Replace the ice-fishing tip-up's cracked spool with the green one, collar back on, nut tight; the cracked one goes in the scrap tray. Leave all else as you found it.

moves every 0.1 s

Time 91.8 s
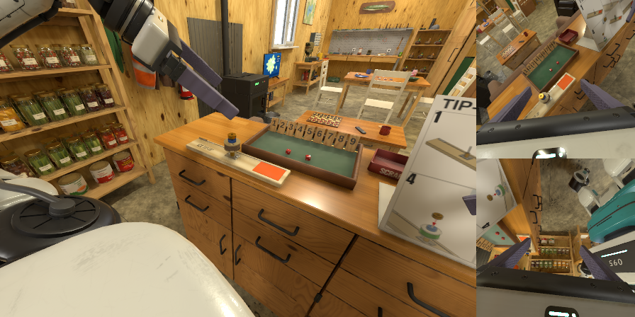C533 R567544275434567535445488417128e611536187 L493525346564568537529524407128e389516297 E551534

hold
E491500
E470499
E438498
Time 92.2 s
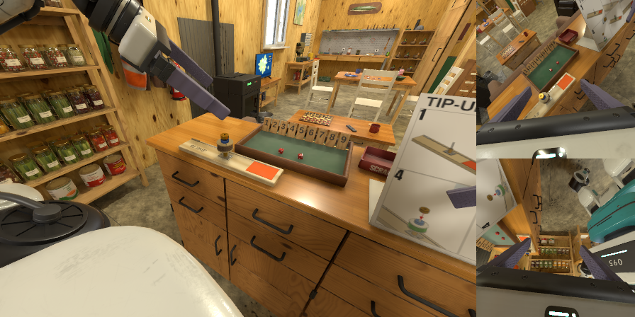C533 R563544280432567530450488414128e614536194 L485525346561568541535524409128e385516289 E547533

E405497
E378496
E361496
E356495
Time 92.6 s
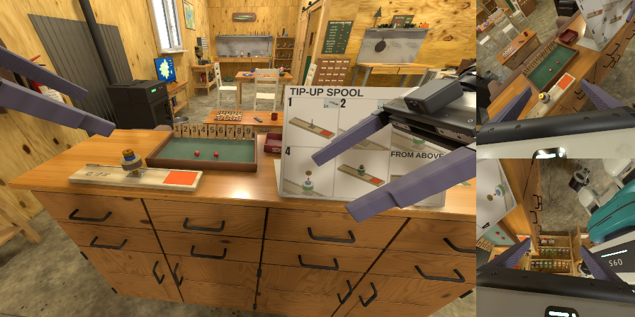C532 R528544304426567492500488401128e615536255 L428525322533567566575524439128e369516223 E517533

E364496
E383496
E412497
E447498
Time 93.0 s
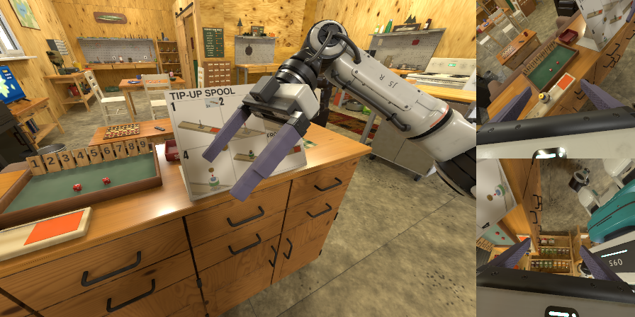C531 R489545309438567458547488412128e588537306 L391526277498567574595524481128e386517162 E489532

hold
hold
hold
hold
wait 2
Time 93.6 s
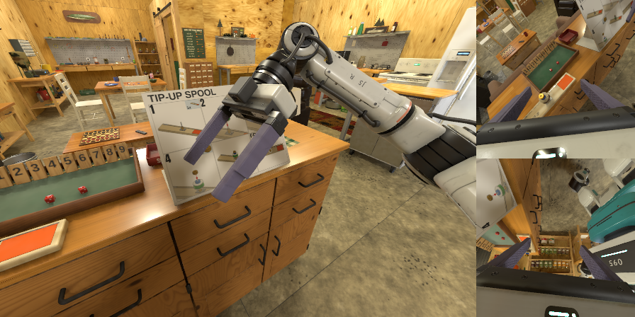C531 R484545308440567455551488415128e584537311 L389526271494568574596524487128e390517156 E486531

L499501510500502499500
L499501522500505497500
L498502535501507495500
L497503544501509495500
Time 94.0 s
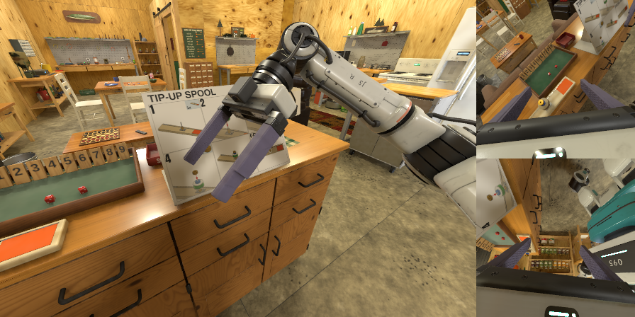C531 R484545308440567455551488415128e584537311 L388526277499568574596521482128e384516164 E486531

L497503546501510495500
L497502545502509494500
L497502544502509494500e491486534
L497502544502509494500e500474532
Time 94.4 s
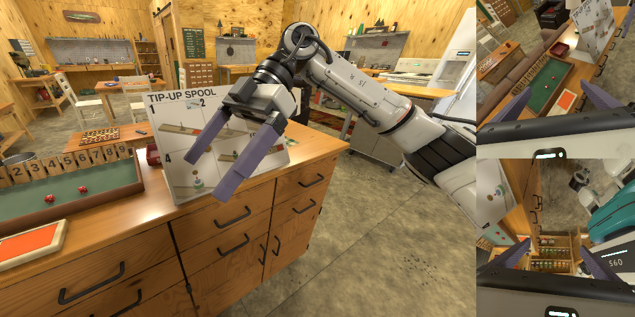C531 R484545308441567455551488415128e584537311 L387528299518566573594511467128e376513181 E486531

L498501546502509494500e504470536
L497500547503510494500e504473542
L497500548503510495500e501483548
L497500547503509495500e499493552
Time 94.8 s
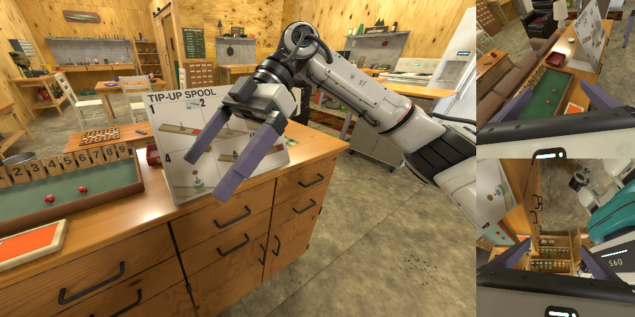C531 R484545308440567455551489415128e584537311 L385528319534563570588504453128e377502200 E486531

L498501541502508495500
L499500530502506496500
L500499518502504498500
L500499508
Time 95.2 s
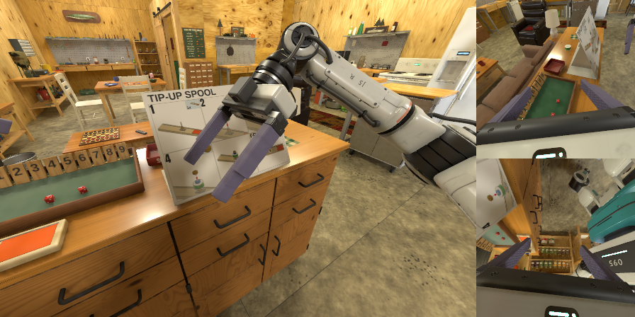C531 R484545308440567455551488415128e584537310 L385529333545559567583500445128e377502217 E486531

hold
hold
hold
R500498500 L500498500
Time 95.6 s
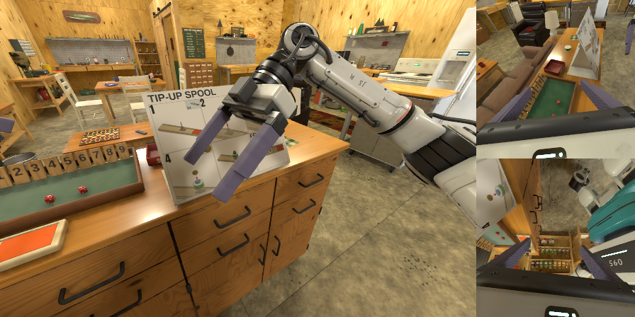C531 R484545308440567455551488415128e584537311 L385529333545559567583500445128e377502217 E486531

R500493500e500493500 L500493500e500493500
R500485500e500485500 L501485500e500484500
R500478500e500479500 L501478500e501478501
R500474500e498477500 L500474500e502477502
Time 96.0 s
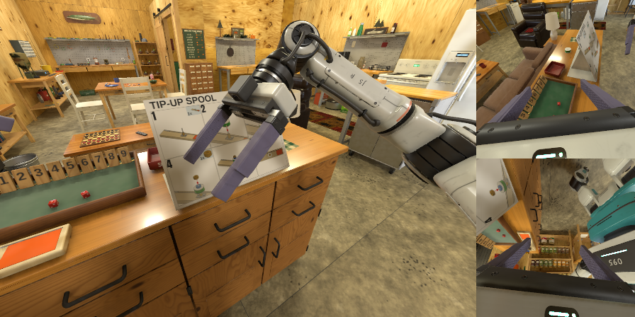C531 R484544308440566455551488415128e583536311 L385528333545559568583500445128e377501217 E486531

R500477500e499478500 L500476500e501479501
R500481500e500480500 L500480500e500481500
R500482500e501481500 L500482500e499481500
R500480500e500480500 L500481500e499480500
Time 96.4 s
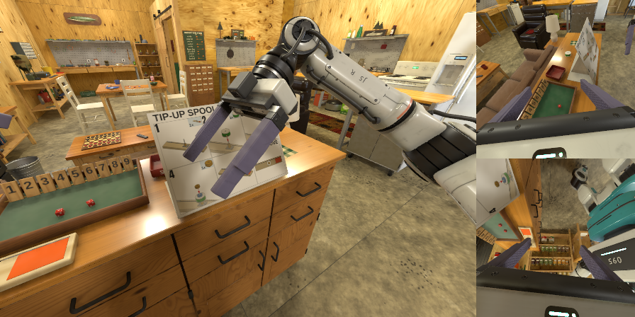C531 R484543308441567455551488415128e583535311 L385527333545559568583500445128e378500218 E486531

R500480500e500480500 L500480500e500479500
R500484500e501482500 L500484500e499481500
R500491500e502488500 L500491500e498487499
hold
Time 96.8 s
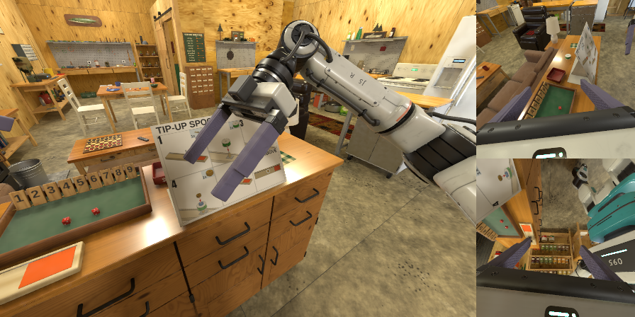C531 R484545308440567455551488415128e583537311 L385529333545559568583500445128e377502217 E486531

hold
hold
hold
R500500500500501499460
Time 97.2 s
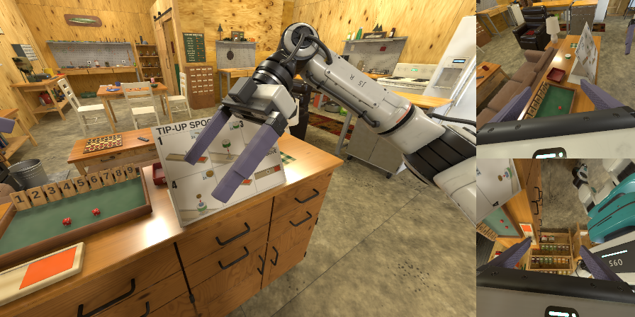C531 R484545308440567455551488415128e584537311 L385529333545559568583500445128e377502217 E486531

R498502502498504496460 L500499500
R496505503496508492460
R495506504494513486500
R495507505493518482460
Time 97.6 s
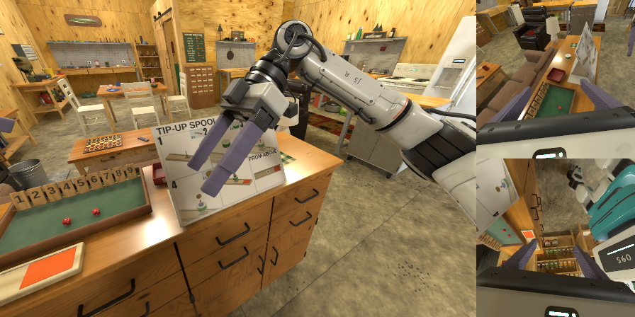C531 R483547309444571458539478411088e581534311 L385529333545559568583500445128e377502217 E486531

R493509506491524478460
R492512507491529474477
R492512508492532474500
R491512509493533475500
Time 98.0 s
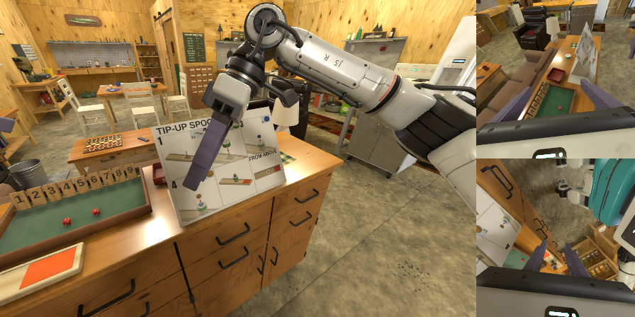C531 R479551312457585468489460409046e574524311 L385529333545559568583500445128e377502217 E486531

R491512509494535476500
R491512509497536477500
R492511509499537479500
R492511509500538481500
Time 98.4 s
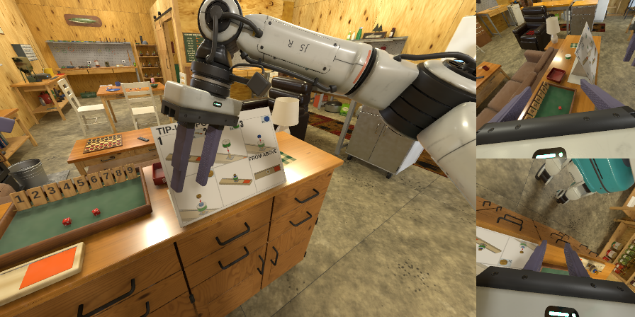C531 R476557316475595481432469433046e562514309 L385529333545559568583500445128e377502217 E486531

R493510508502539482500e473477489
R494509508504538483500
R495506506505534486500
R496505505505528490500
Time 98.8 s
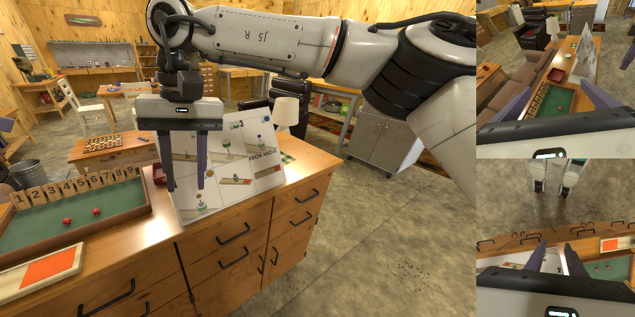C531 R473560319493600494402492480046e550505305 L385529333545559568583500445128e377502217 E486531

R497504505504521493500
R497504504503515495500
R498502502502508498500
R499501500
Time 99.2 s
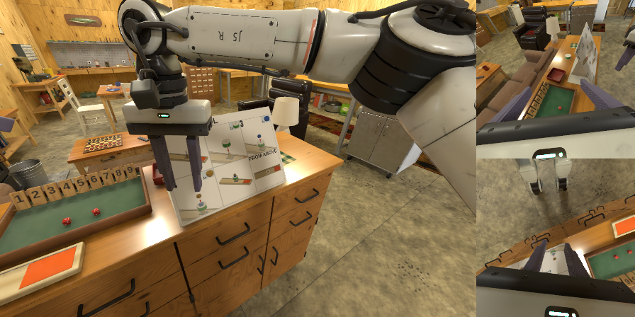C531 R472562320500600500400500504046e544503302 L385529333545559568583500445128e377502217 E486531

hold
hold
hold
B502500505
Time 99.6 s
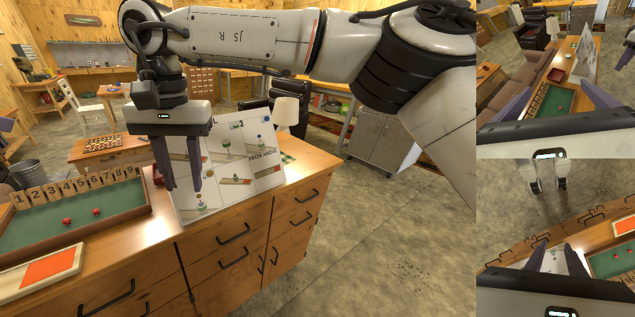C531 R472562320500600500400500504046e544503302 L385529333545559568583500445128e377502217 E486531

B505500515
B509500525
B512500535
R499500500 L499500500 B515501544
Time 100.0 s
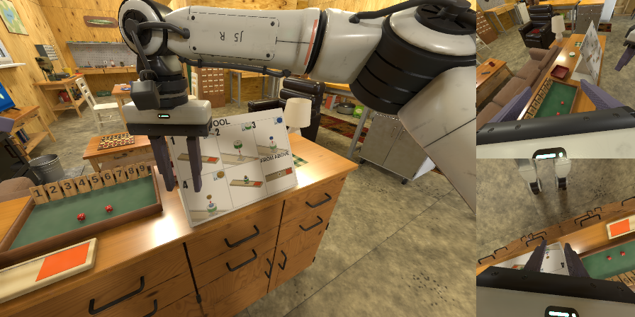C531 R472562320500600500400500504046e544503302 L385529333545559568583500445128e377502217 E486531

R499500500 L499500499 B518501553
B520501560
R499500500 B522501567
L499500500 B524502572
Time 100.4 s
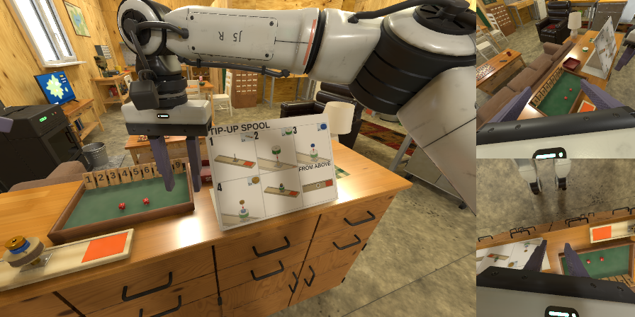C531 R471562320500600500400500504046e541503305 L384529333545559568583500445128e377502215 E486531

L499500499 B526502576
R499500500 B527502578
B527502579
B526502579
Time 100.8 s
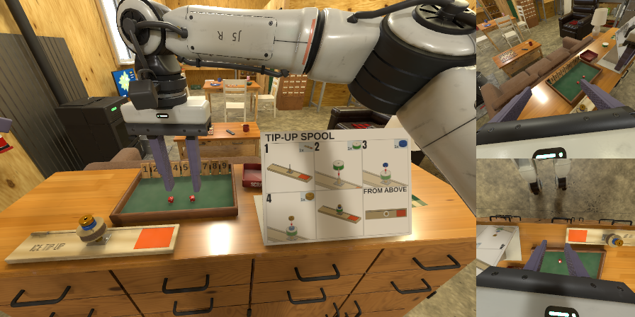C531 R471562320500600500400500504046e544503302 L384529333545559568583500445128e377502217 E486531

B526502577
B525502574
B523501570
B521501564
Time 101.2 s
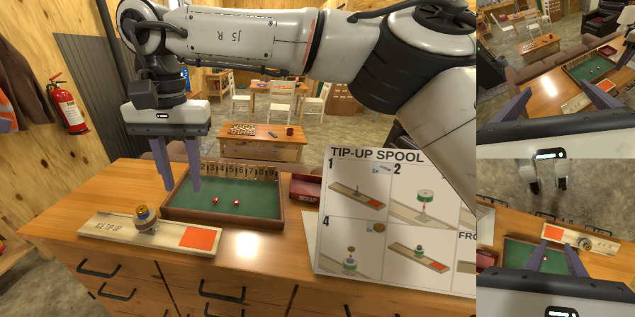C531 R471562320500600500400500504046e544503302 L384529333545559568583500445128e377502216 E486531

B519501557
B517501549
L501500501 B514501541
R501500500 B511500531
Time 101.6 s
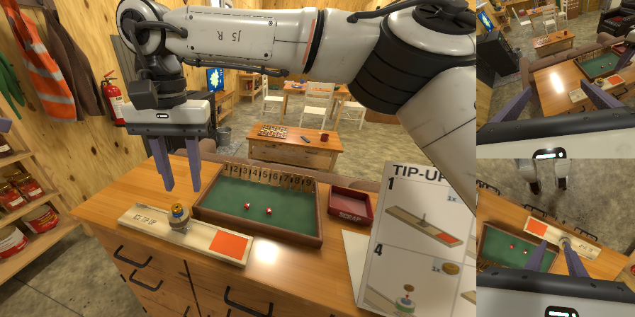C531 R471562320500600500400500504046e544503302 L384529333545559568583500445128e377502217 E486531

B507500521
L501500501 B503500511
R501500500 L501500501
R501500500
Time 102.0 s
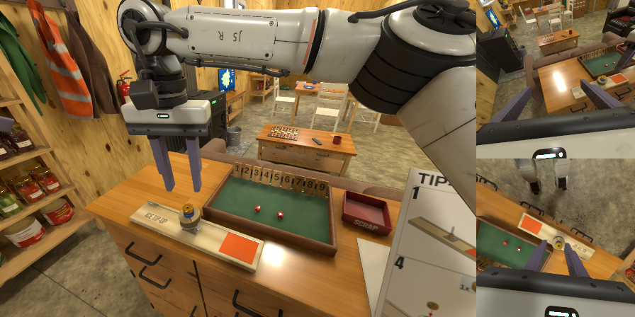C531 R472562320500600500400500504046e544503302 L385529333545559568583500445128e377502217 E486531

hold
hold
hold
E503501
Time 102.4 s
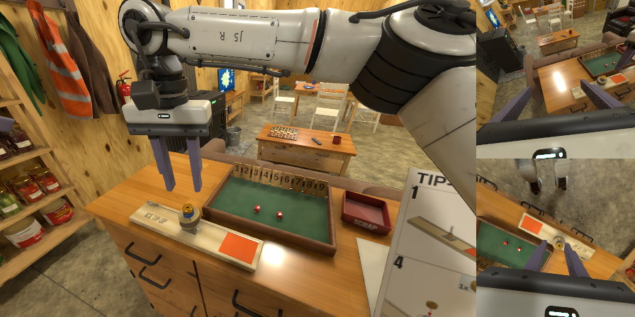C531 R472562321500600500400500504046e544503302 L385529333545559568583500445128e377502217 E486531

E522508
E551519
E578530
E590535
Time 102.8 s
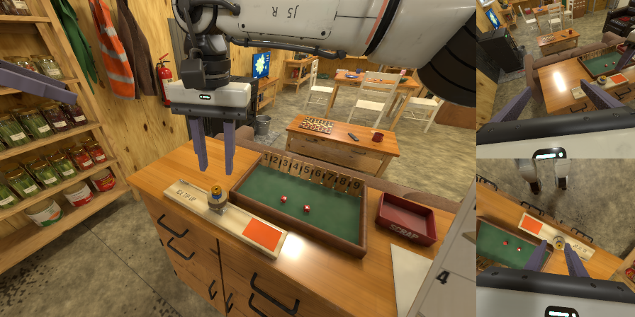C536 R493560325500600500403500526046e560501291 L411527357558559556569500428128e378500245 E498536

E579531
E551519
hold
hold
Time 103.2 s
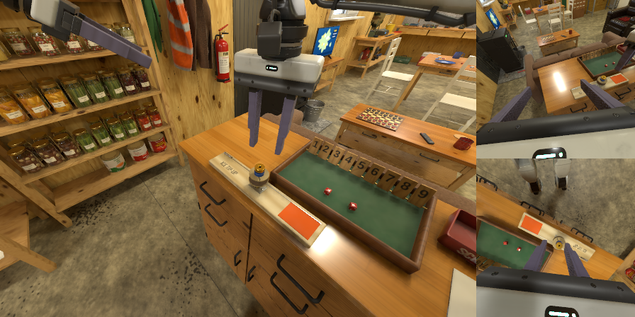C541 R515558325500600500411500546046e573499277 L442525374569559542551500414128e385498273 E511541

hold
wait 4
L498500500
L494500499500499500500
L488501498500497500500
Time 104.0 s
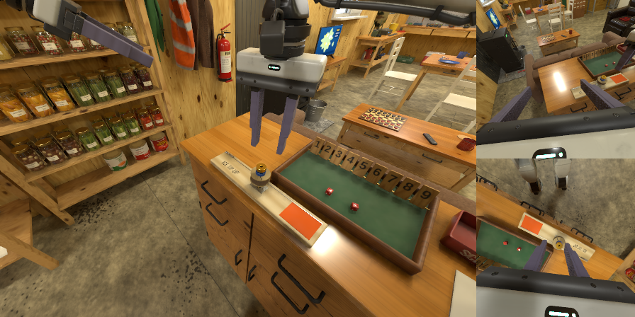C541 R515558325500600500412500547046e573499277 L442525374569559542551500414128e385498273 E512541

L482502497500496500500
L476502496500496500500
L471504495499495500500
L468506494498493500500
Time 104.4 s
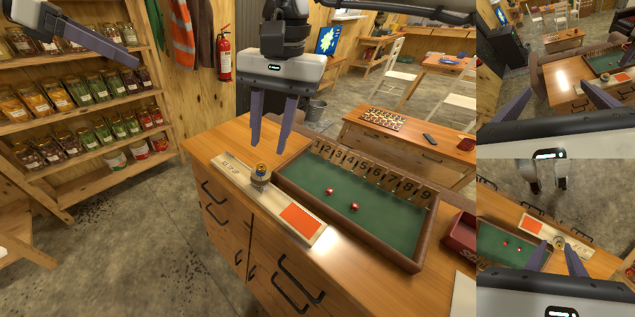C541 R515558325500600500412500547046e573499277 L432526373567559546557500418128e380500268 E512541

L466509492498493500500e487507482
L465512490498493499500e486510481
L465515489498493498500e485513481
L467519488497493498500e484518481
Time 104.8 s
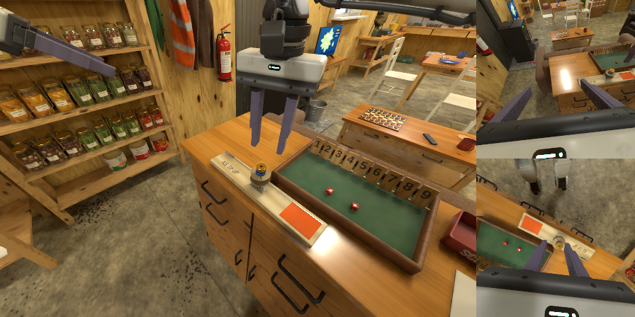C541 R515558325499600500412500547046e573499277 L416531369562559552566497425128e374505260 E512541

L471523487496494497500e485521483
L477527487496495496500e485527485
L484530488496496496500
L493533490495497495500
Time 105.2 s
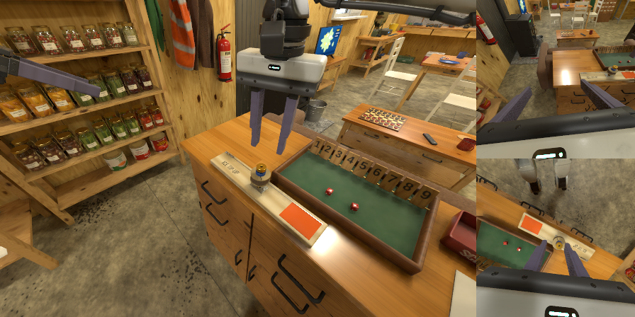C541 R515558325500600500412500547046e573499277 L407541364561558554571490430128e367517253 E512541

L502534491495499495500e492530496
L512534493495501495500e494533502
L522533495496503496500e496535506
L532530496497505496500e498533510
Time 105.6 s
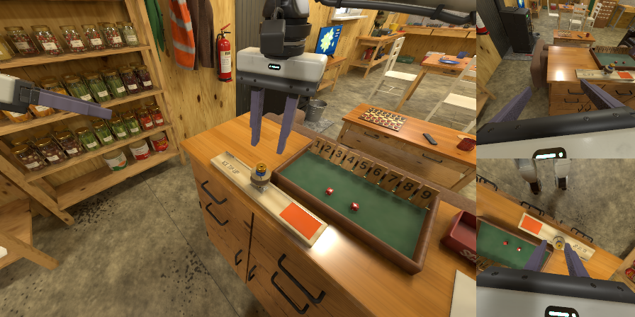C541 R515558325500600500412500547046e573499277 L411557360566557549570479431128e364531253 E512541

L541525498497507497500e501533515
L547522498498508498500e505530520
L552516498499510499500e508525523
L556511498500511500500e511520527
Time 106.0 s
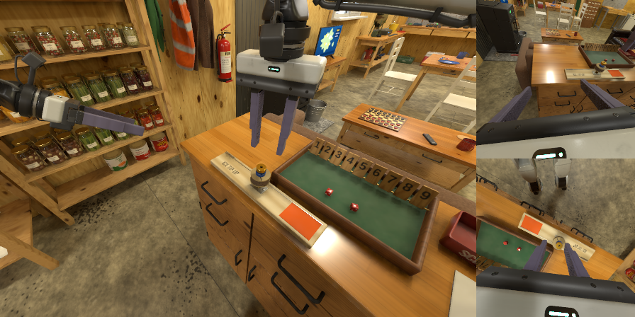C541 R515559325500600500412500547046e573499277 L431567359573556539560474424128e367544261 E512541

L558506497501511501500e512515526
L557503495502511502500e514512527
L556499493503511503500e515507527
L553497491504511504500e515502526
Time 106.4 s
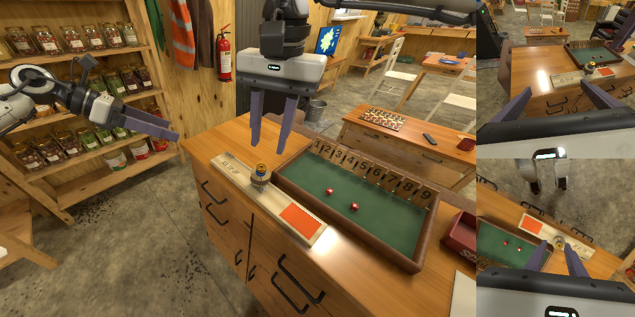C541 R515558325500600500412500547046e573499277 L456568357577557528547478414128e373549273 E512541

L549495491505510505500e516498526
L545495490505510505500e515495523
L540494489505509505500e515494521
L535495490505508505500e514493519
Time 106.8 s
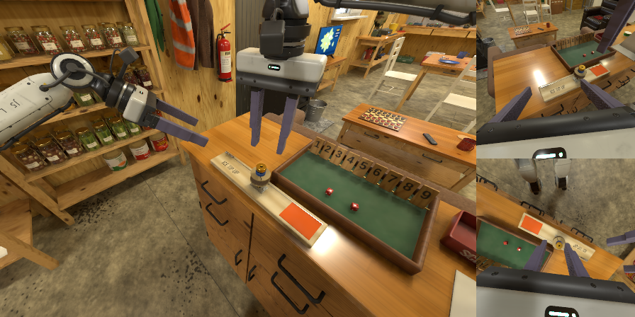C541 R515558325500600500412500547046e573499277 L476566353576562520535488407128e380548283 E512541

L530495490505507505500e513493516
L524495492505506504500e511492513
L519496493504505504500e507492509
L515498494503503503500e507494508
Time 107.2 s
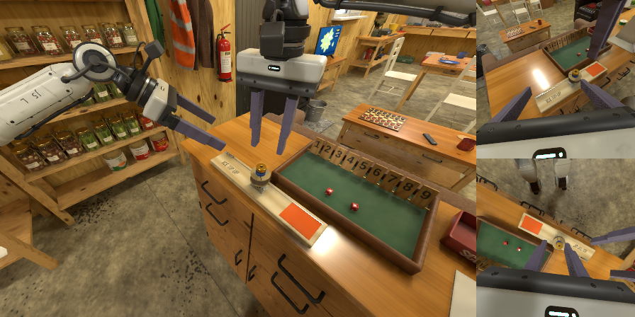C541 R516558325500600500412500547046e573499277 L487564349573566518526497404128e385544290 E512541

L511498496503502502500e505497505
L506499497502502501500e503496503
L502500499e501498501
hold
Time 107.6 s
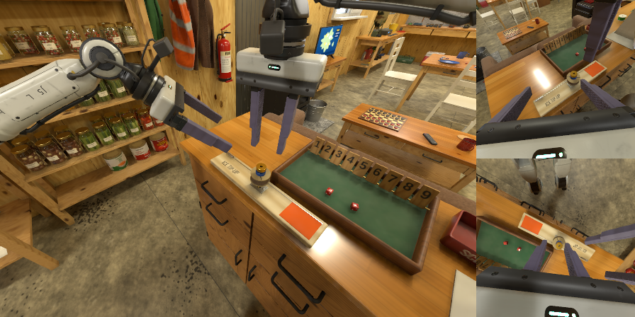C541 R515558325500600500412500547046e573499277 L490564348572567518524500403128e386542291 E512541

hold
hold
R500509506 L503508501500500500460
R499519513 L507516501500500500460
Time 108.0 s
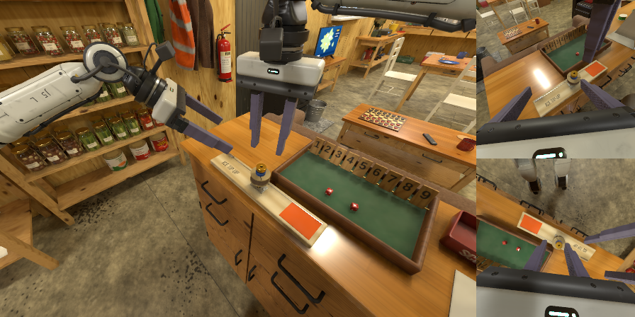C541 R515561327500600500412500547046e573500278 L491566348572567518524500403128e386543291 E512541

R499526518 L510522502500500500460
R499527519 L511524503500500500460
R499524517 L512525502500500500460
R499519513 L511524503500500500460
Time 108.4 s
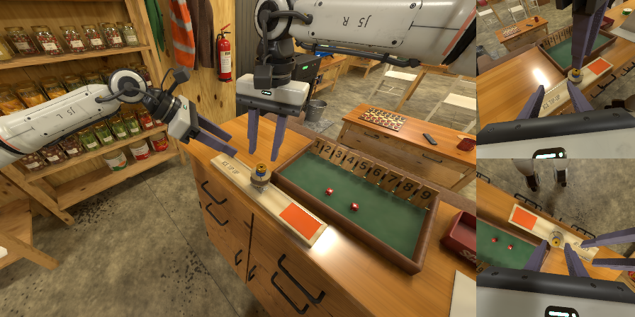C541 R515572334500600500412500547046e569507281 L496577349572567518524500403048e388547293 E512541

R499511507 L511524503500500500460
L511524502500500500476
L509521502
L507516502
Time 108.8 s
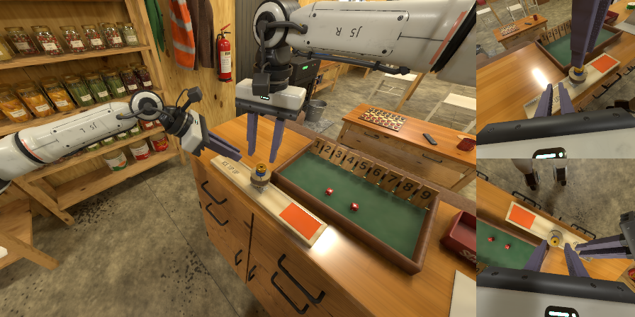C541 R515574335500600500412500547046e568508282 L500586350572567517524500403015e391551294 E512541

L504509501
hold
hold
hold
R500509501 L502509501
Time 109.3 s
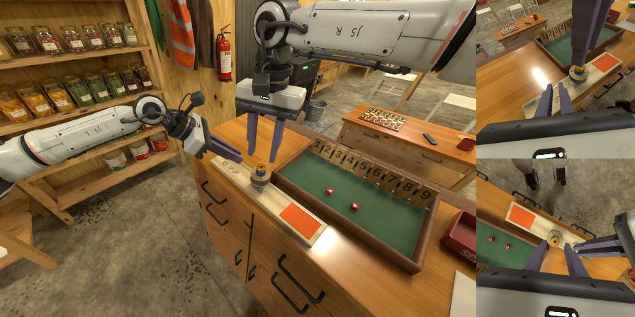C541 R515573335500600500412500547046e568508282 L501588351572567518524500403015e392552295 E512541

R501518501 L504518502
R501521501500501500500 L505524502
R501518501500501500500 L504524502
R500515500 L502519501
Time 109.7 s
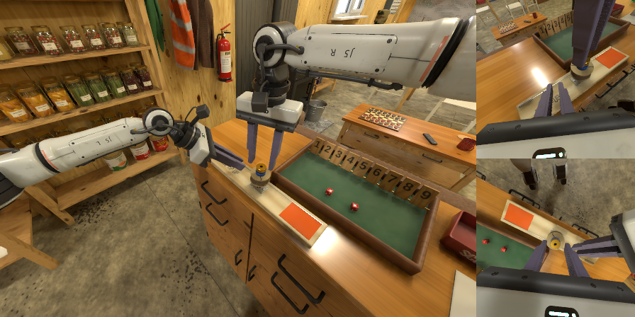C541 R515581335500600500412500548046e569512283 L503597351572567517524500403015e394556295 E512541

R499513500500500500460 L501513500
R500508500500500500460 L501511500
R500503500500500500460 L500510500
R500500500500500500460 L500506500
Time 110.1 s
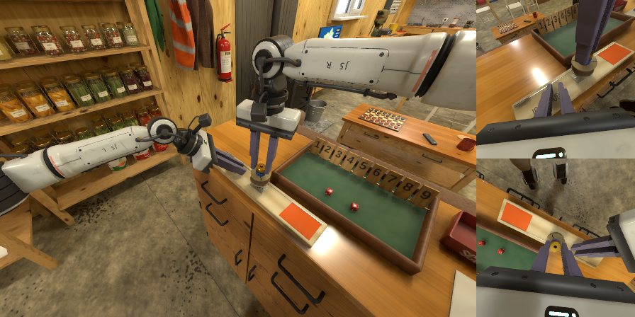C541 R515585336500600500412500548026e570513284 L503601352573566518524500403015e394558295 E512541

hold
hold
hold
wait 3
R500500500500487500500
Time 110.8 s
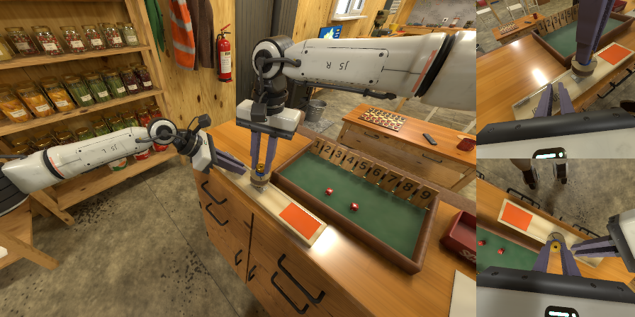C541 R515585336500600500411500546025e570513284 L504601352573566518524500403015e394558295 E512541

R500500500500471500500
R500500500500459500500
R500500500500451500500
R499500500500448500500
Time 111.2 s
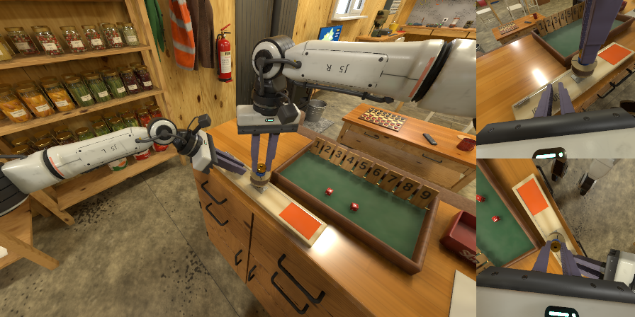C541 R515585336500600500400500493025e570516285 L504601352573566518524500403015e394558295 E512541

R499500500500447500500
R500500500500447500500
R500500500500447500500 L498506499
R500500500500447500500
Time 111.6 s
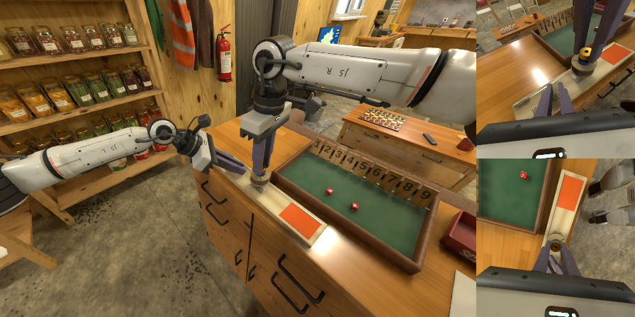C541 R515585336500600500435500424025e571518285 L503601352573566518524500403015e394558295 E512541

R499500500500446500500
R499500500500446500500
R499500500500447500500
R500500500500447500500
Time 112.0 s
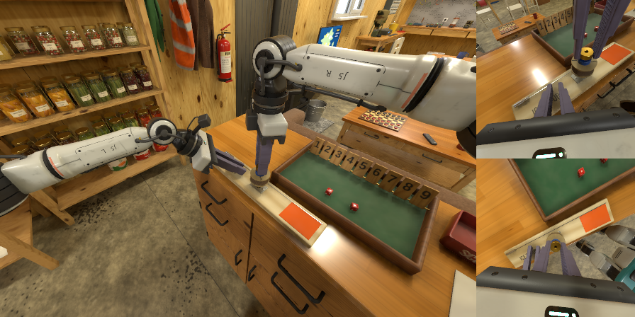C541 R515585336500600500520500402025e572521286 L503601352573566518524500403015e394558295 E512541

R500500500500447500500e500500500
R499500500500447499500
R499500500500447499500
R499500500500447500500
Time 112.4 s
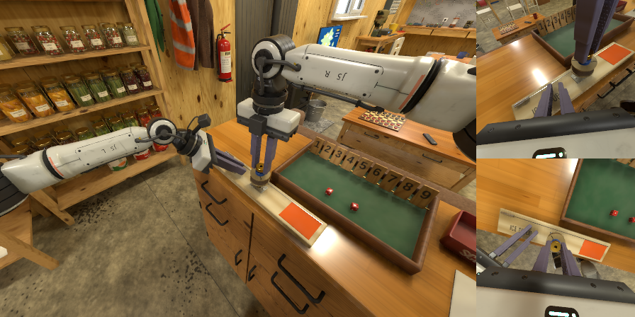C541 R515585336500600500584500446025e571522286 L503601352573566518524500403015e394558295 E512541

R499500500500447500500
R500500500500447500500
R500500500499448500500
R499500500499455500500
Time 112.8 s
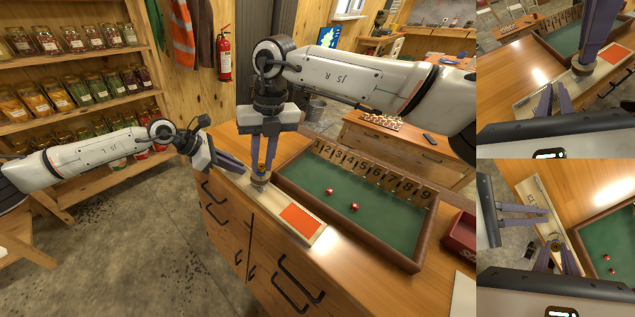C541 R515585336500600500598500521025e572524286 L503601352573566518524500403015e394558295 E512541

R499500500500465500500
R499500500500480500500
hold
hold
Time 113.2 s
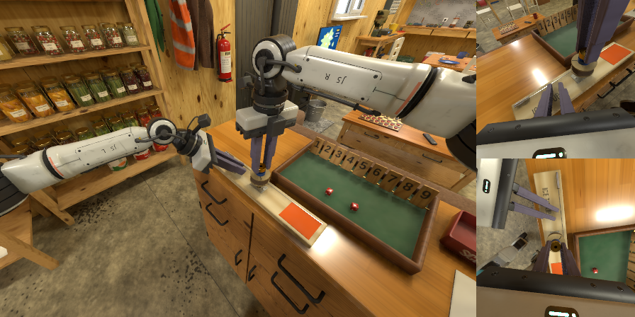C541 R515585336500600500590500544025e572524287 L503601352573566518524500403015e394558295 E512541

hold
R500500500500500500510
hold
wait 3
R500500501
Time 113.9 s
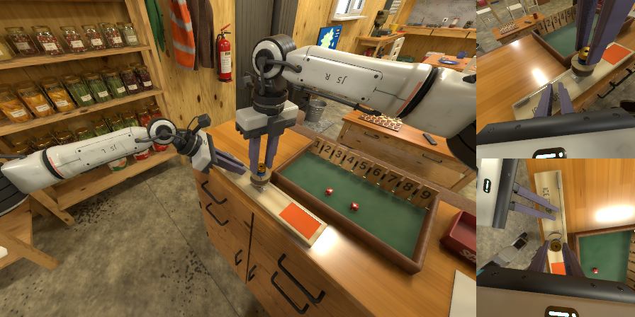C541 R515585335500600500590500544035e572524287 L503601352573566518524500403015e394558295 E512541

R500500501500508500500
R500500501500521500500
R500501501500535500500
R500501501500546500500
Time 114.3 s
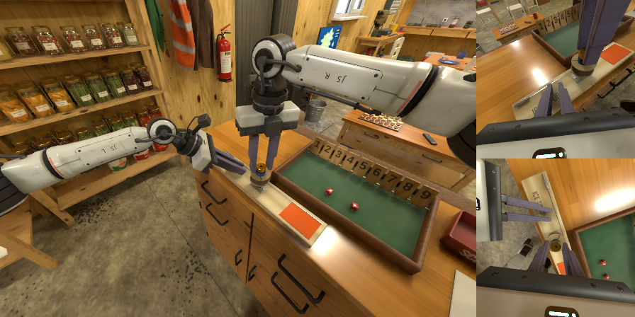C541 R515585336500600501599500516035e572524287 L503601352573566518524500403015e394558295 E512541

R500500501500553500500
R500500501500555500500
R500501500500555501500e501495499
R500501500500555501500
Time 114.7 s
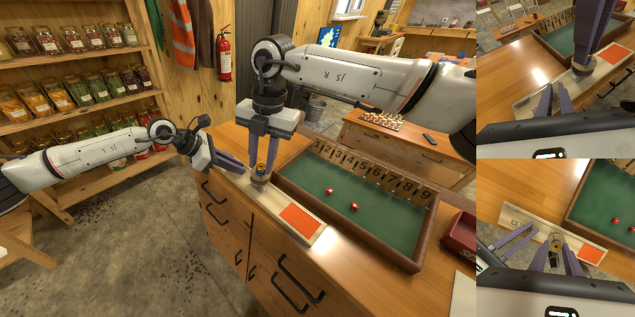C541 R515585336500600500586500448035e571522286 L503601352573566518524500403015e394558295 E512541

R501500501500555500500
R500500501500555500500
R500500500500556500500
R500500500500556500500
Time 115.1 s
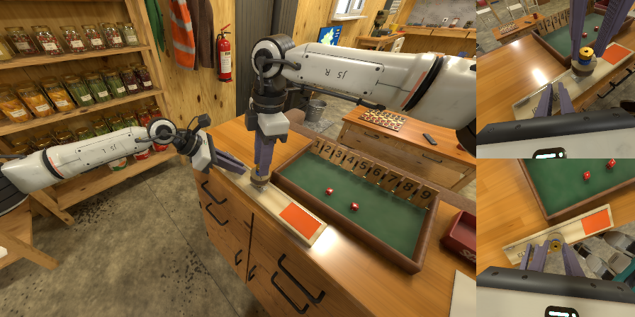C541 R515585336501600500509500400035e571520286 L503601352573566518524500403015e394558295 E512541

R500500501500555501500e499493499
R500501501500555501500
R500501501500555500500
R500500500500555500500
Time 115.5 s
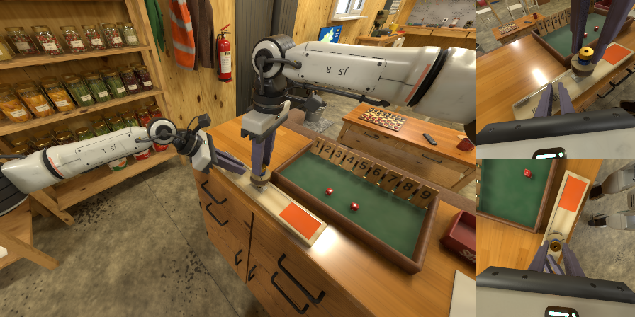C541 R515585336500600500432500426035e571518285 L503601352573566518524500403015e394558295 E512541

R500500500500555500500
R500500500500555500500
R500501501500555500500
R500500501500555500500
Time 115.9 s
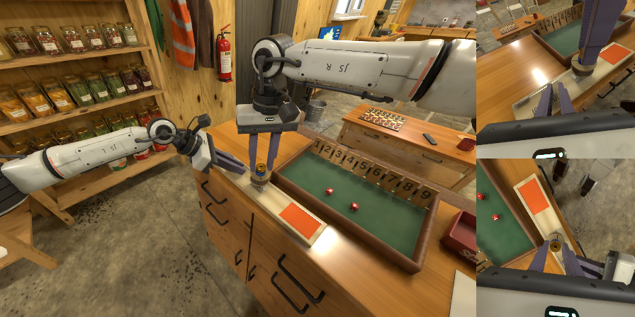C541 R515584336500600500401500490035e570516285 L503601352573566518524500403015e394558295 E512541

R500500501500556500500e497490497
R500500501500556500500
R500500500500555500500
R500501500500555500500
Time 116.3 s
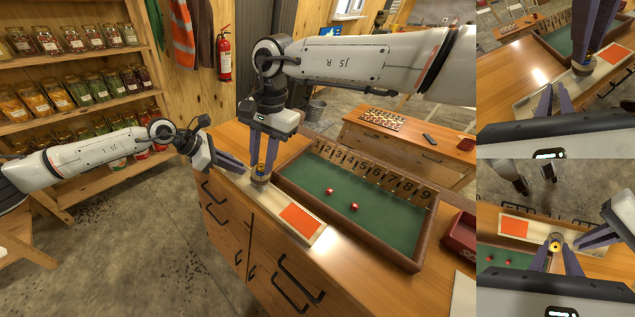C541 R515584336500600500426500567035e569512284 L503601352573566518524500403015e394558295 E512541

R500501500500555500500
R500500501500555500500
R500500501500550500500
R500500501500542500500
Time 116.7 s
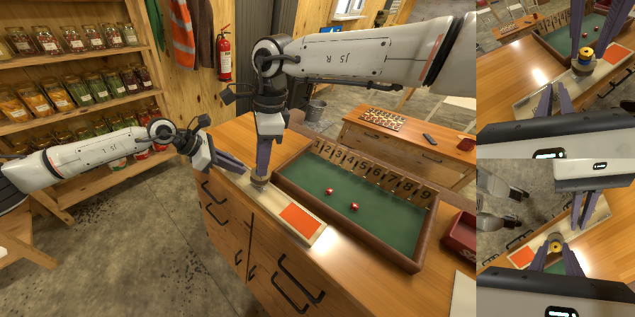C541 R515584336500600500507500600035e568509283 L503601352573566518524500403015e394558295 E512541

R500501500499528500500
R500501500499512500500
R500500501
hold
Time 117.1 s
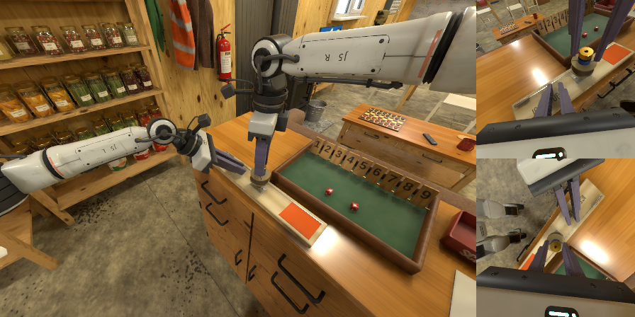C541 R515584336500600500532500595035e567508282 L503601352573566518524500403015e394558295 E512541

R500500500500500500465
hold
hold
hold
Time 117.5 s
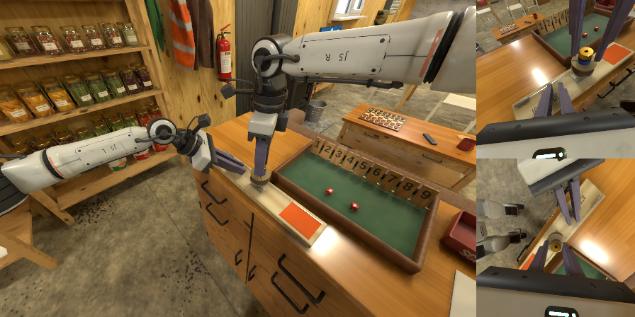C541 R515584336500600500532500595026e567508282 L503601352573566518524500403015e394558295 E512541

hold
hold
R500501501500492500500
R500501501500479500500
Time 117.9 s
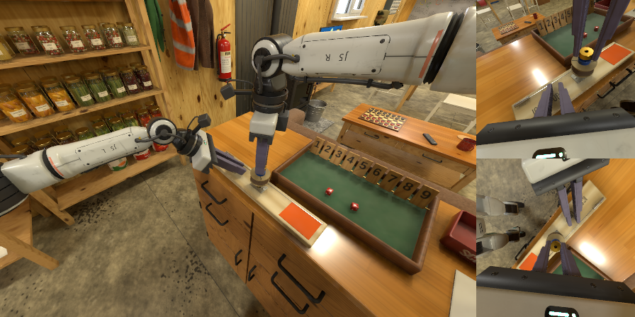C541 R515584336500600500524500597025e567508282 L503601352573566518524500403015e394558295 E512541

R500501501500465500500
R500501501500454500500
R500500501500447500500
R500500501500445500500
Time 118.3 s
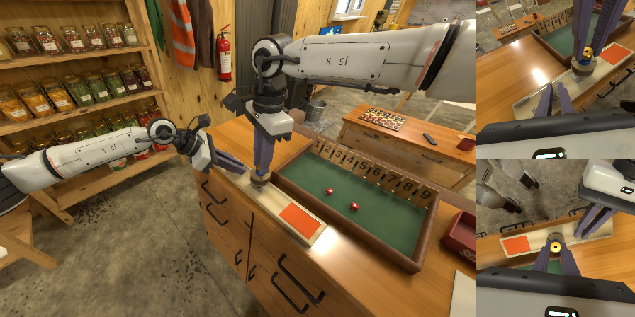C541 R515584336500600500455500589025e568511283 L503601352573566518524500403015e394558295 E512541

R500500501500445500500
R500500501500445500500
R500500501500445500500
R500500501500444500500e501503501
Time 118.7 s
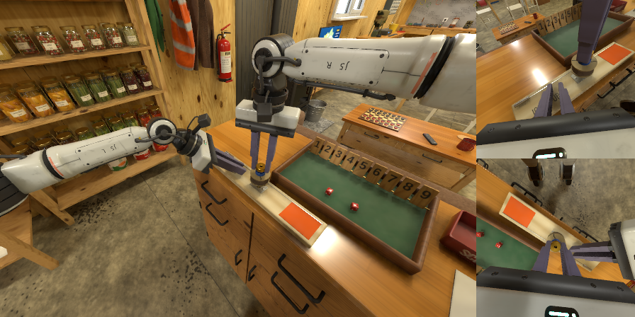C541 R515584336500600500404500527025e570514284 L503601352573566518524500403015e394558295 E512541

R500500501500444500500
R500500501500445500500
R500500501500445500500
R500500501500445500500
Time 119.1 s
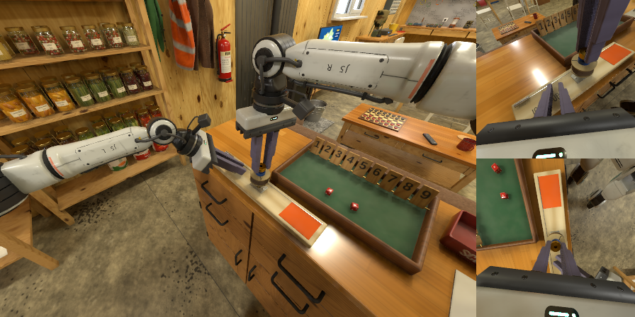C541 R515584336500600500415500447025e571517285 L503601352573566518524500403015e394558295 E512541

R500500501500445500500
R500500501500445500500
R500500501500444500500
R500500501500444500500
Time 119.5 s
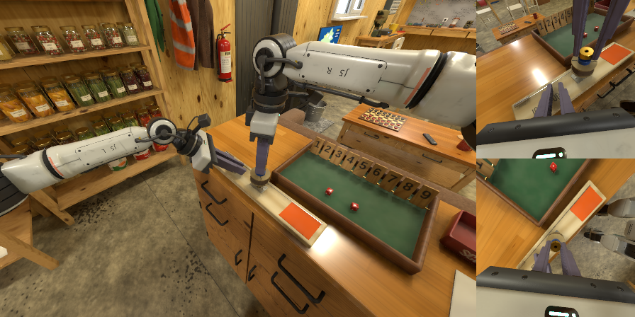C541 R515584336500600500483500401025e571519286 L503601352573566518524500403015e394558295 E512541

R500500501500445500500
R500500501500445500500
R500500501500445500500
R500500501500445500500
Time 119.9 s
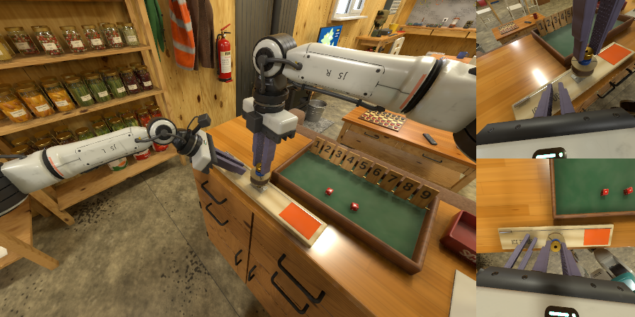C541 R515584336500600500561500421025e572522286 L503601352573566518524500403015e394558295 E512541

R500500501500444500500
R500500500500444500500
R500500500500445500500
R500500500500445500500e500500500
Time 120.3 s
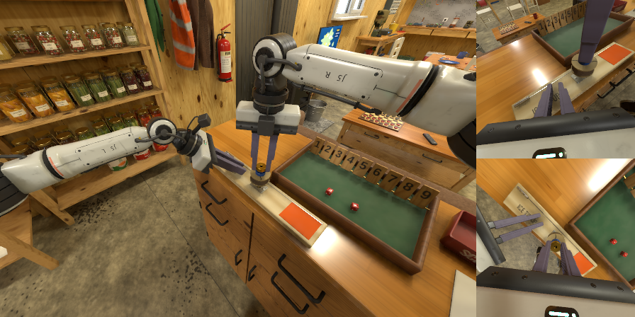C541 R515584336500600500600500492025e572524286 L503601352573566518524500403015e394558295 E512541

R500500500500450500500
R500500500500458500500
R500500500500472500500
R500500500500487500500
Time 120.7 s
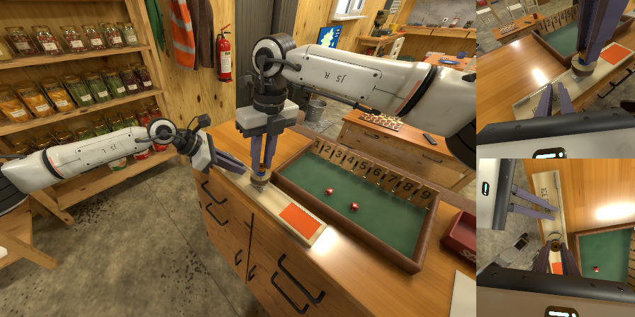C541 R515584336500600500590500543025e571524287 L503601352573566518524500403015e394558295 E512541

hold
hold
R500501500500501500510
hold
R500501500500500500500
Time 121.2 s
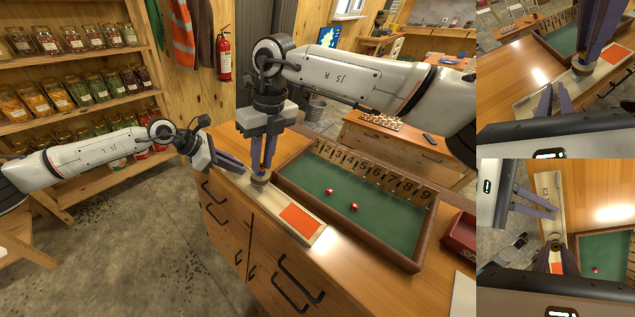C541 R515584336500600500590500544025e571524287 L503601352573566518524500403015e394558295 E512541

hold
hold
R500500501
R500500501500502500500
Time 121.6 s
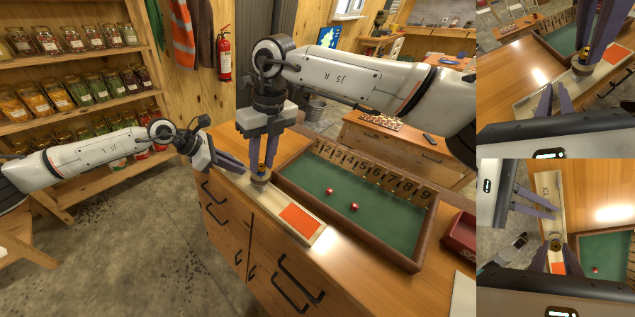C541 R515584335500600500590500544035e571524287 L503601352573566518524500403015e394558295 E512541

R500500501500514500500
R500500501500528500500
R500500501500541500500
R500500501500550500500
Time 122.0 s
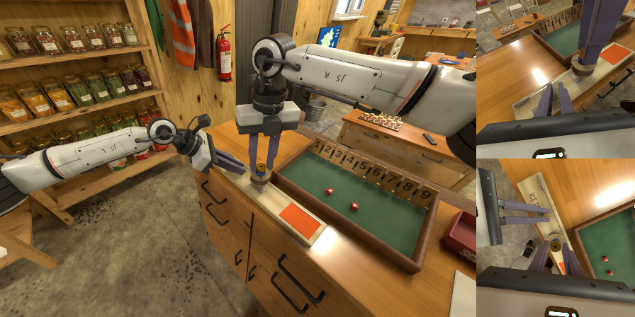C541 R515584336500600500600500507035e571524287 L503601352573566518524500403015e394558295 E512541

R500501501500555500500
R500501501500556500500
R500500500500555500500
R500500500500555500500
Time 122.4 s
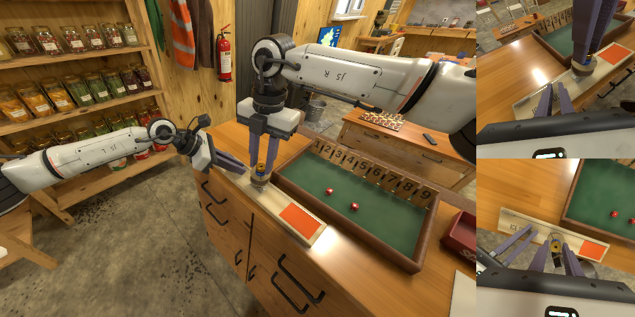C541 R515584336500600500573500432035e571522286 L503601352573566518524500403015e394558295 E512541

R500500501500555500500e500493498
R500500501500555500500
R500500500500555500500
R500501500500555500500
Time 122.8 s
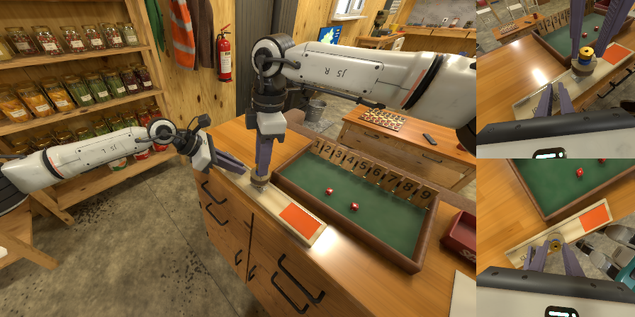C541 R515584336500600500499500400035e571520286 L503601352573566518524500403015e394558295 E512541

R500501501500556500500
R500501501501556500500
R499500500501555500500
R500500500500555500500
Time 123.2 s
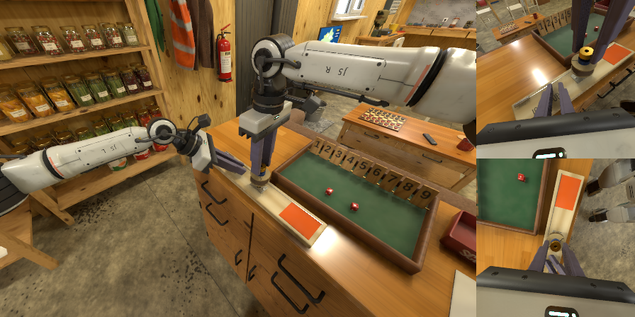C541 R515584336500600500425500434035e571518285 L503601352573566518524500403015e394558295 E512541

R500500501500555500500e498492498
R500500501500555500500
R500500501500555500500
R500501500500555500500
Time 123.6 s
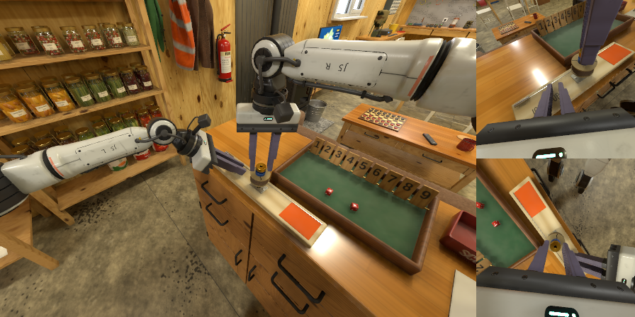C541 R515584336500600500401500511035e570515285 L503601352573566518524500403015e394558295 E512541

R500501500500555500500
R500500500500555500500
R500500501500555500500
R500501501500556500500e496490497
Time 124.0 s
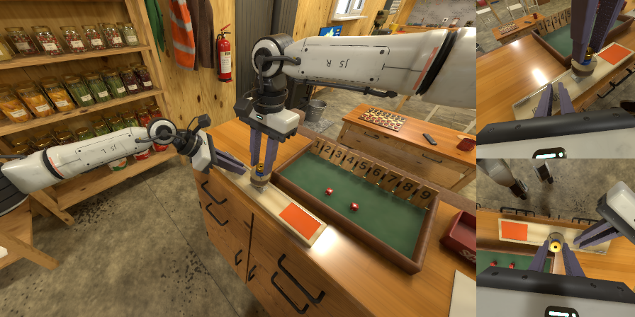C541 R515584336500600500441500581035e569512284 L503601352573566518524500403015e394558295 E512541

R500500501500556500500
R500499501500554500500
R500500500500546500500
R500501500500535500500
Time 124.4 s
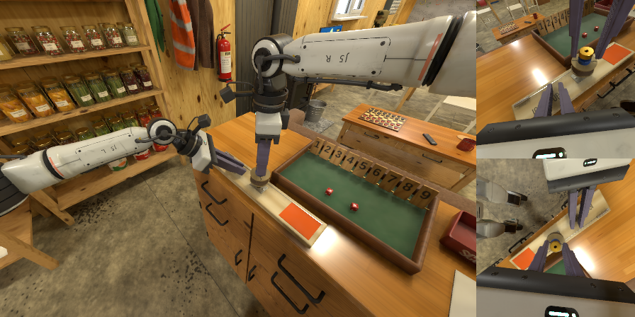C541 R515584336500600500515500599035e568509283 L503601352573566518524500403015e394558295 E512541

R500501500500519500500
R500501501500506500500
R500500501
R500500500500500500465
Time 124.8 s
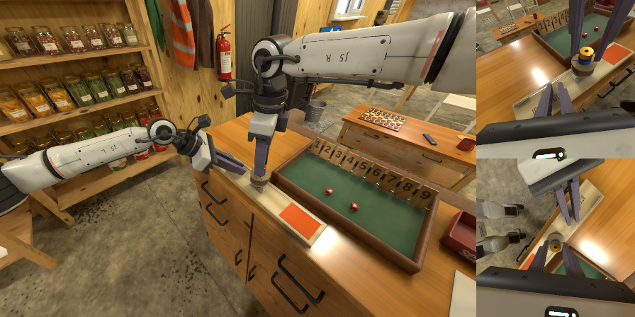C541 R515585336500600500532500595035e567508282 L503601352573566518524500403015e394558295 E512541

hold
hold
hold
R500501501499497500500
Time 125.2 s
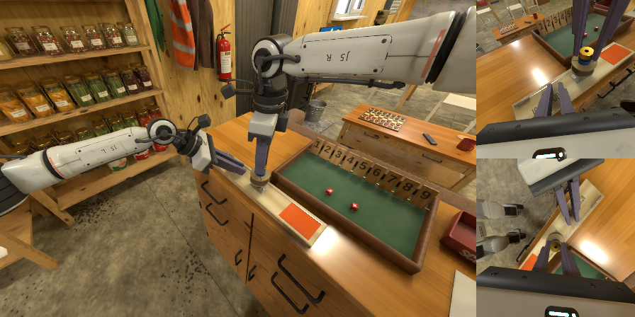C541 R515584336500600501532499595025e567508282 L503601352573566518524500403015e394558295 E512541

R500501501499486500500
R500501501500472500500
R500500501500459500500
R500500501500450500500
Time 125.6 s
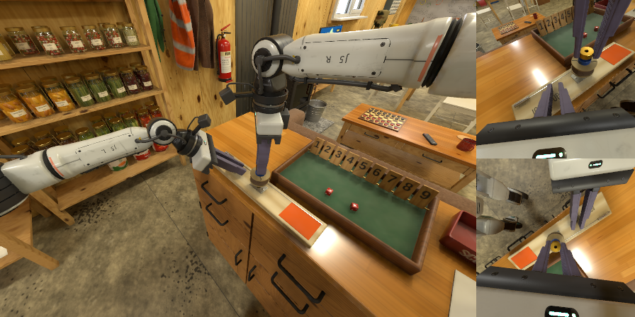C541 R515584336500600500494500600025e568510283 L503601352573566518524500403015e394558295 E512541

R500500501500446500500
R500500501500445500500
R500500501500445500500
R500500501500445500500
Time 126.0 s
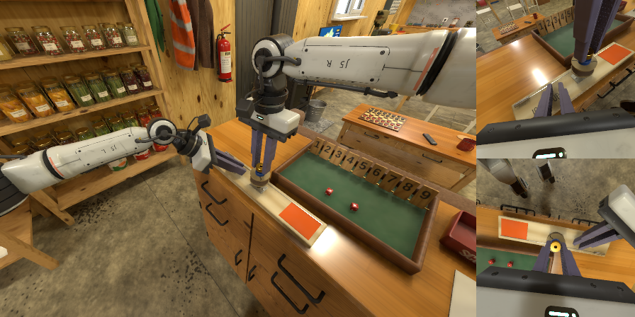C541 R515584336500600500430500571025e570513284 L503601352573566518524500403015e394558295 E512541

R500500501500444500500
R500500501500444500500
R500500501500445500500
R500500501500445500500
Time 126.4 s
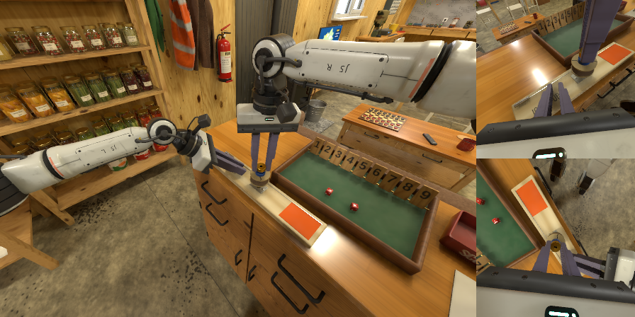C541 R515584336500600500401500486025e571517285 L503601352573566518524500403015e394558295 E512541

R500500501500445500500
R500500501500445500500
R500500501500444500500e499502501
R500500501500444500500
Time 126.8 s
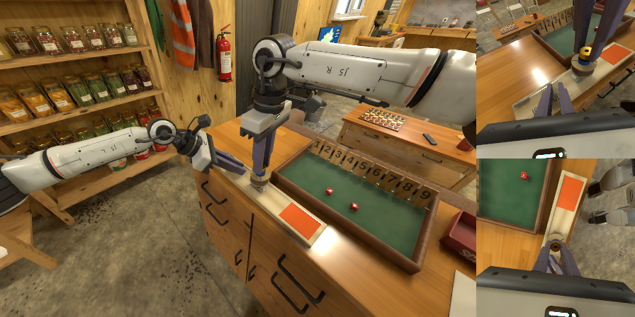C541 R515584336500600500436500423025e571519285 L503601352573566518524500403015e394558295 E512541

R500500501500445500500
R500500501500445500500
R499500501500445500500
R499500501500445500500
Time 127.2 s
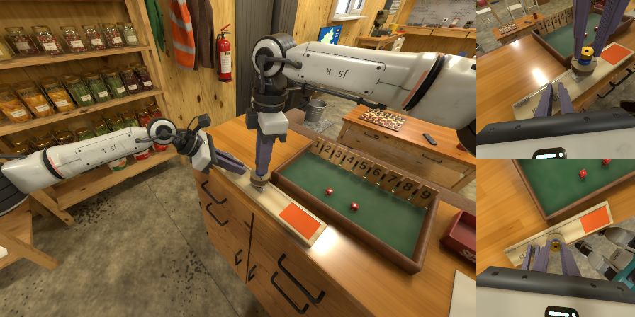C541 R515584336500600500524500403025e571521286 L503601352573566518524500403015e394558295 E512541

R499500501500444500500
R500500501500444500500
R500500501500445500500
R500500500500445500500
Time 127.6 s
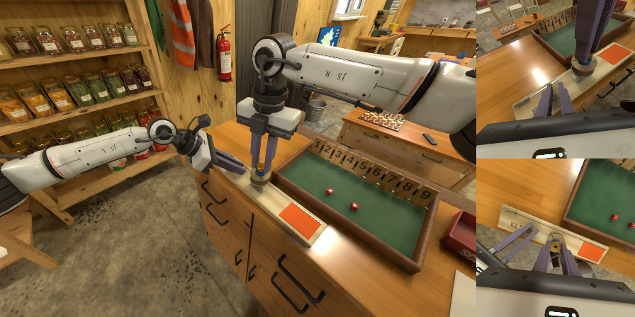C541 R515584336500600500588500452025e571523286 L503601352573566518524500403015e394558295 E512541

R500500500500445500500
R500500500500446500500
R500500500500454500500
R500500500500464500500
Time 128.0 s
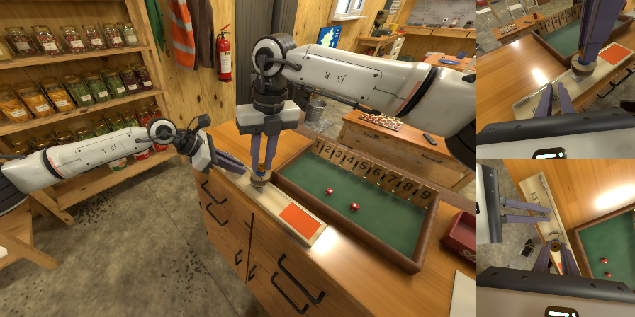C541 R515584336500600500596500527025e572524287 L503601352573566518524500403015e394558295 E512541

R500500500500480500500
R500500500500493500500
hold
hold
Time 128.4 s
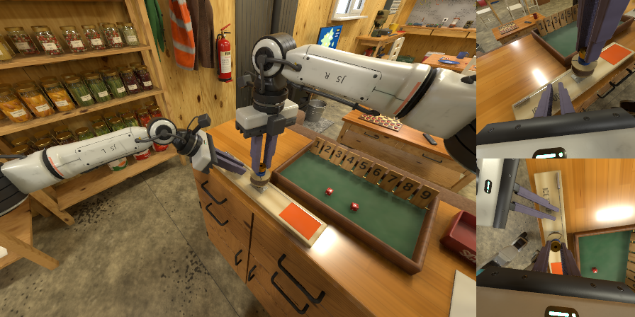C541 R515584336500600500590500545025e572525287 L503601352573566518524500403015e394558295 E512541

R500500500500500500510
hold
hold
hold
R500501501500503500500
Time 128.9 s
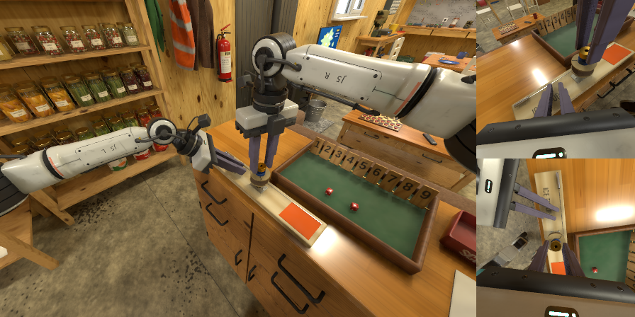C541 R515584335500600500590500544035e572525287 L503601352573566518524500403015e394558295 E512541

R500501501500514500500
R500501501500528500500
R500500501500541500500e499493499
R500500501500550500500
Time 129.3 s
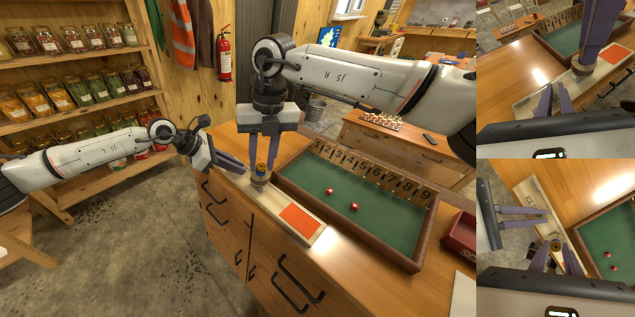C541 R515584336500600500600500498035e571523287 L503601352573566518524500403015e394558295 E512541

R500500501500555500500
R500501500500556501500
R500500500500555500500
R500500501500555500500
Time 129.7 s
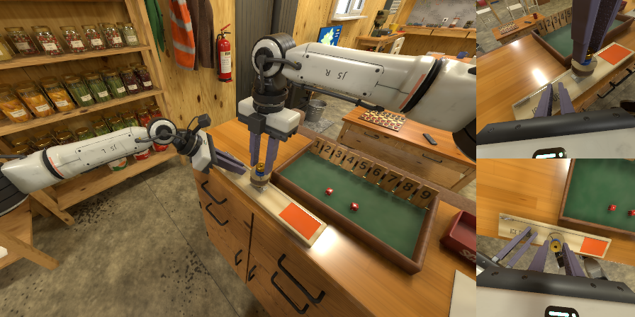C541 R515584336500600500565500424035e571522286 L503601352573566518524500403015e394558295 E512541

R500500501500555500500
R500501500500555500500
R500501500500555500500
R500500501500555500500
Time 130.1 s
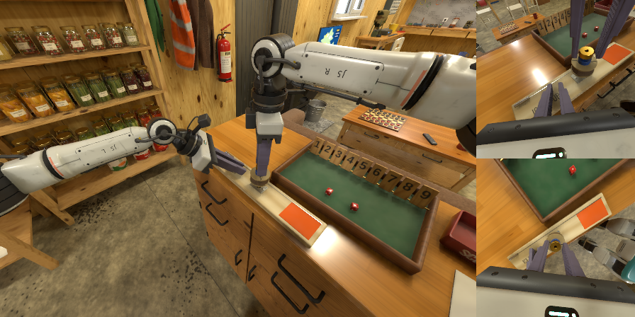C541 R515584336501600500488500401035e571520286 L503601352573566518524500403015e394558295 E512541

R500500501500556501500
R500500500500556500500
R500501500500555500500e499492498
R499500501500555500500
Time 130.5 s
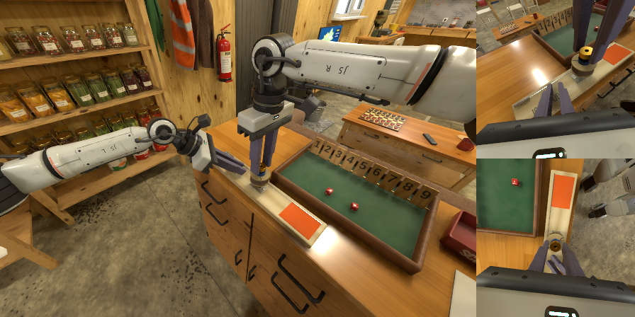C541 R515584335500600500425500434035e571518285 L503601352573566518524500403015e394558295 E512541

R500500501500555500500
R500501501500555500500
R500501501500555500500
R500500500500555500500
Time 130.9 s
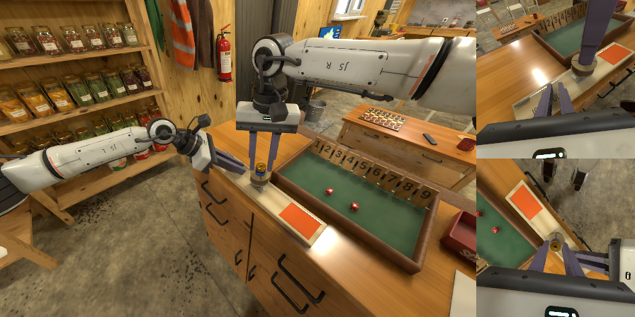C541 R515584336500600500402500521035e570515285 L503601352573566518524500403015e394558295 E512541

R500500500500555500500
R500500501500555500500
R500500501500555500500
R500500500500556500500
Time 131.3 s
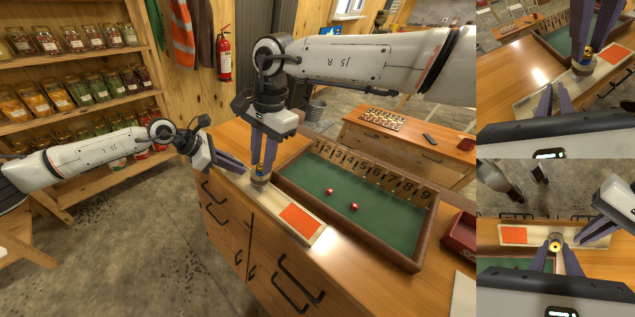C541 R515584336500600500450500587035e569512284 L503601352573566518524500403015e394558295 E512541

R500501500500556500500e496490497
R500500500499553500500
R500500501499545500500
R500500501500536500500
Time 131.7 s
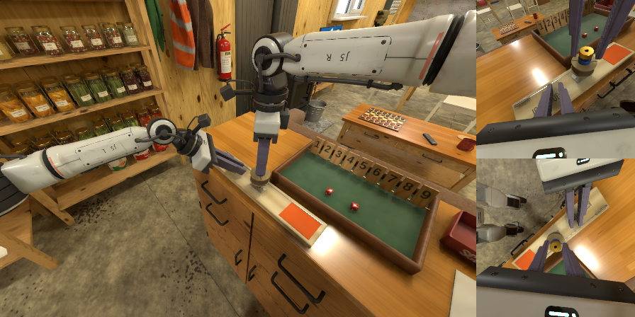C541 R515584336500600500521500598035e568509283 L503601352573566518524500403015e394558295 E512541

R500501501500520500500
R500501500500506500500
R500501500500501500500
R501500501500500500465
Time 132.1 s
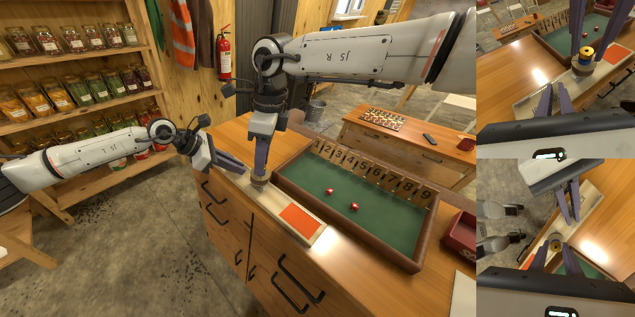C541 R515584336500600500533500595035e568508282 L503601352573566518524500403015e394558295 E512541

hold
hold
hold
hold
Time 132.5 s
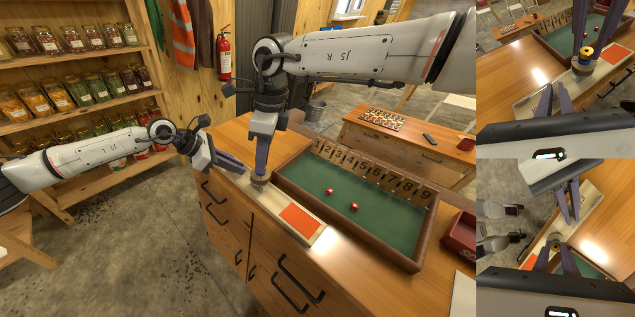C541 R515584336500600500532500595025e568508282 L503601352573566518524500403015e394558295 E512541

hold
R500501501500498500500
R500501501500486500500
R500501501500472500500
R500500501500459500500
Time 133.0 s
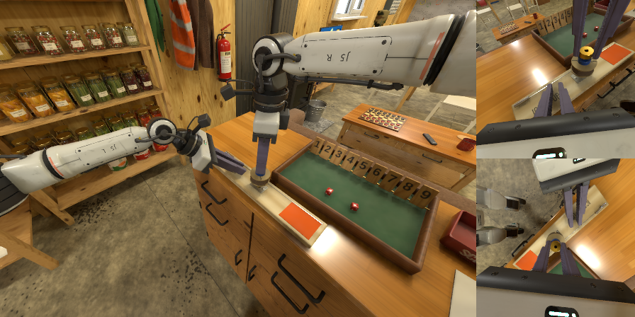C541 R515584336500600500511500599025e568509283 L503601352573566518524500403015e394558295 E512541

R500500501500450500500
R500500501500446500500
R500500501500445500500
R500500501500444500500
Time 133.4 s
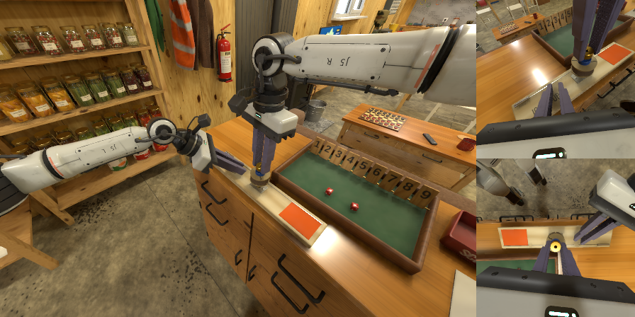C541 R515584336500600500446500584025e569513284 L503601352573566518524500403015e394558295 E512541

R500500501500444500500
R500500501500445500500
R500500501500445500500
R500500501500445500500
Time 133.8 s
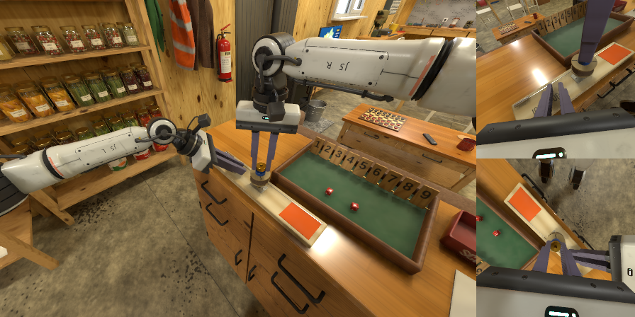C541 R515584336500600500401500517025e570516285 L503601352573566518524500403015e394558295 E512541

R500500501500445500500e501503501
R500500501500444500500
R500500501500444500500
R500500501500445500500
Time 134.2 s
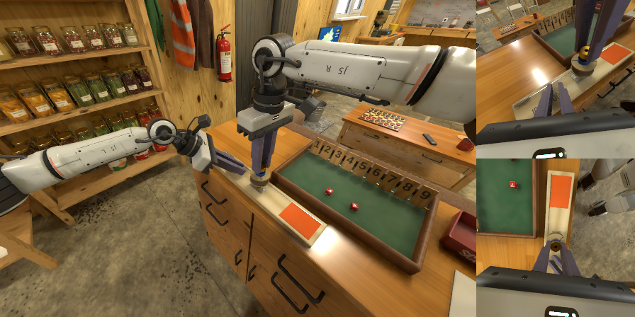C541 R515584336500600500429500430025e571518285 L503601352573566518524500403015e394558295 E512541

R500500501500445500500
R500500501500445500500
R500500501500445500500
R500500501500445500500
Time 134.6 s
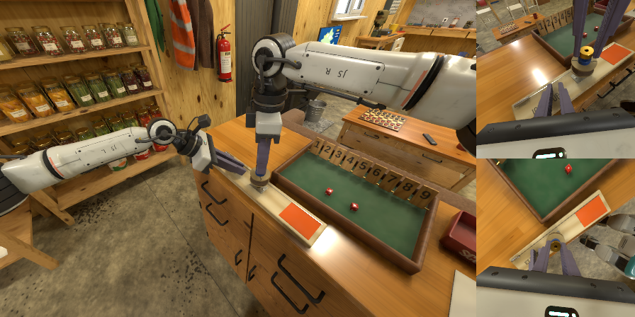C541 R515584336500600500503500400025e571521286 L503601352573566518524500403015e394558295 E512541

R500500501500444500500
R500500501500444500500
R500500501500445500500
R500500501500445500500
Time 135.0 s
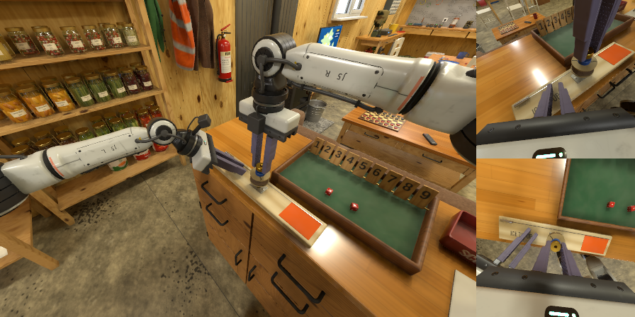C541 R515584336500600500569500428025e571523286 L503601352573566518524500403015e394558295 E512541

R500500501500445500500
R500500501500445500500
R500500501500446500500
R500500501500454500500
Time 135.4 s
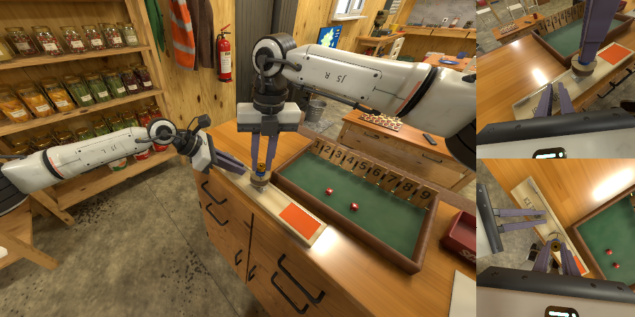C541 R515584336500600500599500512025e572525287 L503601352573566518524500403015e394558295 E512541

R500500501500464500500
R500500501500480500500
R500500501500493500500
hold
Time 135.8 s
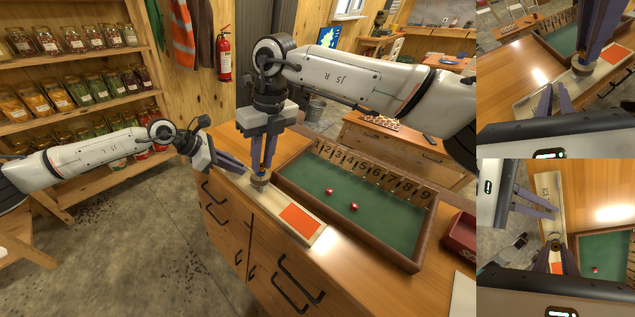C541 R515584336500600500590500544025e572525287 L503601352573566518524500403015e394558295 E512541

hold
R500500501500500500510
hold
hold
R500501500
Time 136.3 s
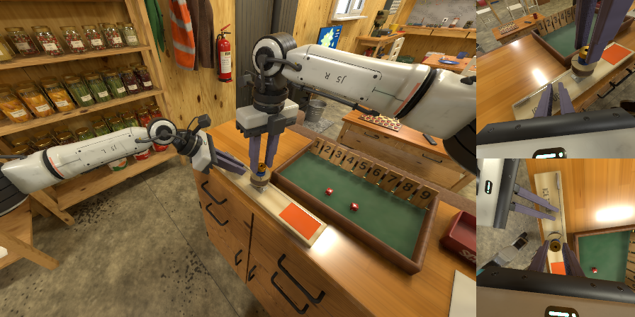C541 R515584336500600500590500545035e572525287 L503601352573566518524500403015e394558295 E512541

R500501500500503500500
R500501500500514500500
R500500500500528500500e500495499
R500500500500541500500
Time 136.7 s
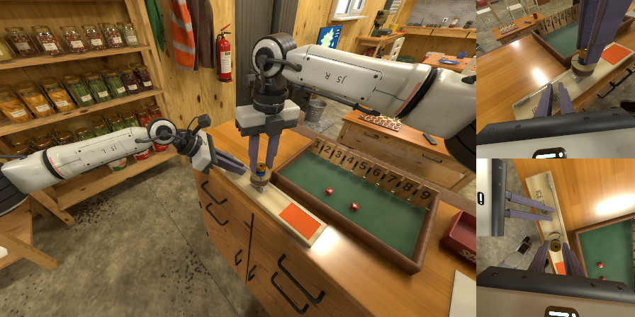C541 R515584336500600500597500524035e572524287 L503601352573566518524500403015e394558295 E512541

R500500501500550500500
R500501501499554500500
R500501500500555500500
R500500500500556500500
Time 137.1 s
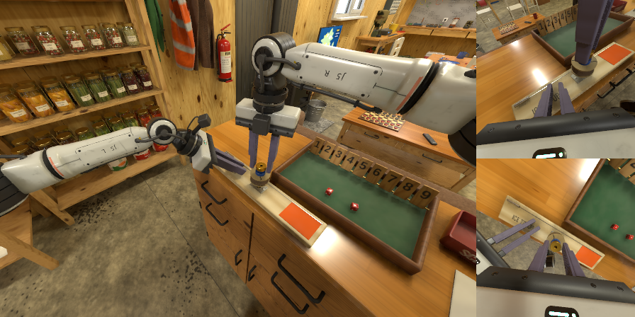C541 R515584336501600500586500448035e571523286 L503601352573566518524500403015e394558295 E512541

R500500501500556501500
R500500501500555501500
R500501501500555500500
R500501500500555500500e498492499
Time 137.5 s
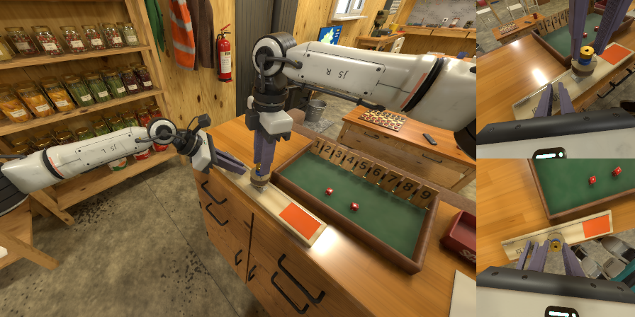C541 R515584336500600500519500402035e571521286 L503601352573566518524500403015e394558295 E512541

R499500500500555500500
R500500501500555500500
R500501501500555500500
R500500500500556500500
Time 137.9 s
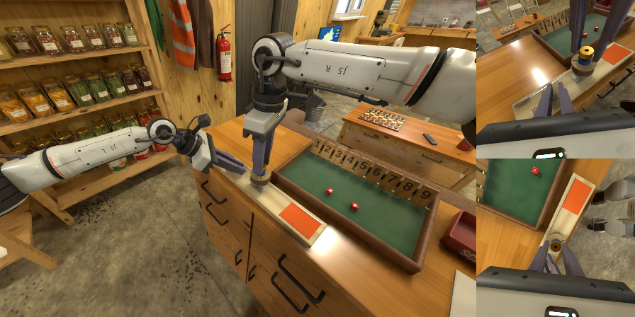C541 R515584336500600500440500420035e571518285 L503601352573566518524500403015e394558295 E512541

R500500500500556500500
R500500501500555500500
R500500501500555500500
R500501501500555500500
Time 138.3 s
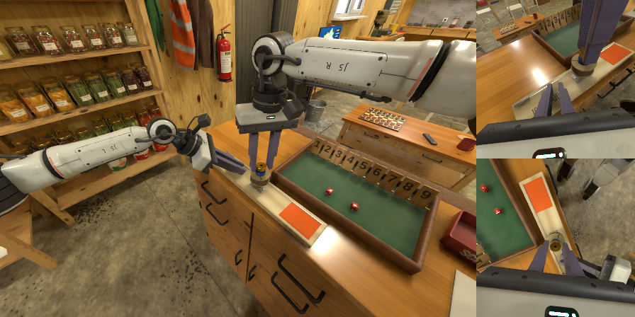C541 R515584336500600500400500490035e570516285 L503601352573566518524500403015e394558295 E512541

R500501500500555500500
R500500500500555500500
R500500500500555500500e498490497
R500500501500555500500
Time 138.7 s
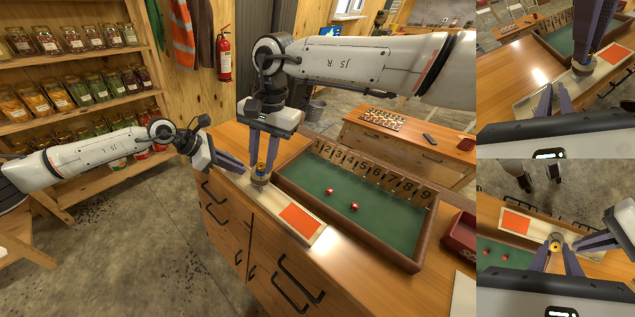C541 R515584336500600500426500567035e570513284 L503601352573566518524500403015e394558295 E512541

R500500501500555500500
R500501501500555500500
R500500500500554500500
R500500500500546500500
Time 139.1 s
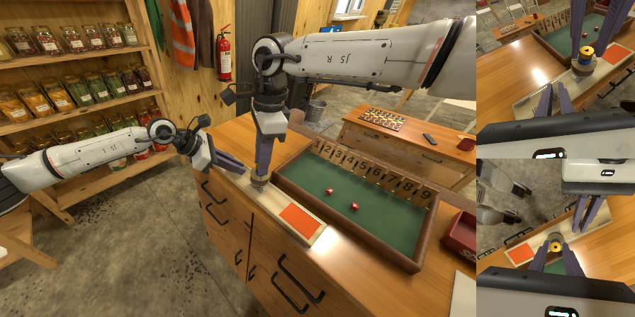C541 R515584336500600500499500600035e568510283 L503601352573566518524500403015e394558295 E512541

R500500501500536500500
R500501501499520500500
hold
R500501500500501500500
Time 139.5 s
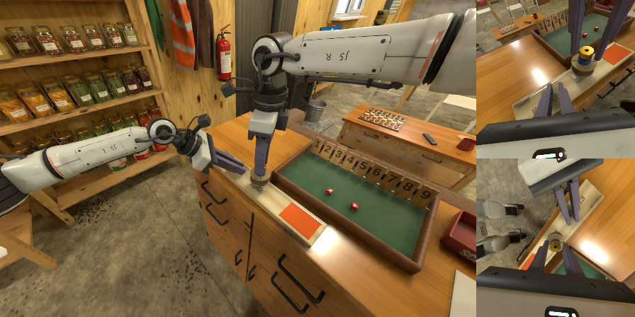C541 R515584336500600500532500595035e567509283 L503601352573566518524500403015e394558295 E512541

R500500500500500500465
hold
hold
hold
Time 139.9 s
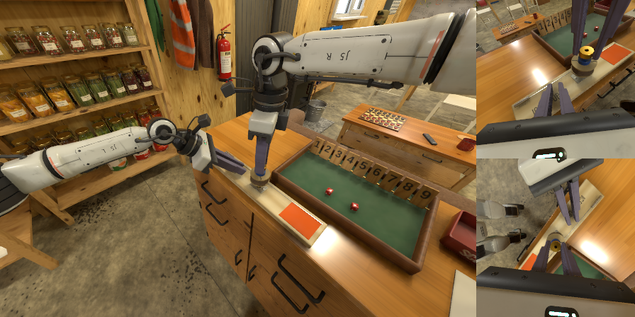C541 R515584336500600500532500595025e568508283 L503601352573566518524500403015e394558295 E512541

hold
hold
R500501500500498500500
R500501500500486500500
R500501500500472500500
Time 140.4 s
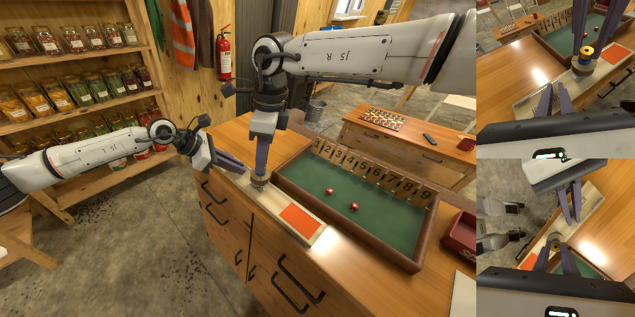C541 R515584336500600500529500596025e568509283 L503601352573566518524500403015e394558295 E512541

R500501500500459500500
R500501501500449500500
R500501501500445500500
R500501501500445500500
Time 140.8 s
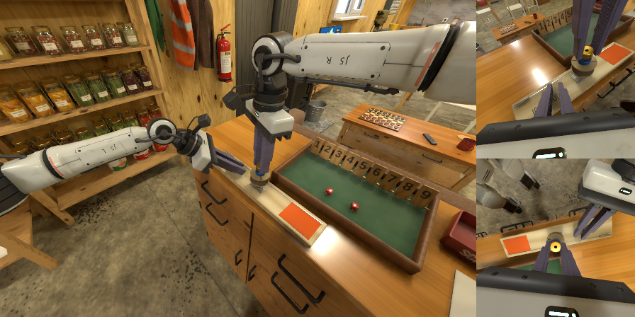C541 R515584336500600500455500589025e569512284 L503601352573566518524500403015e394558295 E512541

R500501501500445500500
R500501501500445500500
R500501501500445500500
R500501501500445500500
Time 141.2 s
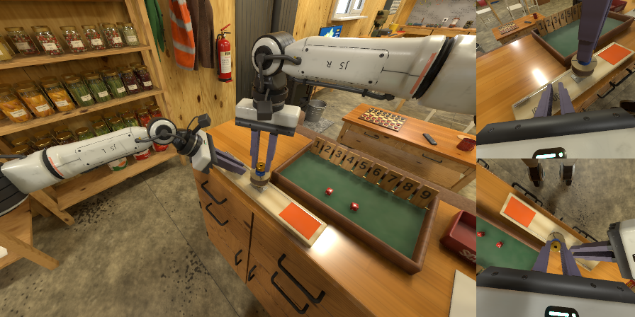C541 R515584336500600500404500527025e570515285 L503601352573566518524500403015e394558295 E512541

R500501501500444500500
R500501501500444500500e501503501
R500501501500445500500
R500501501500445500500
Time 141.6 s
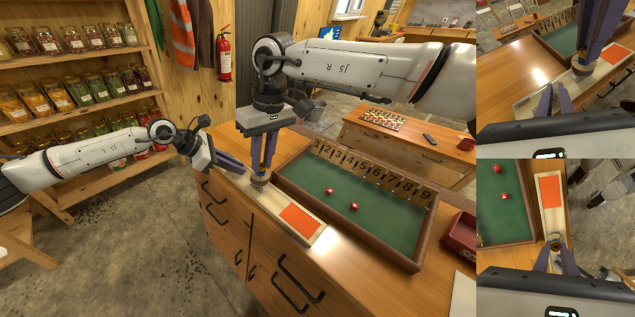C541 R515584336500600500415500447025e571517285 L503601352573566518524500403015e394558295 E512541

R500501501500445500500
R500501501500445500500
R499501501500445500500
R499501501500444500500
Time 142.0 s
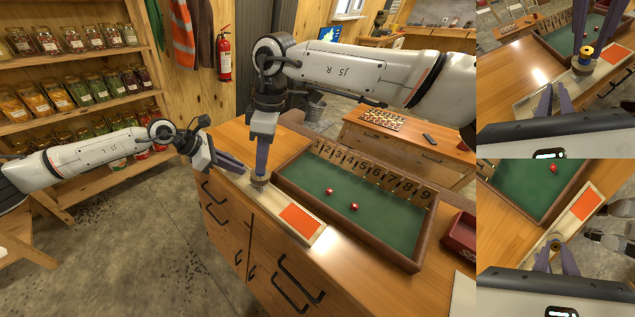C541 R515584336500600500482500402025e571520286 L503601352573566518524500403015e394558295 E512541

R499501501500444500500
R499501501500445500500
R499501500500445500500
R499501500500445500500
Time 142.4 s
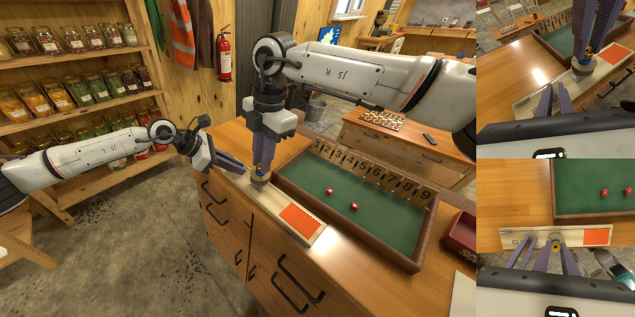C541 R515584336500600500561500421025e571522286 L503601352573566518524500403015e394558295 E512541

R500501500500444500500
R500501500500444500500
R500501500500445500500
R500501501500447500500
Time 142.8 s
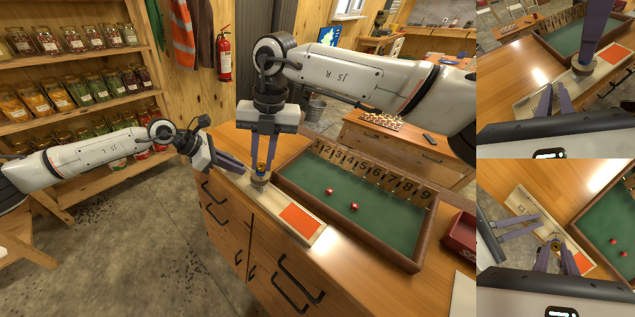C541 R515584336500600500600500492025e572524287 L503601352573566518524500403015e394558295 E512541

R500501501500454500500
R500501501500464500500
R500501501500480499500
hold
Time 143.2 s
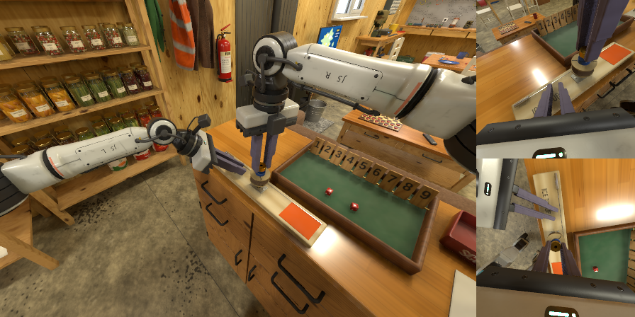C541 R515584336500600500590500544025e571525287 L503601352573566518524500403015e394558295 E512541

R500501501500499500500
hold
hold
R500498500
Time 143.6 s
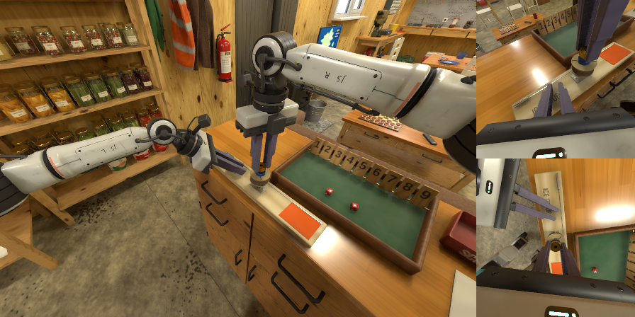C541 R515584336500600500590500544025e571525287 L503601352573566518524500403015e394558295 E512541

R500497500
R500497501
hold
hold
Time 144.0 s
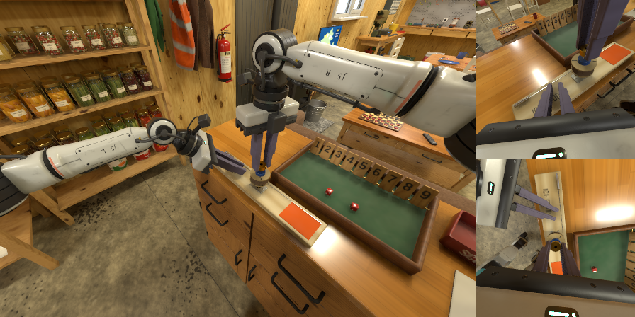C541 R515583336500600500590500544025e571524287 L503601352573566518524500403015e394558295 E512541

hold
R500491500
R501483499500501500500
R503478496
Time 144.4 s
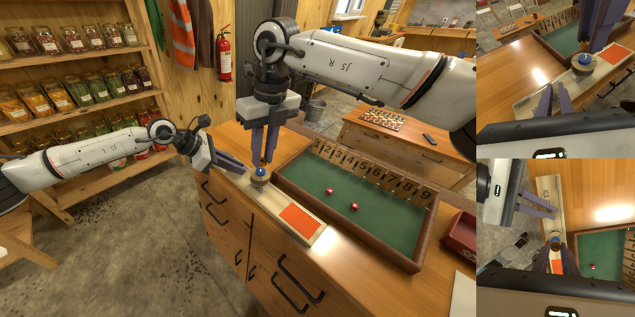C541 R515578335500600500590500544026e571523286 L503601352573566518524500403015e394558295 E512541

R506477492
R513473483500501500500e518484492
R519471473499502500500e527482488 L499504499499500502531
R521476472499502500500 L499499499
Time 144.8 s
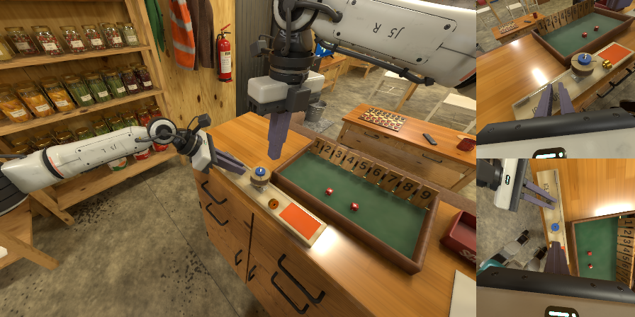C541 R522566326500600501591500542000e579516283 L503601351572567518524500403015e394558295 E512541

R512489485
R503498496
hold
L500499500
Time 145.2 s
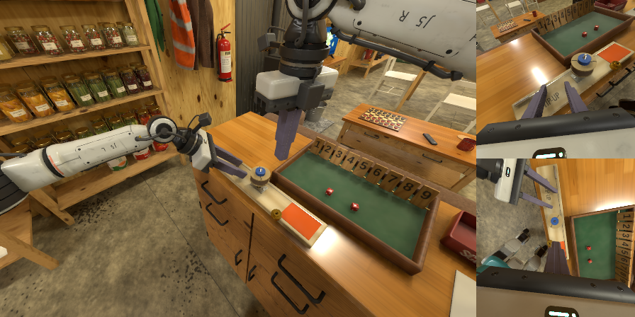C541 R523564324500600500591500541000e583514281 L503601351572567517524500403046e394557295 E512541

hold
R500500500500500500540 L500500500
R504499495500500500540 L497496497
R509498487500500500540 L493489493
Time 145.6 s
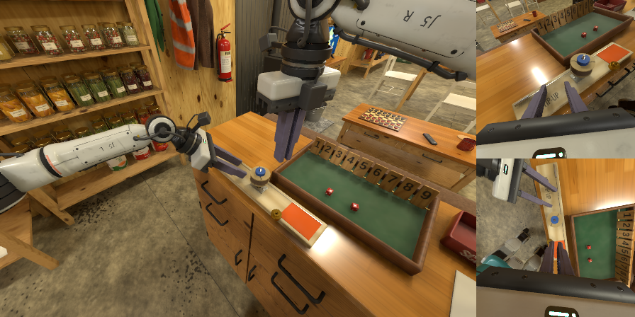C541 R525564322500600500591500541019e584514280 L502599350572567517524500403046e394557294 E512541

R517497477500501500538 L490485486500502497500
R522496469500502500500 L487487478500503494500
R526496465e534491478 L485491467501505491500
R527495463499501500500e535487473 L484492459501508487500
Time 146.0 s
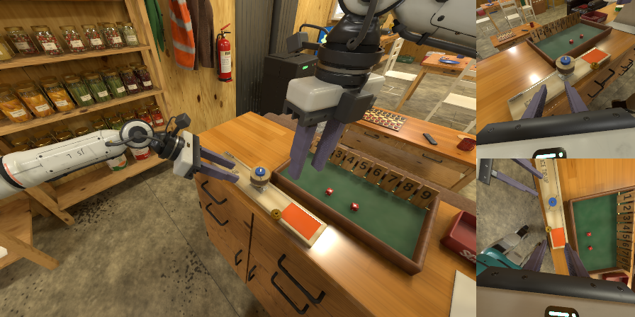C541 R535562309500600501592500540046e596513274 L496594339579559514518499402046e384556287 E512541

R528495461499502500500 L490495456501510485500
R528495461 L499497459501510484500
R529496461499501500500 L514498464501509484500
R528495461499502500500 L527498468501509484500
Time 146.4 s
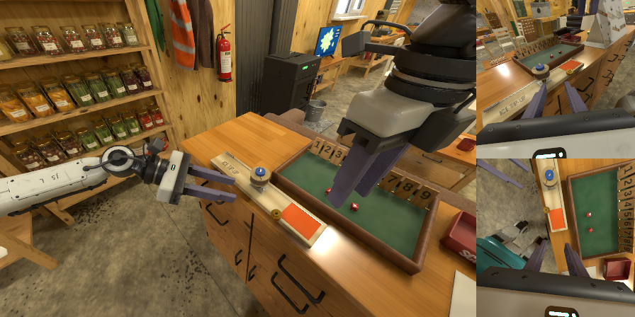C541 R547561292499600501593500537046e611512262 L499593322592539503504498400046e376559275 E512541

R527495463 L538500472501509485500
R526496465499501499500e522502470 L543501476501509486500
R521497472498501499500e517500474 L541502482501507489500
R514497480 L534503487500504493500
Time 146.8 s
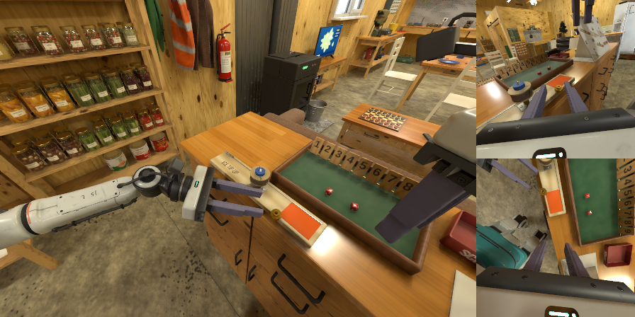C541 R557559279500600501594500535046e621513249 L516593313597521492492500400046e385573278 E512541

R508499489 L527503492500502497500
R503500496 L522503496500501499500
L514502498
R499500500500500500500 L505501500
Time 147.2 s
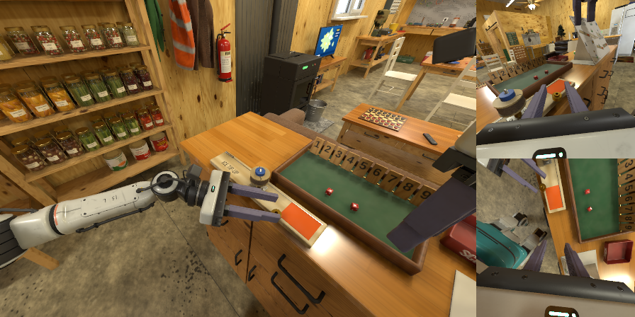C541 R558558277500600500593500535046e623513246 L524594311598519491491500400046e392578282 E512541

hold
L500500500
hold
L503504500
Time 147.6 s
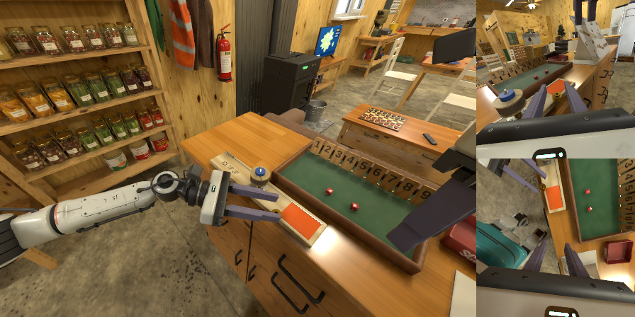C541 R558558277500600500594500535046e623513246 L524594311598519491491500400046e392578282 E512541

L506510500
L505513500
L502513500
L500509500
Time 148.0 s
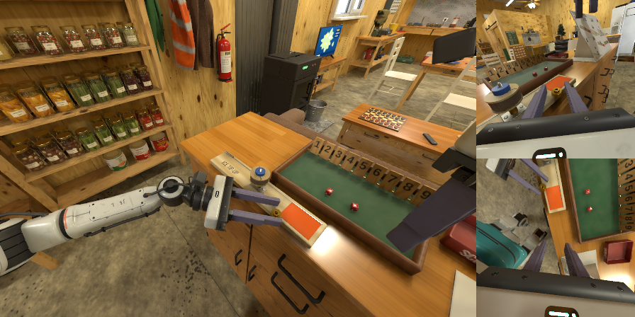C541 R558558277500600500594500535046e623513246 L526600311598519491491500400046e394581281 E512541

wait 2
L501500500500500500460
L500500500500500500460
L500500500500500500460
hold
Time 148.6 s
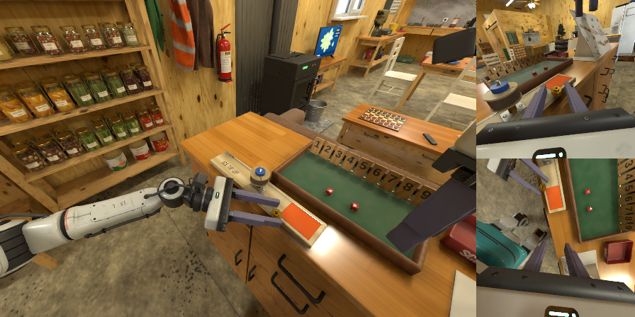C541 R558558277500600500593500535046e623513246 L526600311598519491491500400040e394581281 E512541

L500500500500500500460
hold
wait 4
L500497500
L501495500500500501500
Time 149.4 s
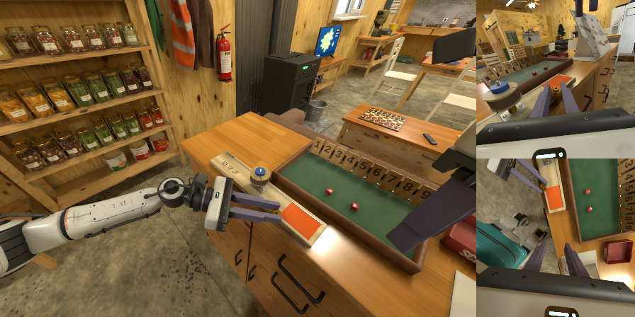C541 R558558277500600500594500535046e623513246 L526600311598519491491500400027e394581281 E512541

L502494500501500507500
L503496499501500513500e499464526
L505497498501500517500
L508498498502500519500
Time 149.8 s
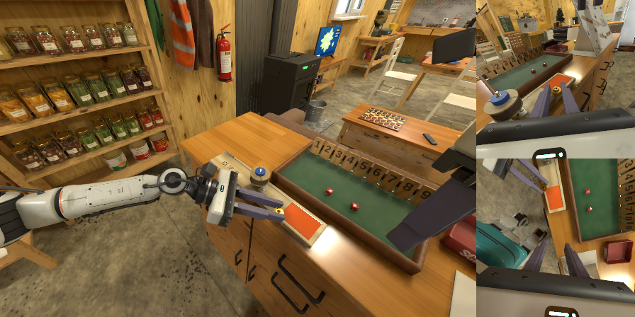C541 R558558277500600500594500535046e623513246 L528598310593535491491500400027e394568291 E512541

L510498498502500520500
L511498498501500520500
L512499498501500520500
L513499498502500519500
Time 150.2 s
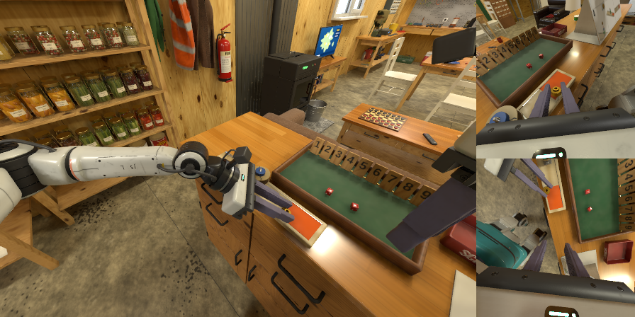C541 R558558277500600500594500535046e623513246 L532597309579561492490500400027e405552303 E512541

L512498498502499519500
L511499497502499519500
L510499497502500519500
L508500498502500520500
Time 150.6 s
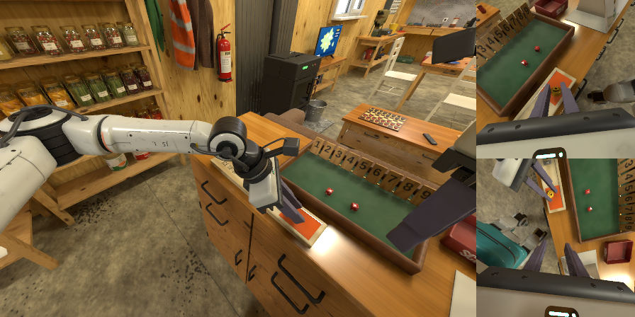C541 R558558277500600500594500535046e623513246 L537597308561579495491500400027e423541311 E512541

L506501499502500520500
L504501499502500519500
L501502499502500519500
L500502500502500519500
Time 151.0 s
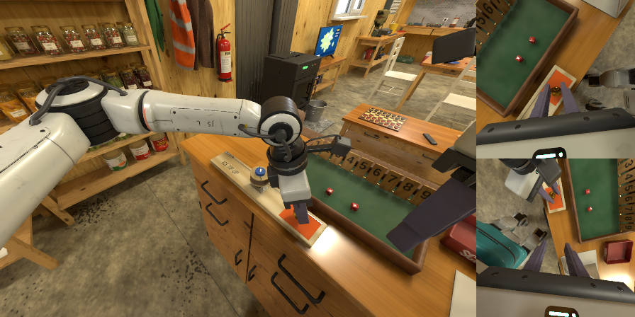C541 R558558277500600500594500535046e623513246 L539597308535594497491500400027e443531312 E512541

L500502500502500519500
L499503500502500519500
L499503500502500519500
L499503500502500519500
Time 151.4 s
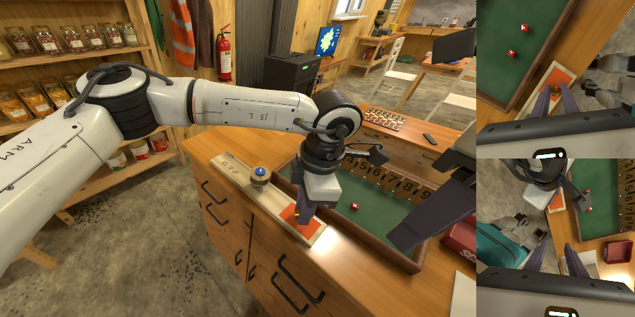C541 R558558277500600500594500535046e623513246 L539599308503600499491500400027e462526309 E512541

L499503500502500518500
L500503500502500515500
L500504500501500509500
L500505500
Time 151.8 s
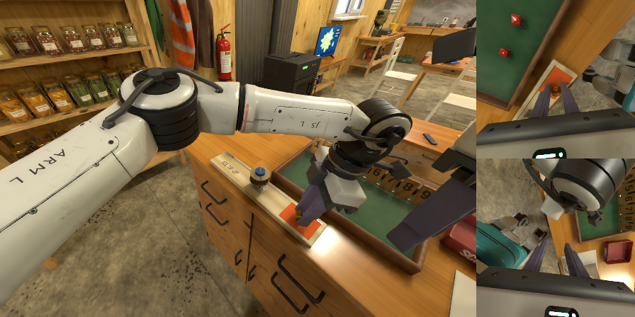C541 R558558277500600500594500535046e622513246 L538600308481598501491500400027e477526302 E512541

L499505500
R500500500 L500504500
hold
hold
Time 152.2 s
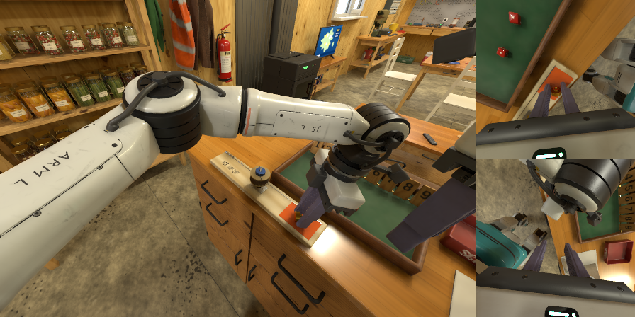C541 R558558277500600500594500535046e623513246 L538602308481598501491500400027e477527303 E512541

hold
L500501500500500500515
hold
hold
hold
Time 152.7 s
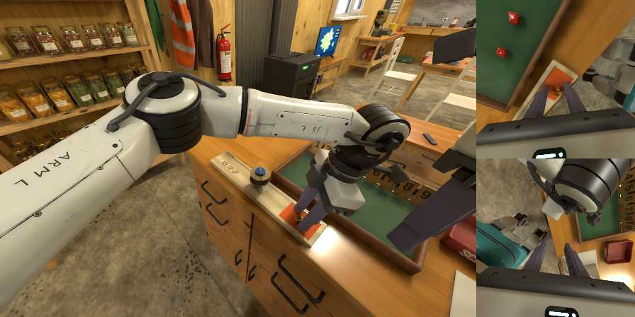C541 R558558277500600500594500535046e623513246 L538602308481598501491500400042e477527302 E512541

hold
hold
hold
L500500499500500493500
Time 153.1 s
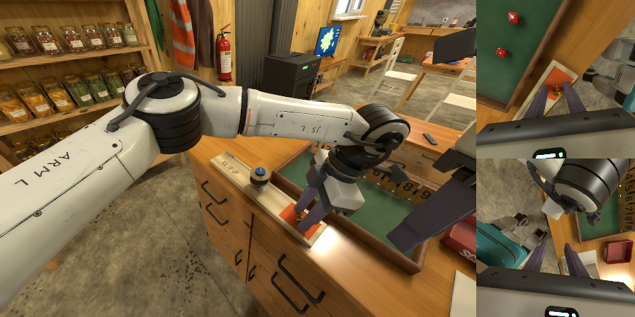C541 R558558277500600500594500535046e623513246 L538602308481598501491500400042e477527302 E512541

L500499497499500486500
L499498498498500482500
L500498498498500481500
L500499499498500481500
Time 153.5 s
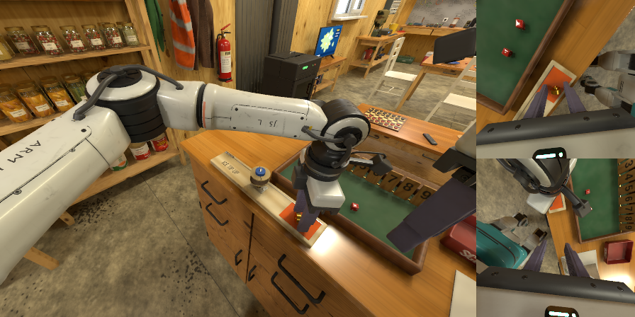C541 R558558277500600500594500535046e623513246 L538601307502600500491500400042e460527309 E512541

L500499500498500481500
L500499500498500480500
L500499500498500480500e457512504
L500499500497500481500
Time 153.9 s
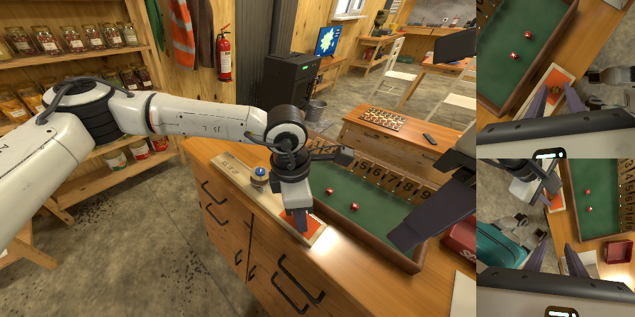C541 R558558277500600500593500535046e623513246 L538601307534594498491501400042e441532313 E512541

L500499500498500481500
L500499500498500481500
L499499500498501481500
L499499500498501481500
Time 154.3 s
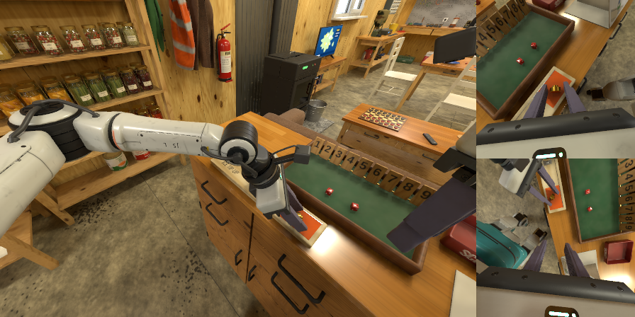C541 R558558277500600500593500535046e623513246 L538600307556582495491500400042e423542311 E512541

L500498500498500481500
L500498500498500480500
L500499500498500480500
L500499500498500481500
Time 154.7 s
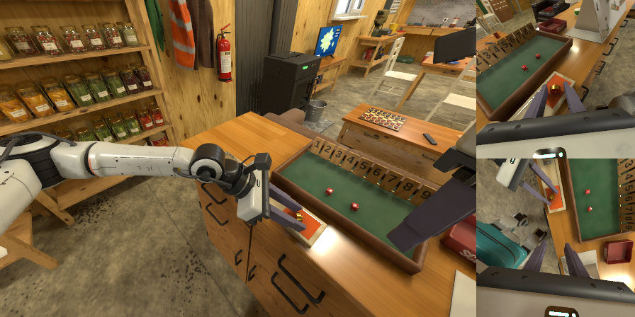C541 R558558277500600500594500535046e623513246 L538599307580559493491500400042e409553305 E512541

L500499500498500481500
L499500500498500481500
L499500500498500481500
L500500500498500481500
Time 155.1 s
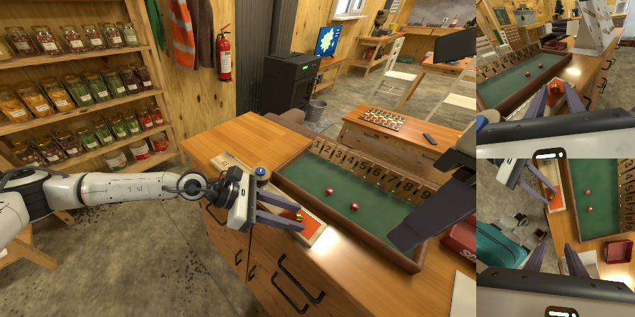C541 R558558277500600500594500535046e623513246 L538599307593535491491500400042e402568296 E512541

L500502501499500483500
L500502500500500490500
hold
L501500499
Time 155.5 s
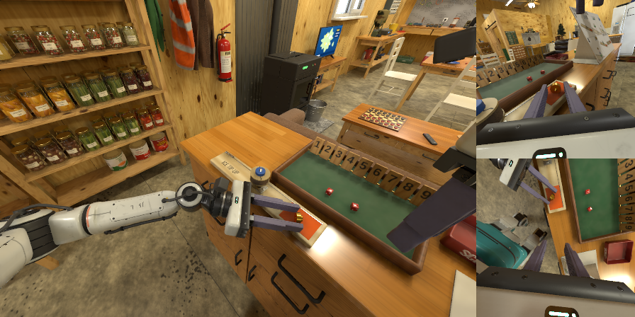C541 R558558277500600500594500535046e623513246 L538600307598519491491500400042e401582287 E512541

hold
hold
L500500500
L500500500500500500460
L500500501500500500460
L500500501500500500460
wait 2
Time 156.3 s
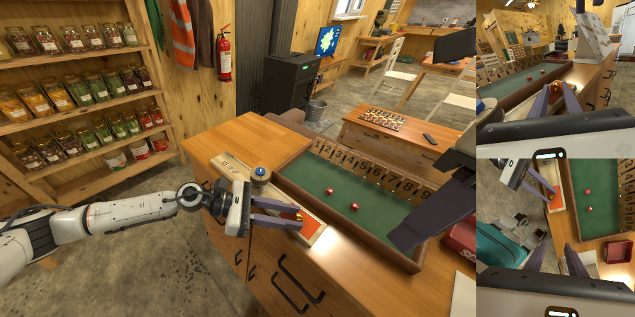C541 R558558277500600500594500535046e623513246 L538600307598519491491500400026e402582287 E512541

L500500500500500500474
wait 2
L500497500
L500495500500500501500
L501495499501500507500
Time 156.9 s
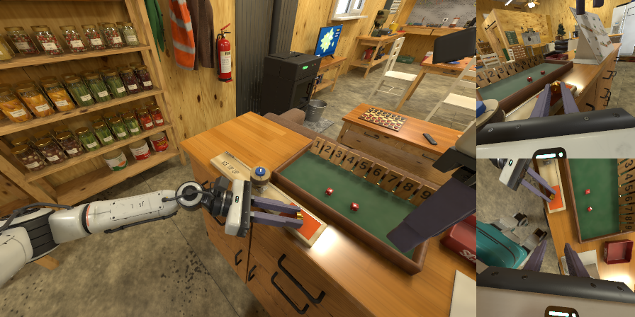C541 R558558277500600500593500535046e623513246 L538599307598520491491500400025e401581288 E512541

L501496499501500513500
L500497501501500517500
L500499502501500519500
L500500501502500520500
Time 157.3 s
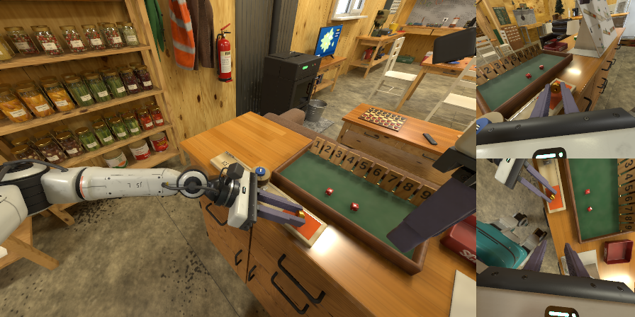C541 R558558277500600500594500535046e623513246 L538598307590542492491500400025e404559301 E512541

L500500502502500520500
L501500502501500520500
L501500503501500520500
L501500502502500519500
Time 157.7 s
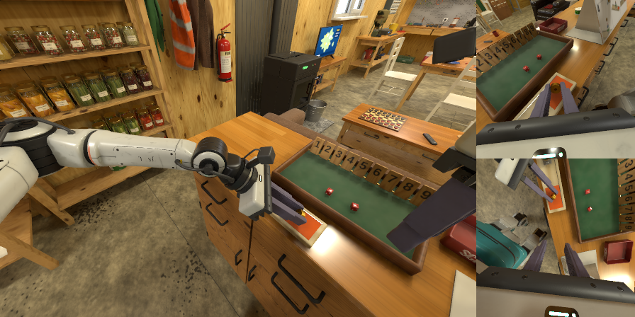C541 R558558277500600500594500535046e623513246 L538598308574567493491500400025e414544308 E512541

Re500500500 L501500501502500519500e533469510
L501501501502500519500
L500500501502500519500
L500501500502500520500
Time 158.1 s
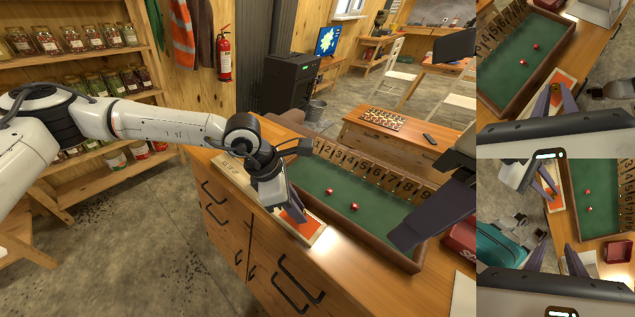C541 R558558277500600500594500535046e623513246 L539598309552585495491500400025e429532312 E512541

L500501500502500520500
L500501500502500519500
L500501500502500519500
L499501500502500519500
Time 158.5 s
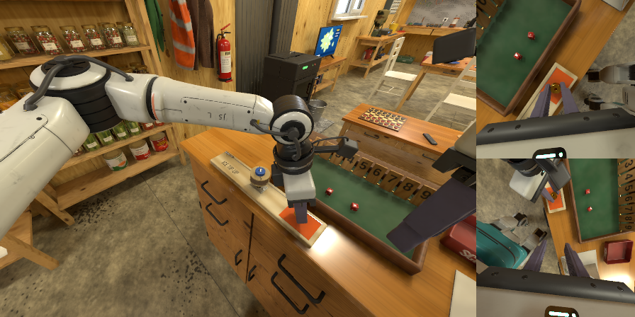C541 R558558277500600500594500535046e623513246 L539599309525597497491500400025e447524311 E512541

L499501500502500519500
L500502500502500519500
L500502501502500519500
L499502500502500518500
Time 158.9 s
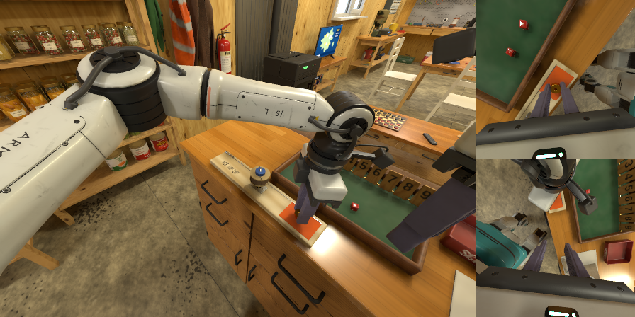C541 R558558277500600500594500535046e623513246 L538599309496600500491499400025e467521306 E512541

L499502500502500515500
L500503500502500509500
L500504500
L500504500
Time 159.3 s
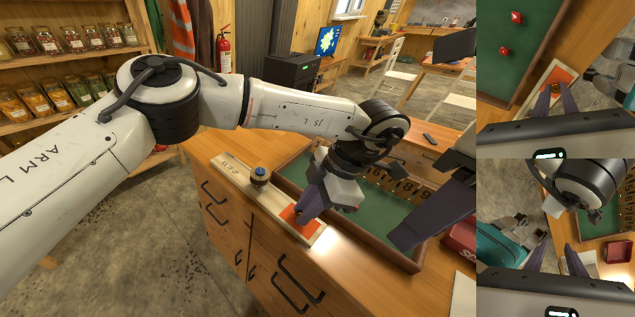C541 R558558277500600500594500535046e623513246 L538601309481598502491500400025e477523301 E512541

L500504500
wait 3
L500501500500500500521
hold
hold
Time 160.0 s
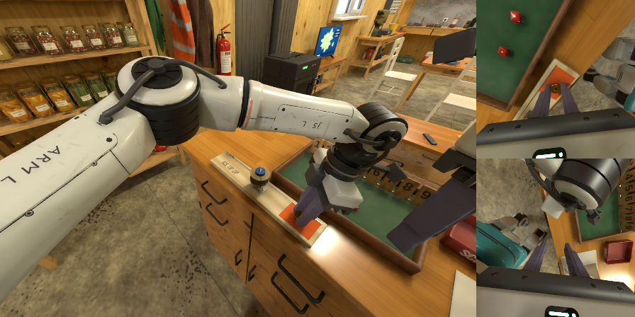C541 R558558277500600500594500535046e623513246 L538602309481598502491500400025e477523302 E512541

hold
hold
hold
hold
hold
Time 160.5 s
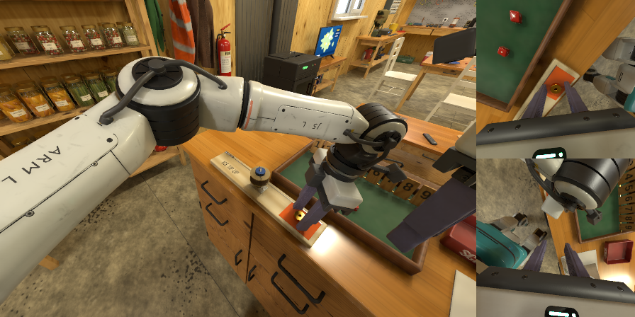C541 R558558277500600500594500535046e623513246 L538602309481598502491500400046e477523302 E512541

L500489500
L500479501500500499500
L498473503500498494500
L494472506501497489500
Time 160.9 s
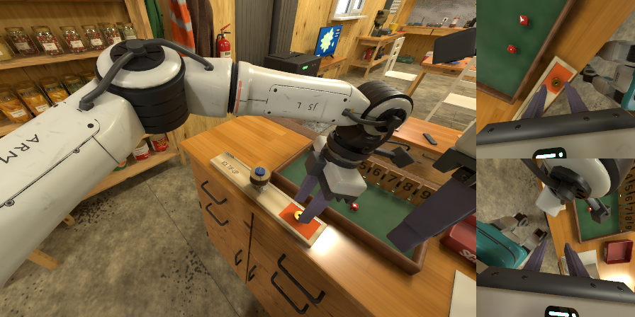C541 R558558277500600500594500535046e622513246 L538594309485599502492501400046e474519302 E512541

L492471508501496485500
L491472509501495483500
L491474510501494482500
L490477511501494482500
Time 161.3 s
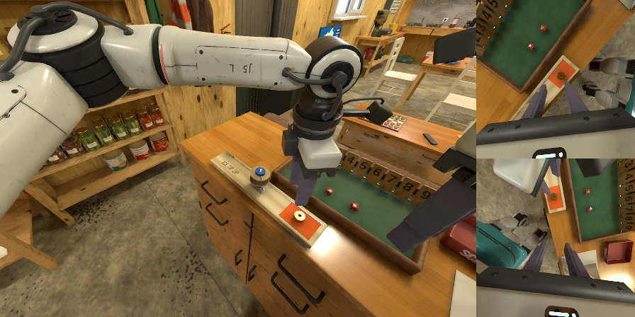C541 R558558277500600500594500535046e623513246 L534581314513599505501505400046e453513307 E512541

L489482513500495482500
L488488514500495483500e450504502
L486494516501495484500
L485498516501496485500
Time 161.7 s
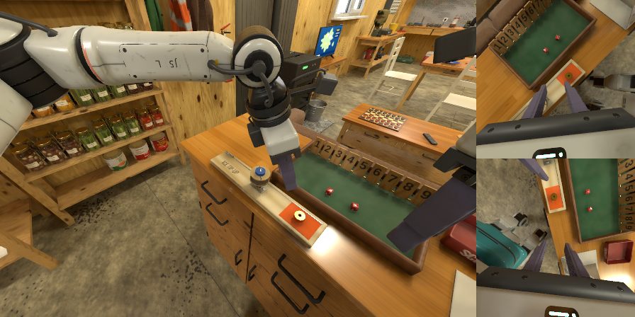C541 R558558277500600500593500535046e623513246 L528576320537593508510505401046e431514309 E512541

L484501517501496485500
L484503517501496485500
L483503517501496485500
L483502518501495484500
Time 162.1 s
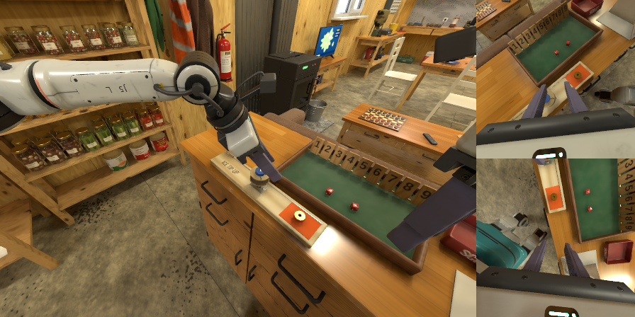C541 R558558277500600500594500535046e623513246 L521577328557581513517503402046e411523306 E512541

L483501518501495484500
L484501517501496486500
L487501513501497489500
L491501510500498492500
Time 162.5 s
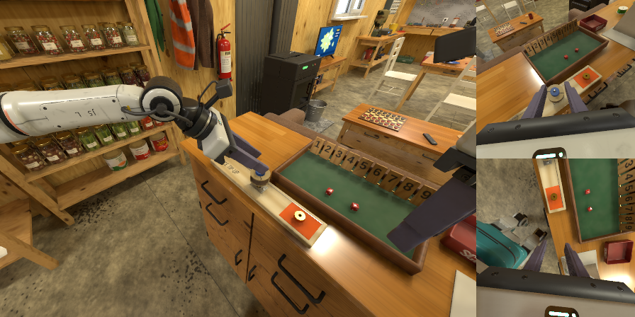C541 R558558277500600500594500535046e623513246 L515578334569570517523501403046e396532299 E512541

L495501505500499495500
hold
hold
hold
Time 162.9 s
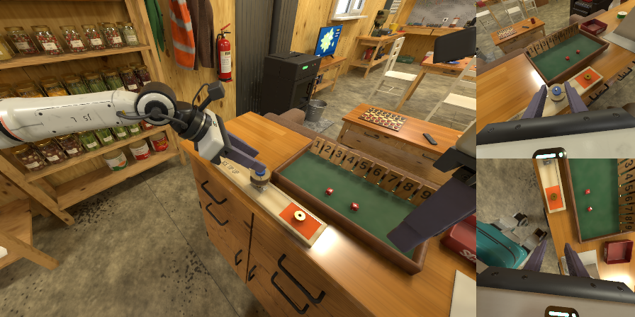C541 R558558277500600500594500535046e623513246 L513578335572567518524500403046e394534298 E512541

L504505501
L508511502
L508514502
L506515502
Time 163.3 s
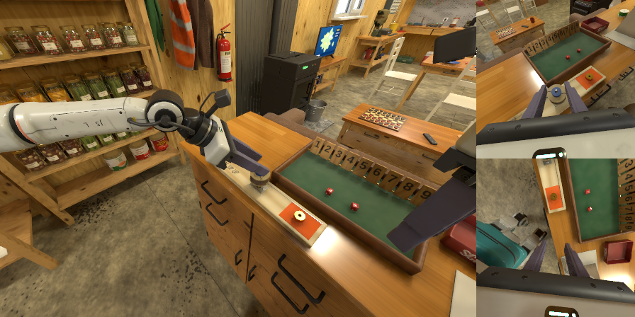C541 R558558277500600500594500535046e623513246 L516582336572567518524500403046e396536299 E512541

L504513502
L502510501
L501506500
hold
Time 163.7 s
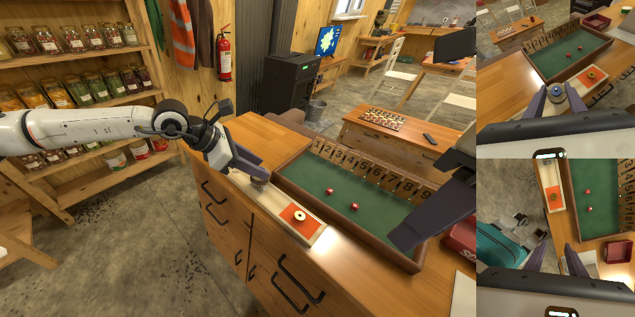C541 R558558277500600500593500535046e623513246 L517586336572567518524500403046e397538300 E512541

hold
L500500500500500500460
L500500500500500500460
L500500500500500500460
hold
L500500500500500500466
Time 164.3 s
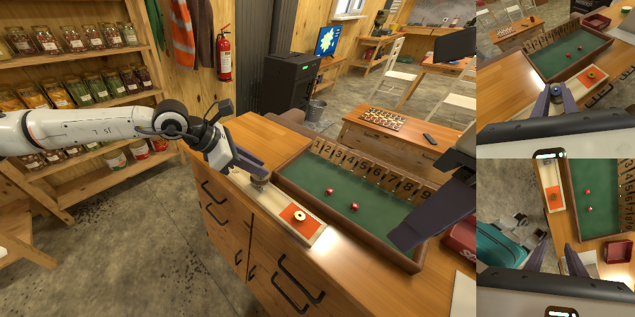C541 R558558277500600500594500535046e623513246 L517586336572567518524500403025e397538300 E512541

hold
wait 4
L500492500e501491500
L499485500e499489499
L499481501e499491499
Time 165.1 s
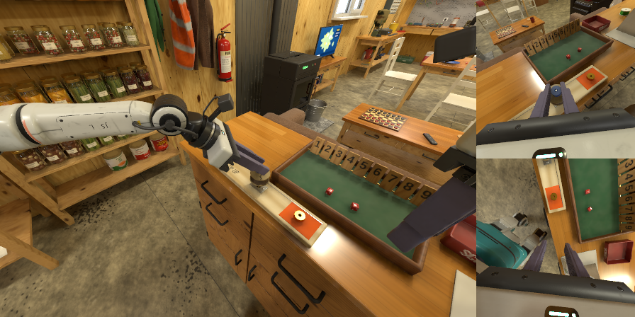C541 R558558277500600500594500535046e623513246 L517583336572567518524500403025e397535300 E512541

L497483503e499495499
L490489511
L483496519
L479501525
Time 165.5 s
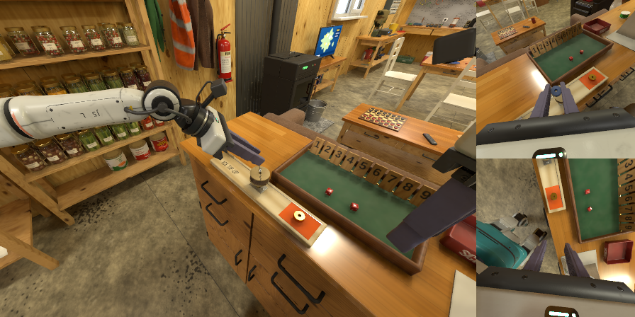C541 R558559277500600500594500535046e623513246 L513578341572567518524500403025e395535299 E512541

L477506526
L482517521
L487528515
L494534508
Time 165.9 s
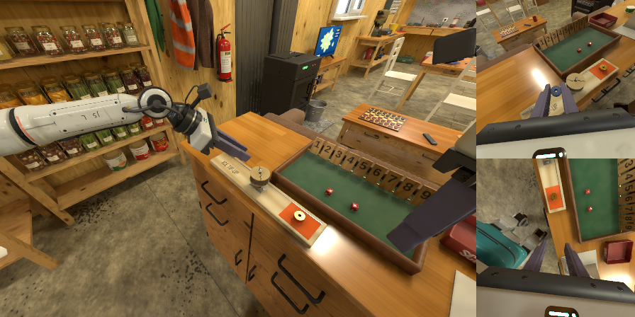C541 R558559277500600500594500535046e623513246 L506583349572567517523500403025e393540297 E512541

L498535503
L500530500
L500522499
L500515500
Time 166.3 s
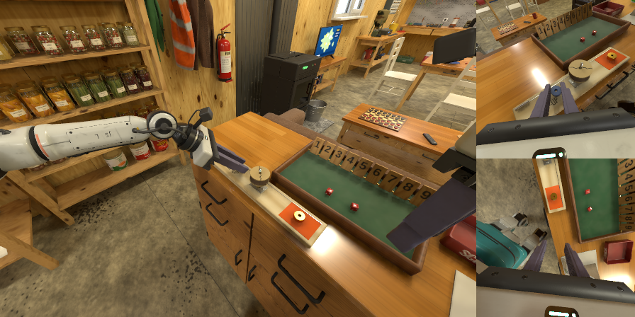C541 R558558277500600500594500535046e623513246 L505598350572567517524500403025e393545297 E512541

L500511500
L500506500
hold
hold
L500500500500500500517
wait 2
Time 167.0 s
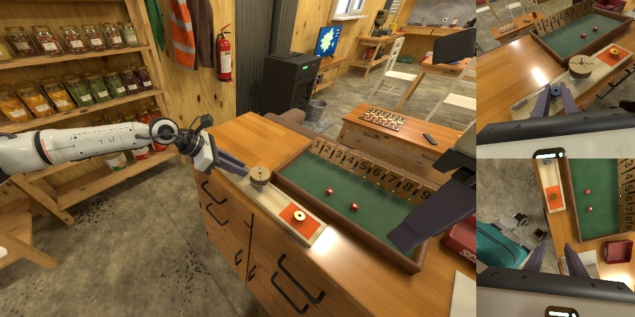C541 R558559277500600500594500535046e623513246 L505601350572567518524500403025e394546297 E512541

hold
hold
hold
hold
hold
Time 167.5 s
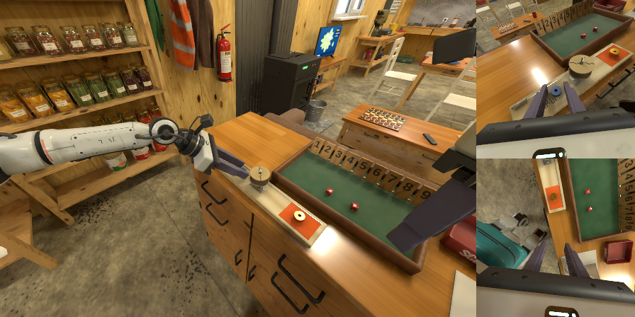C541 R558559277500600500594500535046e623513246 L505601350572567518524500403042e394546297 E512541

L500491500
L500481500500500501534
L500472500e498484500
L500467500500499501500
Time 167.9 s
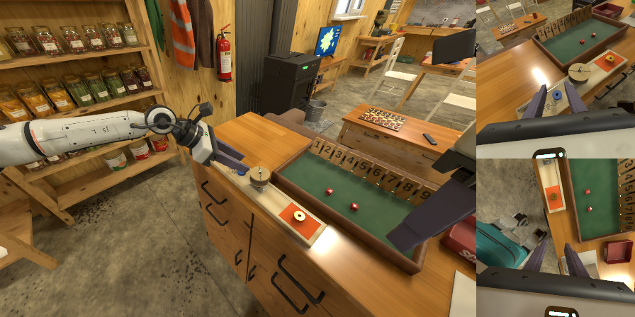C541 R558559277500600500593500535046e623514246 L505592350572567518524500403057e393543297 E512541

L500466499499499502500
L501468497499499504500
L507475489499499505500
L513484480499499505500
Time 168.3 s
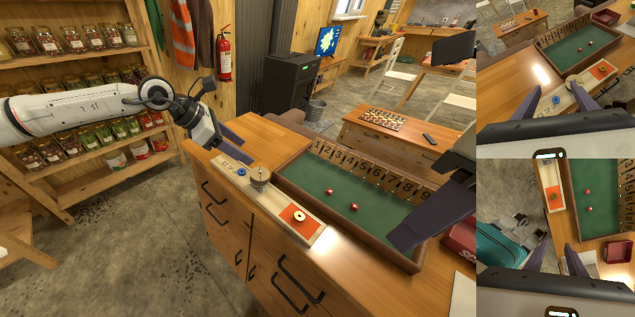C541 R558559277500600500594500535046e623514246 L507580347567572518526500403076e395535298 E512541

L517494474498499504500
L517500474499499503500
L515501478499499503500
L511501484
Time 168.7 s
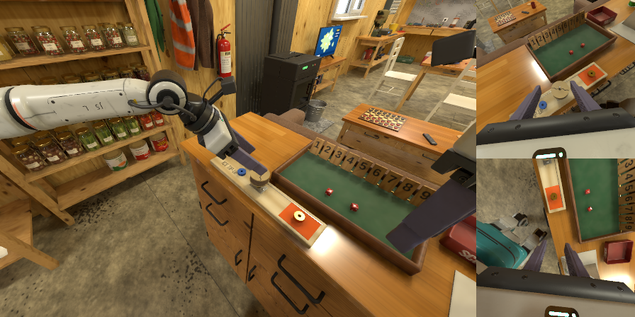C541 R558559277500600500594500535046e623514246 L513579337563575518528500404076e399531301 E512541

L506501491
hold
hold
hold
L503507501e505498502
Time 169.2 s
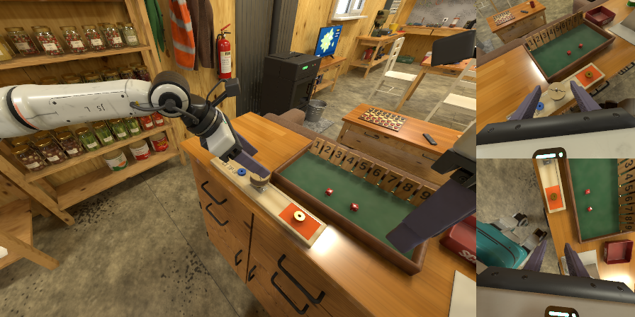C541 R558559277500600500593500535046e623514246 L514579335563575518527500404076e400531301 E512541

L507514502
L507517502
L506518502
L503518501
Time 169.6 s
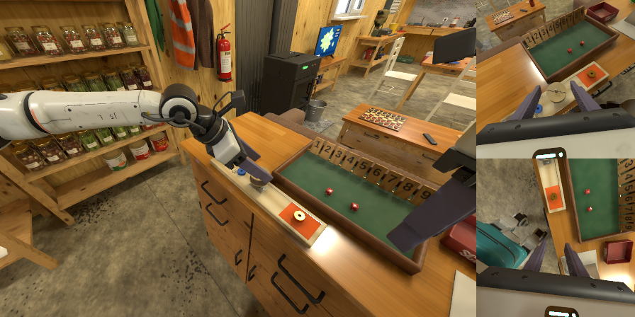C541 R558558277500600500594500535046e623513246 L517585336563575518527500404076e402532303 E512541

L501515501
L500513500
L500512500
L500508499
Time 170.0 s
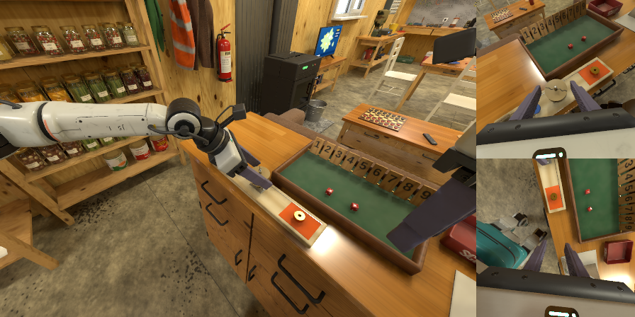C541 R558558277500600500594500535046e623513246 L517592336563575518527500404076e403535303 E512541

hold
L500500500
L500500500500500501460
L500500500500500501460
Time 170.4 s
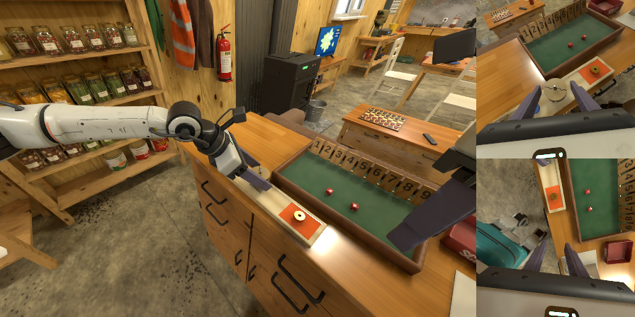C541 R558558277500600500593500535046e623513246 L517593336563575518527500404076e403535303 E512541

L500500500500500500460
hold
L500500500500500500460
L500499500500500500490
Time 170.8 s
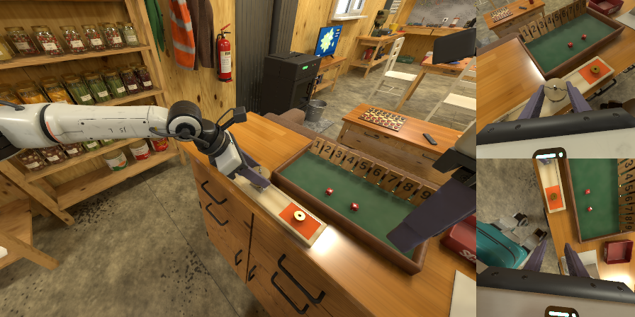C541 R558558277500600500594500535046e623513246 L517593336563576518527500404055e403535303 E512541

L500499500500500500490
L500500500500500500490
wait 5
L500491500
L500483500
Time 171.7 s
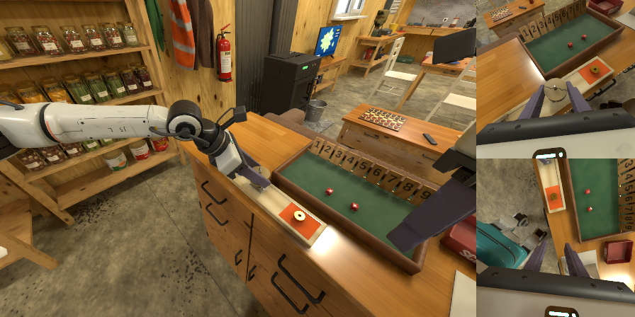C541 R558558277500600500594500535046e623513246 L517592336563576518527500404055e403535303 E512541

L500479500
L500479500
L500478500
L502478500500501500500
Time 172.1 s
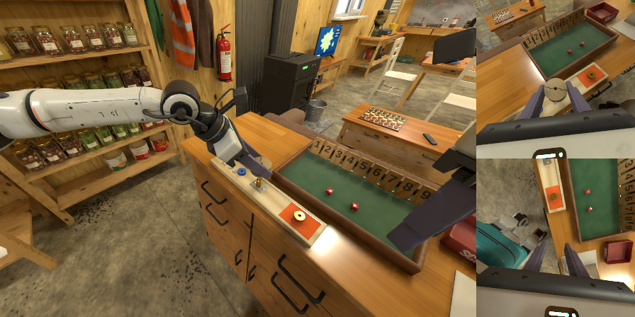C541 R558558277500600500594500535046e623513246 L517582336563576518527500404055e403531303 E512541

L512479497500504500500
L524483494500509500500e520492509
L536493490500513500500e531495513
L544501488500516499500e538503515
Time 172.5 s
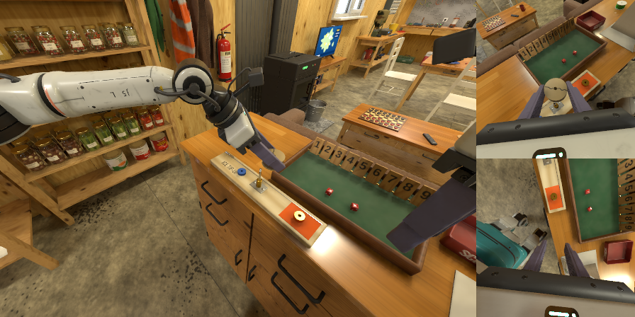C541 R558558277500600500594500535046e623513246 L527576334564576510515500401055e411528307 E512541

L547505487500517499500e544509515
L546505486501517499500e547511513
L546506486501517500500
L546505487500517500500
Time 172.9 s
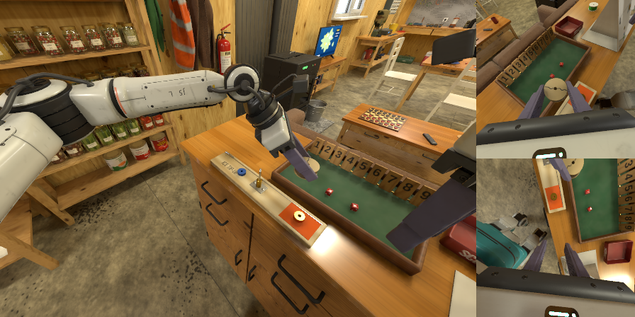C541 R558559277500600500594500535046e623513246 L547578328565576493489500401055e431533312 E512541

L546505487500517499500
L545505487501517499500
L543505487501516500500
L540504489501515500500
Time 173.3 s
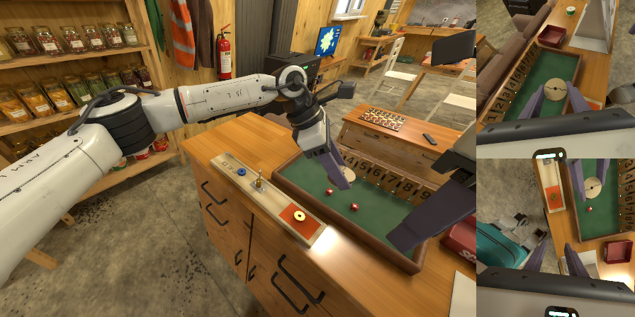C541 R558559277500600500594500535046e623513246 L564580323561576477466500406055e456537311 E512541

L532503492500512499500
L522503495500507499500
L510501498501503500500
hold
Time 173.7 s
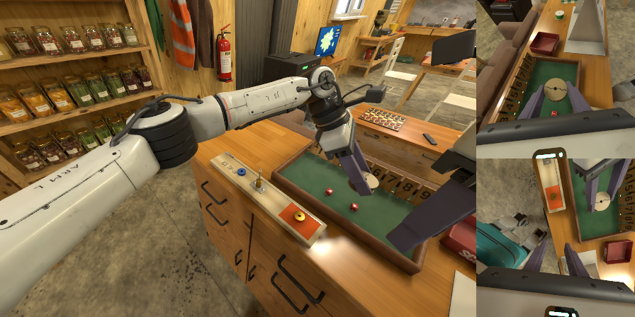C541 R558559277500600500594500535046e623513246 L577582319557576468451500413055e472538306 E512541

hold
hold
L500500500
hold
hold
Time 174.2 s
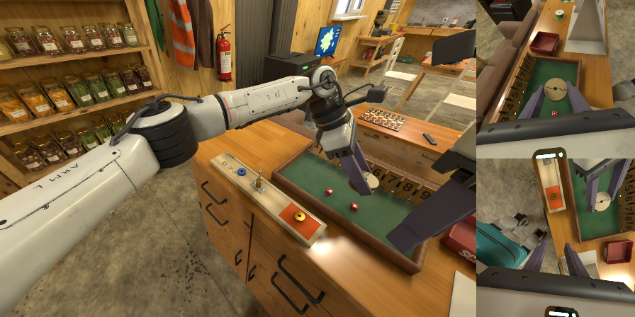C541 R558559277500600500593500535046e623514246 L577582319557576468451500413055e472538306 E512541

L499500501
B500500499
R501500499500501500500 B500500497
L499500500 B500500497
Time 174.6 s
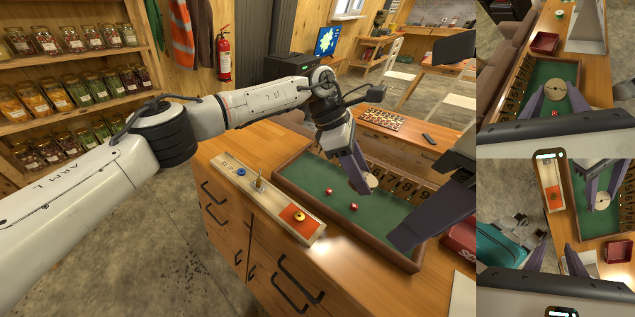C541 R558559277500600500594500535046e623514246 L577582319557576468451500413055e472538306 E512541

L499500501 B500500496
L498500502500499500500 B500500496
R501500499 L497500502 B500500495
L496500503500499500500 B500500494
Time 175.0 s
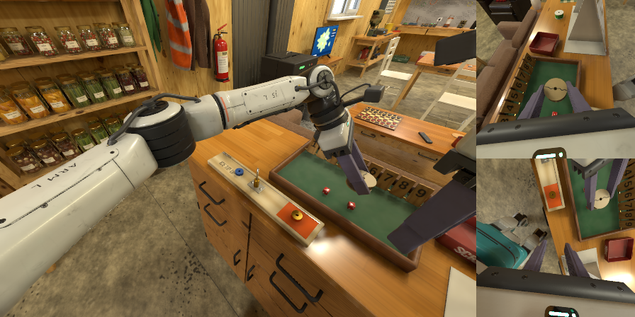C541 R558559277500600500594500535046e623514245 L576582320557576469452500412055e471538306 E512541

R501500499 L496500502 B500500493
R501500499500501500500 L496500503500499500500 B501500493
L495500504500498500500 B501500492
L494500504 B500500491
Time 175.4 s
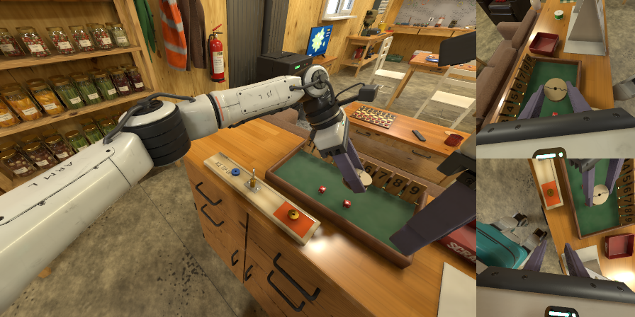C541 R559559276500600500594500534046e623514245 L574582321558576470454500411055e468538307 E512541

R501500499 L494499504500499500500 B500500491
L493499504500498500500 B500500490
L492500505500498500500 B500500489
R501500500 L492500505500498500500 B500500489
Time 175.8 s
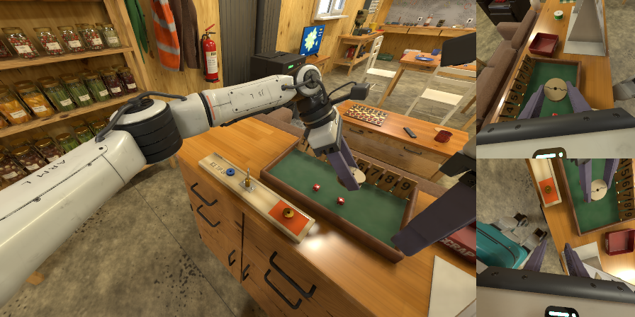C541 R559559276500600500594500534046e624514245 L571582323559576472456500410055e464538309 E512541

R501500499500501500500 L492500504499498500500 B501500488
L491500506500498500500 B501500487
L490500506500498500500 B500500487
R501499499 L490500506500497500500 B500500486
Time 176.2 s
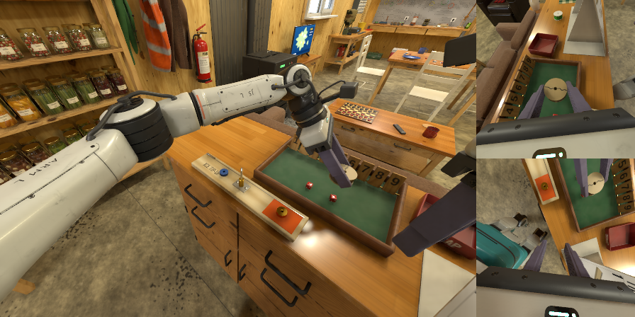C541 R559559276500600500594500533046e624514244 L567582325560576473459500409055e459538310 E512541

L489500505500497500500 B500500485
L488500506500497500500 B501500485
L488500507500497500500 B501500485
R500501500 L487500507500497500500 B500500484
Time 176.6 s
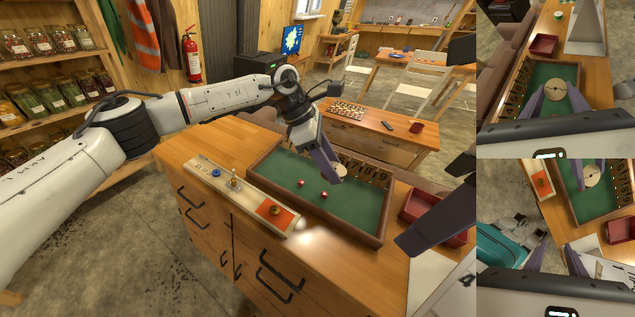C541 R560559275500600500594500533046e624514244 L562582328561576476464500407055e453538312 E512541

R501501499500501500500 L487500506500497500500 B500500483
R501500498 L487500506500497500500 B500500482
L486500507500497500500 B501500482
R501500500 L485500507499497500500 B501500481
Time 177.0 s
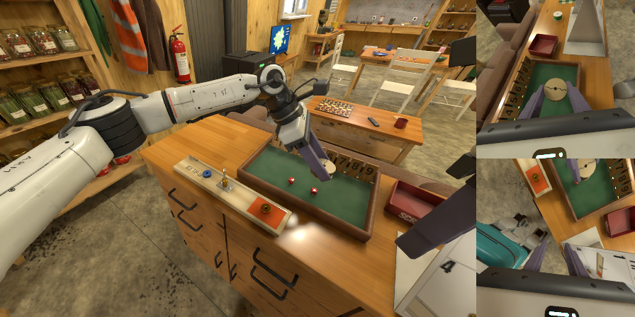C541 R560559275500600500595500532046e625514243 L557582331562576479467500405055e447538313 E512541

L484500507499497500500 B501500481
L484500507500497500500 B500500481
L484500507500496500500 B500500480
R500500499 L483500506500496500500 B500500479
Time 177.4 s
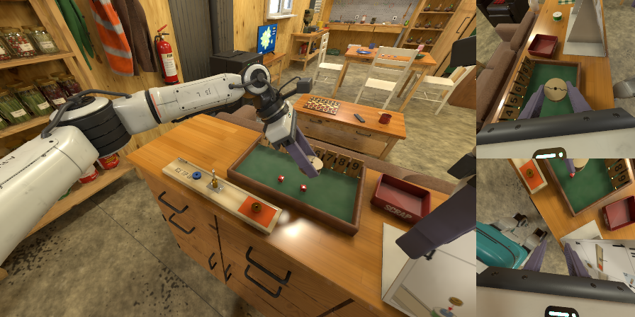C541 R560559275500600500595500532046e624514244 L549582334563575482473500404055e439539313 E512541

R501500499 L482500506500496500500 B501500479
L482500507500496500500 B501500479
L481500507500496500500 B501500479
R500500500500501500500e500501500 L481500506500496500500e481496498 B500500478
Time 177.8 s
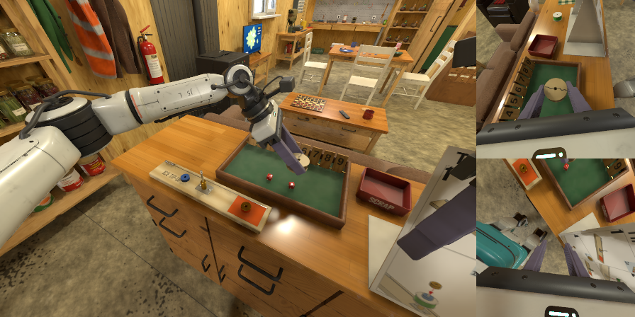C541 R560559275500600500595500532046e625515243 L541582337564575487479500402055e431539312 E512541

L481500505500496500500 B500500477
R501499499 L481499505500496500500 B501500477
L479500505499495501500 B501500477
L478500506499495501500 B501500477
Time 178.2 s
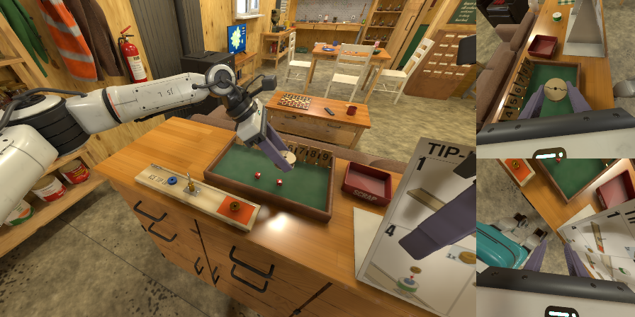C541 R560558274500600500595500531046e625514243 L532581339565575491486500401055e422537311 E512541

L479500505500496500500 B500500477
R500500499 L479500504500496500500 B500500476
L479500504500495500500 B501500476
L478500504500495500500 B501500475
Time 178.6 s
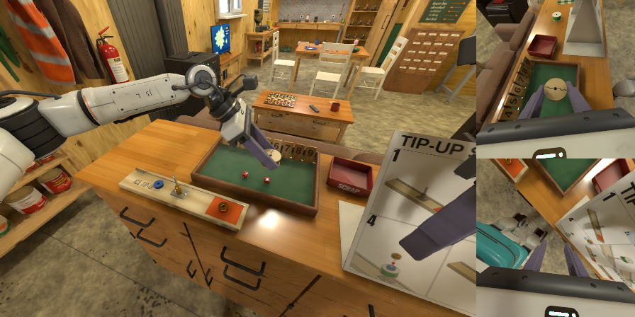C541 R560558274500600500595500531046e625515243 L523581341565576496493500400055e413537308 E512541

R501500500 L478500504500496500500 B501500475
L477500503500496500500 B500500475
L477500502500495500500 B500500476
L477500502500495500500 B501500475
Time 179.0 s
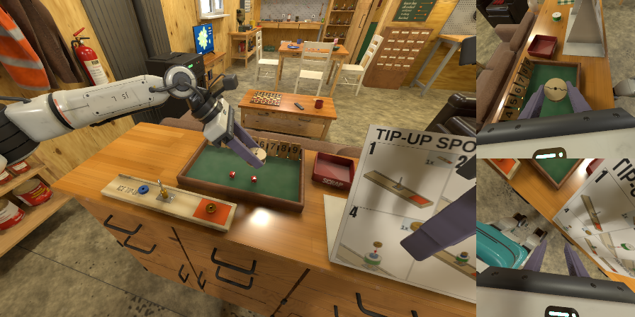C541 R561558274500600500595500531046e625515243 L513581343566575501501500400055e404538304 E512541

L477500502499495500500 B501500475
L477500502499495500500 B501500475
L477500500500495500500 B501500475
R500500499 L476500500500495501500e480496486 B501500474
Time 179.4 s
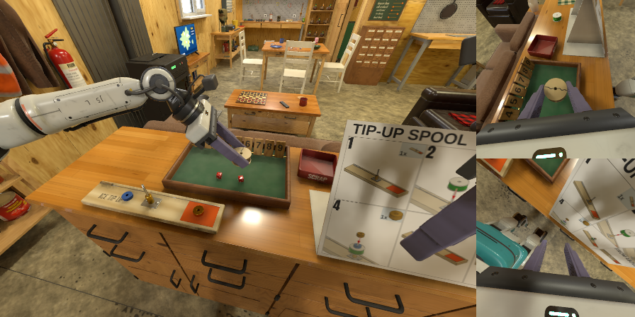C541 R561558274500600500595500531046e625515243 L503581343566575506508500400055e396538299 E512541

L476500500500495501500 B500500474
L477500500500495500500 B500500475
L476500499500495500500 B501500475
L476500498500495500500 B501500475
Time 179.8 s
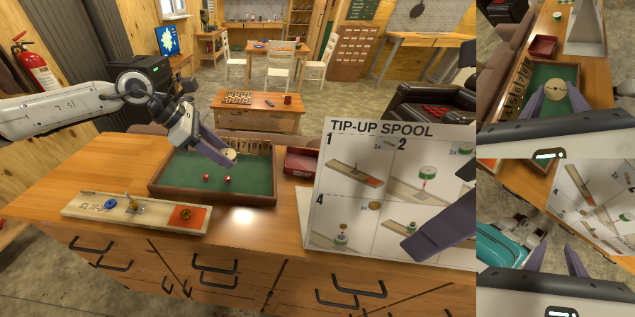C541 R561559274500600500595500531046e625515243 L492582343565575511516500401055e388537293 E512541

L476500498500495500500 B501500474
L477500498499495500500 B501500474
R500500500 L477500497499495500500 B501500475
L476500497500495500500 B500500475
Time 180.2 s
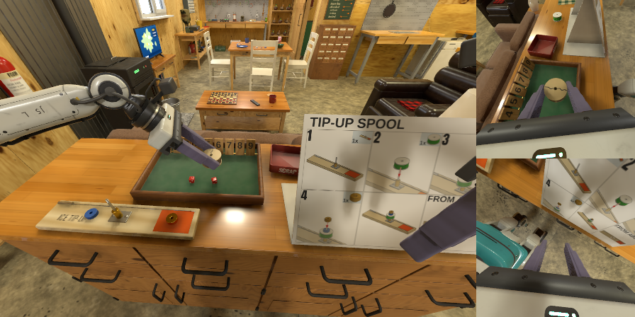C541 R561559274500600500595500531046e625515243 L482582342564575516524500403055e380538285 E512541

L476500496500495500500 B500500475
L477500495500495500500 B501500475
L477500496500495500500 B501500476
R500500501 L477500496500495500500 B501500476
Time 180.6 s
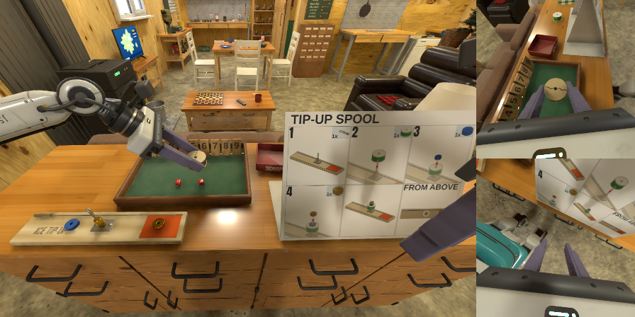C541 R561559274500600500595500531046e625515242 L472582340562575521532500405055e374538276 E512541

L478499495500495501500 B500500476
L479499494500496501500 B500500476
L479500494500496500500 B501500477
L478501493499495500500 B501500477
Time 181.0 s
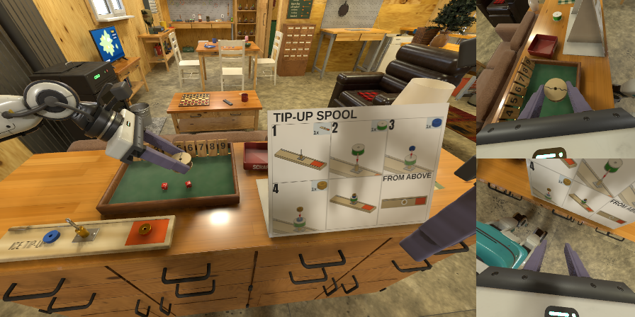C541 R561559274500600500595500531046e625515243 L462581338560575525538500408055e369538267 E512541

R499500501 L478501493499495500500 B501500477
L480500493500496500500 B500500477
L480500493500496500500 B500500478
L480500492500495500500 B501500478
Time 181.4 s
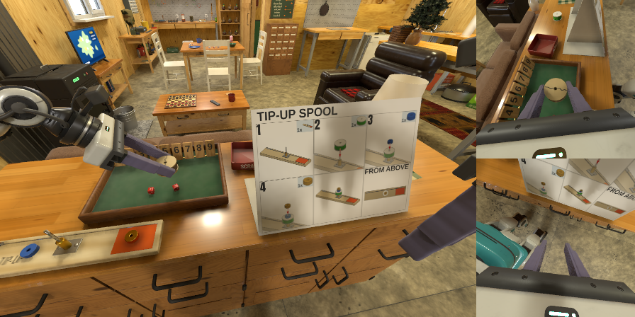C541 R561559274500600500595500531046e625515243 L453582335559576529545500411055e365538258 E512541

L480500492500495500500 B501500478
R500500501 L482500493500496500500 B501500479
L482500492500496500500 B500500479
R499500500 L482500492500496500500e496503479 B500500480
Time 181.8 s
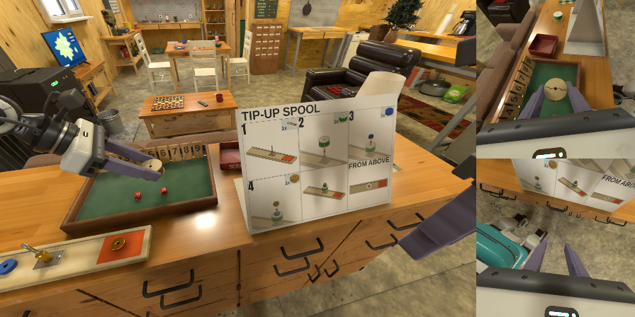C541 R560559275500600500595500531046e625515243 L445582331557575534551500414055e363537248 E512541

R499500500 L482499492500496500500e497504480 B500500480
L483499491499496500500e497502479 B501500481
R500500501500499500500 L484500491499496500500e498500480 B501500481
R499501501 L484501491500496500500e498501480 B501500482
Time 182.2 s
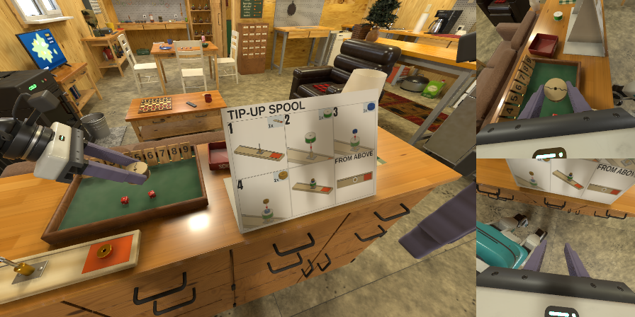C541 R560558275500600500595500532046e624514243 L437581327554575537556500417055e362538238 E512541

L484501491500496500500e499501480 B500500482
L485500492500496500500e500501481 B500500483
R500500500 L486500492500497500500e502502482 B500500483
L486500492500497501500e501502482 B501500484
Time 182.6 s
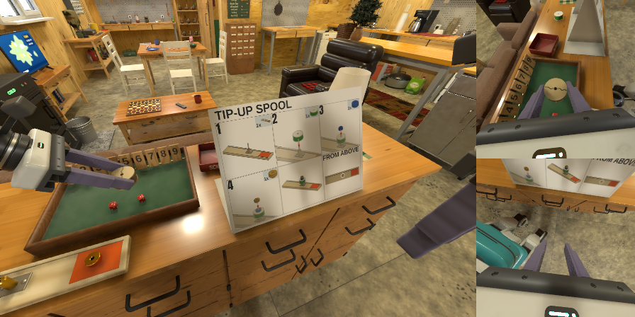C541 R560558275500600500595500532046e624514244 L431581324552575540561500421055e362539230 E512541

R499500501 L486500492500496501500 B501500484
L487500492500496500500 B501500485
L488500492500497500500 B500500486
R500499501500499500500 L488500492499497500500 B500500486
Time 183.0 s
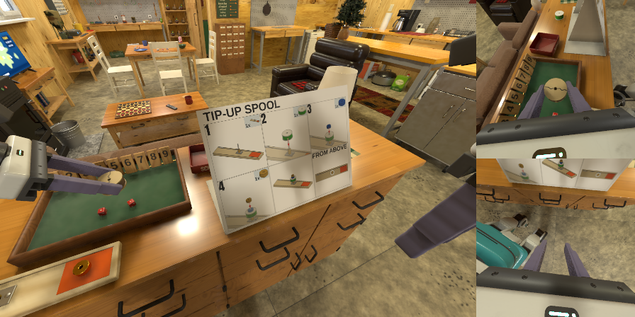C541 R560559275500600500595500532046e624514244 L425581320550575543565500424055e363539222 E512541

R499499501 L489500492499497500500 B500500487
L490500492500498500500 B500500487
L490500492500498500500 B500500488
R499500500 L490500492500497500500 B501500489
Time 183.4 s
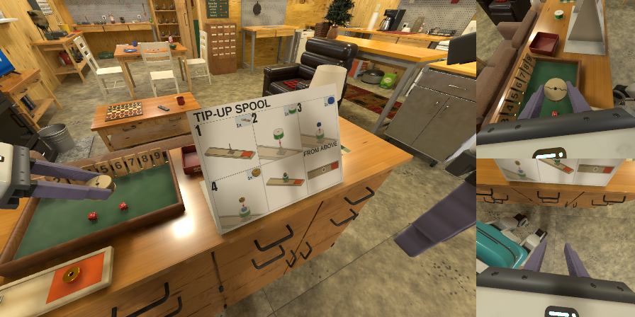C541 R559558275500600500594500533046e624514244 L420581317548576544568500427055e365539216 E512541

R499500501 L491500494500497500500 B501500490
L492500495500498500500 B500500490
R500501501 L492500494500498500500 B500500491
R499500500500499500500 L493499493500498500500 B500500492
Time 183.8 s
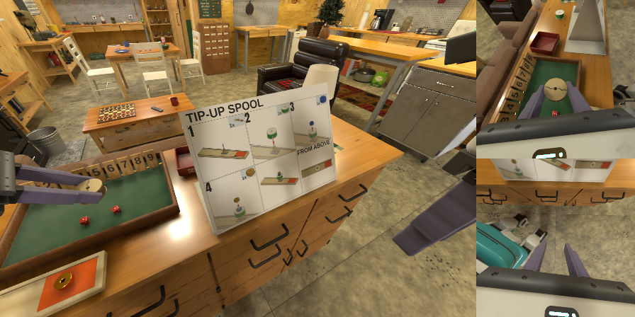C541 R559559276500600500594500533046e624514245 L416581314546576546571500429055e366540211 E512541

R499500501 L494500494500498500500 B500500492
L494500496 B500500493
L494500496500499500500 B500500494
R499500500 L494500496500498500500e503504493 B500500494
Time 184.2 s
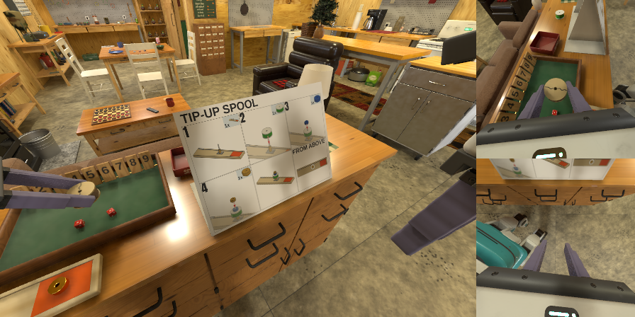C541 R559559276500600500594500534046e624514245 L414581312545576547572500431055e367540207 E512541

R499500501 L496500496 B501500495
R499500501 L496500496500499500500 B501500496
R499500501500499500500 L496500497500499500500 B500500497
L497500497 B500500497
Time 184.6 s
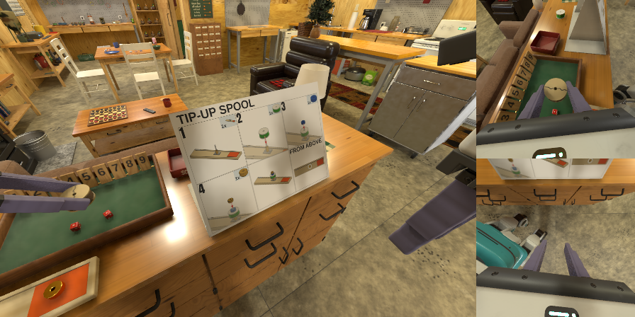C541 R558559276500600500594500534046e623514246 L412582310544576548574500432055e369541204 E512541

R499500500 L498499498500499500500
L498500499 B500500499
R499500501 L498500499
L499500498
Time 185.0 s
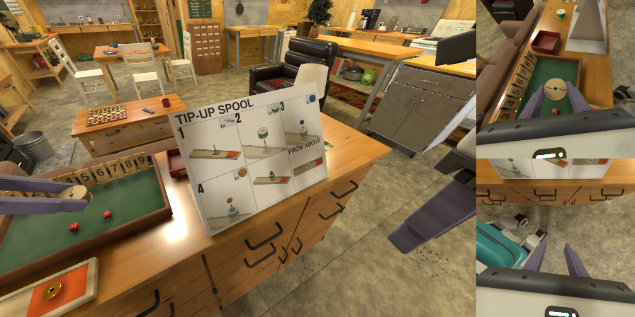C541 R558559277500600500594500535046e623514246 L411582309544576549574500433055e369541203 E512541

R500500501
R500500501 L499500500
L499500500
R499500500
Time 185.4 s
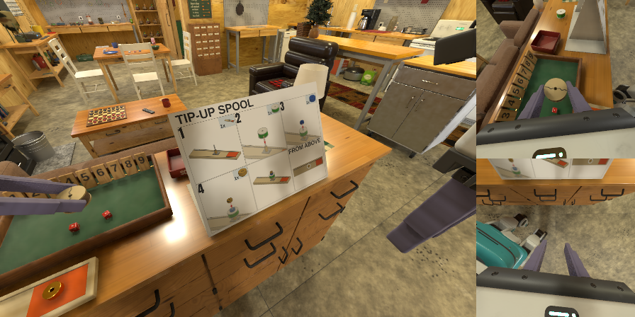C541 R558559277500600500594500535046e623514246 L411582309544576549574500433055e369541203 E512541

hold
hold
L507500509500502500500
L514501519500504500500
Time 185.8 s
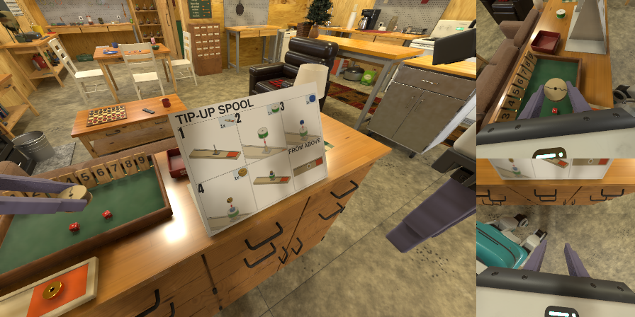C541 R558559277500600500594500535046e623514247 L412582311544575548573500432055e368541205 E512541

L522501530500506500500
L528501538500507500500
L530501542500508500500
L531501543501508500500
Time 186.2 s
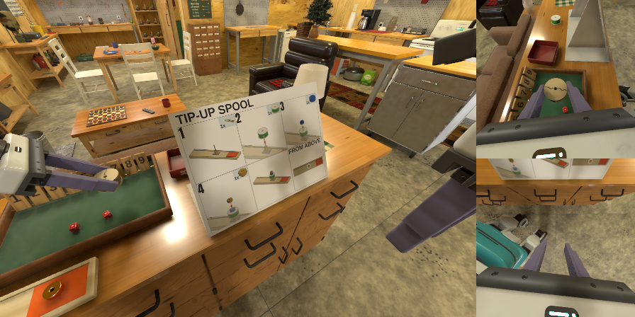C541 R558559277500600500594500535046e623514246 L421582323549576543567499426055e362538228 E512541

L532501543501508500500
L531501543501508500500
L531501543501508500500
L531501543501508500500
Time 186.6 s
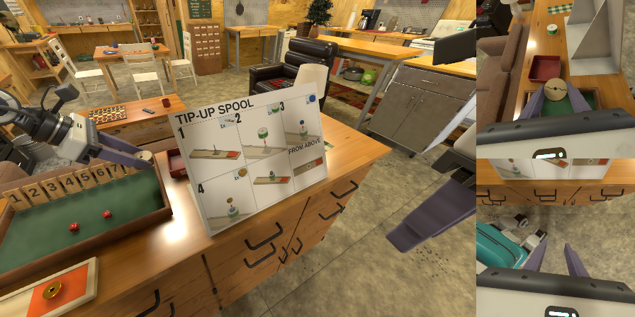C541 R558559277500600500594500535046e623514246 L437583345555576536555499417055e364538254 E512541

L531501543501508500500
Re500500500 L531503542501508500500e524498552
L532511536501506500500
L530517529501504500500
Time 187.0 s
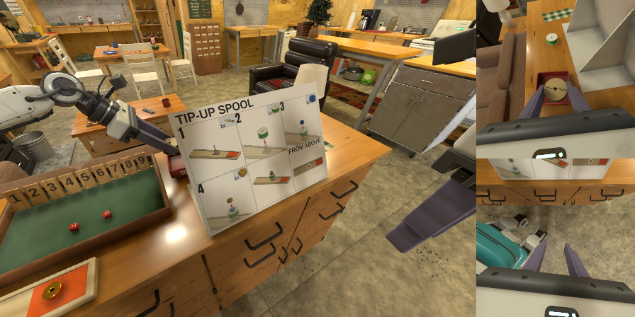C541 R558559277500600500594500535046e623514246 L451585362559576529545499411055e374538277 E512541

L523520519501502500500
L515516510
L507509504
hold
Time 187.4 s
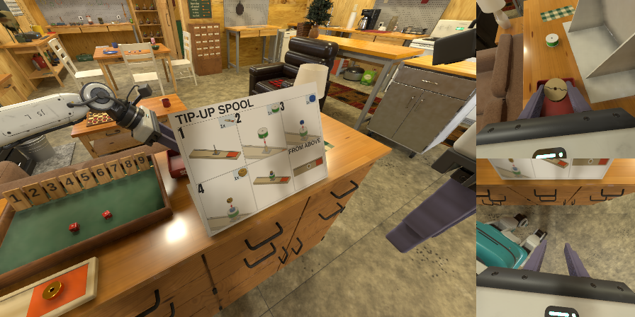C541 R558559277500600500594500535046e623514246 L459592367559575528543500410055e380540284 E512541

L499501500
hold
hold
hold
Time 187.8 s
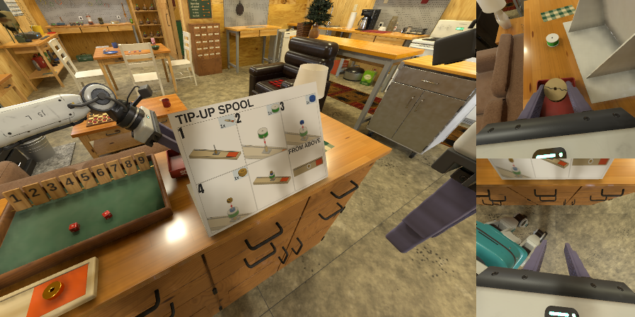C541 R558559277500600500594500535046e623514246 L458592368559575528543500410055e379540284 E512541

L499509501
L499519502
L499524501
L500522500
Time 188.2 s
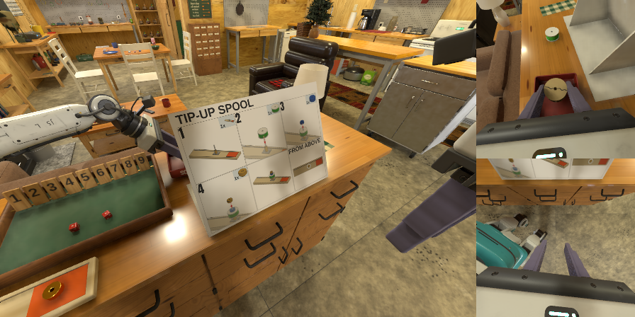C541 R558559277500600500594500535046e623514246 L458600368559575528543500410055e380542284 E512541

L500517500
L500512500
L500506500
hold
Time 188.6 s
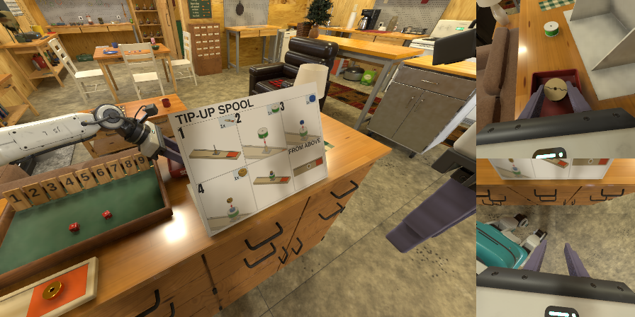C541 R558559277500600500594500535046e623514246 L458605368559575528543500410055e380544285 E512541

L500500500
hold
L500500500500500500510
L500500500500500500508
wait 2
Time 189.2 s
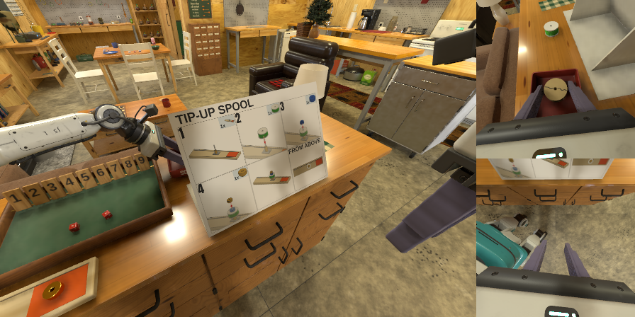C541 R558559277500600500594500535046e623514246 L458605368559575529543500410065e380544285 E512541

hold
hold
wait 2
L500489500
L500478500
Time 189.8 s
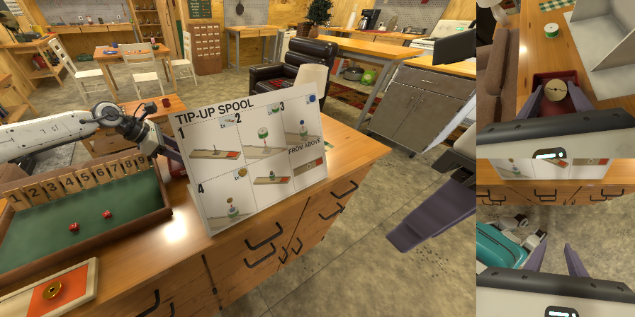C541 R558559277500600500594500535046e623514246 L458603368559575528543500410063e380543284 E512541

L500469500
L503466501500500500517
L517471507500501498500e508489511
L534481514501501497500e517493518
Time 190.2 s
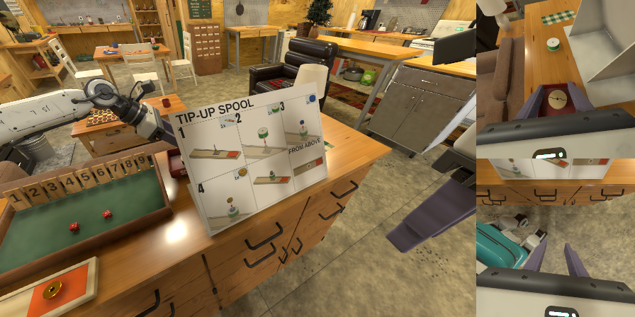C541 R558559277500600500594500535046e623514247 L463589370561574528543500410069e381539286 E512541

L545492518502501496500
L548500519503501495500
L548503520503501494500
L548502521503501494500
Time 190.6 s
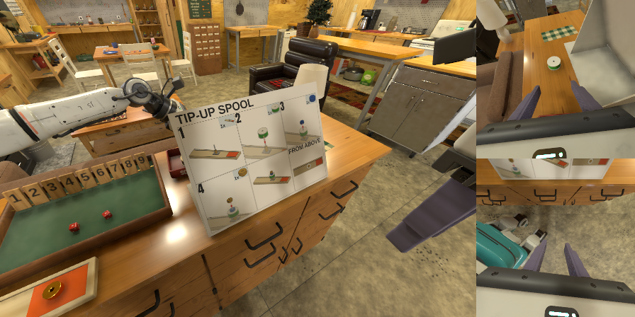C541 R558559277500600500594500535046e623514246 L484588379567568530541499409080e393541297 E512541

L549502521503501494500
L549503520503500495500
L546507519502500496500
L541510519502500497500
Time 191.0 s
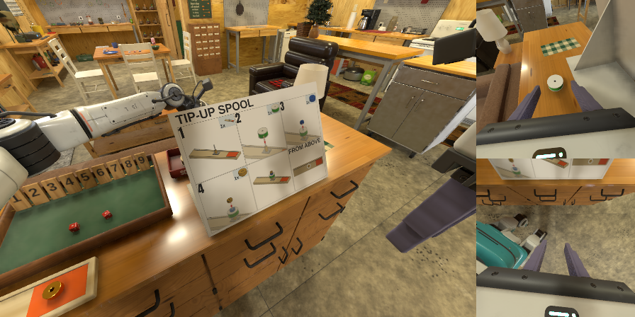C541 R558559277500600500594500535046e623514246 L502590386571563530540499408080e408545306 E512541

L530512515
L519511510
L508506506501499499500
hold
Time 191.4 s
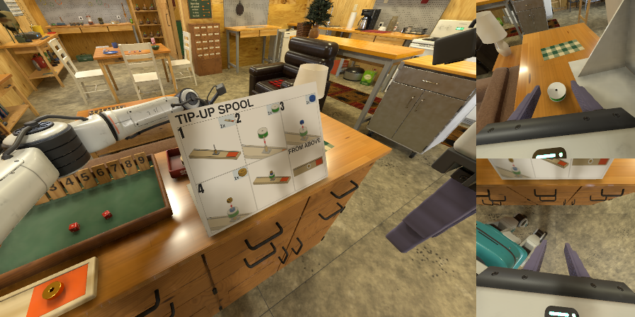C541 R558559277500600500594500535046e623514246 L511594391572562531540500408080e418548309 E512541

hold
hold
L506508502
L512515505
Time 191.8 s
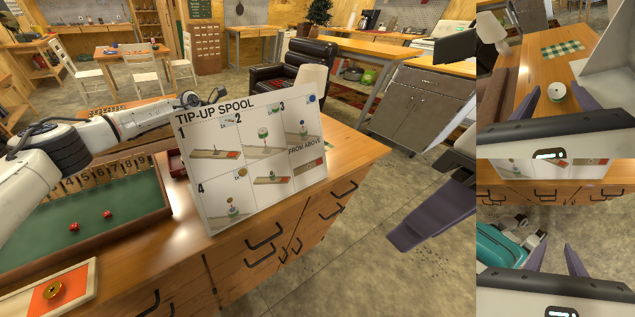C541 R558559277500600500594500535046e623514247 L513596391572562531540500408080e419549309 E512541

L511518504
L505517503
L501517501
L501515500
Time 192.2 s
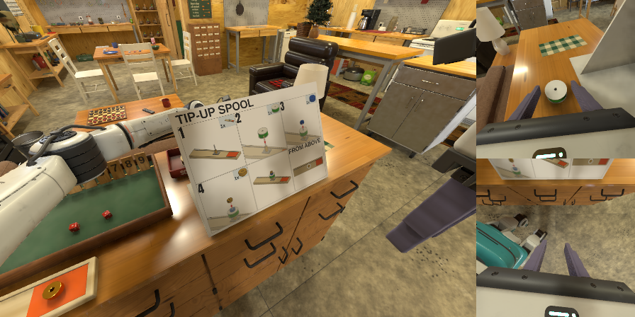C541 R558559277500600500594500535046e623514246 L515604392572562531540500408080e424553310 E512541

L500510500
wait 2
L499500500500500500460
L500500500500500500460
L500500500500500500460
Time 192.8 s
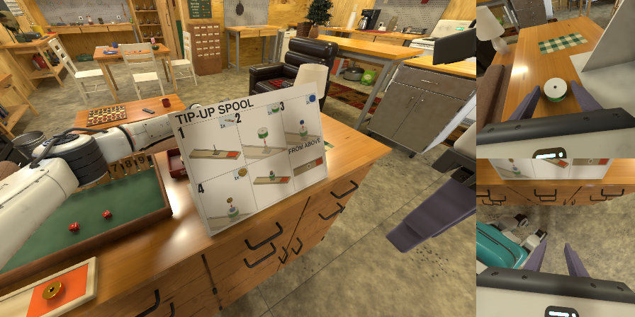C541 R558559277500600500594500535046e623514246 L515605392572561532540500408080e424554310 E512541

hold
L500500500500500500460
L500500500500500500490
L500500500500500500490
L500500500500500500490
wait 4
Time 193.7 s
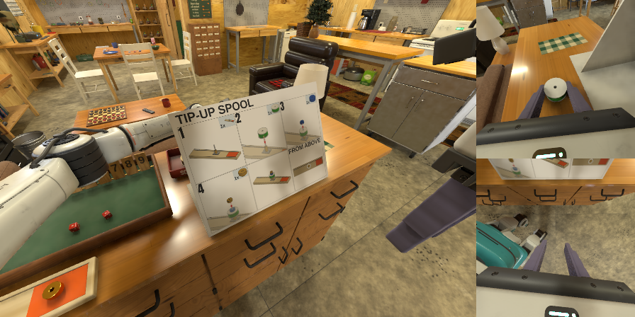C541 R558559277500600500594500535046e623514246 L515605392572561532540500408054e424554310 E512541

L500492500
L500482501
L499472502
L497467501500499500500
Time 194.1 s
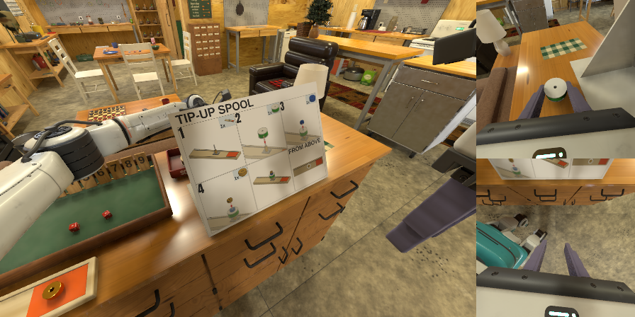C541 R558559277500600500594500535046e623514246 L515596393572561532541500409054e423551310 E512541

L489464497500498500500e483477499
L481464491e473475495
L472470484500499500500e464480490
L467477480499498500500e460487485
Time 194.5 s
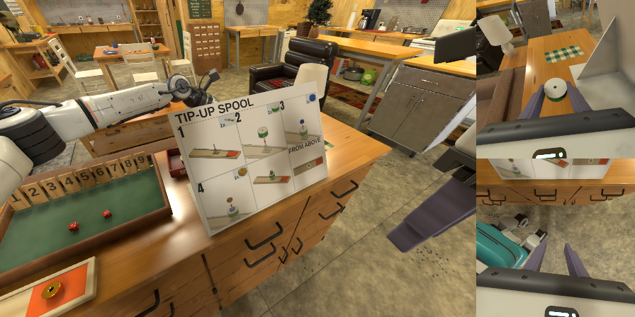C541 R558558277500600500594500535046e623514246 L505582388571562534543500410054e412541308 E512541

L467480479
L471483481500499500500
L478488486
L485492490499500500500
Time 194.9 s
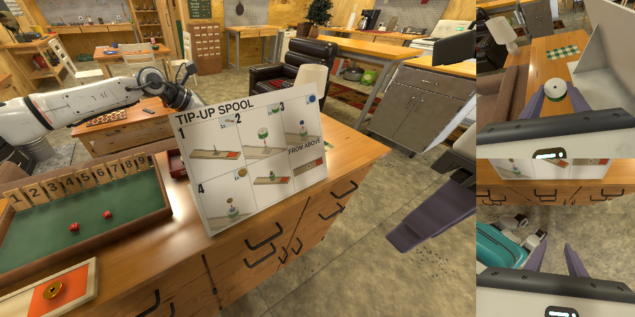C541 R558559277500600500594500535046e623514246 L494576381570561536545500411054e398538301 E512541

L492496495499500500500
hold
L500500500
hold
hold
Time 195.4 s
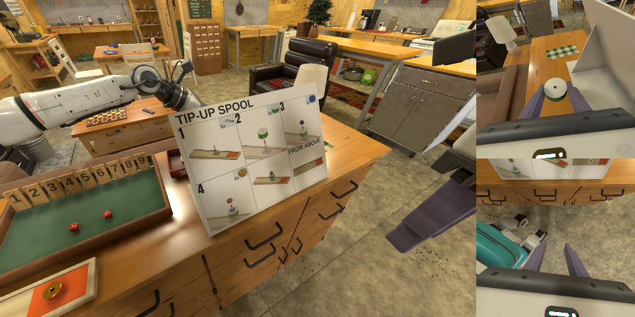C541 R558559277500600500594500535046e623514246 L493576380570562536545500411054e396537299 E512541

B500500504
B500500511
B499500519
B499500527
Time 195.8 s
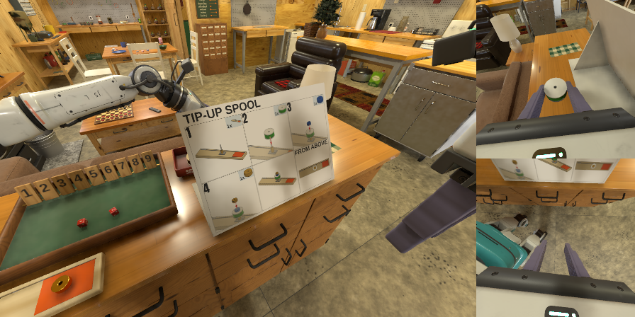C541 R558559277500600500594500535046e623514245 L493576380570562536545500411054e397537300 E512541

L499500500 B499500535
B499500542
R499500501 B499500549
L499500500 B499500555
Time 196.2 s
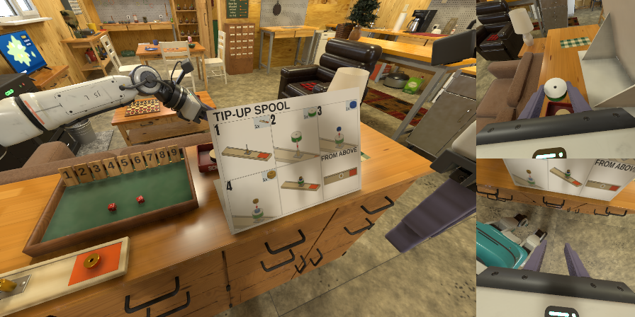C541 R558559277500600500594500535046e623514244 L493576380570562536545500411054e398537302 E512541

B498500560
B498500565
L499499499 B498500571
B498500575
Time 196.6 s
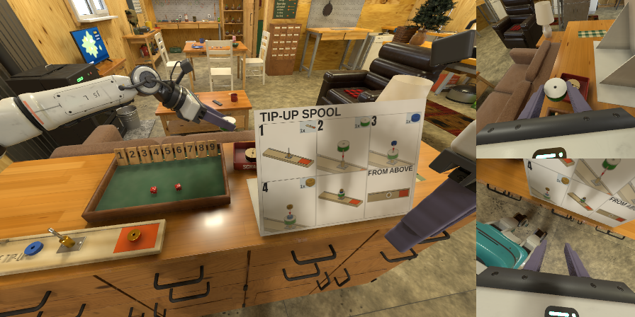C541 R558559277500600500594500535046e624514243 L492576380570562536545500411054e398537302 E512541

B498500578
B498500580
L500500500 B498499581
B497499582
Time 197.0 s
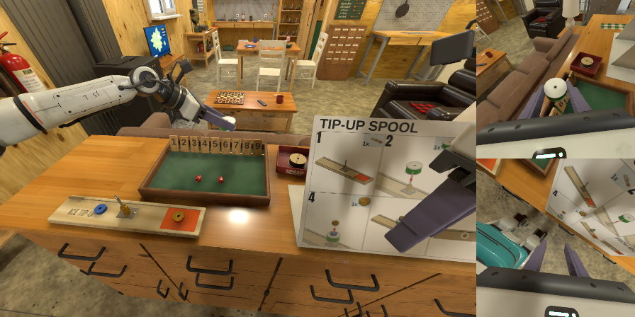C541 R558559277500600500594500535046e624514243 L492576380570562536545500411054e399537302 E512541

R500500500 B497500583
B498500583
B498500581
B498500578
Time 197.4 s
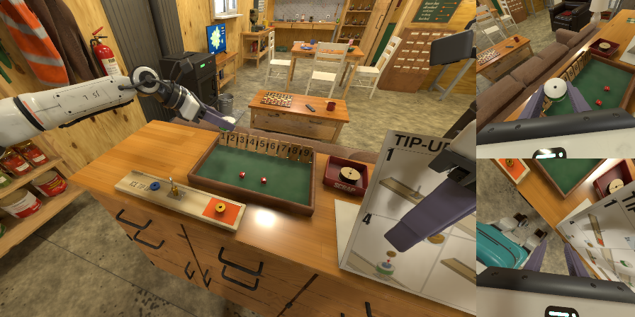C541 R558559277500600500594500535046e623514247 L492576380570562536545500411054e396538299 E512541

B498500575
B498500572
B498500568
B499500563
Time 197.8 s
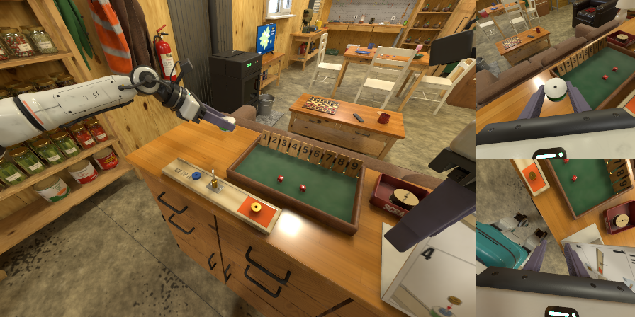C541 R558559277500600500594500535046e624514244 L492576380570562536545500411054e398538302 E512541

L501500500 B499500557
B498500551
L501500500 B498500545
B499500538
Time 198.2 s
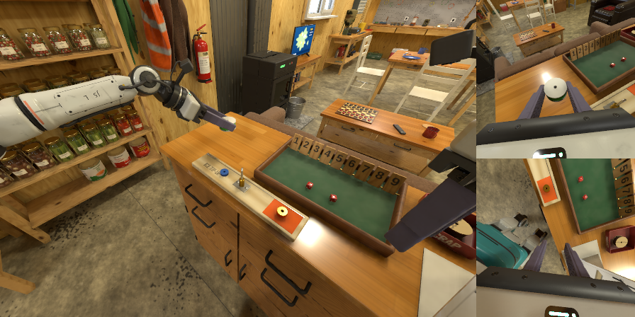C541 R558559277500600500594500535046e623514245 L492576380570562536545500411054e397538301 E512541

R501500499 B500500530
L501500500 B500500522
B499500514
L502499500 B499500506
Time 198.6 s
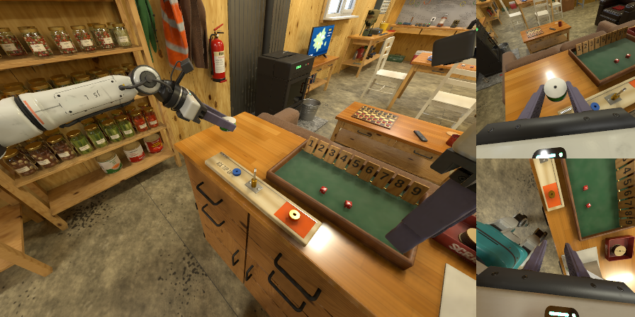C541 R558559277500600500594500535046e623514246 L493576380570562536545500411054e396537300 E512541

hold
hold
L500501500
hold
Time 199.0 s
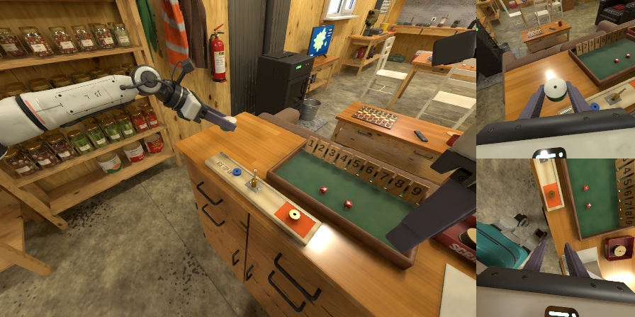C541 R558559277500600500594500535046e623514246 L493576380570562536545500411054e396537299 E512541

hold
hold
L504500491500501500500
L509499480500503500500
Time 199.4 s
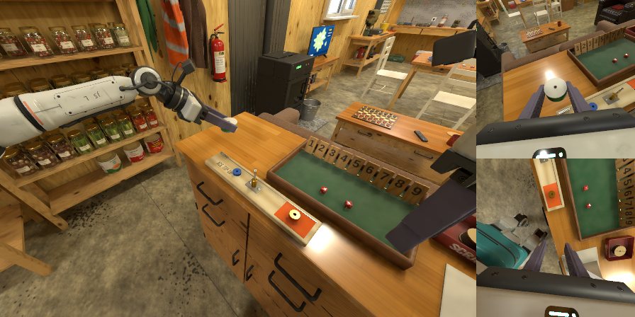C541 R558559277500600500594500535046e623514246 L494576377571562535544500410054e396537299 E512541

L515499469500504500500
L518499461500505500500
L521499455500506500500
L521498454500507500500
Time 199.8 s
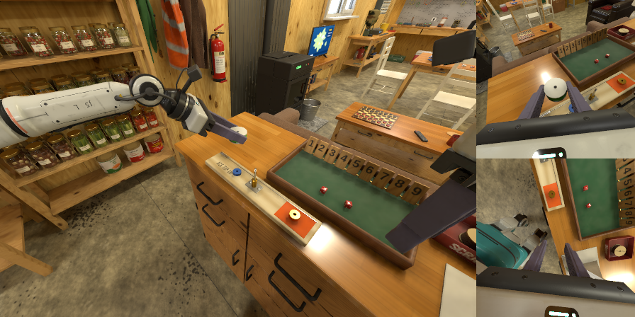C541 R558559277500600500594500535046e623514246 L502575360573562530537501407054e392536297 E512541

L522499453499507500500
L521500454499506500500
L520502458499506500500e498495499
L517504463500505499500e500497500
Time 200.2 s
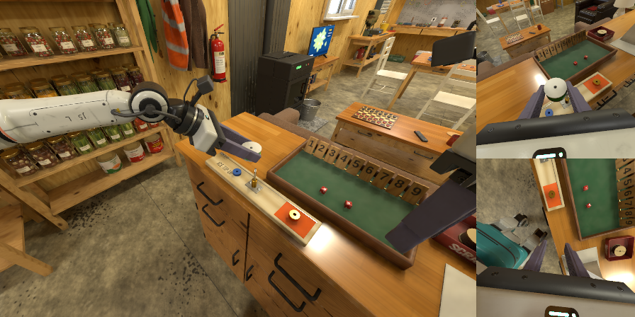C541 R558559277500600500594500535046e623514247 L511576341575562523529500404054e391535296 E512541

L511510476500503499500e502502501
L505515489500502500500e501504501
L502510497
L500504499
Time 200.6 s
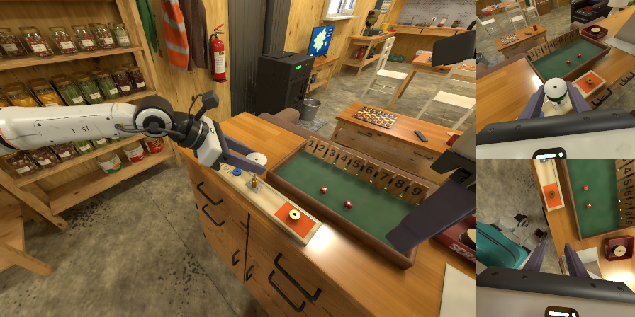C541 R558559277500600500594500535046e623514246 L513580336576561521527500404054e392535296 E512541

hold
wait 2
L500501501
L500503501
L500504500
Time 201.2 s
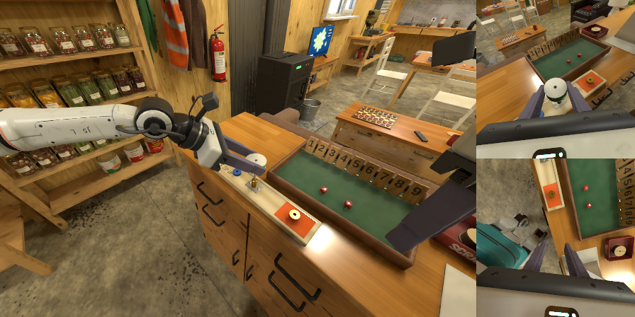C541 R558559277500600500594500535046e623514246 L513581337576562521527500404054e392536296 E512541

L500505500
L500506500
L500506500
L499506500
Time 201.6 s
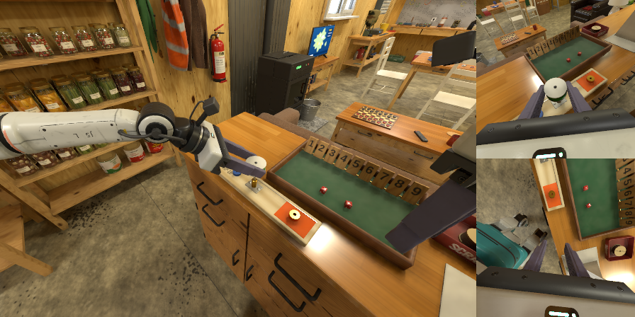C541 R558559277500600500594500535046e623514246 L513583337576561521527500404054e392537296 E512541

L499506500
L499506500
L500506500
L500506500
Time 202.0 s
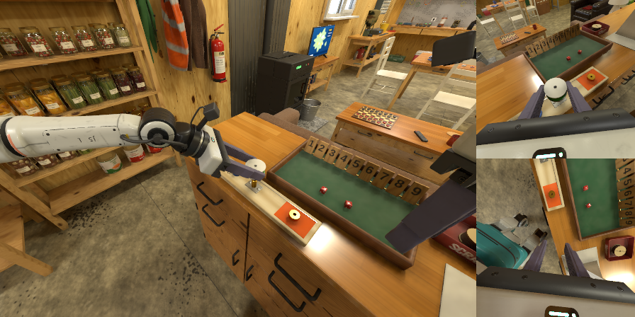C541 R558559277500600500594500535046e623514246 L513586337576561521527500404054e392538296 E512541

L500505500
L500505500
L499506500
L499506500
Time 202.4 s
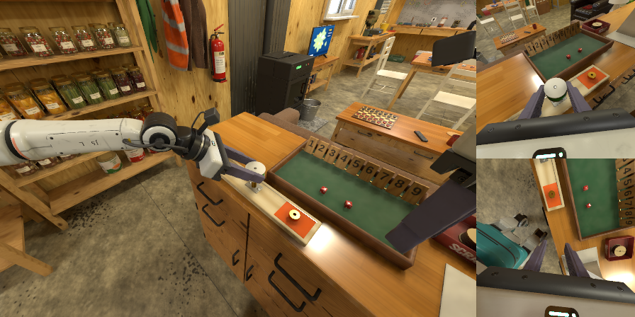C541 R558559277500600500594500535046e623514246 L513589336576561521527500404054e392539296 E512541

L500506500
L500505500
L500505500
L500506500
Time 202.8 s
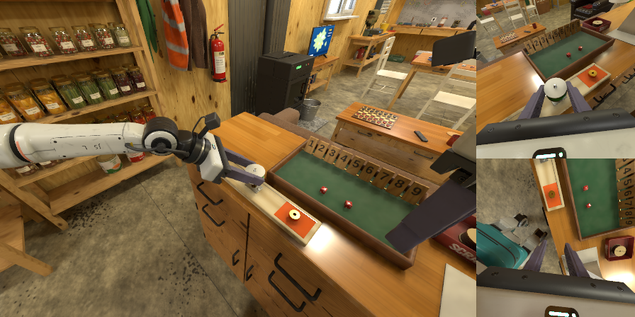C541 R558559277500600500594500535046e623514246 L513591336576562521527500404054e392540296 E512541

L500506500
L500505500
L500504500
hold
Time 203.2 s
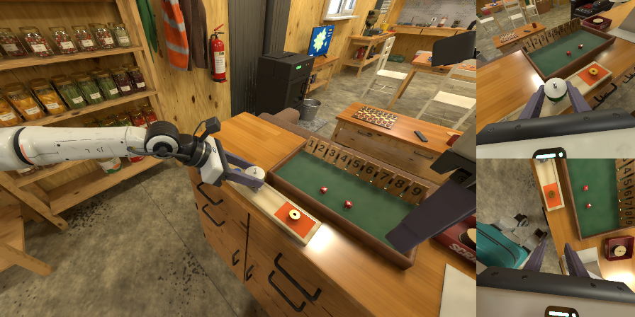C541 R558559277500600500594500535046e623514246 L513593336576562521527500404054e392541296 E512541

hold
L499500500500500500516
hold
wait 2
L500500500
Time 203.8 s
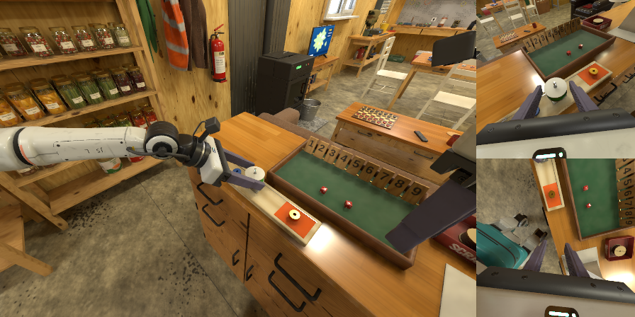C541 R558559277500600500594500535046e623514246 L513593337576561521527500404070e392541296 E512541

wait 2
L500498500
L499491500
L497482499500500501500
L495473499499500502500
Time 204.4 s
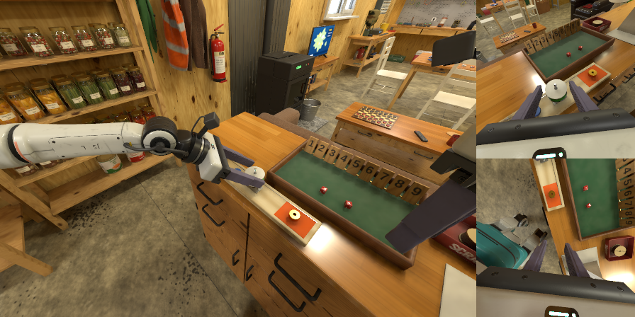C541 R558559277500600500594500535046e623514246 L513589336576562521527500404070e391539296 E512541

L494468499499500502500
L490471504499500502500e496484496
L484478511499500502500
L478489519499500502500
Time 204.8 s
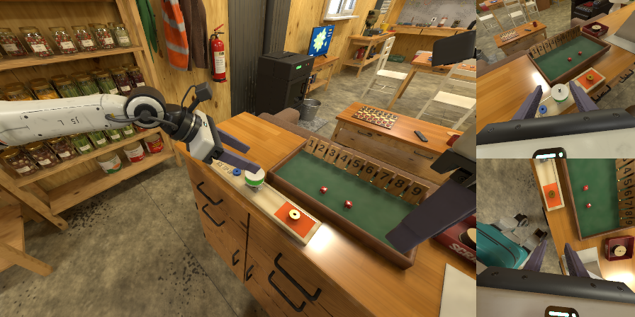C541 R558559277500600500594500535046e623514247 L508577338574565521527500404070e389534294 E512541

L476500523500500502476
L478510524500500502500
L481517521
L490525514500500501500
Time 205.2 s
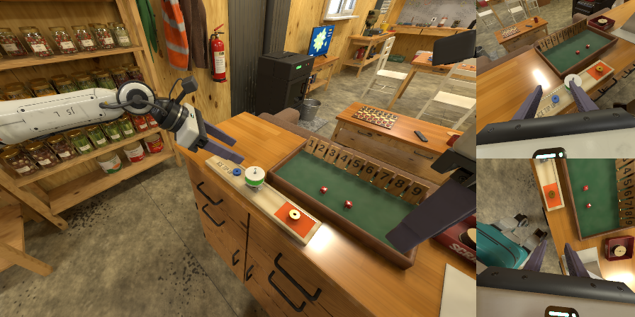C541 R558559277500600500594500535046e623514246 L499579347572566520527500404070e387536292 E512541

L498530507
L503527502
L502520501
L501511500
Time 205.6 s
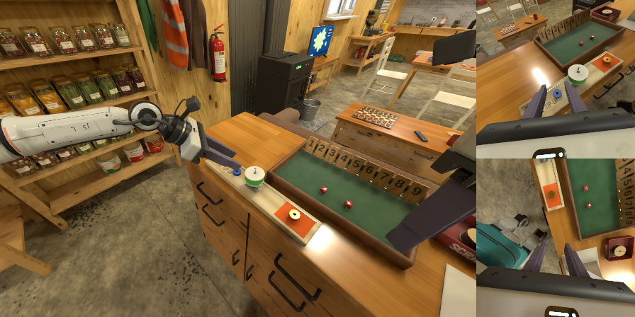C541 R558559277500600500594500535046e623514246 L498591350572567520527500404046e388540293 E512541

hold
hold
hold
L502506501
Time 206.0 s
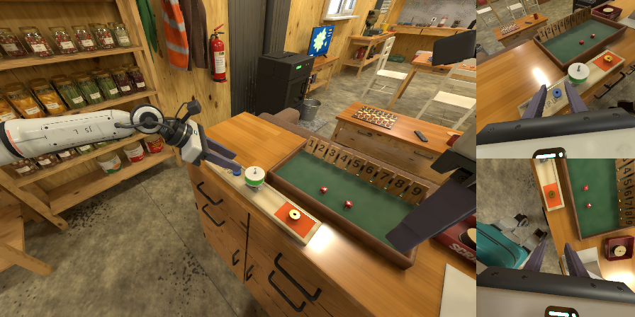C541 R558559277500600500594500535046e623514246 L498592350572567520527500404046e388541293 E512541

L505513501
L505516501
L504515501
L502514501
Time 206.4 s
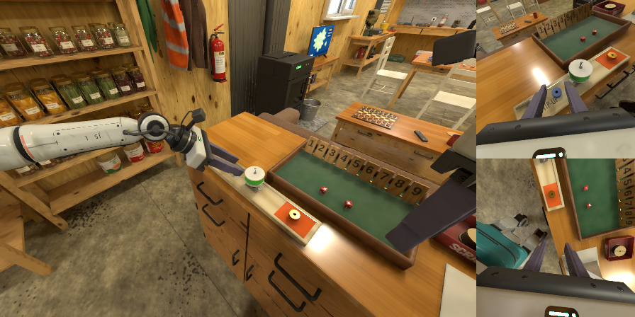C541 R558559277500600500594500535046e623514246 L500598350571567520527500404046e390543295 E512541

L501511500
L501506500
hold
hold
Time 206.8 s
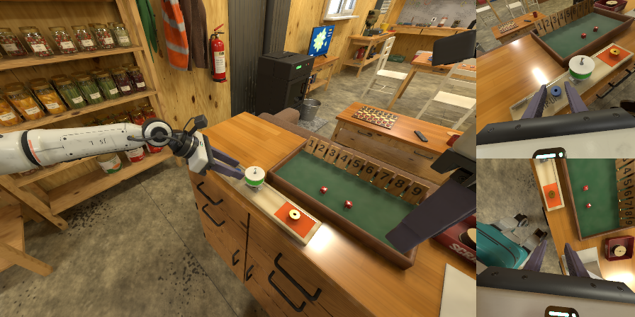C541 R558559277500600500594500535046e623514246 L501601350572567520527500404046e391544295 E512541

L500500500500500500460
L500500500500500500460
L500500500500500500460
L500500500500500500460
L500500500500500500474
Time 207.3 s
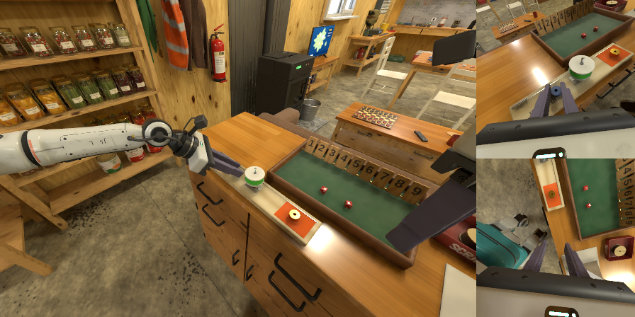C541 R558559277500600500594500535046e623514246 L501601350572567520527500404025e391544295 E512541

hold
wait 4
L500489500
L500478500e499489500
L499469500e499485500
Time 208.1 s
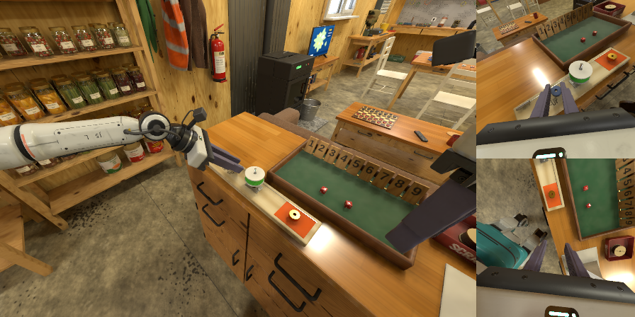C541 R558559277500600500594500535046e623514246 L501595350571567521527500404025e390543295 E512541

L500464500e498484500
L502462498
L506464494
L513474486
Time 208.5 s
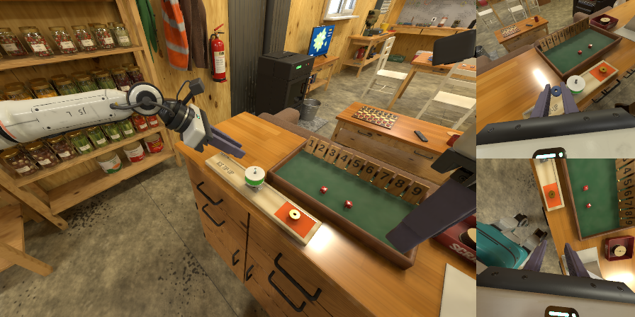C541 R558559277500600500594500535046e623514246 L502579349571567521527500404025e390536295 E512541

L521486477
L525494474
L524499475
L516507482
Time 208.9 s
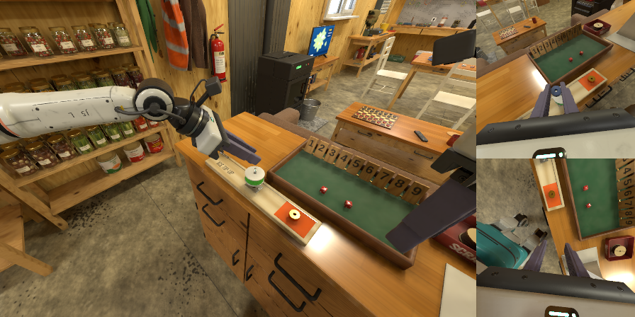C541 R558559277500600500594500535046e623514247 L512577338571567521527501404025e393532297 E512541

L508512491
L502509497
L501503499
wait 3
L500501500
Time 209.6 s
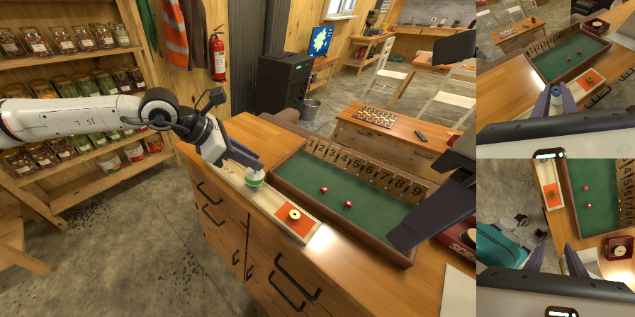C541 R558559277500600500594500535046e623514246 L514580337572567520527500404025e394533298 E512541

L500503500
L500505500
L500505500
L500506500
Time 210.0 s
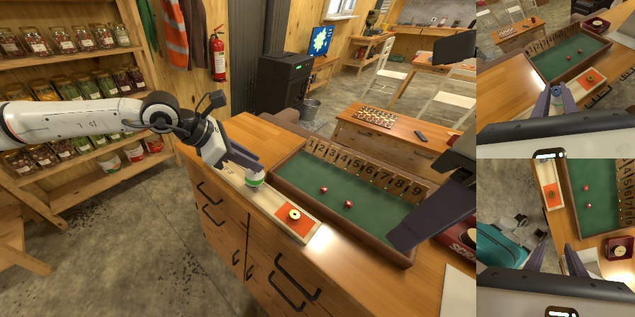C541 R558559277500600500594500535046e623514246 L514582337572567520527500404025e394534298 E512541

L500506500
L500506500
L500506500
L500506500
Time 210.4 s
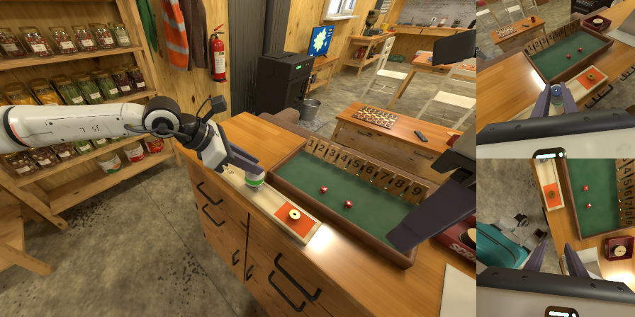C541 R558559277500600500594500535046e623514246 L514585337572567520527500404025e394535298 E512541

L500505500
L500505500
hold
hold
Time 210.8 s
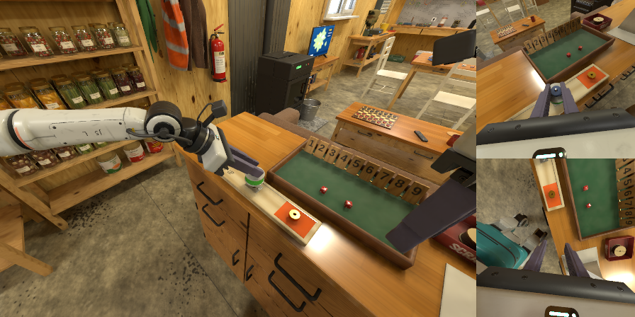C541 R558559277500600500594500535046e623514246 L514587337572567520527500404025e395536298 E512541

L499500500500500500515
hold
hold
L500500500
hold
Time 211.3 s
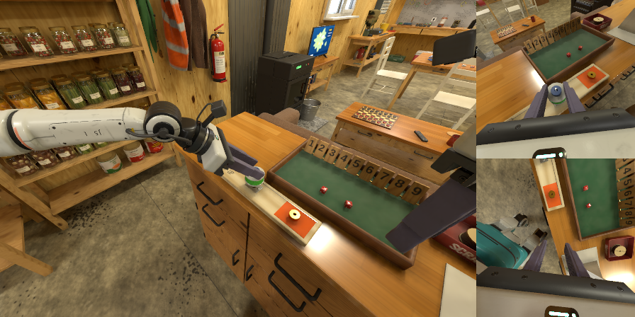C541 R558559277500600500594500535046e623514246 L513587337572567520527500404040e394536298 E512541

hold
hold
Re500494496
Re499485490
Re499480486
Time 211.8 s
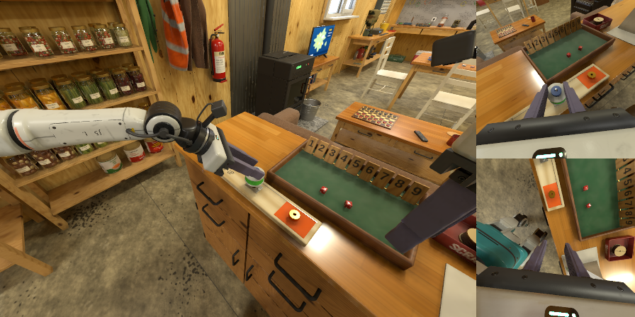C541 R558559277500600500594500535046e623511244 L513587337572567520527500404040e394536298 E512541

Re498479485
Re497480485
Re496480485
Re494480485
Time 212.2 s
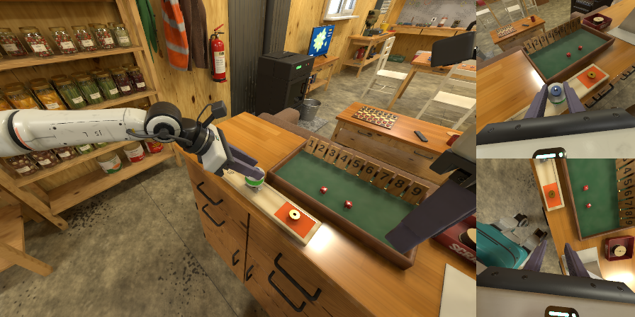C541 R558559277500600500594500535046e621502238 L513587337572567520527500404040e394536298 E512541

Re493480485 Le500496500
Re494483488
hold
hold
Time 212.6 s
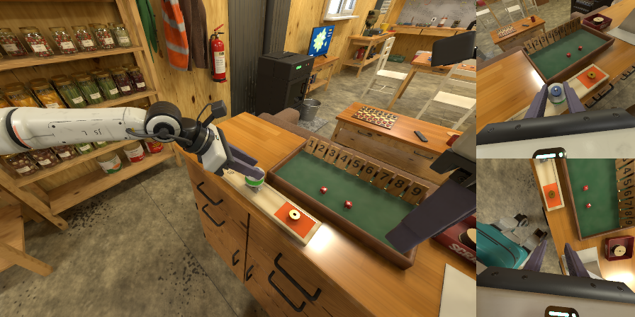C541 R558559277500600500594500535046e619496234 L513587337572567520527500404040e395535298 E512541

hold
hold
R495505507500497500500 L498490499
R490511516500494500500 L495481500
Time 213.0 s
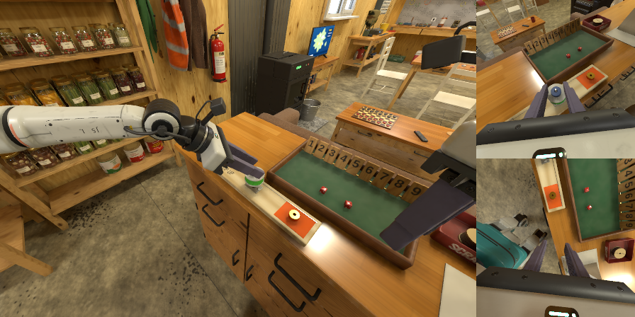C541 R557560278500600500593500536046e619496235 L513585336572567520527500404040e394535298 E512541

R485517524500492500500 L489479506
R482520529500490500500e483498530 L483483513
R480522531500489500500e480499532 L478492520
R480522531501488500500 L475500526500500500475
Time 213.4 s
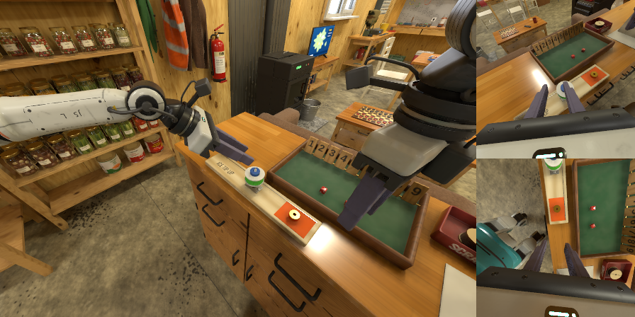C541 R549569291500600499586500551046e611495248 L505578343572567520527500404040e390533295 E512541

R480522532501488500500 L476508526
R481522531501489500500 L480515523
R482524528501491500500 L489526515
R484525523501493501500 L497535507
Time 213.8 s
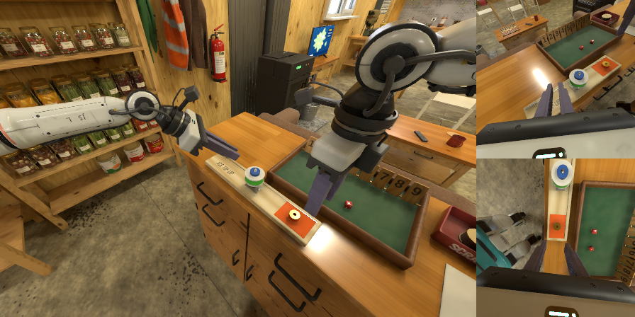C541 R540580304501600499577500564046e603499262 L498587351572567520527500404015e389538294 E512541

R487526518501495501500e486509518 L502537502
R490525514 L503534501
R492522510501499500500 L502525500
R494518507 L501517500
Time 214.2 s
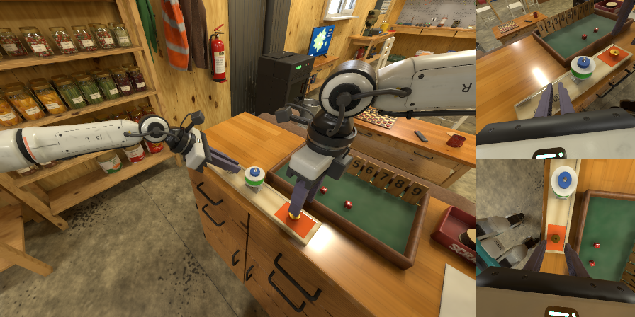C541 R536590309500600500575500567046e597504269 L499600351572567520527500404015e390544295 E512541

R497510503 L500512500
L500510500
R500500500 L500506500
hold
hold
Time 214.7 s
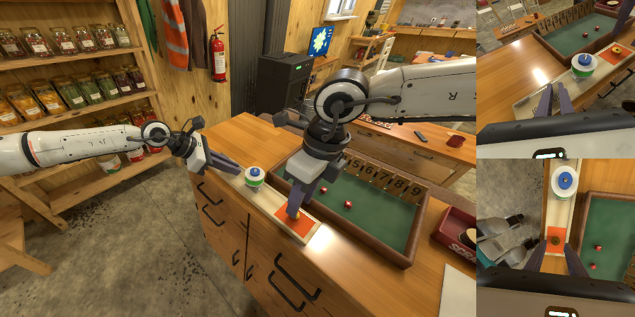C541 R536592310500600500575500567046e596505270 L499602352572566521527501404015e390545295 E512541

hold
R500500500
R500505500
R499514501
R499519501
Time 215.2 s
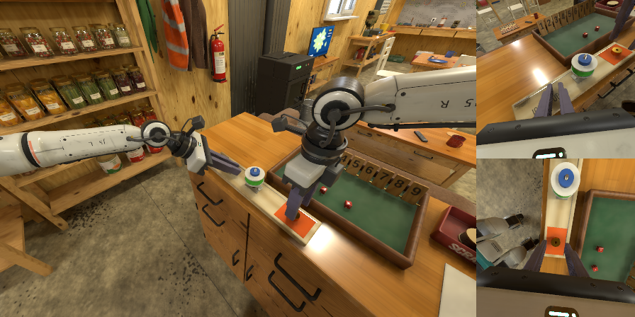C541 R535594310500600500575500566046e596506271 L499602352572566521527501404015e390545295 E512541

R499518501
R500516501
R500514501
R500511500 L499507499
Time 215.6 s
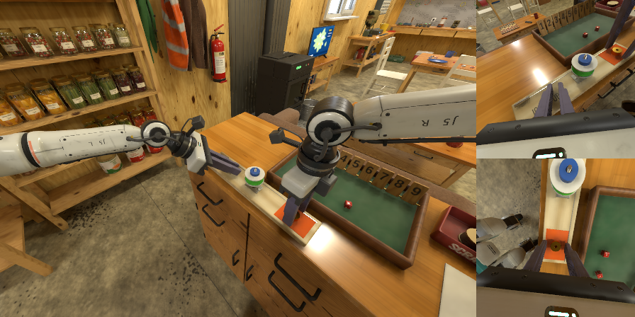C541 R535602310500600500575500566046e596510273 L499602352572566521527501404015e390545295 E512541

hold
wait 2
R500500501500500500460
R500500501500500500460
R500500501500500500460
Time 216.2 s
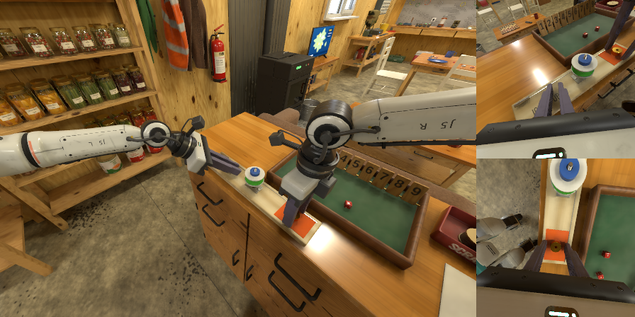C541 R535603310500600501575500567040e596510273 L499602352572566521527501404015e390545295 E512541

R500500500500500500460
Re498497499
hold
hold
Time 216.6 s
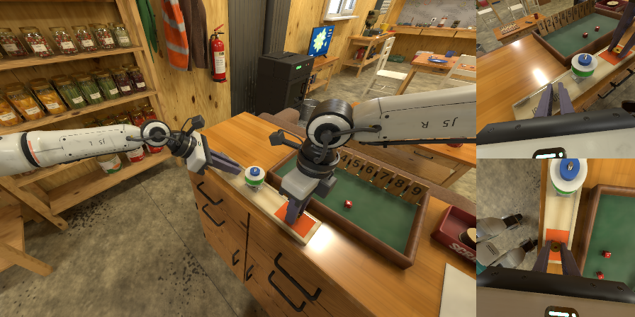C541 R535602310500600501575500566025e595509273 L499601352572566521527501404015e390545295 E512541

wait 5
R500501502
hold
hold
hold
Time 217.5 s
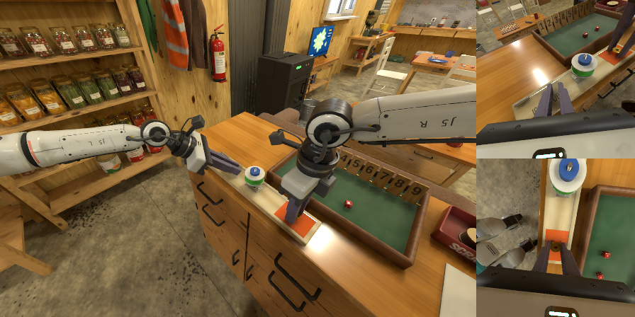C541 R535602310500600501575500566025e595509273 L499602352572566521527501404015e390545295 E512541

R500492501
R500482501500501500500
R500470500499503500500
R499463501499505500500
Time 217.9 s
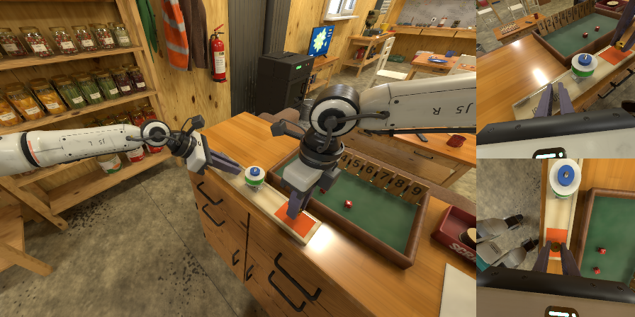C541 R535595310500600500576500565025e596506271 L499602352572566521527501404015e390545295 E512541

R496458505500508500500e495480492
R492458510500509500500e488480496
R482468520500509500500e477487506
R474482529500509500500e466496516
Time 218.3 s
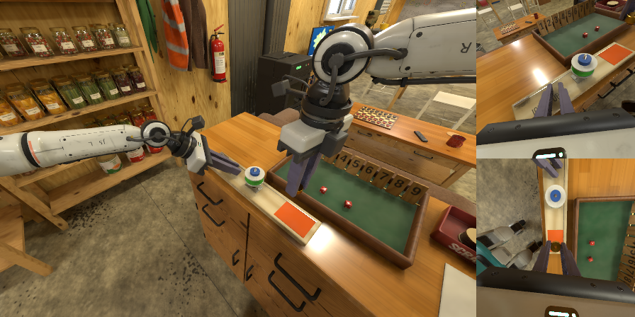C541 R531578315500600501584500555025e591500271 L499602352572566521527501404015e390545295 E512541

R469493535500509500500e459504521
R467498537500508500500e457509521
R468500535501507500500e457511518
R472502532501506500500e460512514
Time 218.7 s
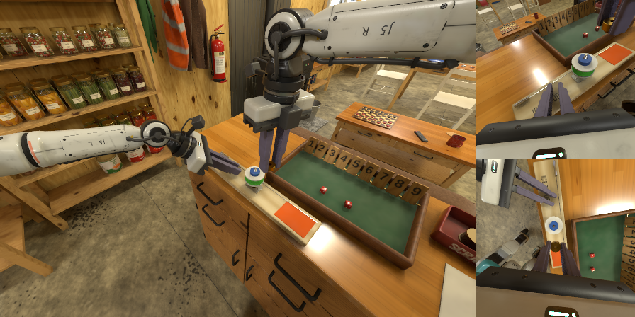C541 R517576329500600499590500544025e572503279 L499602352572566521527501404015e390545295 E512541

R481507523501505500500
R490510514
R496507507
hold
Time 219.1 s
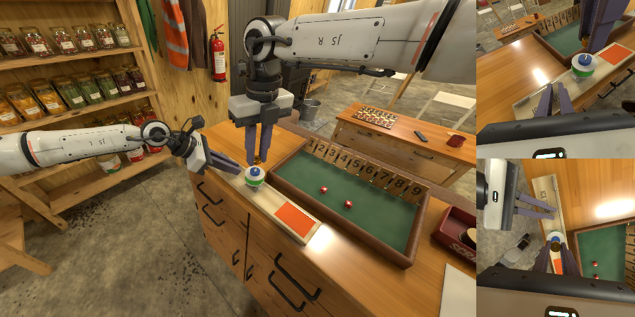C541 R511578336500600500592500540025e563507282 L499602352572566521527501404015e390545295 E512541

hold
hold
R500507501
R500513501
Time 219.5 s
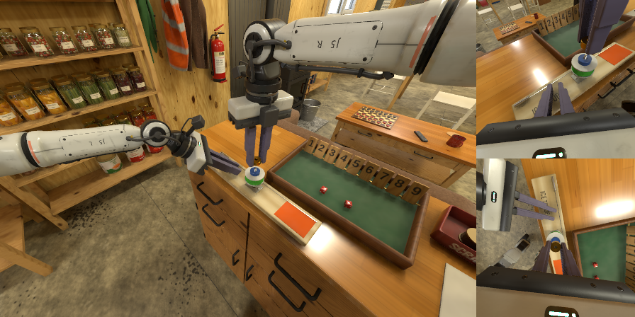C541 R511579336500600500592500540025e563507282 L499602352572566521527501404015e390545295 E512541

R500514500
R500510501
R500507501
R500506500
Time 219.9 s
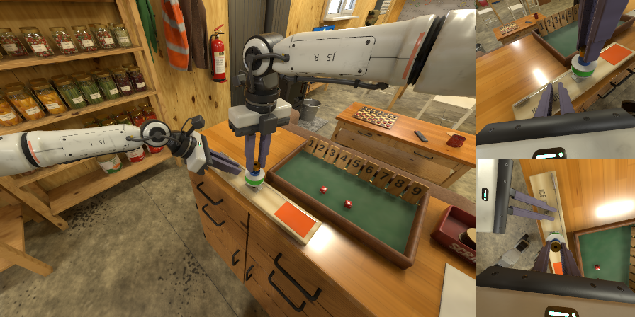C541 R511584336500600500592500540025e564509283 L499602352572566521527501404015e390545295 E512541

R500505500
hold
hold
R500502501500514500500
R500502501500530500500
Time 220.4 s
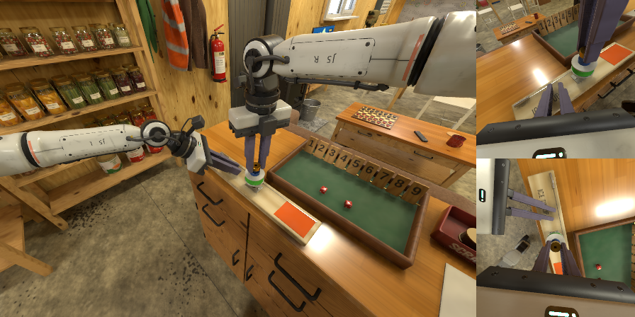C541 R512585336500600500593500538025e564509283 L499602352572566521527501404015e390545295 E512541

R500502501500543500500e495492497
R500502501500551500500
R500502501500555500500
R500502501500555500500
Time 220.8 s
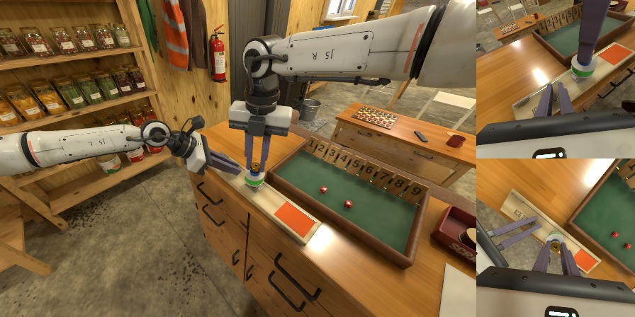C541 R512585336500600500593500462025e562506282 L499602352572566521527501404015e390545295 E512541

R500502501500555500500e493490495
R500502501500556500500
R500502501500556500500
R500502501500555500500
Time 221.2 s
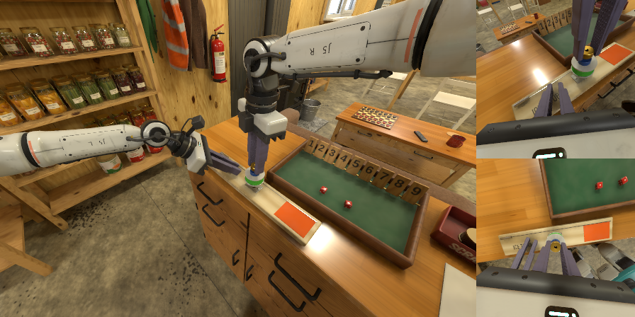C541 R512585336500600500534500406025e559502281 L499602352572566521527501404015e390545295 E512541

R500502501500555500500e499498499
R500502501500555500500e502501501
R500502501500555500500
R500502501500555500500e500500500
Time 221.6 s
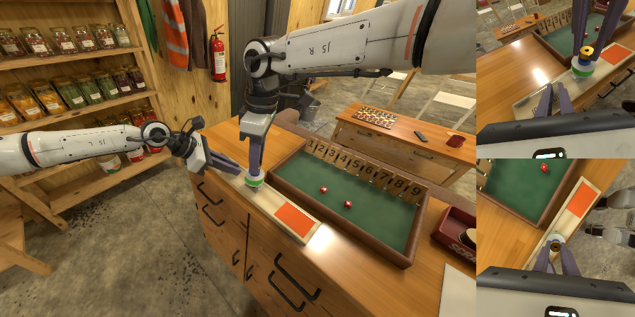C541 R511585336500600500454500411025e558501280 L499602352572566521527501404015e390545295 E512541

R500502501500555500500e503503501
R500502501500556500500
R500502501500556500500e500499500
R500502501500555500500e501500500
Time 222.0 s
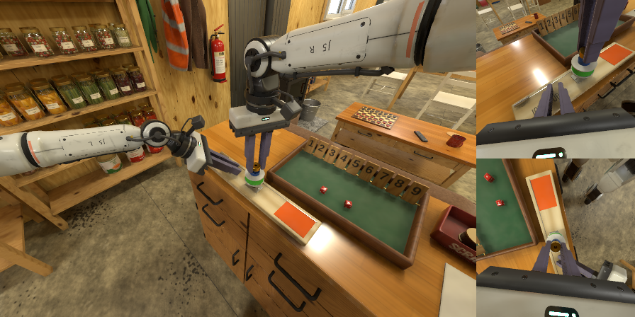C541 R512585336500600500403500475025e558501280 L499602352572566521527501404015e390545295 E512541

R500502501500555500500e501502501
R500502501500555500500e500501501
R500502501500555500500e501501501
R500502501500556500500
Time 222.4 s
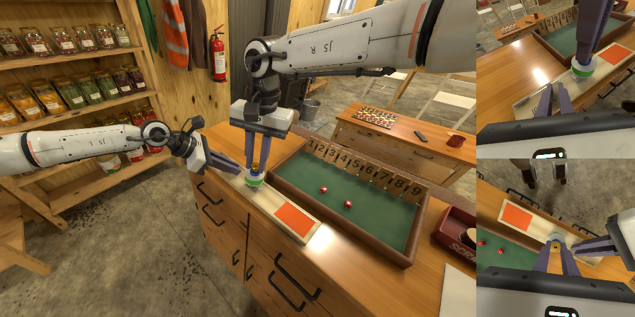C541 R512585336500600500416500554025e559501280 L499602352572566521527501404015e390545295 E512541

R500502501500556500500e499500500
R500502501500555500500e502503502
R500502501500555500500
R500502501500554500500
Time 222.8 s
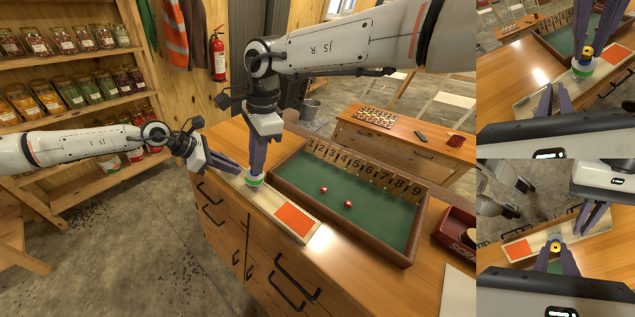C541 R511585336500600500484500599025e558501280 L499602352572566521527501404015e390545295 E512541

R500502501500546500500
R500501501500535500500
R500501501500520500500
hold
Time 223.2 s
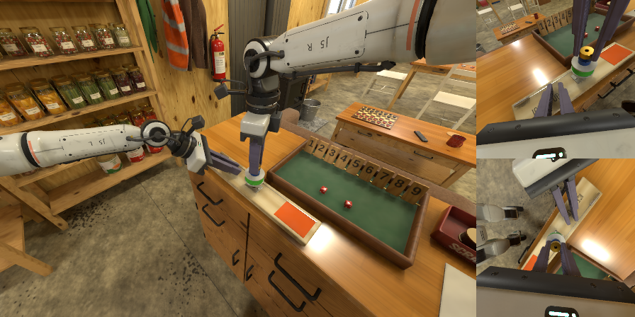C541 R511585336500600500536500593025e556499278 L499602352572566521527501404015e390545295 E512541

R500501501500501500500
hold
R500502501500500500510
hold
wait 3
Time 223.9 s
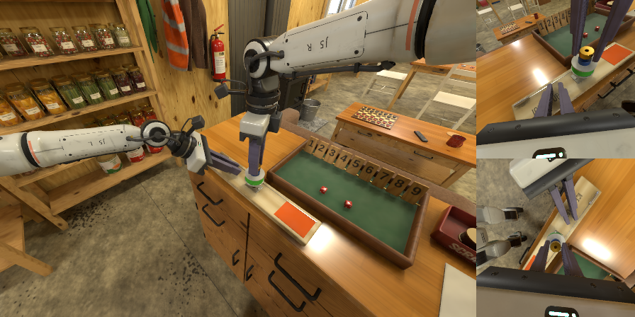C541 R512585336500600500537500593031e556499279 L499602352572566521527501404015e390545295 E512541

hold
R500500500500498500500
R500500500500486500500
R500500501500472500500
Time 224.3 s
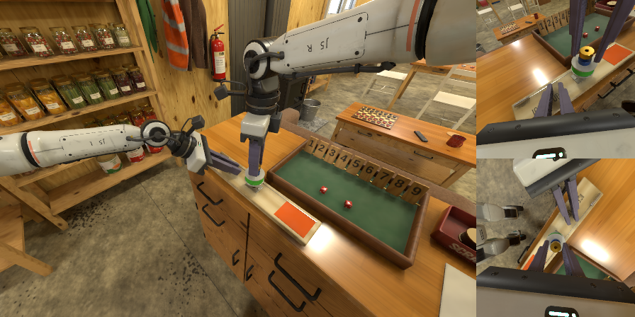C541 R512585336500600501533499594035e556499279 L499602352572566521527501404015e390545295 E512541

R500500501499459500500
R500500501499450500500
R500501501500445500500
R500501501500444500500
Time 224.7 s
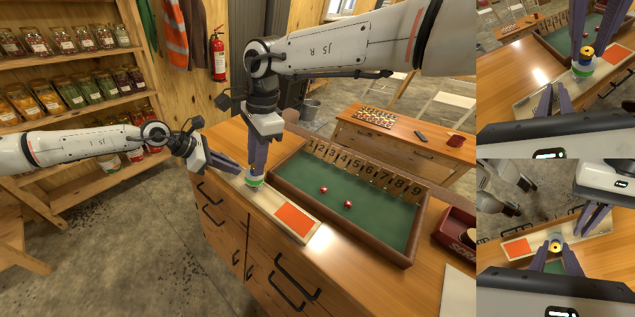C541 R511585336500600500469500595035e560503281 L499602352572566521527501404015e390545295 E512541

R500500501500445500500
R500500500500445500500
R500501500500445500500
R500501501500445500500
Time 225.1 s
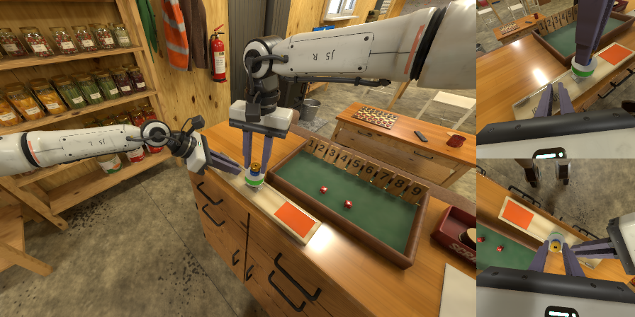C541 R512585336500600500405500531035e563507283 L499602352572566521527501404015e390545295 E512541

R500501501500445500500
R500500501500445500500
R500500500500445500500
R500500501500445500500e503505502
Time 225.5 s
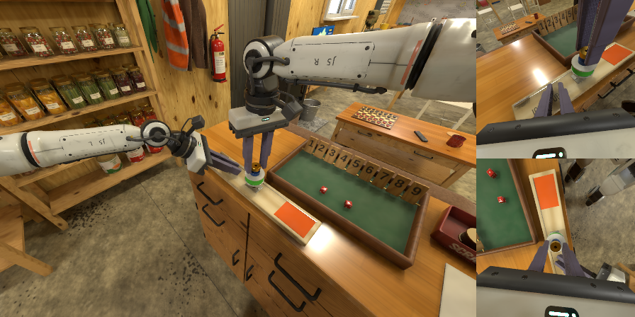C541 R512585336500600500413500451035e565511284 L499602352572566521527501404015e390545295 E512541

R500501500499445500500
R499501501499445500500
R500501501500445500500
R500501501500444500500
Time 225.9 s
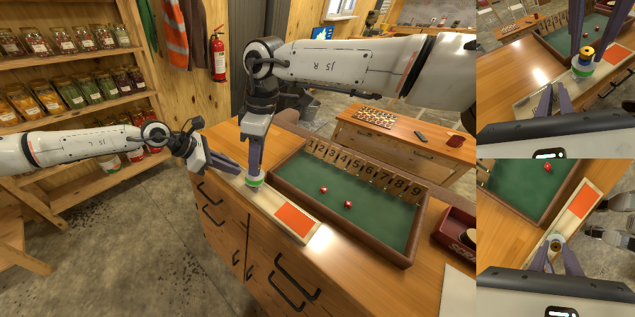C541 R511585336500600500478500403035e566514285 L499602352572566521527501404015e390545295 E512541

R500500500500444500500
R500500500500445500500
R500500501500445500500
R500501501499445500500e498503501
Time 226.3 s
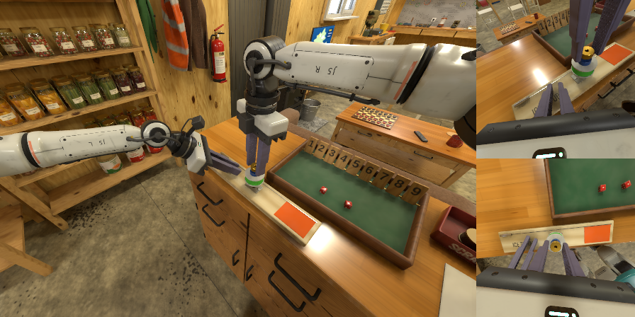C541 R511585336500600501549501413035e567517286 L499602352572566521527501404015e390545295 E512541

R500501501499445500500
R500500501500445500500
R500500501500445500500
R500501500500446500500
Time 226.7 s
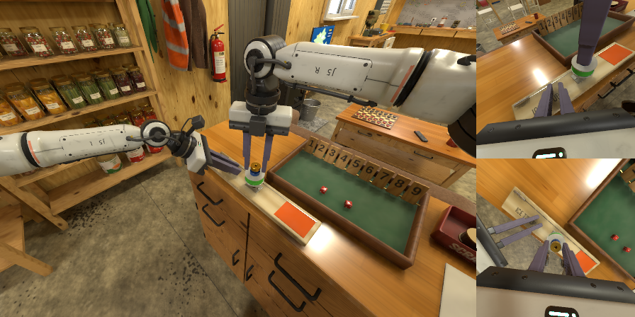C541 R511585336500600500599500487035e567519286 L499602352572566521527501404015e390545295 E512541

R500501500500454500500
R500500501500465500500
R500500501500480499500
hold
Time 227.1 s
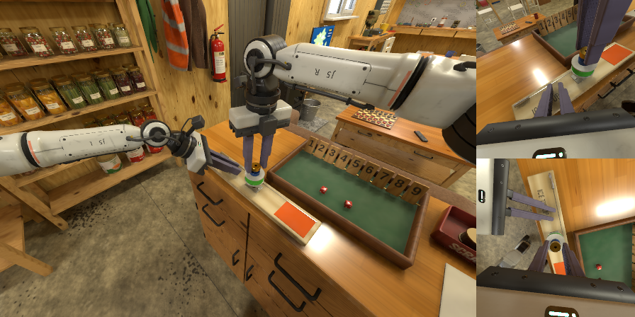C541 R511585336500600500592500539035e567521287 L499602352572566521527501404015e390545295 E512541

R500501500500499500500
R500501501500500500465
hold
hold
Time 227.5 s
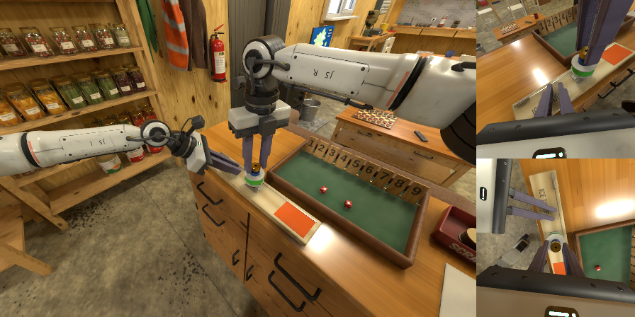C541 R511585336500600500592500540035e567521287 L499602352572566521527501404015e390545295 E512541

hold
hold
R500500500
R500500500500503500500
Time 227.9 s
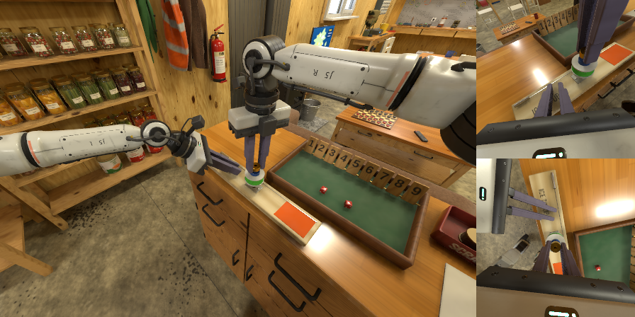C541 R511585336500600500592500540025e567521287 L499602352572566521527501404015e390545295 E512541

R500500500500514500500
R500500500500528500500
R500500500500541500500
R500500500500550500500e500493498
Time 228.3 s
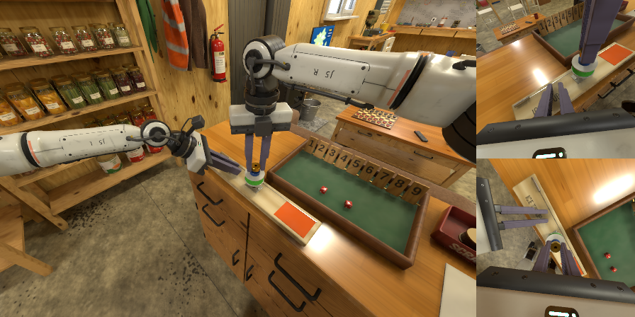C541 R512585336500600500600500502025e567520286 L499602352572566521527501404015e390545295 E512541

R500500500500554500500
R500500500500555500500
R500500500500555500500
R499500500500556500500
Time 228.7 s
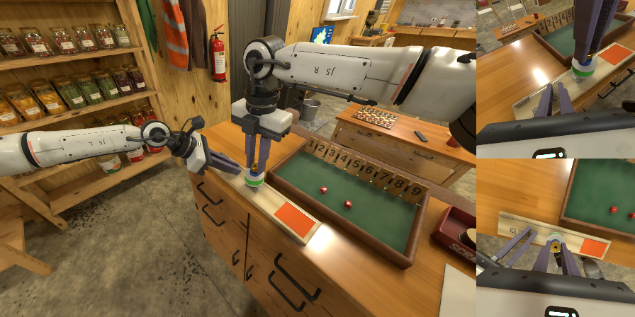C541 R512585336500600500570500428025e567518286 L499602352572566521527501404015e390545295 E512541

R499500500500556500500
R499500500500555500500e498491497
R499500501500555500500
R499500501500555500500
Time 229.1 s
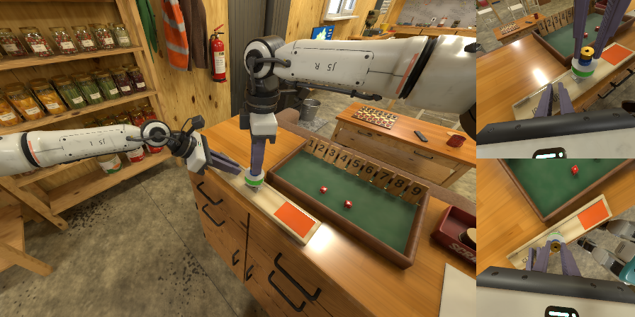C541 R512585336500600500494500400025e566514285 L499602352572566521527501404015e390545295 E512541

R499500501500555500500
R499500501500555500500
R499500501500556500500
R499500501500556500500
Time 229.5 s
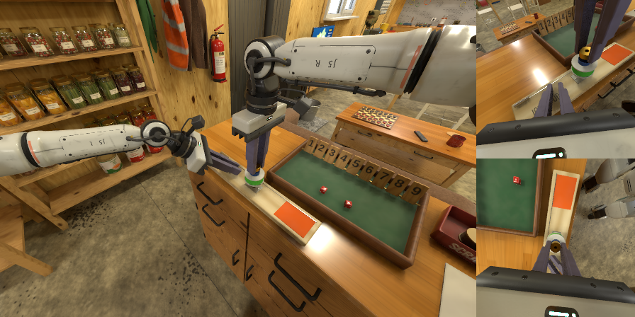C541 R512585336500600500422500438025e565512284 L499602352572566521527501404015e390545295 E512541

R499500501500555500500e495490497
R499500502500555500500
R500500502500555500500
R500500502500556500500
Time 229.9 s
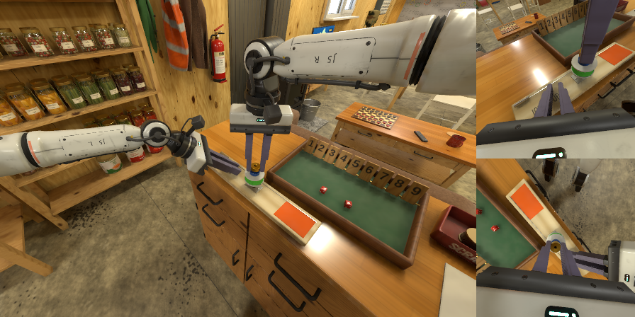C541 R511585336500600500401500515025e564508283 L499602352572566521527501404015e390545295 E512541

R500500502500556500500
R500500502500555500500e492490496
R500500501500555500500
R500500501500555500500
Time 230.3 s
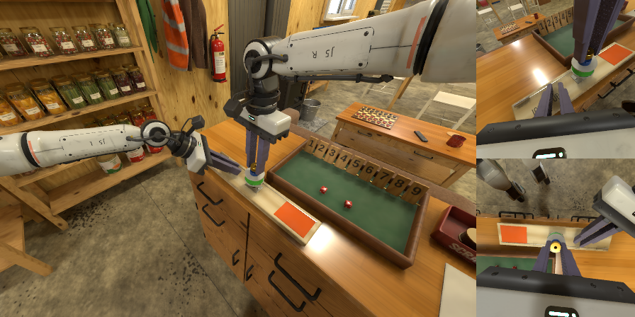C541 R511585336500600500445499584025e561504281 L499602352572566521527501404015e390545295 E512541

R500500501500555500500
R500500501500554500500
R501500501500546500500
R501500501500536500500
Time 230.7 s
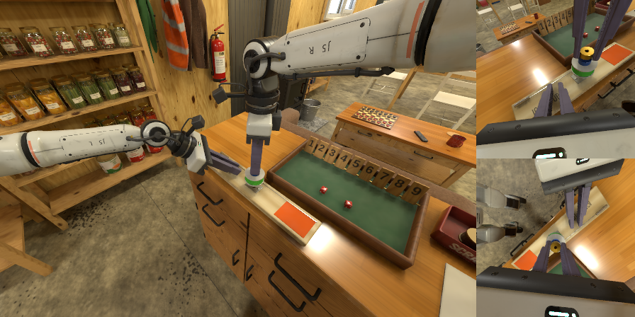C541 R511585336500600500519500598025e558501280 L499602352572566521527501404015e390545295 E512541

R501500501500520500500
R500500501500507500500
hold
hold
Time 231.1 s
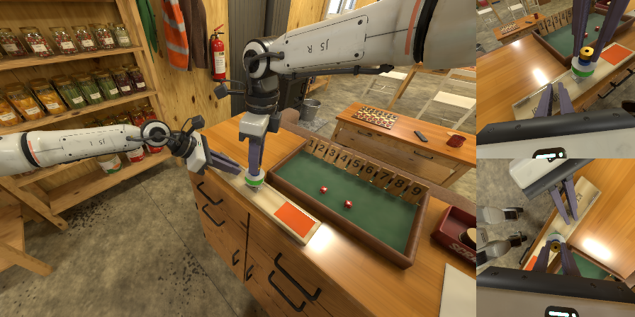C541 R511585336500600500537500593025e557500279 L499602352572566521527501404015e390545295 E512541

R501500501500500500510
hold
hold
hold
R500501500500497500500
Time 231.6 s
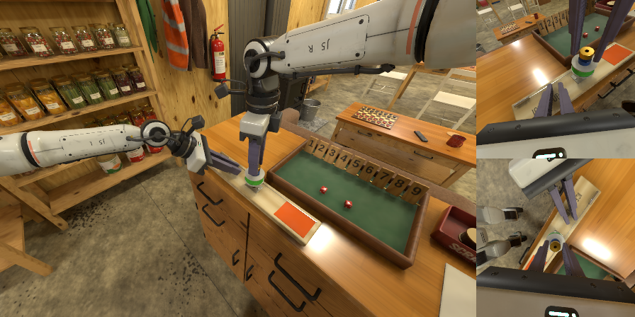C541 R512585336500600500537500593035e557500279 L499602352572566521527501404015e390545295 E512541

R499501500500486500500
R499501500499472500500
R500501500499459500500
R500500501500449500500
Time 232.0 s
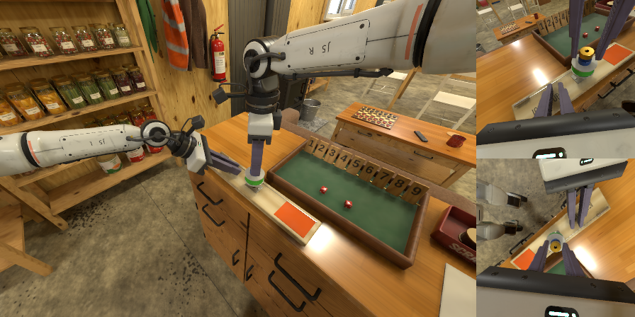C541 R511585336500600500499500600035e559502280 L499602352572566521527501404015e390545295 E512541

R500501501500445500500e506506503
R500501501500445500500
R500501500500445500500
R500500500500445500500
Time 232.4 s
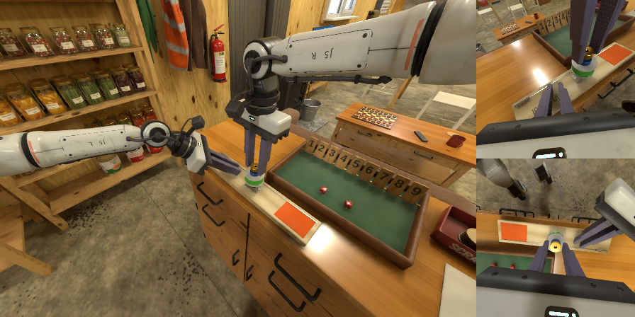C541 R511585336500600500426500567035e562505282 L499602352572566521527501404015e390545295 E512541

R500500501500445500500
R500500501500445500500
R500501501500445500500
R500501501500445500500
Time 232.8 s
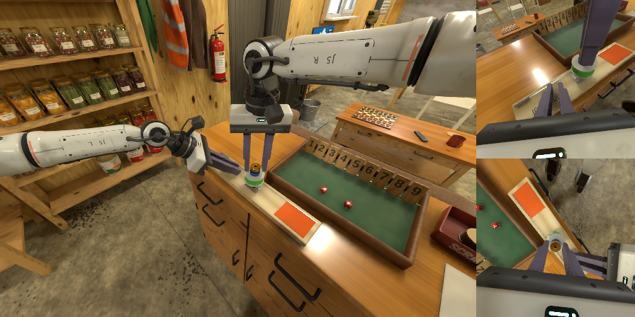C541 R511585336500600500400500490035e564509283 L499602352572566521527501404015e390545295 E512541

R500501501500445500500
R500500501500445500500e502506502
R500501500499444500500
R500501500499444500500
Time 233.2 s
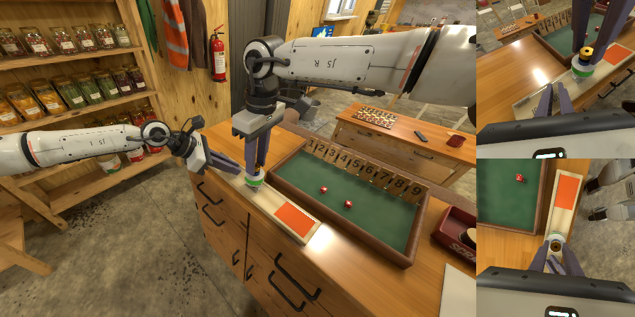C541 R511585336500600500440500420035e565513285 L499602352572566521527501404015e390545295 E512541

R500501501500445500500
R500500501500445500500
R500500500500445500500
R500501501500445500500e501503501
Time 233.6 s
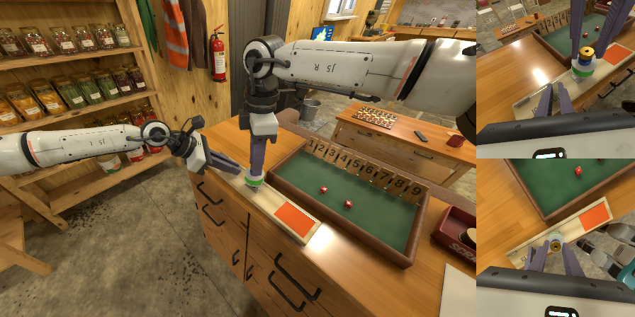C541 R511585336500600500519500402035e567516285 L499602352572566521527501404015e390545295 E512541

R500501501500445500500
R500500501500445500500
R500500500500445500500
R500501501500445500500
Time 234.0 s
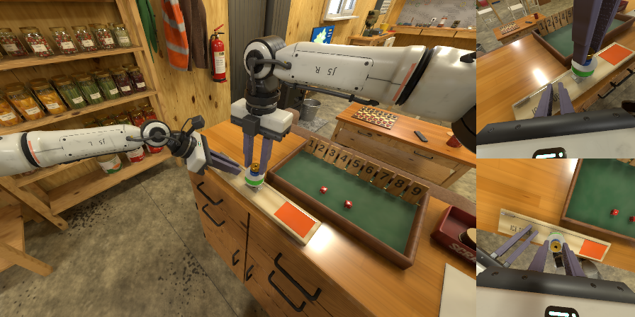C541 R511585336500600500585500448035e568518286 L499602352572566521527501404015e390545295 E512541

R500501501500445500500
R500501501500446499500
R500501500500454499500
R500500501500464500500
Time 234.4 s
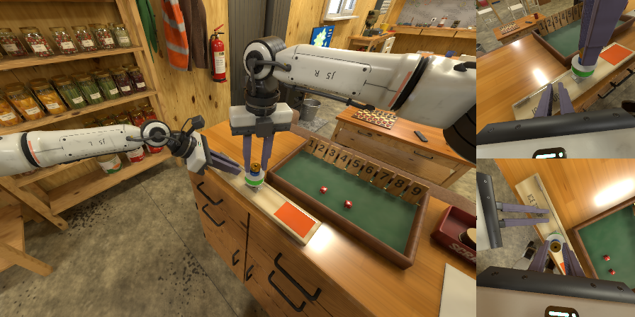C541 R511585336500600501597500523035e568521287 L499602352572566521527501404015e390545295 E512541

R500500501500480500500
hold
hold
R500501500499500500465
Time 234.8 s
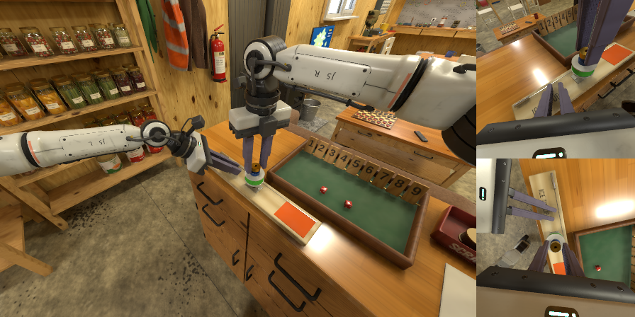C541 R511585336500600501592500540035e568521287 L499602352572566521527501404015e390545295 E512541

hold
R500500501500500500500
hold
R500500501500502500500
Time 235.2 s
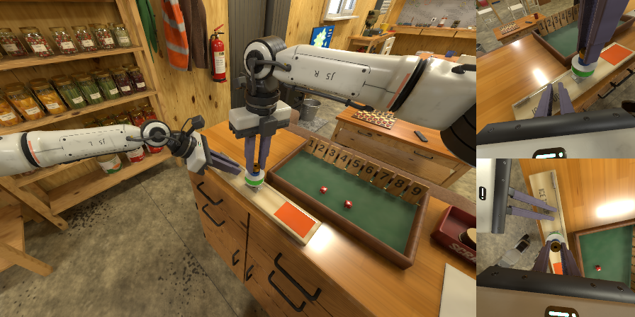C541 R511585336500600500592500540025e568521287 L499602352572566521527501404015e390545295 E512541

R500500501500514500500
R500500501500528500500
R500500501500541500500e500493498
R500500501500551500500
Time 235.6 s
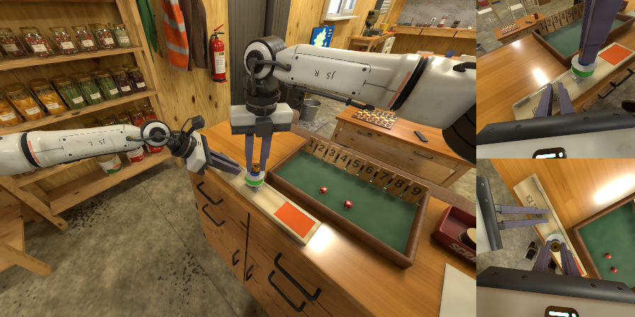C541 R511585336500600500600500503025e568520286 L499602352572566521527501404015e390545295 E512541

R500500501500555500500
R500500501500555500500
R500500501500555500500
R500500501500555500500
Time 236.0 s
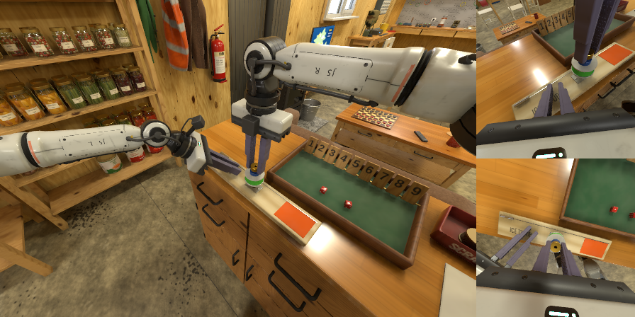C541 R512585336500600500570500428025e567518286 L499602352572566521527501404015e390545295 E512541

R500500501500555500500
R500500501500556500500e497491498
R500500501500556500500
R500500501500555500500
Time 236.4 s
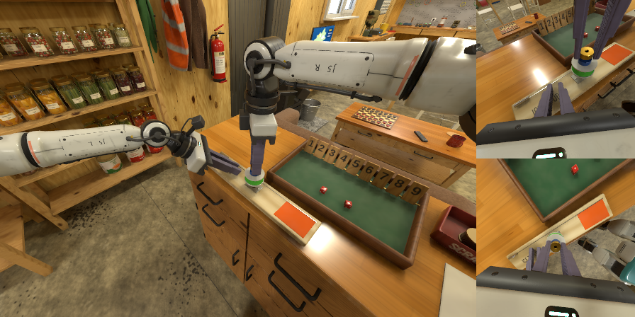C541 R512585336500600500493500400025e566515285 L499602352572566521527501404015e390545295 E512541

R500500501500555500500
R500500501500555500500
R500500501500555500500
R500500501500556500500e495490497
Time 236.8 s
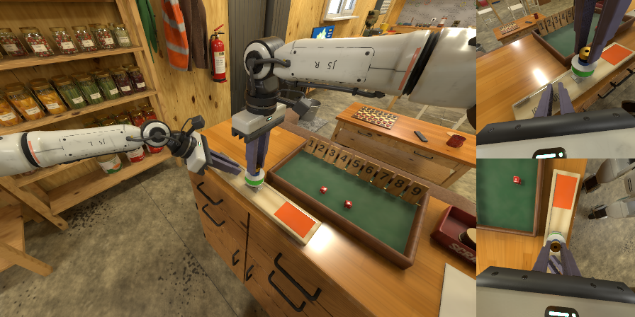C541 R512585336500600500429500430025e566512284 L499602352572566521527501404015e390545295 E512541

R500500501500556500500
R500500501500555500500
R500500501500555500500
R500500501500555500500
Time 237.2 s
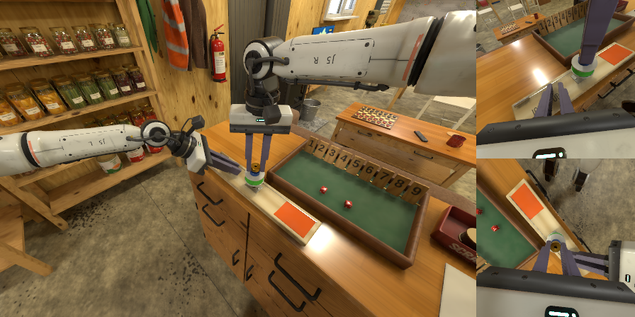C541 R511585336500600500400500505025e564508283 L499602352572566521527501404015e390545295 E512541

R500500501500555500500
R500500501500555500500e493489496
R500500501500556500500
R500500501500556500500
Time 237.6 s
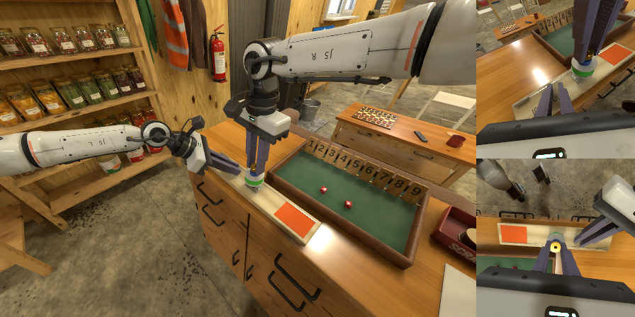C541 R511586336500600500445500584025e561505282 L499602352572566521527501404015e390545295 E512541

R500500501500555500500
R500500501500553500500
R500500501500546500500
R500500501500536500500
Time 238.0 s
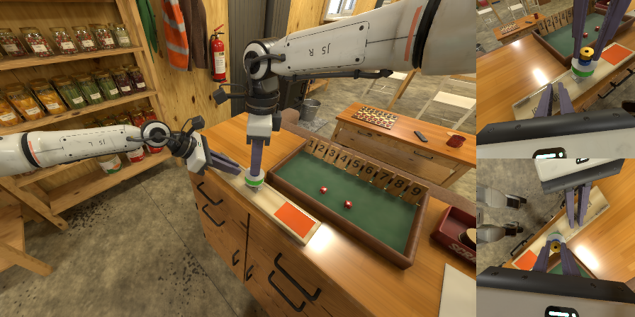C541 R511586336500600500512500599025e558501280 L499602352572566521527501404015e390545295 E512541

R500500501500520500500
hold
R500500501500501500500
hold
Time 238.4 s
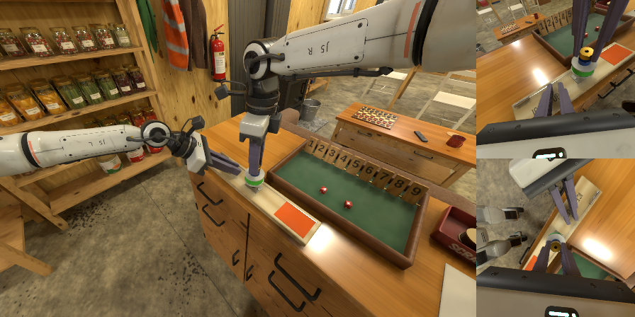C541 R511586336500600500537500593025e557501280 L499602352572566521527501404015e390545295 E512541

R500500501500500500510
hold
hold
hold
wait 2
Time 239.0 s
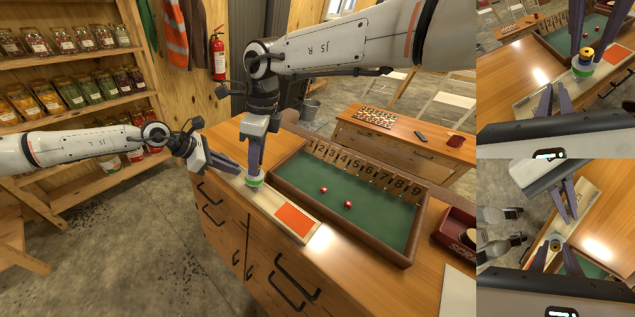C541 R511586336500600500537500593035e557501280 L499602352572566521527501404015e390545295 E512541

R500501500500497500500
R500501500500486500500
R500501500500472500500
R500501501500459500500
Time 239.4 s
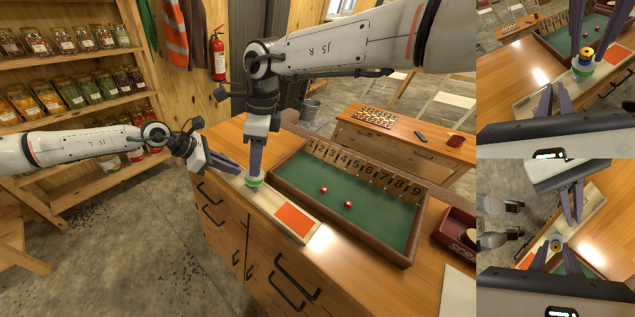C541 R511586336500600500523500597035e558502280 L499602352572566521527501404015e390545295 E512541

R500501501500450500500
R500500501500446500500
R500501500500445500500e505507503
R500501501500445500500
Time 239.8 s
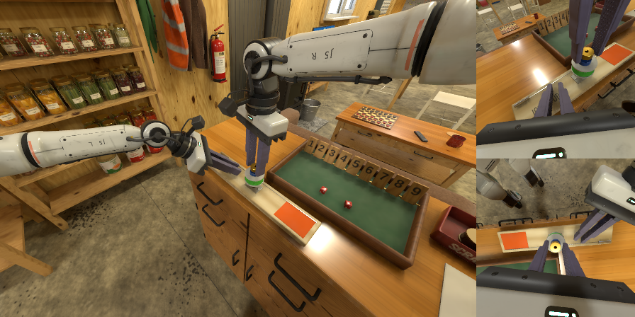C541 R511586336500600500441500581035e561505282 L499602352572566521527501404015e390545295 E512541

R500501501500445500500
R500500501500445500500
R500500500500444500500
R500501500500444500500
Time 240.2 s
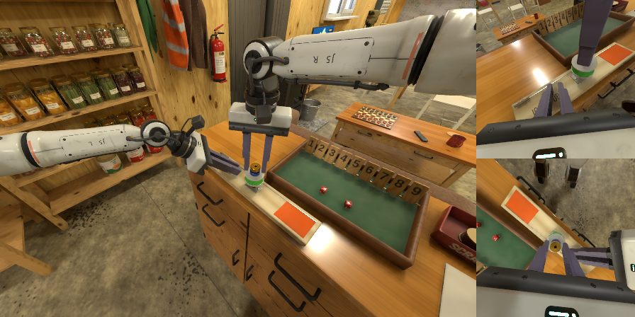C541 R511585336500600500401500511035e564509283 L499602352572566521527501404015e390545295 E512541

R500501501500445500500
R500501501500445500500
R500500501500445500500e502505502
R500500501500445500500
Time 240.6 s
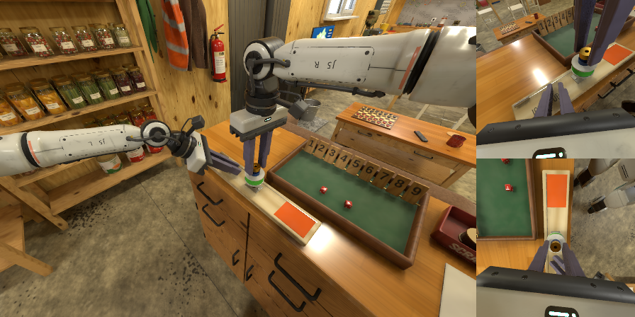C541 R511586336500600500425500434035e565512284 L499602352572566521527501404015e390545295 E512541

R500500501500445500500
R500501500499445500500
R500501500500445500500
R500501501500445500500
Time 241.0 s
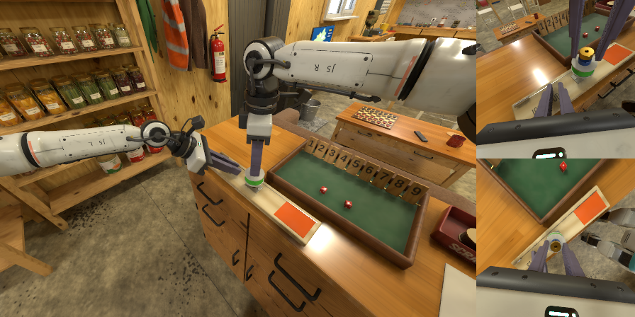C541 R511585336500600500498500400035e567516285 L499602352572566521527501404015e390545295 E512541

R500501501500445500500
R500500501500445500500
R500501500500444499500e500504501
R500501501500444499500
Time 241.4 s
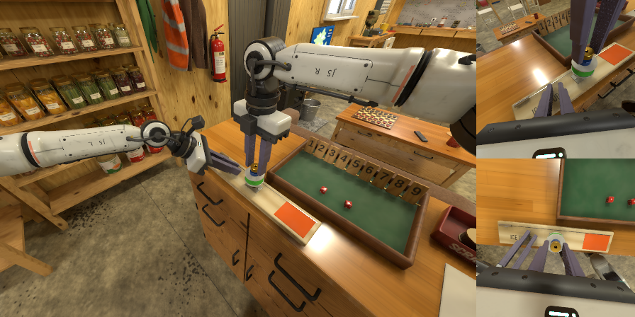C541 R512586336500600500573500432035e567518286 L499602352572566521527501404015e390545295 E512541

R500500501500445500500
R500500501499445500500
R500501500499446500500
R499501500500454500500
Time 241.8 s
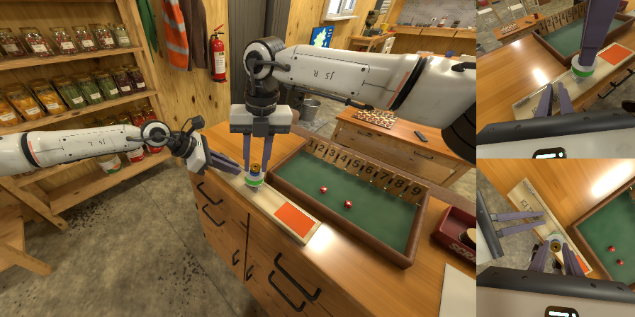C541 R511585336500600500600500507035e567521287 L499602352572566521527501404015e390545295 E512541

R500501500500465500500
R500500501500480500500
hold
hold
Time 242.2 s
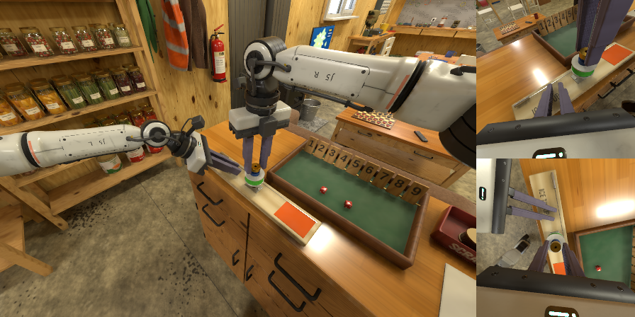C541 R511585336500600500592500540035e568522287 L499602352572566521527501404015e390545295 E512541

R500501500500500500465
hold
hold
hold
hold
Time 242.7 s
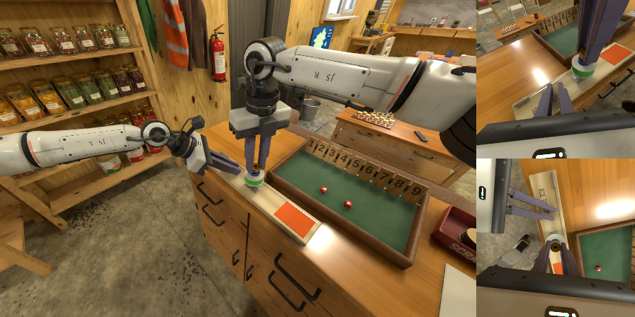C541 R511586336500600500592500540025e568522287 L499602352572566521527501404015e390545295 E512541

hold
R500500501500503500500
R500500501500514500500e499495499
R500500501500528500500
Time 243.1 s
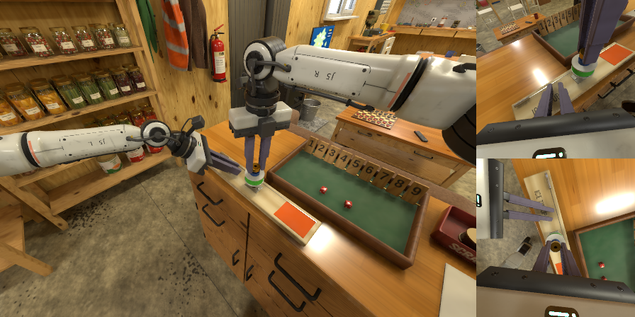C541 R511585336500600500596500526025e568521287 L499602352572566521527501404015e390545295 E512541

R500500501500541500500
R500500501500550500500
R500501501500555500500
R500501501500556500500
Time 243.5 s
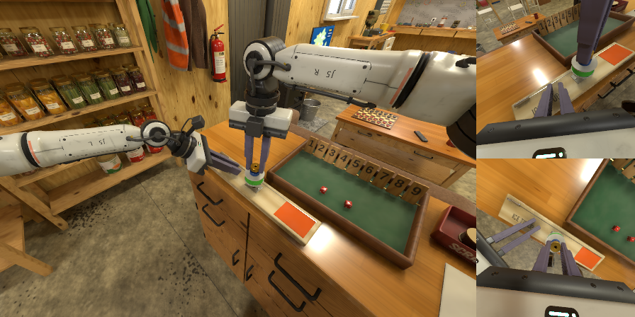C541 R511585336500600500593500462025e567519286 L499602352572566521527501404015e390545295 E512541

R500501501500555500500
R500500501500555500500e498492498
R500500501500555500500
R500501501500555500500
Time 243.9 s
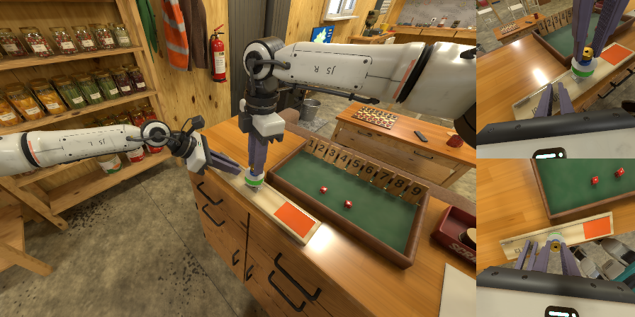C541 R511585336500600500535500406025e567516286 L499602352572566521527501404015e390545295 E512541

R500501501500556500500
R500501501500556500500
R500501501500555500500
R500500501500555500500e497491497
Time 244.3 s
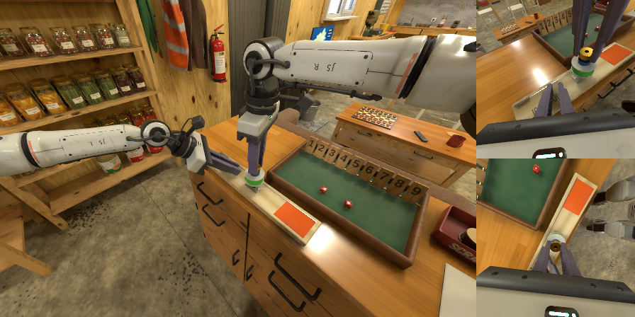C541 R512586336500600500445500417025e566514285 L499602352572566521527501404015e390545295 E512541

R500501501500555500500
R500501501500555500500
R500501501500555500500
R500501501500556500500
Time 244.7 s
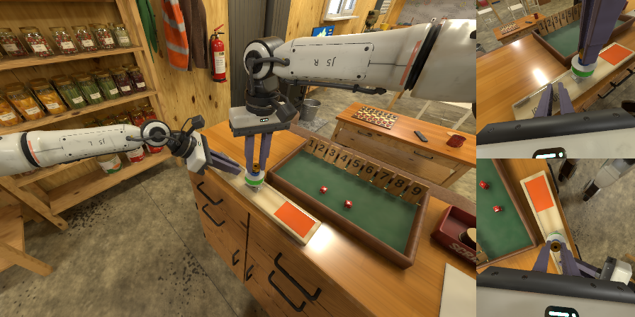C541 R511585336500600500401500485025e565511284 L499602352572566521527501404015e390545295 E512541

R500501501500556500500
R500501501500555500500e495489496
R500501501500555500500
R500501501500555500500
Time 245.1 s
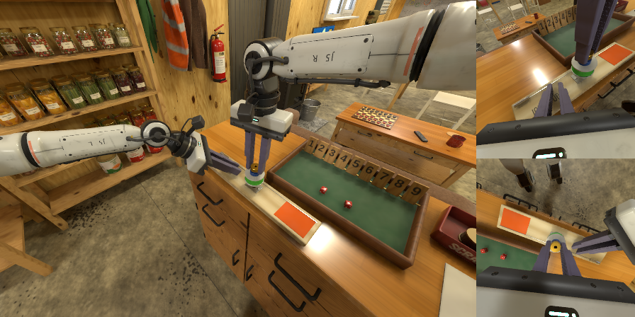C541 R512586336500600500422500563025e563507283 L499602352572566521527501404015e390545295 E512541

R500501501500555500500
R500501501500555500500
R500501501500555500500
R500501501500554500500
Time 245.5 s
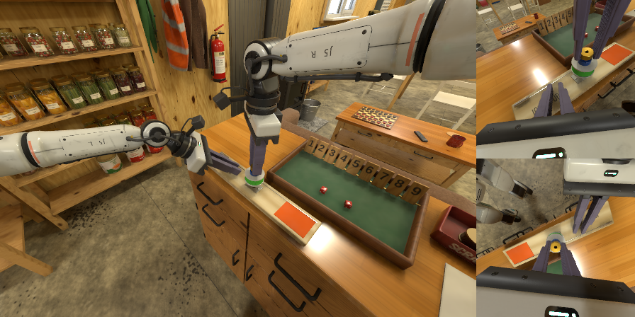C541 R511586336500600500494500600025e560503281 L499602352572566521527501404015e390545295 E512541

R500501501500546500500
R500501501500536500500
R500501501500520500500
R500500501500507500500
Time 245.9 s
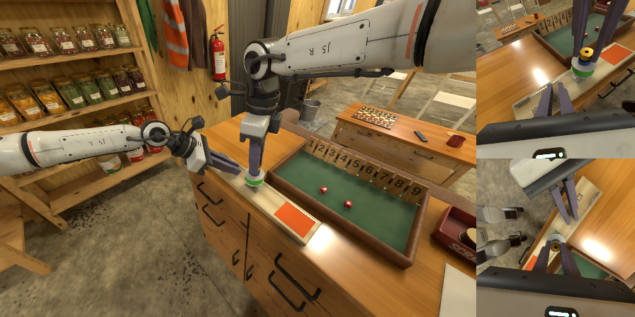C541 R511586336500600500537500593025e558501280 L499602352572566521527501404015e390545295 E512541

hold
hold
R500500501500499500510
hold
R500500501500500500500
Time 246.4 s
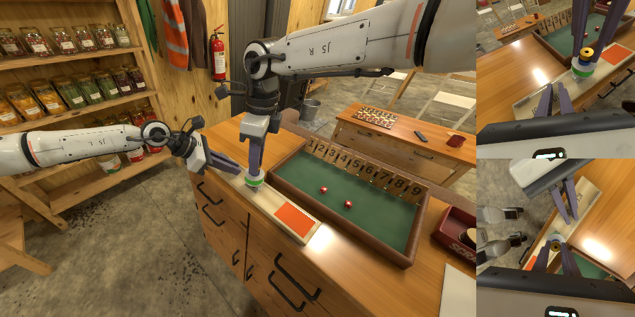C541 R511586336500600500537500593026e558501280 L499602352572566521527501404015e390545295 E512541

hold
R500501500500498500500
R500501500500486500500
R500501501500472500500
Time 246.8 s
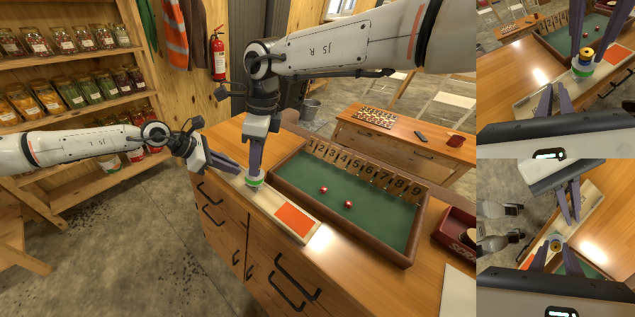C541 R511586336500600500523500597035e558501280 L499602352572566521527501404015e390545295 E512541

R500501501500459500500
R500501501500450500500e505506503
R500500500500445500500
R500500500500444500500
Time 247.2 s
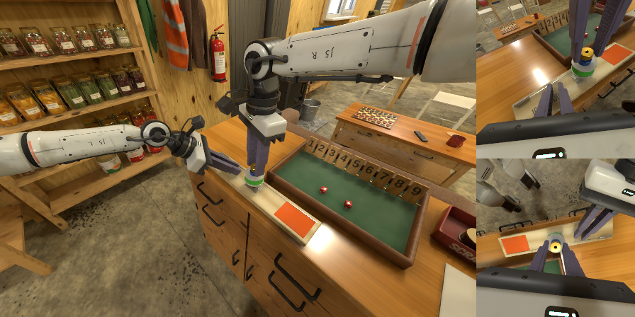C541 R511586336500600500450500586035e561504281 L499602352572566521527501404015e390545295 E512541

R500501501500445500500
R500501501500445500500
R500500501500445500500
R500501501500445500500
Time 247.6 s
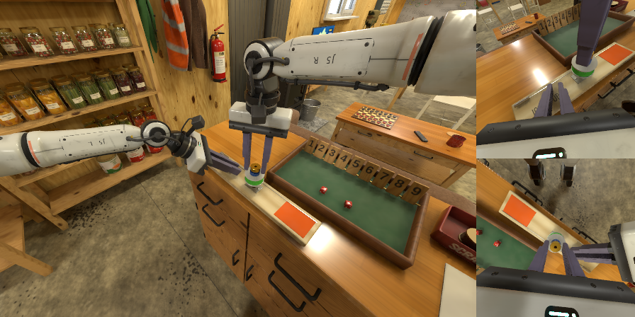C541 R511586336500600500402500521035e564509283 L499602352572566521527501404015e390545295 E512541

R500501501500445500500
R500501501500445500500
R500500501500445500500e502504501
R500501500500445500500
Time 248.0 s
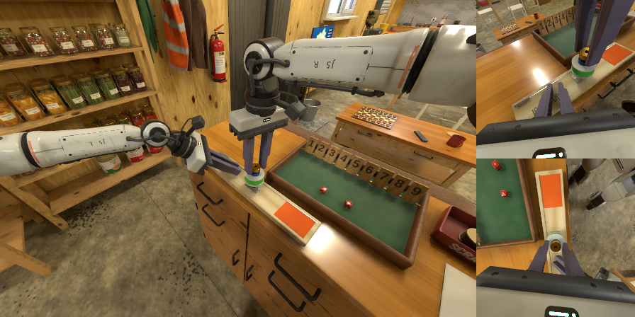C541 R511586336500600500418500442035e565512284 L499602352572566521527501404015e390545295 E512541

R500500500500444500500
R500501500500444500500
R500501501500445500500
R500500501500445500500
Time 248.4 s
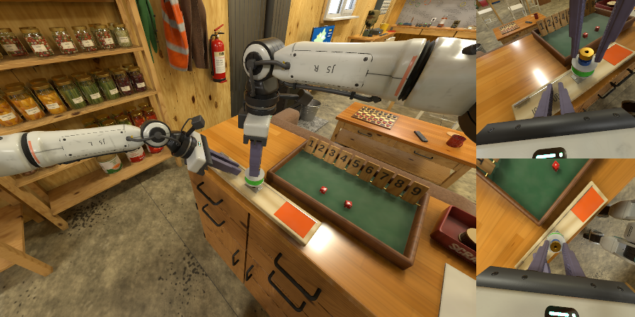C541 R511586336500600500488500401035e566515285 L499602352572566521527501404015e390545295 E512541

R500500501500445500500
R500501501500445500500
R500501501500445500500
R500501500499445500500
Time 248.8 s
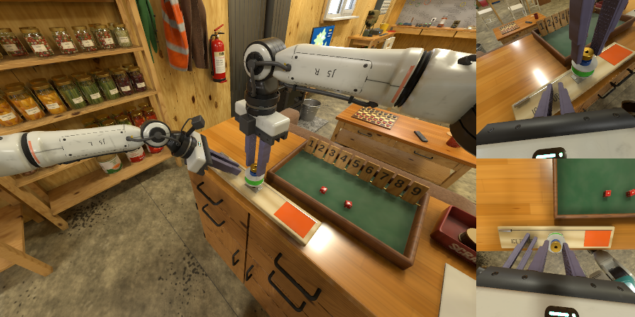C541 R511586336500600500566500424035e567518286 L499602352572566521527501404015e390545295 E512541

R500500500500445500500e500502501
R500500501500445500500
R500501501500445499500
R500501501500446499500
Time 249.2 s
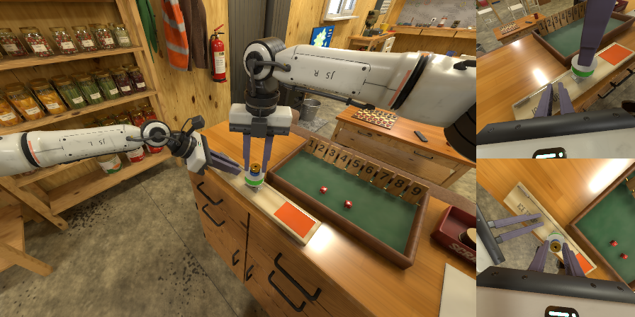C541 R511586336500600500600500497035e567520286 L499602352572566521527501404015e390545295 E512541

R500501500500454500500
R500500500500465500500
R500500501500480500500
R500501501500493500500
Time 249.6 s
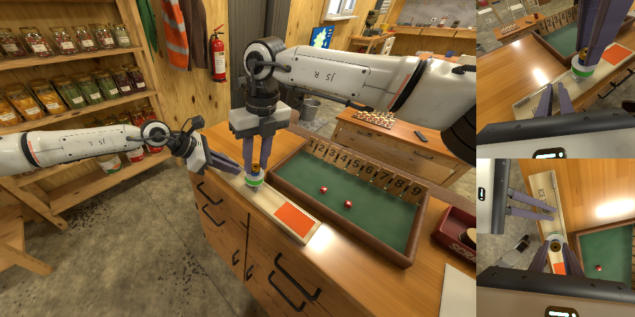C541 R511586336500600500592500540035e568521287 L499602352572566521527501404015e390545295 E512541

R500501501
R500501501500500500465
hold
R500500500
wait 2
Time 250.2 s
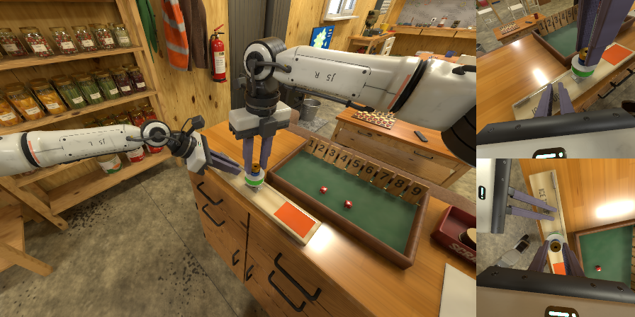C541 R511586336500600501592500540035e568521287 L499602352572566521527501404015e390545295 E512541

hold
hold
hold
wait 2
R500501501500514500500
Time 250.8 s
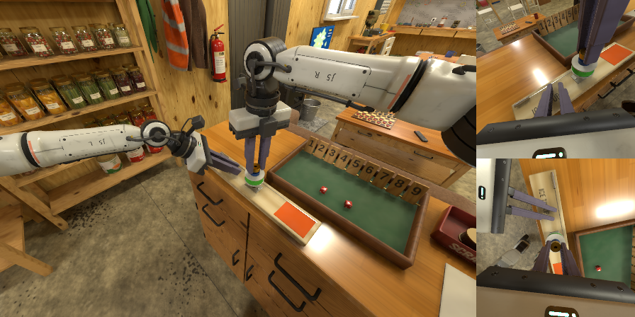C541 R511586336500600501592500540025e568521287 L499602352572566521527501404015e390545295 E512541

R500501501500529500500
R500501501500540500500
R500501501500546500500
R500501501500548500500e498493499
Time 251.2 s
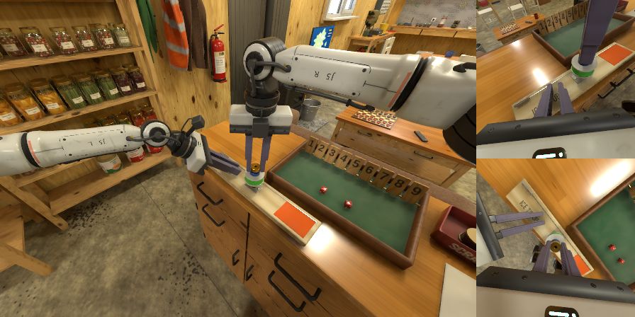C541 R511586336500600500599500486025e568520287 L499602352572566521527501404015e390545295 E512541

R500501501500549500500
R500501501500549500500
R500501501500549500500
R500501501500549500500
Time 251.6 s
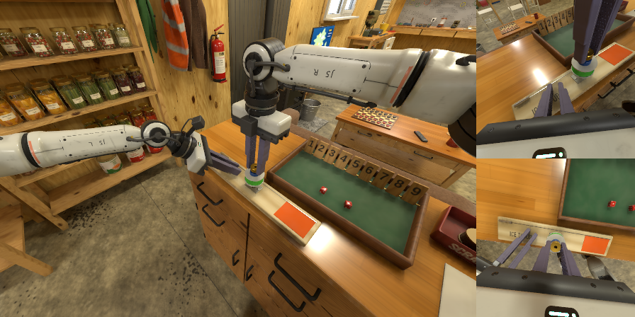C541 R511586336500600500564500423025e567518286 L499602352572566521527501404015e390545295 E512541

R500501501500549500500
R500501501500549500500
R500501501500549500500e497492498
R500501501500549500500
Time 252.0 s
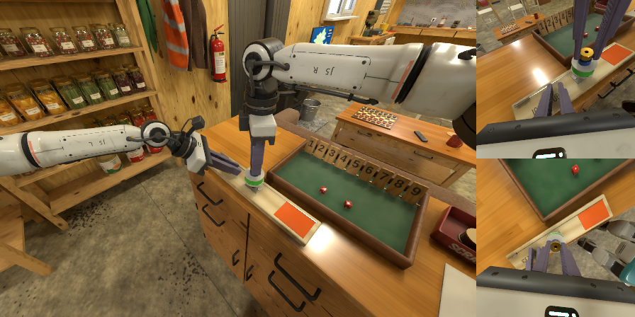C541 R511586336500600500495500400025e566516285 L499602352572566521527501404015e390545295 E512541

R500501501500549500500
R500501501500549500500
R500501501500549500500
R500501501500546500500
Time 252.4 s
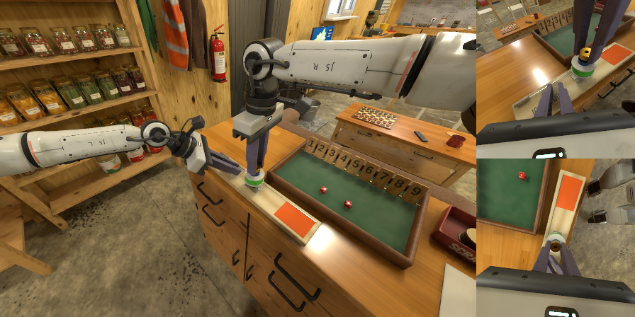C541 R512586336500600500429500429025e565513285 L499602352572566521527501404015e390545295 E512541

R500501501500541500500
R500501501500535500500
R500501501500531500500
R500501501500528500500e498493497
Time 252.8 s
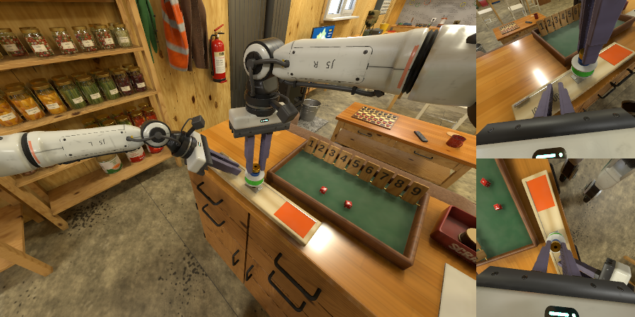C541 R511586336500600500403500476025e565512284 L499602352572566521527501404015e390545295 E512541

R500501501500525500500
R500501501500518500500
R500501501500512500500
R500501501500509500500
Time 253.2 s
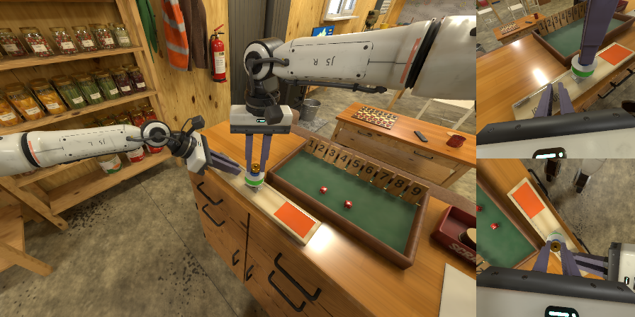C541 R511586336500600500400500503025e564510284 L499602352572566521527501404015e390545295 E512541

R500501501500508500500
R500501501500508500500
R500501501500509500500
R500501501500508500500
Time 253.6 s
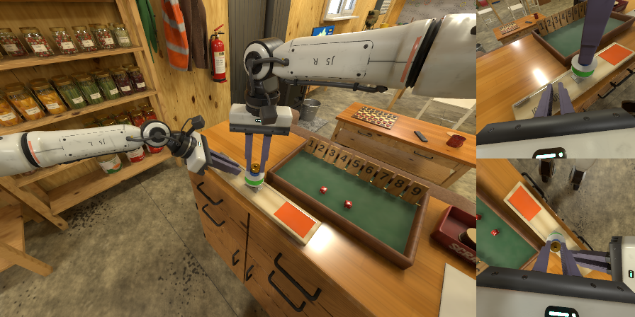C541 R511586336500600500401500514025e564509283 L499602352572566521527501404015e390545295 E512541

R500501501500499500500 L500501501500500500500
hold
hold
hold
hold
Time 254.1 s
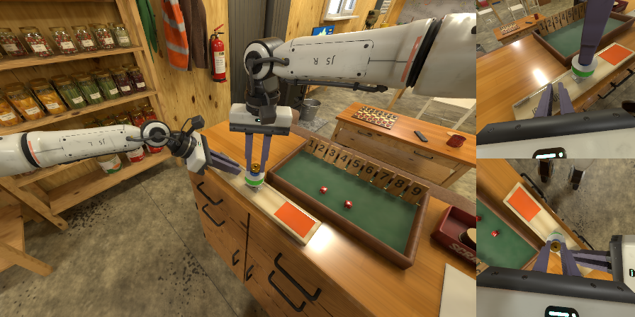C541 R512586336500600500401500514025e564509283 L499602352573566521527501404015e390545295 E512541

R500501500500498500525
hold
hold
hold
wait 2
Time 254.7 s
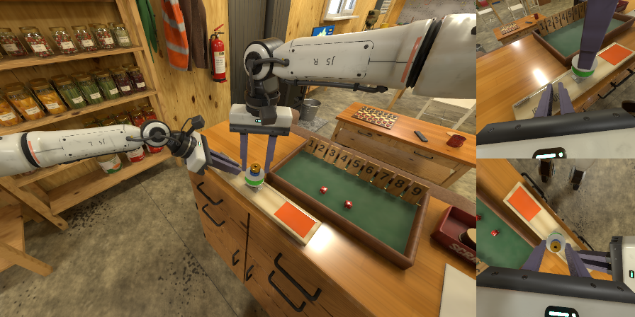C541 R512586336500600500401500513050e564509283 L499602352573566521527501404015e390545295 E512541

hold
hold
R500489501 L498491499
R500478500 L495481498
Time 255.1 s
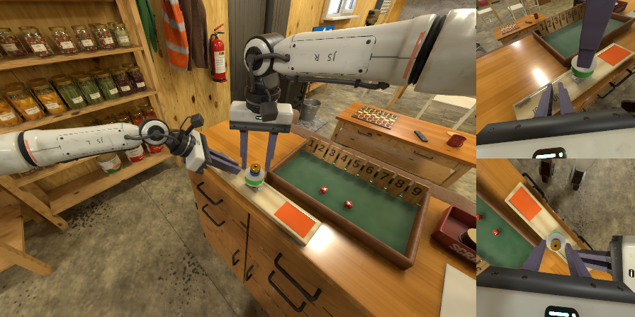C541 R511583336500600500401500513050e564509283 L499599352572566521527501404015e390545294 E512541

R500470498503500501500 L493471499
R500467496506500502500 L491469500500500500535
R500468494510500504500 L487468503
R501471491514500506500 L483470505
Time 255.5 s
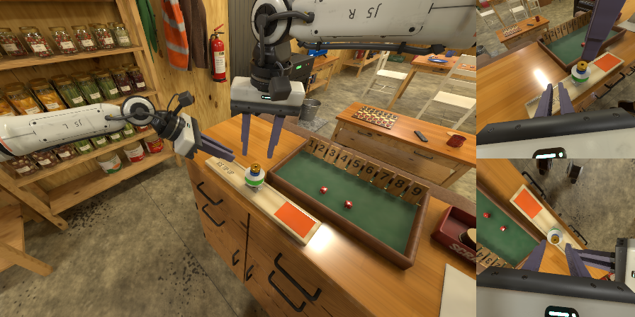C541 R512569334495599512401494512050e569500278 L494586352572566521527501404021e387540292 E512541

R501472490516500507500 L480472508
R501472489516500507500 L477473511
R500473490515500506500 L475475512
R500475490514500506500 L475477512
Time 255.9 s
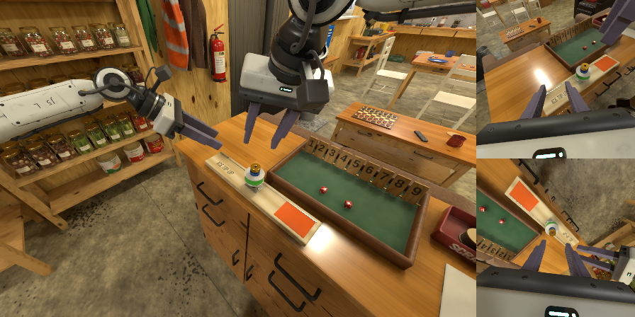C541 R512557330486593535402482509050e583490267 L484574357572566521527501404050e383538289 E512541

R500481492511500505500 L480481511
R500487495508500503500e510490484 L485487508
R500494498 L492493504
R500498499 L497498502
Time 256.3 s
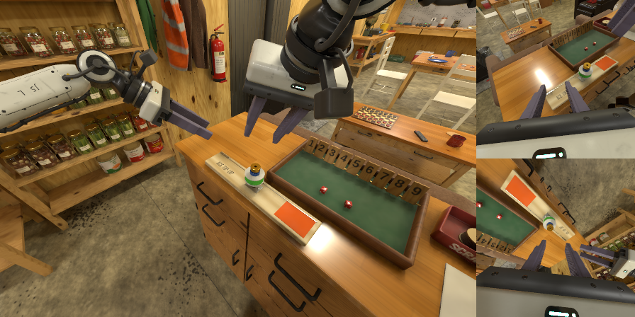C541 R512552328482588544403477507050e588486260 L478569359572566521527501404050e383536288 E512541

hold
hold
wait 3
R500500499
hold
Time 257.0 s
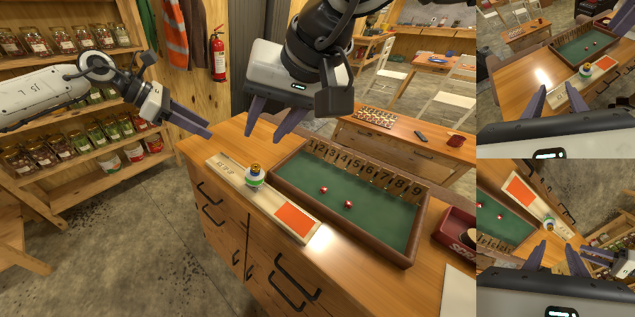C541 R512552327483588544403477507050e588486260 L478569360572566521527501404050e383536288 E512541

hold
hold
hold
hold
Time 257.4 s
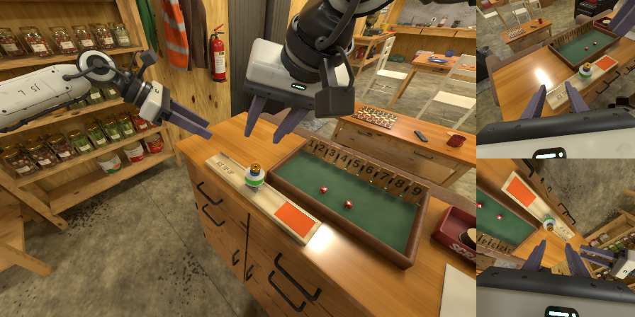C541 R512552327483588544403477507050e588486260 L478569360572566521527501404050e383536288 E512541

hold
hold
hold
hold
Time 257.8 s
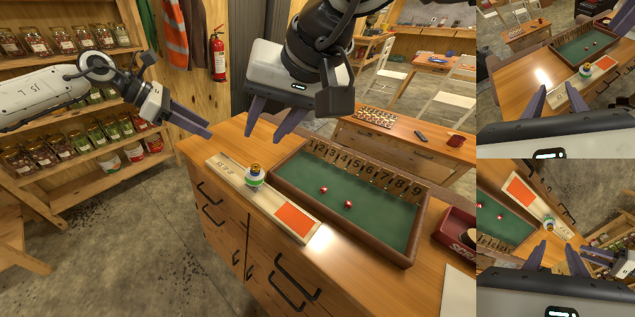C541 R512552327483588544403477507050e588486260 L478569360572566521527501404050e383536288 E512541

done
